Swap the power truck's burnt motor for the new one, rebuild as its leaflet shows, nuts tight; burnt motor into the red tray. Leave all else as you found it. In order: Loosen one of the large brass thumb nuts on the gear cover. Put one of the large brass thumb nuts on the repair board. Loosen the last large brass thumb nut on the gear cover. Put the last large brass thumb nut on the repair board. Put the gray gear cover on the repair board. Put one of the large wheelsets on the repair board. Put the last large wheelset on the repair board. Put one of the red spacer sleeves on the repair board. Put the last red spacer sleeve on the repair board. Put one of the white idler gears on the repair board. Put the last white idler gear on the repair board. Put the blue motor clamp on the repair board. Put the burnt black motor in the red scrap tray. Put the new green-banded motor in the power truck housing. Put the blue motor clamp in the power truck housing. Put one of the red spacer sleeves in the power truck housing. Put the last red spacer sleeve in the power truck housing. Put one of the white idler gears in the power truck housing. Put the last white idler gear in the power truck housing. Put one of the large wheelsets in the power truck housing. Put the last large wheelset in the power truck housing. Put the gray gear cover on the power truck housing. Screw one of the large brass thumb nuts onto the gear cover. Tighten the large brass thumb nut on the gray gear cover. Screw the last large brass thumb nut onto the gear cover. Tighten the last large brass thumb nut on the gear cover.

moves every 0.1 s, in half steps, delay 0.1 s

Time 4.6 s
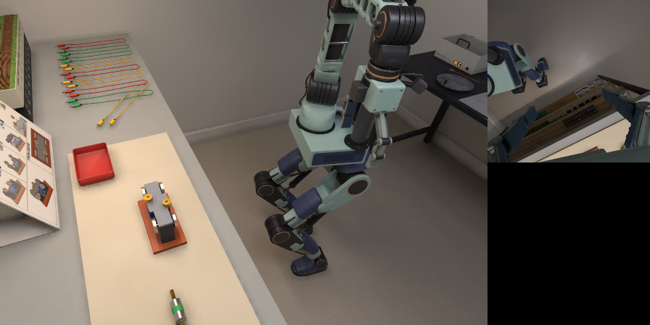C541 R575623406500600499518499402138e574565494

hold
R500496500
R500486500e500486500
R500472500e500470500
R500460500e500460500
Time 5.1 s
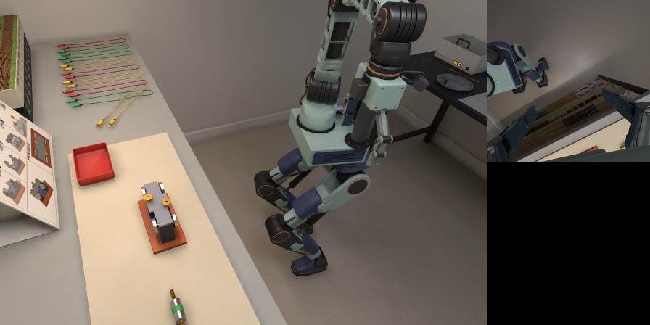C541 R575620406500600499518499402138e574562494

R500450500e499458498
R500448500e499458498
R500454500e500458500
R500460500e500458500
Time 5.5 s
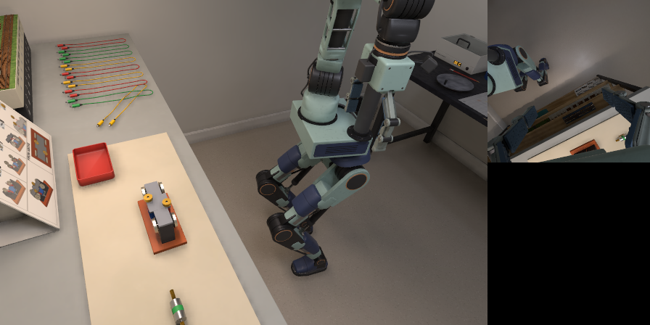C541 R575609406500600499518499402138e574553494

R500462500e500458500
R500458500e500458500
R500458500e500458500
R500460500e500458500
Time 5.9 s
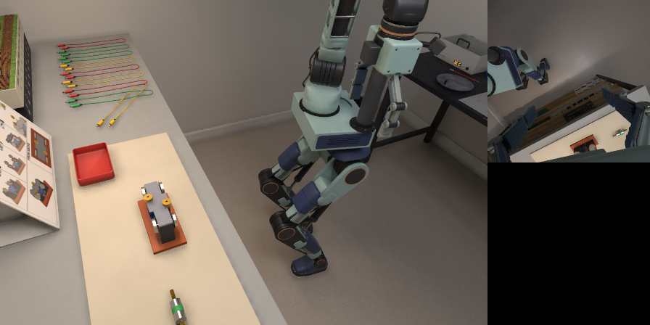C541 R575600406500600499518499402138e574544494

R500460500e500458500
R500458500e500458500
R500462500e501458502
R500474500e501460502
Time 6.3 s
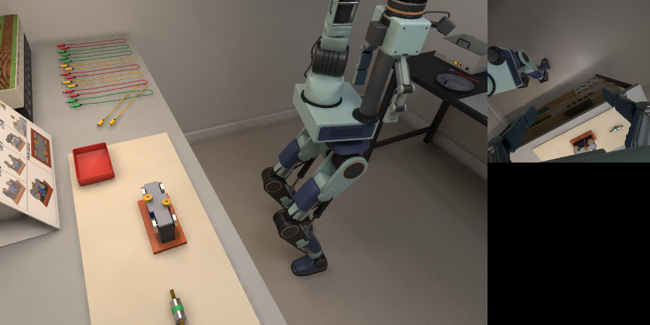C541 R575592406500600499518499402138e574535494

R500488500e501476502
R500496500
hold
hold
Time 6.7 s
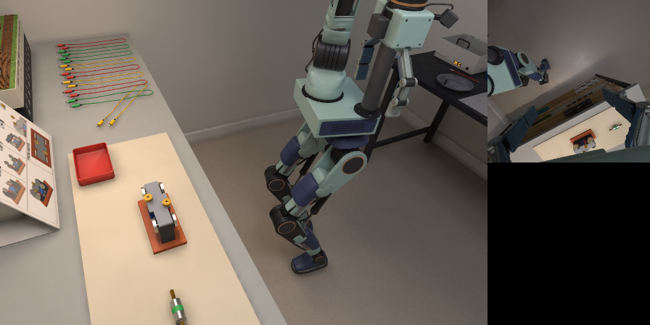C541 R575590406500600499518499402138e574532494

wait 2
B502502502
B505507505
B509513510
B513518514
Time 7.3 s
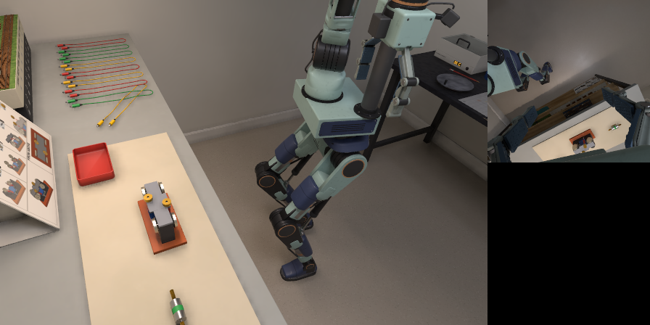C541 R575590405500600499519499402138e574532493

B517523518
B520528521
B522531523
B524534526
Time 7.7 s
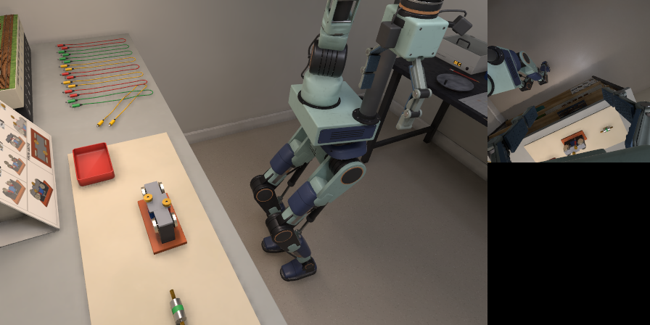C541 R576590392500600499525499403138e569532478

B525536528
B525537528
B525536527
B525535527
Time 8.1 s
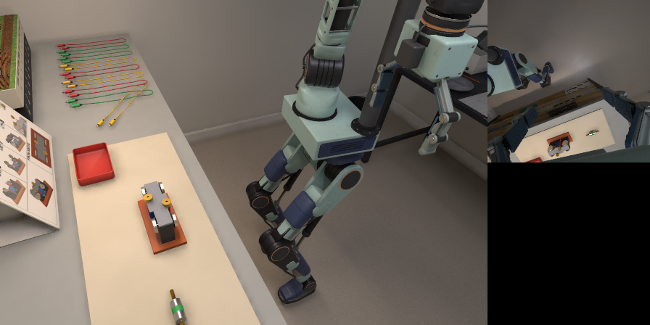C541 R580590374500600499533499406138e566532458

B524533526
B521530523
B518526520
B516522517
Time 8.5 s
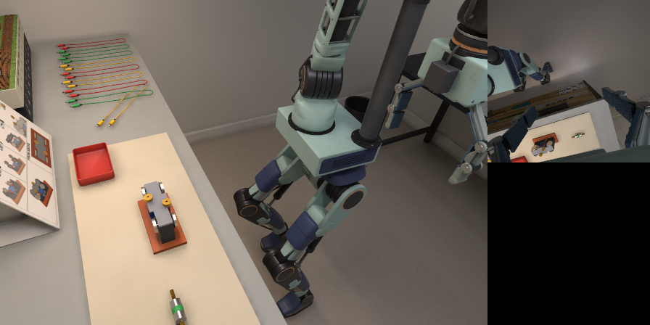C541 R584590358500600499540499408138e564532442

B513517513
B509512509
B504506505
hold
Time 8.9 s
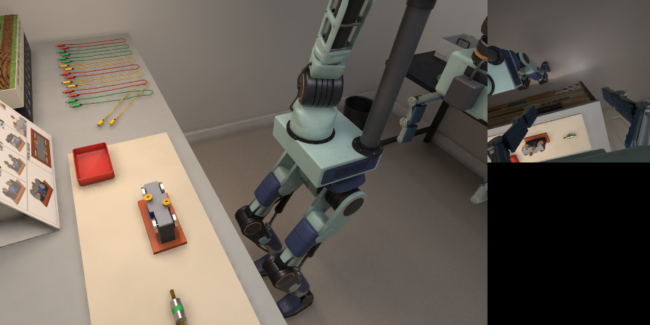C541 R586590350500600499543499410138e563532435

hold
hold
hold
R479500492500516500500
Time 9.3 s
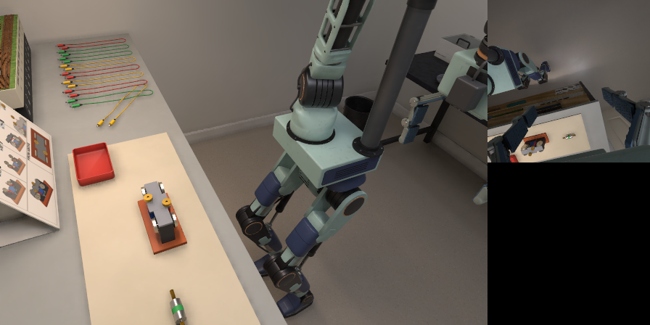C541 R586590351500600499543499410138e563532436

R451500485503534501500
R419502478502554499500
R399502474500570500500
R382504482500578500500
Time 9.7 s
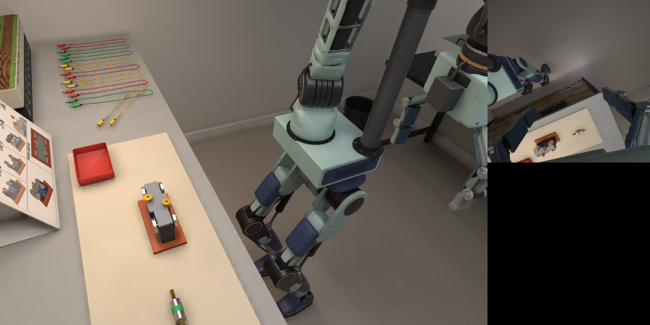C541 R574590347500600500514500401138e560533433

R374506487500584500500
R372510496501584502500
R373512504501584502500
R375516512499582503500
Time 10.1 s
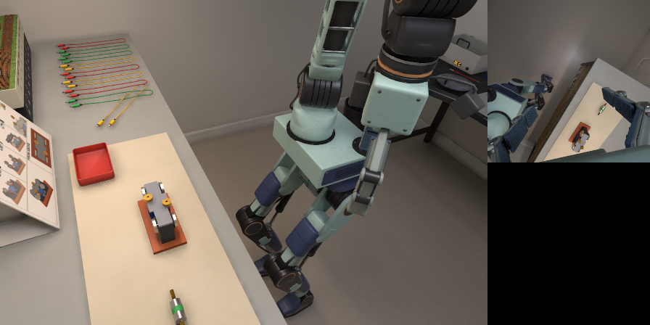C541 R546592345501600501452501412138e555533431

R374520521499584503500
R379524529501582502500
R379530536501582502500
R385534540501578502500
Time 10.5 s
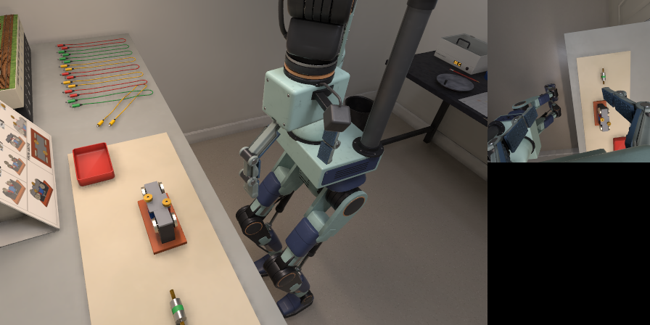C541 R522596349500600500413501451138e551534432

R387538548501578502500
R392546555501578502500
R399552559499576503500
R405558563499572503500
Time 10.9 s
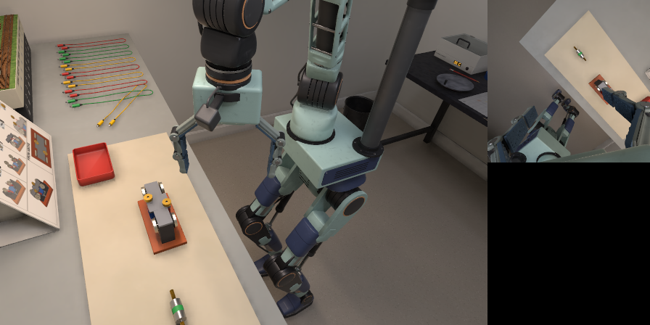C541 R494606361501600500401501516138e545534433

R410564566501570502500
R418570565501568502500
R427578566501564502500e485508486
R435582566500558500500e498516463
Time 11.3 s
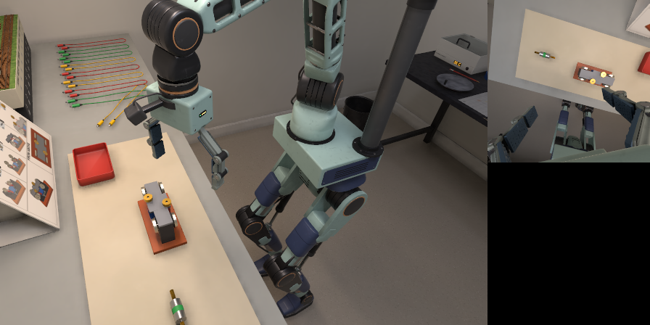C541 R475621375500600500424500565138e540536431

R445582558501552502500e506524443
R459572547501542502500e505524446
R470558537501530502500e499522458
R479542526501520502500e497516472
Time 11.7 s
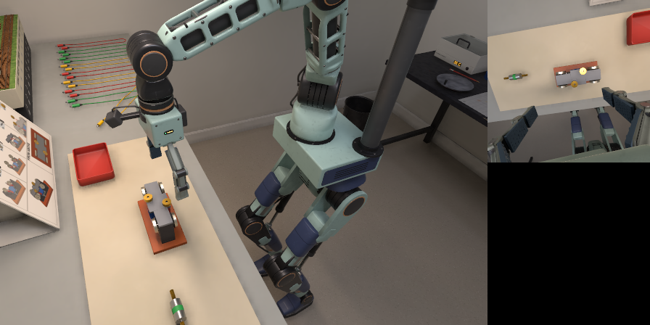C541 R464637387501600500451501587138e540541420

R488528515501512502500e499510484
R496514506e503506489
Re505504490
hold
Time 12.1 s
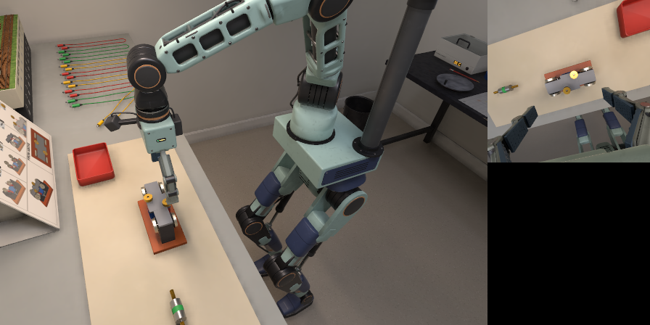C541 R462643390500600500458500591138e540543417

hold
hold
R501506497500498500460
R501514496500498500460e502510487
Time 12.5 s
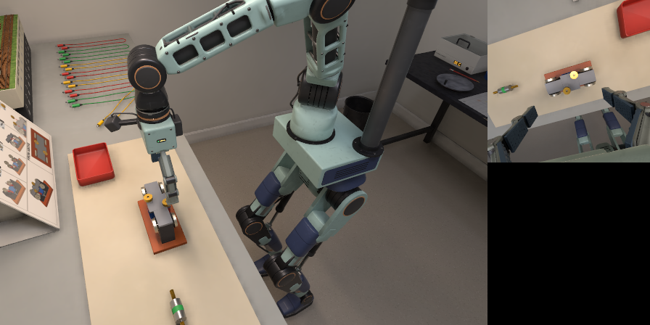C541 R462643390500600500458500591138e540543417

R501520496500498500460e504514480
R501520496500498500460e502512480
R501520496500496500460e499510485
R501520496500496500460
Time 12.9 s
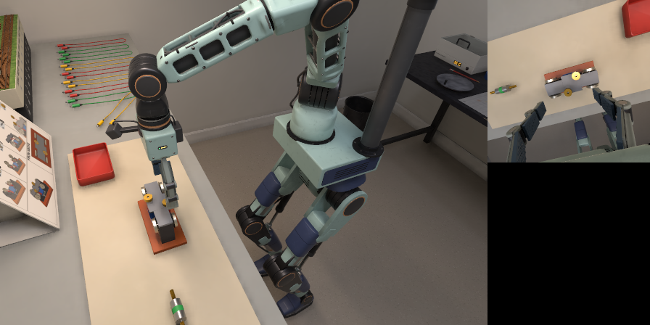C541 R462647389500600500456500590093e540545413

R501520496500498500460
R499520498500500500460
R499520498500500500467
R500518500
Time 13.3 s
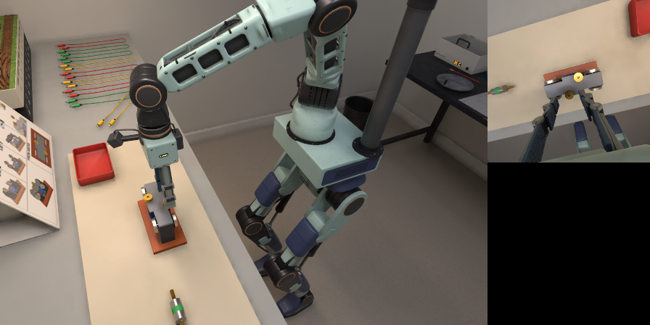C541 R462652388500600500455500589035e539547411

R500516500
R500516500
R500512500
R500508500
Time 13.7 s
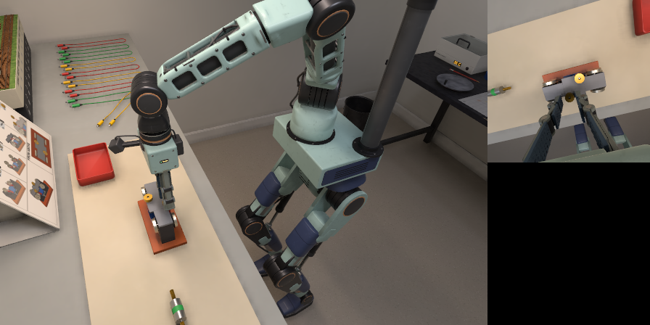C541 R462655388500600500455500589031e539548410

R500504500
hold
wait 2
R500500500500500500480
hold
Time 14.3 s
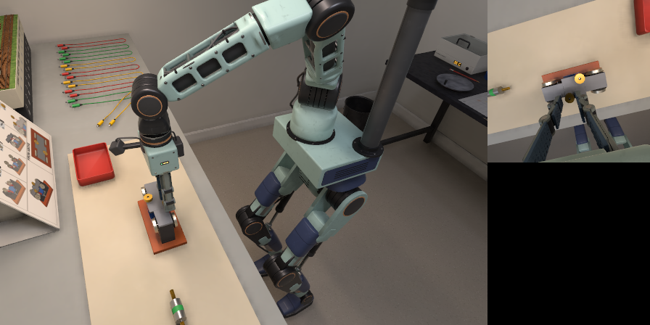C541 R462656388500600500455500589031e538548410

hold
hold
hold
hold
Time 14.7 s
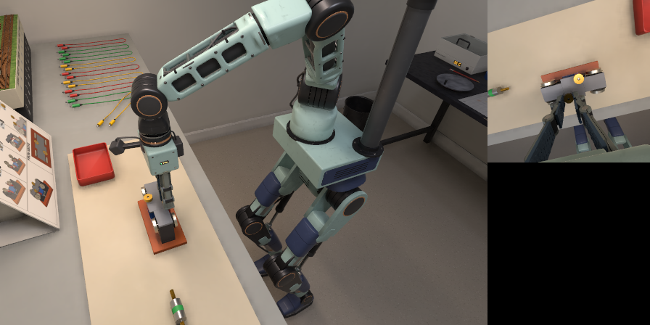C541 R462656389500600500455500589021e538548410

R501498497498472501500
R500500500498426501500
R500500500498392501500
R500500500498380501500
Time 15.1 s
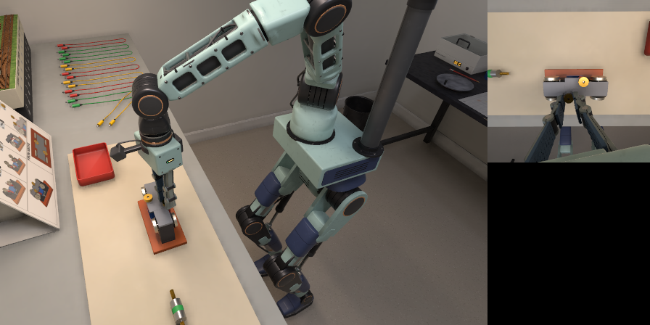C541 R462656389500600500426500568021e537547412

R500500500497382499500
R500500500499384498500
R500500500499380498500
R500498500499380498500
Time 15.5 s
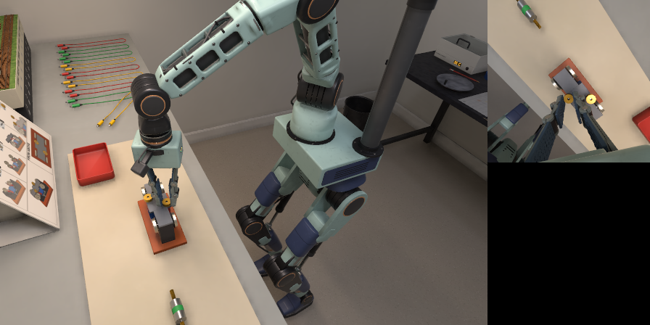C541 R462656389499600501404500474021e532543420

R502498499499380498500
R502500499499380498500
R502498499499382498500
R502498499499382498500
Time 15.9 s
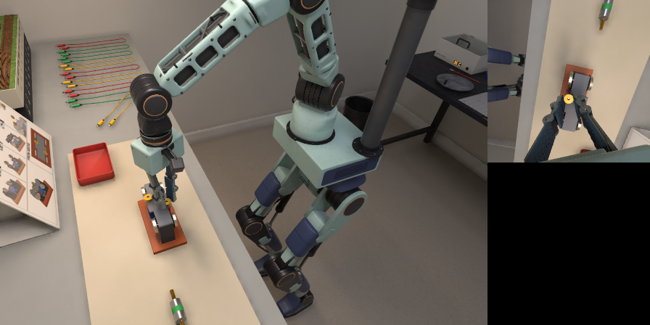C541 R462656389499600500461500408021e529542426

R503498501499382498500
R503498501499382498500
R503498501499380498500
R503498501501382497500
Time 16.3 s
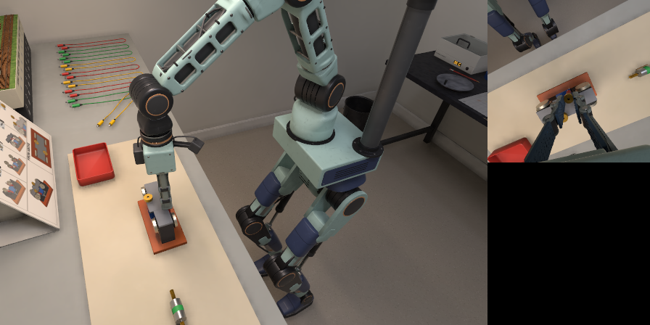C541 R462656388499600500548500412021e526541431

R503498501501410497500
R503498501499456498500
hold
hold
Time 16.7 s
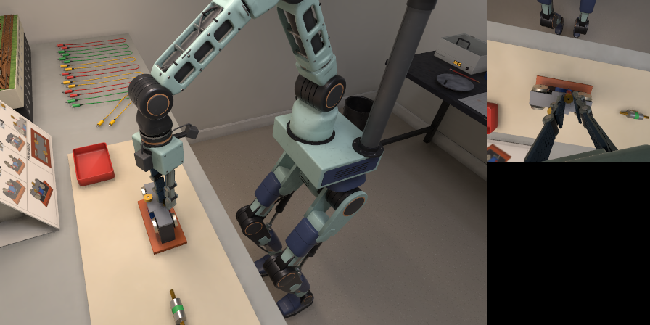C541 R462656388499600500579501439021e524541433

R501500502499452498500
R500500500499402498500
R500500500499382498500
R500500500499380498500e487500513
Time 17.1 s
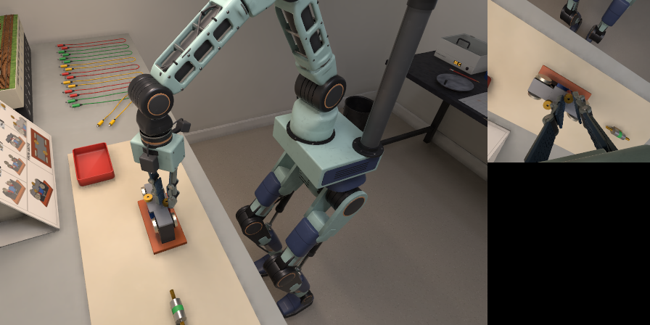C541 R462656388499600500600501492021e522541436

R500500500499380498500
R500500500501382497500
R500500500501380497500
R498500501499382498500
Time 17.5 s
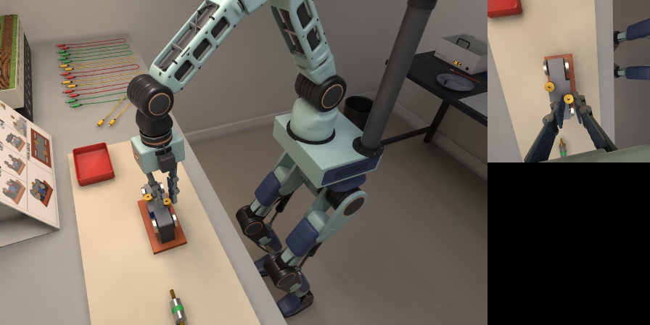C541 R462656388500600500568500574021e519541439

R498500501499382498500
R498500501500380500500
R498500501500382500500
R498500501499388498500
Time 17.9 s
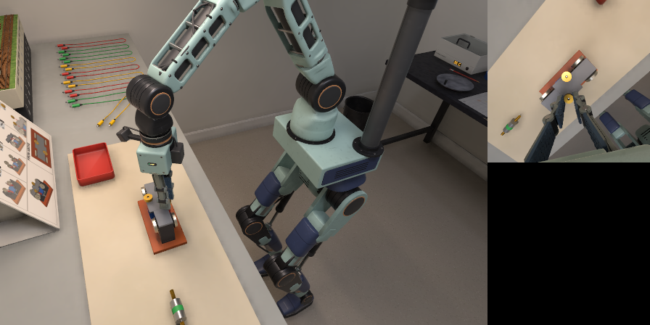C541 R462656388500600500485500599021e515542444

R498500501499410498500
R498500501498434501500
R498500501498448501500e485506520
R500502500499450498500e468516536
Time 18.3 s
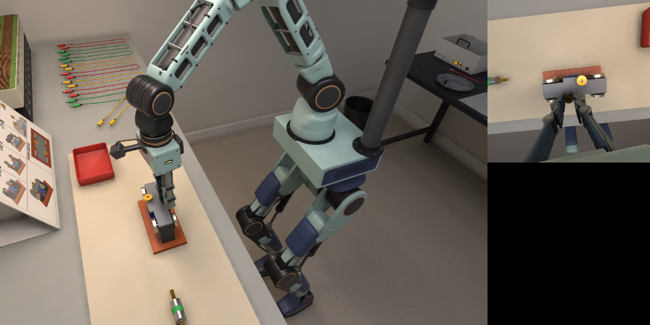C541 R462656389500600500435499576021e512543448

R498502501499458498500e455524549
R497500499500478500500
hold
R497500499498500501500
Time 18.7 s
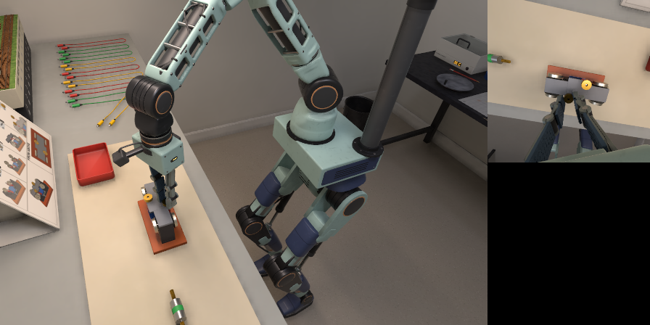C541 R462656389500600501421499562021e506546453

hold
hold
R497500499500500500510
R497500499500502500508
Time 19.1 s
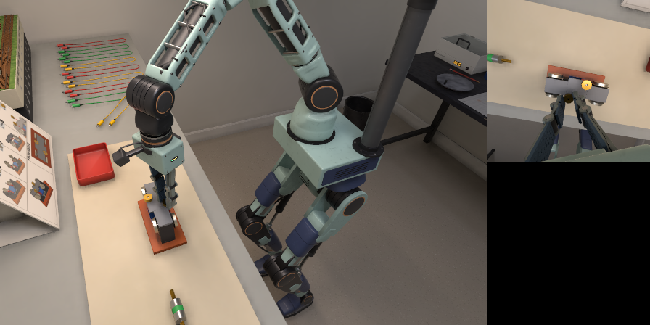C541 R462656389500600500421500561021e506546454

hold
hold
R503502501500518500500
R503502501500564500500
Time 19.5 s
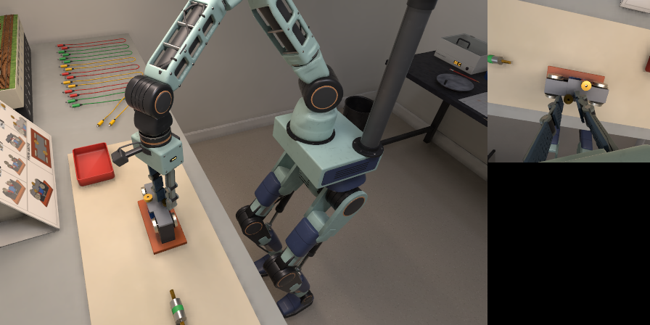C541 R461656388500600500423500563029e506546453

R503502501500604500500
R500500500501618502500
R500500500501618502500
R500500500500620500500
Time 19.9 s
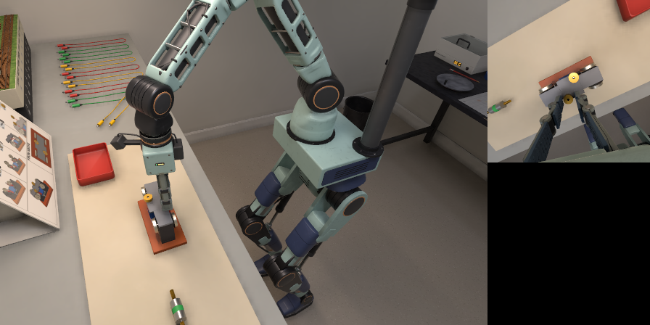C541 R462656389500600500497500600029e511544448

R500500500500620500500
R500500500501620502500
R502498499501620502500
R502498499501618502500
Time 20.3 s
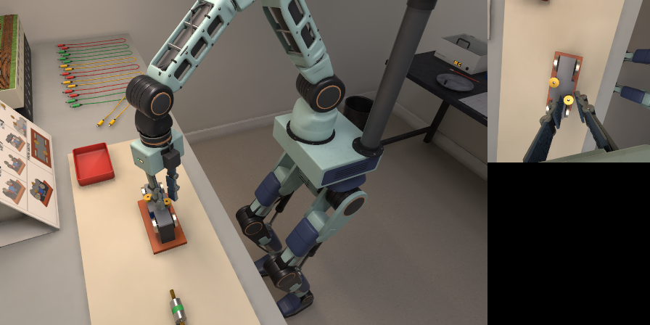C541 R462656389500600500577500564029e515542444

R500500500500618500500
R499500498500618500500
R498500501500620500500
R500500500502618499500
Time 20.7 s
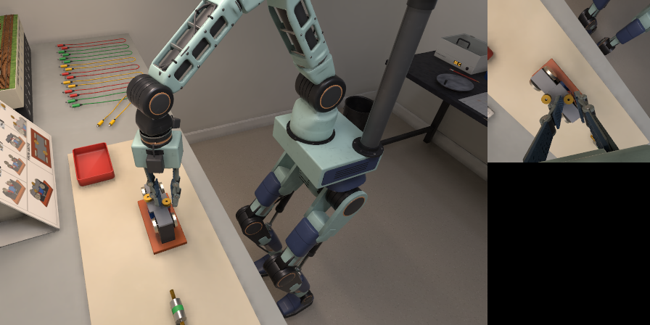C541 R462656389500600500598500480029e519541439

R500500500502618499500
R500500500501620502500
R500500500501620502500
R502500499500618500500
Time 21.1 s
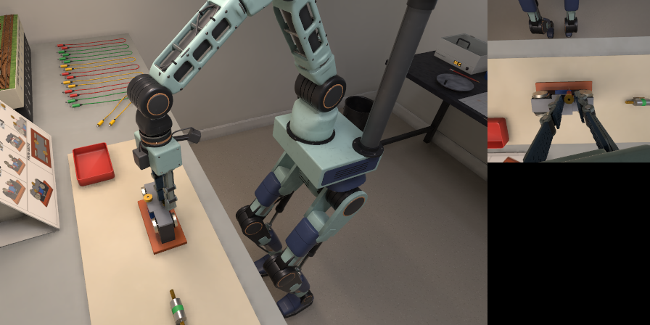C541 R462656389500600500545500411029e522541435

R500502500502618499500
R500500500502620499500
R500500500501620502500
R500500500501620502500
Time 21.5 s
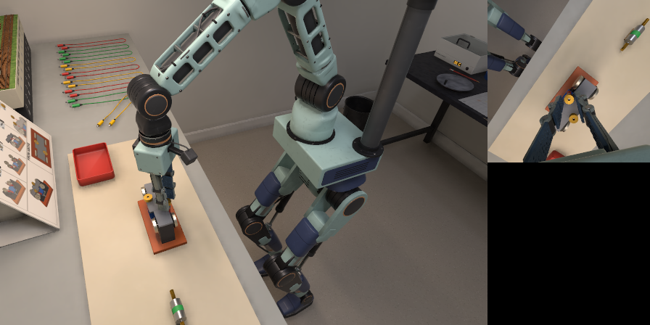C541 R462656389500600500458500409029e525541430

R500500500500618500500
R500500500500618500500
R500500500500618500500
R500500500502618499500
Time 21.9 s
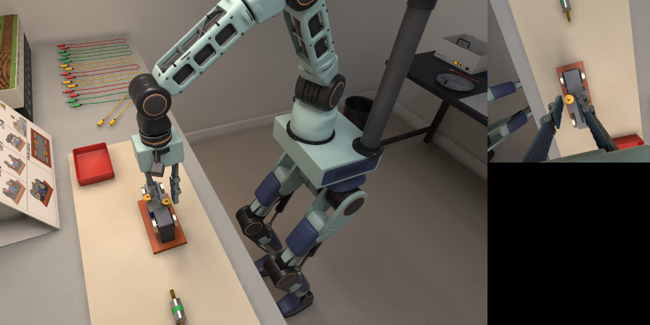C541 R462656389500600500403500476029e528542426

R500500500502618499500
R500500500503620501500
R500500500503600501500
R500500500500554500500
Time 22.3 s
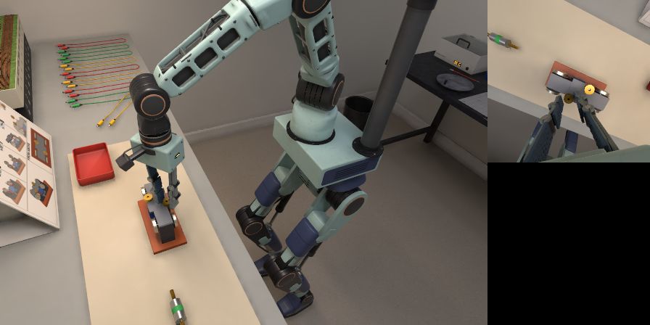C541 R462656389500600500417500556029e532543421

R500502500500516500500
hold
hold
R500500500500500500486
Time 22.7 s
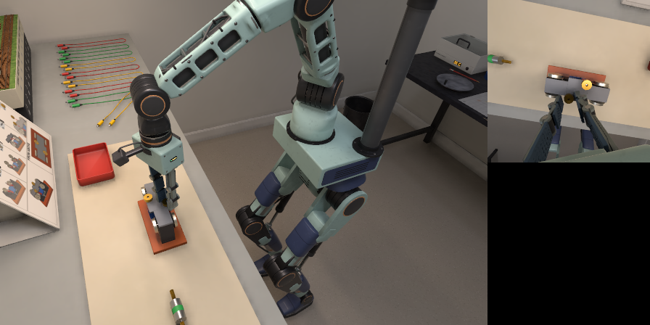C541 R462656389500600500422500562029e532543421

hold
hold
hold
hold
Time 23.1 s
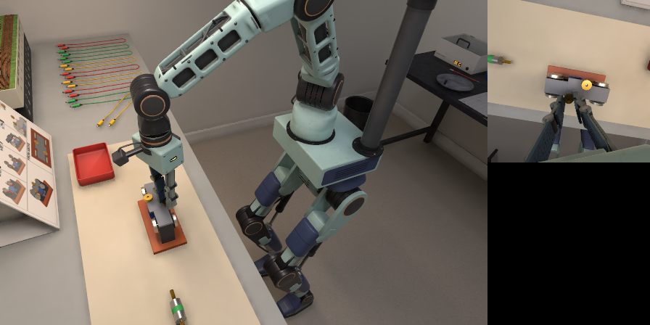C541 R462656389500600500422500562021e532543421

hold
R500500500500480500500
R500498500500434500500
R500498500498396501500
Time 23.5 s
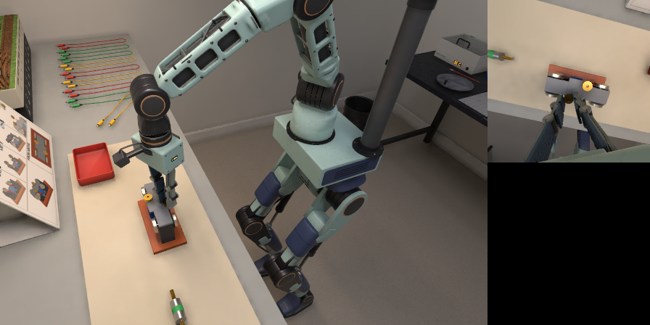C541 R462656389500600500410500543021e531543422

R500498500498384501500
R500498500500382500500
R500498500499380498500
R500498500499382498500
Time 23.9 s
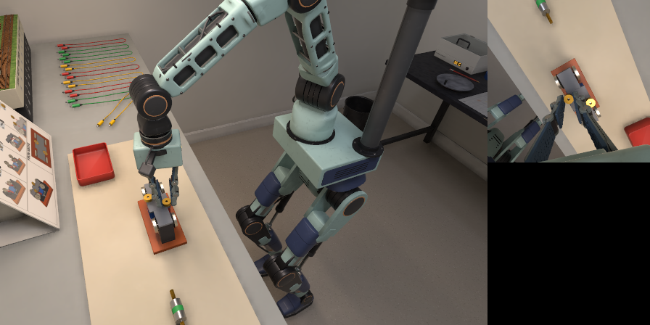C541 R462656389500600501409500458021e528542427

R502498499499380498500
R502498499499380498500
R502498499499380498500
R503498501499382498500
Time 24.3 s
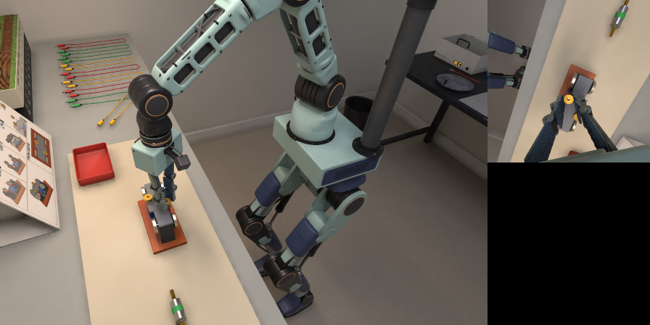C541 R462656389499600500477500403021e525541432

R503498501499382498500
R503498501499382498500
R503498501499380498500
R501498502499380498500
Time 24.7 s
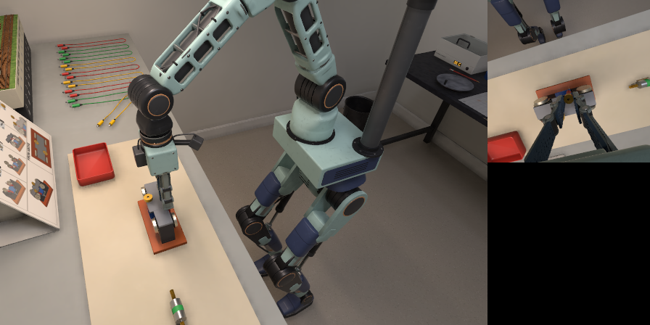C541 R462656388499600500562501421021e522541436

R501498502499382498500
R501498502499380498500
R501498502501380497500
R501498502501382497500
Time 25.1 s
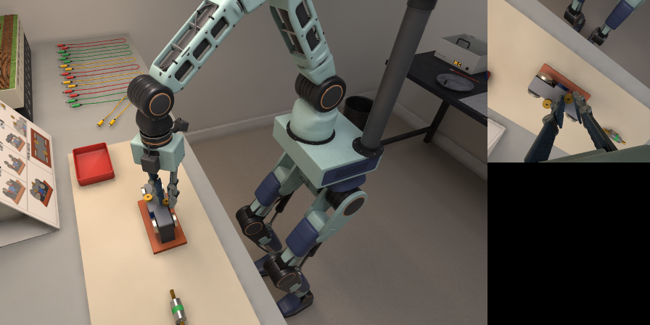C541 R462656388500600500600500499021e518541440

R501498502499380498500
R501498502499380498500
R501498502499382498500
R501498502499382498500
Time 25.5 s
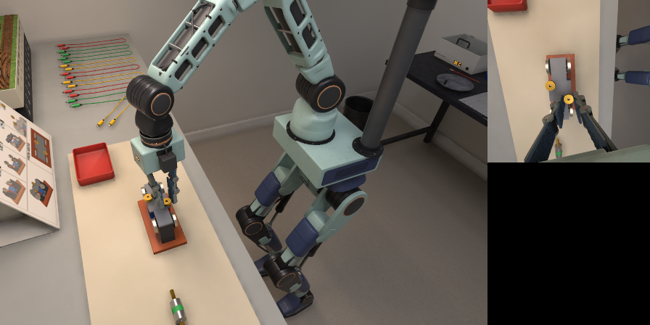C541 R462656388500600500563500577021e514542445

R499498503500380500500
R499498503500382500500
R498498501499382498500
R498498501499382498500
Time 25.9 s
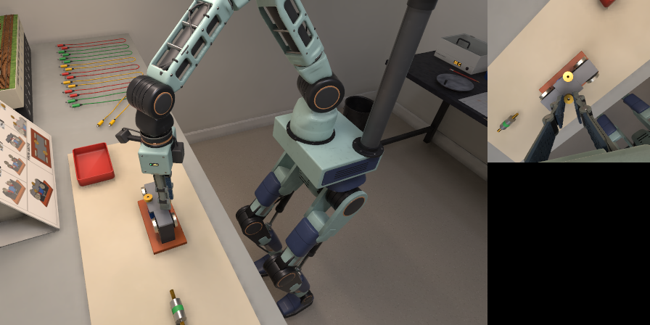C541 R462656389500600500479500598021e510544450

R500498500499380498500
R500498500500400500500e468518536
R500498500498446501500
hold
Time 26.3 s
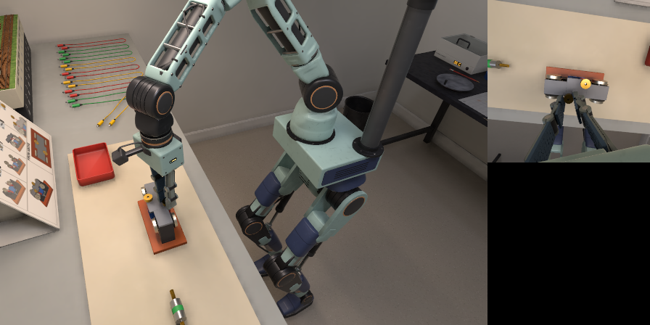C541 R462656389499600500422499562021e504547456

hold
hold
hold
R500498500499500498510
R500498500499500498508
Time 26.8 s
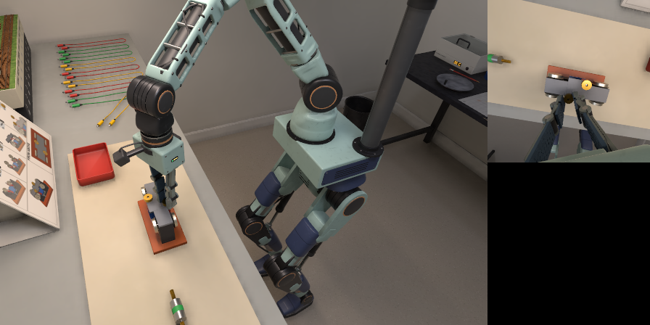C541 R462656389500600500421500562021e504547456

R500498500500500500500
R500500500
R500502500500518500500
R500502500500564500500
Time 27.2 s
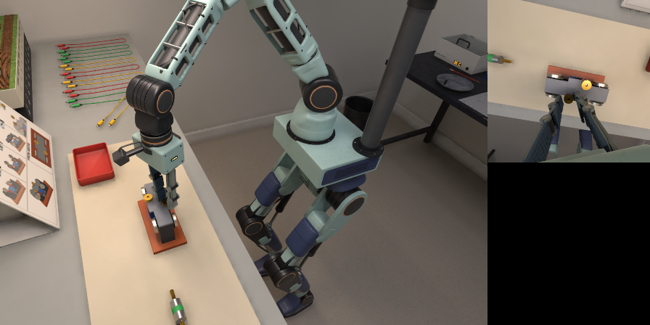C541 R462656389500600500425500566029e505547456

R500500500500604500500
R499498498500618500500
R500500500501620502500
R500500500501618502500
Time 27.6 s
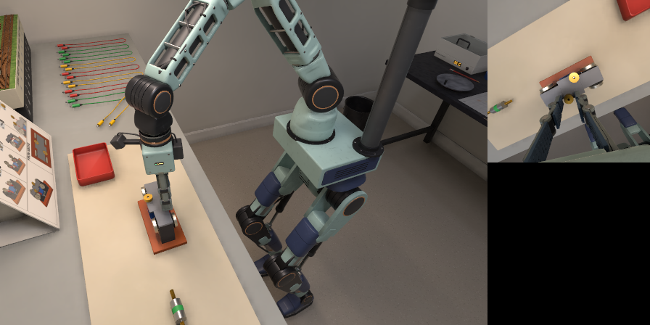C541 R462656389500600500498500600029e509544450

R502500499500618500500
R500500500500618500500
R500500500503618501500
R500500500503618501500
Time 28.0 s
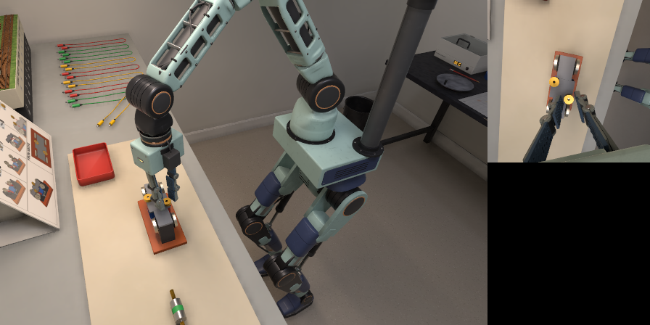C541 R462656389500600500577500564029e514542445

R500498500500620500500
R501500502500618500500
R500500500501618502500
R499500498501618502500
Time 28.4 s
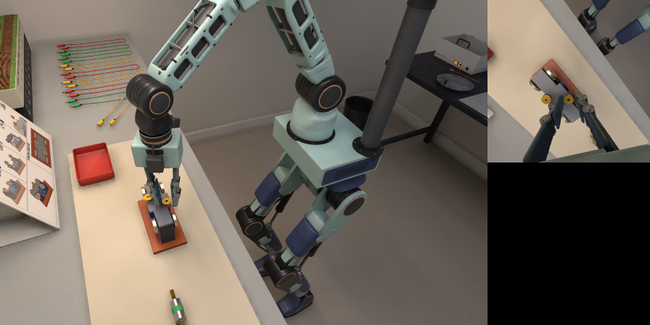C541 R462656389500600500598500480029e518541441

R500500500500618500500
R501500502500618500500
R500500500502620499500
R500500500502618499500
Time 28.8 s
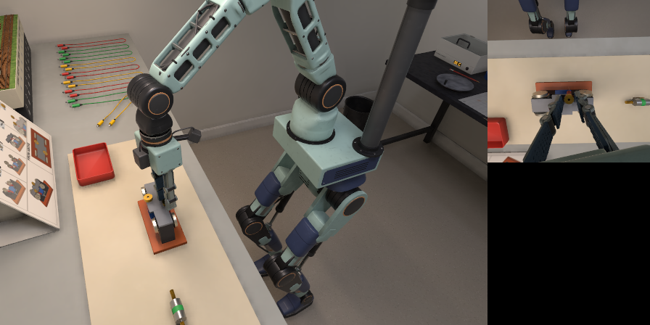C541 R462656389500600500546500411029e521541436

R500500500500620500500
R500500500501618502500
R500500500503618501500
R500502500500618500500
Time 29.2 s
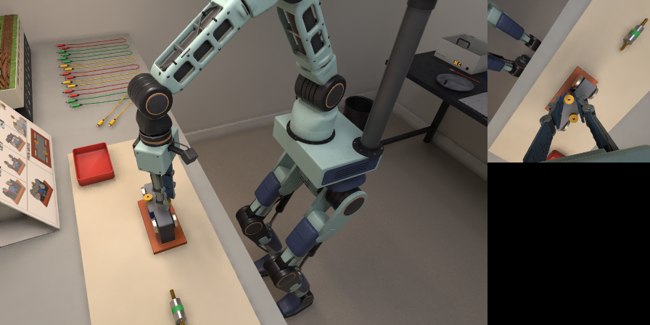C541 R462656389500600500459500409029e524541432

R500500500500620500500
R500500500500620500500
R500500500503620501500
R500500500503618501500
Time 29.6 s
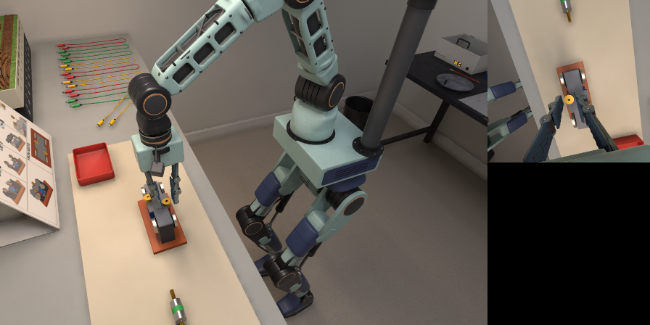C541 R462656389500600500406500465029e527541429

R500500500500618500500
R500500500500620500500
R500500500502600499500
R500500500502554499500
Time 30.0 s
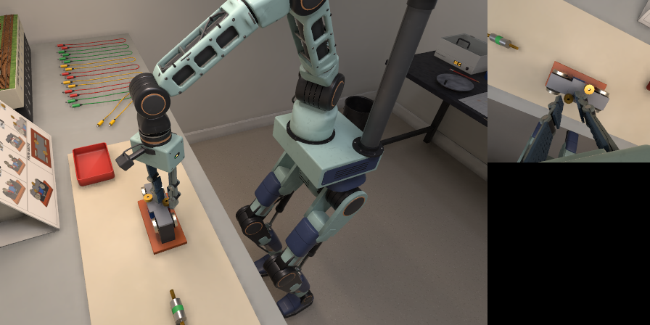C541 R462656389500600500417500556029e531543423

R500500500501516502500
hold
hold
R500500500500498500486
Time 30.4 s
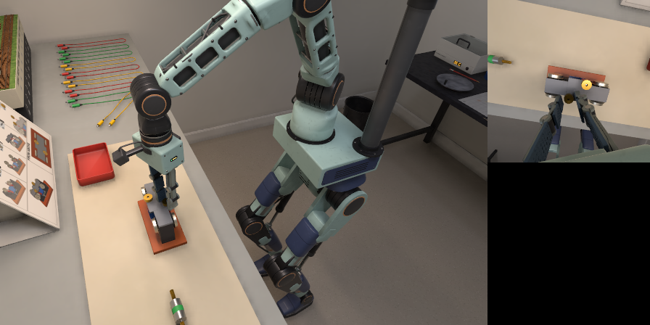C541 R462656389500600500422500562029e531543422

hold
hold
R500500500
hold
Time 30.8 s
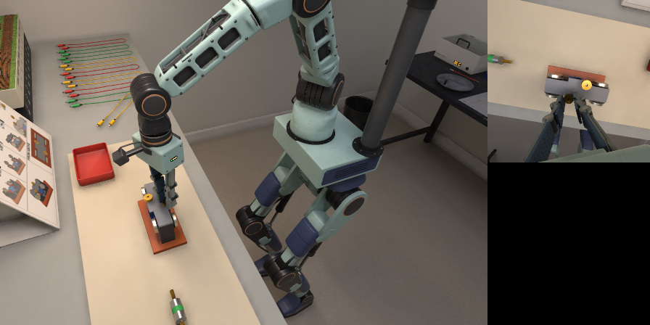C541 R462656389500600500421500562021e531543422

hold
R500500500500482500500
R500500500499436498500
R500500500499398498500
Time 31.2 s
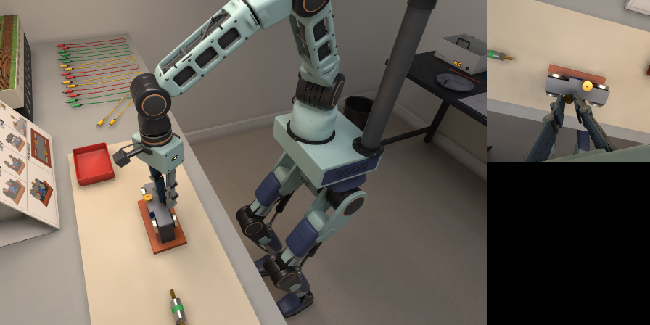C541 R462656389500600500410500543021e530542423

R500500500499384498500
R500500500497380499500
R500500500497380499500
R500500500499380498500
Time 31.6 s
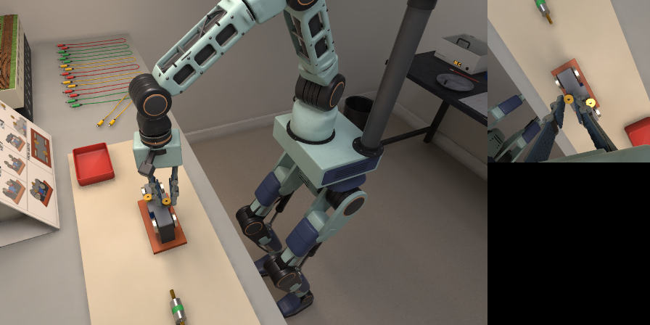C541 R462656389500600500409500458021e527541428

R500500500499382498500
R500500500499382498500
R500500500499382498500
R500500500499380498500
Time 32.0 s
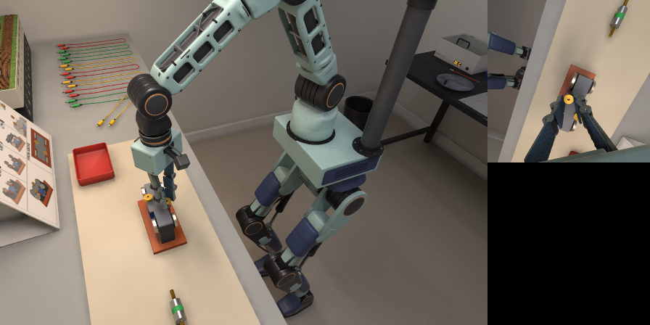C541 R462656389500600500476500403021e524541433

R500500500499378498500
R500498500498380501500
R500498500497382499500
R500498500499382498500
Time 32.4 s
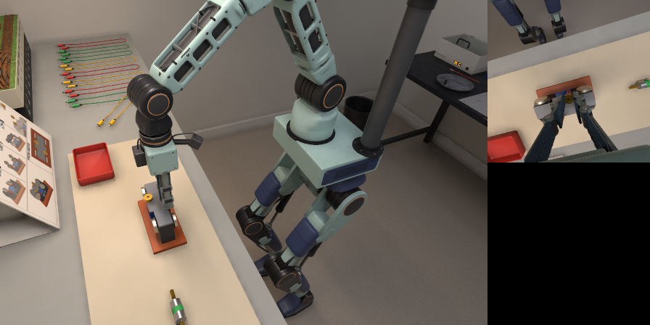C541 R462656388499600500553500415021e521541436

R500498500499382498500
R500500500499380498500
R500500500499382498500
R501500502497382499500
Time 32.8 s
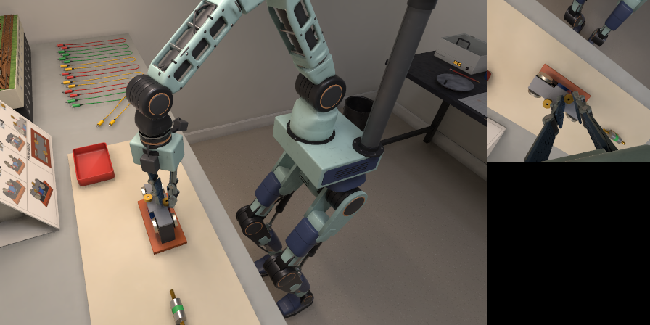C541 R462656388500600501600500499021e517542441

R501500502497382499500
R501500502499380498500
R500500500500380500500
R500500500500380500500
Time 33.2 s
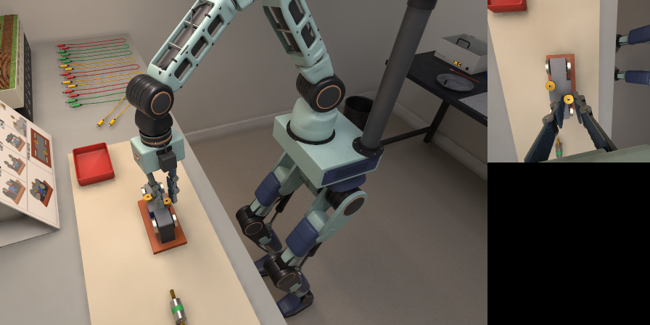C541 R462656388500600500572500570021e514542445

R500500500499380498500
R500500500499382498500
R500500500500382500500
R500500500500380500500e474514530
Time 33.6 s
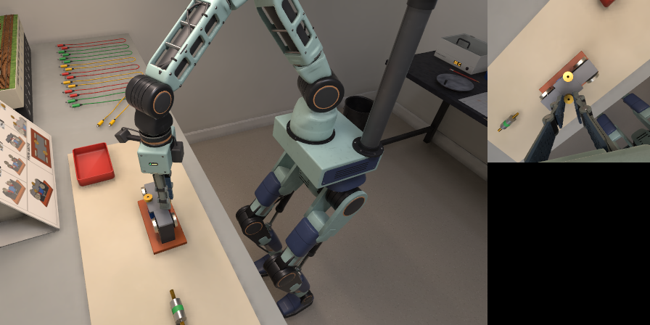C541 R462656388500600500479500598021e509544451

R500500500499380498500
R500500500499400498500e470520531
R500500500499448498500
R500500500499484498500
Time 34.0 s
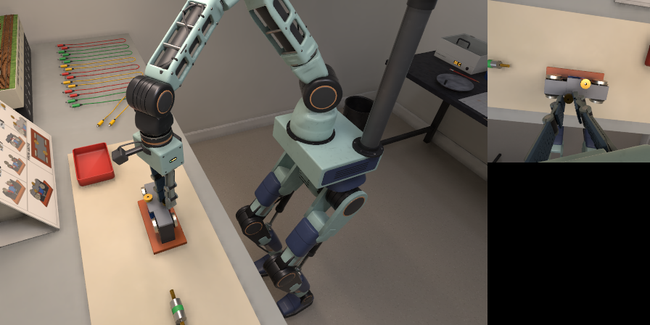C541 R462656389500600500422500563021e504548457

hold
hold
R500500500500500500510
R500500500500500500508
hold
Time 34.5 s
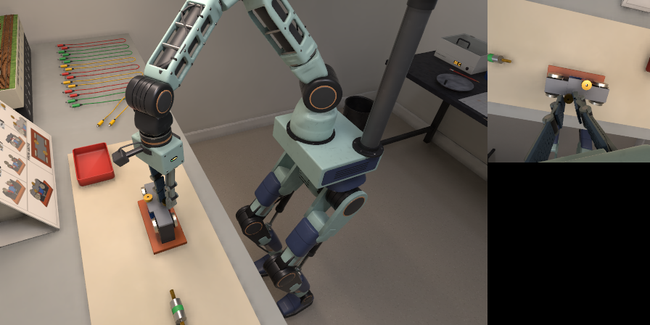C541 R462656389500600500421500561021e503548457

hold
R500500500500520500500
R500500500500566500500
R500500500500602500500
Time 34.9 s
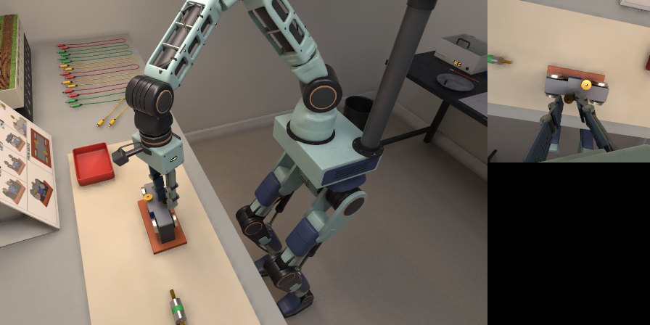C541 R462656389500600500430500571029e505547455

R500500500501616502500
R500500500501620502500
R500500500501618502500
R500498500501618502500
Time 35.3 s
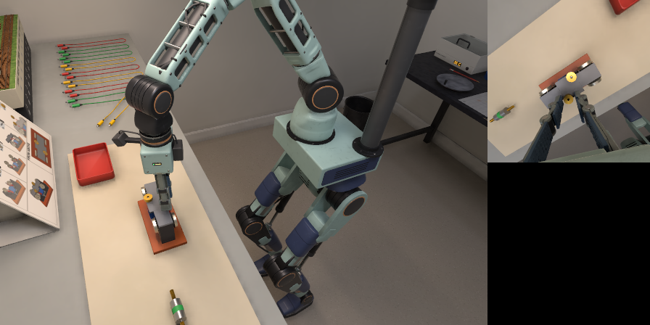C541 R462656389500600500509500600029e510544450

R500498500500618500500
R500500500500618500500
R500500500501620502500
R500500500501620502500
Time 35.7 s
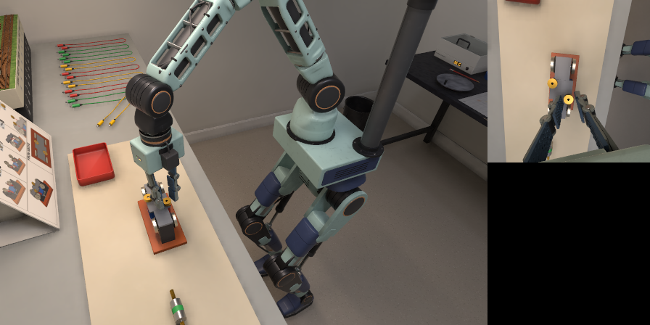C541 R462656389500600500583500555029e515542445

R500500500500618500500
R500500500500620500500
R499500498502620499500
R500500500502618499500
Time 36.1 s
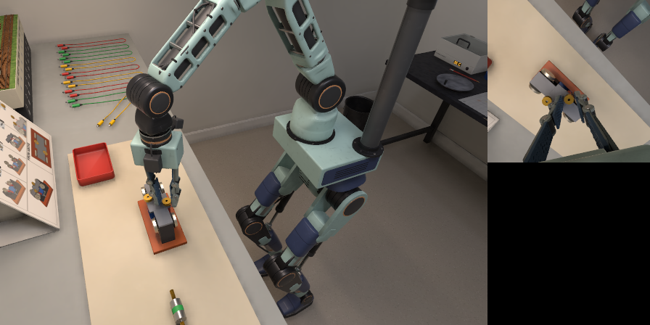C541 R462656389500600500595500469029e518541440

R500500500501618502500
R500500500501618502500
R500500500500618500500
R500500500500618500500
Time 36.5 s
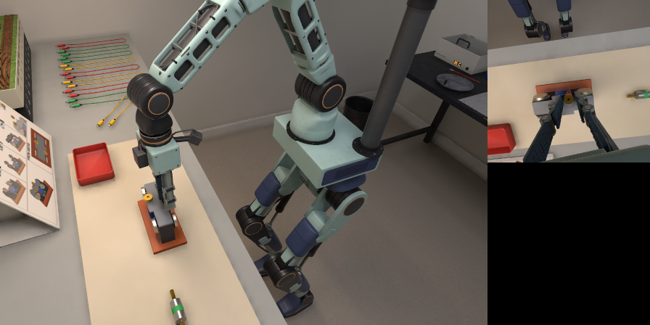C541 R462656388500600500536500407029e521541436

R500500500500618500500
R502500499502620499500
R500502500502620499500
R500500500501620502500
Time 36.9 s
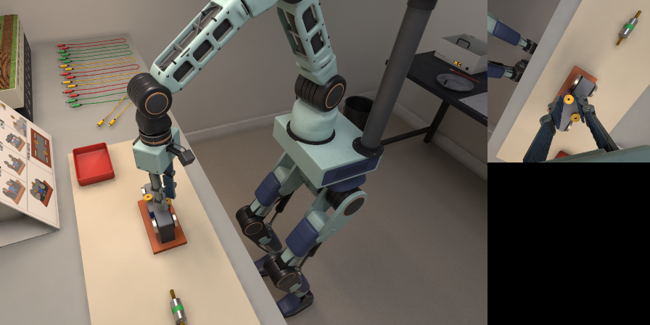C541 R462656389501600500450500414029e524541431

R501500502501618502500
R500500500500618500500
R500500500502618499500
R500500500502618499500
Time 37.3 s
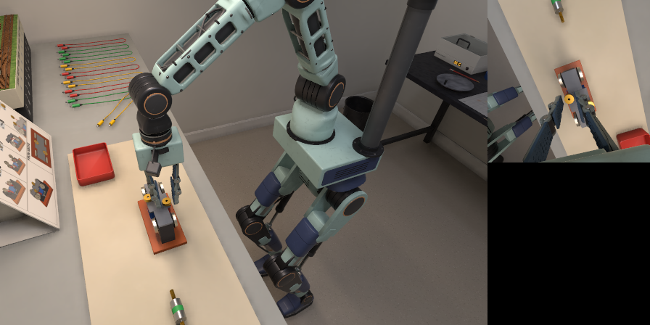C541 R462656389500600500403500474029e527541428

R500500500501618502500
R500500500501612502500
R500500500502592499500
R500502500502576499500
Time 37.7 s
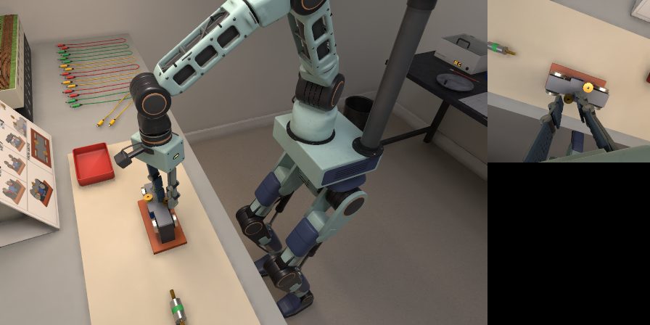C541 R462656389500600500419500558029e531542424

R500502500500566500500e518510471
R500500500500542500500
R499500498500514500500
hold
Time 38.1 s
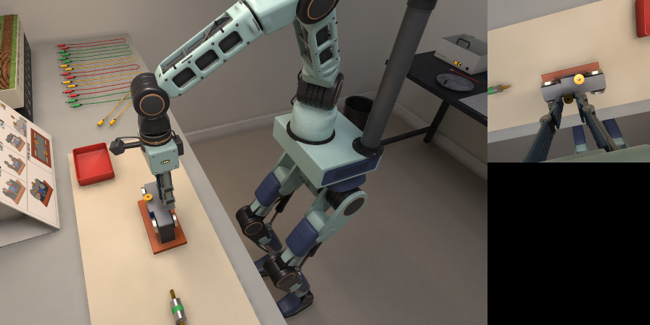C541 R462656389500600500455500589029e533544418

hold
R502500499500500500486
hold
hold
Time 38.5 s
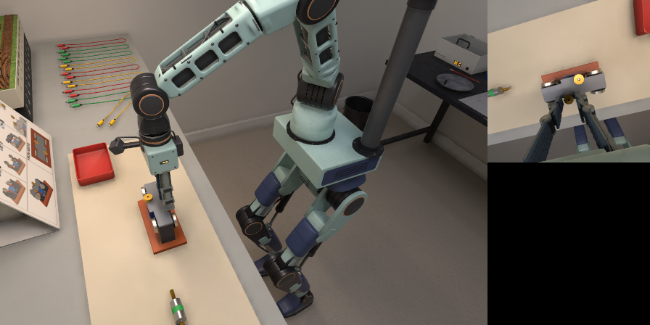C541 R462656389500600500455500589027e533544419

hold
hold
hold
R500498500500494500500
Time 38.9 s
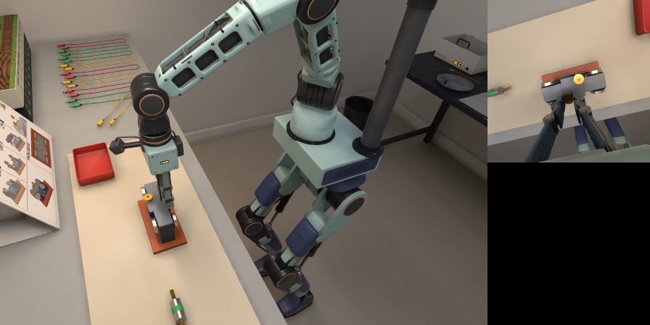C541 R462656389500600500455500589020e533544419

R500500500500454500500
R500500500500408500500
R498500501500388500500
R498500501498382501500
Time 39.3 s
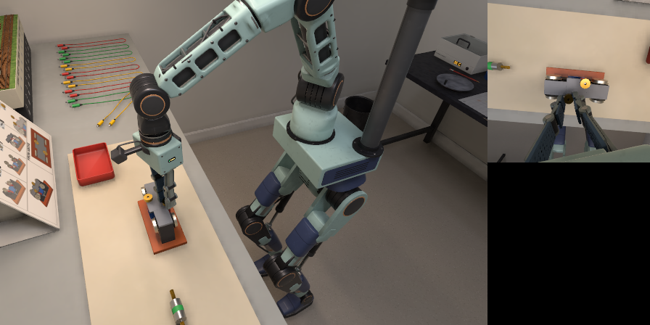C541 R462656389500600500414500551020e531543422

R498500501498382501500
R498500501499382498500
R498500501499380498500
R500500500497382499500
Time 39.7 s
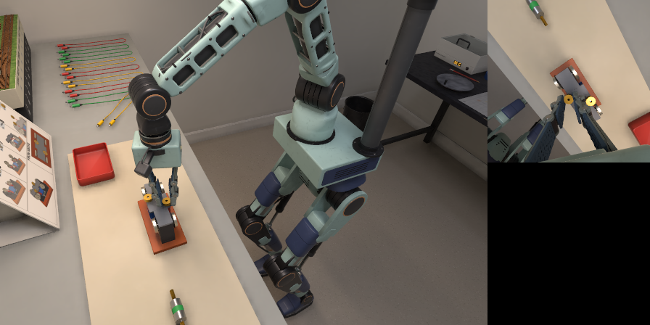C541 R462656389500600501406500465020e528542427

R500500500497380499500
R500500500500380500500
R500498500500382500500
R500498500499382498500
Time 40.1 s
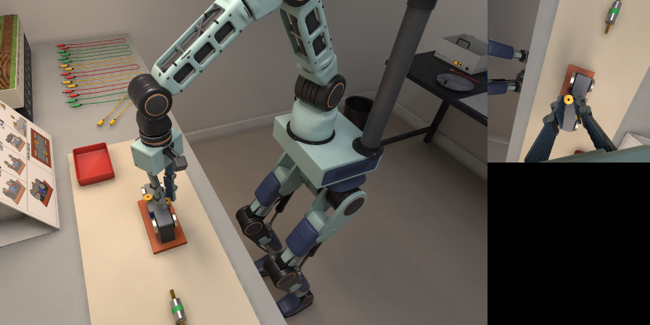C541 R462656389499600501458500409020e525541430

R500498500499380498500
R500498500499382498500
R500498500499382498500
R500498500499382498500
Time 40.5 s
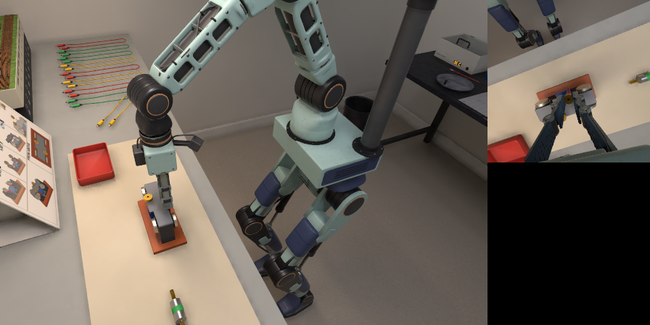C541 R462656388500600501555500416020e521541436

R500498500497380499500
R500498500497382499500
R500498500499382498500
R500500500500382500500
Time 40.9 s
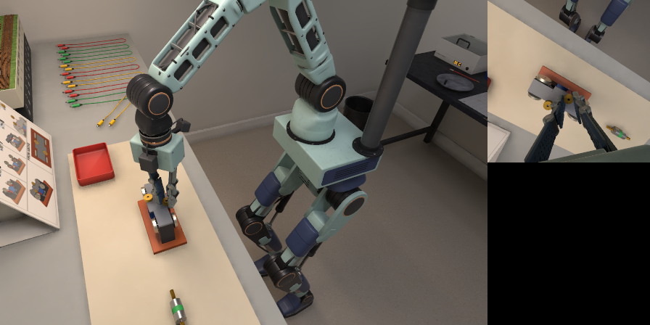C541 R462656388500600500600500491020e518542440

R500500500500382500500
R500500500499382498500
R500500500499382498500
R500500500499380498500
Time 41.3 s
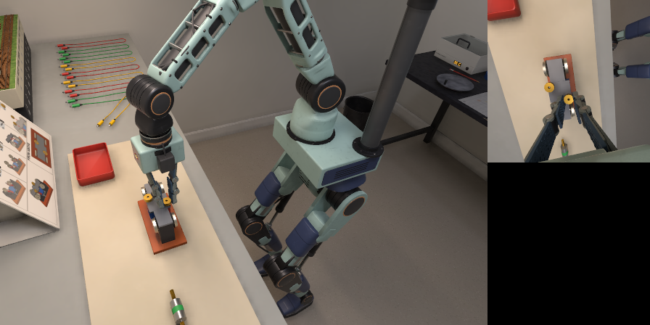C541 R462656388500600500570500572020e514542444

R500500500499382498500
R500500500499382498500
R500500500499382498500
R500500500499382498500
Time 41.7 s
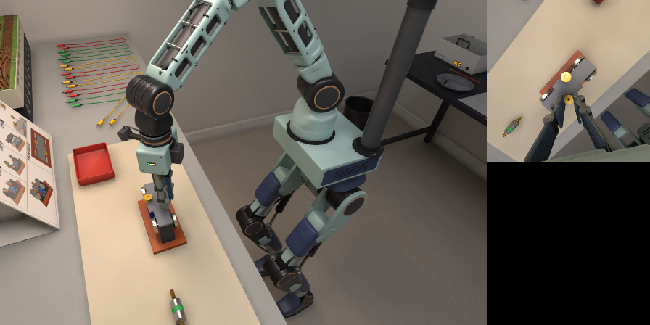C541 R462656388500600500487500599020e510544449

R501496502499382498500
R501494502499386498500e475514533
R500494500500426500500
R500498500500472500500
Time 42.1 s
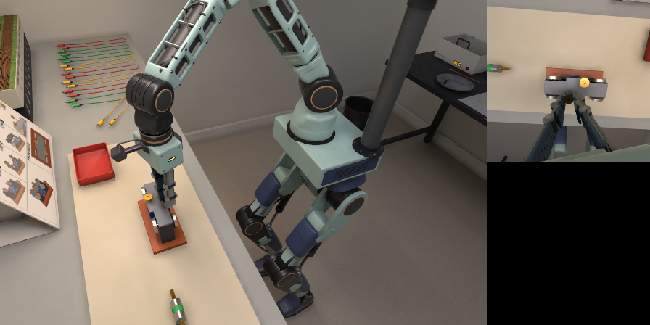C541 R462655389500600500423500563020e506546455

Re494502506
hold
hold
R500478500500512500500e504496507
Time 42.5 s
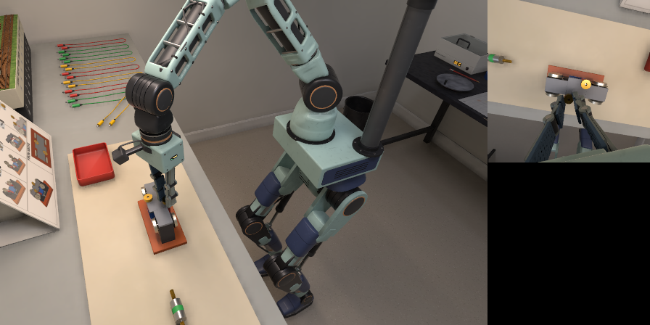C541 R462655389500600500421500562020e505547456

R502458499500530500500e510492511
R505458503500566500500e522484503
R508472504500598500500
R512484504500612500500
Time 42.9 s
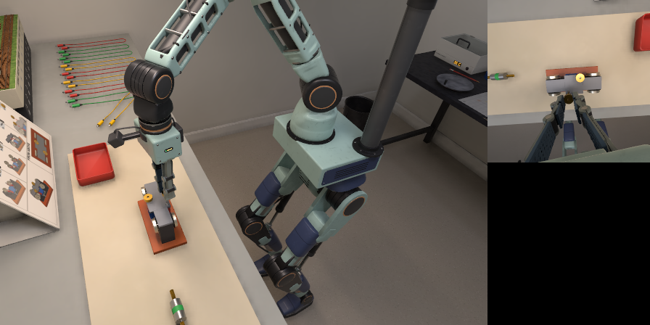C541 R463647389500600500458500591020e510543456

R517498507501612502500e542476475
R521512508503614501500
R524520509500614500500
R525530511500614500500
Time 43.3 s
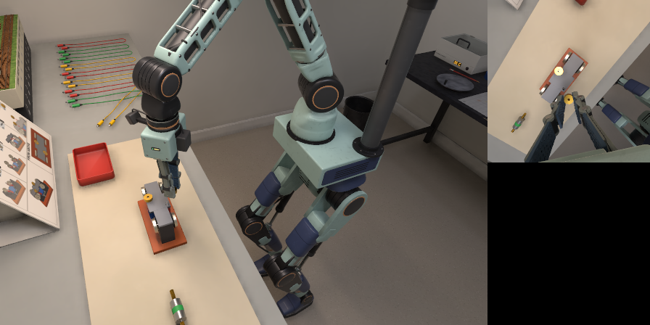C541 R467649391500600500541500591020e517539452

R527536512500614500500
R527540510501614502500
R525544511501614502500
R525546511500614500500
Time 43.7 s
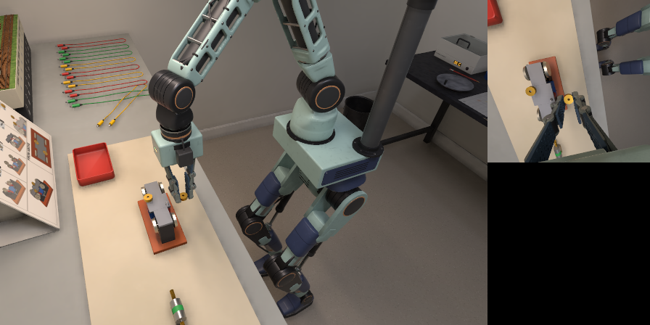C541 R473657393500600500596500529020e522538447

R524548509500614500500
R521546508502614499500
R517542507502614499500
R512536504501612502500
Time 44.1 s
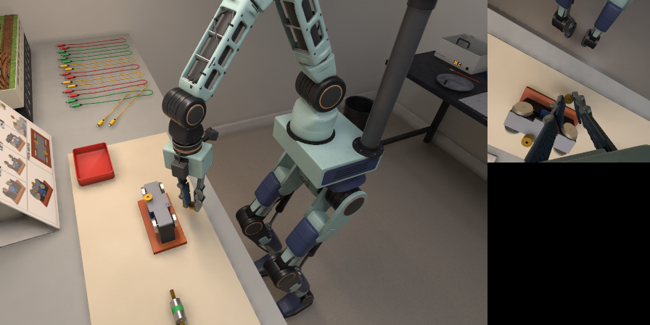C541 R477668395501600500585500447020e523539442

R508530504501602502500
R505532503500566500500
R501534502500532500500
R500526500
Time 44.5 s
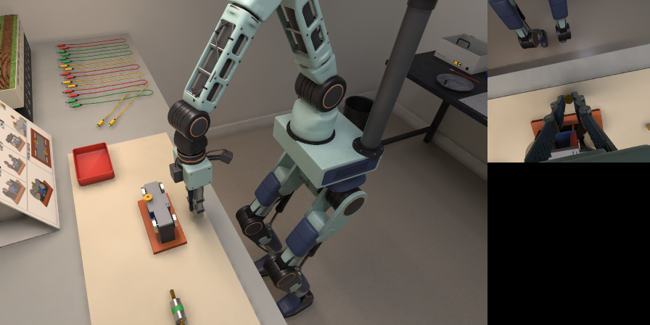C541 R478675395500600500546500411020e522540437

R500512500
R500504500
R500502500
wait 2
R500502500500502500511
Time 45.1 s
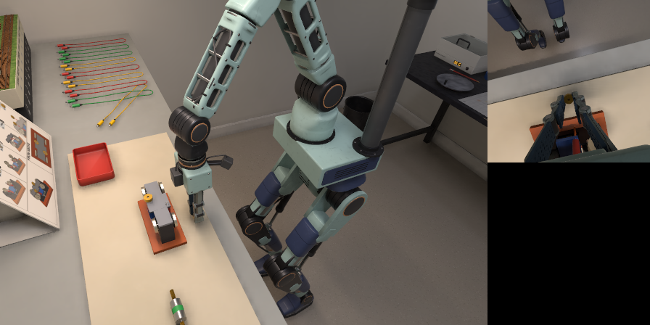C541 R478677395500600500546500411020e521541436

hold
hold
hold
R500488500
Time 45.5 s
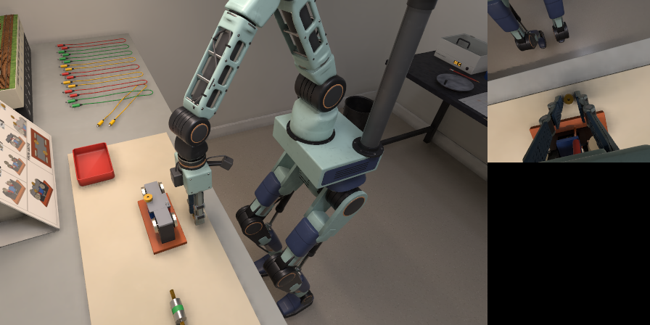C541 R478677395500600500545500411031e521541436

R500466500
R497448499500520500500
R493438498500558500500
R487436498500588500500
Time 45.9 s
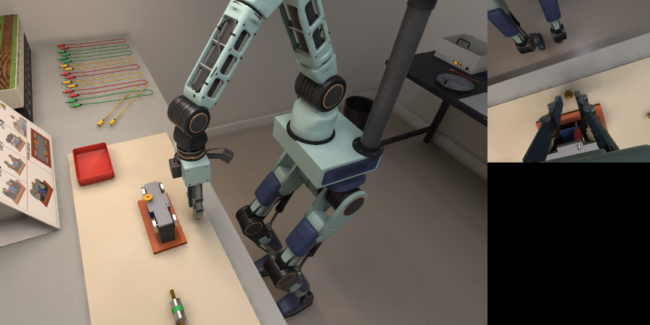C541 R478669395500600500534500406031e525539438

R480440496500600500500
R471448495502604499500
R463456495502604499500
R458462495500604500500
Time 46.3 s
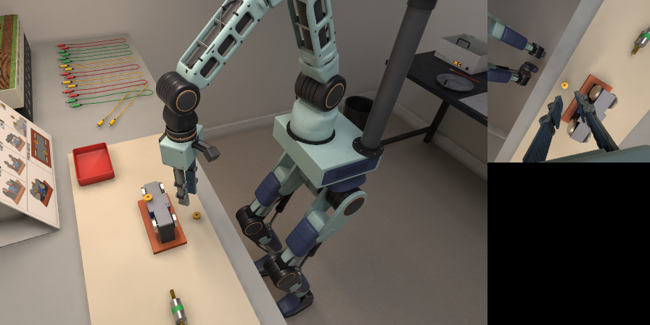C541 R472655394500600500451500413031e531536438

R454468494500604500500
R451476493502602499500
R451484491503604501500
R453490492501604502500
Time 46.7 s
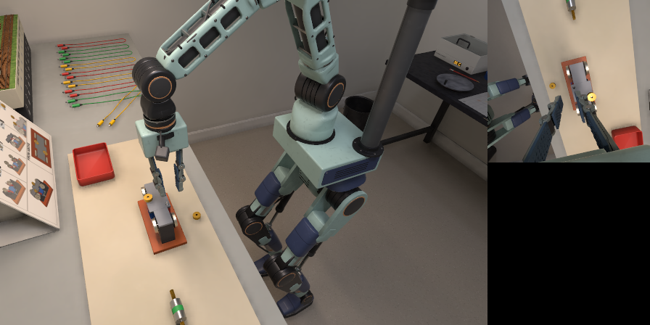C541 R461649393500600500404501473031e528539433

R456494495501604502500
R458502495500602500500
R465506495500604500500
R473510496501598502500
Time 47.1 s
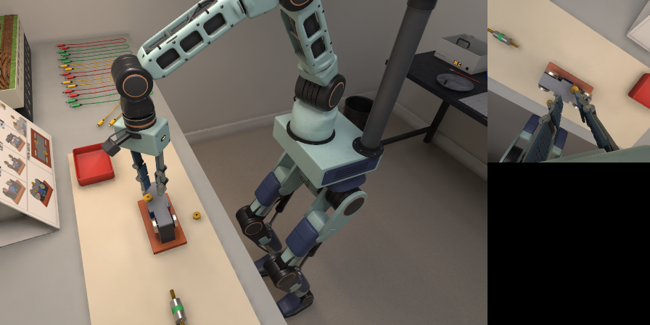C541 R452649392501600500413501549031e525543427

R480512498501590502500
R489514497501572502500
R494510500501548502500
R498506501500528500500
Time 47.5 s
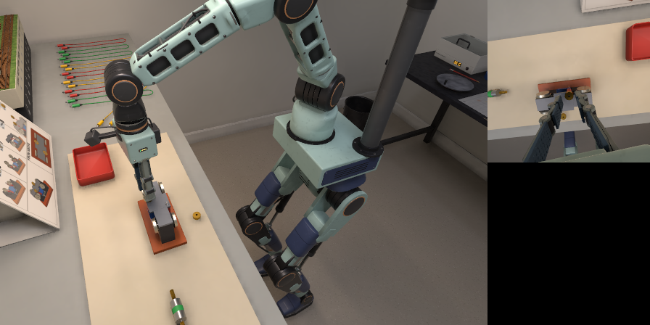C541 R449652391500600500451500587031e524546422

Re504504488
R500502500500502500500
Re507504489
hold
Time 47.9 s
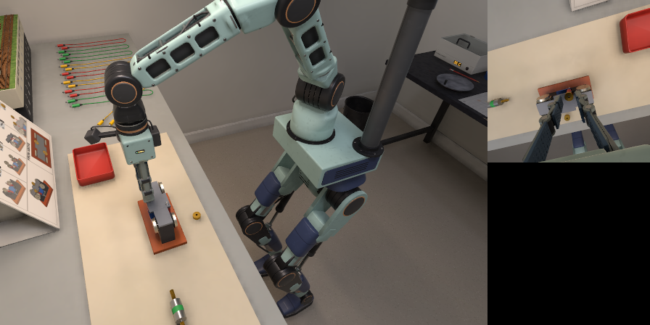C541 R449652392500600500455500589031e525547420

hold
hold
R500514500e502508487
R500528500e503514476
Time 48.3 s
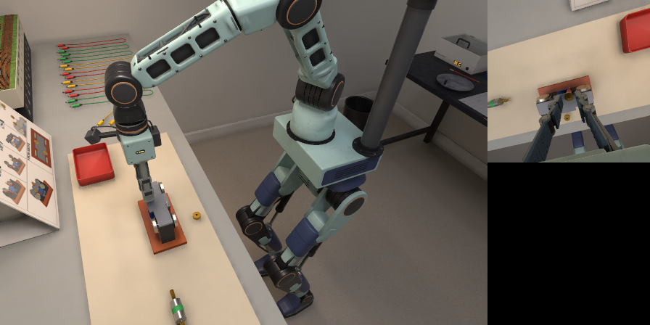C541 R449653392500600500455500589031e526548418

R499524498e500512481
R500510500
hold
hold
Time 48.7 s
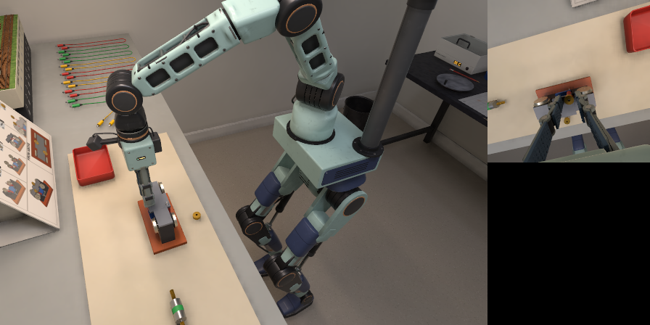C541 R449656391500600500455500589031e526549416

hold
R500500500500500500480
hold
hold
hold
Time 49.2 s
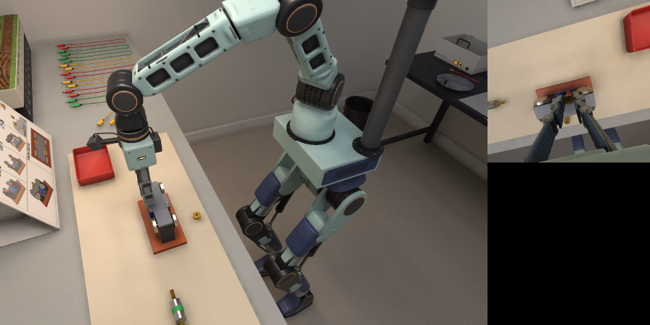C541 R449656392500600500455500589021e526549416

hold
hold
R500500500500474500500
R499500498500426500500
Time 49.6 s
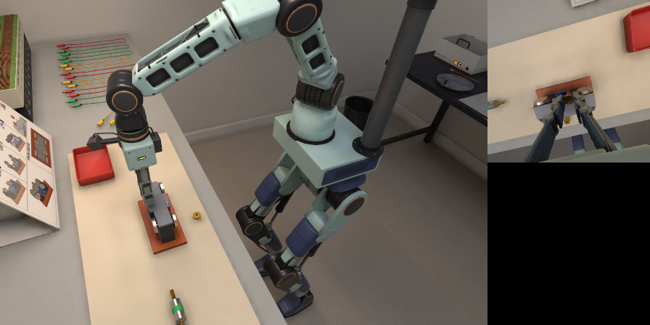C541 R449656392500600500448500586020e525549416

R501502497500392500500
R501502497498382501500
R501502497498382501500
R501502497497382499500
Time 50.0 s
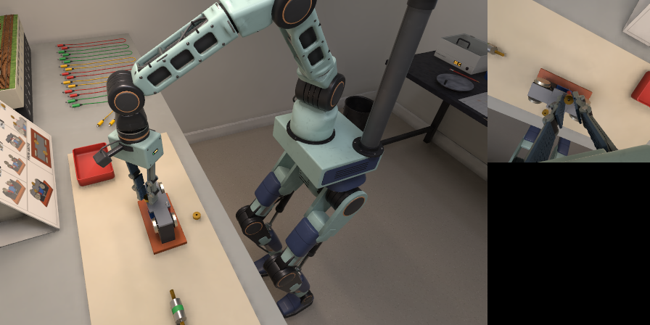C541 R450656391500600500402500518020e523547422

R501502497499380498500
R504502499499380498500
R504502499497382499500
R502502499499382498500
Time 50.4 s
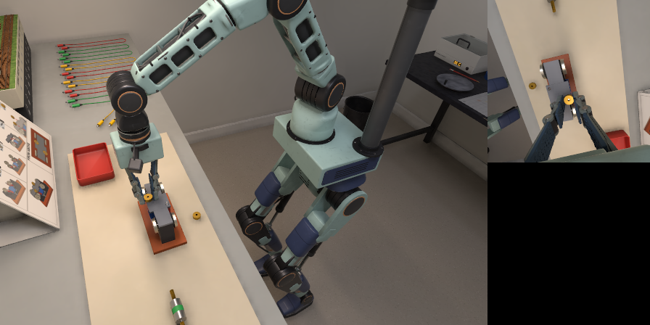C541 R450656391499600500425500434020e520545428

R502502499499382498500
R503502501499380498500
R503502501499380496500
R503502501499382496500
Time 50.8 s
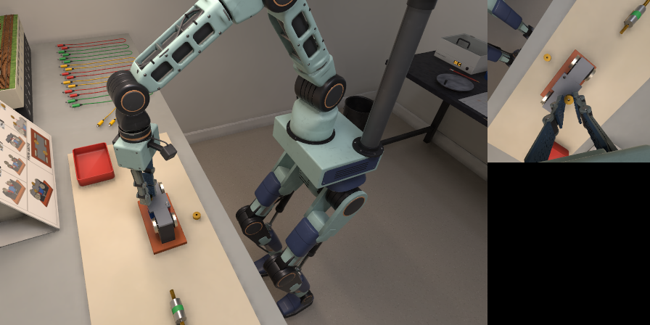C541 R450656392499600500504500400020e517545433

R503502501499380498500
R501502502499382498500
R501502502499384498500
R501502502499380498500
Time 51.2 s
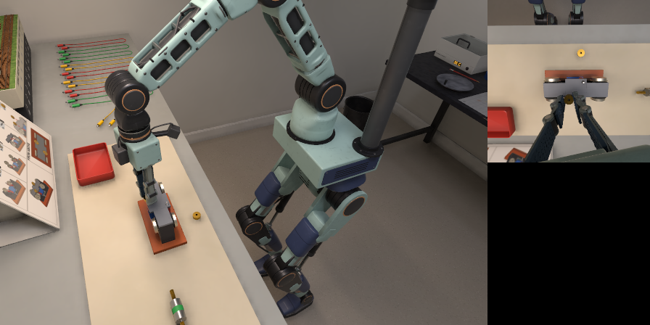C541 R450656392499600500580501440020e513545438

R500502500499380498500
R498502501499382498500
R498502501499382498500
R497502499499382498500
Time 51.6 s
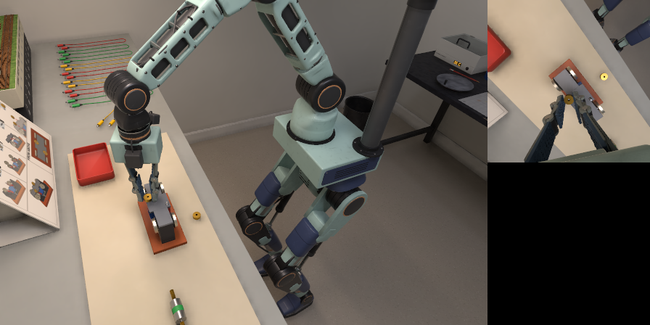C541 R450656392499600500597501526020e510546443

R497502499499382498500
R497502499499380498500
R497502497501380497500
R499502496501382497500
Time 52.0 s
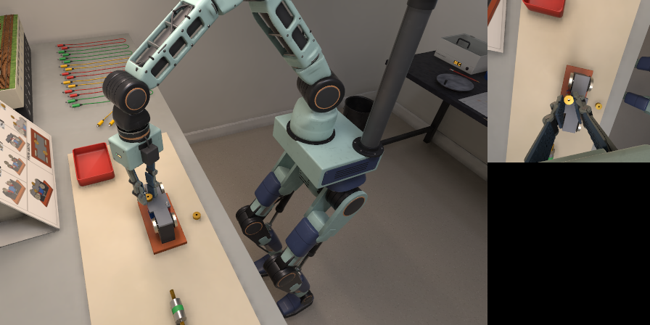C541 R449656392500600500540500591021e505548448

R499502496499380498500
R499502496497382499500
R499502496497390499500
R499502496497404499500
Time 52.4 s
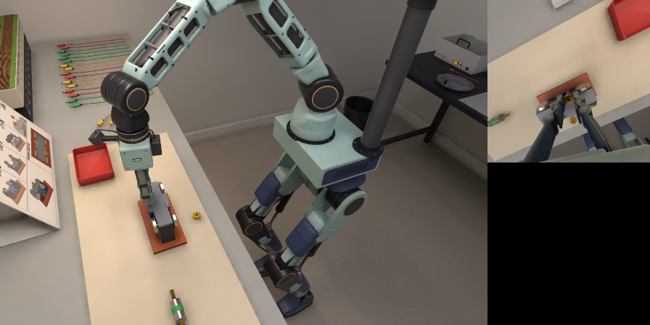C541 R449656392500600501456499590020e501550453

R501504496499414498500e470522531
R501502496499440498500e468528536
R499502496497474499500
hold
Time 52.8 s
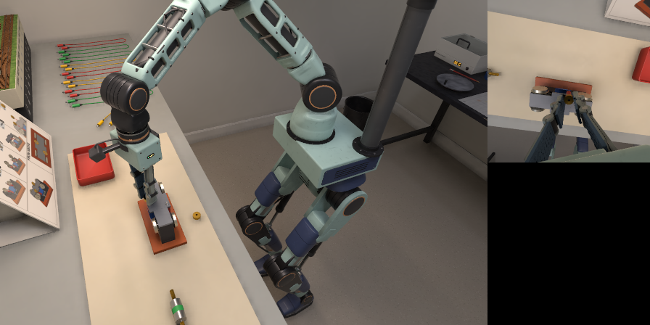C541 R449656391500600501421499562020e496554459

hold
R499502496498500501510
R499502496498500501508
hold
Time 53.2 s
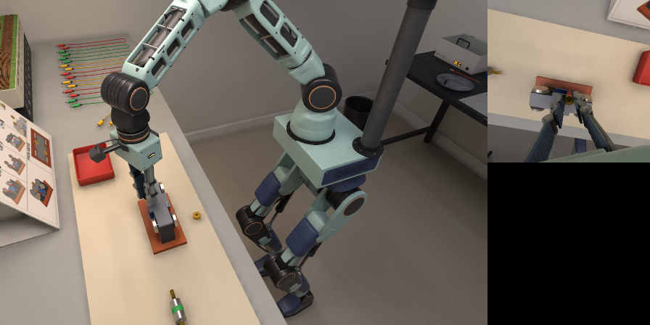C541 R449656391499600500421499561029e496554459

hold
R501500502499512498500
R503500503500556500500
R504498505500598500500
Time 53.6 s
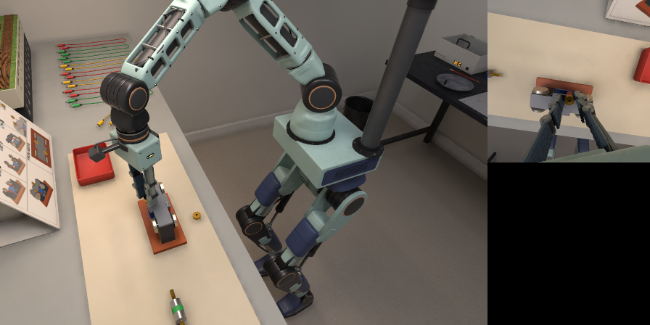C541 R449657391500600500433500575029e497553458

R503498503501616502500
R499500503501620502500
R500500500500620500500
R500498500500620500500
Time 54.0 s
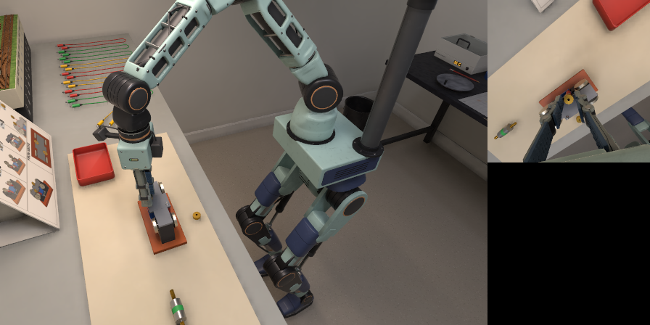C541 R450656392500600500515500599029e502549453

R500498500501620502500
R500498500503620501500
R500500500502618499500
R498500501500618500500
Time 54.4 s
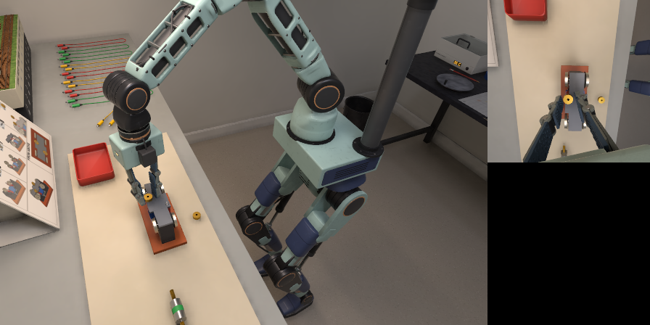C541 R450656392500600500587500549029e507547447

R500500500500618500500
R502500499501618502500
R500500500501620502500
R500500500500618500500
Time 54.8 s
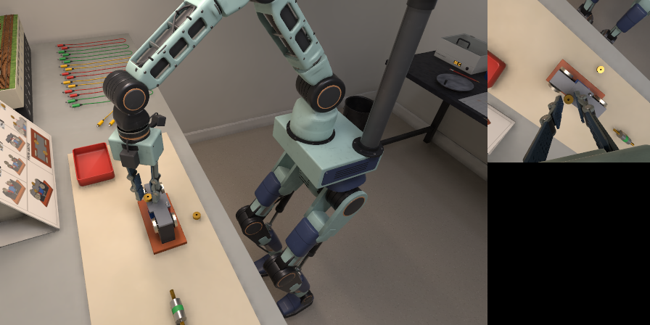C541 R450656392500600500593500462029e511545441

R500500500502618499500
R500500500502618499500
R500500500501618502500
R500500500501618502500
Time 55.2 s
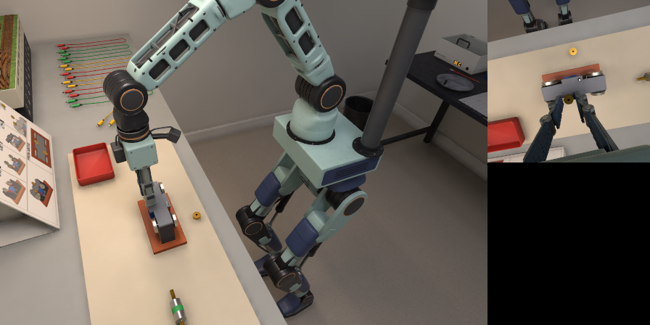C541 R450656392500600500529500404029e514545436

R500498500500620500500
R498498501500618500500
R498500501502618499500
R500500500502618499500
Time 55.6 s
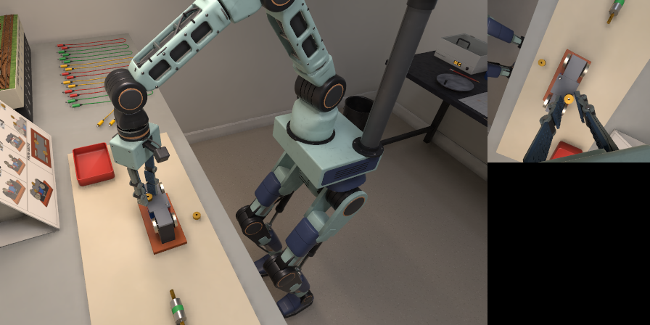C541 R450656392500600500443500418029e517545431

R502500499503618501500
R502500499501620502500
R500502500500618500500
R498502501500618500500
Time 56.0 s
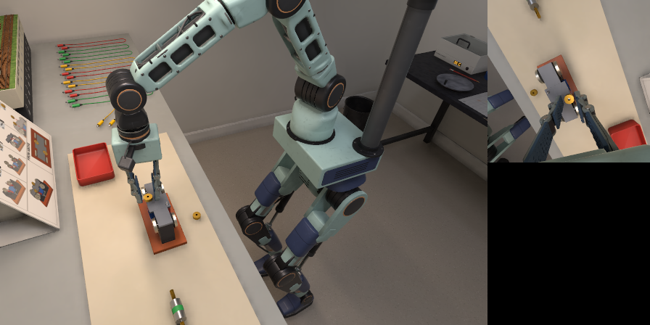C541 R450656392500600500400500493029e521546426

R500500500502620499500
R502498499502608499500e511504482
R500500500501564502500
R498502501501522502500
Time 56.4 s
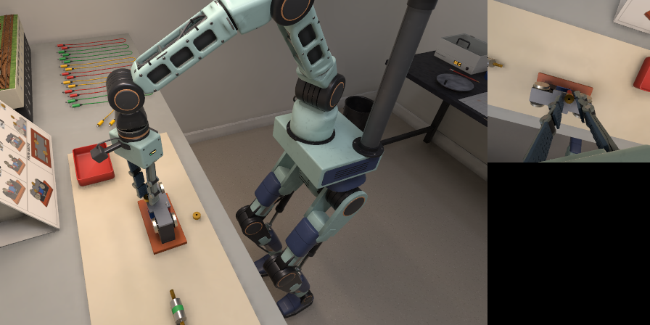C541 R450656392500600500421500561029e523547422

hold
hold
R500500500500500500486
hold
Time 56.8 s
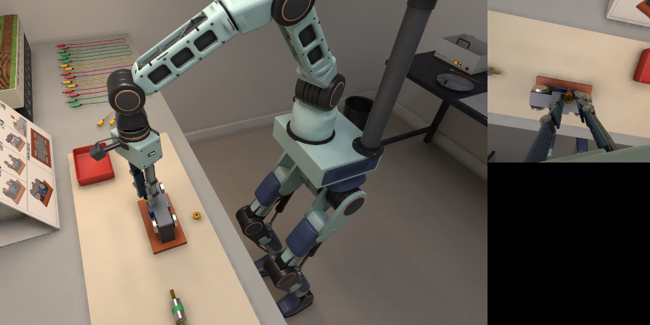C541 R450656392500600500422500562028e523547422

hold
hold
hold
hold
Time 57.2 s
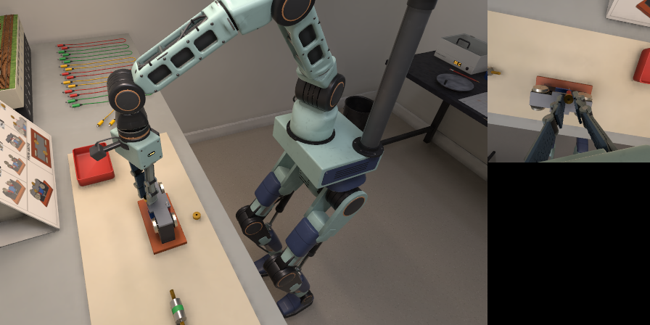C541 R450656392500600500422500562021e523547422

R500500500500488500500
R500498500500444500500
R500498500499402498500
R500498500499384498500
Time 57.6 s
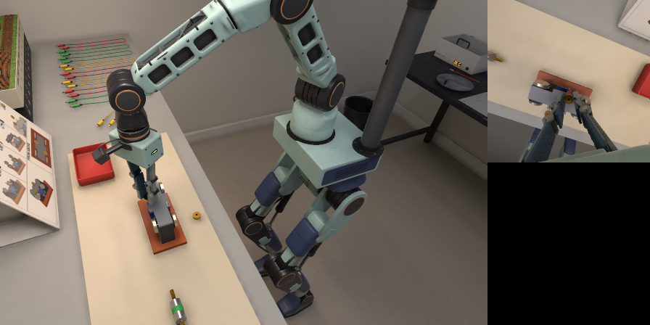C541 R450656392500600500404500527021e521546424

R500498500497382499500
R500498500497380499500
R500498500499382498500
R500498500500380500500
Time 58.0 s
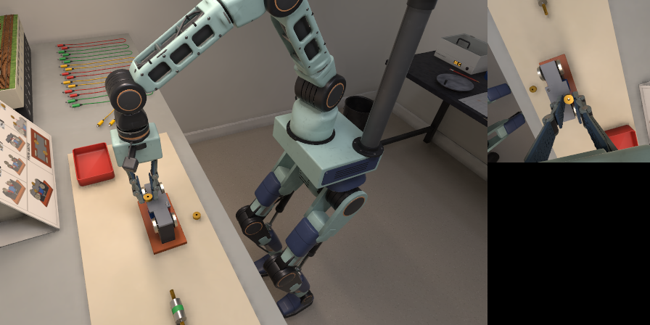C541 R450656392500600500418500442021e518545429

R501498502497380499500
R501498502499382498500
R501498502499382498500
R501498502500382500500
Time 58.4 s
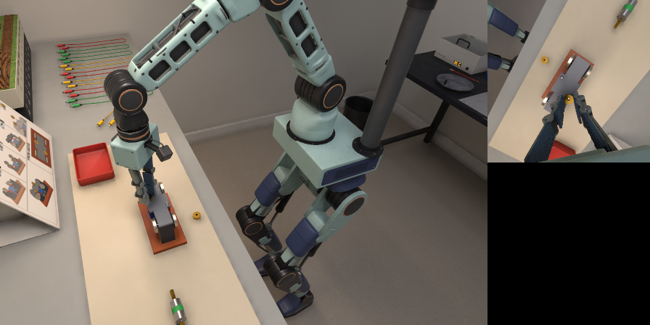C541 R450656392500600500495500400021e515545434

R501498502499382498500
R501498502499380498500
R501498502499380498500
R501498502497382499500
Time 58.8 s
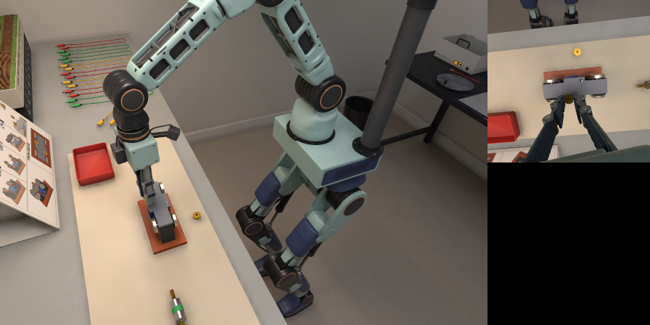C541 R450656392500600501567501425021e513545438

R501498502497380499500
R501498502499380498500
R501498502499380498500
R501498502499382498500
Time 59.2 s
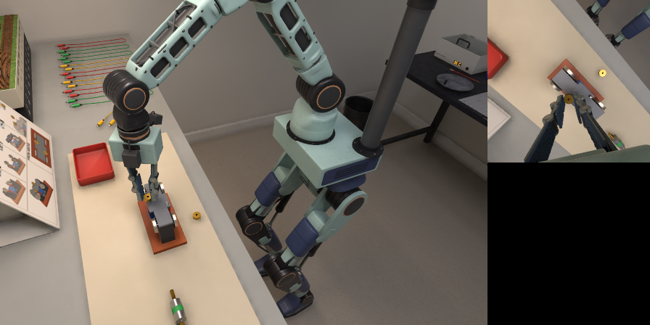C541 R450656392500600500599500517021e509546445

R501498502499380498500
R501498502500382500500e478512528
R501498502500380500500
R500498500499380498500
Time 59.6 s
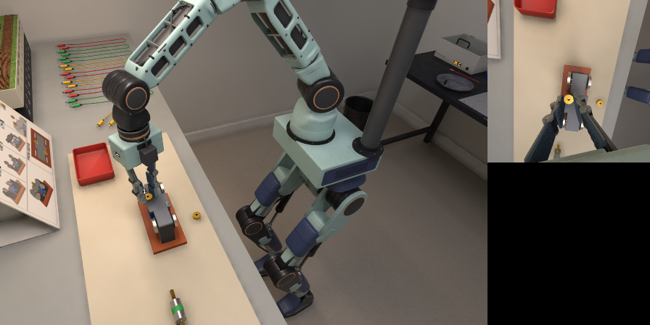C541 R450656392499600500548500588021e504548451

R500498500499382498500
R500498500499382498500
R501498502499380498500
R501498502499382498500
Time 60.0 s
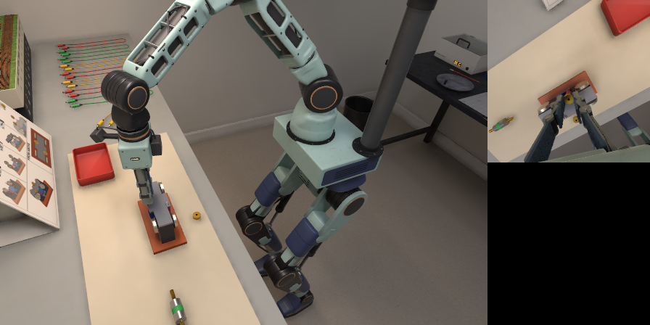C541 R450656392500600500461500592021e500552456

R500498500500394500500
R500498500500436500500e484514520
hold
hold
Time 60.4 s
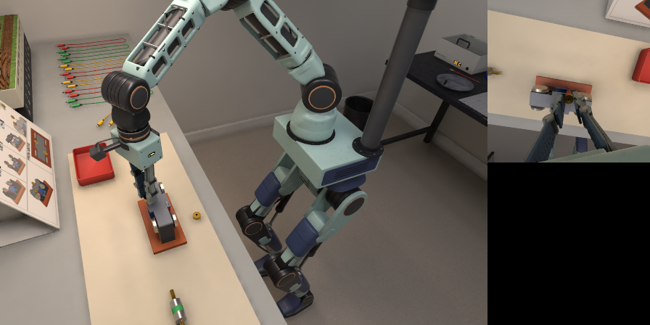C541 R450656392500600500421499562021e496554460

R501498502499500498510
R501498502499500498508
R500498500500500500500
hold
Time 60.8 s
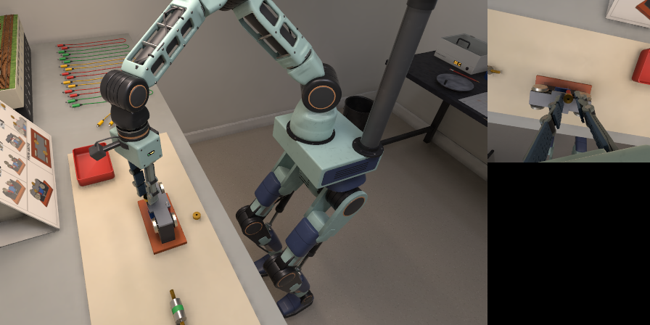C541 R449655392500600500421500562029e496554460

hold
R501502502500532500500
R503504501500580500500
R502504499500610500500
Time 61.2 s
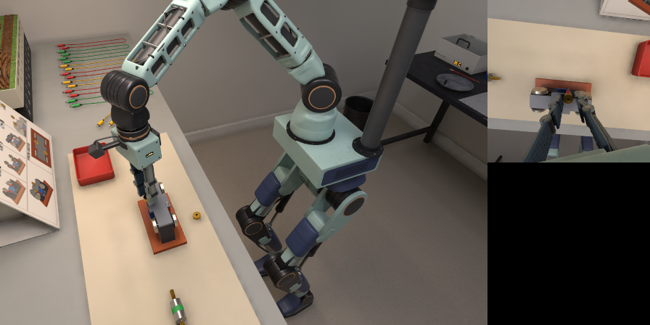C541 R450656392500600500434500575029e497554459

R501502497501618502500
R500500500501618502500
R500498500501618502500
R498498501501620502500
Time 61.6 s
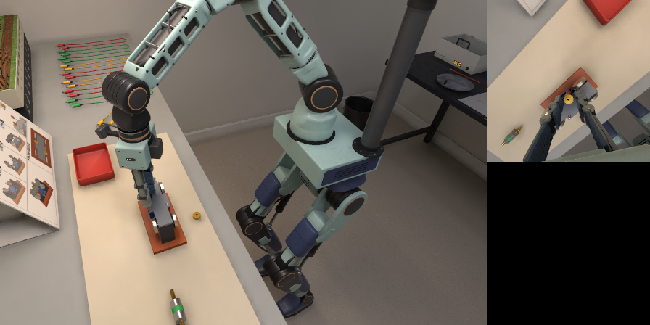C541 R450656392500600500526500597029e503549452

R500500500500620500500
R502500499500618500500
R500500500503618501500
R500498500503618501500
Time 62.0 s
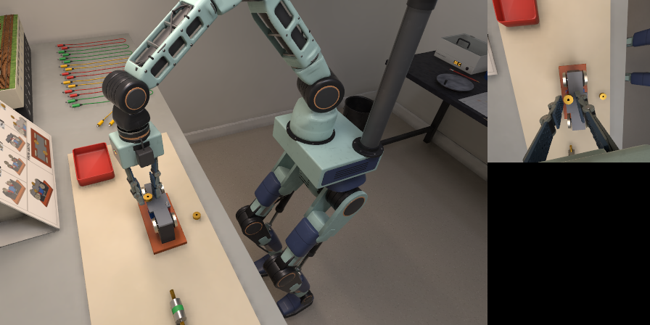C541 R450656392500600500592500539029e507547446

R500500500500618500500
R500500500500618500500
R500500500501620502500
R499500498501620502500
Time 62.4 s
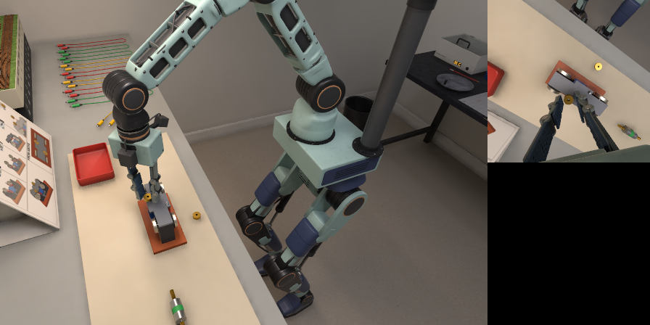C541 R450656392500600500588500452029e511546441

R500500500500618500500
R498500501502620499500
R500500500502618499500
R500500500501618502500
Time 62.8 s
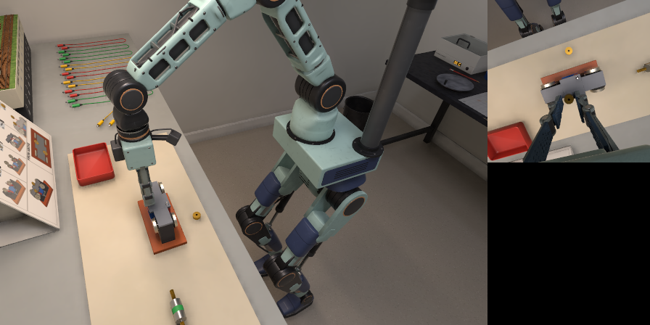C541 R450656392500600500518500402029e514545436

R501500502501618502500
R500498500500618500500
R500500500500620500500
R500500500502618499500
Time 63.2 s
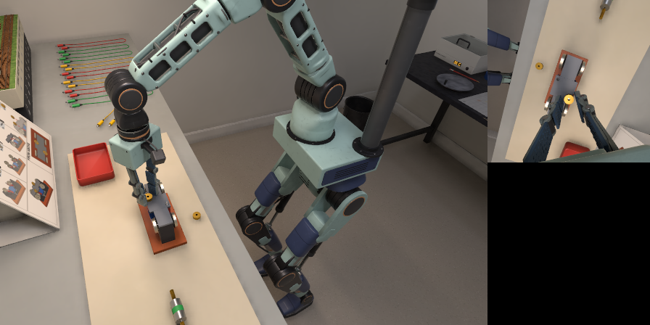C541 R450656392500600500443500418029e517545432

R500500500502620499500
R500500500503620501500
R500502500503618501500
R500500500500618500500
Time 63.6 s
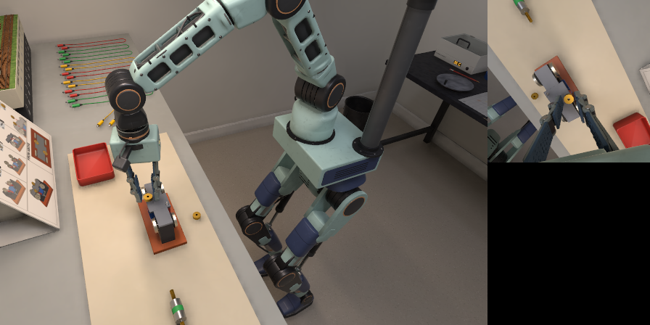C541 R450656392500600500400500505029e521546425

R498500501500618500500
R500500500501586502500
R500500500501540502500
R500500500
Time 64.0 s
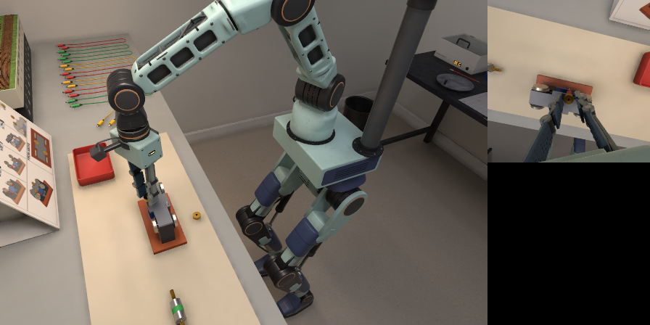C541 R450656392500600500421500561029e523547422

hold
R500500500502498499486
hold
R500500500500500500500
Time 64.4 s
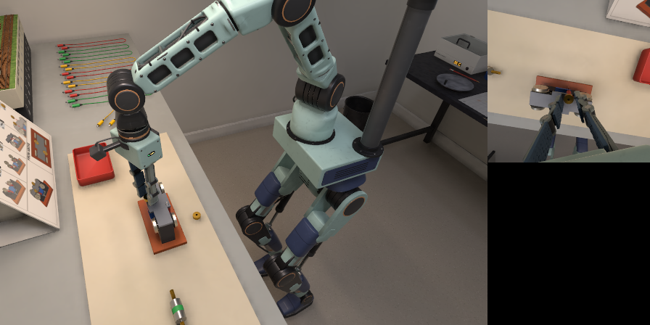C541 R450656392500600500421500562022e523547421

hold
hold
R500500500500468500500
R500500500499420498500
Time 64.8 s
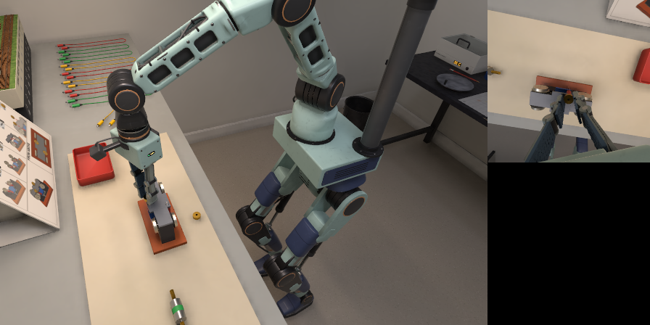C541 R450656392500600500416500554021e523547422

R500500500499390498500
R502500499497382499500
R502500499497382499500
R502500499499382498500e481494532
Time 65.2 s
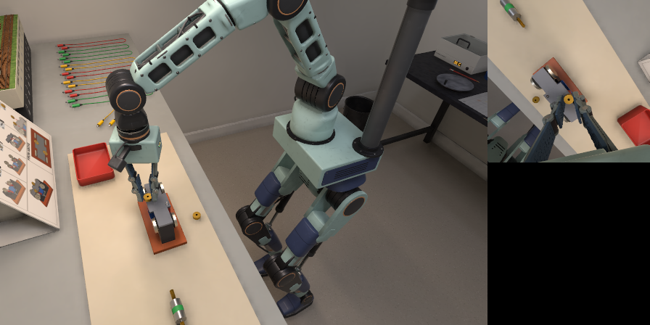C541 R450656392500600500404500472021e520546427

R502500499499382498500
R503500501499382498500
R503500501499380498500
R503500501499380498500
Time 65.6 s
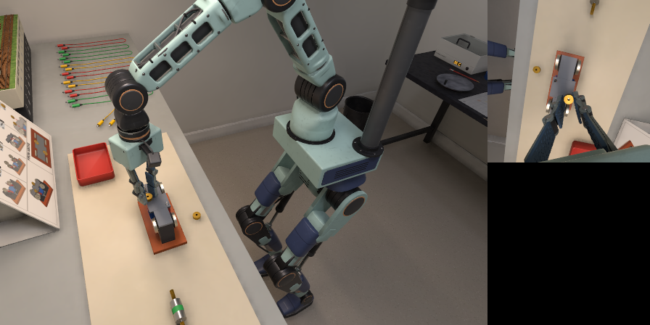C541 R450656392499600500462500407021e516545433

R503500501499382498500
R503500501499382498500
R503500501499380498500
R501500502499382498500
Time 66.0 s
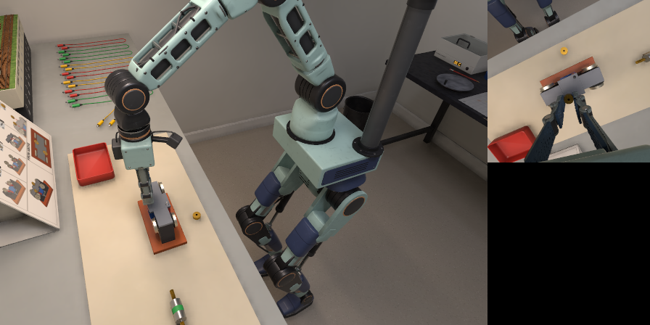C541 R450656392499600500548500412021e513545438

R501500502501380497500
R501500502501382497500
R501500502499382498500
R501500502499380498500
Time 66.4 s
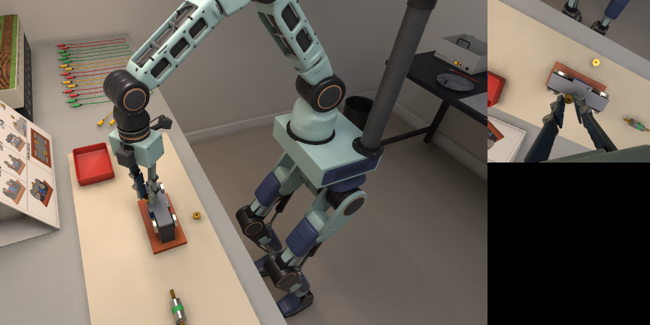C541 R450656392499600500599501484021e510546443

R501500502499382498500
R501500502501382497500
R501500502501382497500
R501500502499382498500
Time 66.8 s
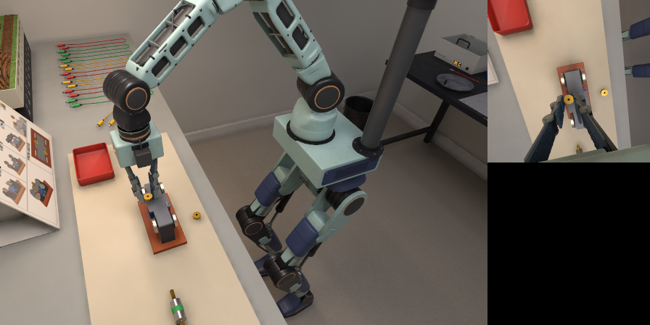C541 R450656392499600500575500566021e506547448

R500500500499380498500
R500500500499380498500
R500500500499382498500
R500500500499380498500
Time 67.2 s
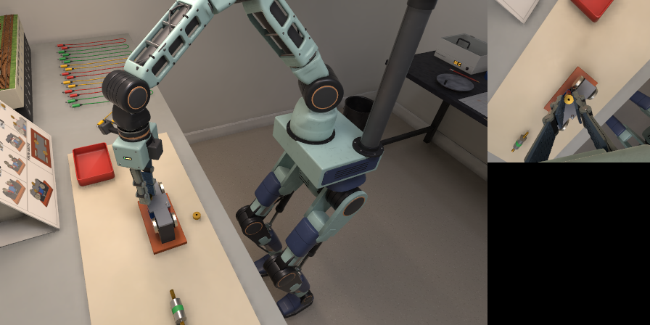C541 R450656392500600500506500600021e503549452

R500500500499380498500e472522530
R500500500499380498500
R500500500499412498500
R500500500500460500500
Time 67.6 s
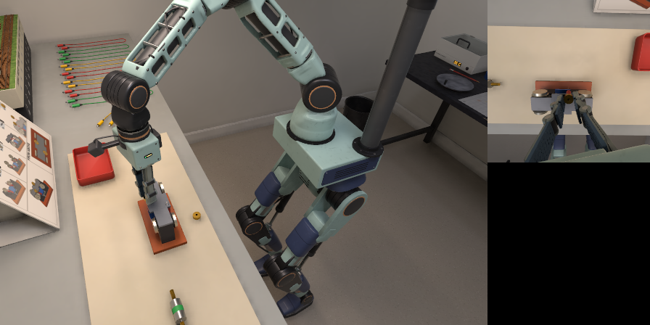C541 R450656392500600500424500565021e497554459

hold
hold
R500500500500502500510
R500500500500502500508
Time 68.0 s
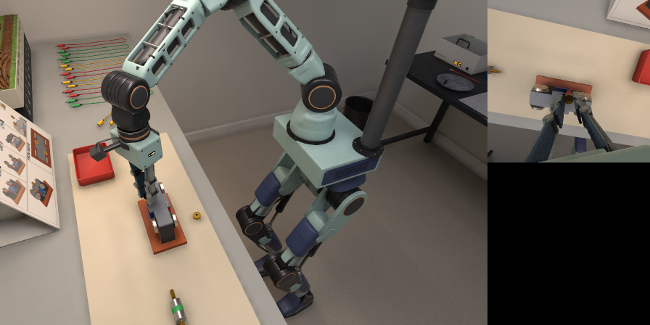C541 R450656392500600500421500562021e496554460

hold
hold
R500500500500510500500
R502500499500554500500
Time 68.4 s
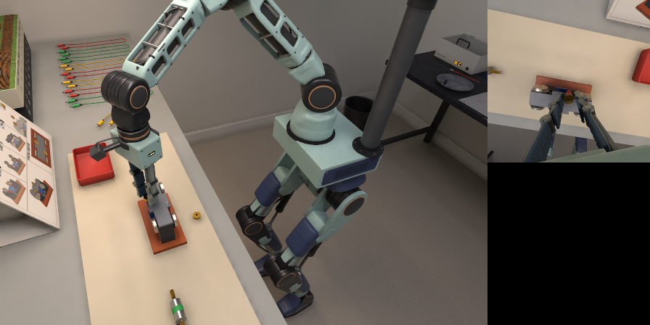C541 R450656392500600500423500564029e497554459

R502502499500598500500
R502502499500614500500
R500500500501618502500
R500498500501620502500
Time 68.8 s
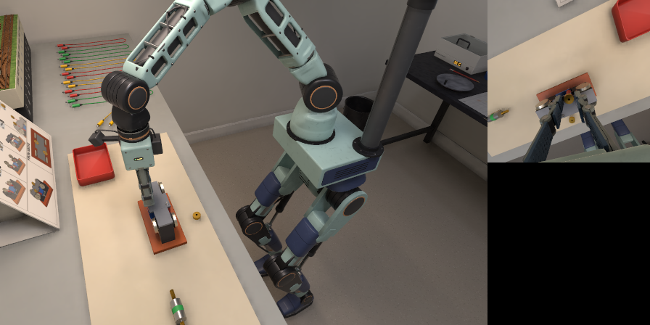C541 R450656392500600500493500600029e501550454

R500498500501618502500
R499500503500618500500
R498500501500618500500
R500500500502620499500
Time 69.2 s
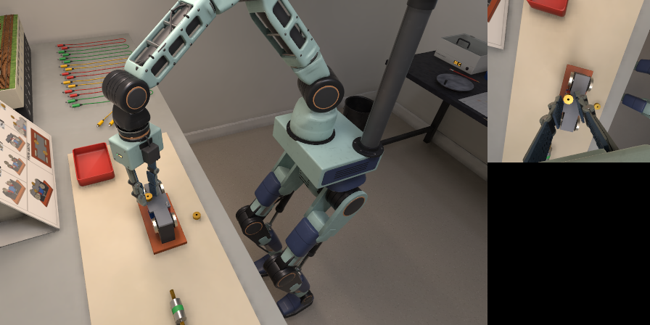C541 R450656392500600500573500568029e506547449

R500500500503618501500
R500500500503618501500
R500500500500618500500
R500500500501620502500
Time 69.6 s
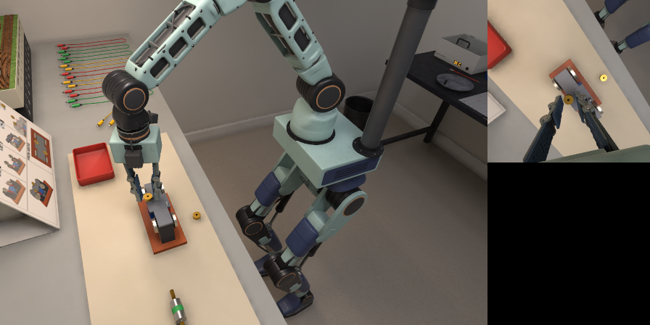C541 R450656392500600500599500485029e510546443

R500500500501618502500
R502500499500620500500
R500500500502618499500
R500500500502616499500
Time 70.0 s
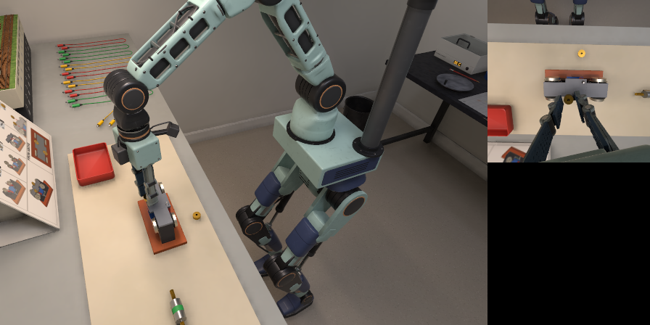C541 R450656392500600500550500413029e513545438

R500500500501618502500
R500500500501620502500
R500500500500620500500
R500500500502620499500
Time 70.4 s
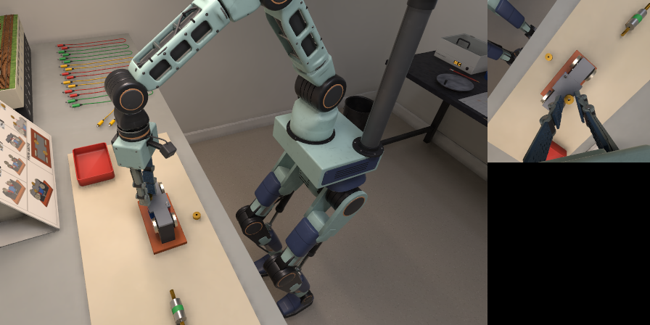C541 R450656392500600500463500407029e516545433

R500500500502618499500e511502482
R500500500501618502500
R501500502501620502500
R500500500502620499500
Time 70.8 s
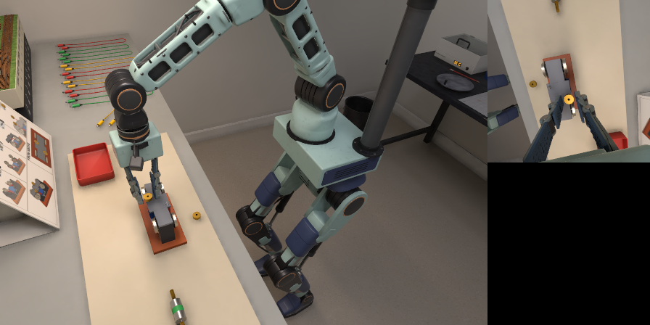C541 R450656392500600500404500470029e519545428

R500500500502618499500
R498500501501618502500
R500500500501620502500
R500500500502620499500
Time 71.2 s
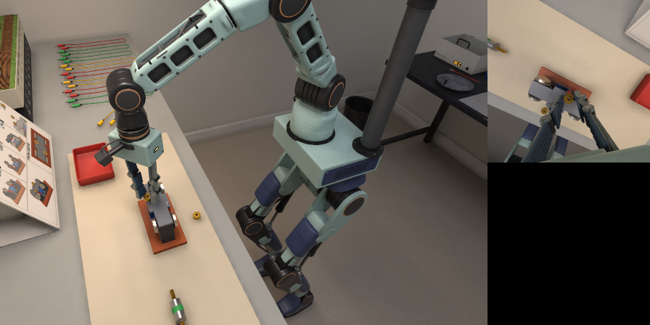C541 R450656392500600500417500556029e523546423

R499500498502606499500
R500500500500564500500
R500500500500522500500
hold
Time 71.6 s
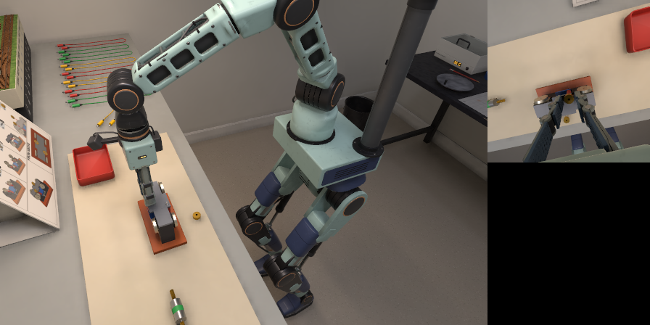C541 R450656392500600500455500589029e524548419

hold
R500500500500498500486
hold
R500500500
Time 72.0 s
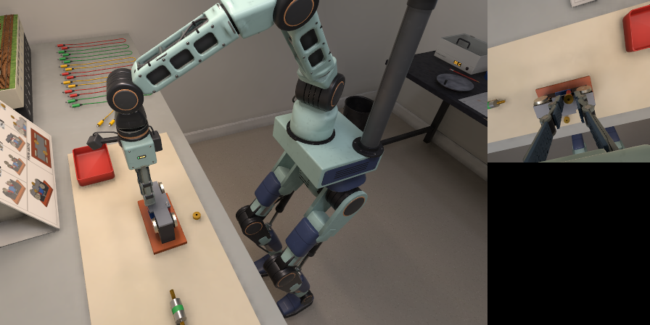C541 R450656392500600500455500589020e524548419

hold
hold
hold
R500500500500490500500
R500500500500446500500
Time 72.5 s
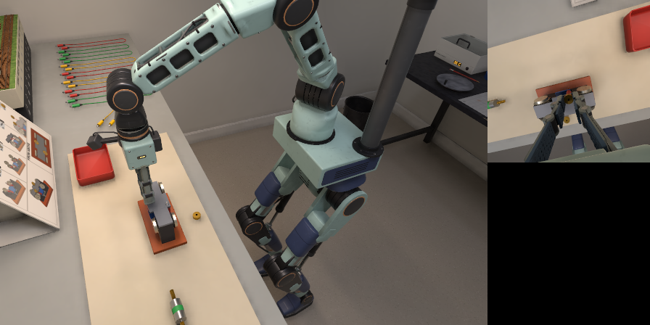C541 R450656392500600500455500589020e524548419

R500500500500402500500
R500500500498384501500
R501500502498382501500
R501500502498380501500
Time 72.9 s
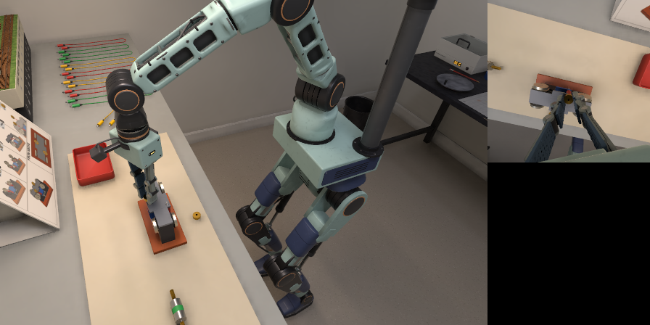C541 R450656392500600500407500537020e522546424

R500500500499382498500
R500500500499382498500
R500500500499382498500
R501500502499382498500
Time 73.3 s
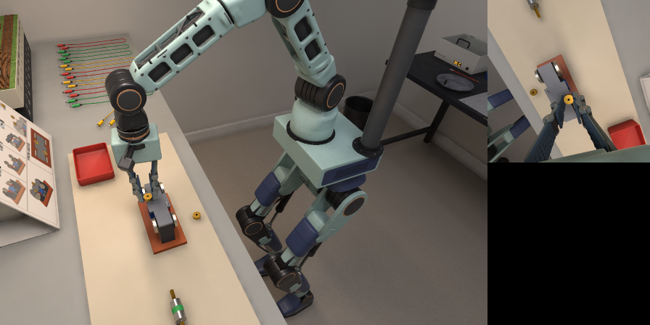C541 R450656392500600500413500451020e518545430

R501500502499382498500
R501500502499380498500
R501500502499380498500
R501500502499380498500
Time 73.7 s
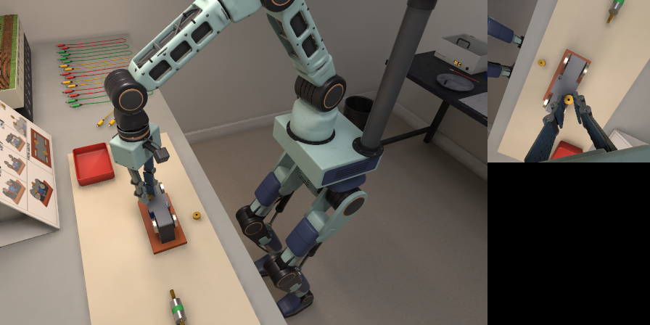C541 R450656392500600500484500401020e515545435

R501500502499380498500
R501500502499382498500
R501500502499382498500
R501500502499382498500
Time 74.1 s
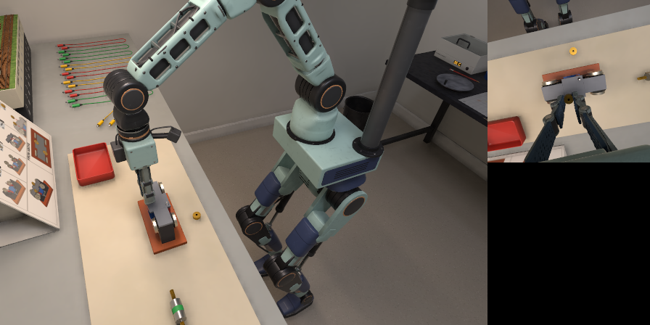C541 R450656392500600500568500426020e512545439

R501500502499382498500
R501500502499382498500
R501500502499380498500
R501500502499380498500
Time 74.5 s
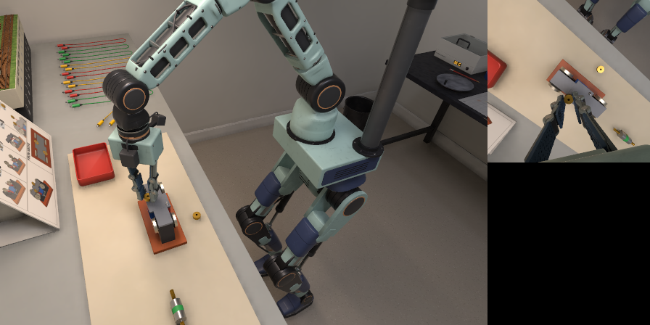C541 R450656392500600500600500506020e509546444

R500500500499380498500
R500500500499382498500
R500500500499380498500
R500500500499380498500
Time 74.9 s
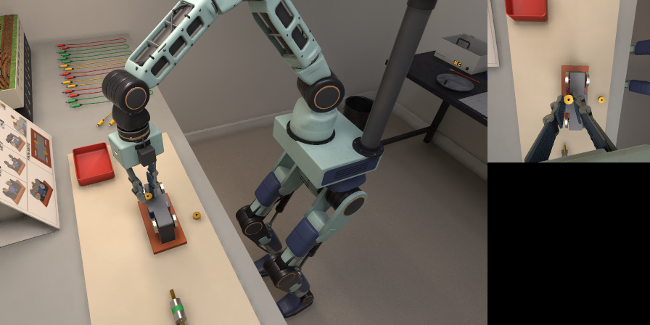C541 R450656392500600500557500582020e505548450

R500500500499382498500
R500500500499382498500
R500500500499382498500
R502496499499382498500
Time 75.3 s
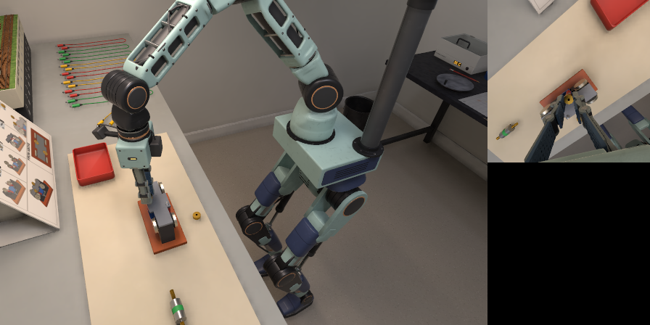C541 R450655392500600500483500599020e501550454

R502494499499394498500e473522534
R500496500500436500500
R500498500500478500500
hold
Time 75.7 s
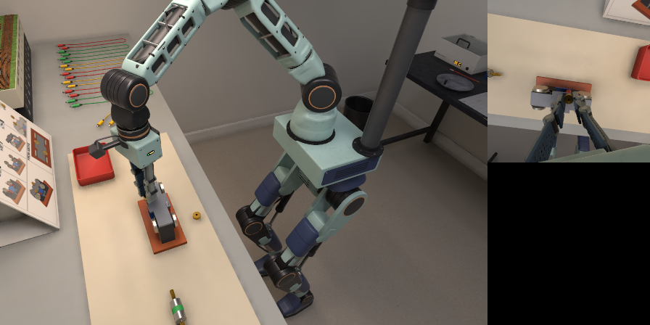C541 R450655392500600500422500562020e497554460

hold
R500480500499508498500e497502511
R503460501498520501500e502496518
R511458509500552500500e522480510
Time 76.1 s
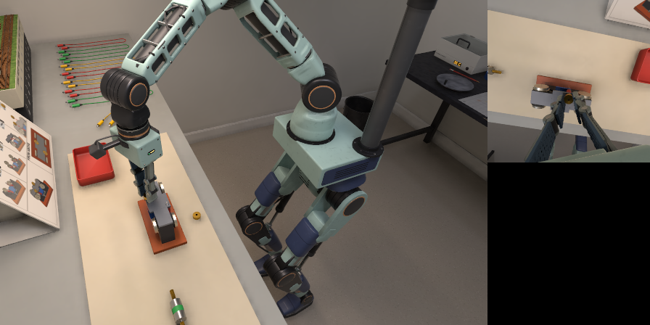C541 R450652392500600500424500565020e497553462

R523468513500582500500e539464498
R540492520500598500500
R551514527503600501500
R559536533502600499500e559460487
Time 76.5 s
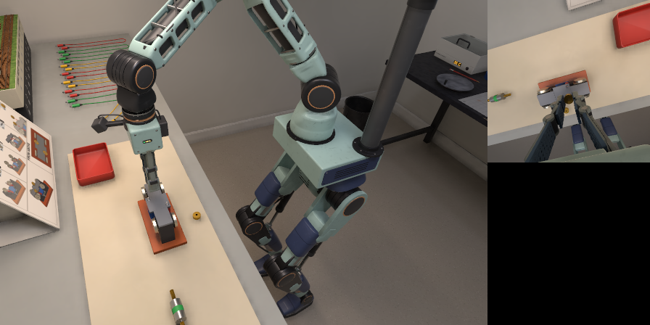C541 R456647395500600500476500597020e508544461

R559550533500600500500
R556564534500598500500
R551572532502596499500
R541576522502592499500
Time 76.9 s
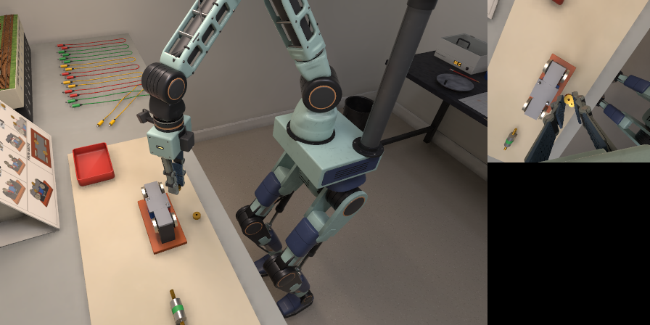C541 R469659402500600500548500588020e516539457

R530574515500586500500
R518562509500564500500
R506544504500538500500
R501526502501518502500
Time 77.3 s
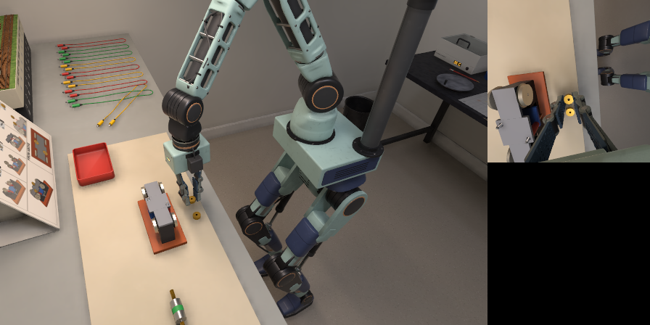C541 R474674405501600500587499550020e513542452

R500512500
hold
hold
R500500500
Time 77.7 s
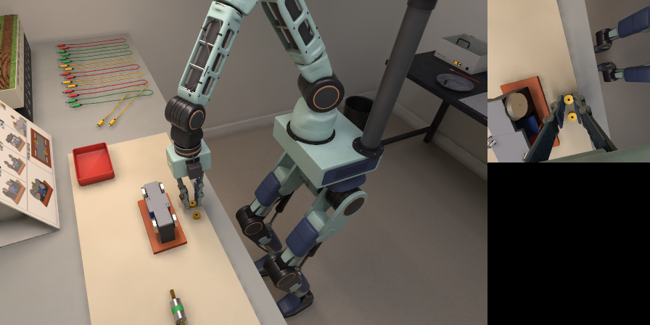C541 R474676405500600500589500545020e513542452

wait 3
R500500500500500500540
R500500500500500500540
R500500500500500500540
R500500500500500500534
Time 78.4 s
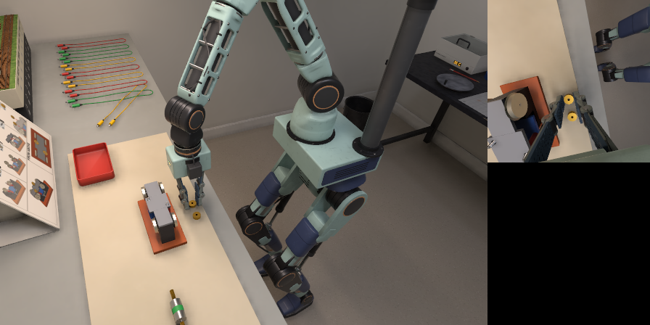C541 R474676406500600500589500545035e513542452

hold
hold
R500492500
R500474500
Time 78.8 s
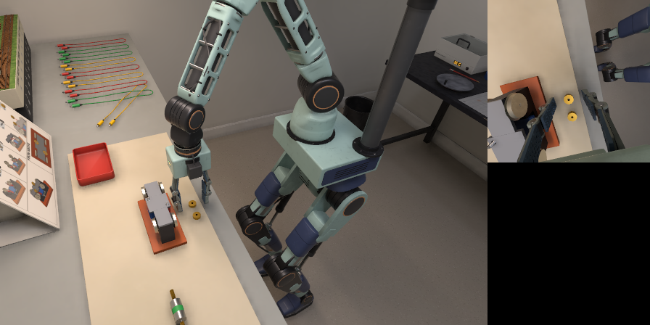C541 R474676406500600500589500545063e513542452

R499452498
R499428498
R491416492
R475418481
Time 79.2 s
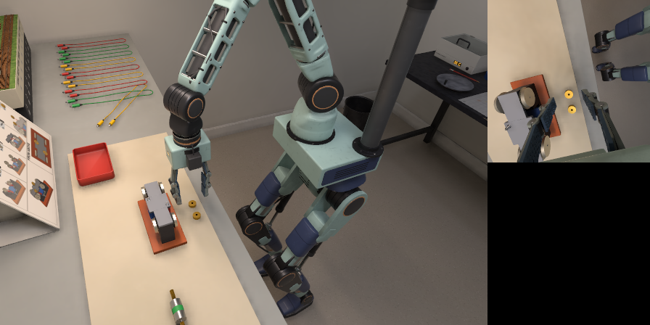C541 R474664405499600500589501545063e522537455

R457428466
R443446454
R439468449
R440494452
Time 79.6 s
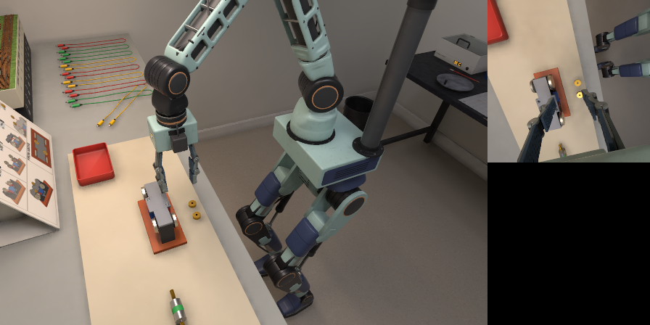C541 R464649397500600500589500545063e517539453

R451514461
R473524477
R491522490
hold
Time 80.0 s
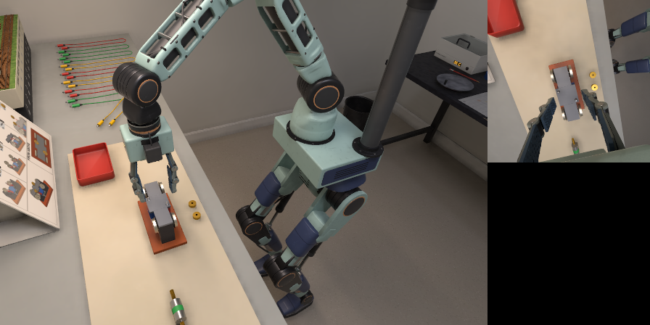C541 R456652390501600500589499545063e510544449

hold
hold
hold
hold
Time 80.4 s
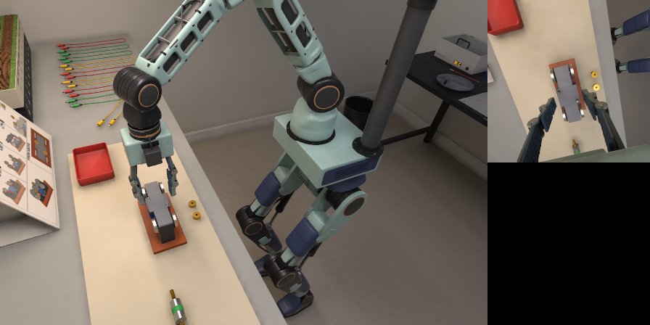C541 R456653390500600500589500545063e510544449

R500510500500502500500
R499520498500504500500
R497522499
R500518500
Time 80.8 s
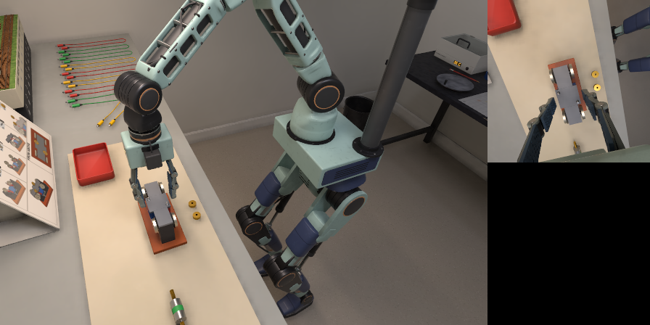C541 R456656390500600500590500544063e509545448

R500512500
R500506500
hold
hold
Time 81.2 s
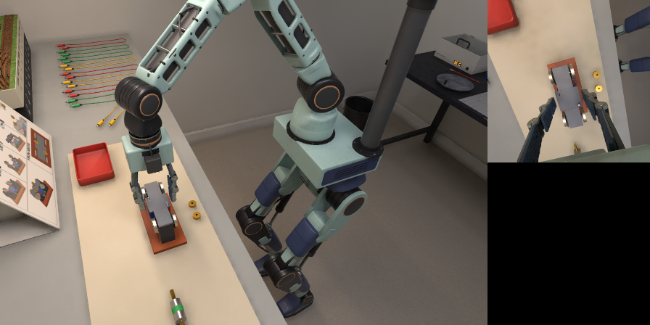C541 R456658390500600500590500544063e508546448

hold
R500500500500500500481
hold
hold
hold
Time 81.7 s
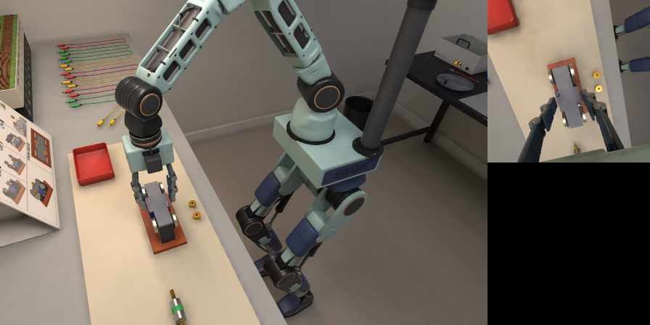C541 R456658390500600500590500544051e508546448

hold
hold
R499488498
R499468498500500500504
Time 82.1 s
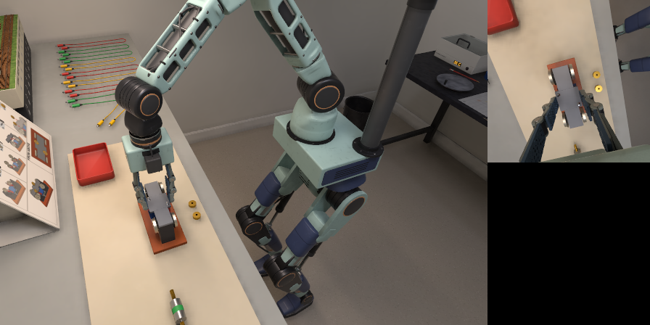C541 R456658390500600500590500544051e508546448

R490450495
R470442485
R447468473
R427512463
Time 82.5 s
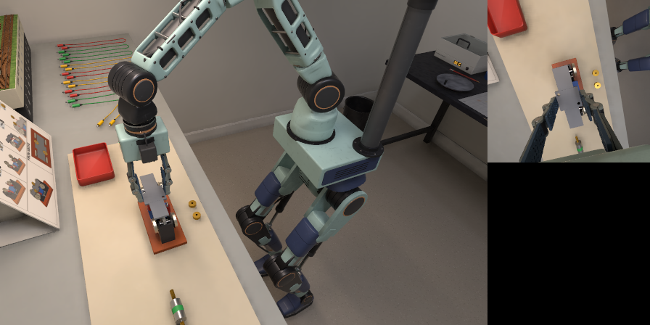C541 R451647388500600500590500544051e507547447

R422552463
R429574464
R449584475
R472594484
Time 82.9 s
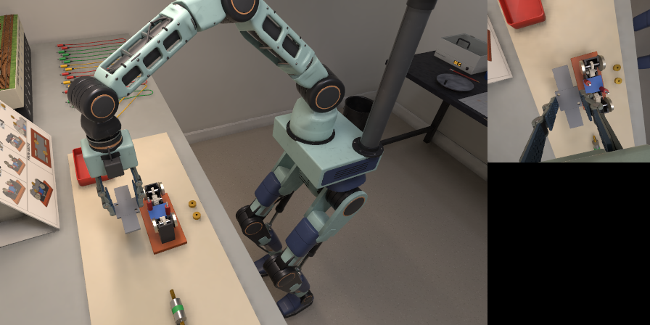C541 R437656381501600501590499544051e496559440

R487586494
R497568499
R500542500
R500522500
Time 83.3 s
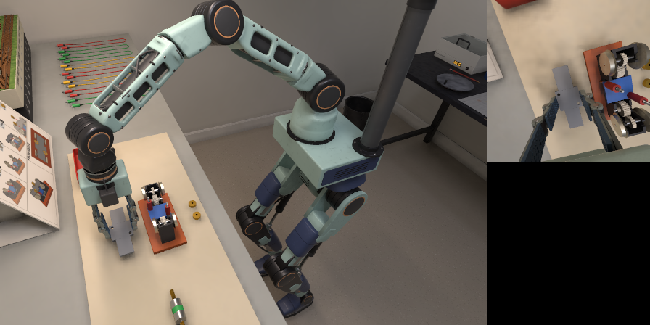C541 R433675379500600500590500544051e490569436

R500510500
hold
hold
R500502500498500501515
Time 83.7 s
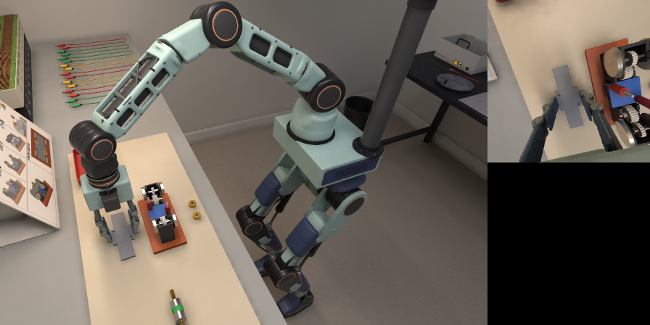C541 R433677379500600500590500544051e489569436

hold
R500502500500500500500
hold
hold
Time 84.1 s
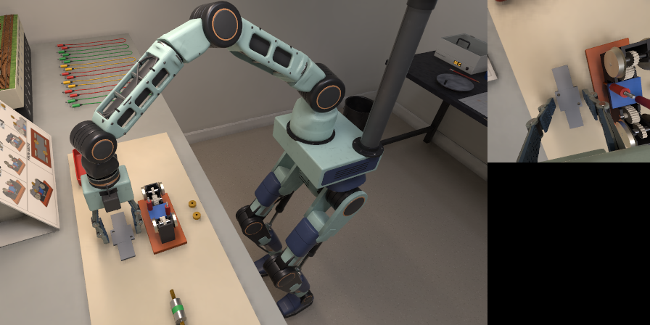C541 R433677379500600500590500544066e489569436

hold
R501486502
R501462502
R503436503
R507418508
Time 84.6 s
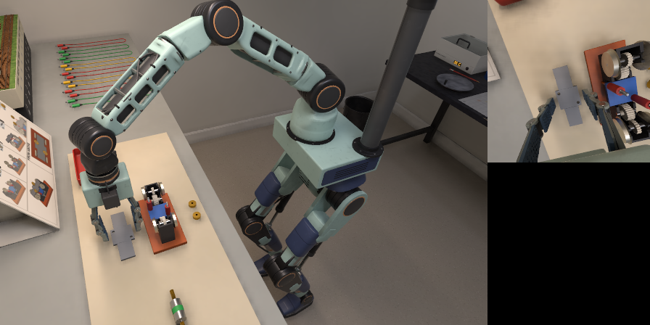C541 R433672379499600500590501544066e492565437

R516410522
R525414538
R537430555
R546452569
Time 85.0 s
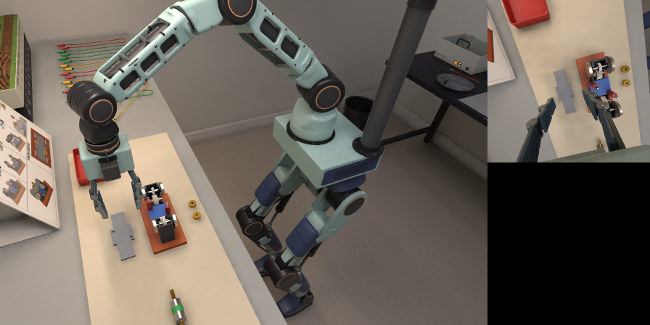C541 R438653385499600499590501544066e500553445

R549478572
R547502567e538462544
R536518551
R520524529
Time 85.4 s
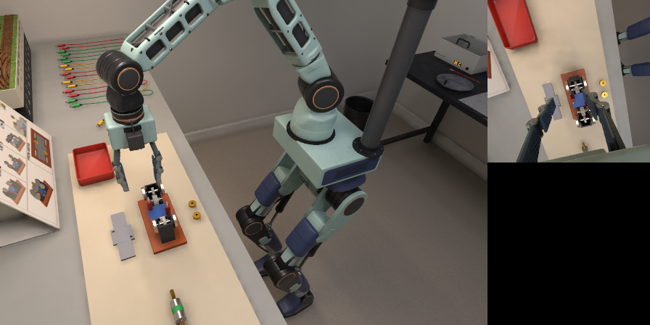C541 R448650400499600499590501544066e510543454

R508520512
hold
hold
R500500500
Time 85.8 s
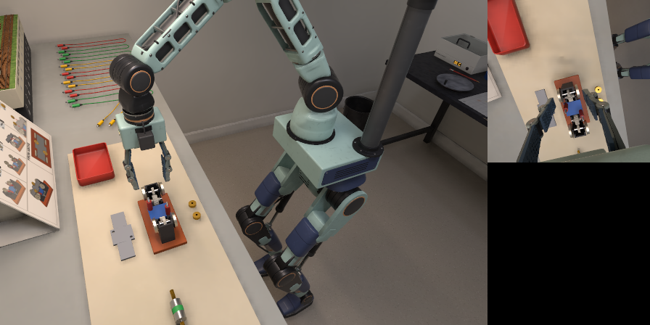C541 R450653403499600500590501544066e510543455

R500502500
hold
hold
hold
R500516500
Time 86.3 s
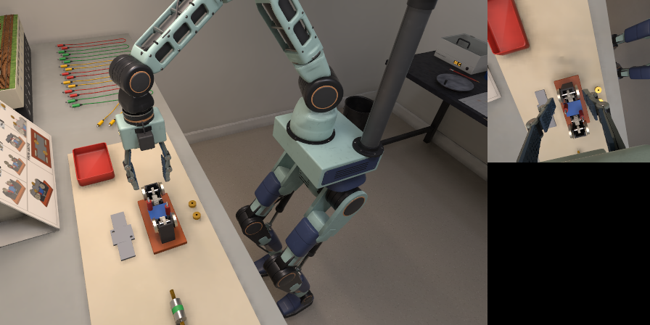C541 R450653403500600500590501544066e509544455

R500534500
R500540500
R499534498
R502522499
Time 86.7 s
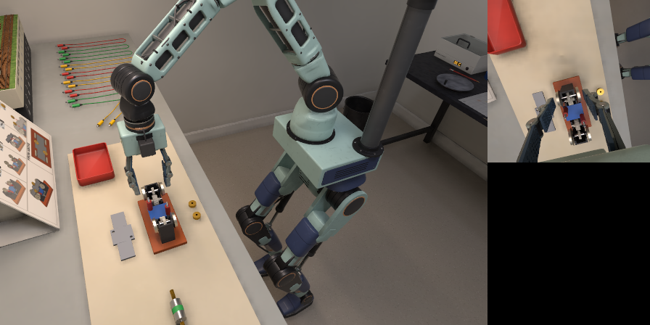C541 R449660403500600500590500544066e506546454

R500510500
hold
hold
R500500500500500500481
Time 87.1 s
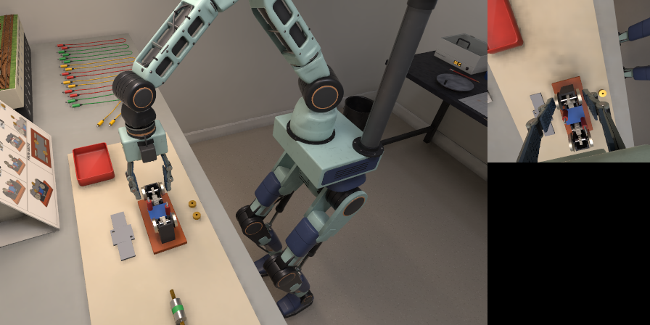C541 R450662403500600500590500544066e506546454

hold
hold
hold
hold
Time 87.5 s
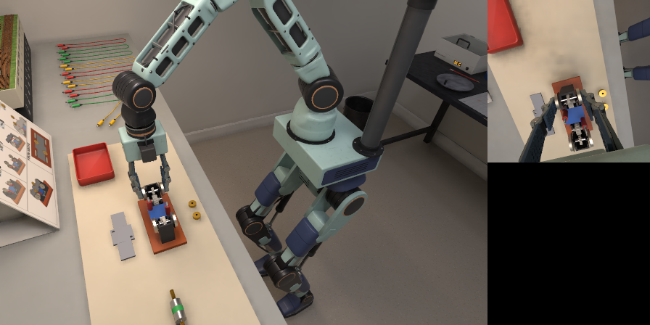C541 R450662403500600500590501544054e506546454

hold
R500496500500500500504
R500482500
R500464500
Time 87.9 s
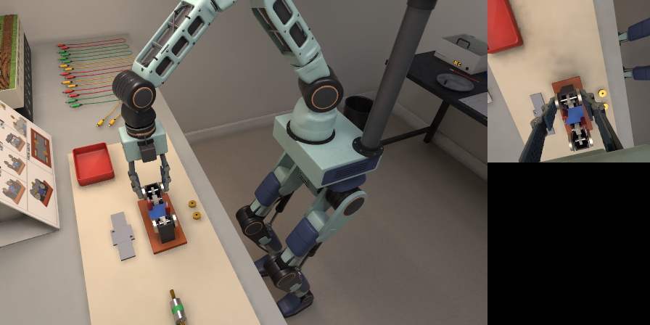C541 R449661403500600500590500544054e507546454

R500450500
R497448505
R483466531
R471492558
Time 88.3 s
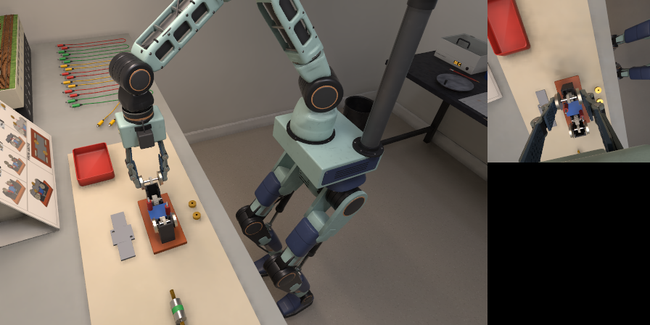C541 R448651405499600500590501544054e510543456

R466528568
R470558561
R474578549
R481578538
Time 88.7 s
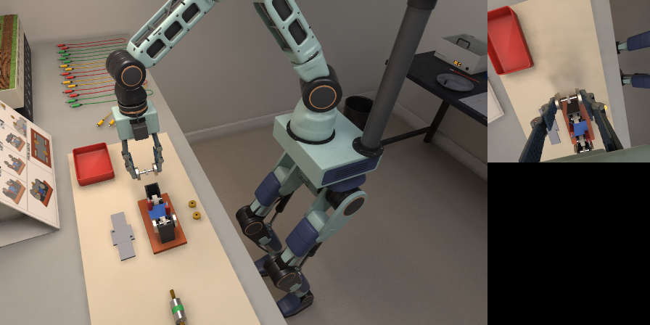C541 R442662419500600500590500544054e505546461

R489566523
R496548508
R501528502
R500512500
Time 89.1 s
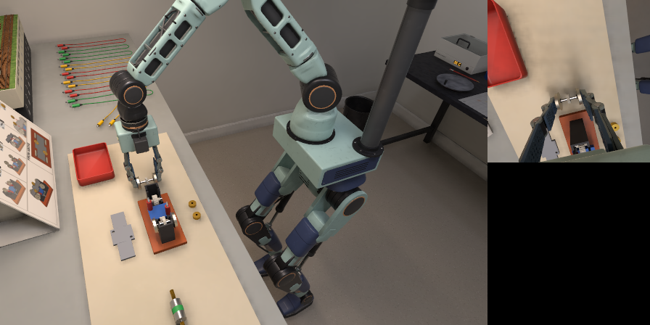C541 R440673422500600500590500544054e500551461

R500502500
R500502500
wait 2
R500502500500500500512
hold
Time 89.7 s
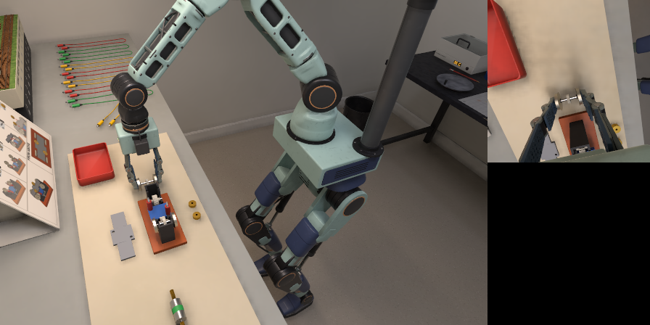C541 R440673422499600500590501544055e500551461

hold
hold
R500490500
R500474500
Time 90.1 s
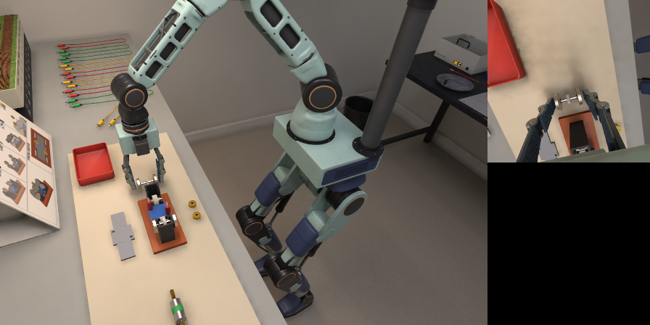C541 R440673422500600500590500544066e500550461

R500456500
R501442497
R509436482
R522438457
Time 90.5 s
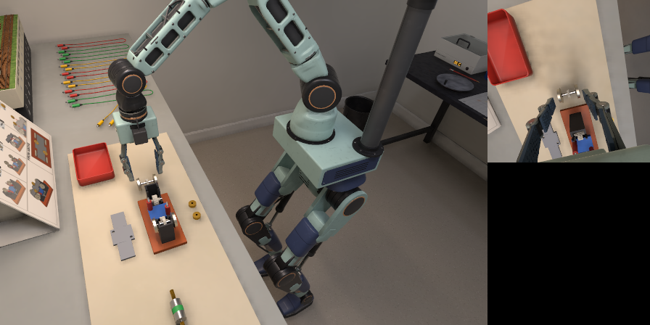C541 R441661420499600500590501544066e505546461

R531446435
R537456422
R540468417
R541480415
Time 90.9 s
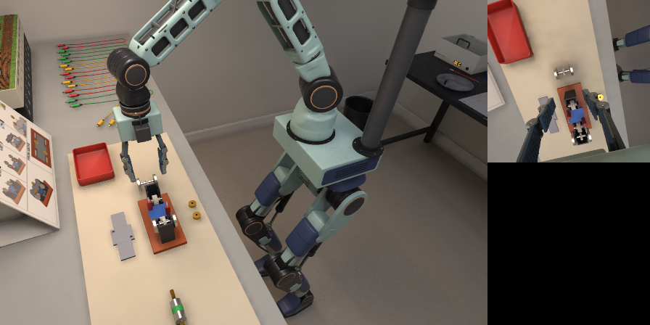C541 R449651404499600500590501544066e511543455

R543486414
R543490414
R542498417
R536508425
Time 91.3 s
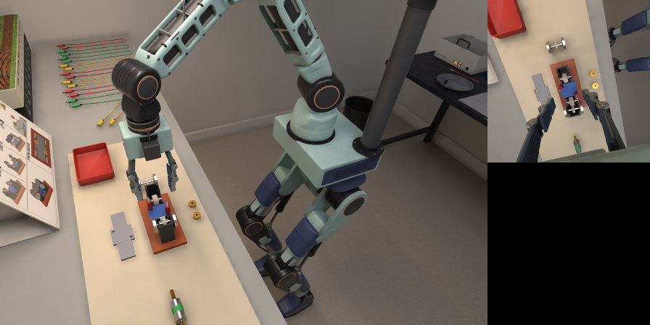C541 R458649386499600500590500544066e511544447

R526516445
R514520472
R505518490
hold
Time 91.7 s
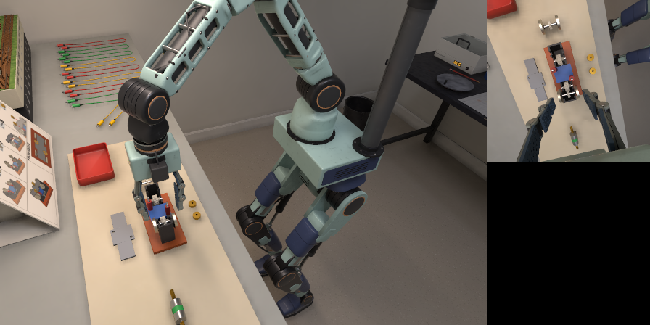C541 R462653378500600500590500544066e510546442

hold
R500500500
hold
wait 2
R500516500
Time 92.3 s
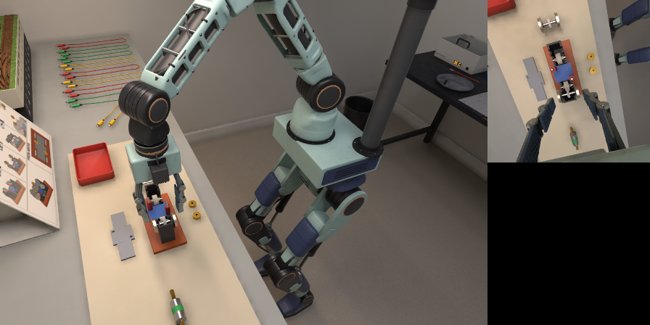C541 R462653378500600500590500544066e510546442

R500534500
R500540500
R500536500
R500522500
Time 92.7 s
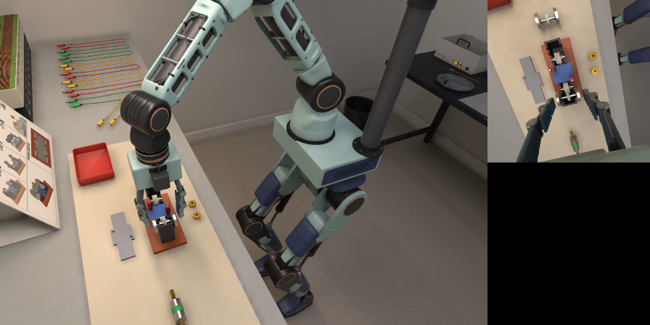C541 R462660378500600500590500544066e507548441

hold
R498502501
hold
R500500500
hold
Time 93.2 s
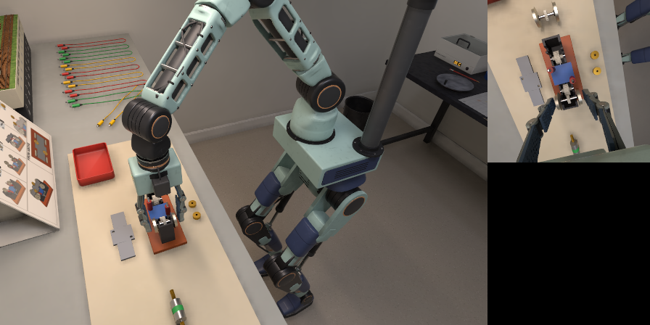C541 R462662377500600500590500544066e507549440

hold
hold
R500500500500500500481
hold
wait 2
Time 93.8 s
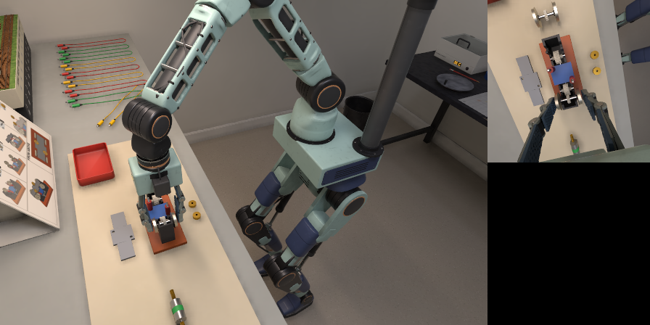C541 R462662377500600500590500544054e507549440

hold
hold
R500490500500500500504
R500474500
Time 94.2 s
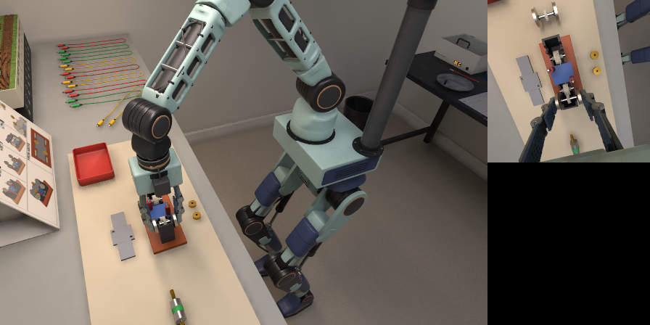C541 R462662377500600500590500544054e507548441

R500458500
R500448500
R509456482
R523476455
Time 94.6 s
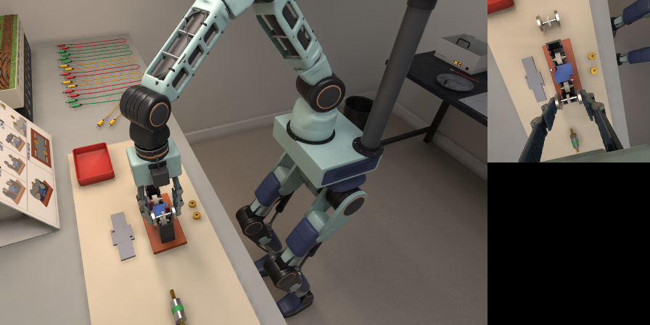C541 R462652377499600499590501544054e510546442

R533508434e491518467
R535546434
R530570444
R523580456
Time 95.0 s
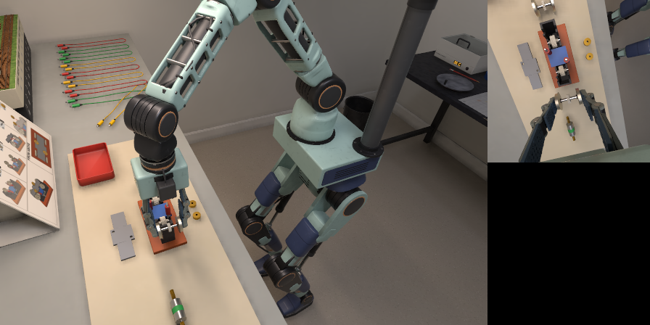C541 R468655366500600500590500544054e509549435

R514572472
R506558487
R501536497
R501518502
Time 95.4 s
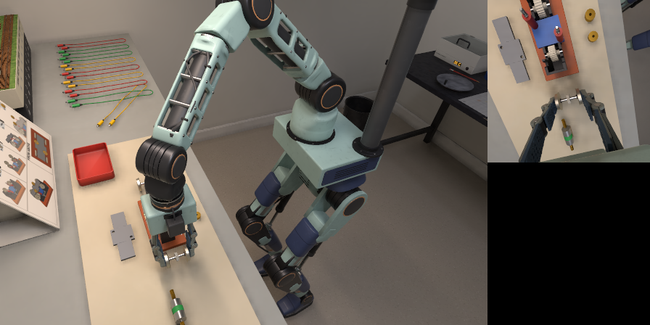C541 R471672359500600500590500544054e504557428

R501508502
hold
hold
R500500500
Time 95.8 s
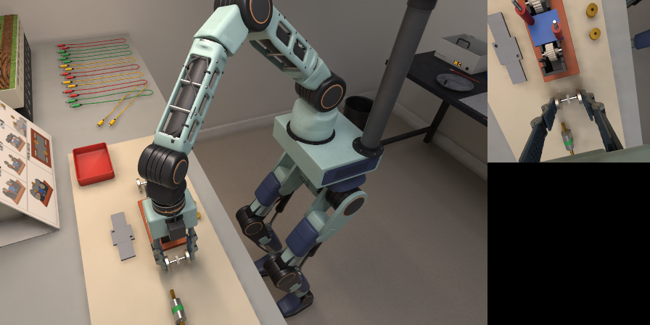C541 R472673359500600500590500544054e504557428

hold
hold
hold
R500500500500500500512
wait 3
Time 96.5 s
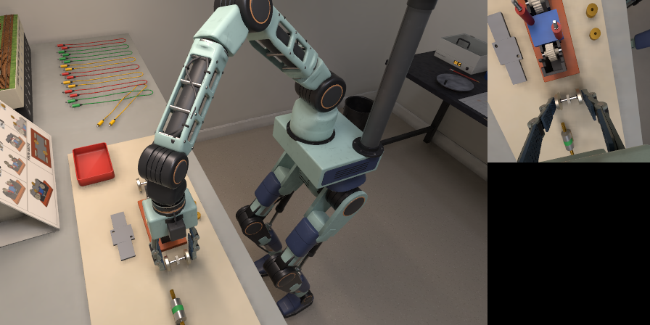C541 R472673359500600500590500544066e504557427

R500494500
R500478500
R500458500
R500440500
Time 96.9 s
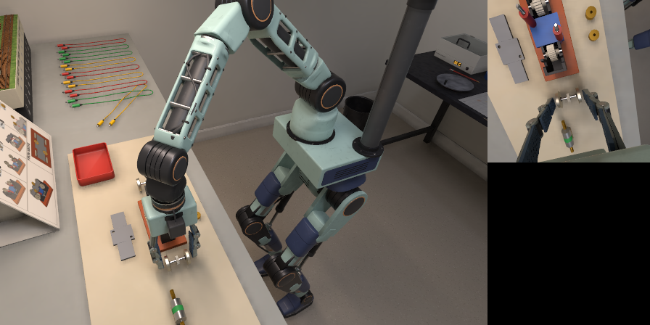C541 R472668359500600499590501544066e505555429

R496430512
R487432542
R477442571
R472458587
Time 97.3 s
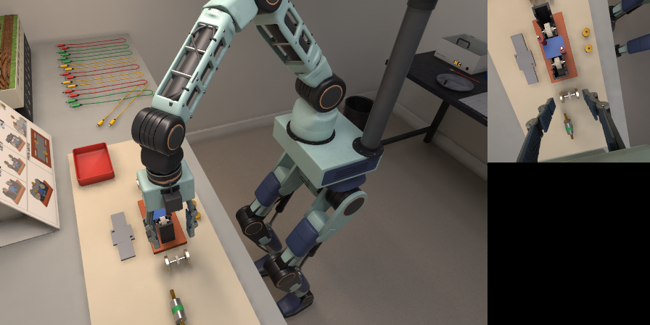C541 R469654368499600499590501544066e510547437

R469474590
R472488587
R476502573
R485514545
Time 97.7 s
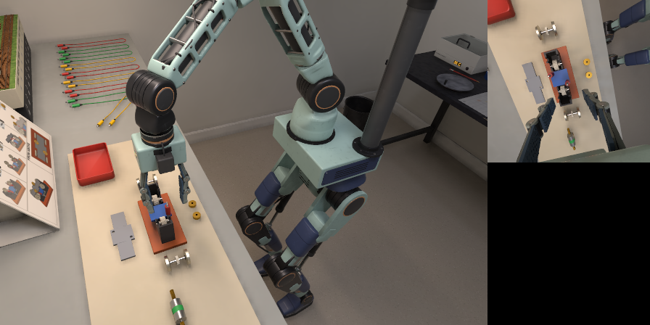C541 R463651386499600499590501544066e514542448

R492518520
R498512507
hold
hold
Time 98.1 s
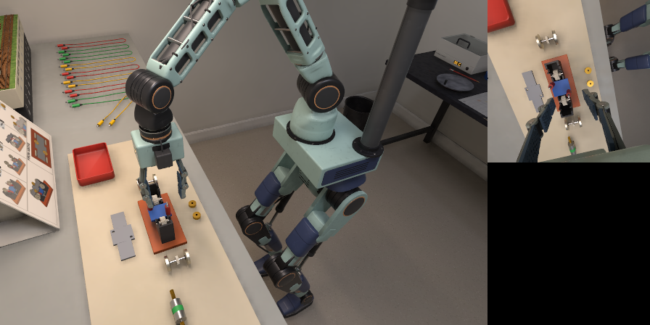C541 R462653389500600499590501544066e513542449

hold
hold
R500518500500500500460
R500538500500500500460
R500544500500500500461
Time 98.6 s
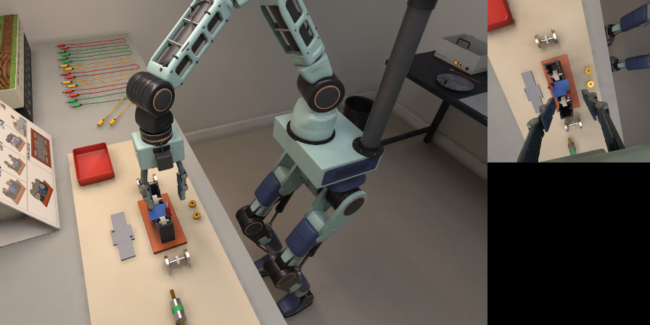C541 R462657389500600500590501544052e511544448

R500538500
R500524500
R500512500
hold
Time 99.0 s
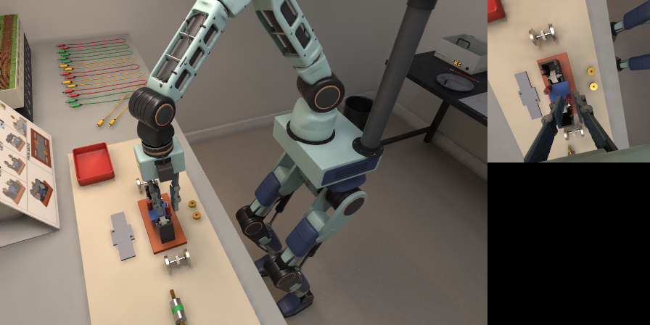C541 R462663389500600500590500544024e509545447

hold
hold
R500500500500500500484
hold
hold
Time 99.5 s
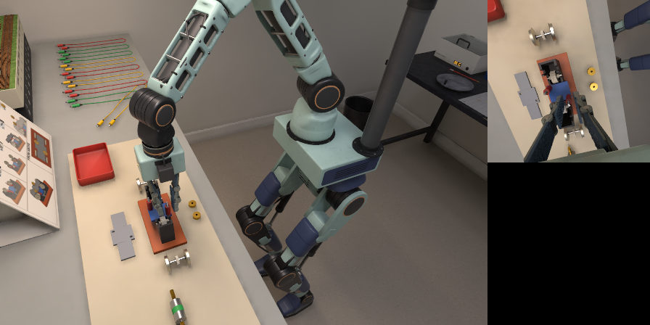C541 R462663389500600500590501544015e509545447

hold
hold
hold
R500490500
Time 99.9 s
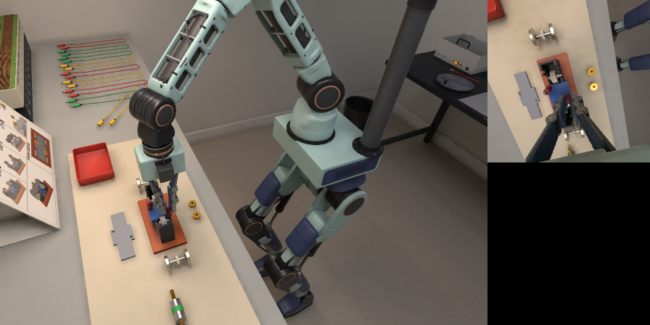C541 R462663389500600500590501544012e509545447

R500474500
R500460500
R500458500
R500454500
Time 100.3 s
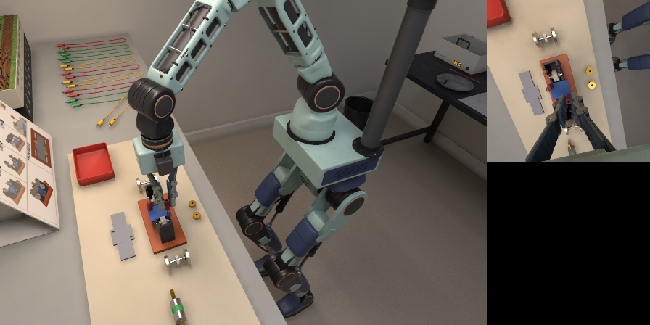C541 R462656389499600499590501544012e512543448

R502448499
R520466496
R549512494
R565550493
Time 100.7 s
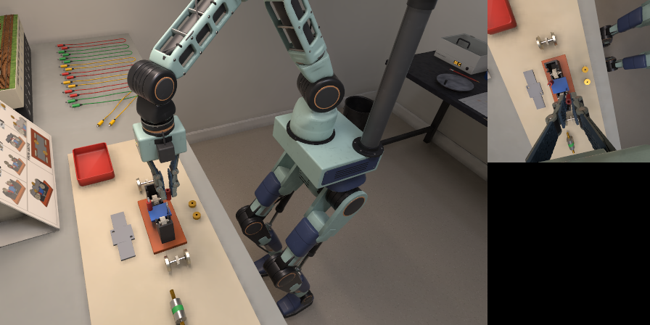C541 R467650388500600499590501544012e517540449

R565568493
R558574496
R549574494
R535566497
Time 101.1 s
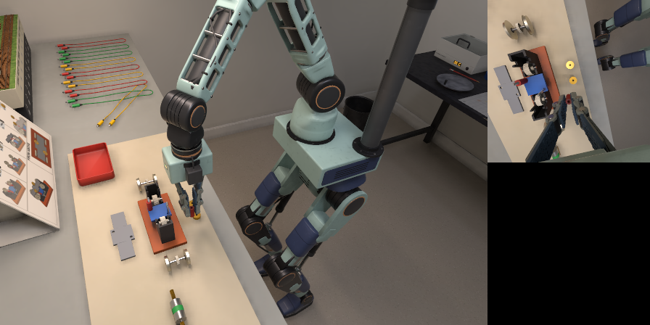C541 R479666386500600500590501544012e517541445

R519552500
R508534499
R502518499
R500508500
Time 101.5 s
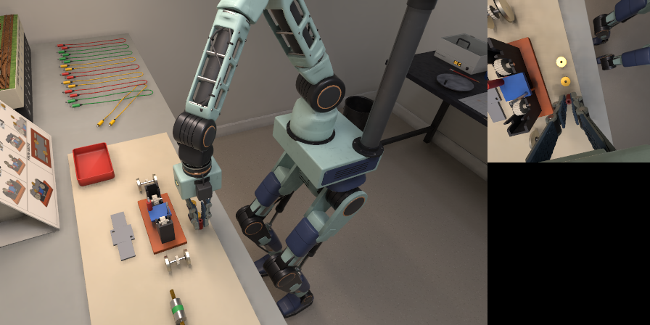C541 R482674386500600500590500544012e514543442

hold
hold
R500502500500500500512
hold
hold
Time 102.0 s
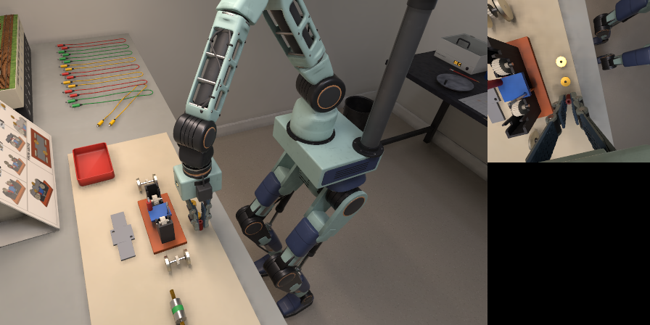C541 R482675386500600499590501544014e514543442

hold
hold
hold
R500488500
R500470500
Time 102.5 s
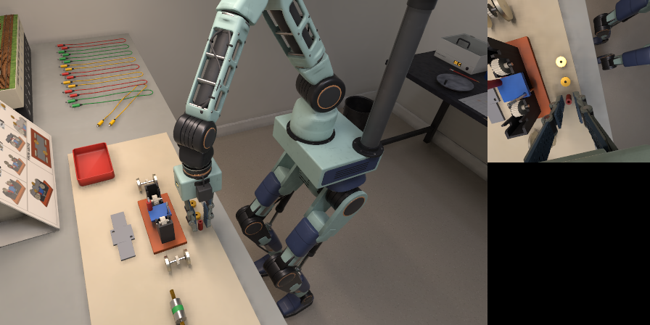C541 R482675386500600499590501544024e514543442

R498448501
R494428500
R474424504
R444430508
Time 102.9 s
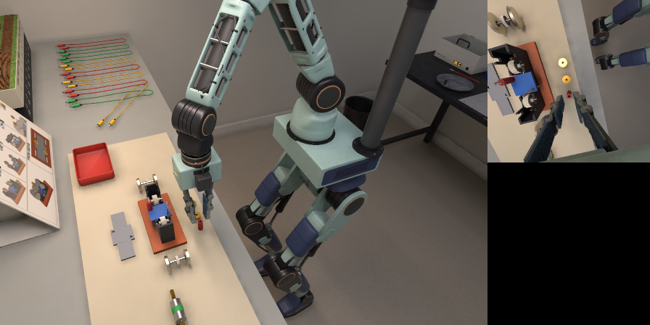C541 R481662386499600499590501544024e520539447

R420446512
R404462515
R402478516
R408492514
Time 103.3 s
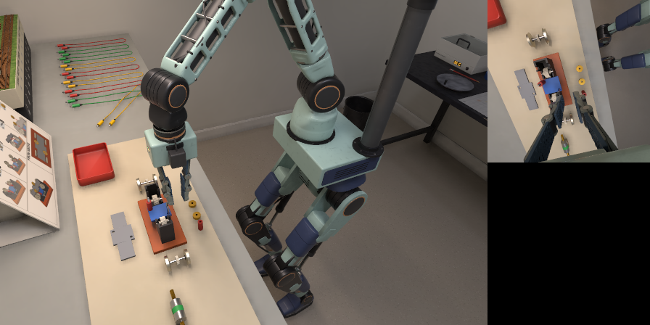C541 R463651389500600499590501544024e514542449

R428506511e454530502
R456516508
R482516504
R494508500
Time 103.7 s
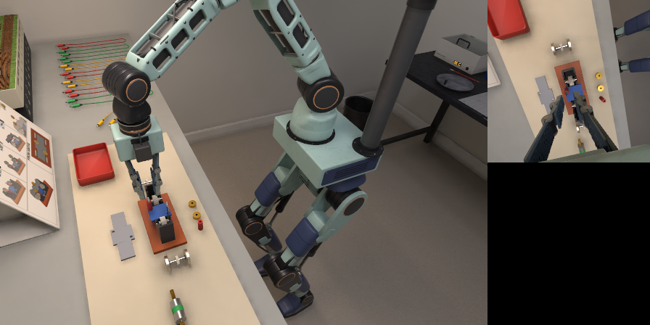C541 R450652392500600500590500544024e507547449

R498504501
hold
hold
hold
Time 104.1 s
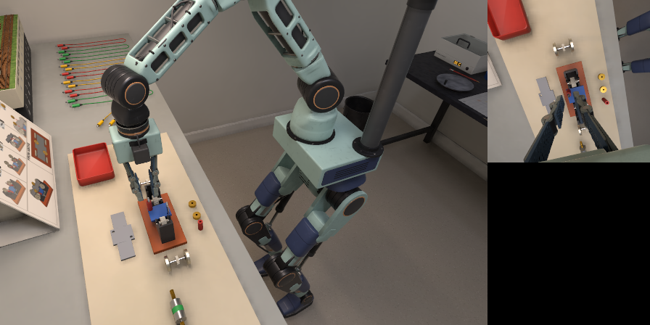C541 R450653392500600500590501544024e506547449

R500518500
R500538500
R500544500
R499538498500500500500
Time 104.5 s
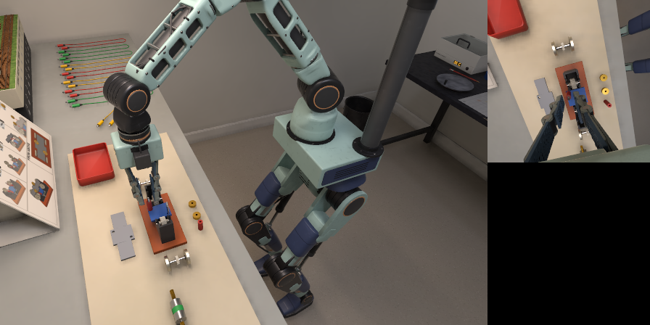C541 R449660392500600500590501544024e504549448

R502524499
R500512500
hold
hold
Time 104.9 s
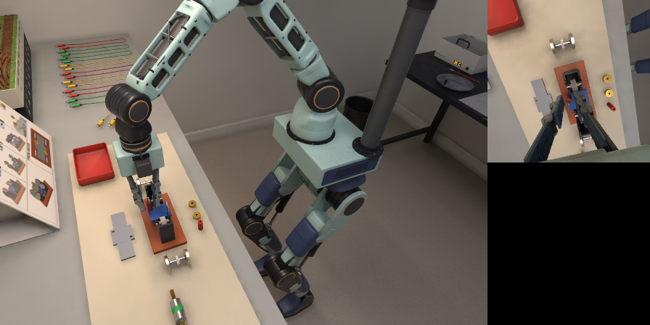C541 R450663392500600500590500544024e503550448

hold
R500498500500500500484
hold
R500500500
hold
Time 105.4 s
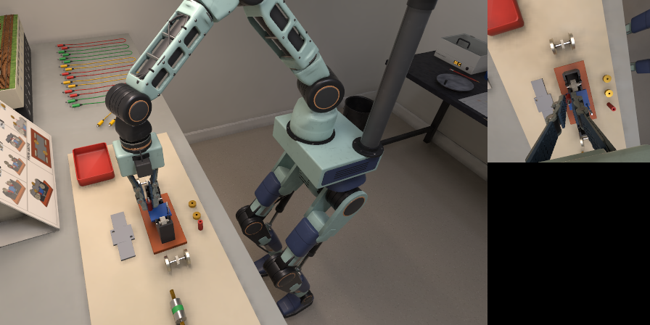C541 R450663392500600500590500544012e503550448

hold
hold
R500490500
R500474500
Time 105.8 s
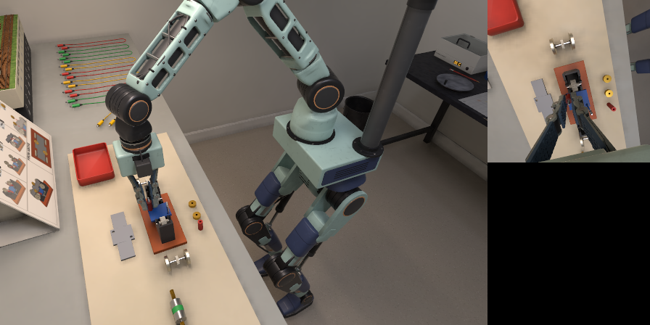C541 R450662392500600500590500544012e503550448

R500462500
R500458500
R502452499
R502444499
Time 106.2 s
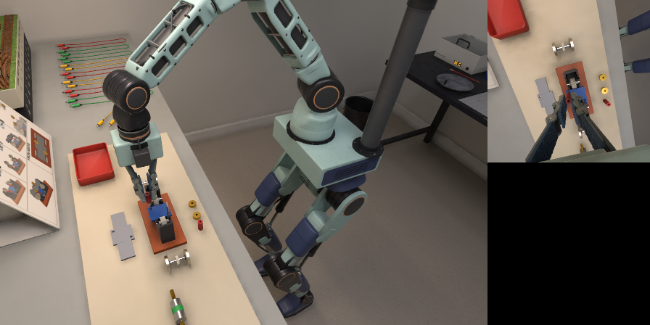C541 R450653392500600500590501544012e507546449

R513452515
R533474542
R547506560
R550536563
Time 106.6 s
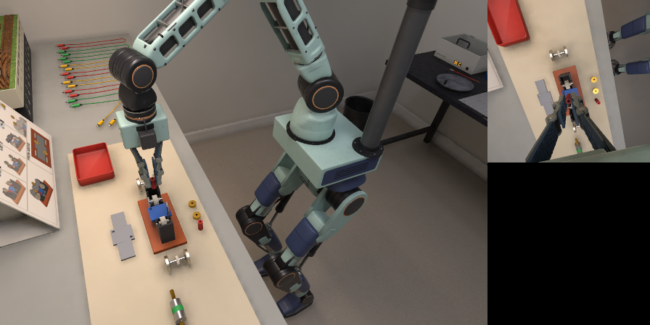C541 R456647399499600499590501544012e515540454

R549558558
R545568554
R538572546
R529576537
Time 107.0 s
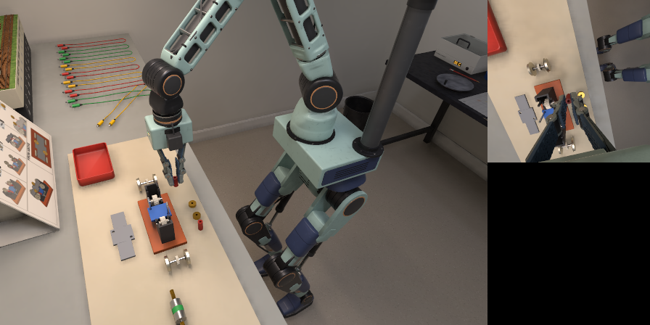C541 R466661411499600499590501544012e519538457

R518568523
R509552510
R503536501
R500520500
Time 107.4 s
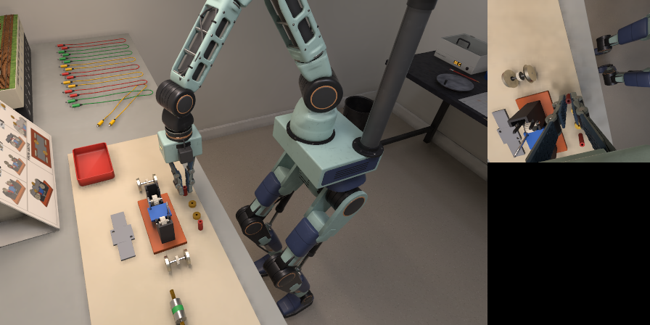C541 R468673414500600500590500544012e515540457

R500508500
R500504500
hold
hold
R500500500
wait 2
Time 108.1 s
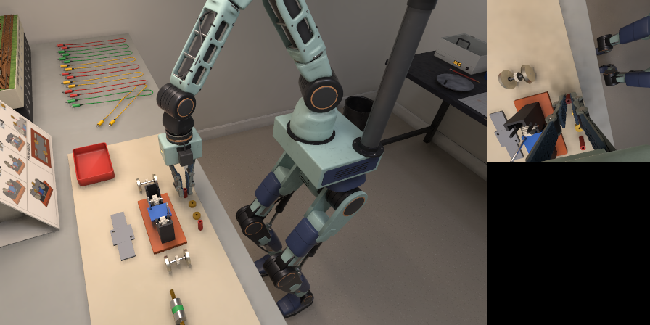C541 R468674414500600500590501544012e513541456

hold
R500500500500500500512
hold
hold
hold
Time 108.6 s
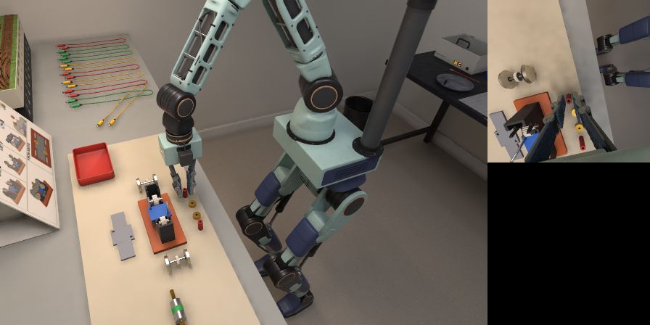C541 R468674414500600500590501544024e513541456

R500494500
R500482500
R500466500
R499450498
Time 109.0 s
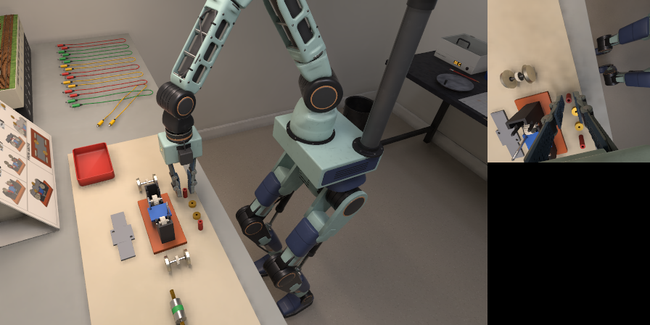C541 R468672414499600500590501544024e515540457

R491438492
R477430476
R462432462
R450440451
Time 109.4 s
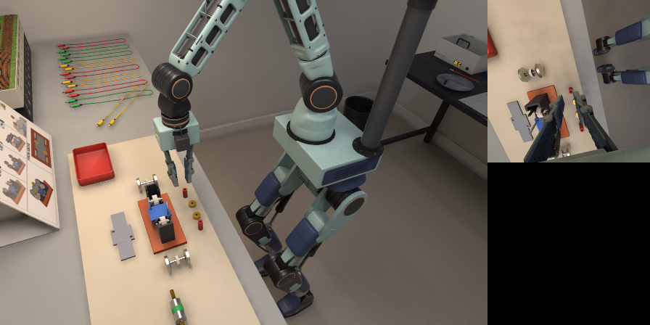C541 R465657411499600499590501544024e520537457

R447458448
R450484449
R459504459
R475516477
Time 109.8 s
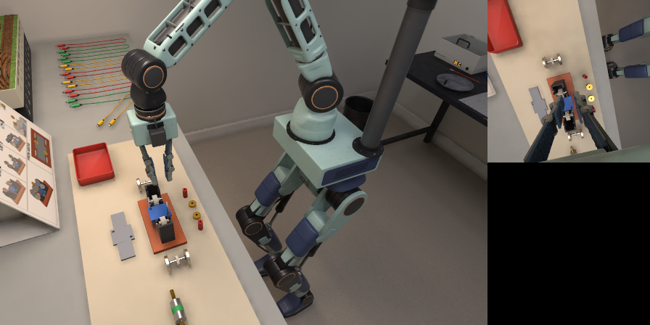C541 R454650400500600500590500544024e512542453

R491518490
hold
R500504500
hold
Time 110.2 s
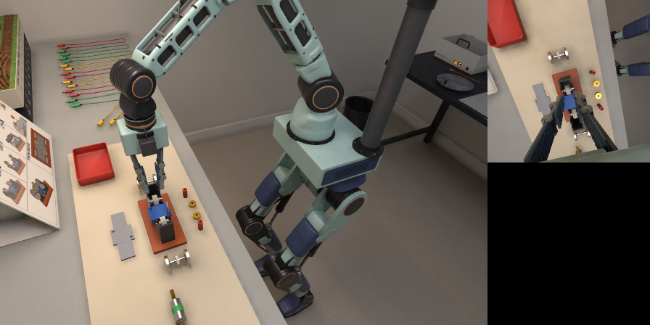C541 R452653398500600500590500544024e510544452

hold
hold
R500514500500500500496
R500528500
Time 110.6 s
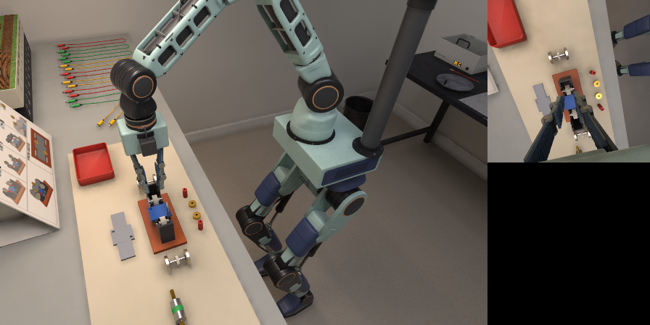C541 R452653398500600500590500544024e510544452

R500536500
R500536500
R500534500
R500528500
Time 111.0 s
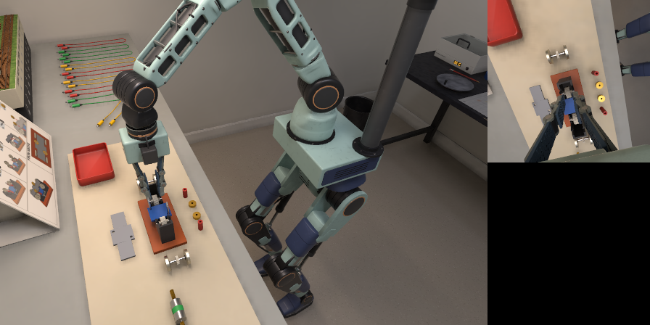C541 R452660398500600500590500544020e507546451

R500518500
hold
hold
R502500499
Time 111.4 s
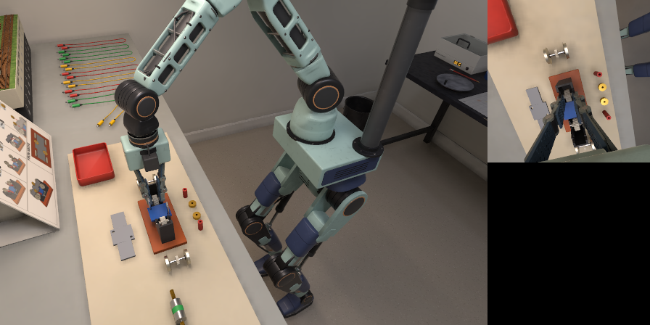C541 R452664398500600500590500544020e506547450

hold
hold
R500500500500500500488
hold
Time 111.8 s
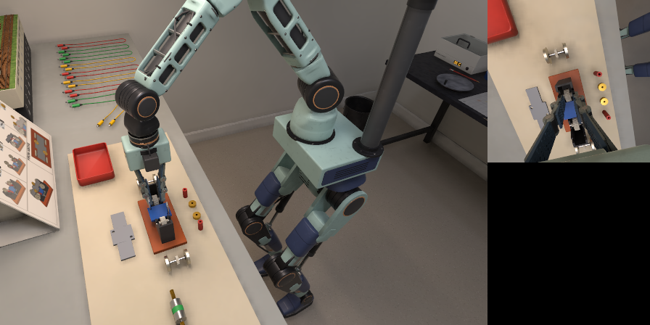C541 R452664398500600500590500544020e506547450

hold
hold
hold
hold
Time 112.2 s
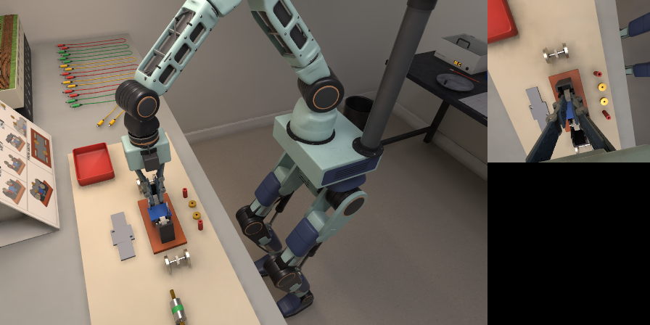C541 R452664398500600500590500544011e506547450

R500498500
R500482500
R500462500
R500450500
R500444500
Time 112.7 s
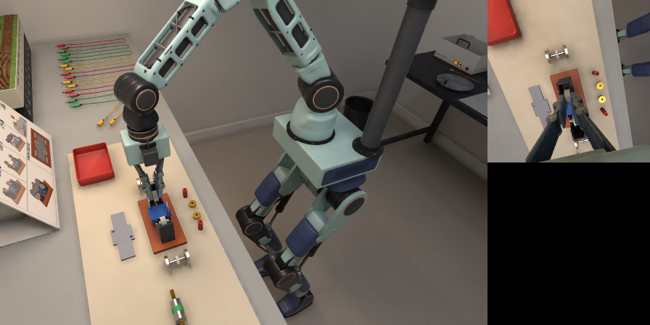C541 R452657398499600499590501544011e509545451

R503432508
R508426518
R520470546
R531528570
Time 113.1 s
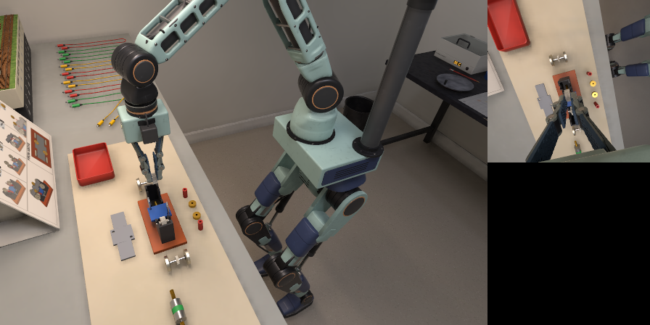C541 R453645401499600499590501544011e514541454

R534564577
R533574575
R530578564
R524580553
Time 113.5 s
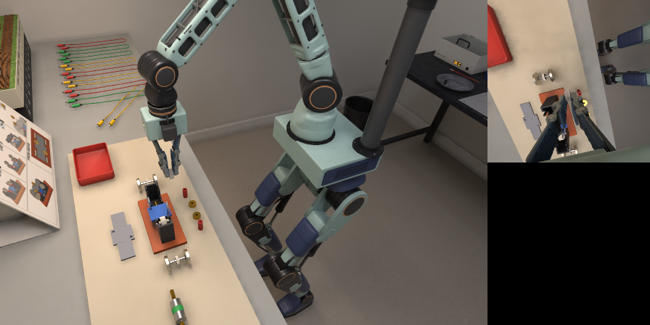C541 R461661418500600499590501544011e519538460

R513566532
R507550515
R504530505
R501514502
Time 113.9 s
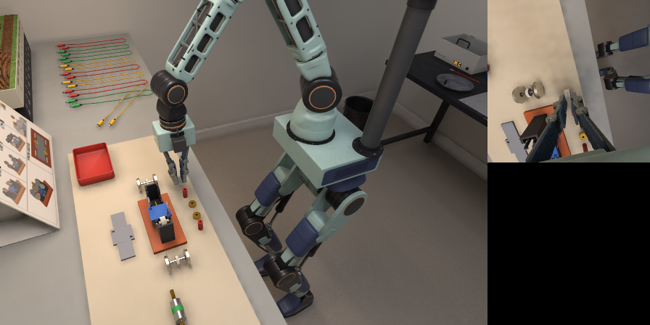C541 R463672423500600500590500544011e514540460

R500504500
hold
hold
R500500500
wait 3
R500500500500500500510
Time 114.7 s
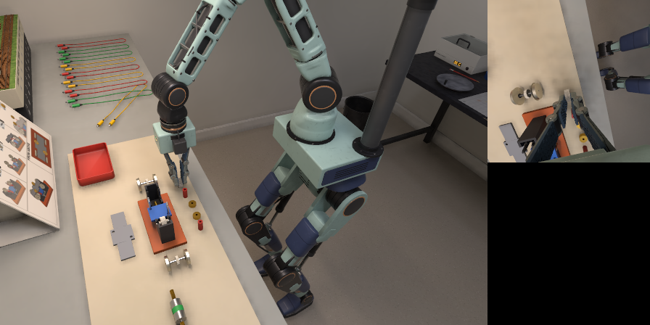C541 R463673423499600500590501544011e514540460

R500500500500500500509
hold
hold
R500492500
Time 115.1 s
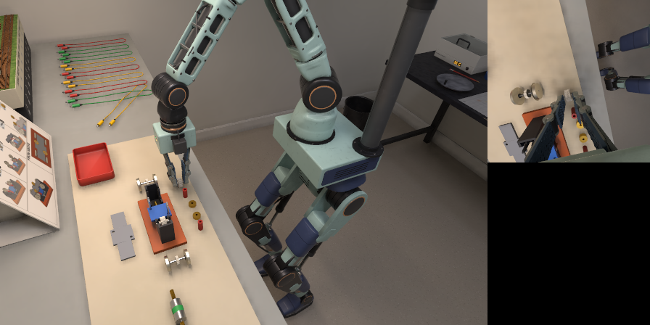C541 R463673423499600500590501544020e514540460

R500474500
R498454488
R496440463
R494438437
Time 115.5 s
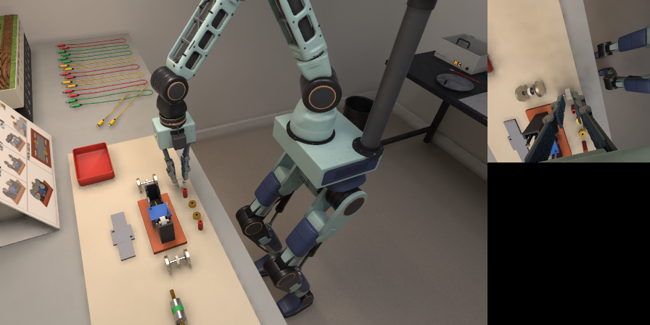C541 R463665421499600500590501544020e519538460

R493446416
R490458406
R488466401
R491474402
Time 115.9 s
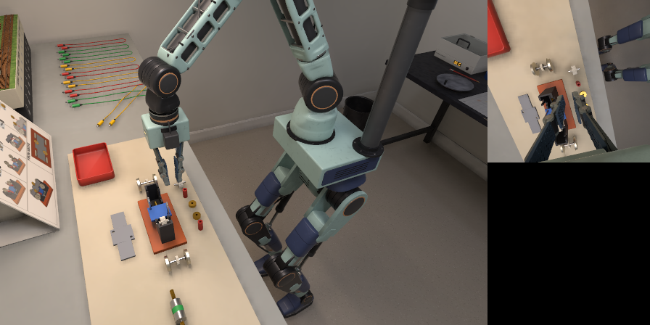C541 R462655405499600500590501544020e518538455

R493484408
R492496425
R494508449
R498514473
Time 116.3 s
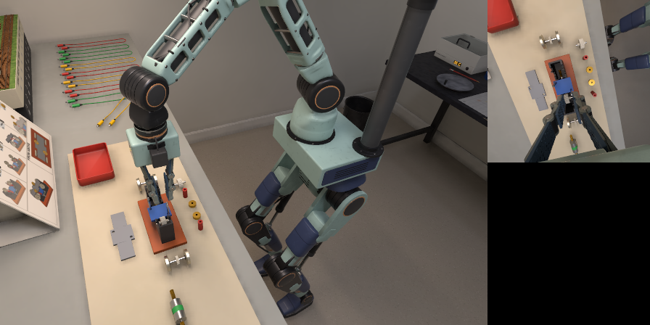C541 R460652385500600500590500544020e511545445

R499508490
hold
hold
hold
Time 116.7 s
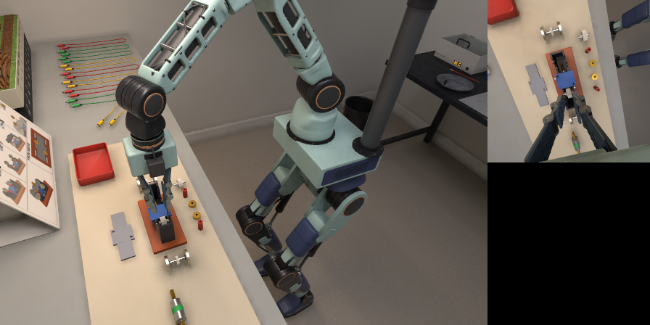C541 R459653382500600500590500544020e510545444

hold
R500514500
R500528500
R500536500
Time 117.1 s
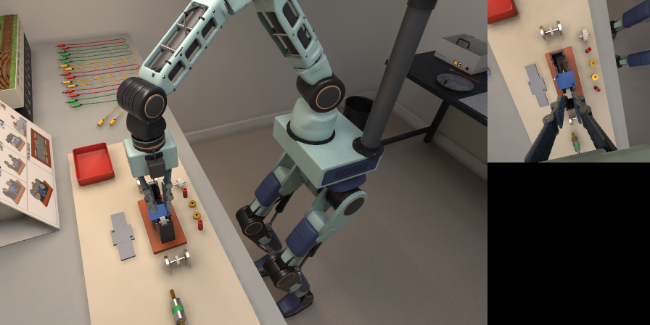C541 R459656382500600500590500544020e509546444

R500536500
R501534502
R500528500
R500516500
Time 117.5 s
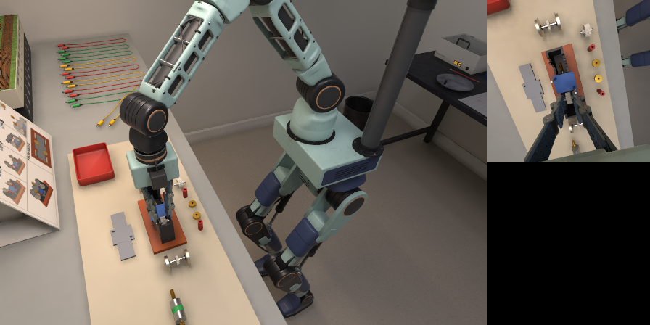C541 R459663382500600500590500544020e507548442

R500508500
hold
hold
hold
R500498500500500500488
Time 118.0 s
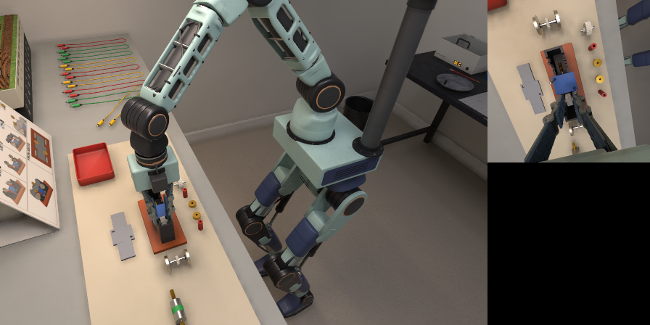C541 R459664382500600500590500544020e506549442

hold
R500500500
hold
hold
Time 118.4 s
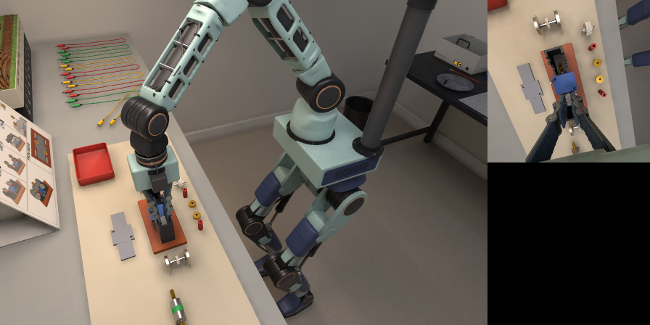C541 R459664382500600500590500544011e506549442

hold
R500490500
R500472500
R500456500
R500448500
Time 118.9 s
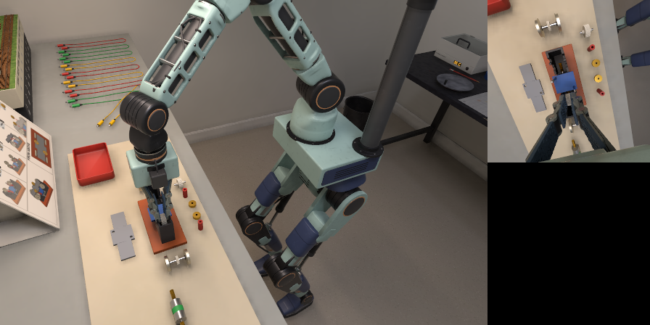C541 R459660382500600500590501544011e507548443

R502440499
R508424497
R530444494
R563500487
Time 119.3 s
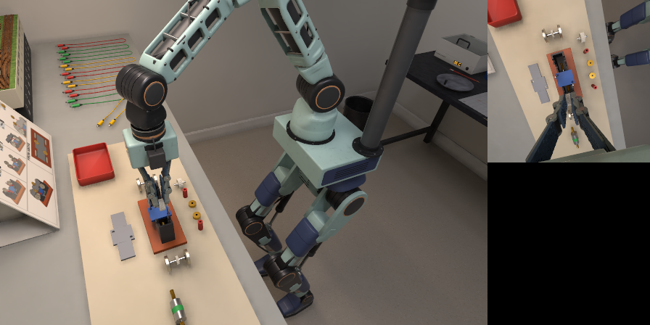C541 R462645382499600499590501544011e515542446

R585548482
R585568482
R573576486
R564582489
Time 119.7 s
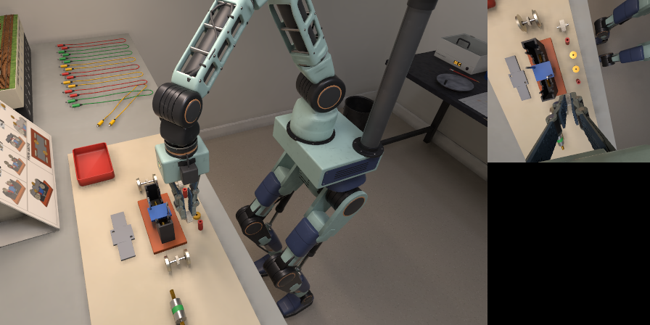C541 R480658378499600500590501544011e518541442

R546574491
R524560496
R510542499
R502522499
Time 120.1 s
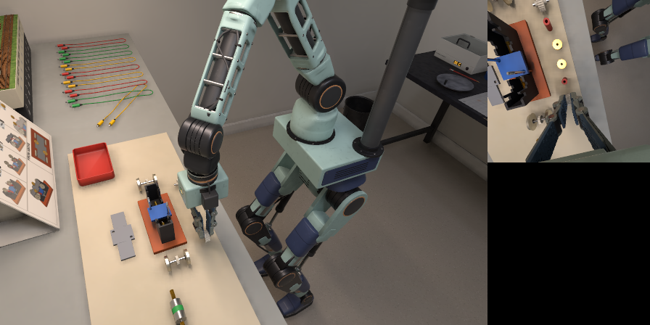C541 R486672377500600500590500544011e515544437

hold
R500504500
hold
hold
R500500500
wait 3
R500500500500500500540
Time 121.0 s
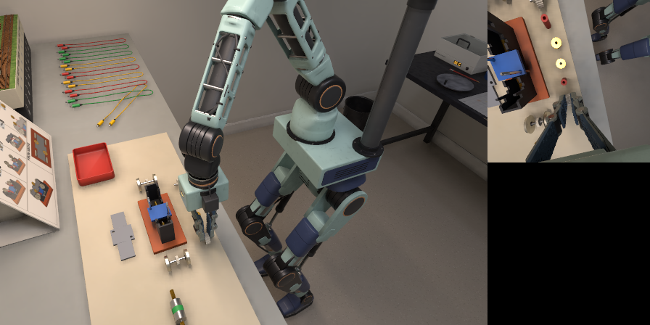C541 R486672377500600499590500544011e515544437

R500500500500500500540
R500500500500500500540
R500500500500500500540
R500500500500500500532
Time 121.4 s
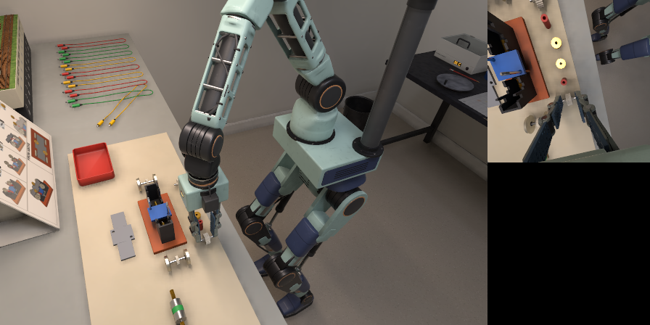C541 R486673377500600499590500544038e515544437

hold
hold
hold
R500494500
R500478500
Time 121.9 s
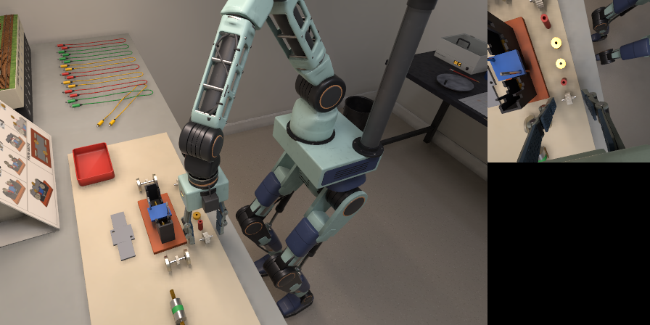C541 R486672377500600500590500544063e515544437

R494458502
R479438507
R461432515
R443440525
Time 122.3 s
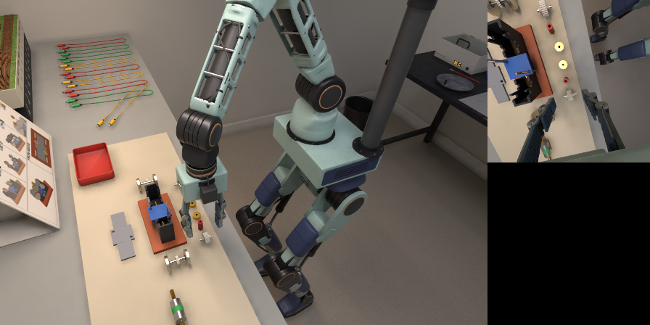C541 R483662378499600499590501544063e519540442

R426452531
R416464534
R417474536
R425486533
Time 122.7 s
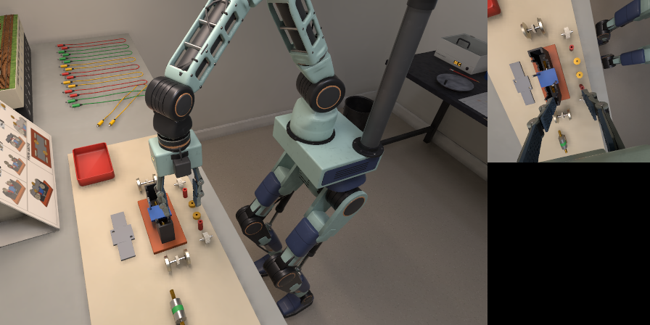C541 R467652385500600499590500544063e515541447

R441500526
R463512514
R482514508
R492510503
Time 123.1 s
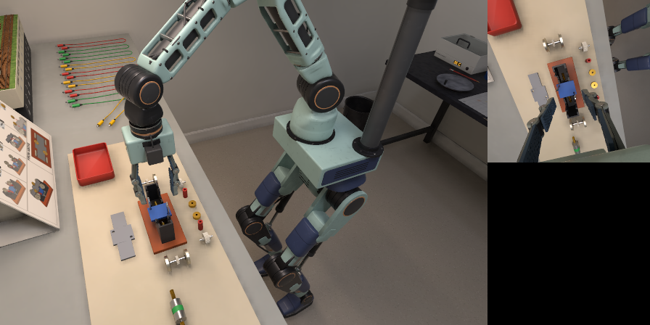C541 R456652390500600499590500544063e511544448

hold
hold
hold
hold
R500516500
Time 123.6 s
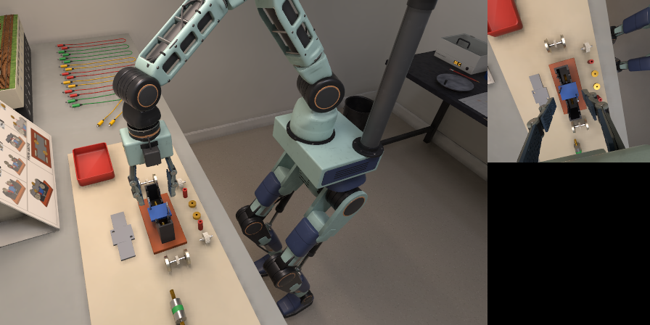C541 R456653390500600500590500544063e511544448

R500534500
R500544500
R502544499
R503540501
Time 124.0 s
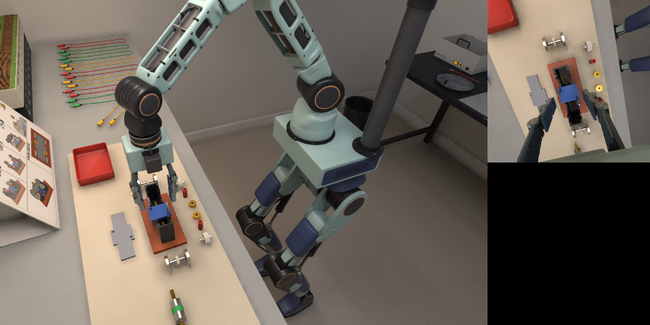C541 R456660390500600500590500544063e507547446

R500536500
R498522501
R500510500
hold
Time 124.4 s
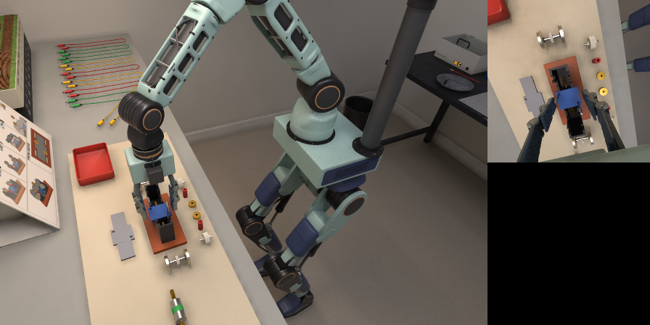C541 R456667390500600500590500544063e505548445

hold
hold
R500500500500500500481
hold
hold
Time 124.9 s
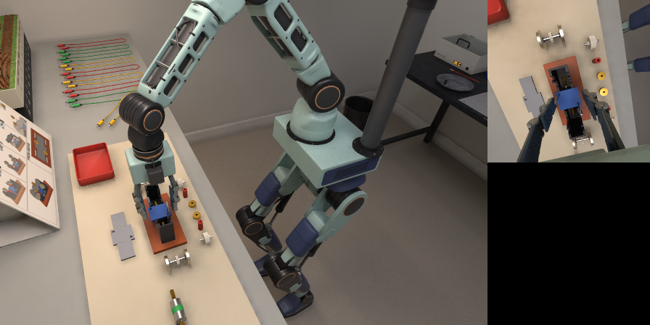C541 R456667390500600500590500544056e505548445

hold
hold
hold
R500490500
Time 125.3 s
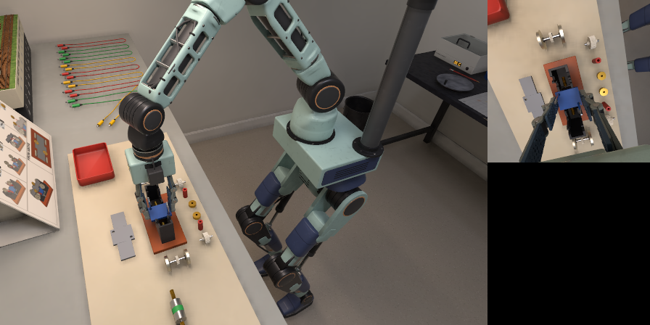C541 R456667390500600500590500544051e505548445

R500474500
R500460500
R500454500
R500454500
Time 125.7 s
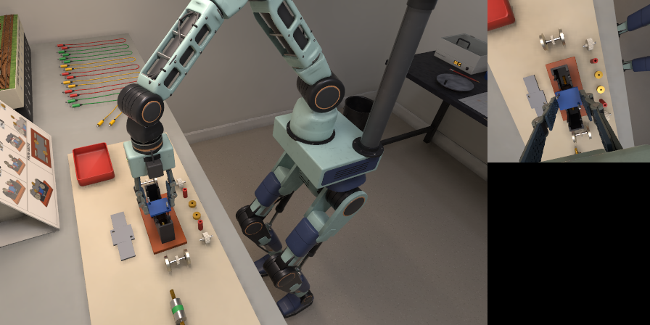C541 R456659390500600500590501544051e509546447

R500450500
R489452506
R468454513
R448478521
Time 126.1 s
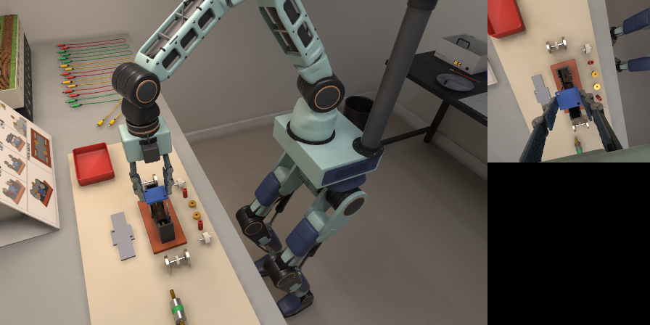C541 R453649391499600500590501544051e511544449

R430514531
R421540535
R419550535
R423554534
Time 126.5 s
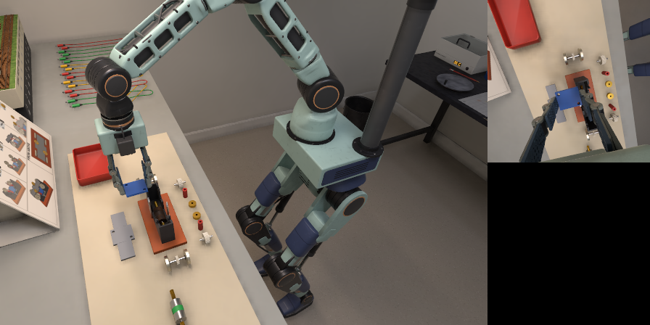C541 R437655399501600500590499544051e500552449

R427558533
R432562531
R441566526
R459562518
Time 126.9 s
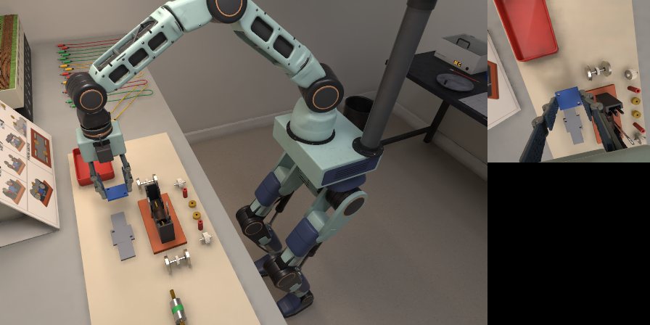C541 R422669405501600500590500544051e489563450

R480552509
R496534501
R502520499
R502508499
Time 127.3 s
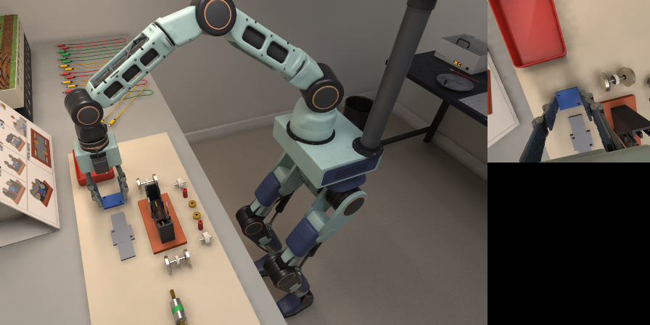C541 R420677406500600500590500544051e487568450

R500502500
hold
hold
R500502500500500500512
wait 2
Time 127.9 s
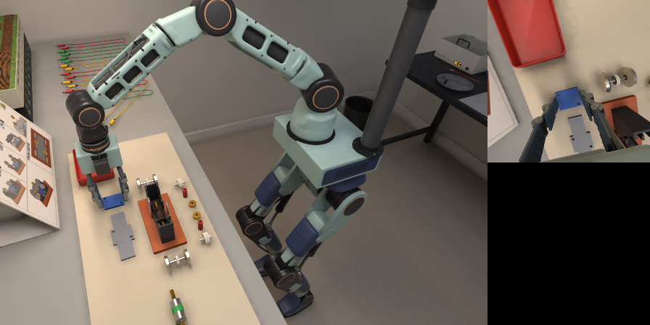C541 R420677406499600500590501544061e486568449

hold
R500484500
R500460500
R511436494
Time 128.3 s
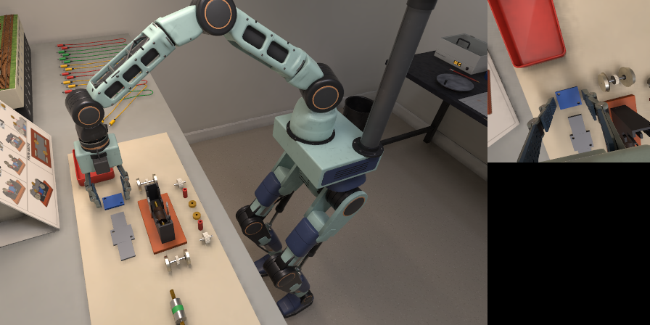C541 R420673406499600500590501543063e488566450

R531422486
R555424475
R573438467
R586452461
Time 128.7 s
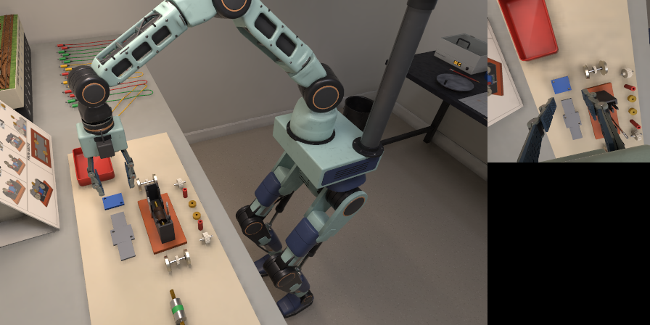C541 R430658401499600499590501543063e497554450

R592462459
R590472460
R585482463
R566496470
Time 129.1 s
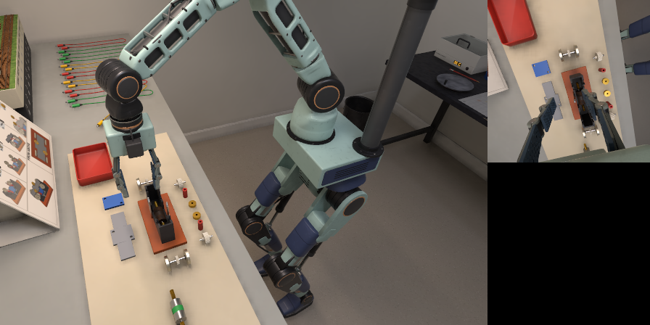C541 R450651393499600500590501544063e509545448

R542510482
R520514491
hold
R500502500
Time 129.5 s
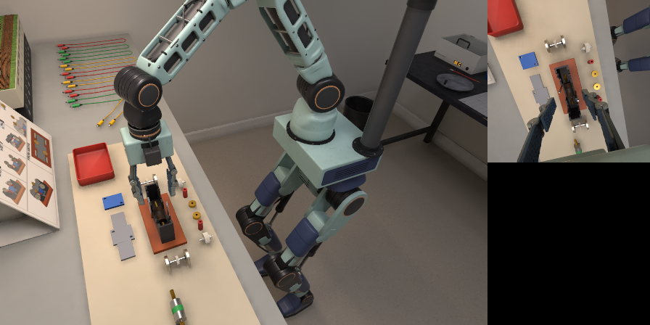C541 R456653390499600500590501544063e511544447

hold
hold
hold
R500518500500500500487
R500534500
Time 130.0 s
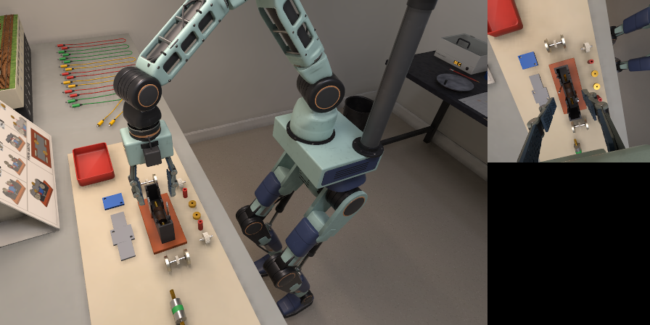C541 R456653390500600500590501544063e511544447

R500542500
R500542500
R502544499
R500544500
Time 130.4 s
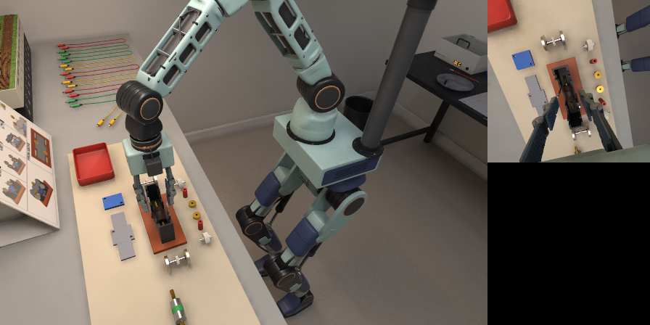C541 R456662390500600500590500544050e508546446

R498540501
R498534501
R500522500
hold
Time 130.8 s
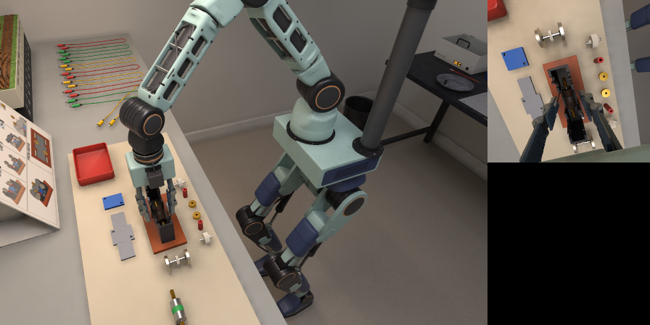C541 R455671390500600500590500544050e504550444

hold
R502500499
hold
R500500500
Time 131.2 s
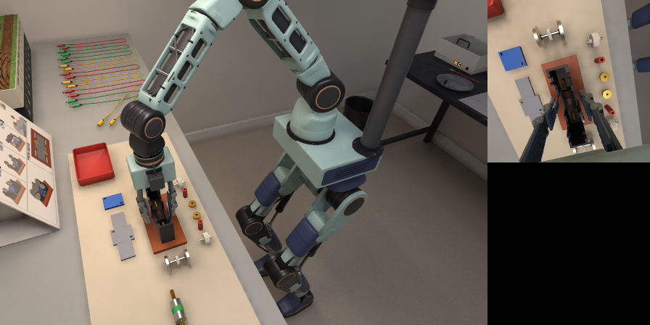C541 R456672390500600500590501544050e504550444

R498500501500500500466
hold
R500500500
hold
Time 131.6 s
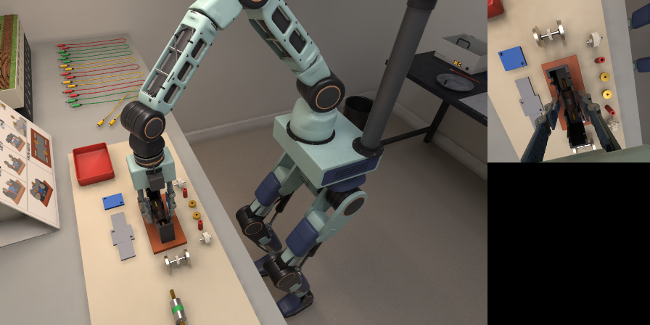C541 R456672390500600500590501544031e504550444

hold
hold
R500496500
R500482500
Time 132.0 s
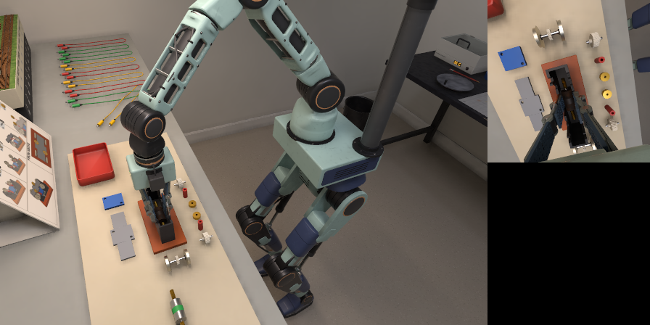C541 R456671390500600500590500544023e504550444

R500464500500500500504e509488514
R500452500
R500452500
R500452500
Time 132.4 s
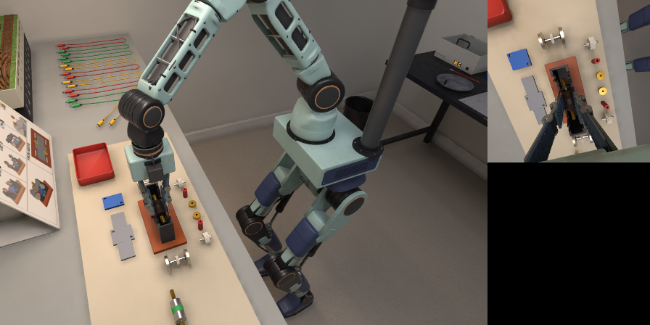C541 R456664390499600500590501544023e506548446

R500452500
R500448500
R495446504
R470456525
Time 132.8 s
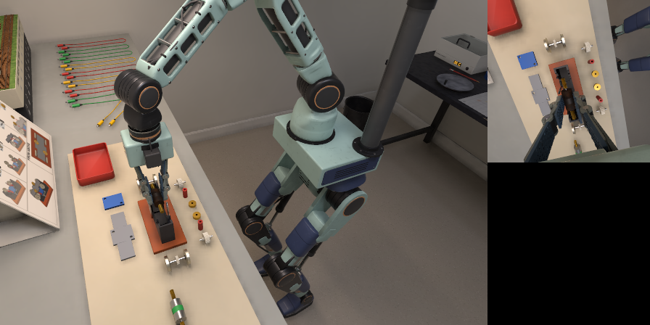C541 R455651390499600500590501544023e511543448

R443474550
R425494565
R419506567
R421512566
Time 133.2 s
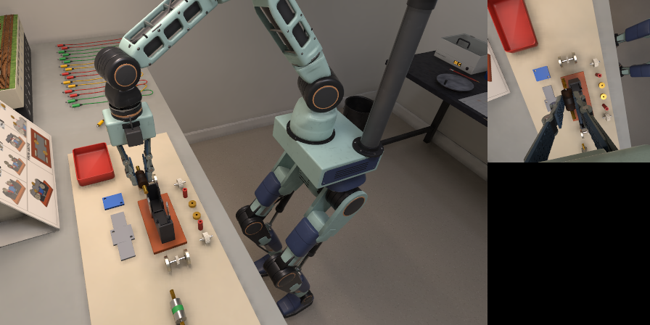C541 R441649403500600500590500544023e506546453

R421516568
R421520568
R423520566
R423522566
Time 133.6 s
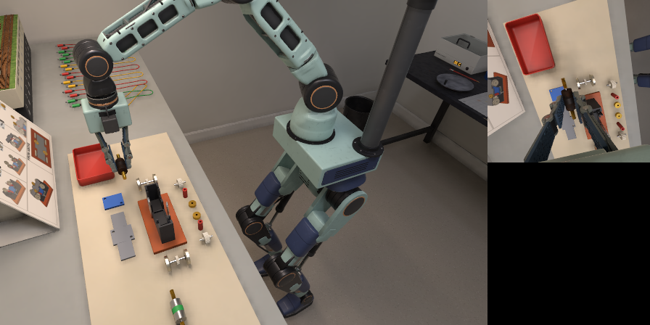C541 R423653418500600500590500544023e497554458

R423524566
R423526566
R424530563
R431532559
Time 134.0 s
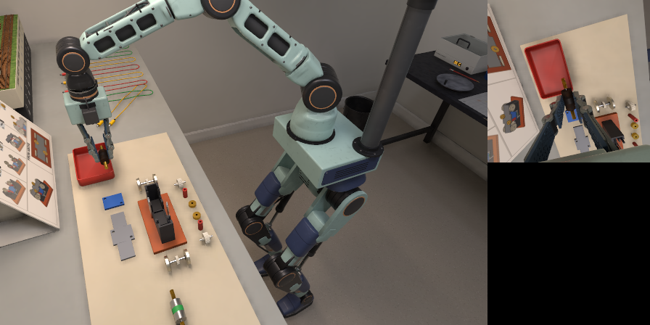C541 R407659432500600500590500544023e487566462

R441532551498500501500
R458528533
R477524518501500502500
R492512507
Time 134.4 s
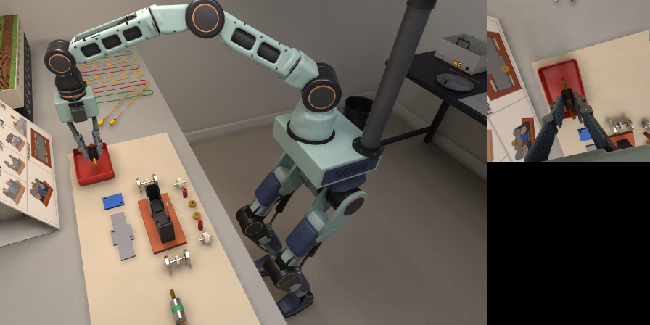C541 R397665440500600499590500543023e480576464

R498502501
hold
hold
hold
R502516499
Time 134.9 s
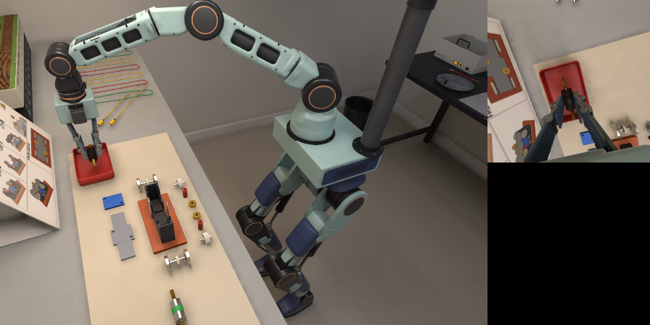C541 R397666441500600500590500544023e480576463

R502534499
R501542502
R499534503
R500524500
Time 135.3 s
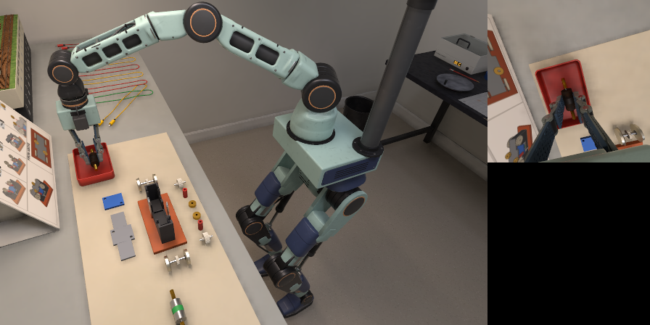C541 R397673441500600500590500544023e479579464

R500512500
hold
hold
R500500500
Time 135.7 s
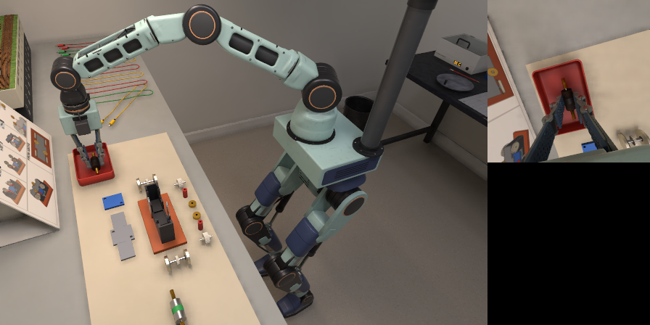C541 R397675441499600500590501544023e479579464

R500500500500500500500
hold
hold
R500500500500500500513
hold
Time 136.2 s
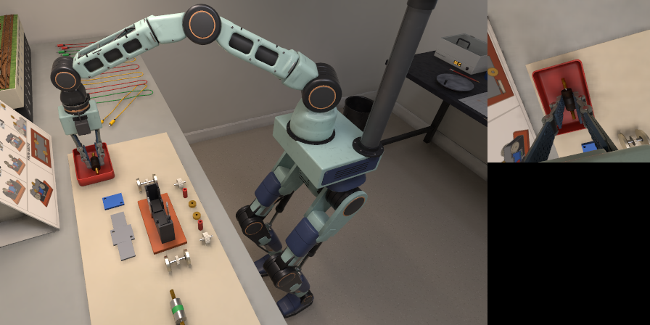C541 R397675441499600500590501544023e479579464

hold
hold
R500494500
R500478500499500498500
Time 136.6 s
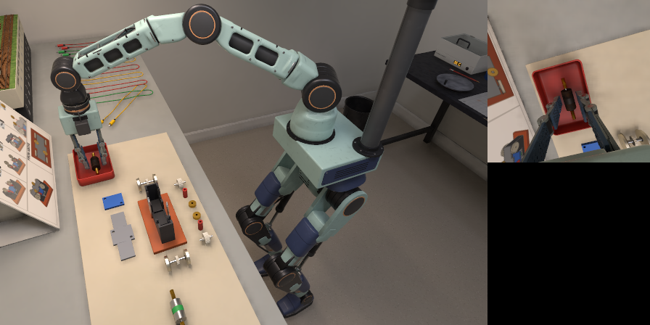C541 R397674441499600500590501544036e479579464

R500458500
R500436500
R509428489
R529442461
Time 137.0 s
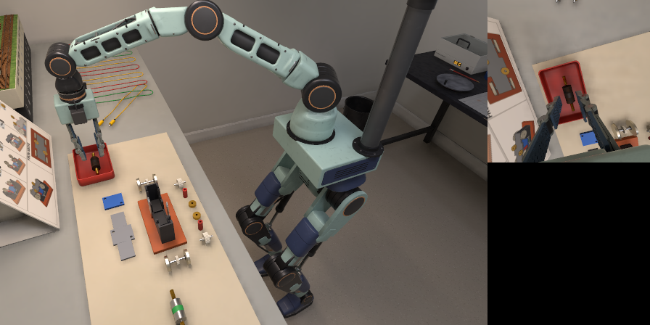C541 R398662440500600500590501543036e481574463

R549468433
R558486420
R559494417500500500500
R561498417
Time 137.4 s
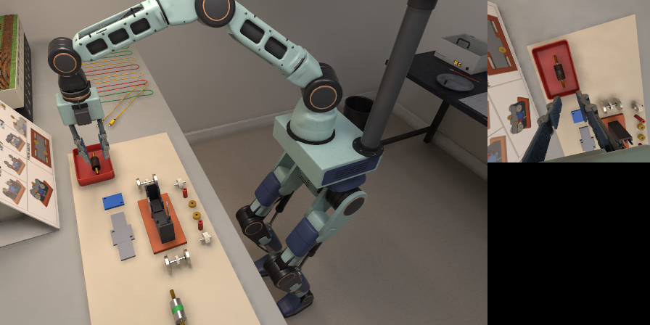C541 R409657424499600500590501544036e488564458

R563500416
R561502417
R560504415
R563504416
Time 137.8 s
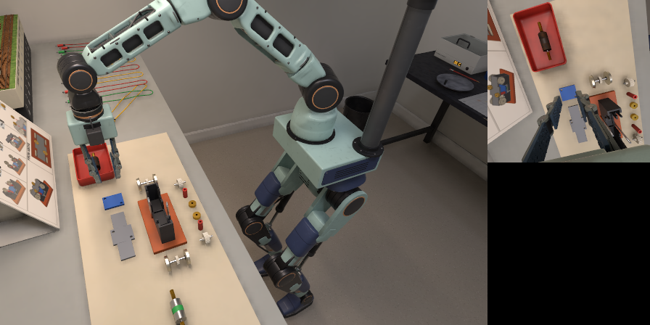C541 R423658405499600500590501544036e493558450

R563506416
R561506417
R559506417
R559506417500500500500
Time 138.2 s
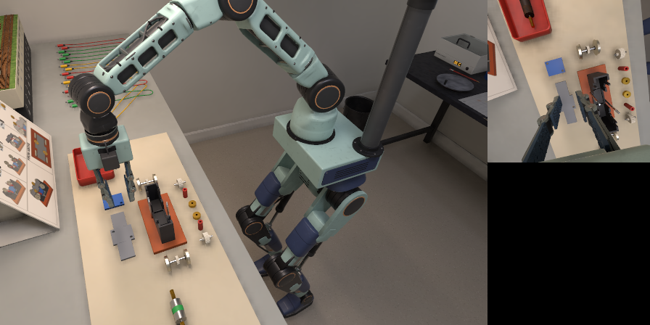C541 R436659387500600500590501544036e498556442

R560506415
R561508417
R561510417
R561510417
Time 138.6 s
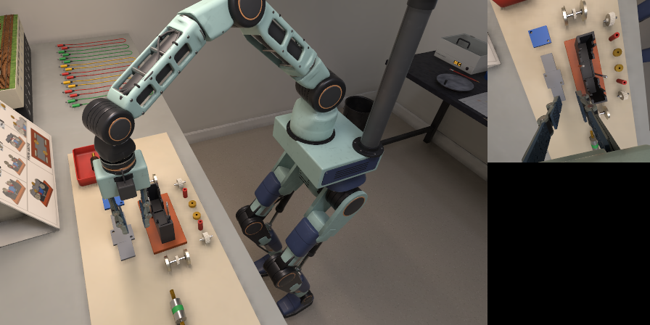C541 R450661368499600500590501544036e501557432

R561510417
R559510417
R560514415
R560516415
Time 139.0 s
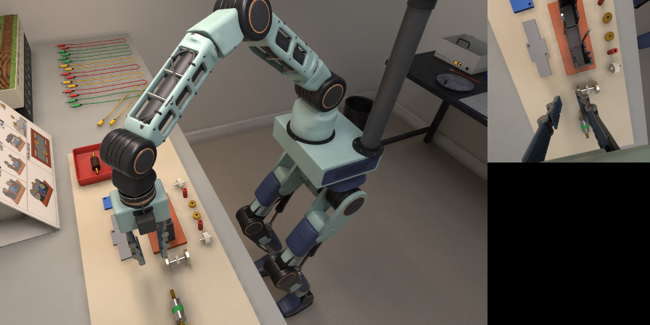C541 R463663350500600500590500544036e505561420

R558516420
R553518425
R545520439
R529518459
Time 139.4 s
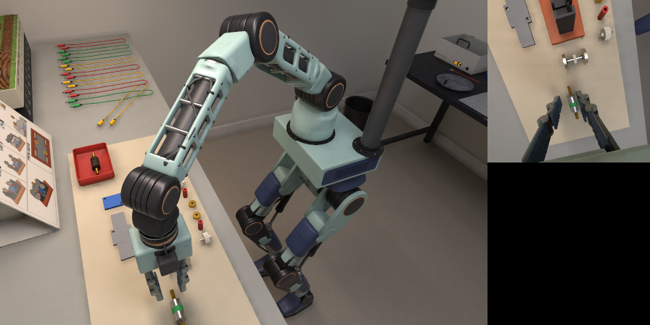C541 R474667334500600500590500544036e508567410

R516514478
R506508492
R501502497
hold
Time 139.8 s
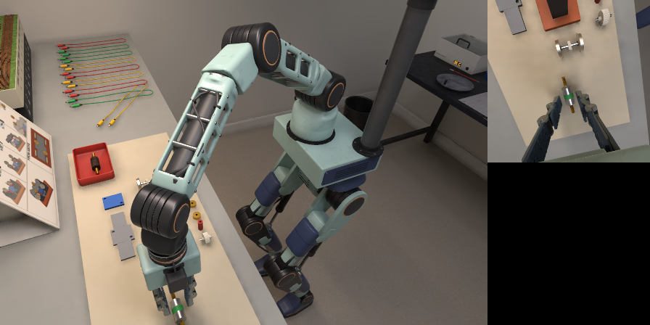C541 R477669331500600500590500544036e509569407

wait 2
R500512500
R499524498
R499530498
R499526498
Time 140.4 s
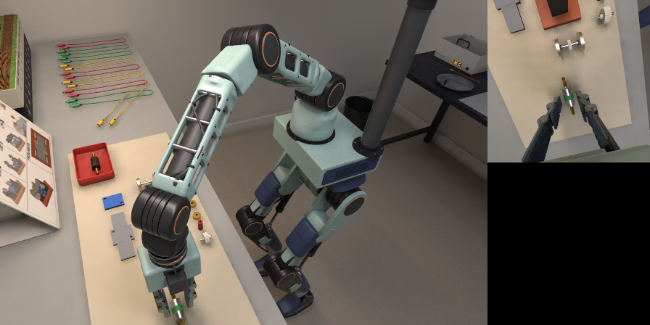C541 R476672331500600500590500544036e508570407

R500518500
hold
hold
R500500500
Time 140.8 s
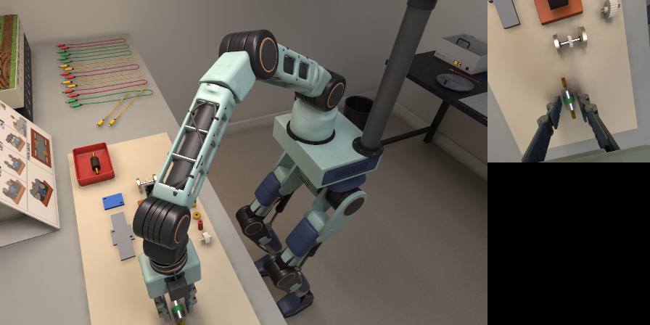C541 R476675330500600499590500544036e508571406

hold
hold
R500500500500500500480
hold
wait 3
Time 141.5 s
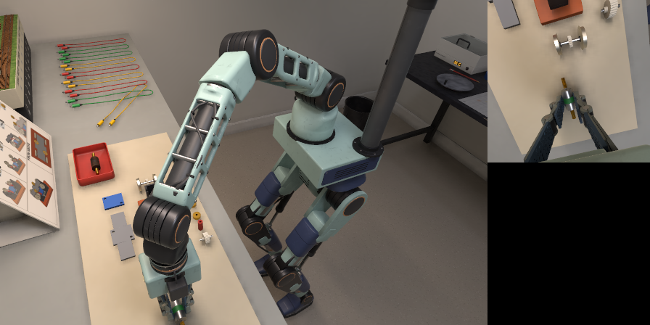C541 R476675330500600499590500544023e508571406

hold
R501488502
R499464504500500500504
R491444524
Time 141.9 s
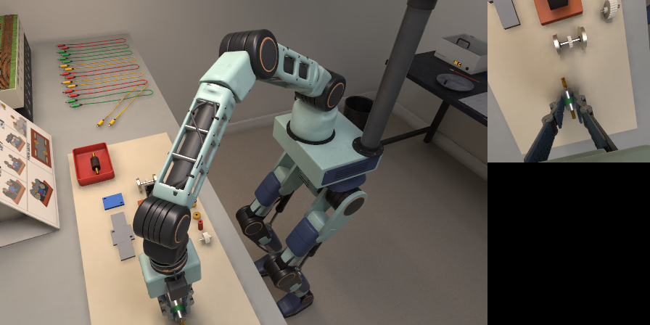C541 R476674331500600500590500544023e508570407

R482440552
R475446576
R471454585
R470460588e495454567
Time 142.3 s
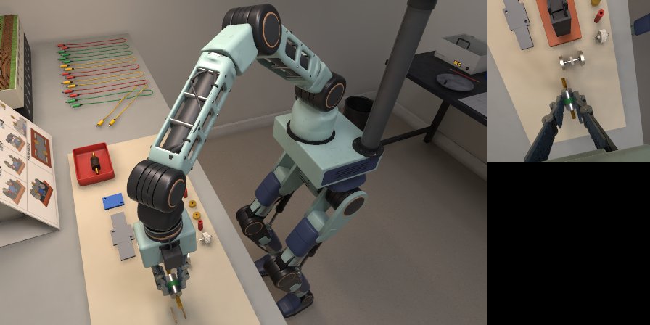C541 R472662343499600499590501544023e509558419

R469464590
R469470592
R469474592
R467476591
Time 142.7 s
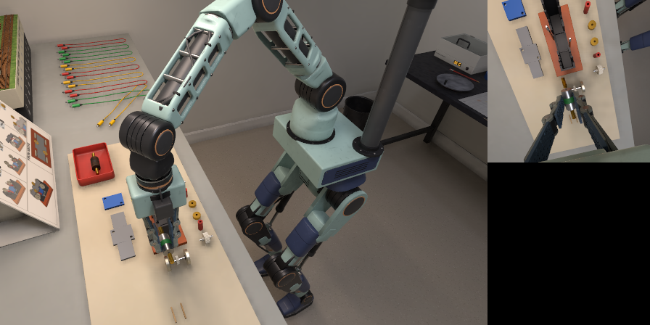C541 R465654363499600499590501544023e510549434

R468478593
R469484590
R473490583
R478500562
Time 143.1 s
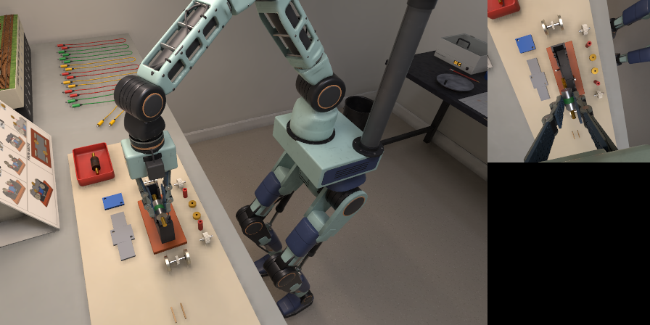C541 R458650382500600499590501544023e512543445

R487508538
R494510519
R496506508
hold
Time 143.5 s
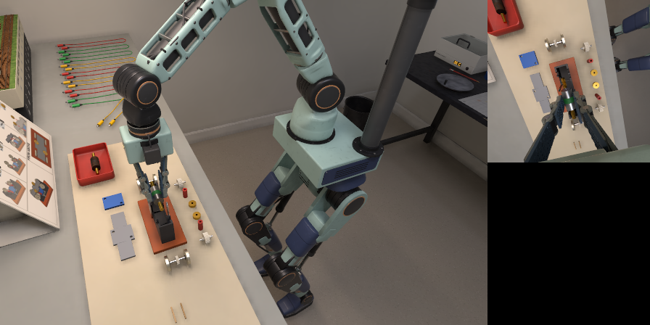C541 R456652390500600499590501544023e512543447

R500500500
hold
hold
hold
R500508500500492500500
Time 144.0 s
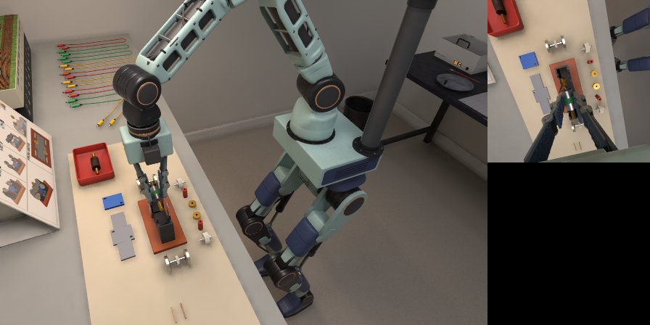C541 R456652390500600500590501544023e512543447

R502518499500486500500
R502526499500490500500
R500528500
R500536500500504500500
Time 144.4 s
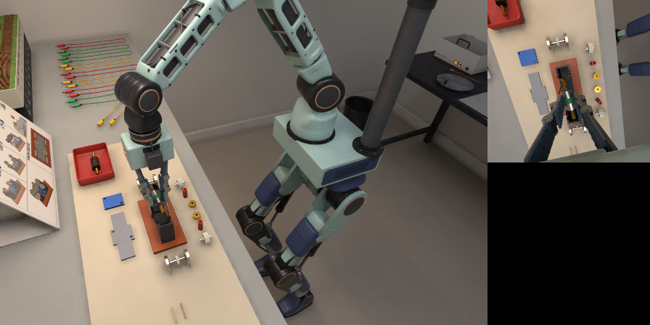C541 R456657390500600500587501550023e510545446

R500542500500510500500
R500542500500510500500
R500538500500506500500
R500530500
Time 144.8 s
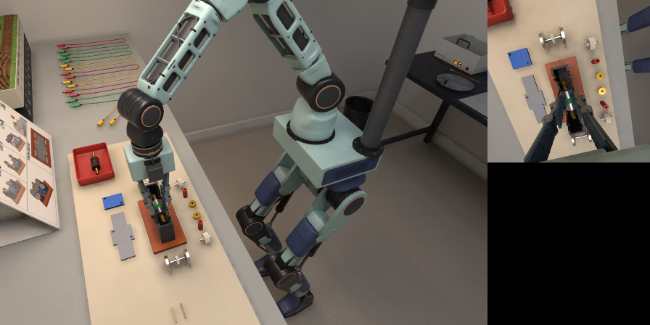C541 R456667390500600500590500544023e506548444

R500520500
R500514500
R500510500
R500506500
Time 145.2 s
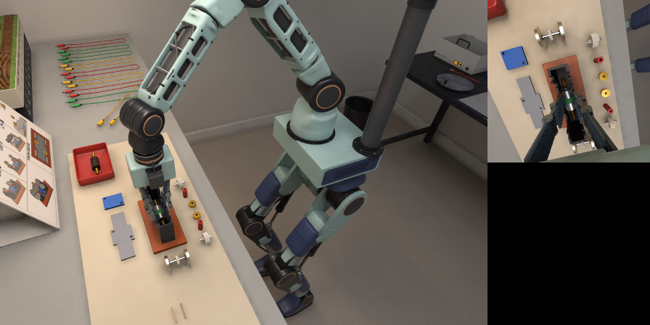C541 R456670390500600500590500544023e505549443

hold
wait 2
R500502500
R500506500500502500500
hold
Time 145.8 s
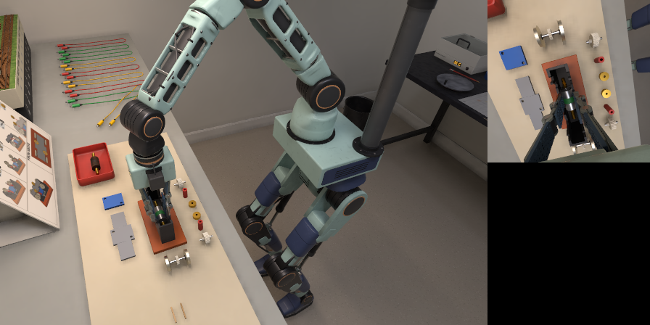C541 R456671390500600500590500544023e504550443

hold
R500502500500500500540
hold
hold
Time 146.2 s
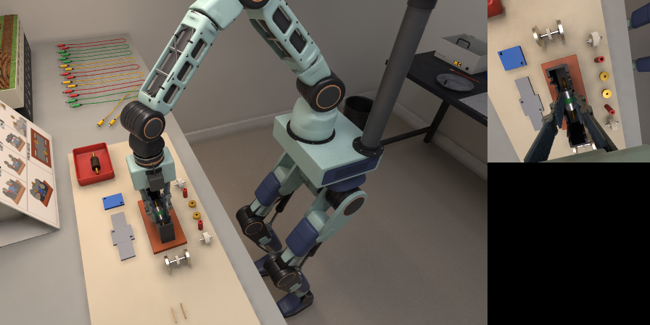C541 R456672390500600500590500543027e504550443

hold
hold
hold
R500496500
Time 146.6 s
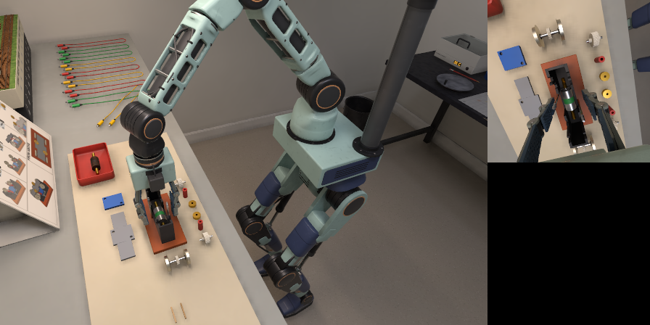C541 R456672390500600500590500543063e504550443

R500480500
R500462500
R500452500
R500452500
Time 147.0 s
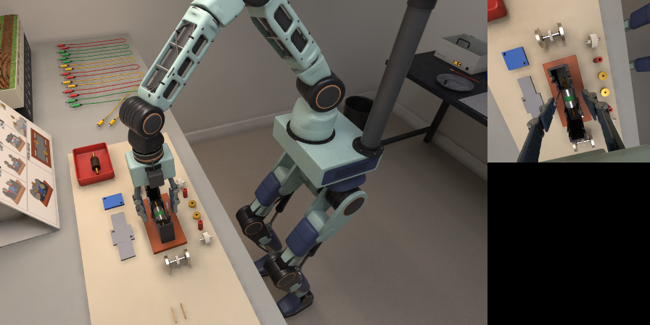C541 R456666390500600500590500544063e507547444

R500452500
R500448500
R498434501
R489430506500500500500
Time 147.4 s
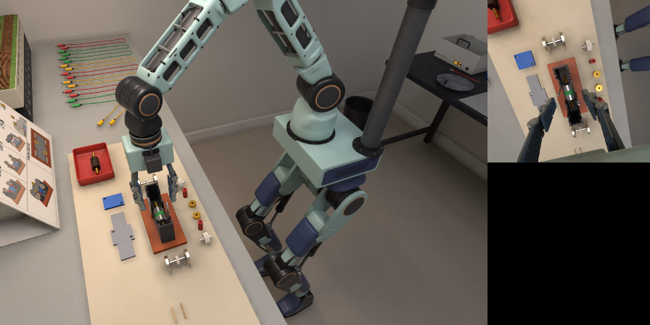C541 R456655390500600500590500544063e512543446

R456460519
R423502534
R408538541
R410554540
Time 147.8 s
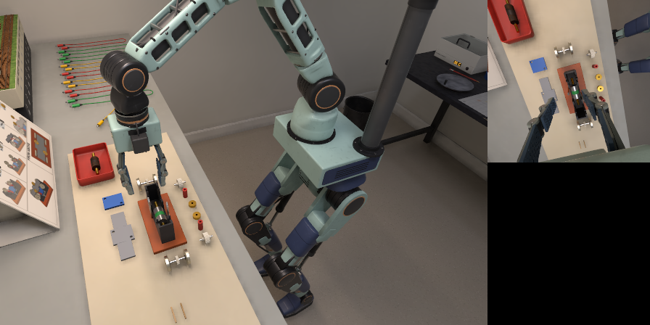C541 R444649395500600500590500543063e506547448

R417562536
R421568535
R430572531
R443570525
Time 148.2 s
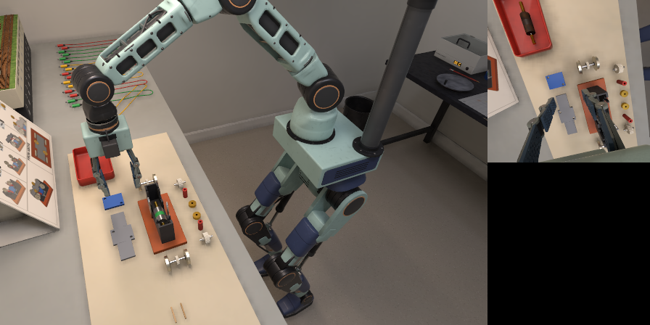C541 R427663403500600500590500544063e492560449

R463554516
R484536508
R494518502
hold
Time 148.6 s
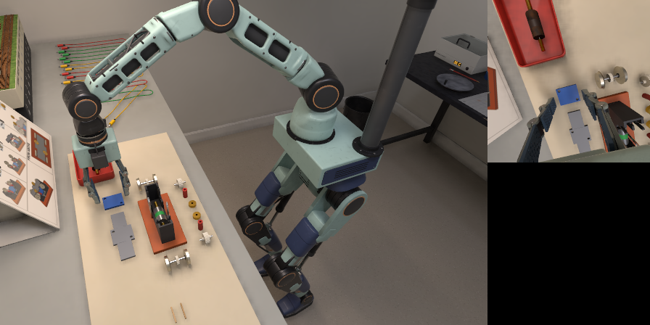C541 R420673406500600500590500543063e488566449

hold
R502500499
hold
hold
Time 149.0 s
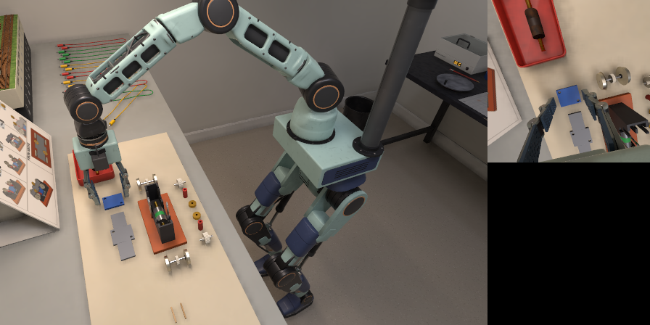C541 R420673406499600500590501543063e488565448

hold
R500512500
R500522500
R502520499
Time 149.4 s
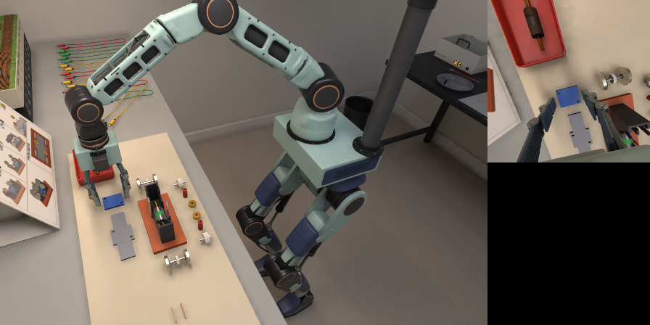C541 R420675406500600500590501543063e488566448

hold
R500500500
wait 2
R500500500500500500481
hold
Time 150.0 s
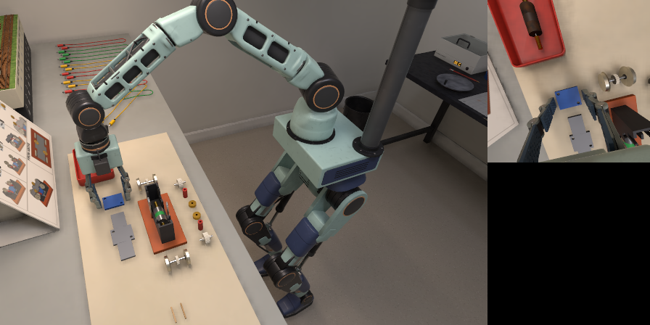C541 R420677406499600500590501543063e487567448

hold
hold
hold
hold
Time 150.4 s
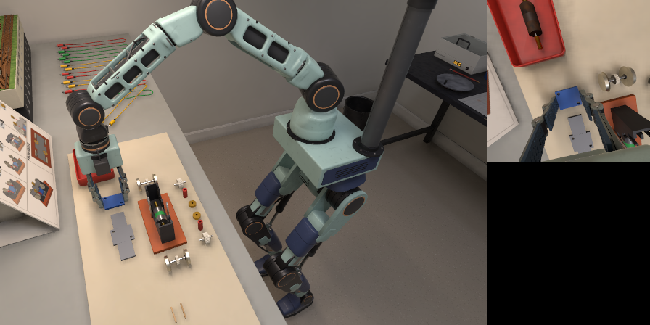C541 R420677406499600500590501543051e487567448

R500486500
R500462500500500500504
R513438494
R537426484
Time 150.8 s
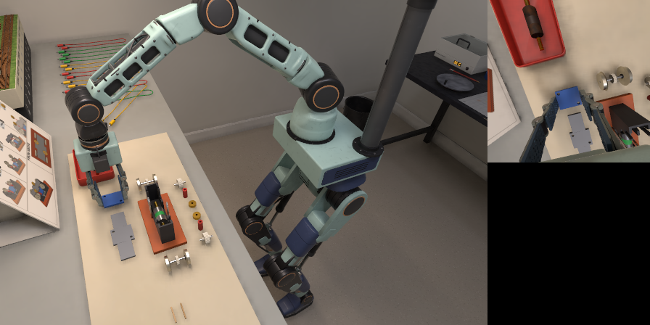C541 R420671406499600500590501543051e490563449

R559428474
R575440467
R583454464
R587462463
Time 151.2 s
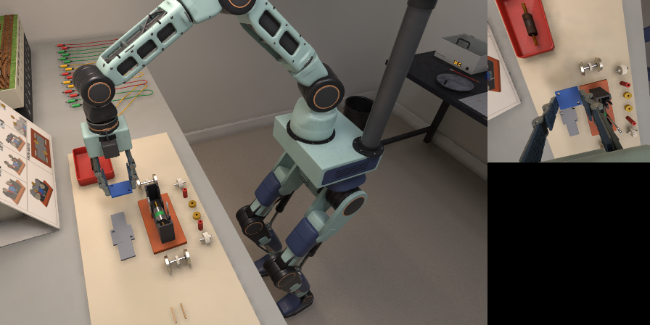C541 R434657400498600499590502543051e502551448

R587470463
R581482465
R564496470
R541508482
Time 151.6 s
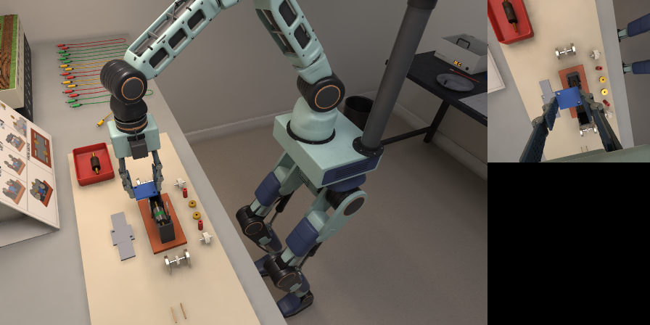C541 R452651392499600500590501544051e511543447

R520512491
hold
R499502498
hold
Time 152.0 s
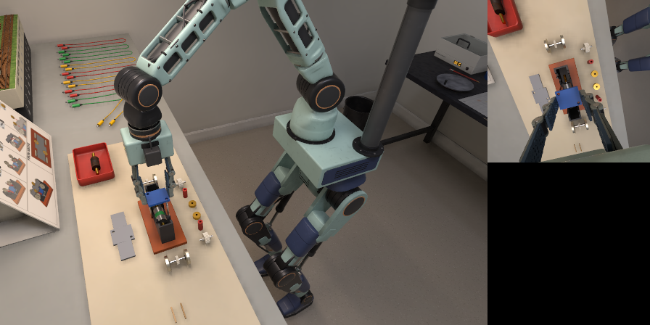C541 R456653390499600500590501544051e512543446

R500502500
hold
hold
hold
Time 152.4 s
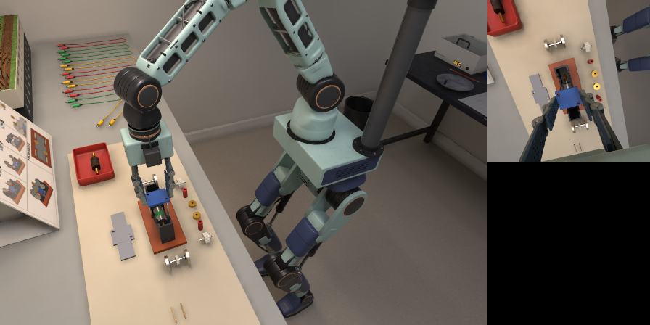C541 R456653390500600500590501544051e512543446

R500504500
R500508500
R500510500
R500508500
R500506500
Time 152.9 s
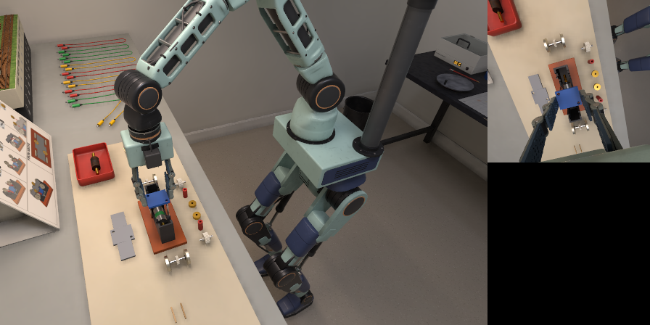C541 R456655390500600500590500544051e511544446

hold
hold
hold
R499512498
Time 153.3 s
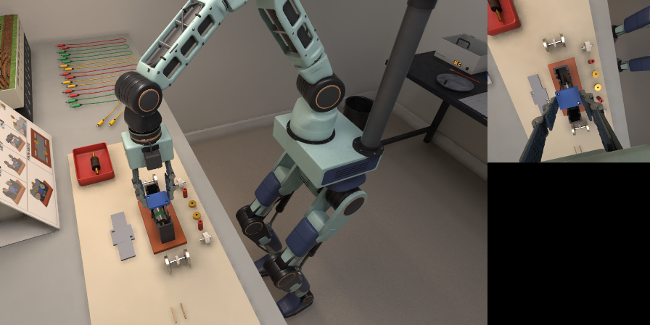C541 R456656390500600500590501544051e511544446

R499526498
R500536500
R501538502
R500534500
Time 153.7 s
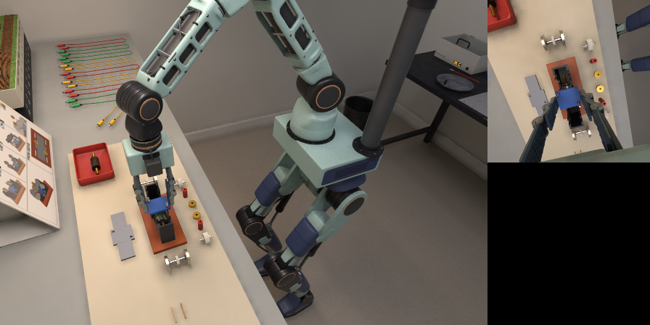C541 R456663390500600500590500544051e508546444

R500528500
R500518500
R500510500
hold
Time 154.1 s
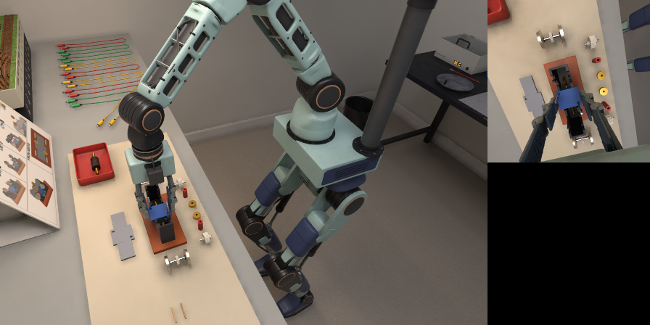C541 R456667390500600500590501544051e507548443

hold
R500502500500500500512
hold
hold
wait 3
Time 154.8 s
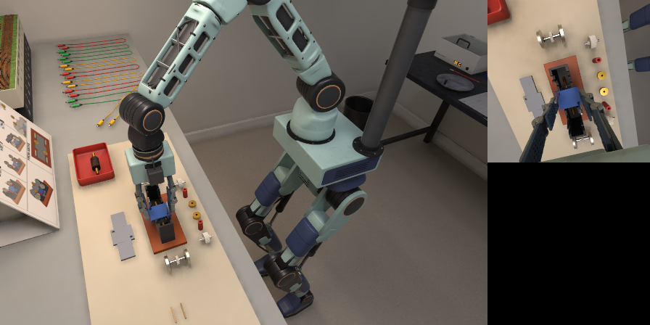C541 R456667390499600500590501544053e507548443

hold
hold
R500496500
R500480500
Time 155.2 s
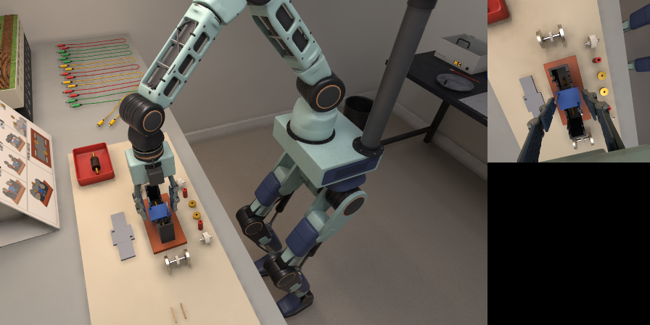C541 R456667390499600500590501544063e507548443

R500464500
R500454500
R500452500
R500446500
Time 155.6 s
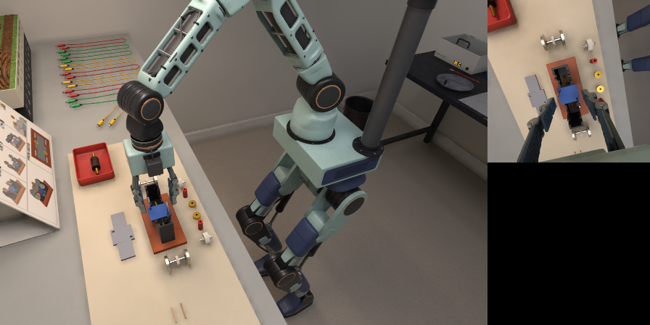C541 R456658390499600500590501543063e510544445

R508446499
R542466492
R576494488
R592524486
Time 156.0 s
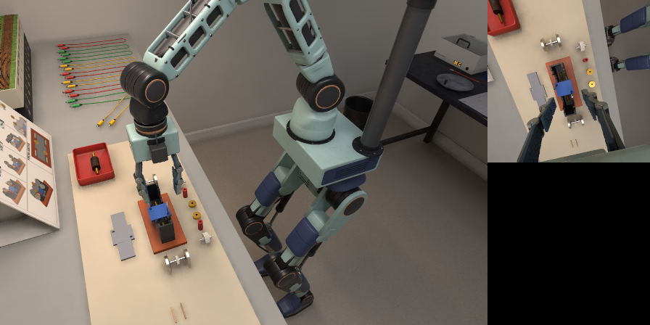C541 R464650389499600499590501544063e518540447

R589546489
R573562491
R553566493
R530556496
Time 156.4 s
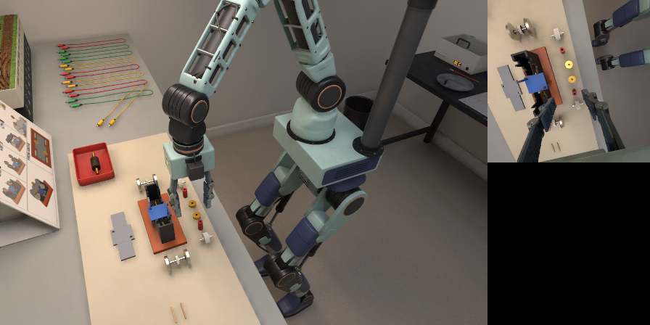C541 R480663386499600500590501544063e521539444

R512536498
R504518501
R500506500
hold
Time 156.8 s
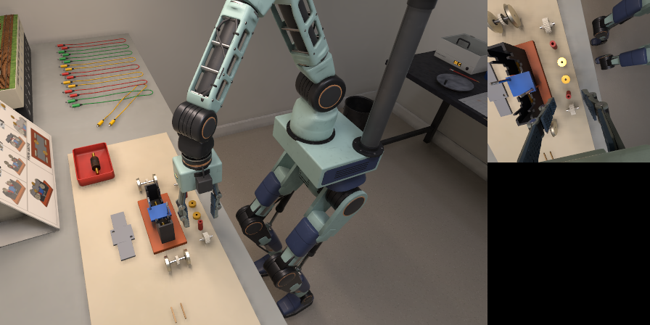C541 R482668386499600500590501544063e519540442

hold
hold
R500512500500500500461
R499526498
R499530498
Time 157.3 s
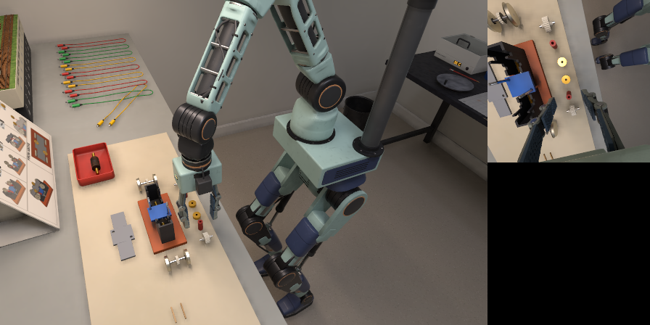C541 R482671386500600500590500544050e518541441

R500524500
R501516502
R500508500
hold
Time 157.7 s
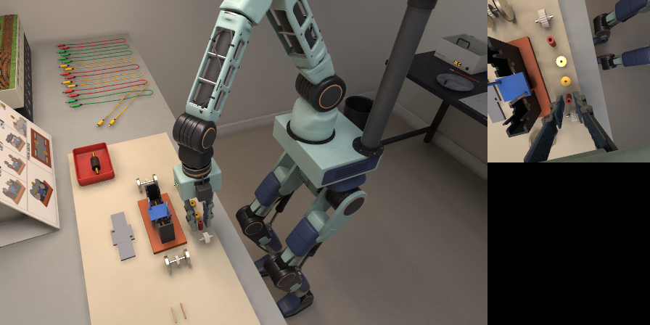C541 R482674386500600500590500544024e516543440

hold
hold
R500500500500500500484
hold
hold
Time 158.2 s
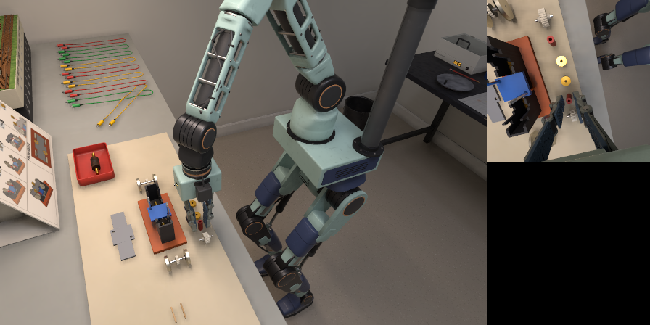C541 R482674386500600500590501544016e516543440

hold
hold
hold
R498488501
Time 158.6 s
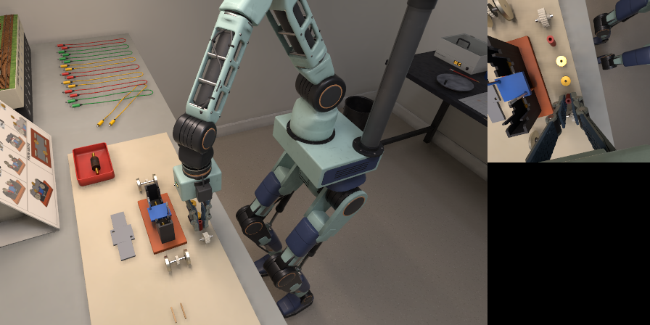C541 R482674386500600500590501544012e516543440

R494468502
R484448503
R470434504
R455428504
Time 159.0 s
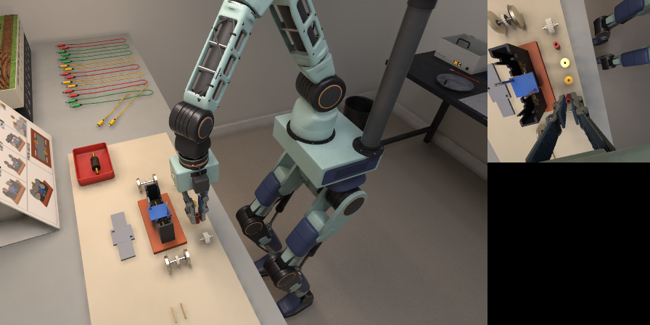C541 R478664386499600499590501544012e519540443

R445430506
R441442507
R441454507
R453474505
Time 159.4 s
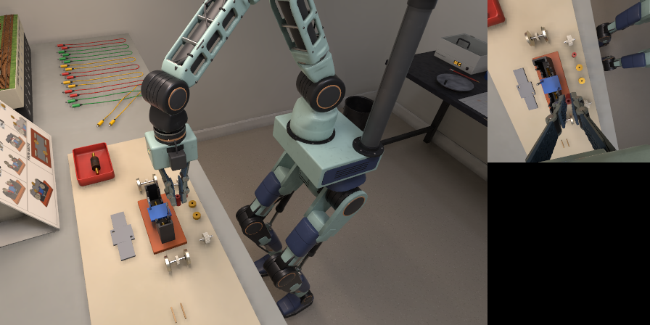C541 R467652388500600499590501544012e519539446

R470498504
R484508503
hold
R500502500
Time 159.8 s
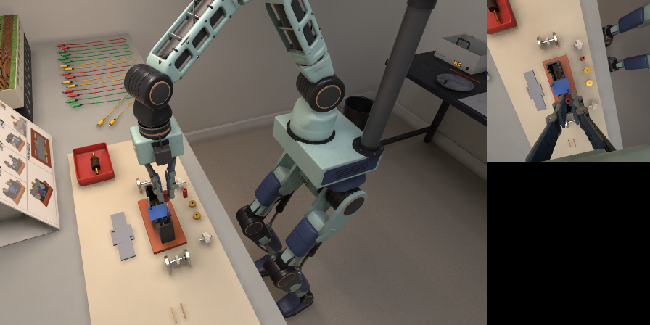C541 R462651389500600500590500544012e516541446

hold
hold
hold
R500504500
R502508499
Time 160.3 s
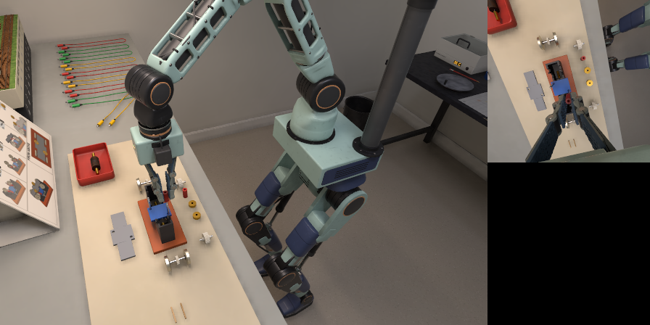C541 R462651389499600500590501544012e516541446

R502510499
R500510500
hold
hold
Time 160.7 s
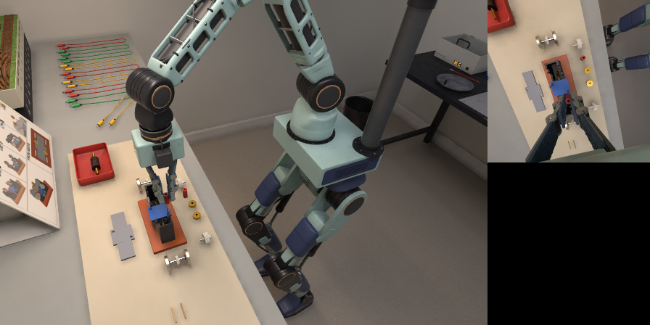C541 R462653388500600500590501544012e515541446

hold
R499518498
R499536498
R500544500
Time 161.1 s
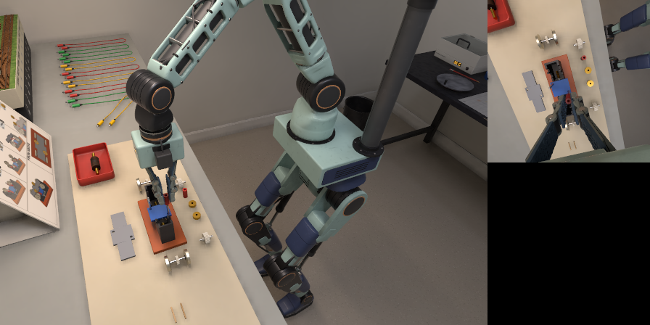C541 R462656388500600500590500544012e513543445

R500538500
R500526500e486510503
R500512500
hold
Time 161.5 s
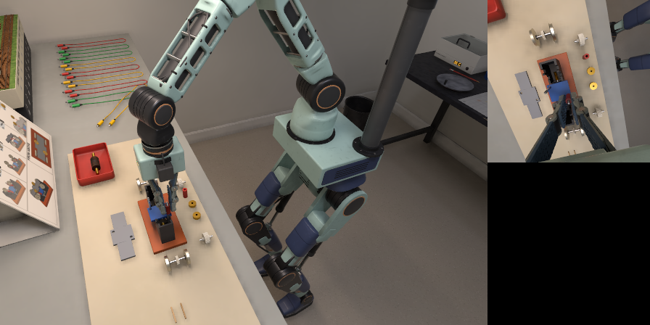C541 R462663388500600500590501544012e511545445

hold
R500500500
hold
R500500500500500500512
hold
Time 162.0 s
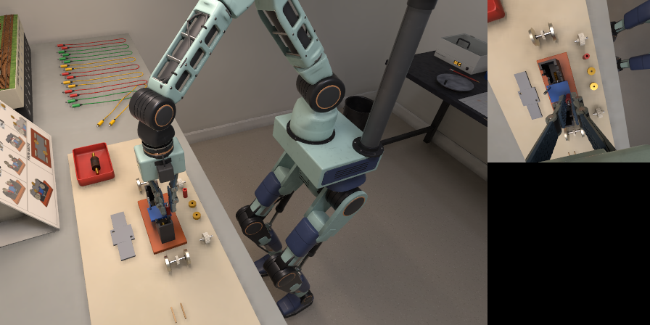C541 R462663388499600500590501544013e511545445

hold
hold
R500498500
R500482500
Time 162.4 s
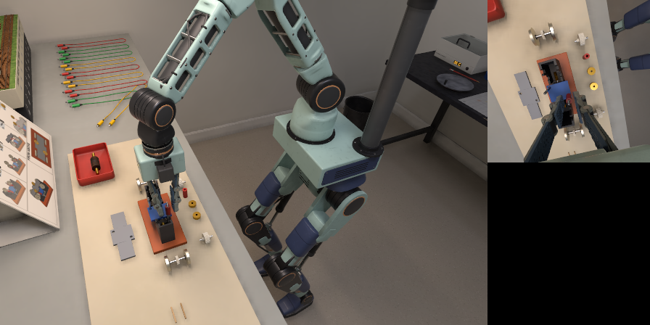C541 R462663388500600500590501544024e511545445

R500462500
R500450500
R502448506
R509464535
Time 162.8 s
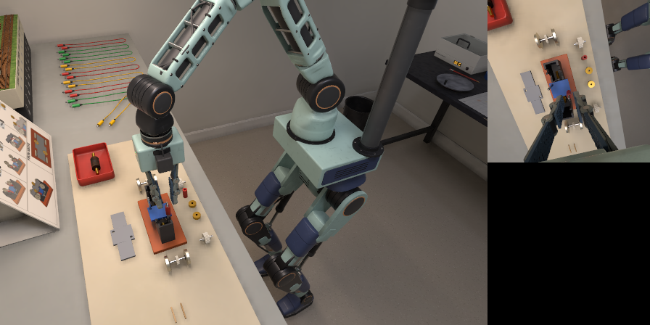C541 R462653389499600500590501544024e515541447

R516484568
R522518585
R522544585
R518560574
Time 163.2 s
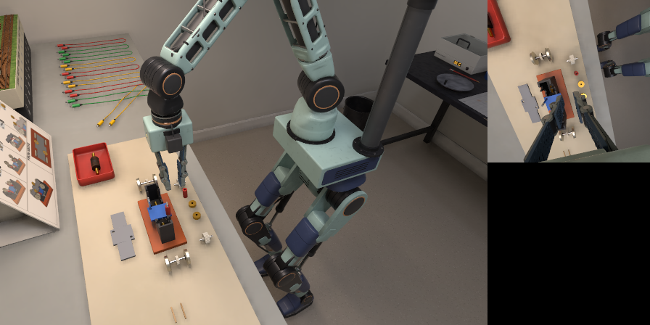C541 R466656405499600499590501544024e522537454

R513560557
R509552535
R505536515
R502518506
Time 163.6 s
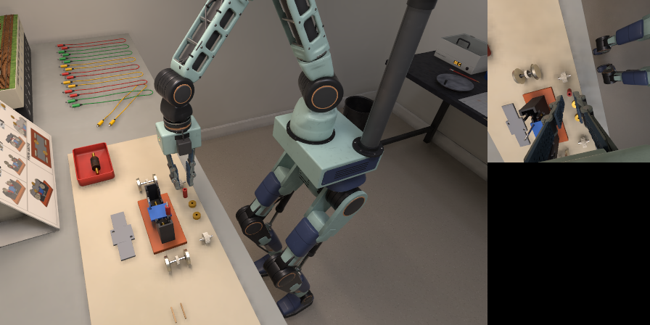C541 R468666414499600499590501544024e520537456

R500506500
hold
hold
hold
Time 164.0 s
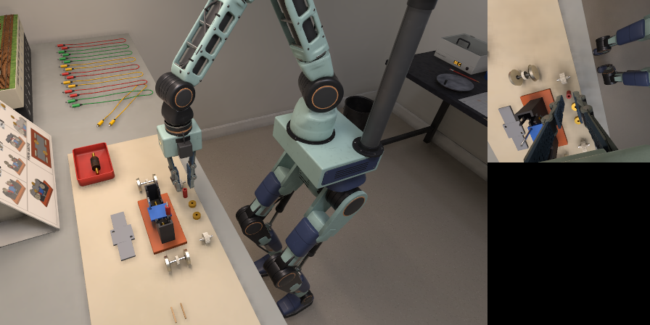C541 R468668414499600500590501544024e519538455

R500512500
R499526498
R499530498
R502526499
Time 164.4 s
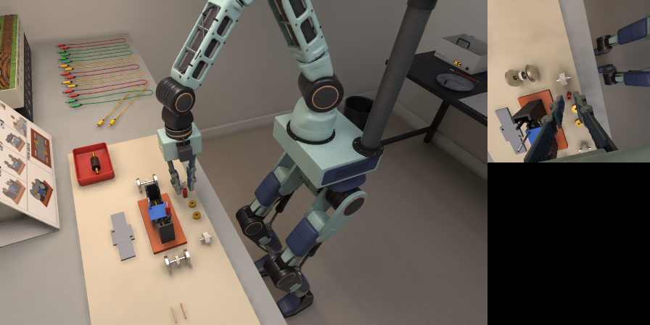C541 R468672414500600500590501544024e516540454

R503516501
R500506500
hold
hold
hold
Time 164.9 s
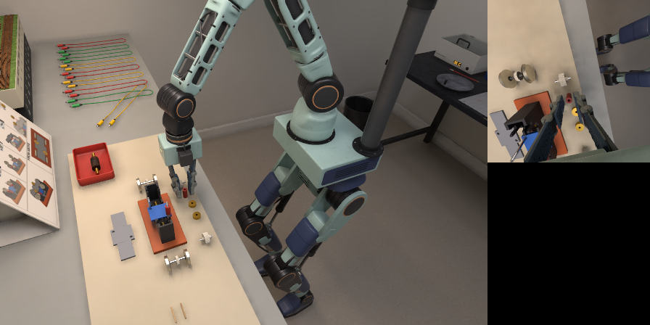C541 R468674414499600500590501544024e515540454

R500500500499500498484
hold
R500502500500500500500
hold
hold
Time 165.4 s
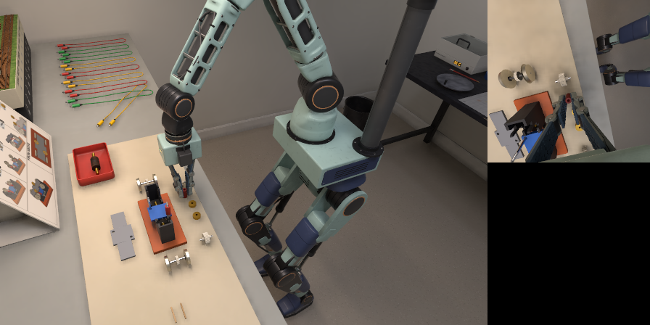C541 R468674414500600500590500544012e514540454

hold
R497488499
R494464494
R483442480
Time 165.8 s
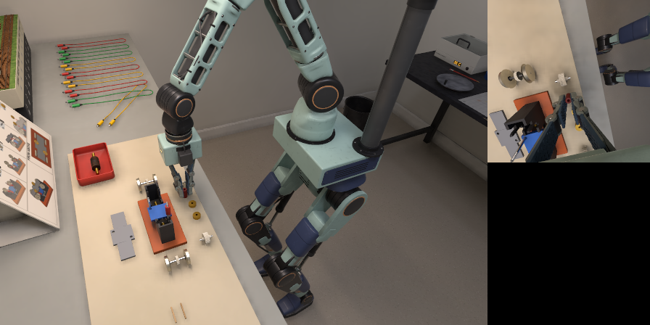C541 R468673413500600500590500544012e515540454

R468430462
R455430447
R448434439
R450444437
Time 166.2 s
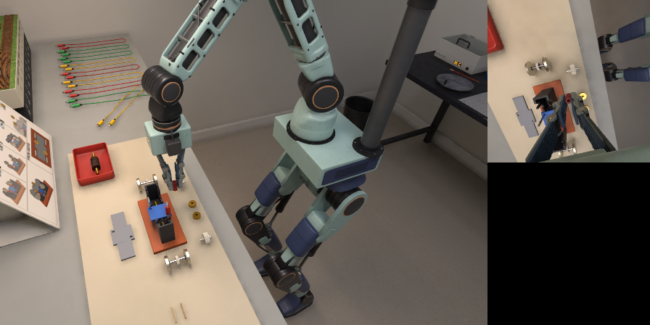C541 R462659406500600500590500544012e517539453

R450458439
R458478449
R472500467
R486510484
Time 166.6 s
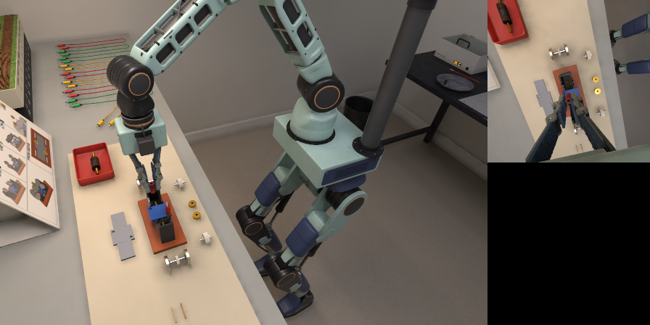C541 R451650393501600500590500544012e509545447

hold
hold
hold
hold
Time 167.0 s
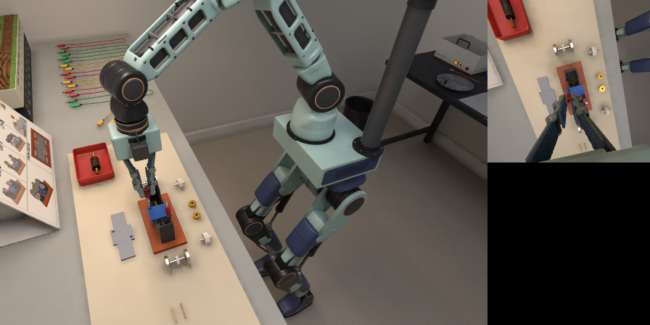C541 R450651392500600500590500544012e509545447

hold
R500504500
R499508498
R501510497
R502510499
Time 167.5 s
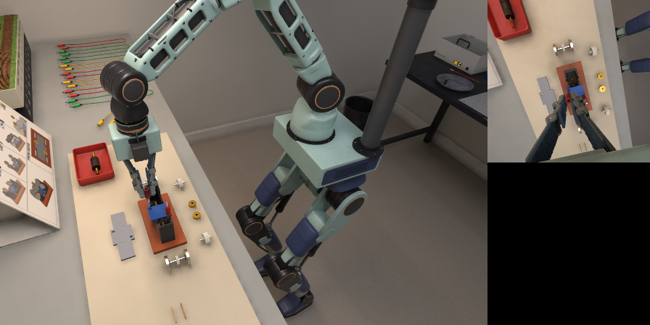C541 R450652391500600500590500544012e508546447

R500506500
hold
hold
hold
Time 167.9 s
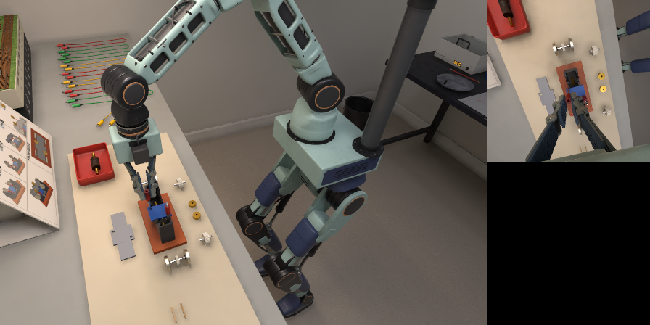C541 R450653391500600500590500544012e508546446

R500518500
R500536500
R500544500
R500538500
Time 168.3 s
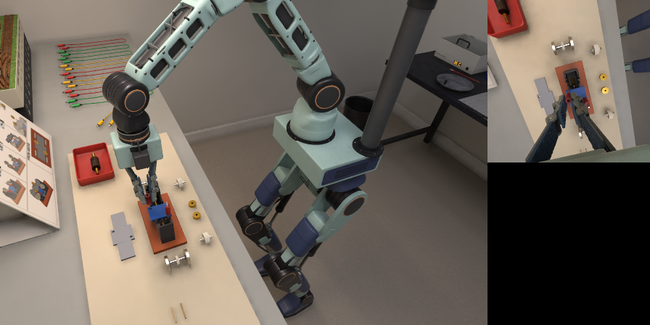C541 R450659391500600500590500543012e506548446

R500524500
R500512500
hold
R500502500
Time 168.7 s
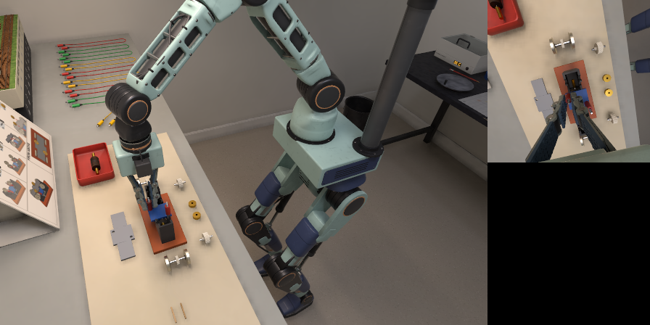C541 R450663391500600500590500544012e505549445

hold
hold
hold
R500500500500498500512
hold
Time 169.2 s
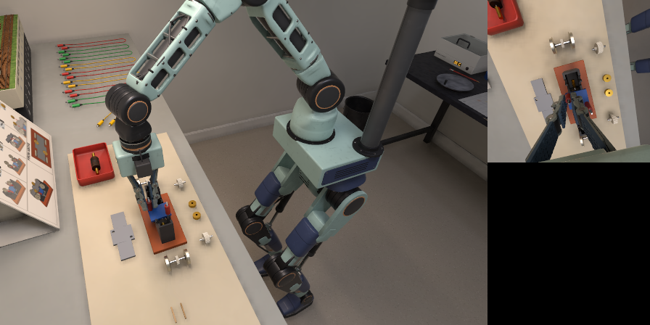C541 R450663391500600500590500544012e505549445

R500500500500500500500
hold
R500490500
R500472500
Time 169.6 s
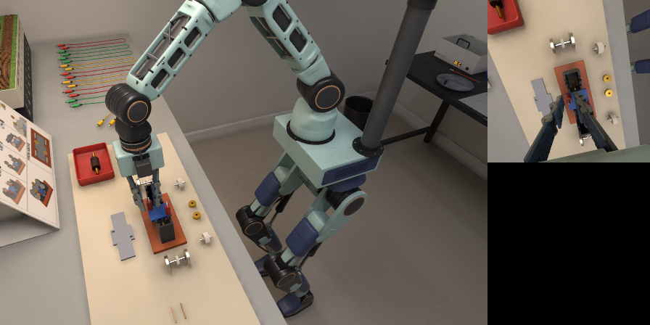C541 R450663391500600500590500544024e505549445

R500456500
R502450499
R506448511
R513448532
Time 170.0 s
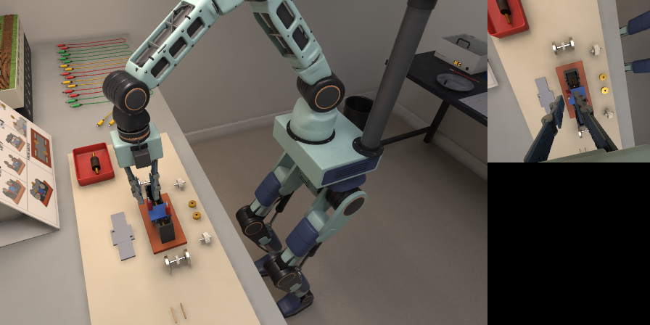C541 R450653391500600499590501544024e509545447

R523470558
R531506576
R534536584
R535548585
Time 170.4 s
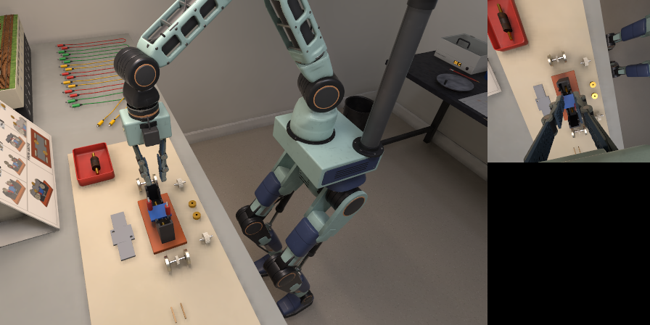C541 R455650405499600499590501544024e518539455

R535554579
R528554566
R521548550
R511536528
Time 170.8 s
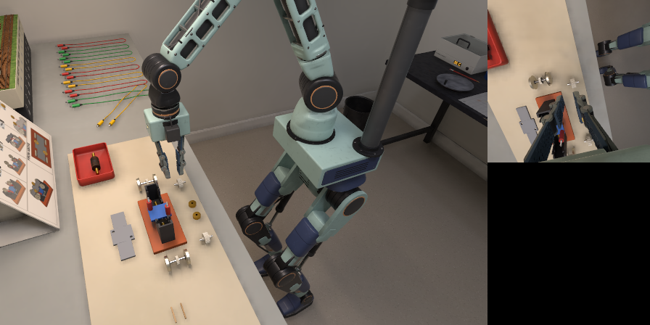C541 R462662421500600499590501544024e520537459

R506524513
hold
hold
R500500500
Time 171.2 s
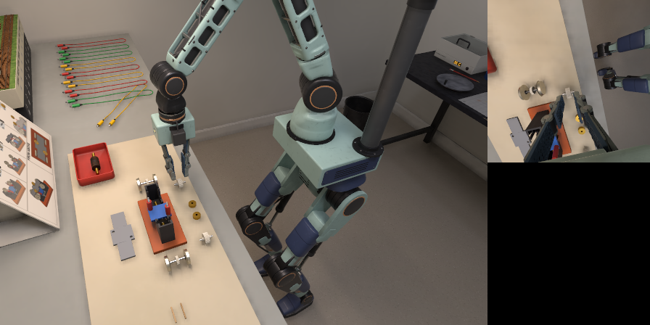C541 R463666423500600500590500544024e519537459

hold
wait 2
R501512497500500500496
R501526496
R501530497
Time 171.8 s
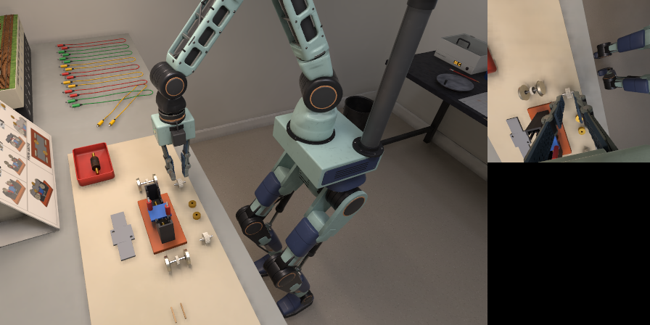C541 R463668423500600500590500544020e517539459

R499524498
R500516500
hold
hold
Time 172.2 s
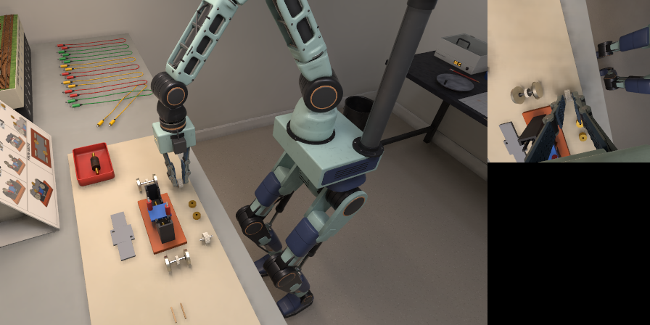C541 R463673423500600500590500544020e515540458

R500500500
hold
hold
R500500500500500500488
hold
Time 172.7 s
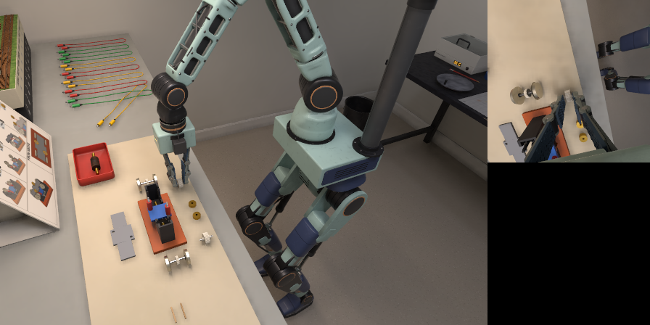C541 R463673423500600500590500544018e515540458

hold
hold
R500496500
R499476498
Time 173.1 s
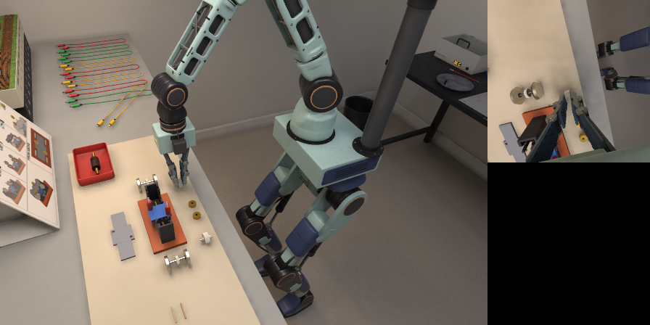C541 R463672423500600500590500544011e515540458

R497454492
R488438470
R479434448
R471438432
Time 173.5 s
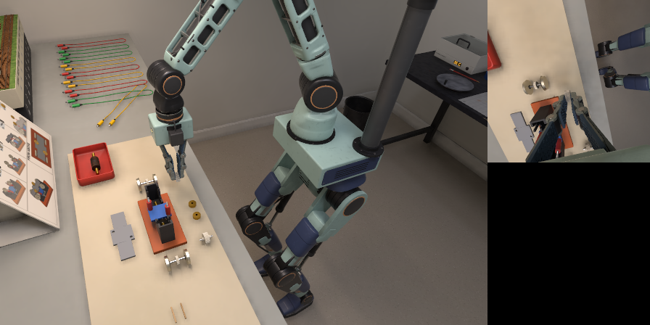C541 R461660417499600500590501544011e519537457

R469446426
R470462428
R472476435
R480496454
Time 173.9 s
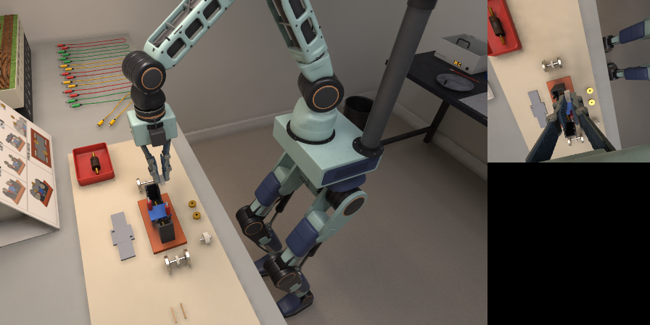C541 R454651401500600500590500544011e515541452

R490510476
R495510491
hold
hold
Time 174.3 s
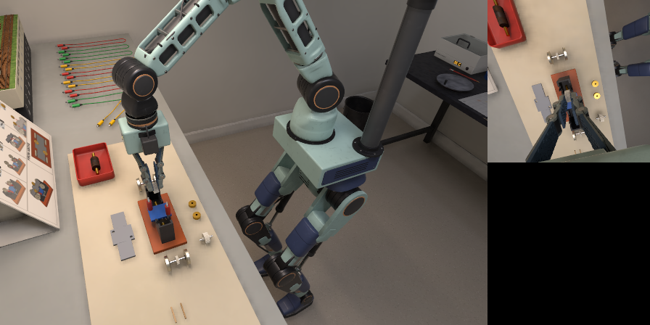C541 R453652398500600500590500544011e512542450

R500500500
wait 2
R500510500
R500522500
R500530500
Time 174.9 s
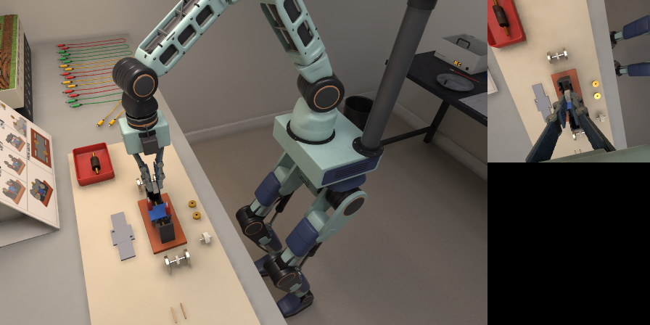C541 R453654398500600500590500544011e511543450

R500530500
R500524500
R500518500
R496514499
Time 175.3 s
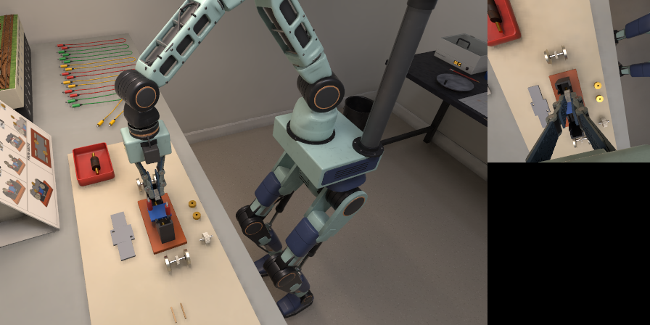C541 R453660398500600500590500544011e509545449

R494512500
R494510500
R497508499
R500510500
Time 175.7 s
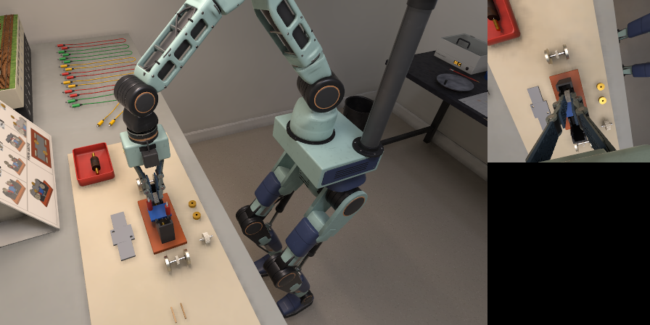C541 R452662398500600500590500544011e508546448

R500512500
R500510500
hold
hold
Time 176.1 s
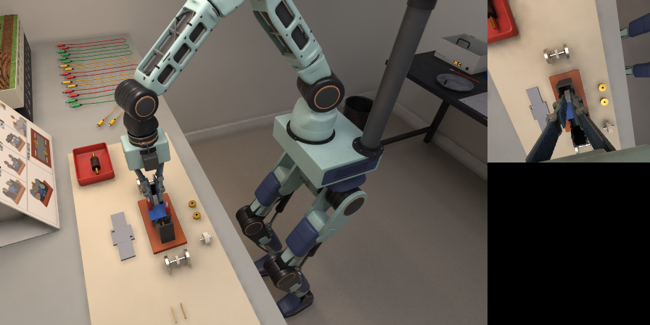C541 R452664398500600500590500544011e507546448

R500502500500500500540
R500502500500500500540
R500500500500500500540
R500500500500500500534
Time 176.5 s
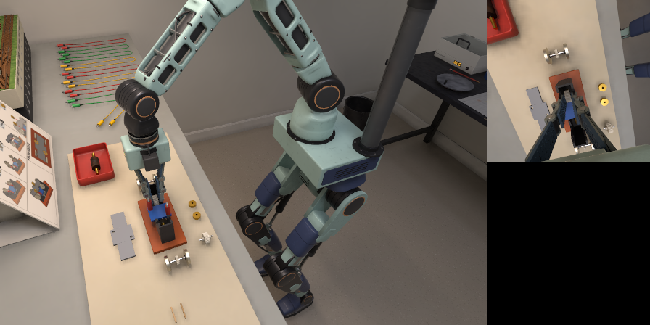C541 R452664398500600500590501544026e507546448

hold
R500500500
hold
hold
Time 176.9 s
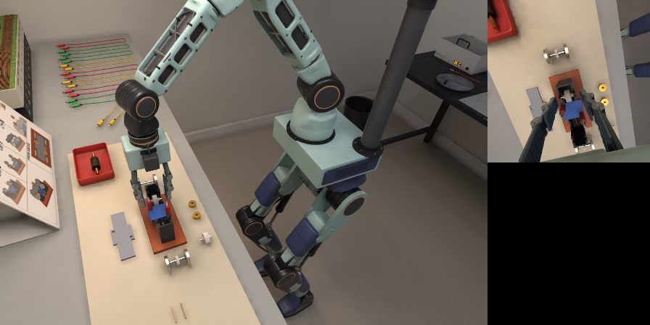C541 R452664398500600500590501544054e507546448

R500490500
R500472500
R500456500
R500452500
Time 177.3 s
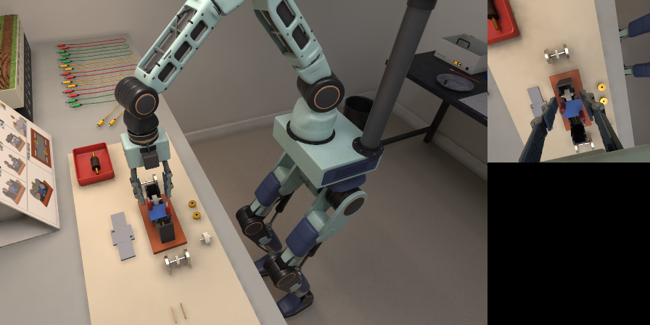C541 R452660398499600499590501544054e509544449

R500442500
R500422500
R521434487
R556476467
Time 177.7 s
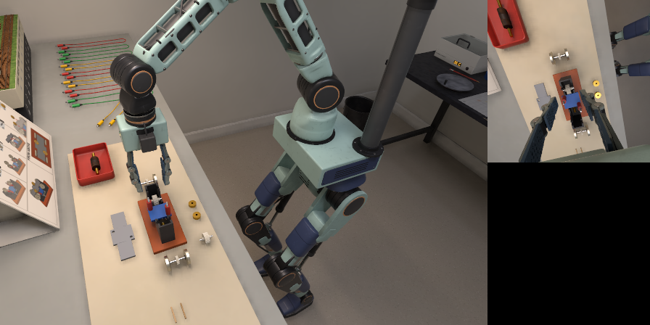C541 R452648398499600499590501544054e514541451

R580516450
R584536449
R581546452
R577552453
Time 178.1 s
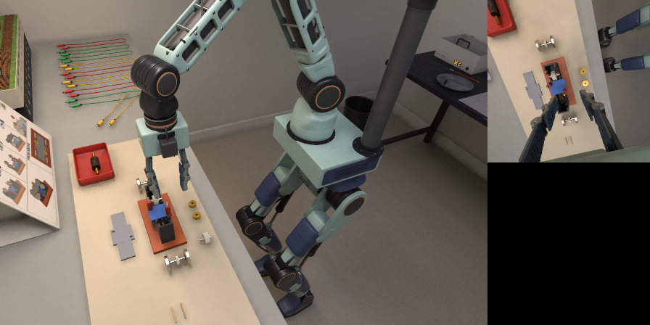C541 R469650388499600500590501544054e521538446

R572554455
R565556462
R547550472
R528540484500500500500
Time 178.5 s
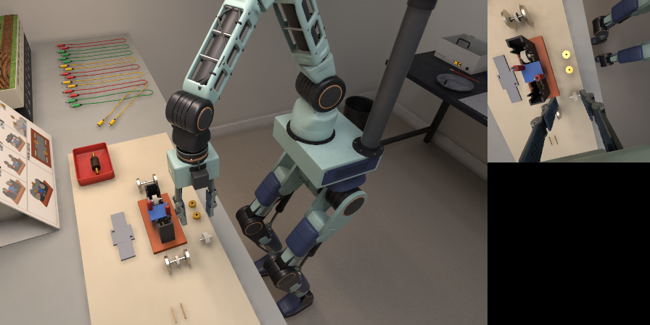C541 R484662379500600500590500544054e520540440

R515524493
R503510497
hold
hold
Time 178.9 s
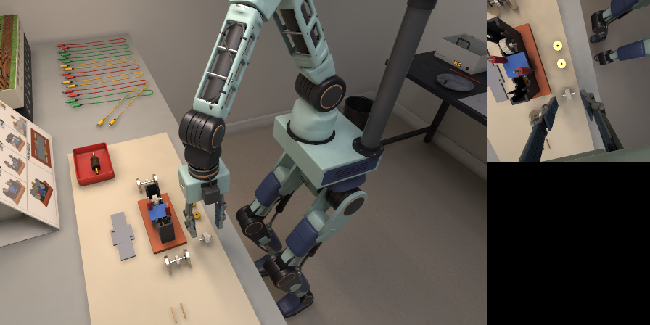C541 R487666377499600500590501544054e520541438

R500500500
hold
hold
R501512502500500500466
R499524503
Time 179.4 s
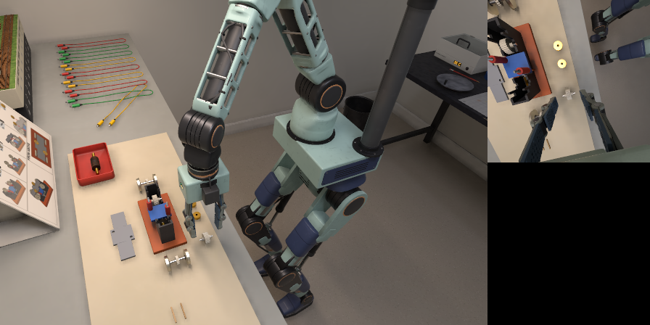C541 R487667377499600500590501544052e519541438

R499530503
R501526502
R500516500
hold
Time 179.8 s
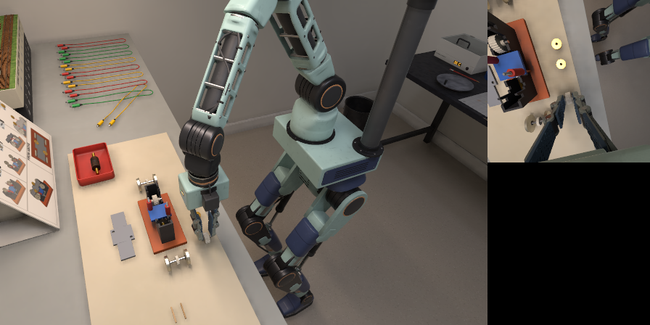C541 R486672377500600500590500544020e517543436

R500502500
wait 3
R500500500500500500488
hold
hold
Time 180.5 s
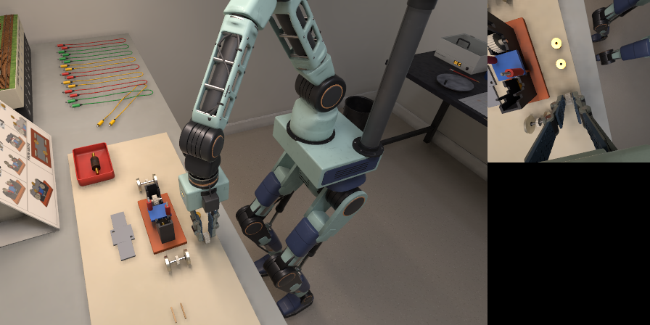C541 R486672377499600500590501544015e517543436

hold
hold
hold
R496486501
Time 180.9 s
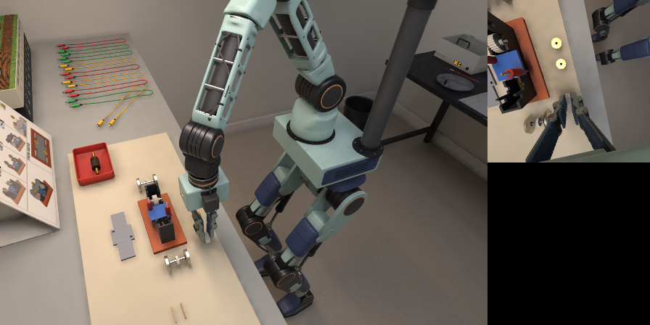C541 R486672377499600500590501544011e517543436

R492464503
R478442505
R456430506
R435430509
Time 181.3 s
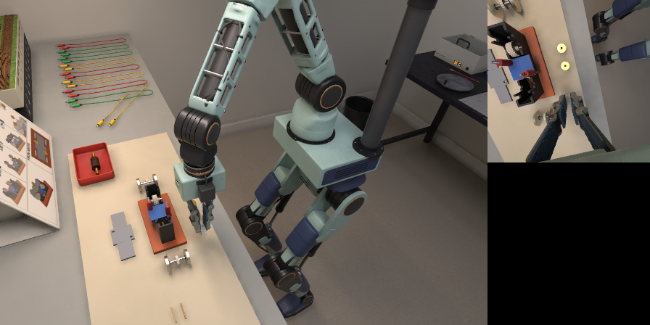C541 R481661378499600500590501544011e519540440

R422440511
R418456512
R418472514
R436490511
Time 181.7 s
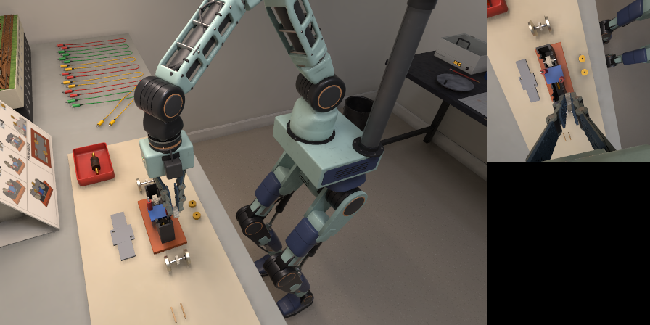C541 R464651381500600500590500544011e515543443

R460508507
R482514502
R494508500
hold
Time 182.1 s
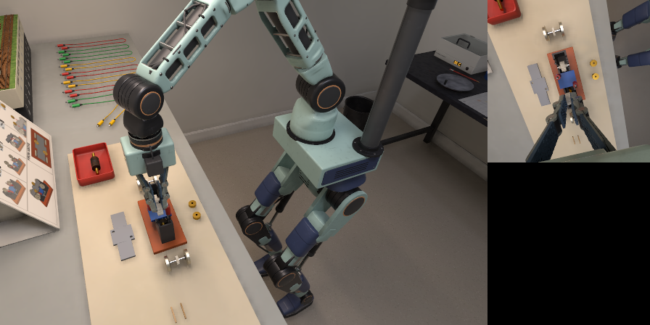C541 R458652382499600500590501544011e511545442

hold
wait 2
R500510500
R500522500
R500530500
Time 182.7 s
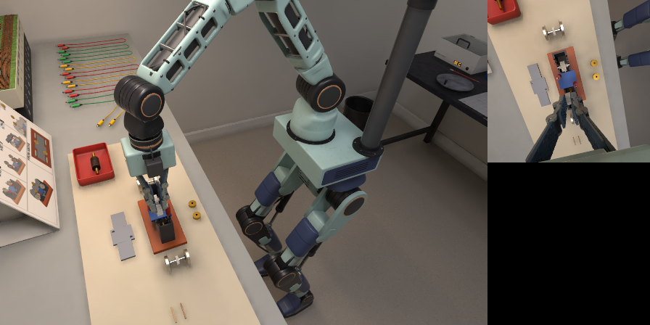C541 R458654382499600500590501544011e511545442

R500530500
R500524500
R502518499
R506514500
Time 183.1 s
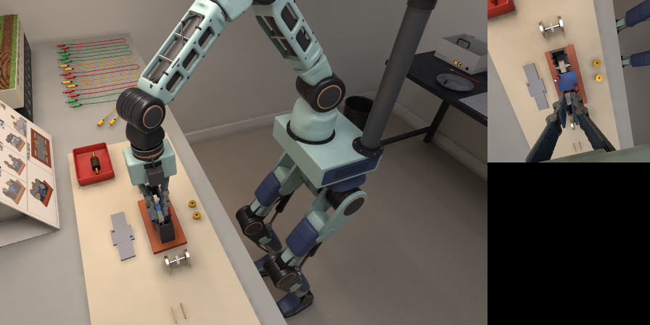C541 R458660382499600500590501544011e509547441

R508512499
R504508501
R503508501
R500510500
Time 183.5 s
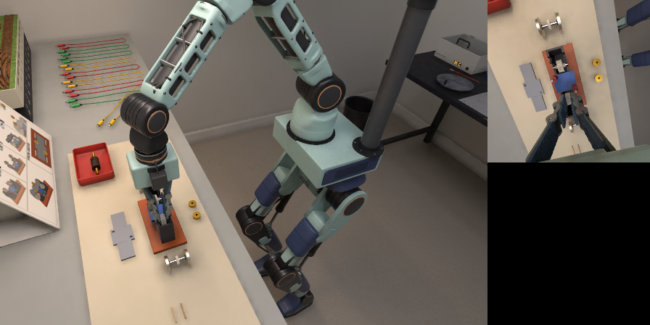C541 R460662382499600500590501544011e509547441

R500514500
hold
R500502500
hold
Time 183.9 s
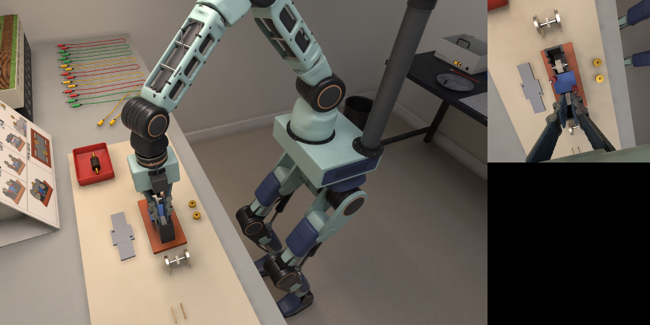C541 R460664382499600500590501544011e508548440

hold
R500500500500500500540
R500500500500500500540
R500500500500500500540
R500500500500500500540
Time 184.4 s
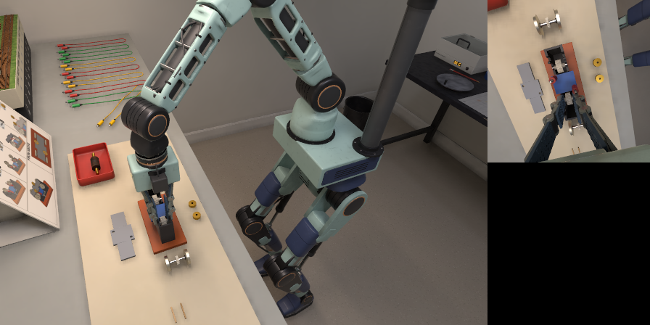C541 R460664382499600500590501544033e508548440

R500500500500500500533
hold
hold
hold
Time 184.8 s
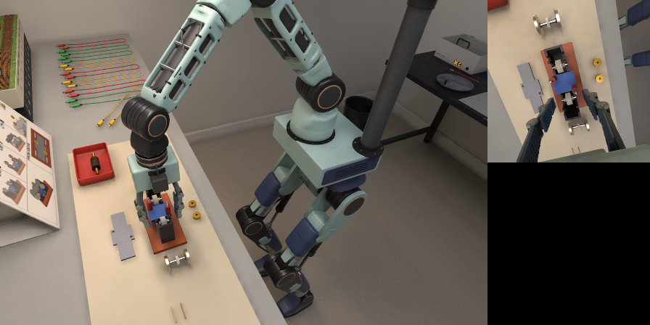C541 R460664382499600500590501544065e508548440

R500492500
R500476500
R500462500
R500456500
R504454492
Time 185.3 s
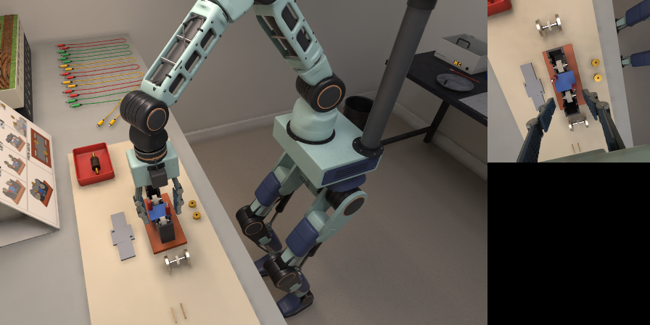C541 R460659382499600500590501544065e510546441

R511450477
R525458454
R535478434
R540506424
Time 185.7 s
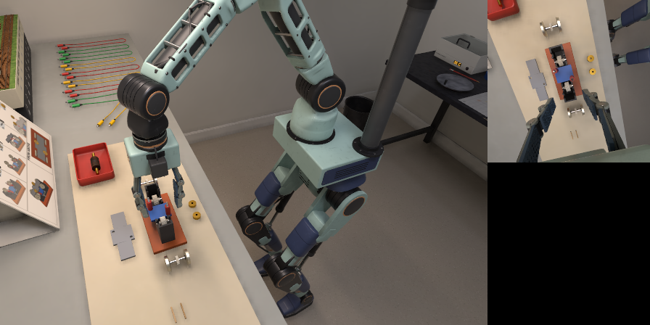C541 R463649375499600500590501544065e513545438

R539534426
R529554442
R517564463e478528471
R509558482
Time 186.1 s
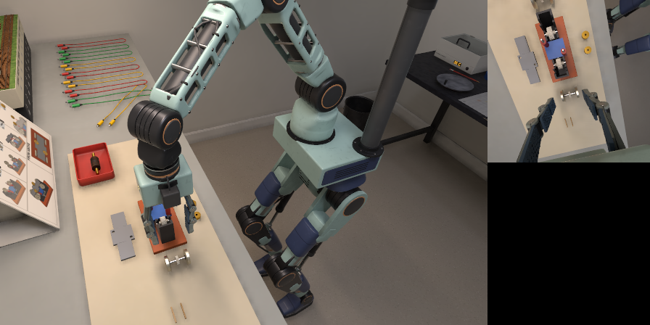C541 R471657361500600500590500544065e510550429

R504542492
R503522497
R502510499
hold
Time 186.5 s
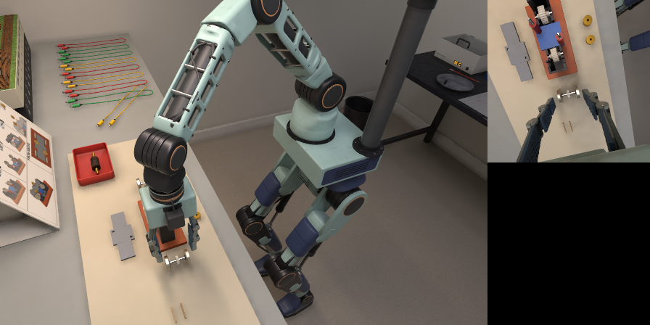C541 R472665359500600500590500544065e508553428

hold
hold
hold
R500516500
R500532500
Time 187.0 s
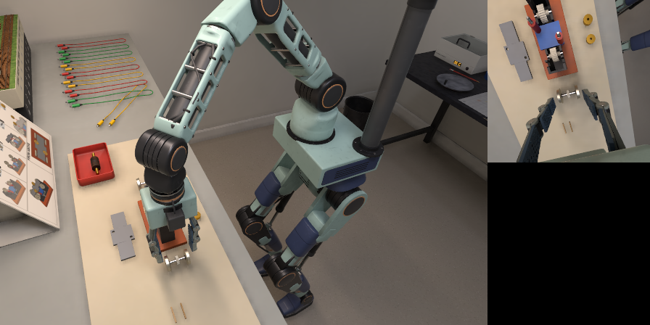C541 R472666359500600500590501544065e508553427

R500536500
R500532500
R500520500
R500508500
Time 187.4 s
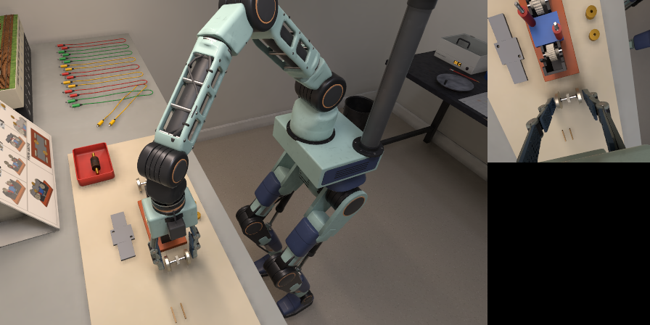C541 R472673359500600500590500544065e506555426

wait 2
R499500498
hold
R500500500500500500481
hold
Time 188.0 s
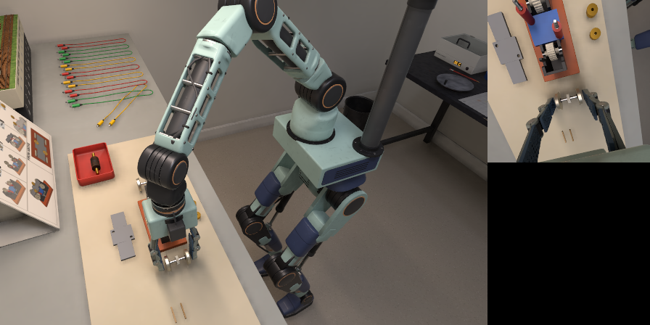C541 R472673359500600500590500544062e506556425

hold
hold
hold
hold
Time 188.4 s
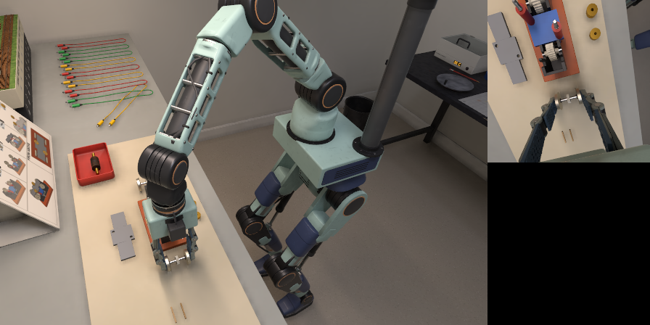C541 R472673359500600500590500544054e506556426

R500496500498500501504
R500478500
R499454503500500500500
R490432516
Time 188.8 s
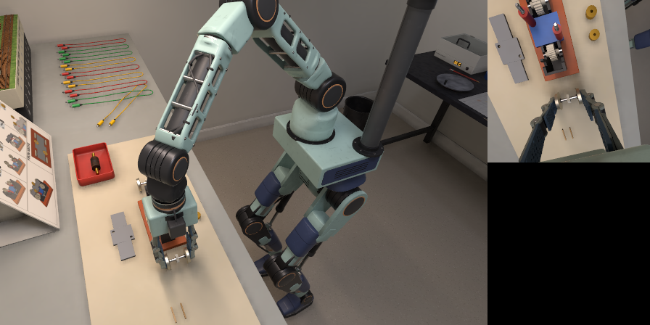C541 R471668359499600499590501544054e508553427

R482424533
R475426551
R470438561
R468462561
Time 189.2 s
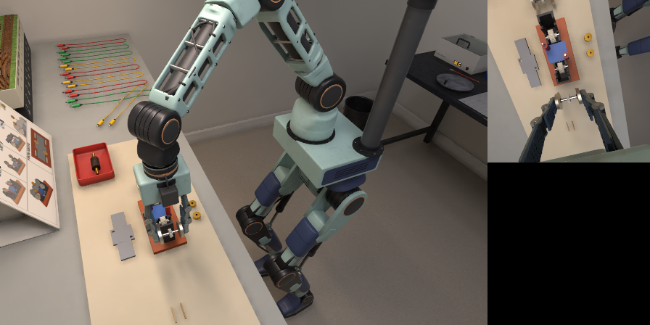C541 R466653369499600499590501544054e512546437

R470482556
R480504536
R490516516
R497514505
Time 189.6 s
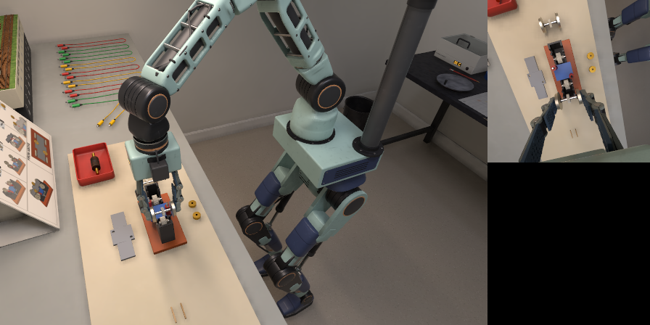C541 R462652377500600499590501544054e512545441

hold
R500500500
hold
hold
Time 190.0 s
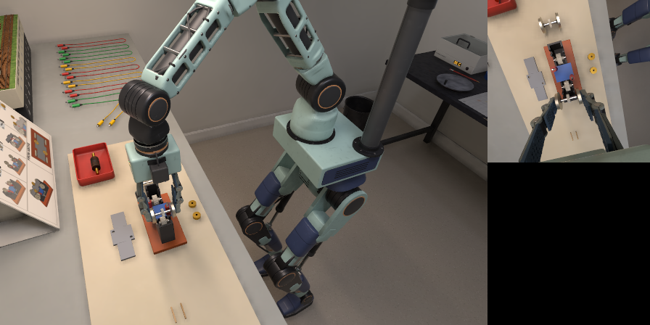C541 R462653377499600499590501544054e511545441

hold
R500512500
R502522499
R502526499
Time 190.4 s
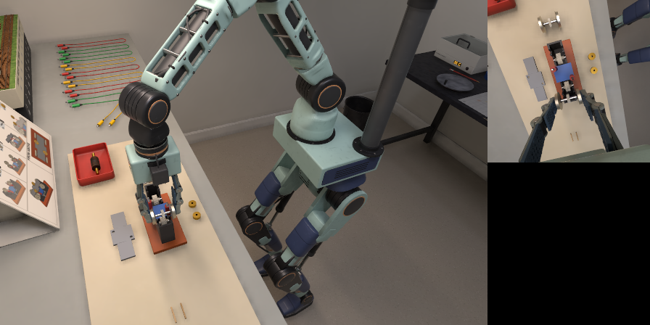C541 R462656377500600500590501544054e511546440

R500522500
R500518500
R499514498
hold
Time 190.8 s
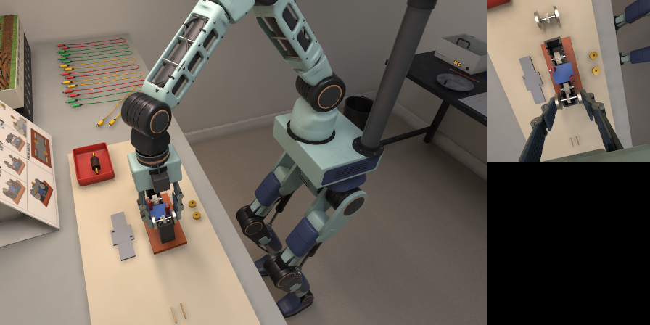C541 R462660377499600499590501544054e509547439

hold
hold
hold
R500504500
R500510500
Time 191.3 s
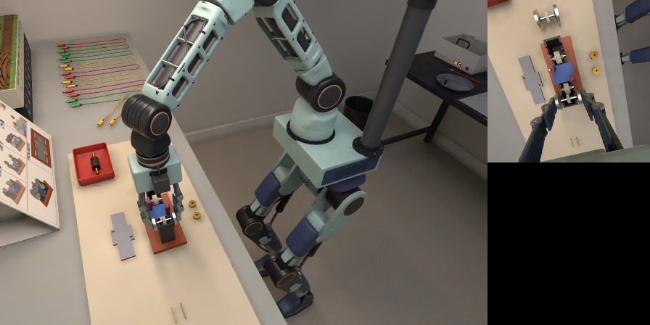C541 R462660377499600499590501544054e509547439

R500512500
R500508500
hold
hold
R500502500500500500512
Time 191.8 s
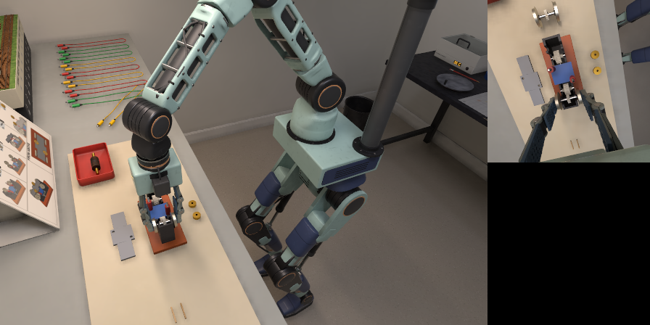C541 R462662377499600499590501544054e508548439

hold
hold
hold
hold
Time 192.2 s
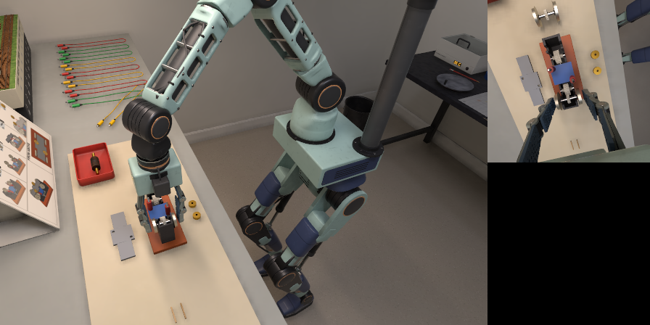C541 R462662377499600499590501544066e508548439

hold
R500490500
R500474500
R500456500
R500442500
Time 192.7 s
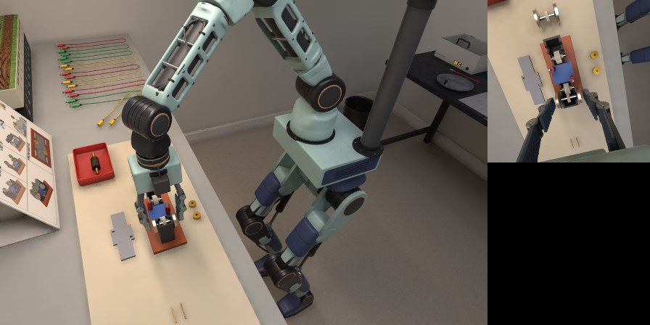C541 R462658377499600499590501544066e510546440

R491446518
R475462551
R462488576
R459508585
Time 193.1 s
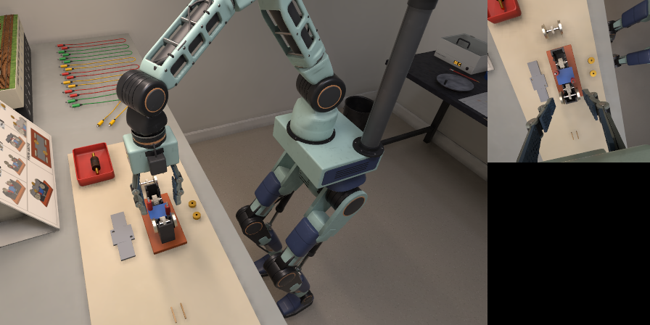C541 R458648384499600499590501544066e513543446

R459522587
R459528585
R460532583
R460536583
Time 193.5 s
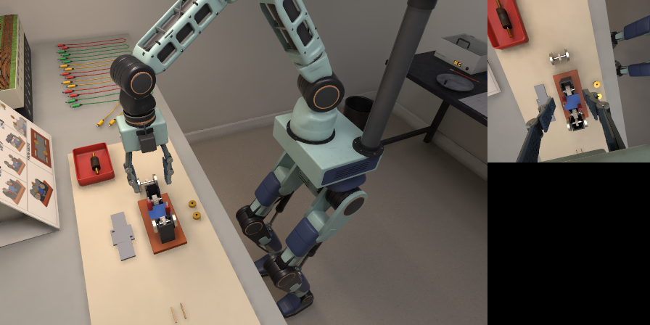C541 R449653403499600499590501544066e511543453

R463538578
R467540566500500500500
R476536548
R487530530
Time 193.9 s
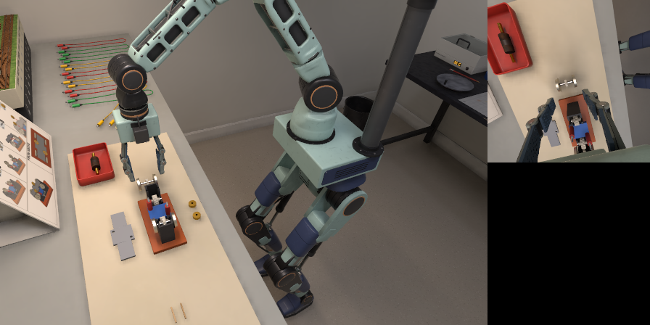C541 R441662419500600499590501544066e506546459

R494520513
hold
hold
hold
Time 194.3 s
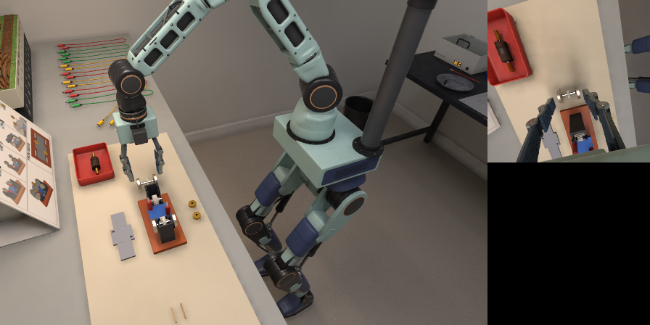C541 R440665422500600499590501544066e504547459

hold
hold
R500516500
R500532500
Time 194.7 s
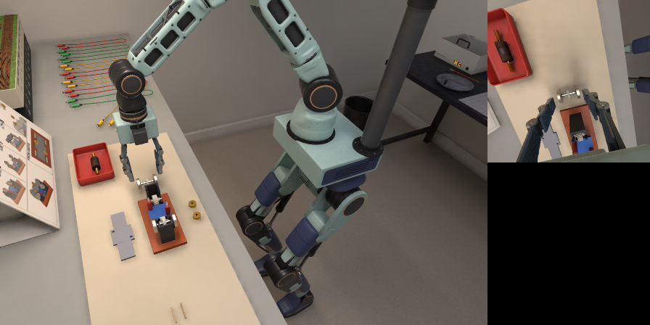C541 R440666422499600499590501544066e504547459

R502538499
R500530500
R500520500
hold
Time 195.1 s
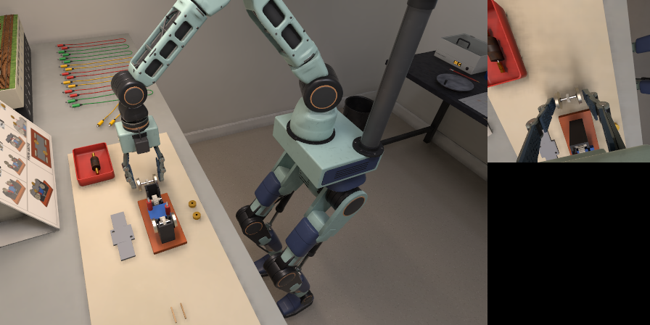C541 R440673422500600499590501544066e501549458

R499502498
hold
R500500500
hold
R500500500500500500481
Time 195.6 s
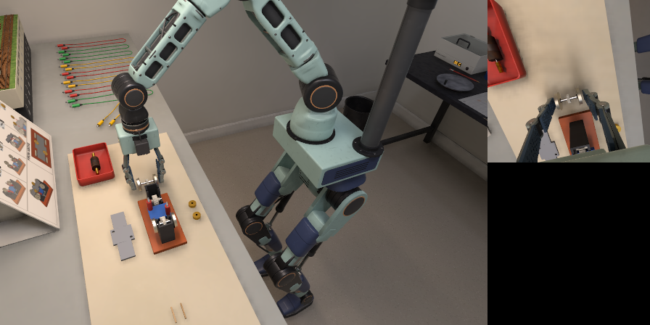C541 R440673421499600499590501544066e501550458

R500500500
hold
hold
hold
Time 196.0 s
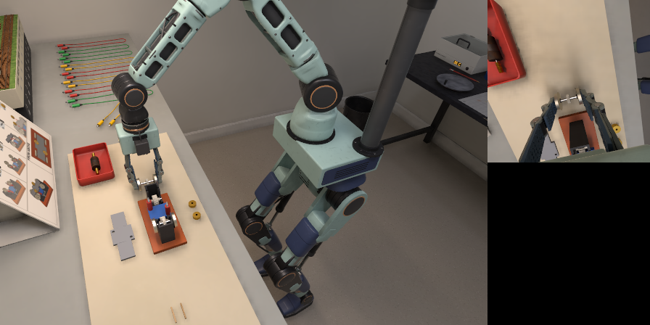C541 R440673422499600499590501544054e501550458

hold
R500496500
R501478497
R503456495
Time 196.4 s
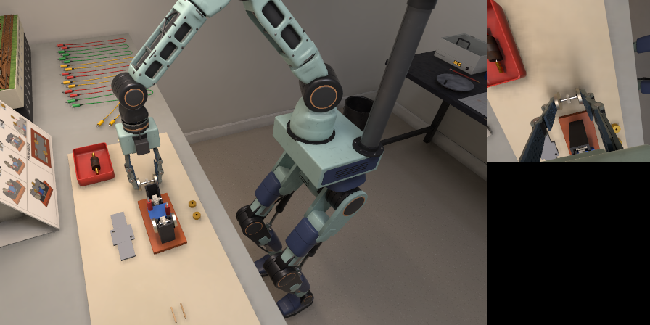C541 R440672421499600499590501544054e502549458

R507434483
R515424470
R524426452
R529438442
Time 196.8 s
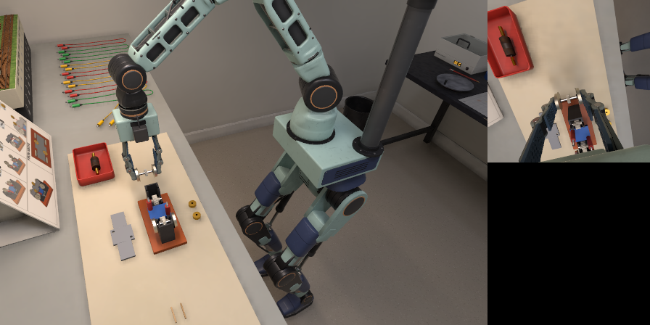C541 R443656415499600499590501544054e509543457

R529460440
R528482444
R521502461
R510512480
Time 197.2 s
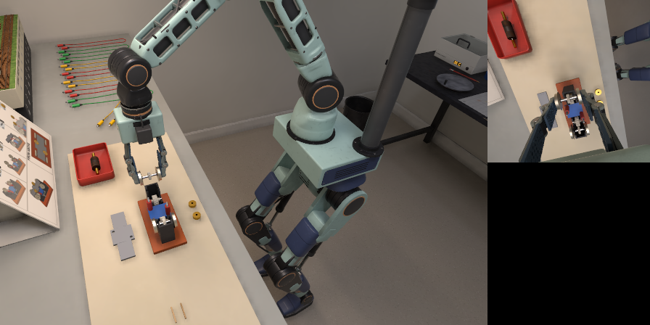C541 R449651403499600500590501544054e512542452

R502512493
hold
hold
hold
hold
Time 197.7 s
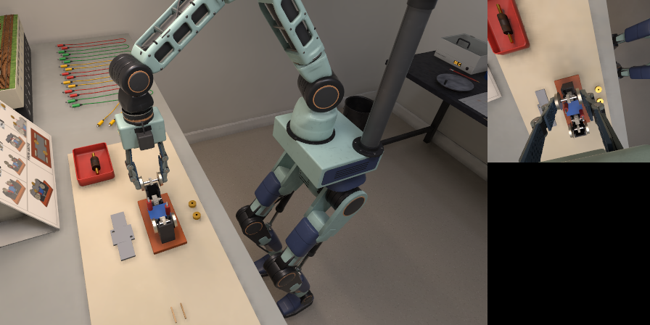C541 R449653403499600499590501544054e511543452

R500512500
R503524501
R502528499
R500524500
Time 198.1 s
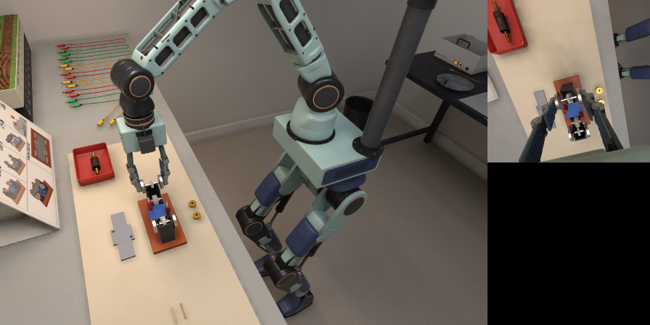C541 R450657403500600499590501544054e510544452

R500518500
R500512500
R500506500
hold
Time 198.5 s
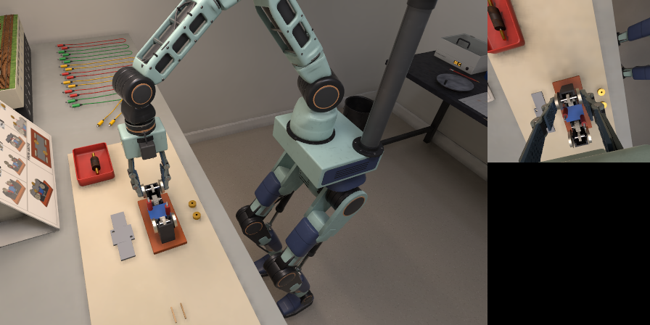C541 R450660403499600499590501544054e509544451

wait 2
R500504500
R500510500
R500512500
R500508500
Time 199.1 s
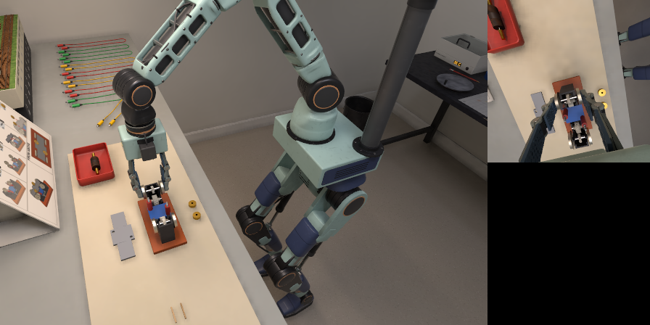C541 R450662403500600499590501544054e508545451

hold
hold
R500500500500500500512
hold
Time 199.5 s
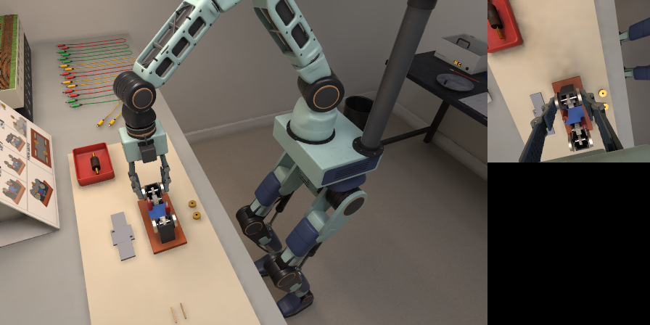C541 R450662403499600499590501544054e508545451

hold
hold
R500498500
R500482500
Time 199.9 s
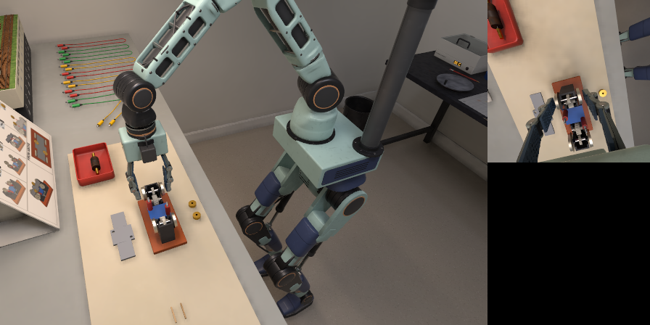C541 R450662403499600499590501544066e508545451

R500462500
R500442500
R496436495
R477454468501500497500
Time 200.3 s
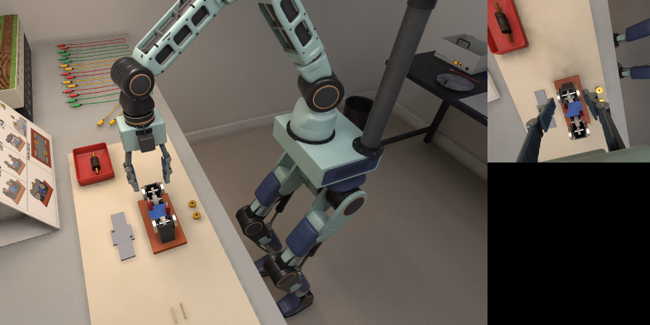C541 R449651402499600499590501544066e512542452

R456482437
R446516421
R446538421
R453558429
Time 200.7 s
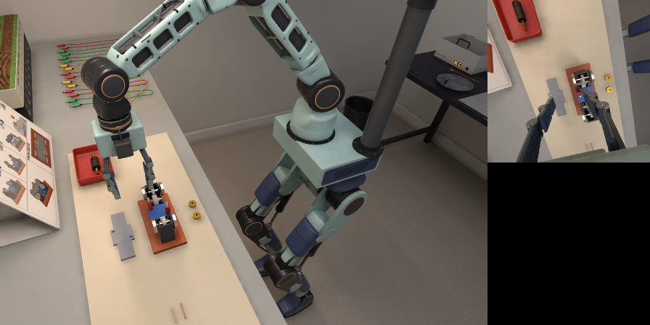C541 R439652387501600500590499544066e501553443

R459572440499500503500
R475582464
R491580486
R499564498
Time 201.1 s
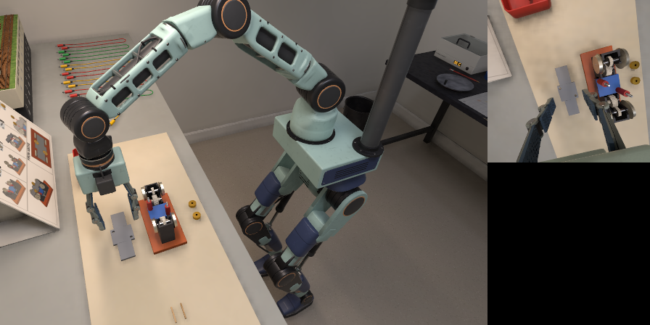C541 R434668379501600500590499544066e493565435

R500540500
R500518500
R500506500
hold
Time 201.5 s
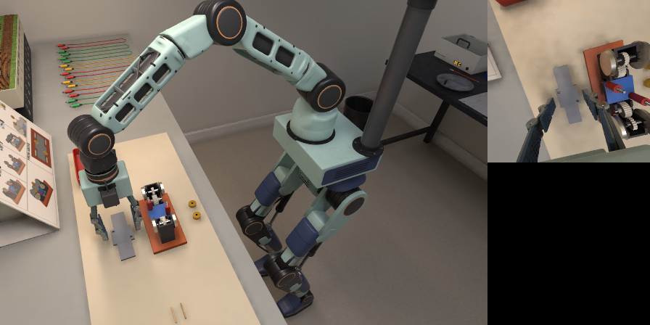C541 R434674379500600500590500544066e492567434

hold
hold
R498510501500500500497
R498520501
R500518500
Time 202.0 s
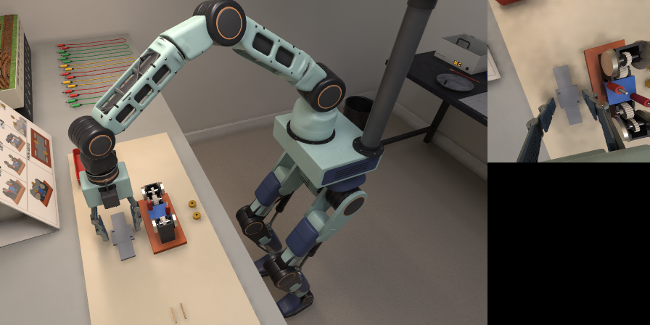C541 R433675379500600500590500544063e491567434

R500508500
R500502500
hold
hold
hold
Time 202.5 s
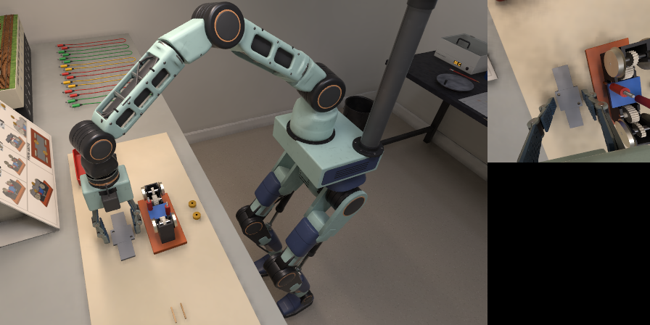C541 R433677379500600500590500544063e491568434

R500500500500500500481
hold
hold
hold
hold
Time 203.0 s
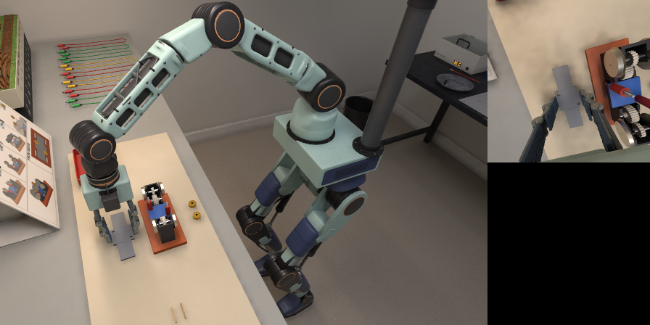C541 R433677379500600500590500544051e491568434

hold
R500488500
R500468500500500500504
R503442501
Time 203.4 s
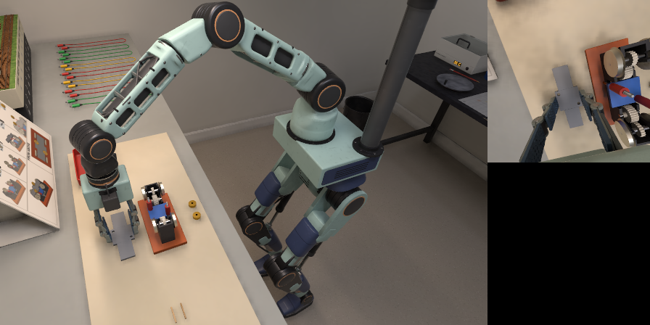C541 R433675379500600500590500544051e491567434

R505422503
R516414510e525460523
R533420518
R553434527
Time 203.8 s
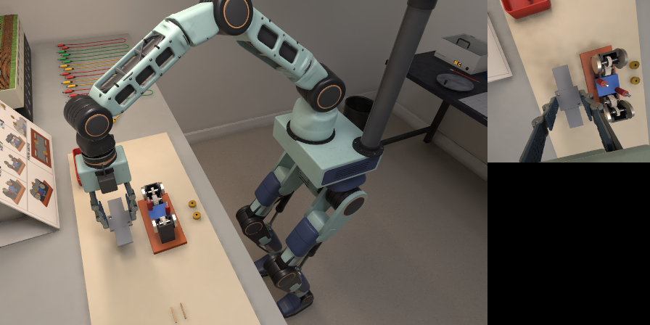C541 R436659380499600499590501544051e498557439

R568452532
R571474536
R568494534
R551512525
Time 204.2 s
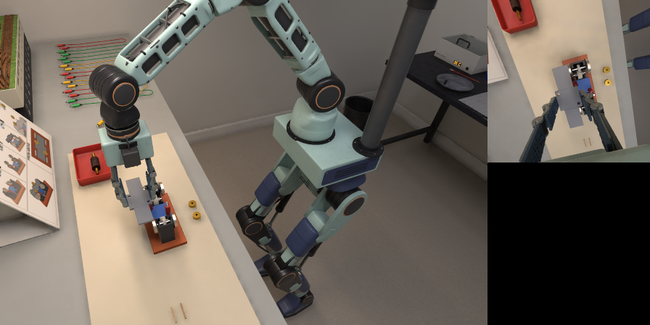C541 R450650387499600499590501544051e510545446

R528520514
R510516505
R503508501
hold
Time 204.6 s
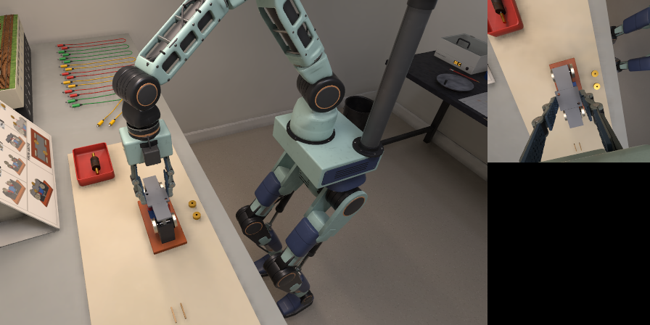C541 R456653390500600500590500544051e511544447

hold
hold
R500500500
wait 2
R500504500
R500510500
R500512500
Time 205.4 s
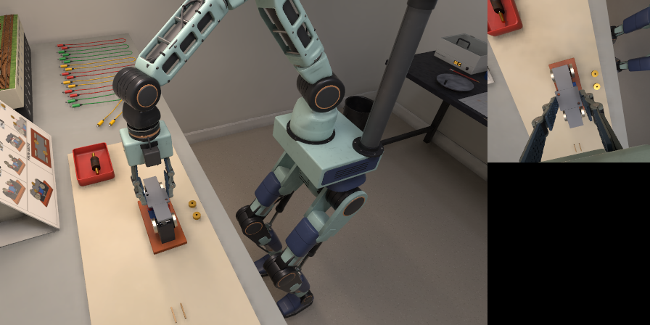C541 R456654390500600499590500544051e511544447

R500510500
hold
hold
hold
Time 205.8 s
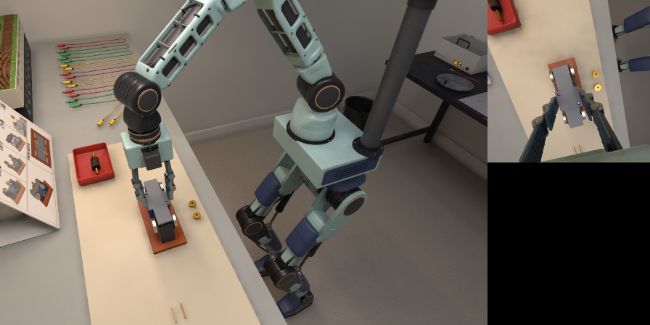C541 R456656390500600500590500544051e510545447

R500506500
R500514500
R500514500
R500508500
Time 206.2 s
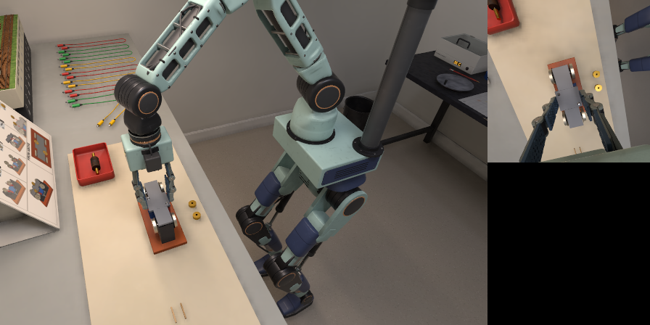C541 R456658390500600500590500544051e509545446

hold
hold
R501502502500500500512
hold
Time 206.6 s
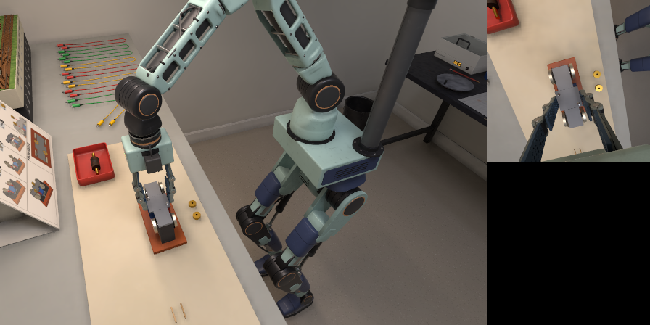C541 R456658390500600499590500544053e509545446

hold
hold
R500496500
R500478500
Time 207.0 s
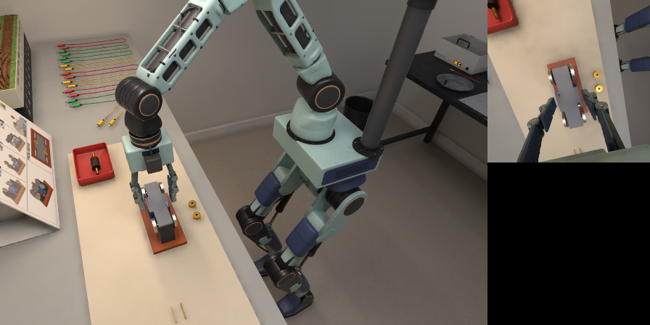C541 R456658390500600499590500544063e509545446

R504458499
R520442504
R544440511
R567476518
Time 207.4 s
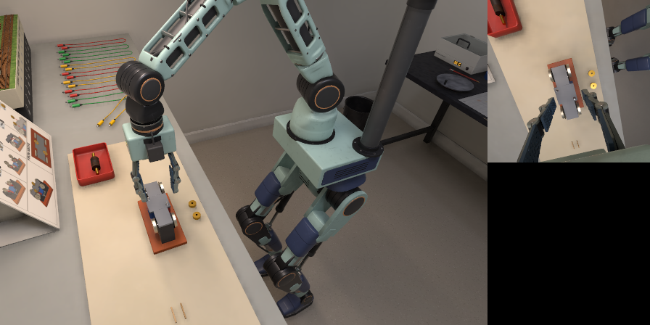C541 R460647391500600499590501544063e517540449

R583522521
R576560519
R561580513
R539588508
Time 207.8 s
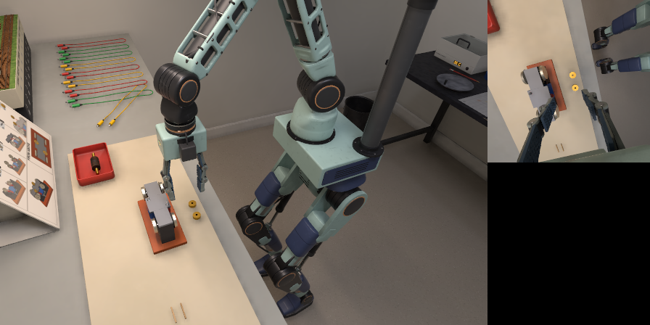C541 R476658395500600499590501544063e523536450

R518582504
R507564502
R501540502
R500518500
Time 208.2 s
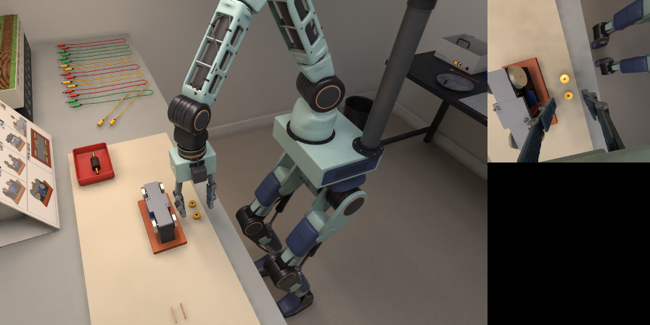C541 R479672396500600500590500544063e517540446

hold
hold
R500500500
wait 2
R499516498501502502469
R499528496
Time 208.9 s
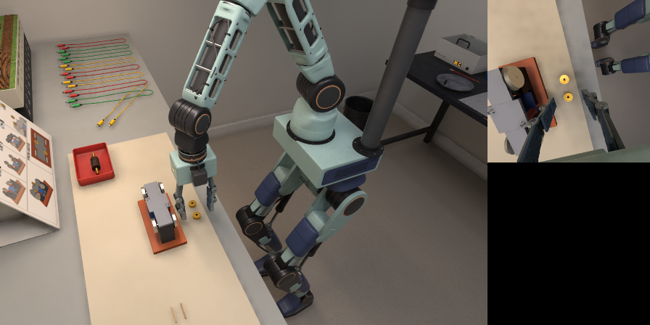C541 R479672396500600499590500544063e517540446

R499522498500500500500
R499508498
hold
R500500500
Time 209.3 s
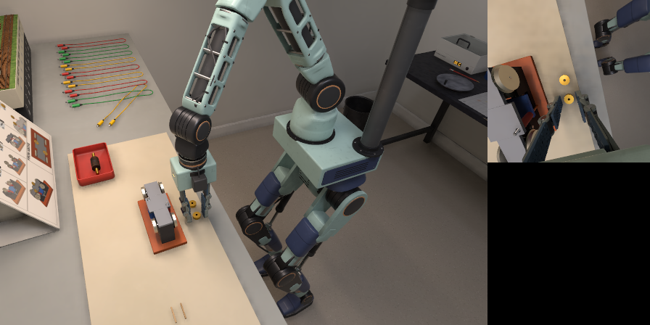C541 R478677395500600499590501543032e514542444

hold
hold
R500500500500500500483
hold
hold
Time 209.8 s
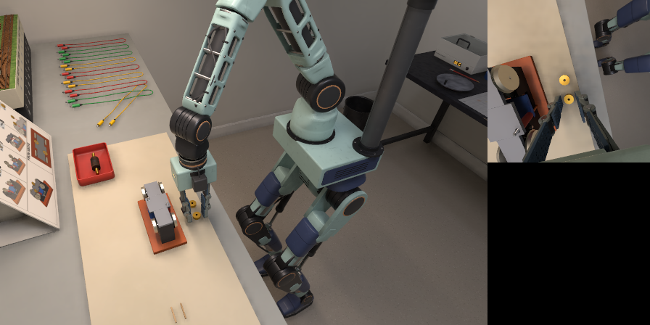C541 R478677395499600499590501543024e514542444

hold
hold
hold
R500498500500498500500
R500480500500492500500
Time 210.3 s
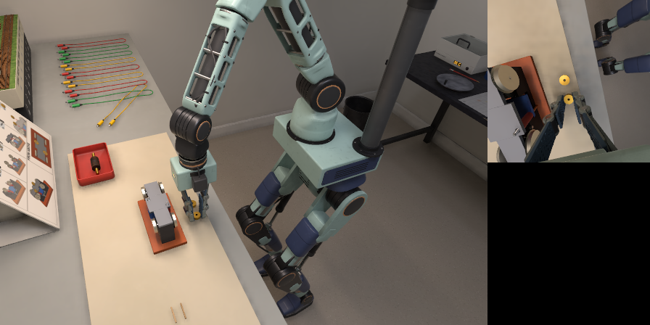C541 R478677395499600499590501544020e515542445

R497462499500478500500
R491448497500446500500
R483444493502416499500
R473442490501402497500
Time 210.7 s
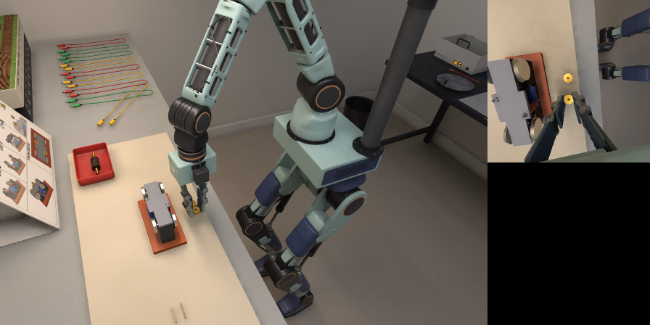C541 R478669395499600499579501561020e517540448

R466442486499400498500
R459444484500398500500
R458450482500398500500
R458464482500398500500
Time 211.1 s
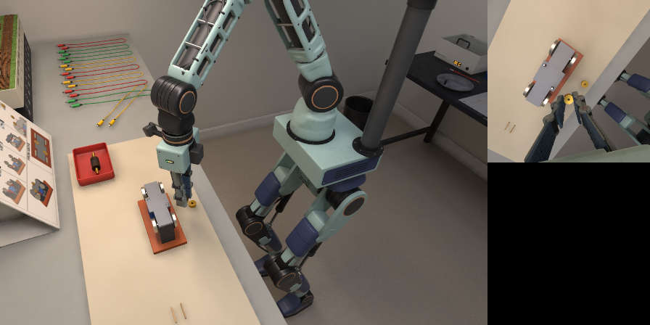C541 R469655392499600500506500600020e513541455

R463478485500400500500
R473492488500410500500
R483504493500422500500
R491512497500442500500
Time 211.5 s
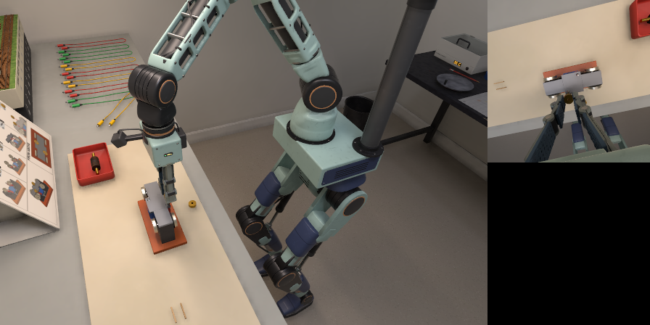C541 R462651389500600500440500580020e505546458

R496512499500462500500
R499508498500482500500
hold
hold
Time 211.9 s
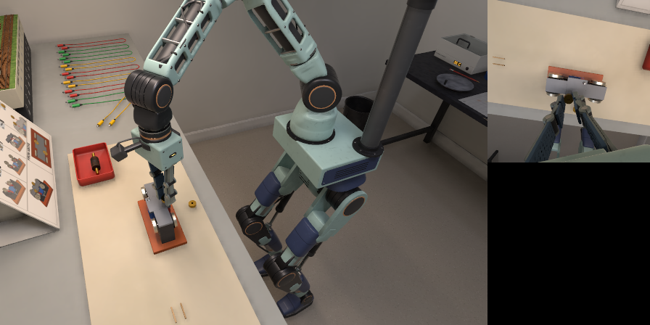C541 R462653388500600500422500563020e503548458

hold
hold
R500506500
R500510500
R500512500
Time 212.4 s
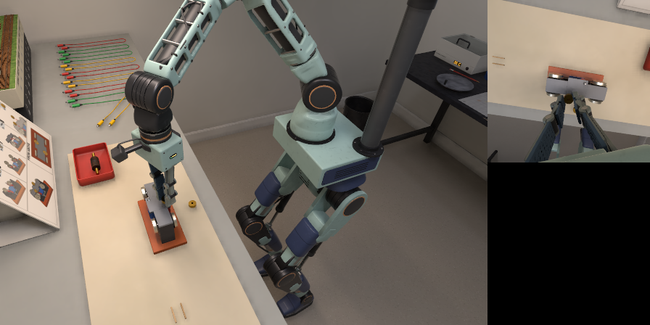C541 R462654388500600500423500563020e503548458

R500510500
R500508500
hold
hold
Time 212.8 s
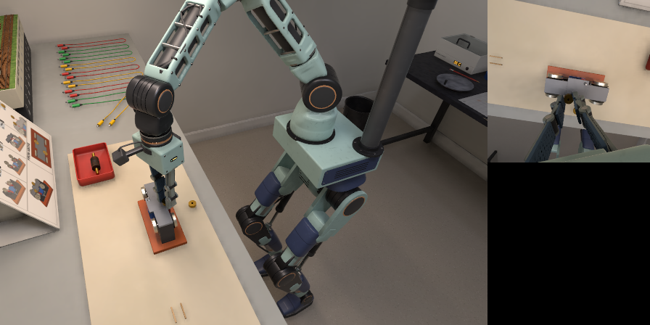C541 R462656389500600500423500563020e502549458

R499500498498550501500
R499500498498600501500
R499500498500616500500
R499500498500618500500
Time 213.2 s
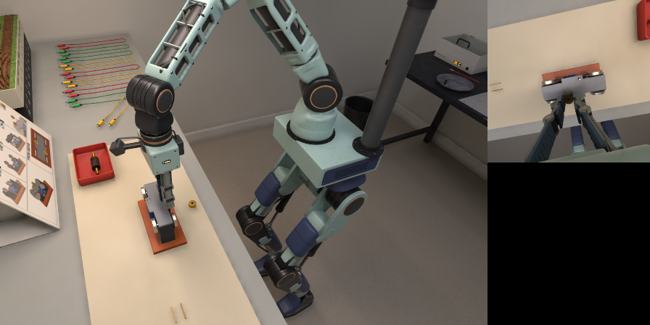C541 R462656389500600499471501596020e506546454

R499500498501618502500
R500500500501618502500
R498500501501618502500
R498500501500620500500
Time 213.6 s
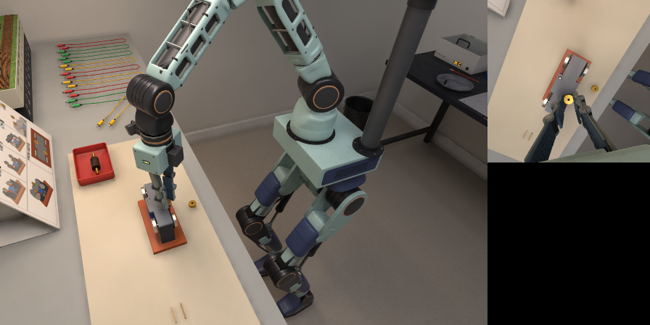C541 R462656388500600499556501583020e511543449

R498500501500620500500
R500500500501620502500
R500500500503618501500
R500500500500618500500
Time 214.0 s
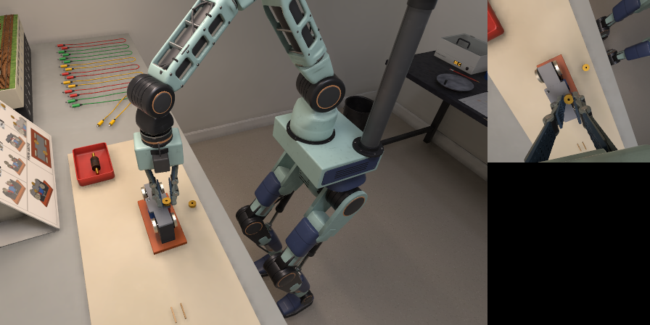C541 R462656388499600500600501508020e515542444

R500500500500618500500
R500500500500618500500
R500500500500618500500
R500500500500620500500
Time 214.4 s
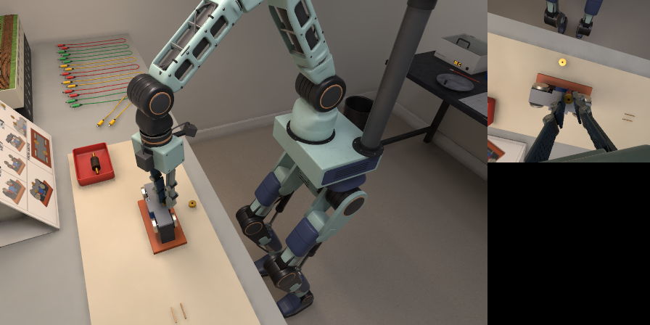C541 R462656388499600499569500428020e519541439

R500500500500620500500
R500500500500618500500
R500500500500618500500
R500500500500620500500
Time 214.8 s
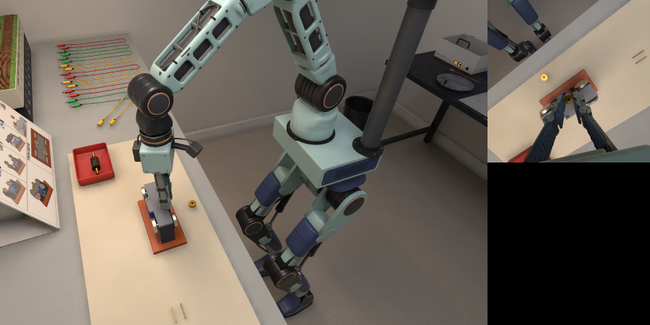C541 R462656389500600500486500401020e522541435

R500500500500618500500
R500500500500620500500
R500500500500618500500e510502486
R500500500500618500500
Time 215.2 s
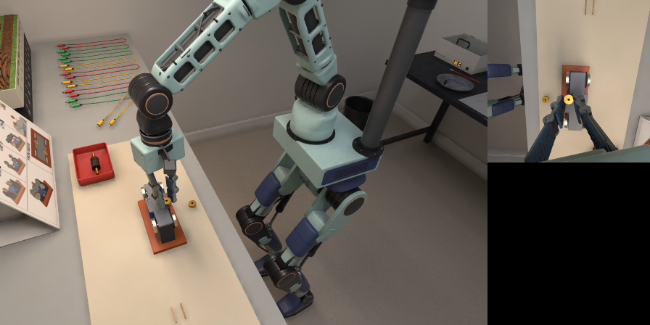C541 R462656389499600500414499449020e525541431

R499500498500620500500
R499500498500618500500
R499500498500618500500
R499500498500614500500
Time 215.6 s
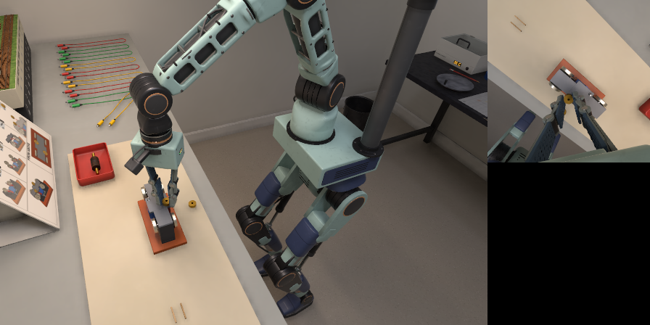C541 R462656389499600499406500535020e528542427

R497500499500590500500
R497500499500564500500
R497500499500550500500
R497500499500546500500e511506477
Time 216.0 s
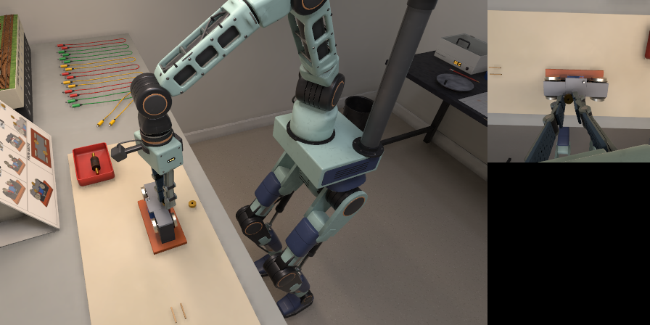C541 R462656389499600499439500579020e531542424

R498500501500544500500e525516456
R497500499500526500500
Re511508482
R497500499500500500500
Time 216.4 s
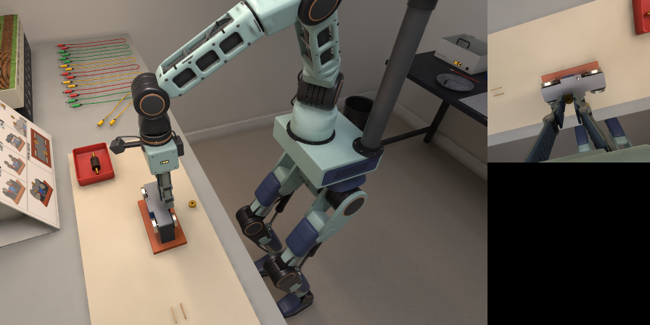C541 R462656389500600499456501590020e534545417

hold
R497500499500500500510
R497500499500500500509
hold
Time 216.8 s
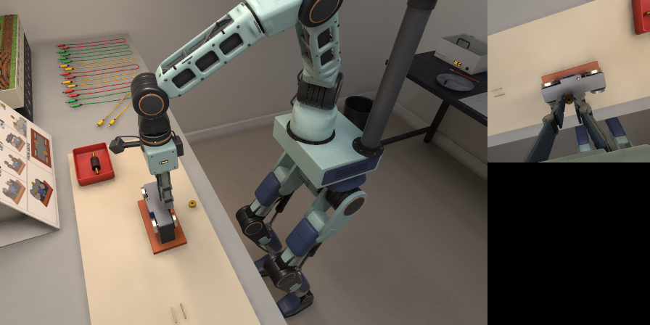C541 R461656388500600499457500590029e534545417

R501500502
R501500502500492500500
R501500502500450500500
R502500499500404500500
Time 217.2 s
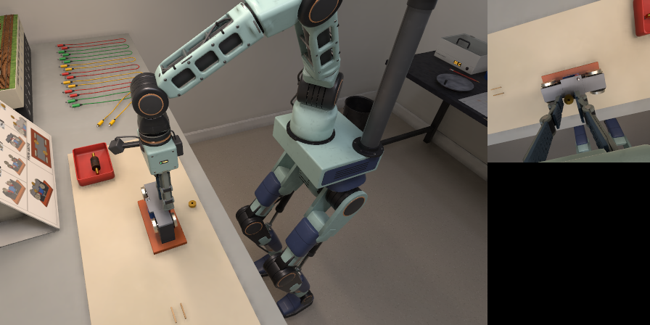C541 R462656389500600500443500582029e534544418

R500500500498384501500
R500500500498382501500
R500500500500380500500
R500498500500382500500
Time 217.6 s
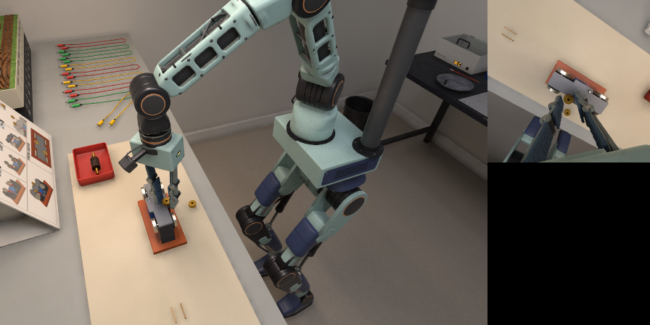C541 R462656389500600500400500508029e530543423

R500498500498380501500
R500500500498382501500
R500500500500382500500
R500500500500382500500
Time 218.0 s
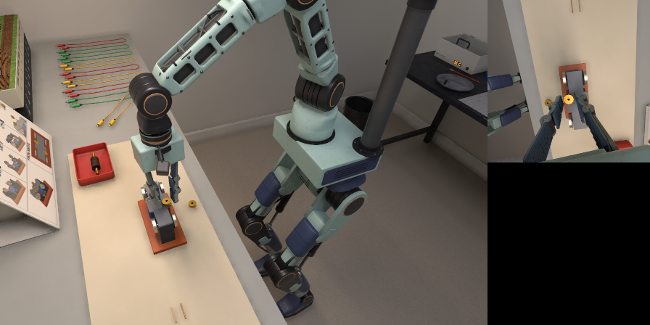C541 R462656389500600500424499436029e528542427

R500500500498380501500
R500500500500382500500
R500500500500380500500
R500500500500380500500
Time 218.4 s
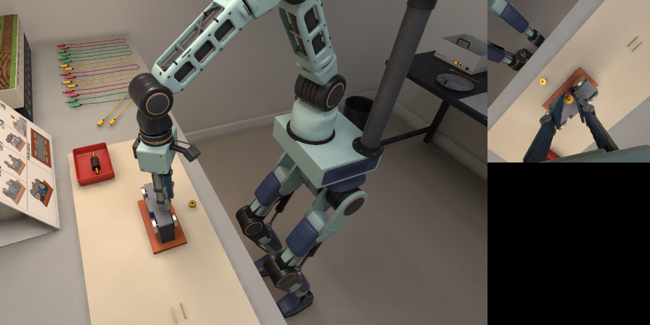C541 R462656388499600500515500401029e524541433

R500500500500382500500
R500500500500382500500
R500502500500380500500
R500500500500382500500
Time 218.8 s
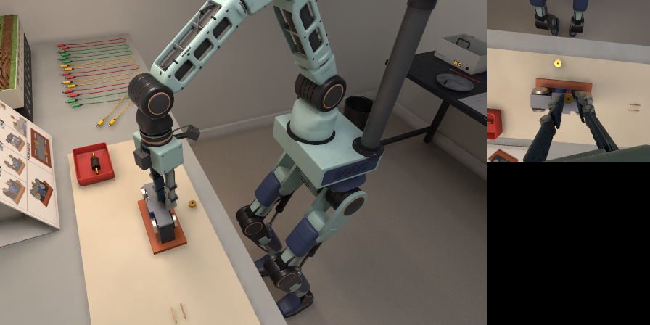C541 R462656388499600499586500449029e521541437

R500500500500380500500
R500500500502382499500
R500500500502382499500
R500500500500382500500
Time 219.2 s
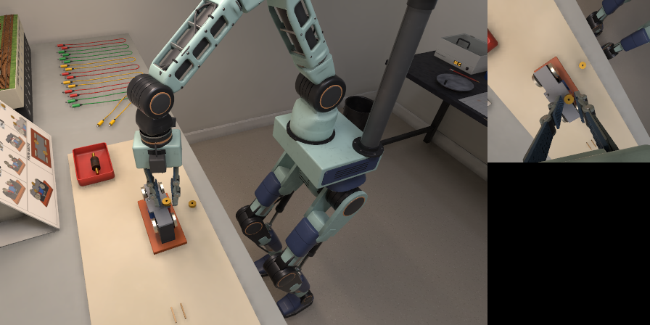C541 R462656388499600500593500536029e517542441

R500500500499382498500
R500500500499382498500
R500502500500380500500
R503500501500382500500
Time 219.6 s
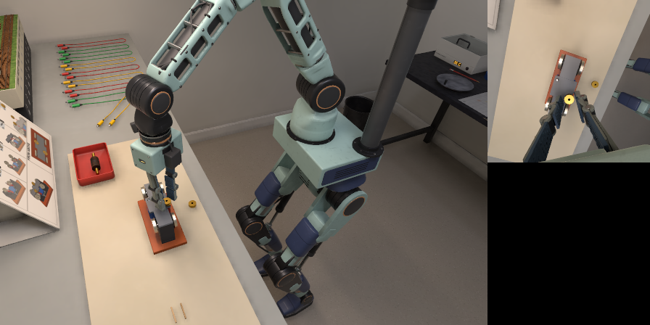C541 R462656388500600500530500595029e513543446

R502500499500382500500
R499500498500390500500
R500500500499430498500
R500500500
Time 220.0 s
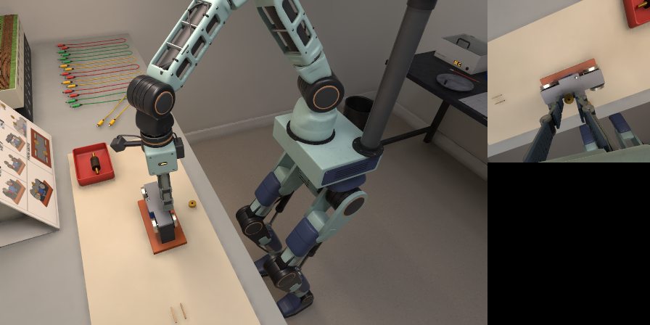C541 R462656388500600500458500591029e510544450

R500500500500496500500
hold
R500500500500500500486
hold
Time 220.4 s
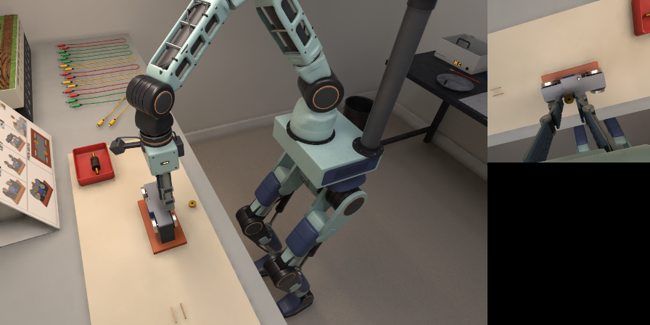C541 R462656388500600500456500590028e509544450

hold
hold
R500500500500510500500
R500500500500550500500
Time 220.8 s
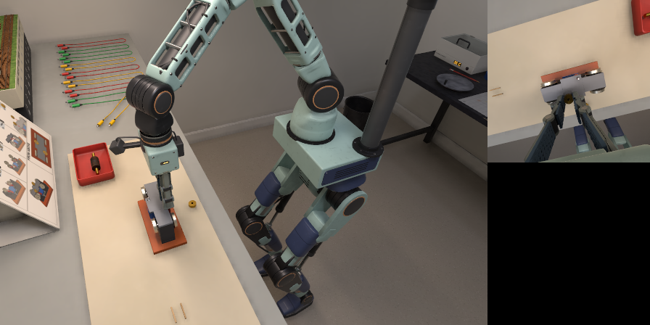C541 R462656388500600500459500591020e510544450

R500500500500594500500
R500500500500616500500
R500500500501618502500
R500500500501618502500
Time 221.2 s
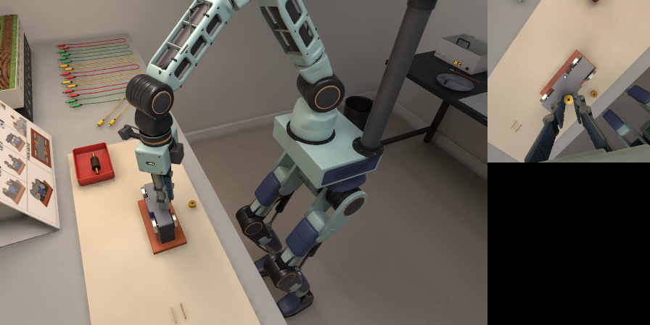C541 R462656388500600500535500594020e513543446

R500500500500620500500
R500500500500620500500
R500500500500620500500
R500500500500618500500
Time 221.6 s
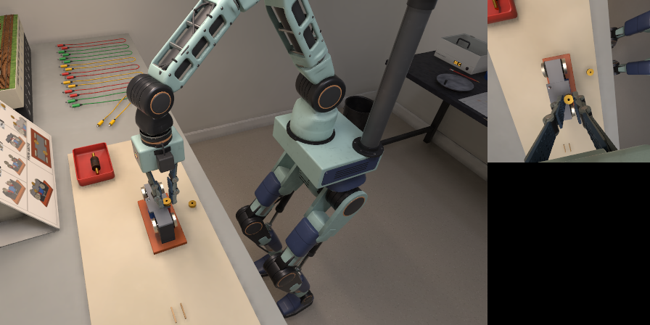C541 R462656388500600499591500541020e516542443

R500500500500618500500
R500500500500620500500
R500500500502618499500
R500500500502620499500
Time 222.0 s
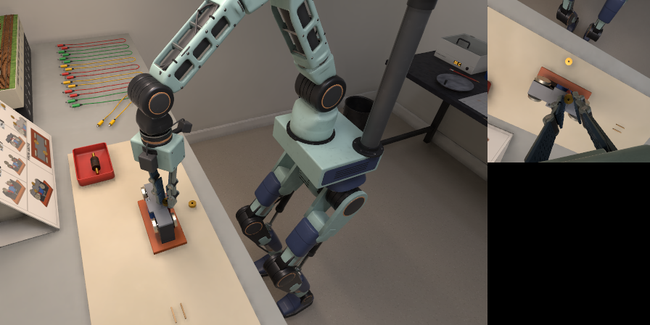C541 R462656388500600499583500444020e521541437

R500500500500618500500
R500500500500620500500
R500500500500620500500
R500500500500620500500
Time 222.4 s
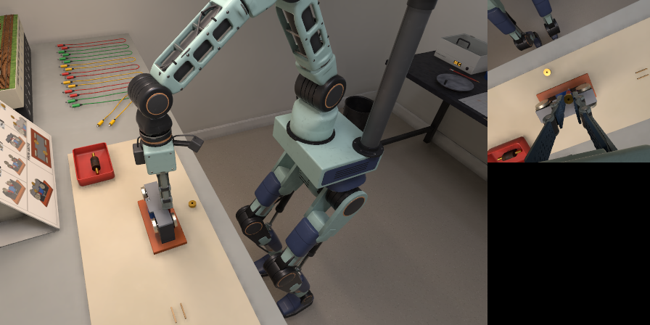C541 R462656389500600499508499400020e524541433

R500500500500618500500
R500500500500618500500
R500500500502620499500
R500500500502620499500
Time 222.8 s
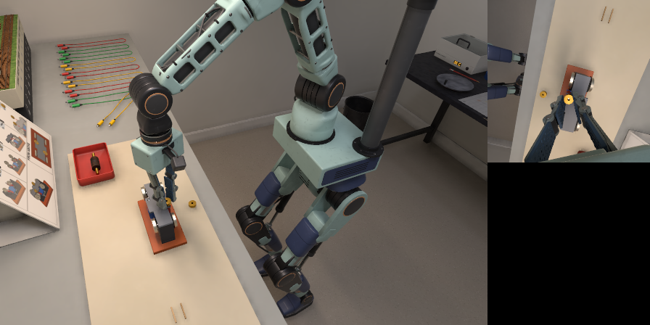C541 R462656389500600499435499424020e526541430

R500500500500618500500
R500500500500618500500
R500500500502620499500
R500500500502620499500
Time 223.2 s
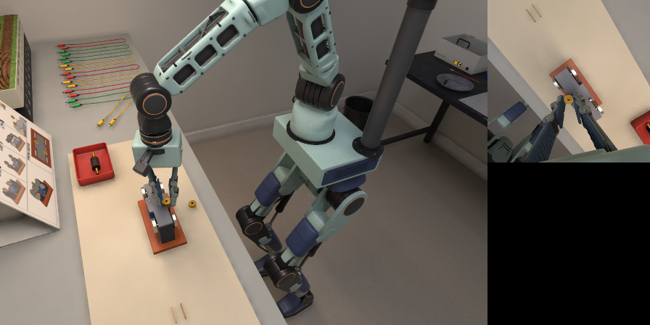C541 R462656389500600499401500514020e530542424

R500500500500620500500
R500500500500620500500
R500502500502612499500e525518456
R498500501502570499500
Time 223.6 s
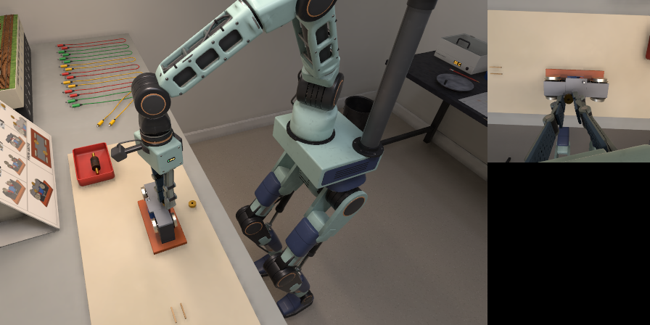C541 R462656389500600499447501585020e535545417

hold
Re504504492
hold
hold
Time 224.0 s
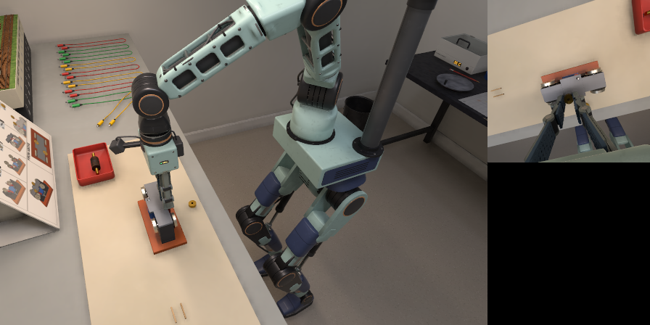C541 R462656389500600500456500590020e536546415

hold
hold
R498500501500500500510
R498500501500500500509
hold
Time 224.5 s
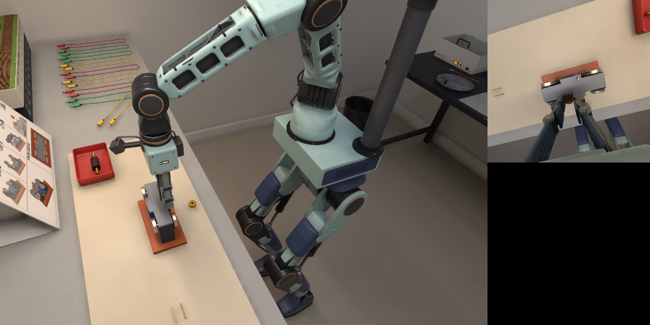C541 R461656389500600499456500590026e536546415

hold
R502500499500474500500
R502500499500426500500
R500500500500392500500
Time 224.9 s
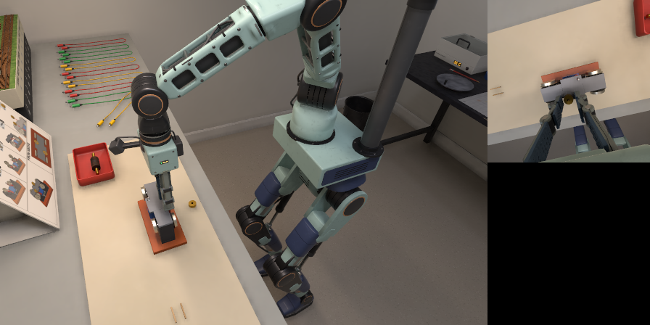C541 R462656389500600500443500582029e535545417

R500500500498382501500
R500500500498380501500
R500500500498382501500
R500500500500382500500
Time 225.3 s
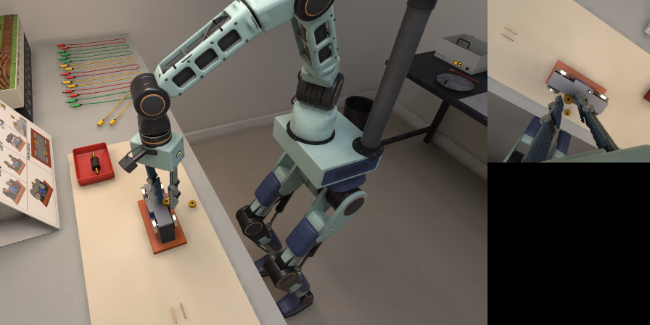C541 R462656389500600500400500508029e531543423

R500500500501382502500
R500498500498382501500
R500500500500380500500
R500500500500382500500
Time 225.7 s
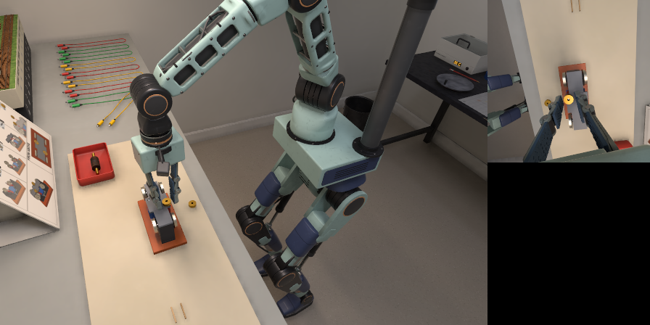C541 R462656389499600499432499427029e528542428

R502500499500382500500
R500500500500382500500
R500500500500380500500
R500500500500380500500
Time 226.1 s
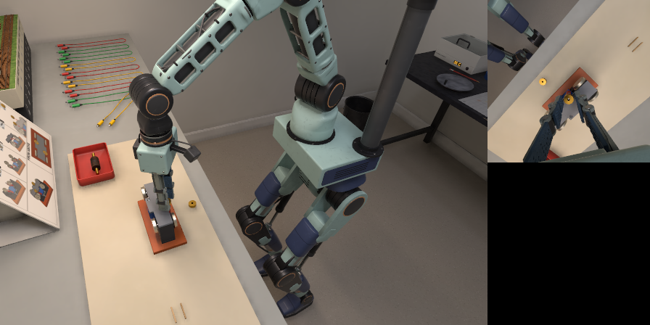C541 R462656388499600500514500401029e524541432

R500500500500382500500
R500500500500382500500
R500500500500382500500
R500500500500382500500
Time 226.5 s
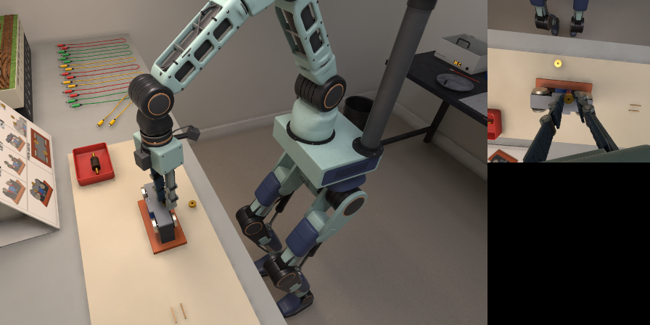C541 R462656388499600499586501449029e521541437

R500500500500380500500
R500500500502380499500
R500502500502382499500
R500502500500382500500
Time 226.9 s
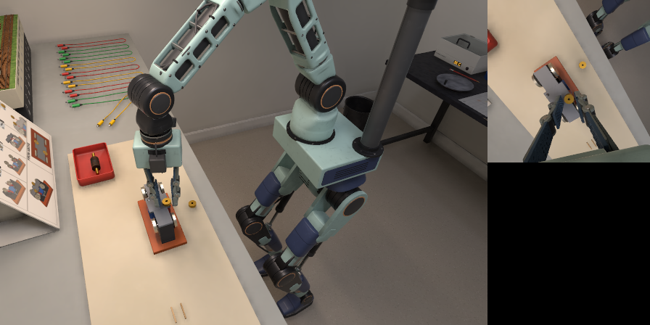C541 R462656388499600500593501536029e518542441

R500500500499380498500
R500498500499382498500
R500500500500380500500
R500500500500382500500
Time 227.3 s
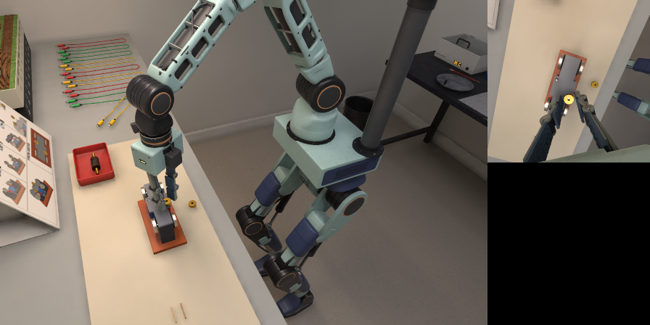C541 R461656388500600500530500595029e514543446

R500500500500382500500
R500500500500408500500
R501502502500456500500
R500500500
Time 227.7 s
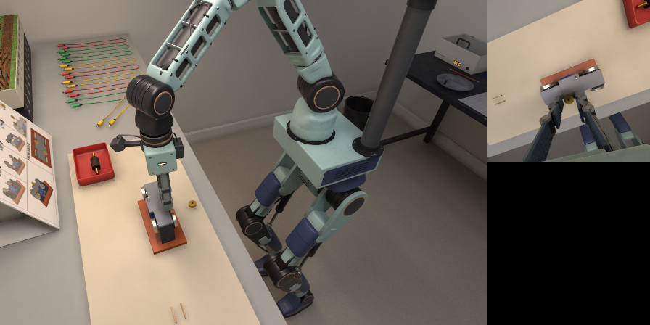C541 R462656389499600500458500591029e511544449

hold
hold
R500500500500500500486
hold
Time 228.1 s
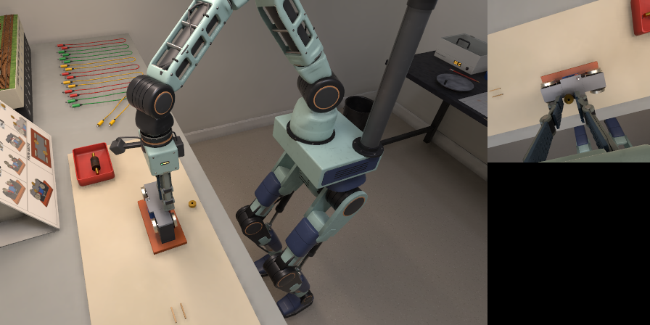C541 R462656388499600500457500590029e511544449

hold
hold
hold
hold
R500500500500526500500
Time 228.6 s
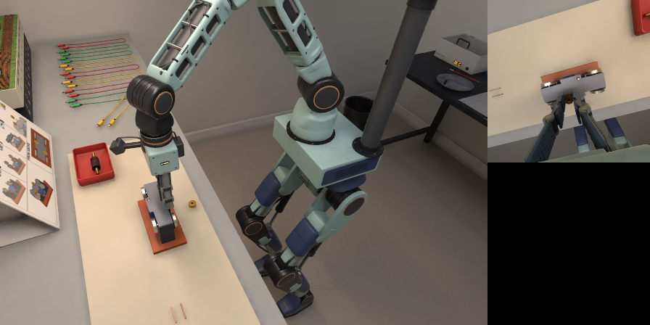C541 R462656388499600500456500590020e511544449

R500500500500574500500
R500502500500608500500
R500502500500618500500
R500500500500618500500
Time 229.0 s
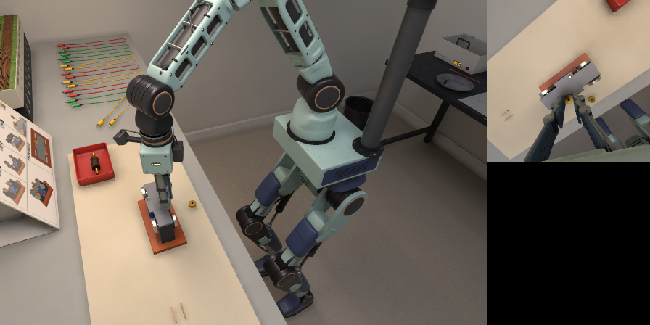C541 R462656388500600500514500599020e514543445

R500500500500620500500
R500500500500620500500
R500500500500618500500
R500500500500620500500
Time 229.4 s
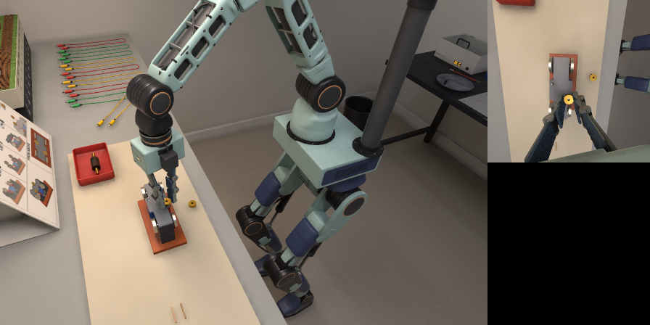C541 R462656389500600499586500551020e518541441

R500500500500618500500
R500500500502620499500
R500500500502620499500
R500500500500618500500
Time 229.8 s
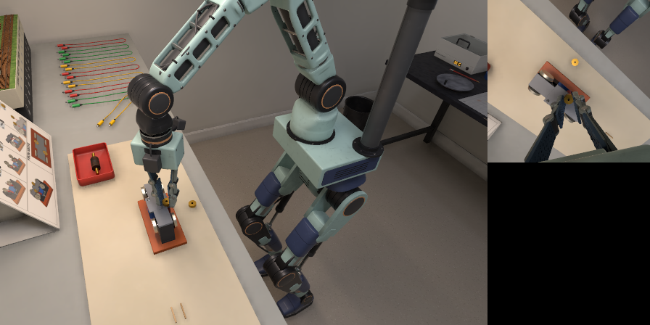C541 R462656389500600499593500464020e521541437

R500500500500620500500
R500500500500618500500e518500473
R500500500502618499500
R500500500502620499500
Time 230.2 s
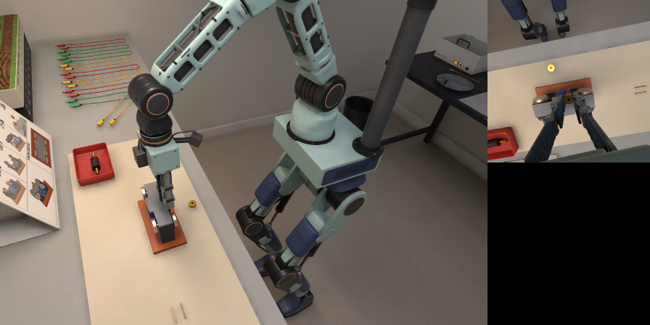C541 R462656389500600499541499409020e524541433

R500500500500618500500
R500500500500618500500
R500500500500620500500
R500500500502620499500
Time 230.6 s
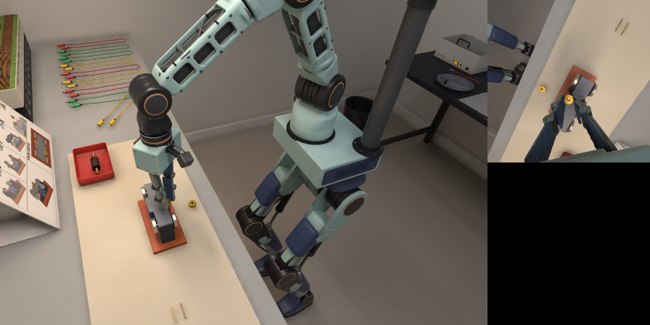C541 R462656389500600499445499417020e528541427

R500500500502618499500
R500500500502618499500
R500500500500620500500
R500500500502618499500
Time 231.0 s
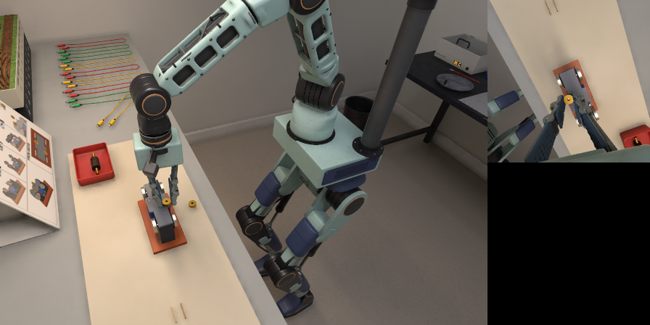C541 R462656389500600499400500491020e531543422

R500500500502618499500
R500500500502620499500
R500502500500620500500
R500500500500592500500e520516466
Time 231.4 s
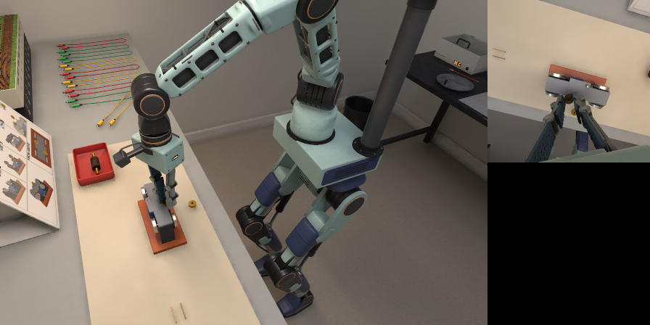C541 R462656389500600499424500565020e534544418

R500500500502544499500
hold
hold
R500500500500498500510
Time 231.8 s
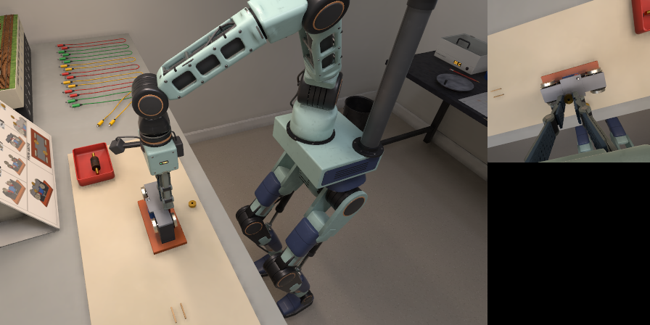C541 R462656389500600500457500590020e536546413

R500500500500498500509
hold
hold
hold
hold
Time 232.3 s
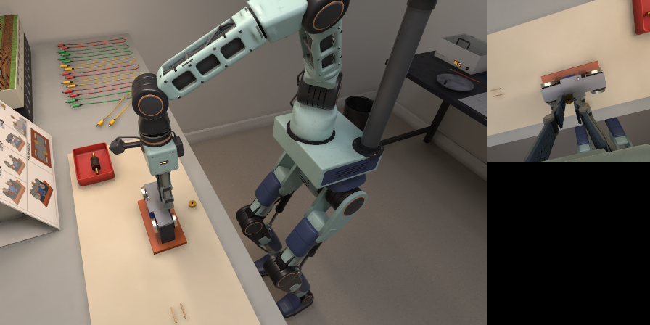C541 R462656389500600500456500590024e536546414

hold
hold
R500500500500492500500
R500500500500452500500
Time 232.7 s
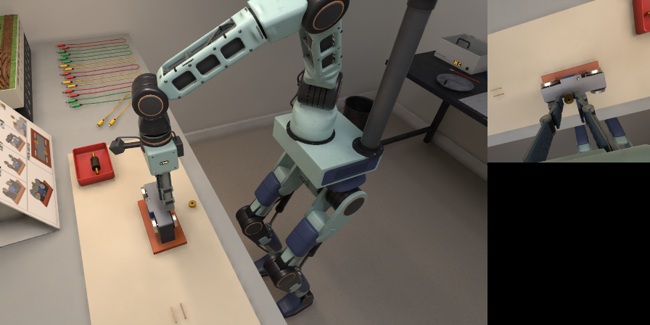C541 R462656389500600500454500589029e536546414

R500500500500406500500
R500500500498386501500
R500500500498382501500
R500500500498380501500
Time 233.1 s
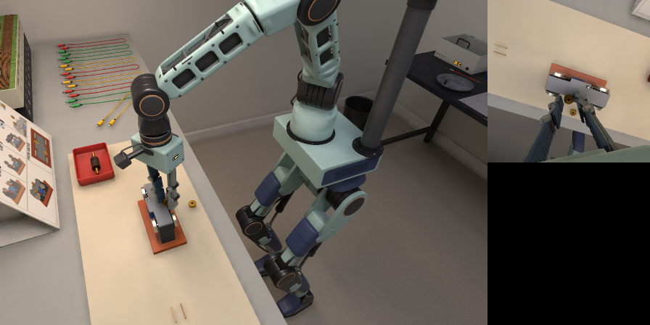C541 R462656389500600500409500541029e534544418

R499500498500380500500
R500500500500382500500
R500500500498382501500
R501498502498380501500
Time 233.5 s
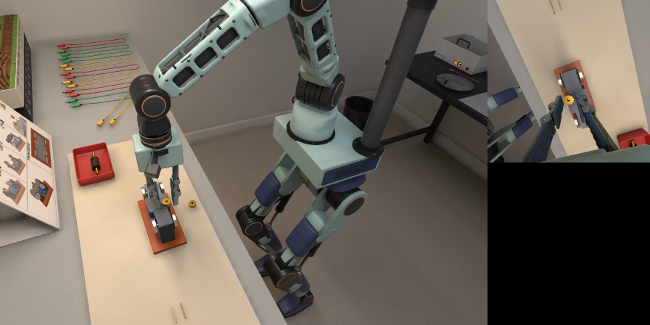C541 R462656388500600500417499444029e529542425

R500500500500382500500
R500500500500380500500
R500500500500380500500
R500500500500382500500
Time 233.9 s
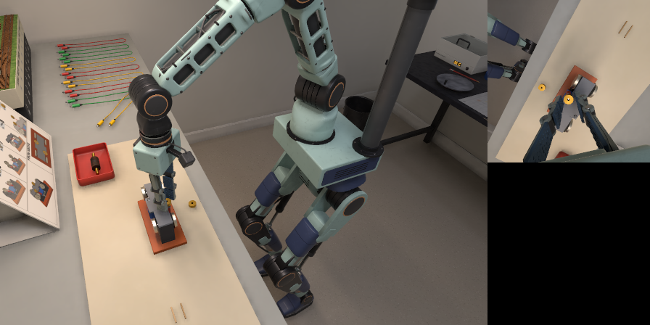C541 R462656389500600500493500400029e526541430

R500500500500382500500
R500500500500382500500
R500500500500382500500
R500500500500380500500
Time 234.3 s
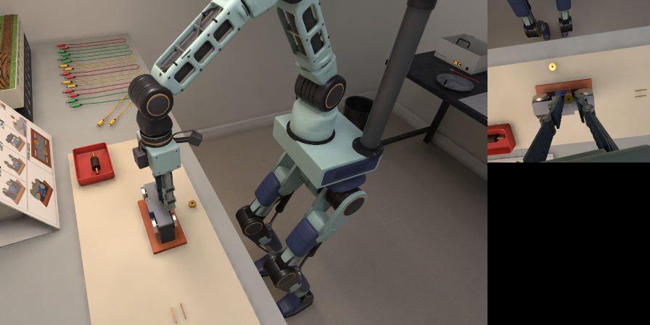C541 R462656388499600500573500432029e523541434

R500500500500382500500
R500500500499382498500
R500502500499380498500
R500500500500380500500
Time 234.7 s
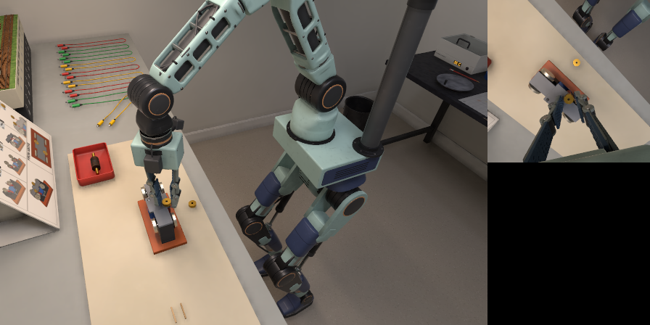C541 R462656388500600500599500514029e519541439

R502500499500382500500
R500500500500382500500
R498500501500382500500
R500500500500382500500
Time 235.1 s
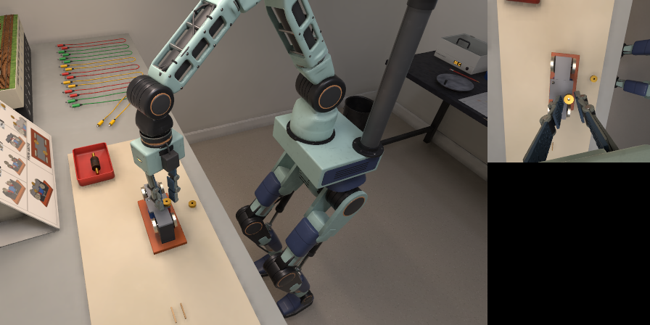C541 R462656388500600500550500586029e516542443

R500500500500382500500
R500500500500380500500
R500500500500388500500
R500500500500432500500
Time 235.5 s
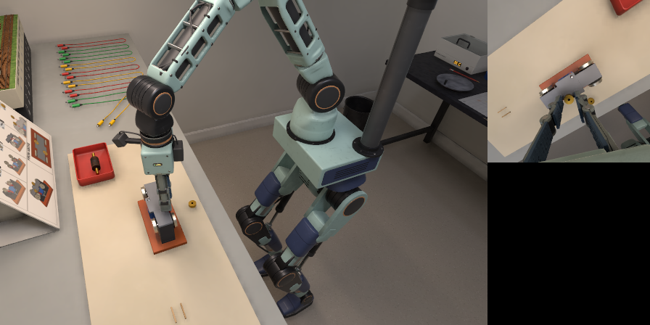C541 R462656388499600500466500594029e512543448

R500502500499476498500
hold
hold
R500498500500502500482
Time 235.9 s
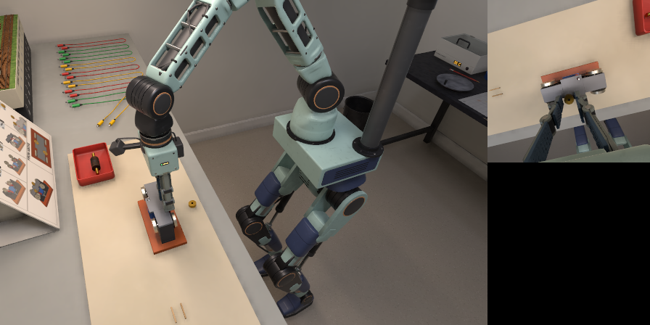C541 R462656388500600500456500590029e511544449

hold
R500500500
hold
hold
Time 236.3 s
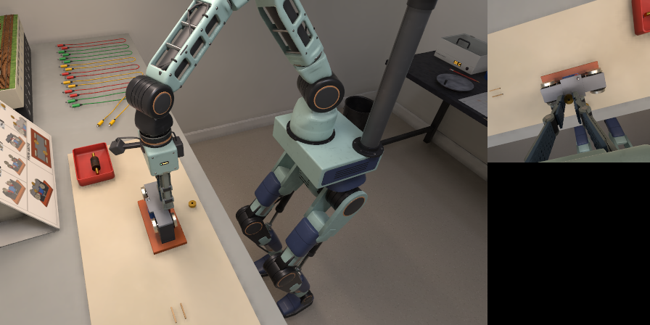C541 R462656388500600500457500590020e511544449

hold
R500500500500508500500
R500500500500548500500
R500502500501594502500
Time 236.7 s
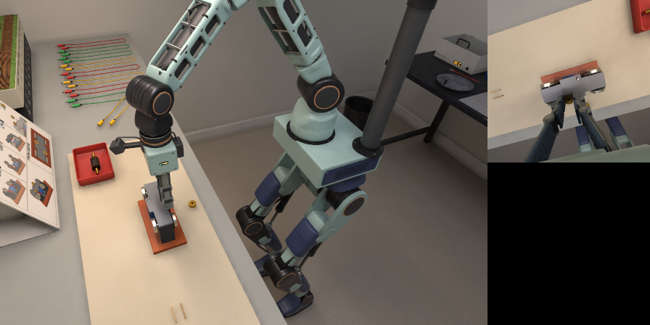C541 R462656388500600500471500596019e512543448

R500502500501614502500
R500502500500616500500
R500502500500616500500
R500502500500616500500
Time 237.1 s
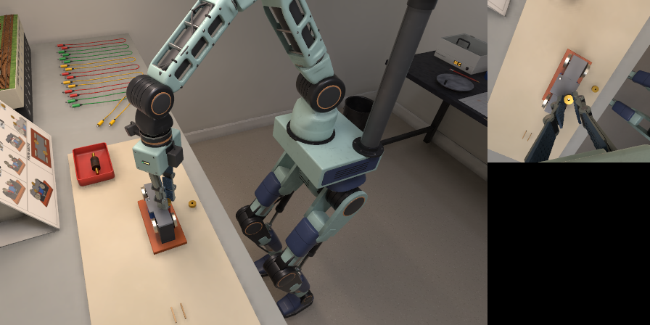C541 R462656389500600499554501584019e516542443

R500502500500618500500
R500500500500620500500
R500500500500618500500e521496474
R500500500500618500500
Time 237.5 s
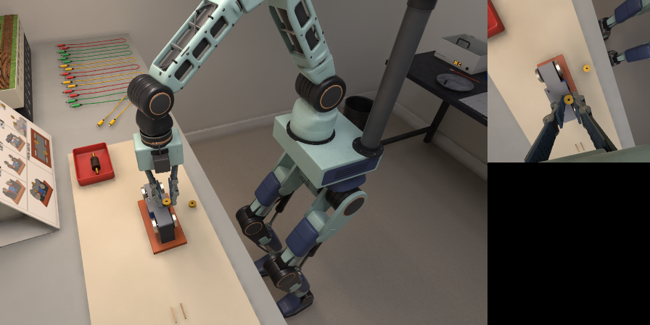C541 R462656389500600499599500511019e520541439

R500500500502618499500
R500500500502616499500
R502500499500616500500
R502500499500618500500
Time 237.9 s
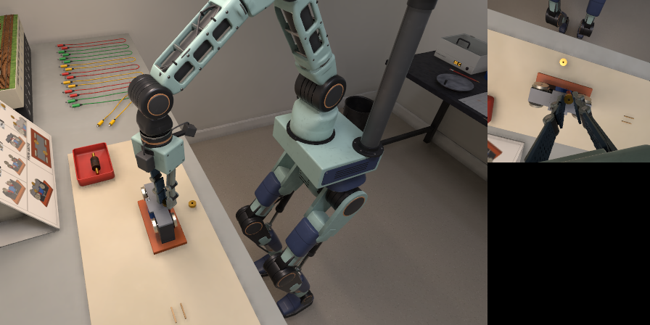C541 R462656389500600499571500430019e523541434

R502500499500618500500
R502500499500618500500
R500500500500620500500
R500500500500620500500
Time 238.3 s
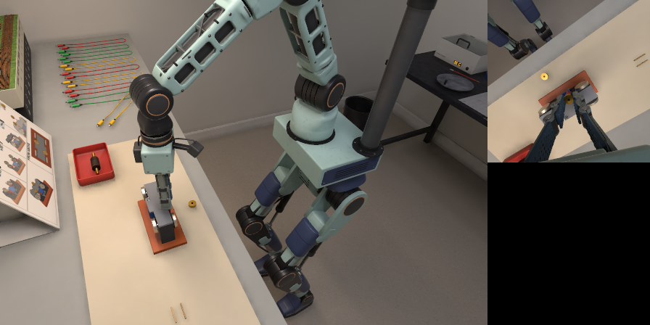C541 R462656389499600499491499400019e526541430

R500500500500618500500
R499500498499616498500
R499500498499616498500
R499500498500618500500
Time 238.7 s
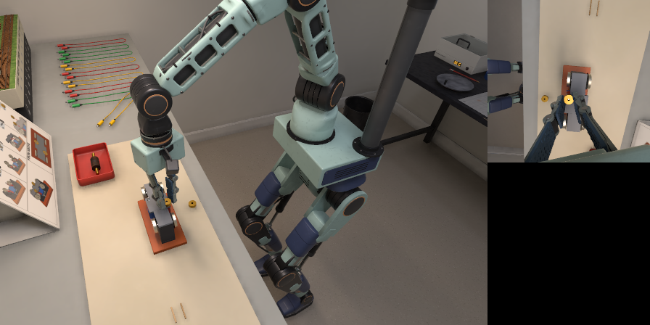C541 R462656389500600499417499444019e529542425

R499500498502618499500
R499500498502618499500
R499500498500620500500
R499500498500618500500e521512468
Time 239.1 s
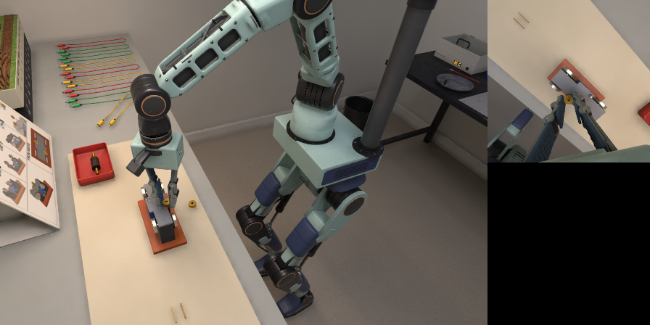C541 R462656389500600499405500530019e532543420

R497500499500616500500
R498500501502614499500
R498500501502596499500e523522456
R498500501500568500500e529530446
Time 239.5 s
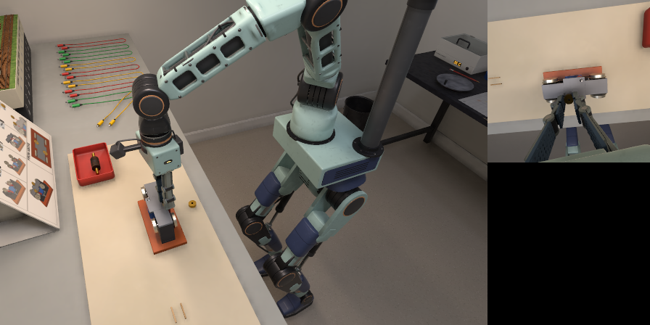C541 R462656389500600500450500586019e536546415

R497500499500538500500
hold
hold
R500500500501500502512
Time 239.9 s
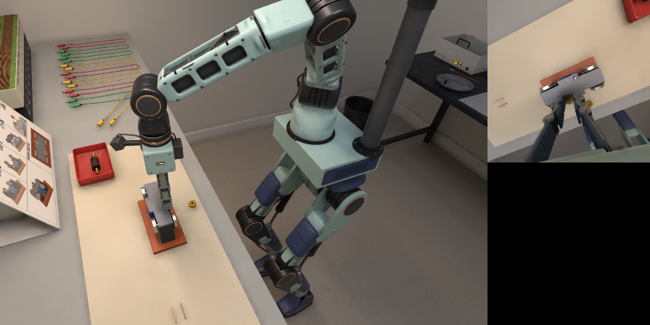C541 R462656389500600499471501596019e539550408

hold
R500500500
hold
R500498500
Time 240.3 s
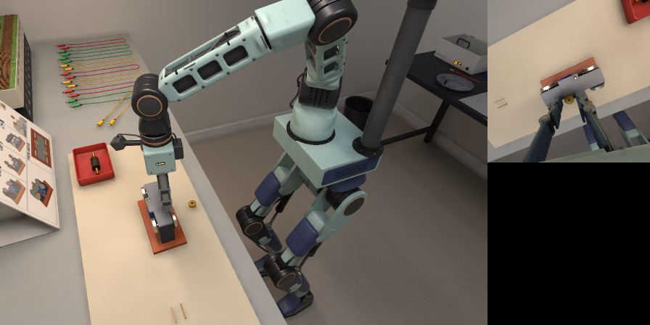C541 R461656388499600500471500596031e540550408

R501478502e508498497
R501456502500492500500e514492504
R503456501500454500500e507482521
R504468507500416500500e497474537
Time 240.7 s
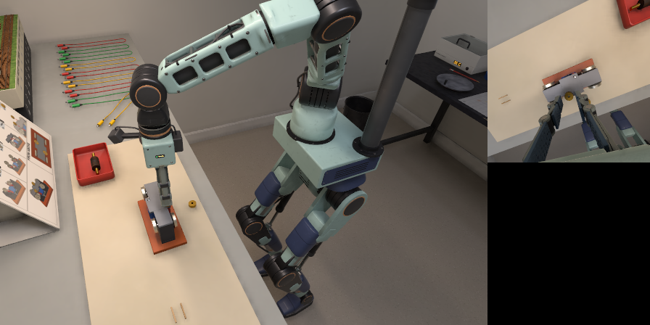C541 R462649389499600500457500590031e542547410

R508480512500398500500
R511490515500392500500
R515500520500392500500
R518510523500392500500
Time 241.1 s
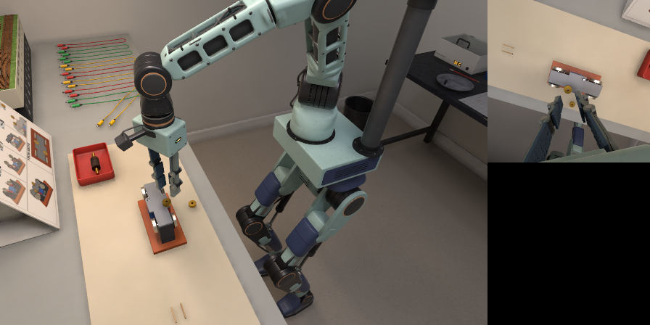C541 R464647392499600500406499533031e540541419

R521520527500392500500
R521528527500392500500
R520534527500392500500
R520538527500394500500
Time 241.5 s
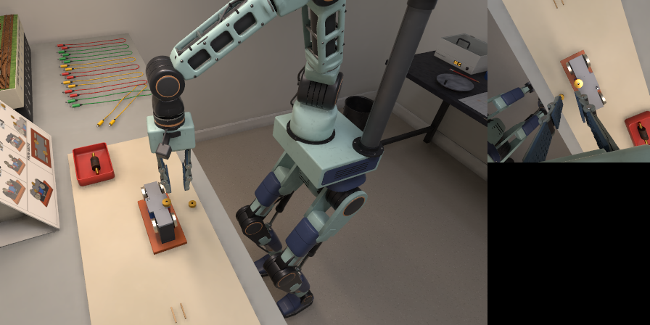C541 R468653398499600500411499453031e539538428

R520542527500394500500
R521546525500392500500
R518548522500392500500
R515550518500392500500
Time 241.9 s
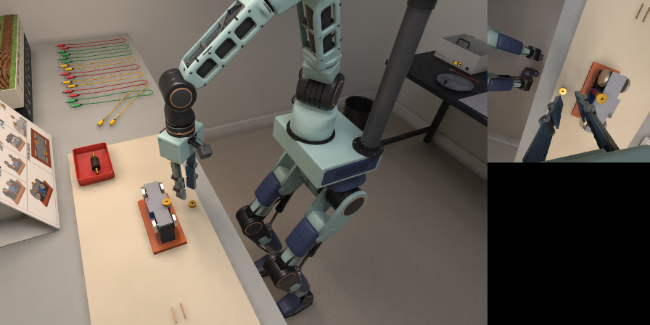C541 R473663403499600500473499404031e535537432

R509546514500402500500
R507538508500414500500
R504528505500436500500
R503518503500460500500
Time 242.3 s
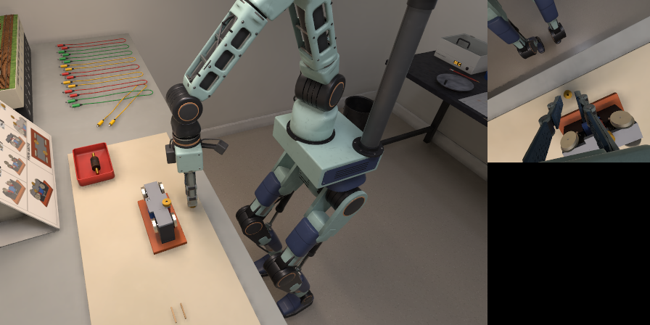C541 R474671405499600500535500406031e530538433

R500508500500480500500
hold
R500500500
hold
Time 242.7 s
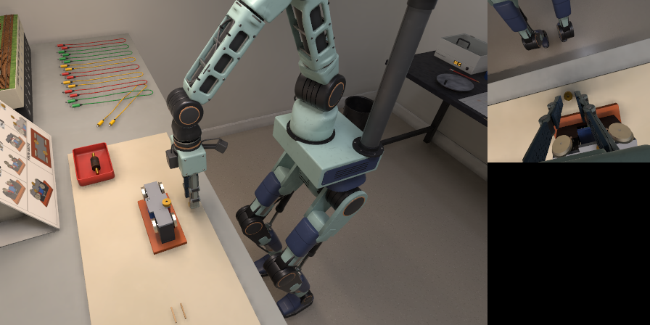C541 R474672405499600500544500410031e529538433

R500500500
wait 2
R498514501
R498528501
R498524501
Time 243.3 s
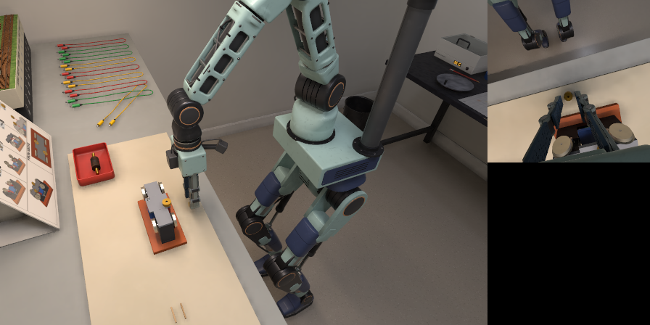C541 R474674406499600500543500410031e527540432

R500510500
hold
hold
hold
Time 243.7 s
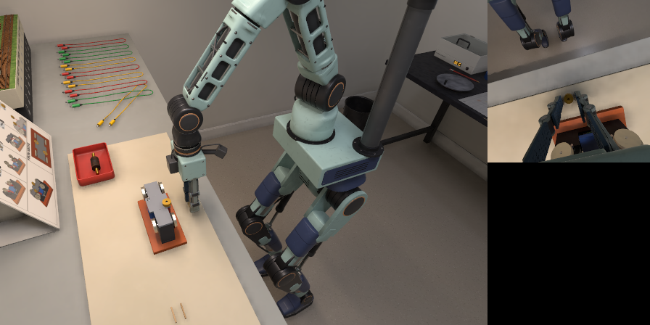C541 R474677405499600500543500410031e527540431

R500500500500500500483
hold
hold
hold
hold
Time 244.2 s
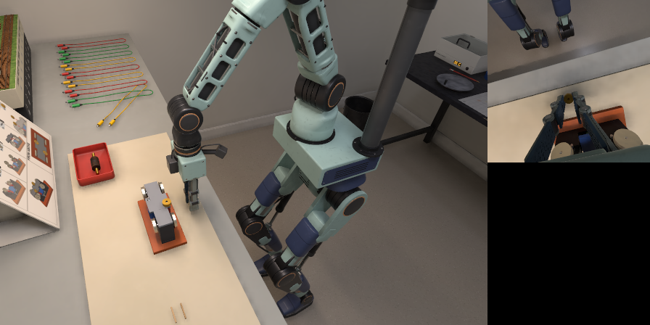C541 R474677405499600500543500410020e527540431

hold
R500488500500492500500
R500468500500480500500
R496452499500454500500e520484523
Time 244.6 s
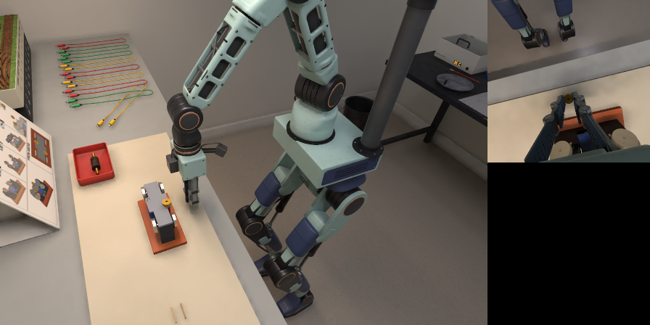C541 R474673405499600500550500413019e528539433

R491448497500418500500e513484527
R484448490500394500500e506488530
R479452488500390500500
R473456484500390500500
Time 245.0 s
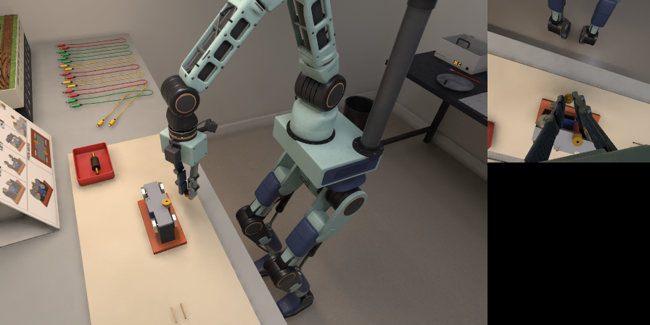C541 R471662404499600499594500466019e530536439

R467456482500386500500
R464462480500386500500
R463468478500388500500
R461472477500388500500
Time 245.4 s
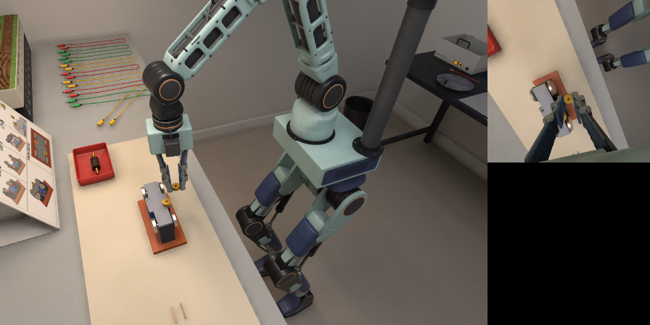C541 R463654400500600500587501549019e526537442

R461476477500386500500
R463484478500388500500
R463490478498388501500
R467496482498388501500
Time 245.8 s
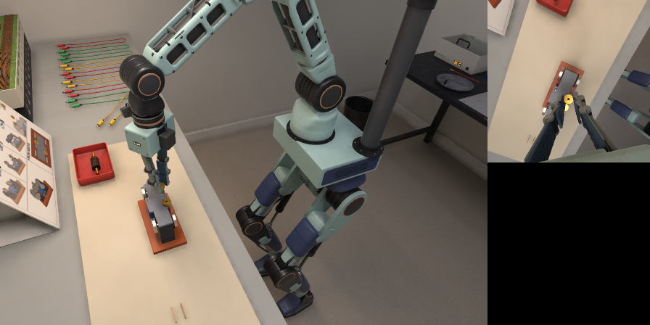C541 R455650395500600500520500598019e518540443

R472502484498388501500
R481506487500404500500
R489508493500430500500
R494510496498448501500e482508515
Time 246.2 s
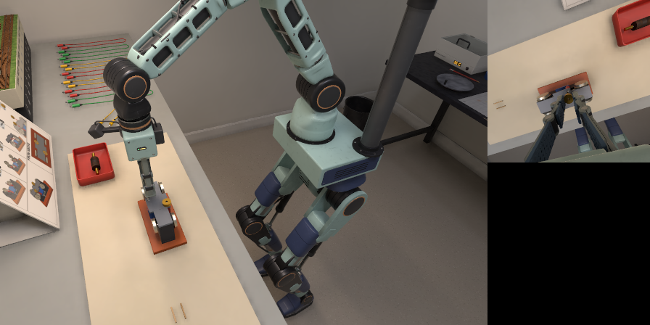C541 R451650392500600500453500588019e512544444

R497512497500454500500e463518540
R497510499500458500500e441532564
R496508499500462500500e437540571
R497506499498470501500e446540560
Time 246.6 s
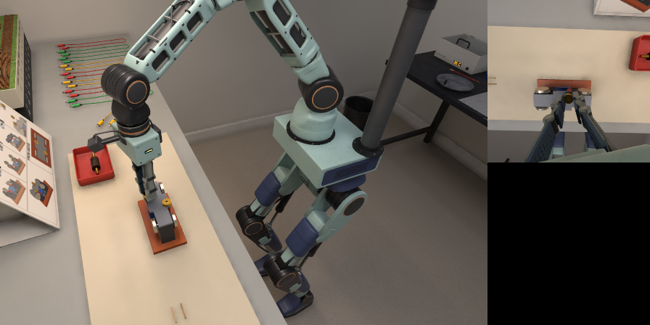C541 R450653392500600500427500568019e501550456

R499504498498484501500e468526536
hold
Re490510508
hold
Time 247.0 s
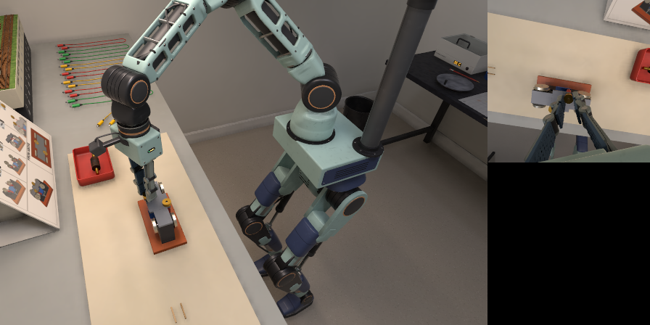C541 R450653392499600499422500563019e497554461

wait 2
R500500500
hold
R500502500
R500506500
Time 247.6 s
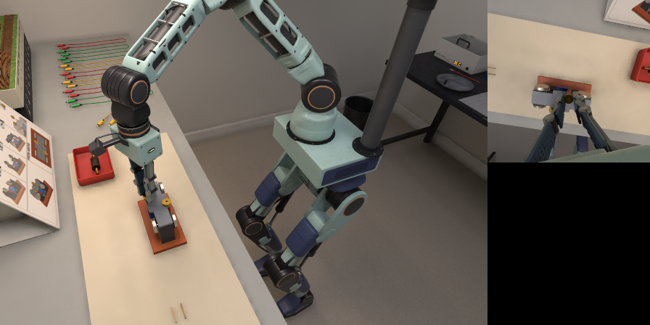C541 R450653392499600499422500563019e496554461

R500510500
R500512500
R500510500
hold
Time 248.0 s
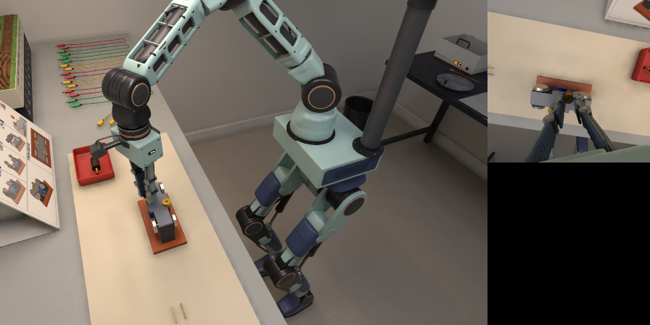C541 R450656392499600500422500563020e496555461

hold
R499500498500550500500
R501500497500600500500
R501500497500618500500
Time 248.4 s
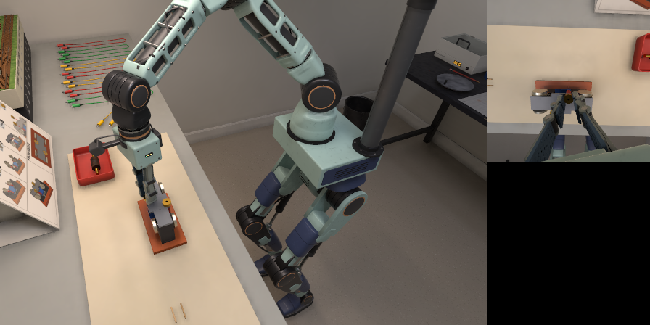C541 R450656392500600499451500587019e498553459

R499500498500616500500
R499500498500618500500
R499500498501620502500
R499500498501618502500
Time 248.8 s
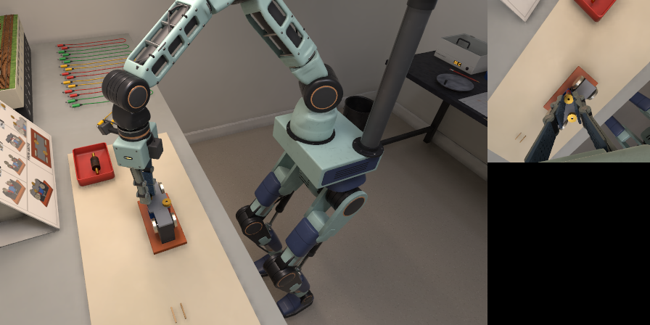C541 R450656392500600499536501593019e503549453

R499500498500620500500
R499500498500618500500
R500500500500618500500
R500500500502618499500
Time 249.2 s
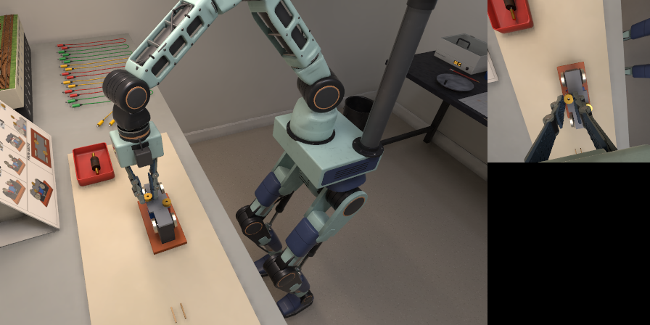C541 R450656391500600499596501530019e507547447

R500500500502618499500e512496479
R500500500500620500500
R500500500500618500500
R500500500502618499500
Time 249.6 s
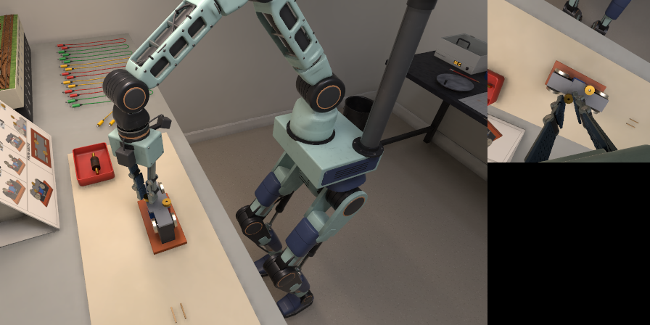C541 R449656391500600499583500445019e510546442

R500500500500620500500
R500500500500618500500
R502500499500618500500
R502500499500620500500
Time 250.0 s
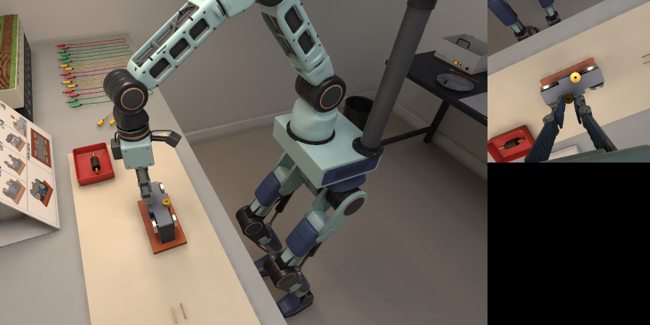C541 R449656392500600499508499400019e514545437

R502500499500618500500
R502500499502618499500
R502500499502618499500
R502500499500618500500
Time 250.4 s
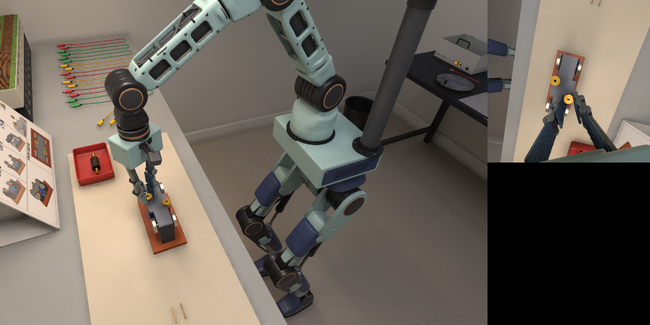C541 R449656392500600500427500431020e517545432

R502500499500618500500
R501500497500618500500
R501500497500618500500
R501500497500618500500
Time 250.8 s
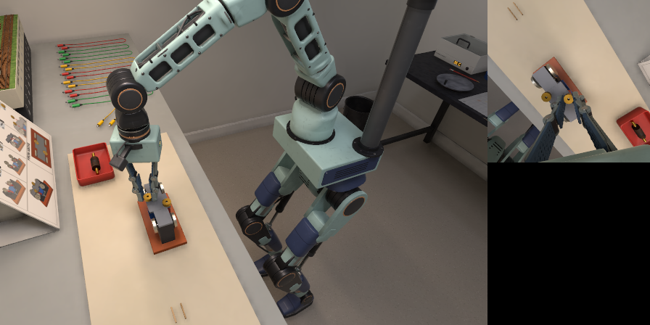C541 R450656392499600499401500514019e521545427

R499500498500618500500
R499500498500620500500
R499500498499612498500
R499500498499570498500e512508473
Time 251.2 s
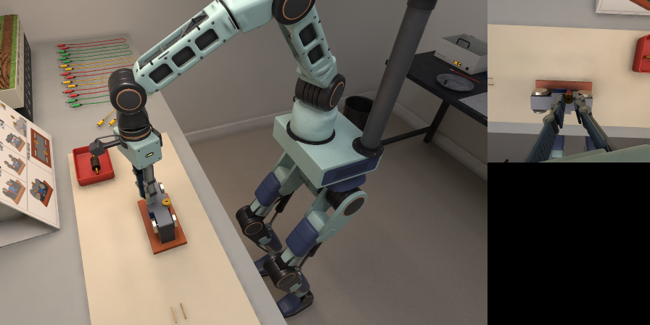C541 R450656392500600499447500585020e524547421

R499500498500524500500
hold
hold
R499500498500500500510
R499500498500500500509
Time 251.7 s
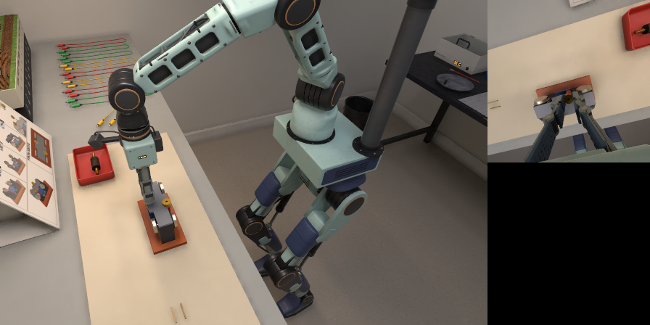C541 R450656392500600499457500590019e525547419

hold
hold
R499500503500472500500
R499500503500424500500
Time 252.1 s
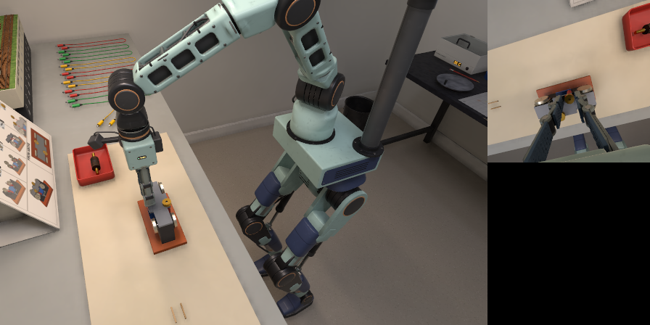C541 R450656391500600499455500589029e524547419

R500500500500392500500
R500500500500382500500
R500500500498382501500
R500500500498380501500
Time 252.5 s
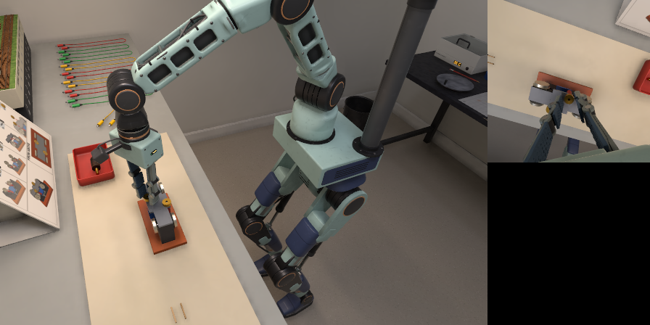C541 R450656392500600500405500530029e521546425

R500500500500380500500
R500500500500382500500
R500500500500380500500
R501500502500382500500
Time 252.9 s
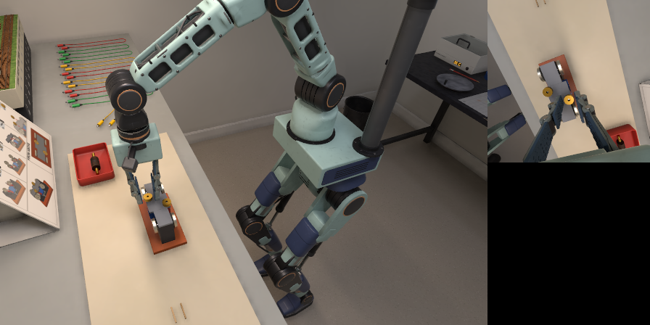C541 R450656391500600500417500444029e518545430

R500500500498382501500
R500500500498380501500
R500500500500382500500
R500500500500382500500
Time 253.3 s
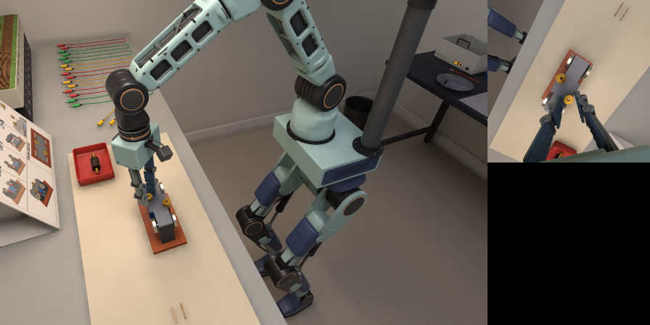C541 R450656392499600499492499400029e515545435

R500500500500380500500
R500500500500380500500
R500500500500380500500
R500500500500380500500
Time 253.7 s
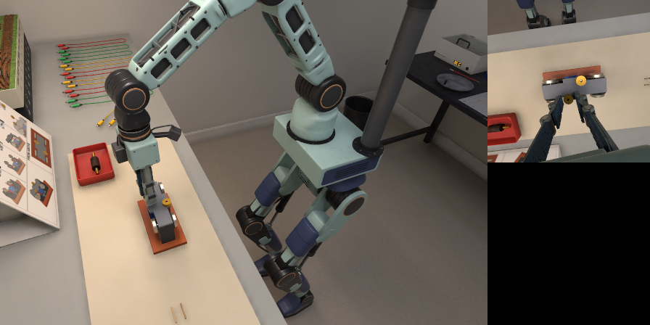C541 R450656391499600499573500432029e512545440

R500500500500382500500
R500500500500382500500
R500500500502382499500
R500500500502380499500
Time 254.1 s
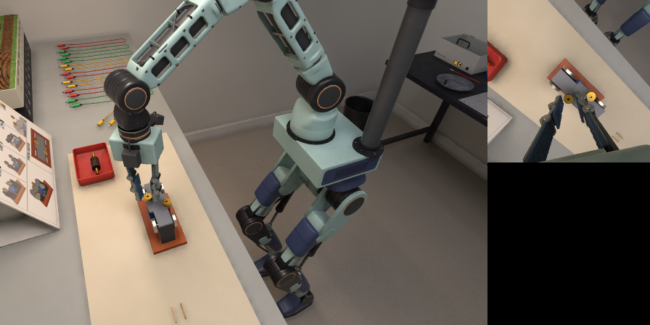C541 R450656392499600499599501514029e509546445

R500500500499380498500e477512531
R500500500499380498500
R500502500500382500500
R499500498500382500500
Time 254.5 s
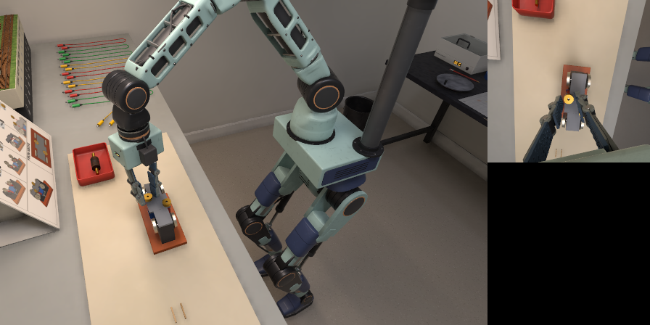C541 R450656392500600500560500580029e505548449

R500500500500380500500
R498500501499382498500
R502502499499408498500
R500502500498456501500
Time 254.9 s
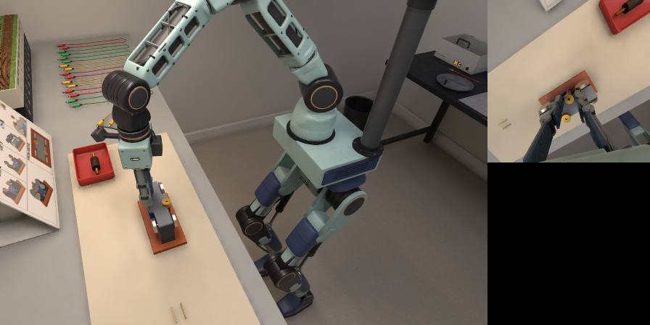C541 R450656391500600500466500594029e500551456

hold
R500498500500500500500
hold
hold
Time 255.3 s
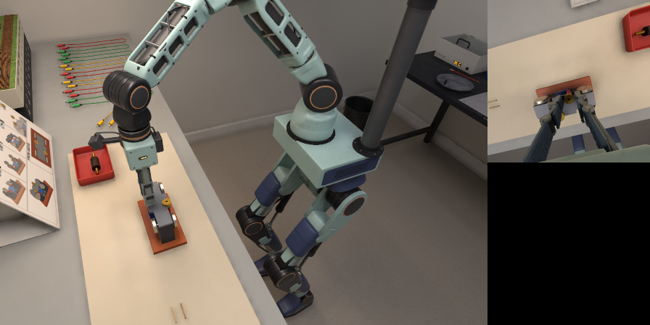C541 R450656391500600499456500590029e500551456

R500500500500500500486
hold
hold
hold
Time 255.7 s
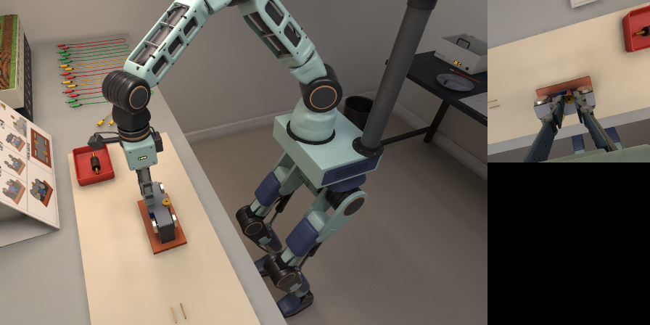C541 R450656392500600500456500590020e500551456

hold
hold
R500500500500528500500
R500502500500576500500
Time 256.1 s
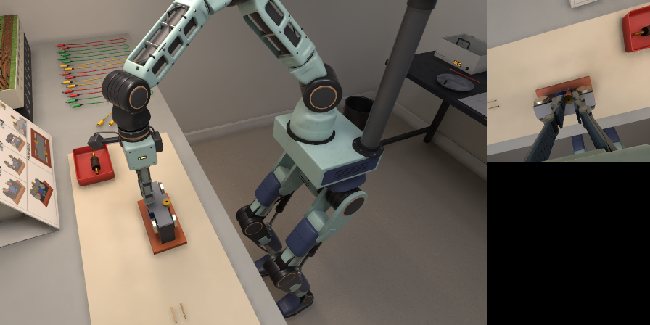C541 R450656392500600500464500593020e500551456

R500502500500608500500
R500502500500616500500
R500502500500618500500
R500502500500618500500
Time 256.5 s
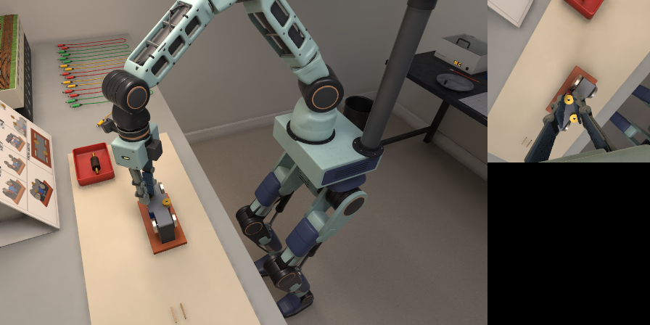C541 R450656392500600499545501589020e504548450

R500502500500620500500
R500502500502620499500
R500502500502620499500
R500502500502618499500
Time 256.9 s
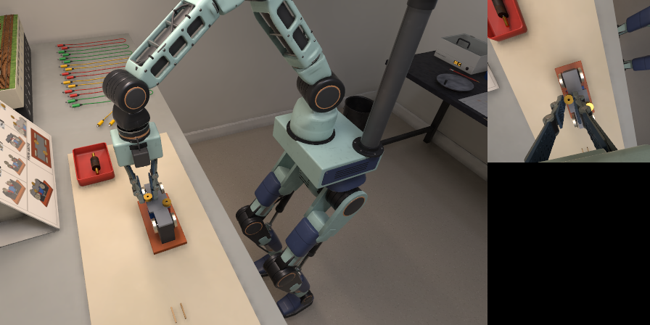C541 R450656392500600499598500520020e508546445

R500502500500618500500
R500502500500620500500
R500502500502618499500
R500502500502620499500
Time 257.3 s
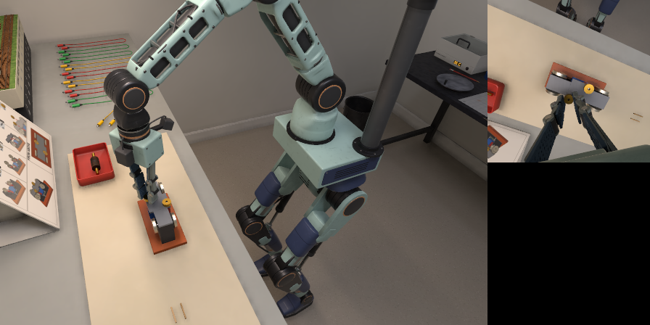C541 R450656392500600499577500436020e512545440

R500502500502620499500
R500502500500618500500
R500502500500618500500
R500502500502620499500
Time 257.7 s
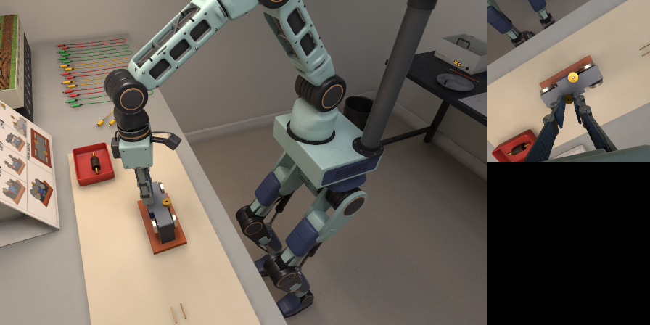C541 R450656392500600499498499400020e515545435

R500502500502620499500
R500502500502618499500
R500502500500620500500
R500502500502620499500
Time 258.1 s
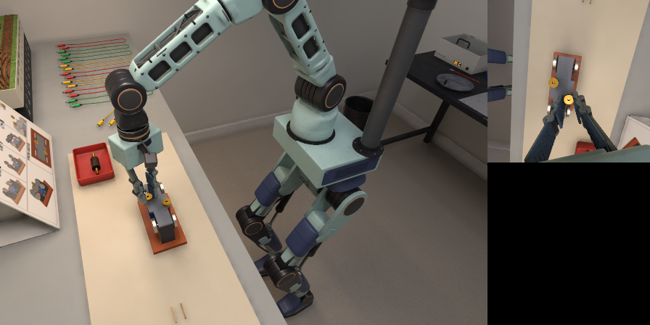C541 R450656392500600499420499440020e519545429

R500502500502618499500
R500502500502620499500
R500502500502618499500
R500502500502618499500e512504479
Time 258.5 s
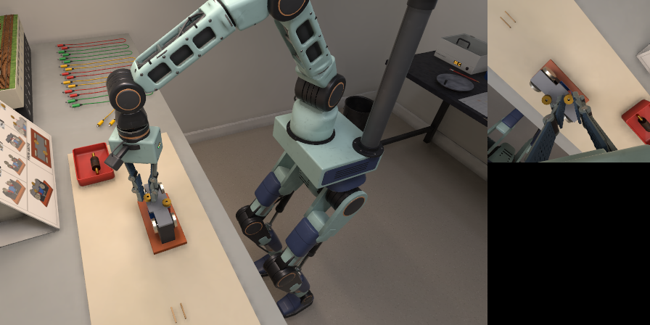C541 R450656392500600499403500524020e522546424

R500502500502620499500
R500502500502620499500
R500502500502592499500
R500502500500544500500e511508482
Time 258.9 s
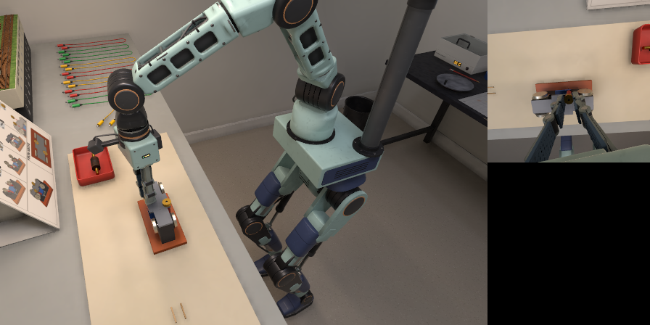C541 R450656392500600499452501588020e524548419

R500502500500512500500
hold
hold
R500502500500498500510
R500502500500498500509
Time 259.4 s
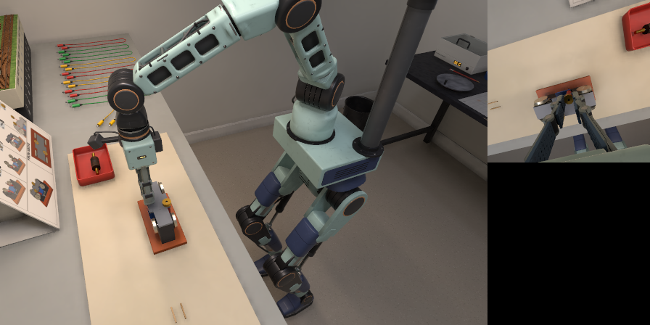C541 R450656392500600499457501590019e525548418

hold
hold
R500500500500474500500
R500498500500426500500
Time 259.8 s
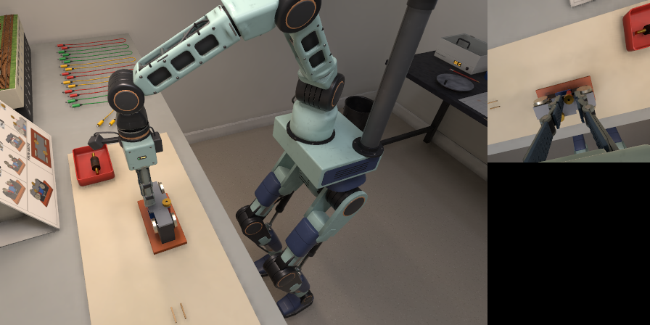C541 R450656392500600499454501589029e525548418

R500498500501392502500
R500498500501382502500
R500500500500382500500
R500500500499380498500
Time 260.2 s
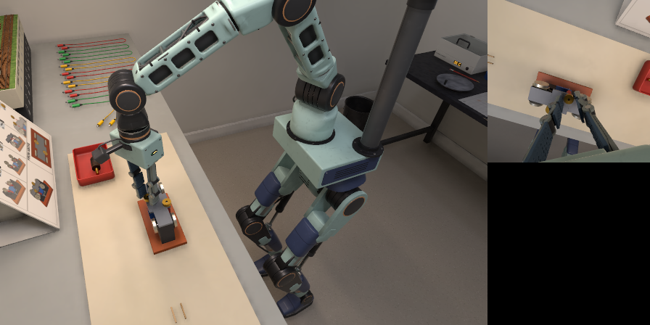C541 R450656392499600500405499530029e522546424

R500498500498380501500
R500498500498382501500
R500500500500382500500
R499502498500382500500
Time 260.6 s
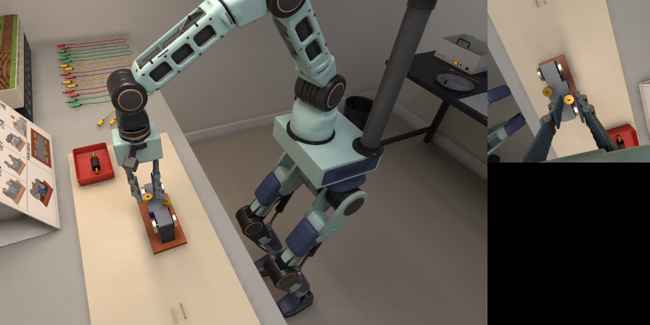C541 R450656392499600500411499453029e520545428

R500500500500380500500
R500498500500382500500
R500500500500382500500
R500500500500380500500
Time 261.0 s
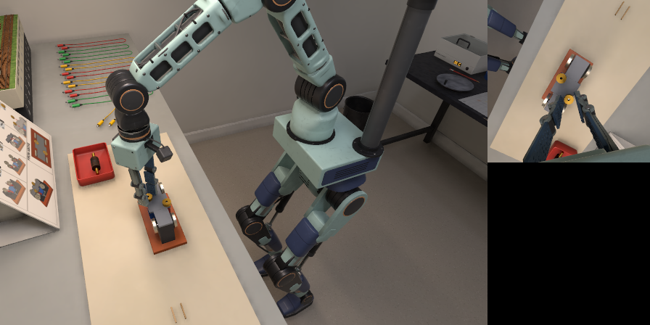C541 R450656391499600500492500400029e516545434

R500500500499380498500
R500500500499382498500
R500500500500382500500
R500500500500382500500
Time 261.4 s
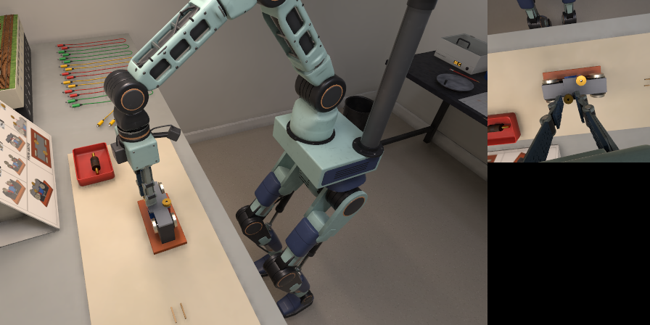C541 R450656391500600500573500432029e513545439

R500500500500382500500
R498502501500382500500
R501502502500382500500
R500500500500380500500
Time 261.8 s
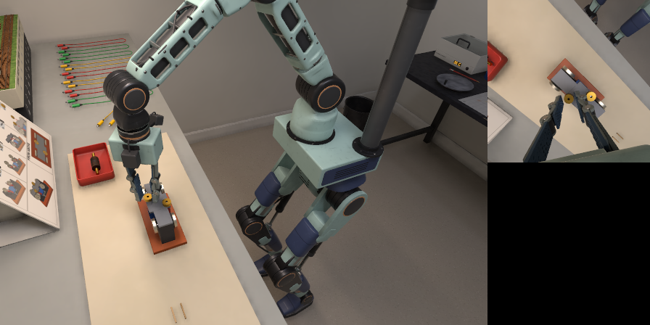C541 R450656391499600500599501514029e509546444

R500500500500382500500
R500500500500382500500
R500500500499380498500
R500500500499380498500e474514530
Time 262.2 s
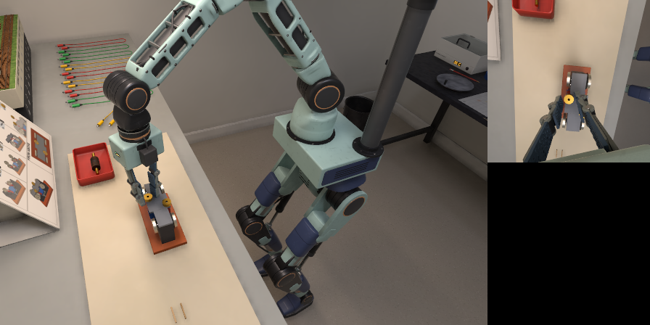C541 R450656392499600500550501586029e505548449

R500500500500382500500
R500500500500382500500
R502500499500408500500
R500502500500456500500
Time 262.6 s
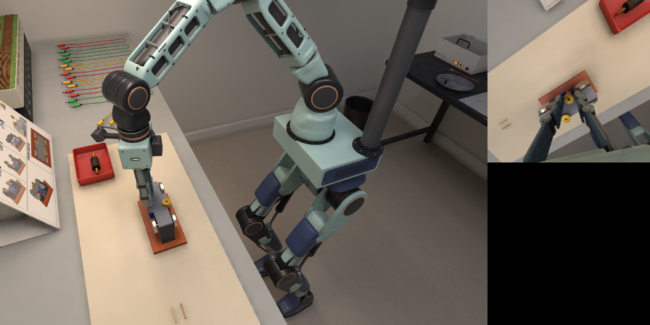C541 R450656392500600500474500597029e501550454

hold
hold
hold
R500498500500500500486
hold
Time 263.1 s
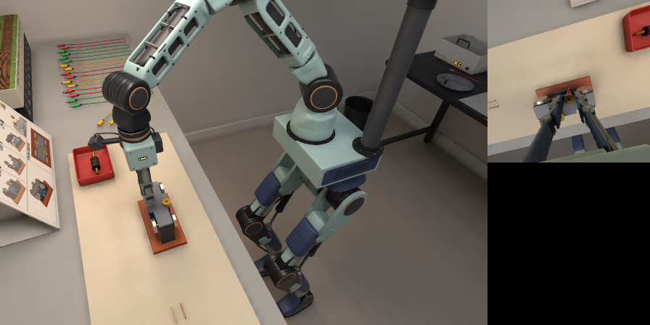C541 R450656392500600500456500590029e500551455

R500500500
hold
hold
hold
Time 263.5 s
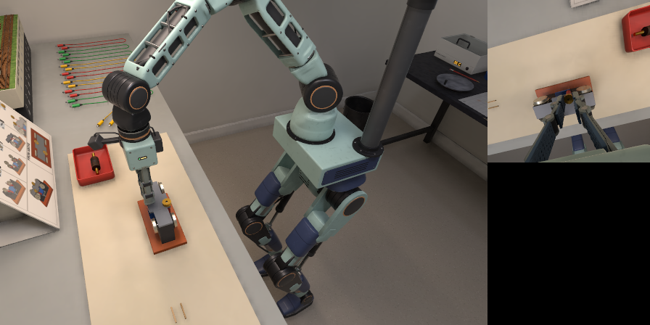C541 R450656392500600500456500590020e500551455

R500500500500528500500
R500502500500576500500
R500502500500608500500
R500502500500618500500
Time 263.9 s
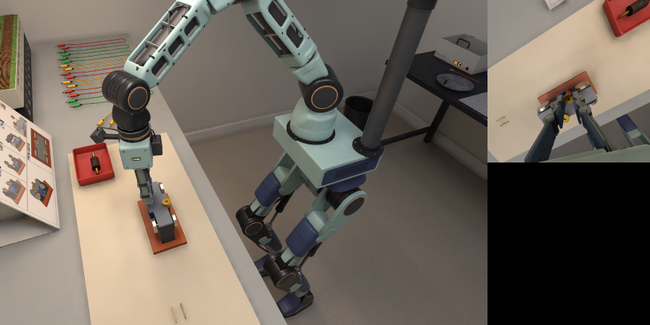C541 R450656392500600500502500600020e503549452

R500502500500620500500
R500502500501618502500
R500502500501620502500
R500502500500620500500
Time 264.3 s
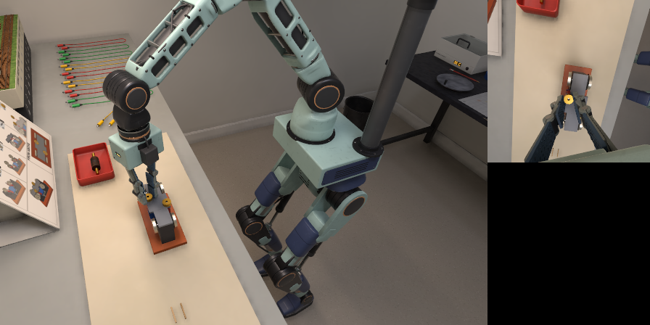C541 R450656392499600499579501561020e507546447

R500502500500620500500
R500502500502618499500
R500502500502618499500
R500502500500620500500
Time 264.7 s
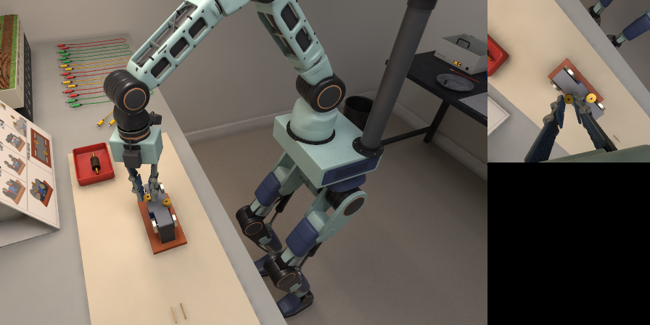C541 R450656392500600500597500476020e511545441

R500502500500620500500
R500502500500618500500
R500502500500618500500
R500502500500618500500
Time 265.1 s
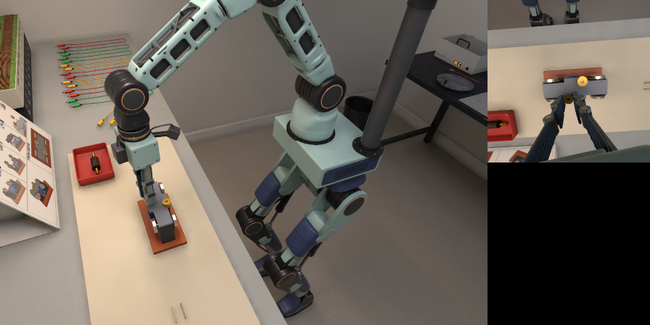C541 R450656392499600499541500409020e514545436

R500502500502620499500
R500502500502620499500
R500502500500620500500
R500502500500618500500
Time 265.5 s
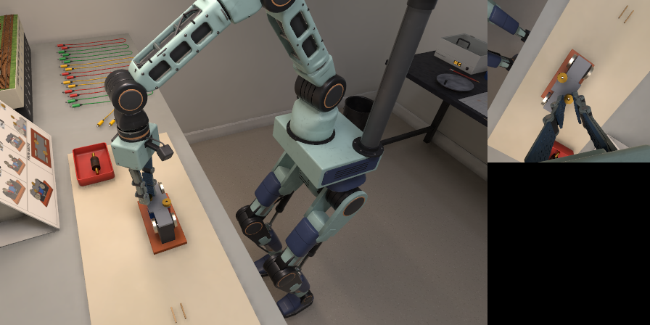C541 R450656392500600499454499411020e518545431

R500502500500618500500
R500502500502618499500
R500502500502618499500
R502502499502620499500
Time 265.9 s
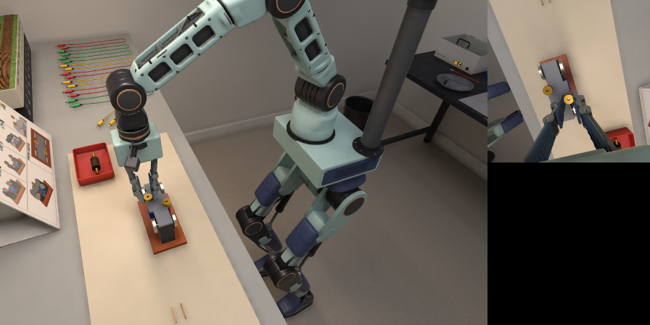C541 R450656392500600499402500480020e521546426

R502502499500620500500
R500502500502618499500
R500502500502618499500
R500502500502620499500
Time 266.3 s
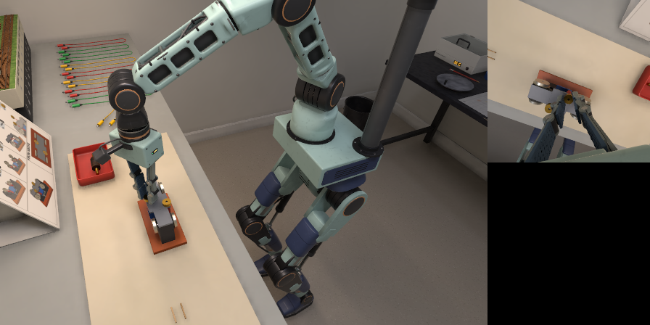C541 R450656392500600499423500564020e524547420

R500502500500592500500
R500502500500544500500
hold
hold
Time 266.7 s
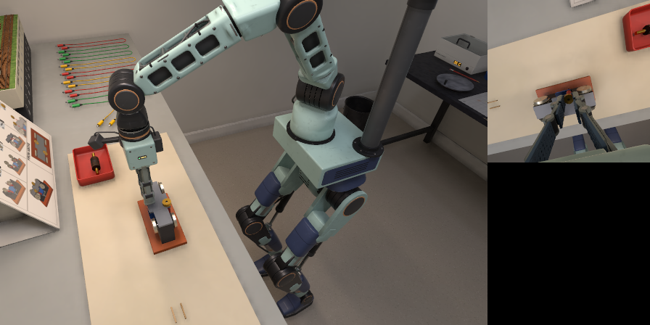C541 R450656392500600499456501590020e526548417

R500502500500500500510
R500502500500500500509
hold
hold
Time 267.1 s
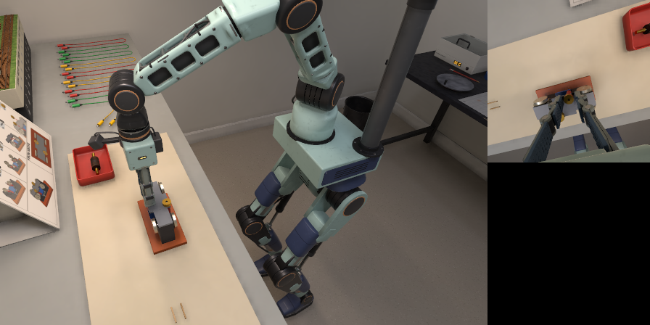C541 R450656392500600499456501590029e526548417

R500498500500492500500
R500498500500450500500
R500500500500406500500
R498500501500386500500
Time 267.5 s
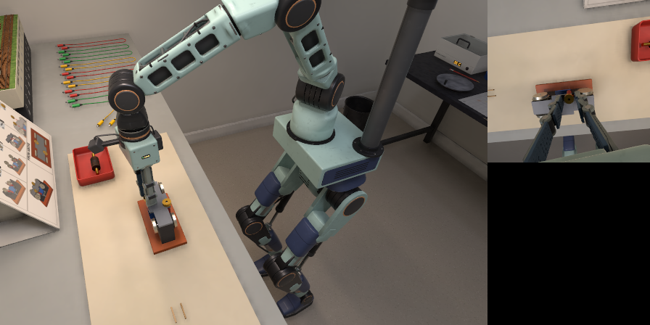C541 R450656392500600499435500576029e525548418

R499498498500382500500
R499498498498380501500
R500500500498380501500
R501500502500380500500
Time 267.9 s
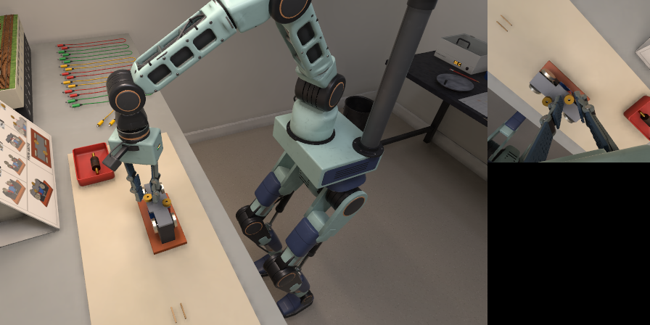C541 R450656392500600500401500486029e521546425

R500500500500380500500
R500500500498382501500
R500500500498380501500
R500500500500382500500
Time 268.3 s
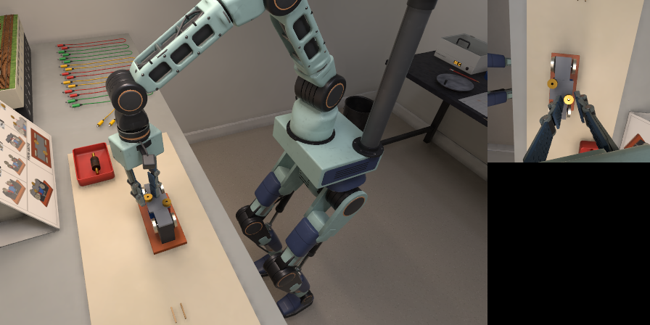C541 R450656392500600500440499420029e519545429

R500500500500382500500
R500500500500382500500
R500500500500382500500
R500500500500380500500
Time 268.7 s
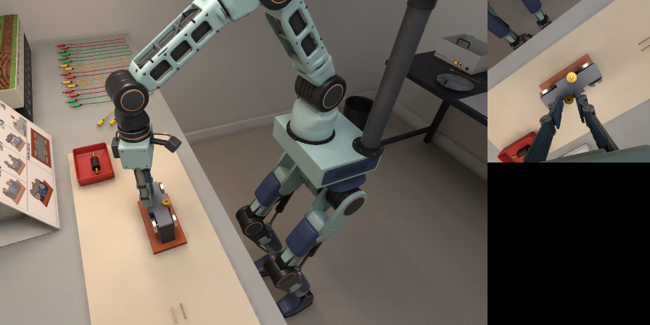C541 R450656392499600500536500407029e515545435

R500500500500380500500
R500500500499380498500
R500500500499380498500
R498502501500382500500
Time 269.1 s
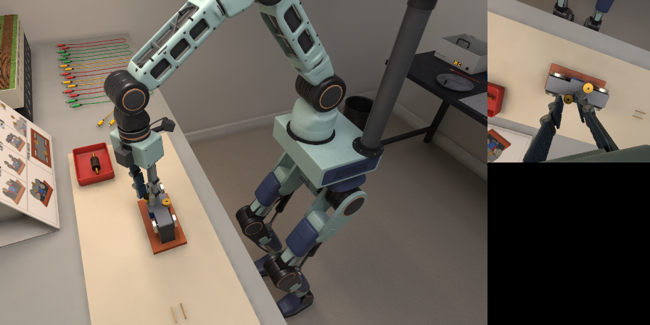C541 R450656392500600500591500459029e512545439

R500502500500380500500
R502500499500382500500
R500500500500380500500
R500500500500382500500
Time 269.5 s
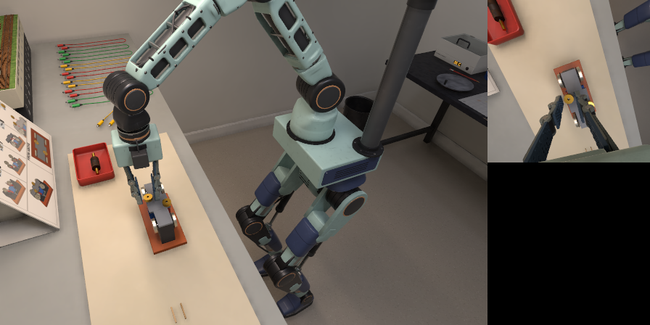C541 R450656392500600500583500556029e508547445

R500500500500382500500
R500500500500382500500
R500500500499382498500
R500500500499382498500
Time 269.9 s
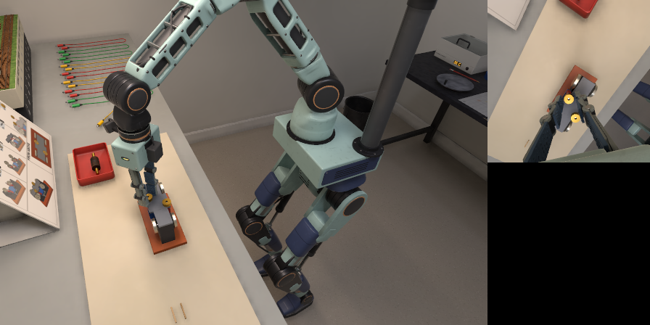C541 R450656391500600500508500600029e504549451

R500502500500390500500
R500500500500432500500
R500500500500476500500
hold
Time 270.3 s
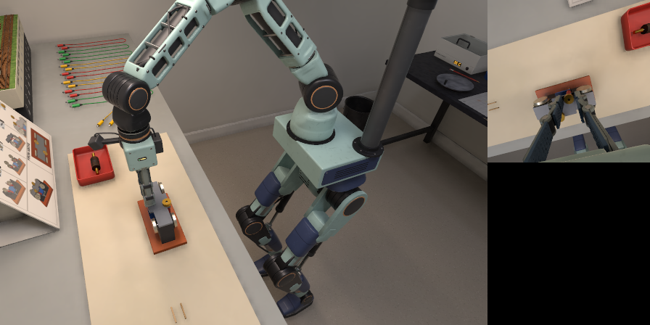C541 R450656392500600500456500590029e501550454

hold
R500500500500502500482
hold
hold
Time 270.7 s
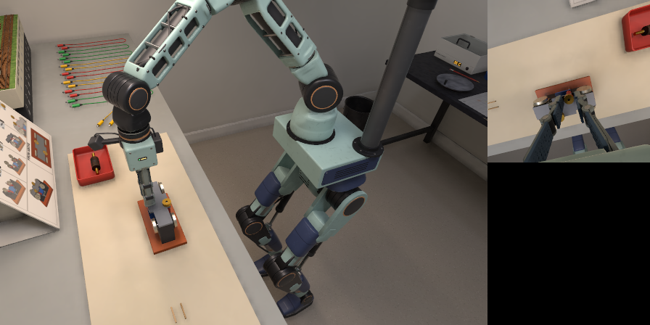C541 R450656392499600500457500590020e501550454

hold
hold
hold
R500500500500508500500
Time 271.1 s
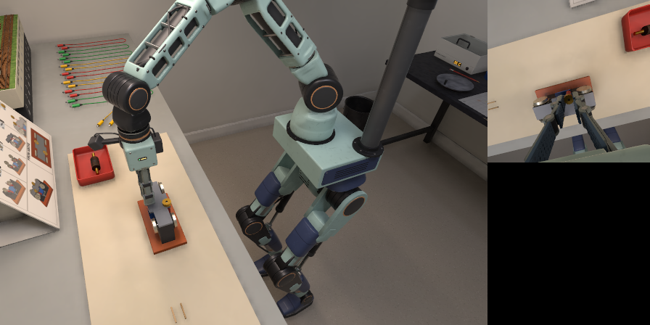C541 R450656392499600500457500590019e501550454

R500500500500548500500
R500500500500592500500
R500500500500614500500
R500500500500618500500
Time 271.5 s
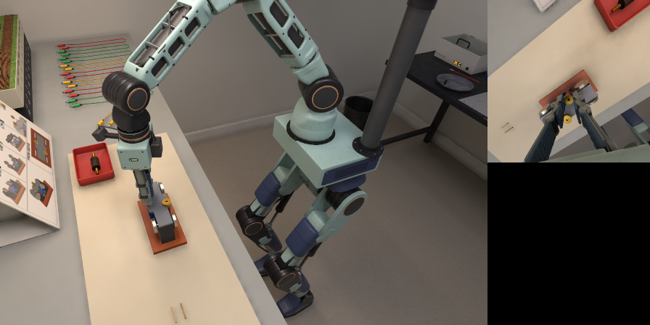C541 R450656392500600500513500599019e504548450

R502500499500618500500
R502500499501618502500
R500500500501616502500
R500500500500618500500
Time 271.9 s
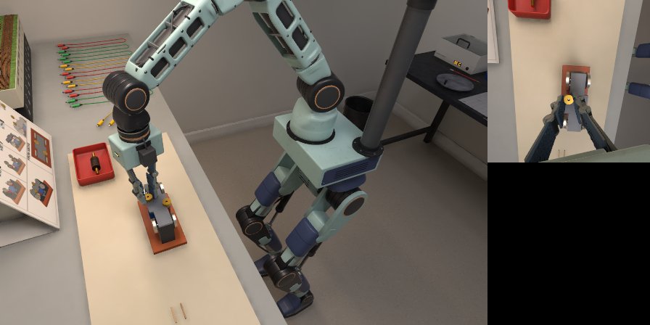C541 R450656392500600500585500553019e508546445

R500500500500618500500
R500500500500618500500
R499500498500618500500
R499500498500618500500
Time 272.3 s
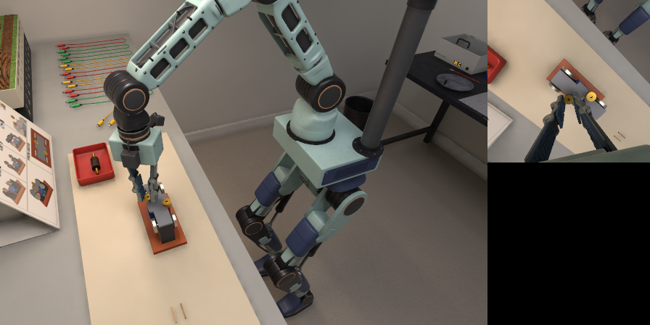C541 R450656392500600499594500467019e512545440

R500500500500618500500
R500500500502616499500
R500500500502618499500
R500500500500618500500
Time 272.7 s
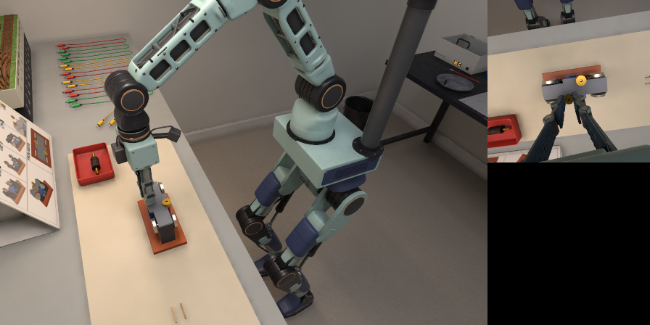C541 R450656392500600500534500406019e515545435

R500500500500618500500
R500500500500616500500
R500500500500618500500
R500500500502618499500
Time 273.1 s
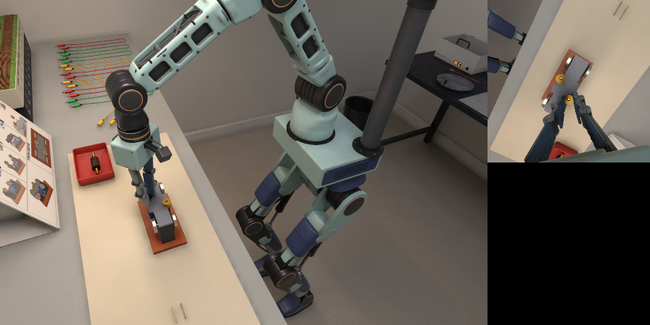C541 R450657392500600499448499414019e518545430

R500500500502618499500
R500500500502618499500
R500500500502616499500
R500500500502616499500
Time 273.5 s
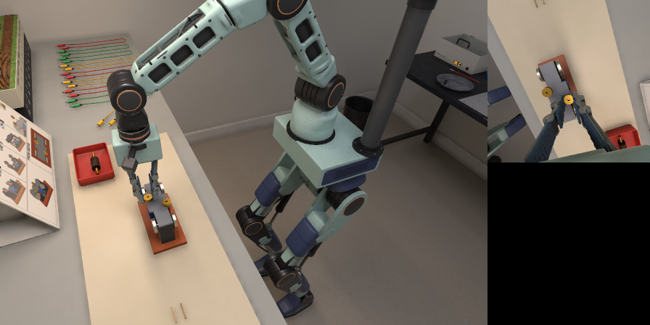C541 R450657392500600499401500486019e521546425

R500500500502616499500
R500500500502618499500
R500500500502618499500
R500500500502612499500
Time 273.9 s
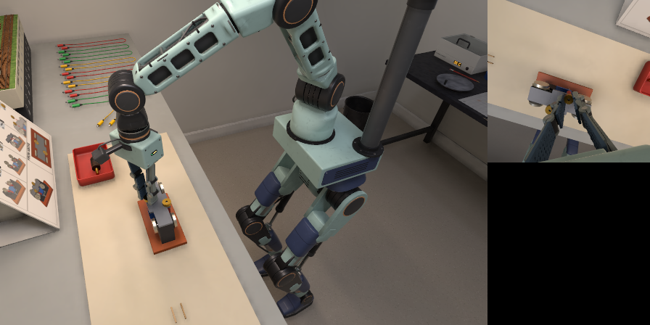C541 R450657392500600500427500568019e525548419

R500500500500590500500
R501502502500566500500e522520457
R500500500500540500500e524524452
hold
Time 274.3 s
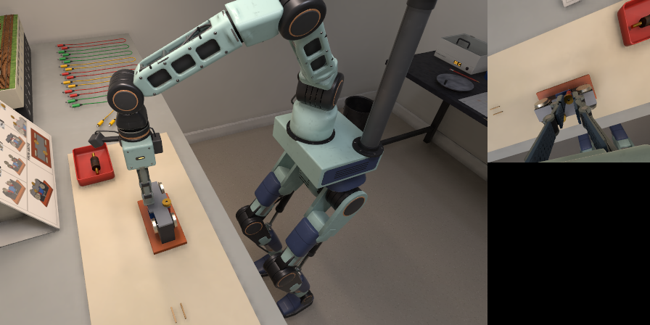C541 R450657392500600499469501595019e528551411

hold
R500500500502502499514
hold
hold
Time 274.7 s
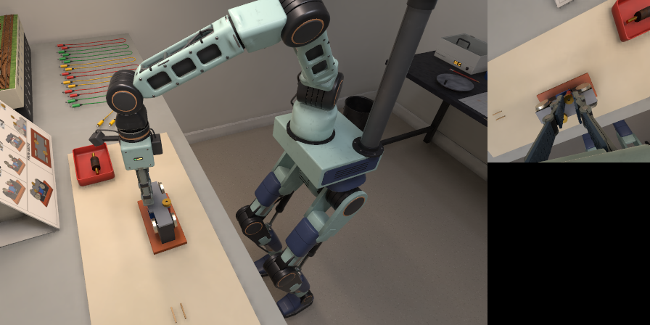C541 R450657392500600500471500596031e529552410

hold
hold
R503484501500494500500e508496499
R503460501500486500500e517492501
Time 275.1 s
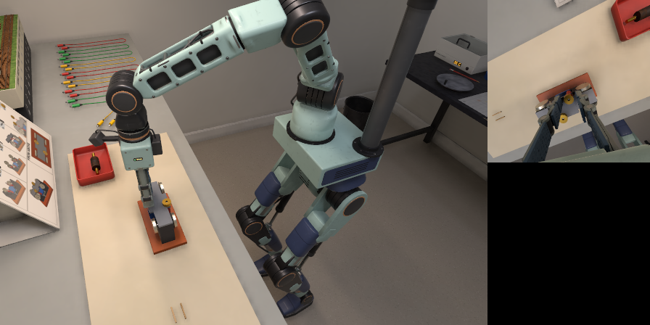C541 R450655392500600500469500595033e529552410

R507444502498472501500e521482512
R513438506500456500500
R521436512500448500500
R532436513499446498500
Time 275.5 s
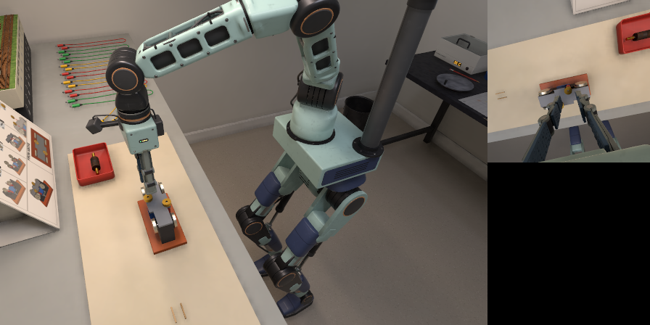C541 R452642393499600500443500582033e534546415

R542440520500448500500
R553446527500452500500
R551460525501466497500
R538476519501480497500
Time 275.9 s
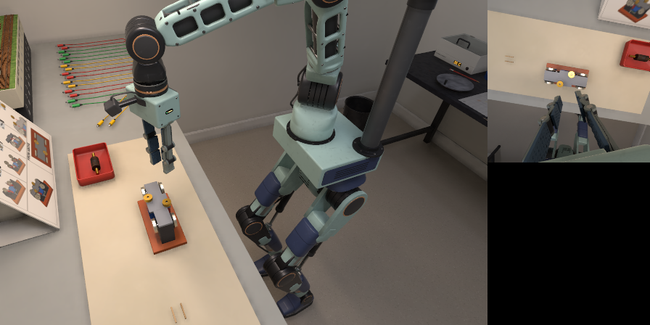C541 R463630398499600499419500558034e543537428

R522492510502490499500
hold
R500500500
hold
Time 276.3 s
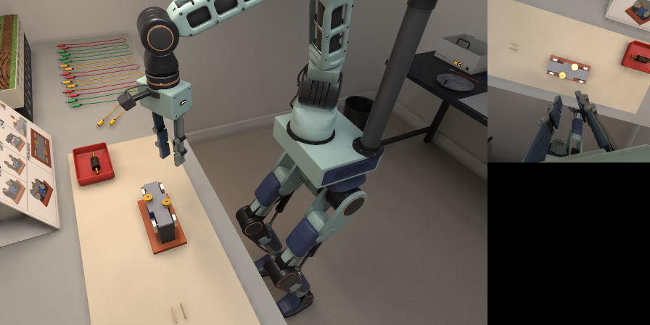C541 R465629399499600500416499555033e545535431

hold
hold
hold
hold
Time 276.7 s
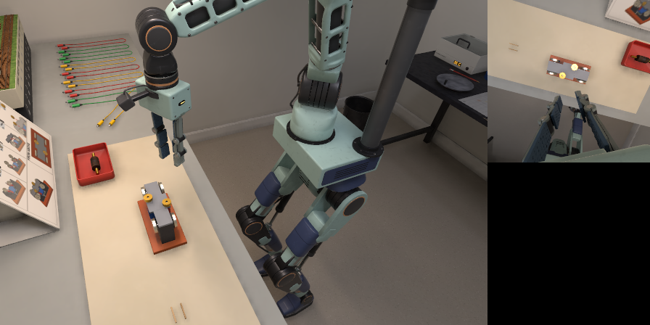C541 R465629399499600500416500555033e544535431

hold
hold
hold
hold
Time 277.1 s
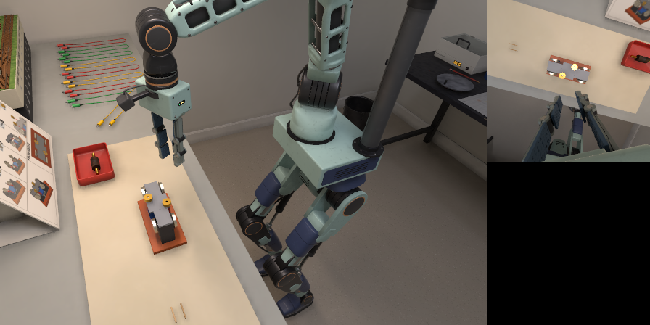C541 R465629399499600500416500555033e544535431

done
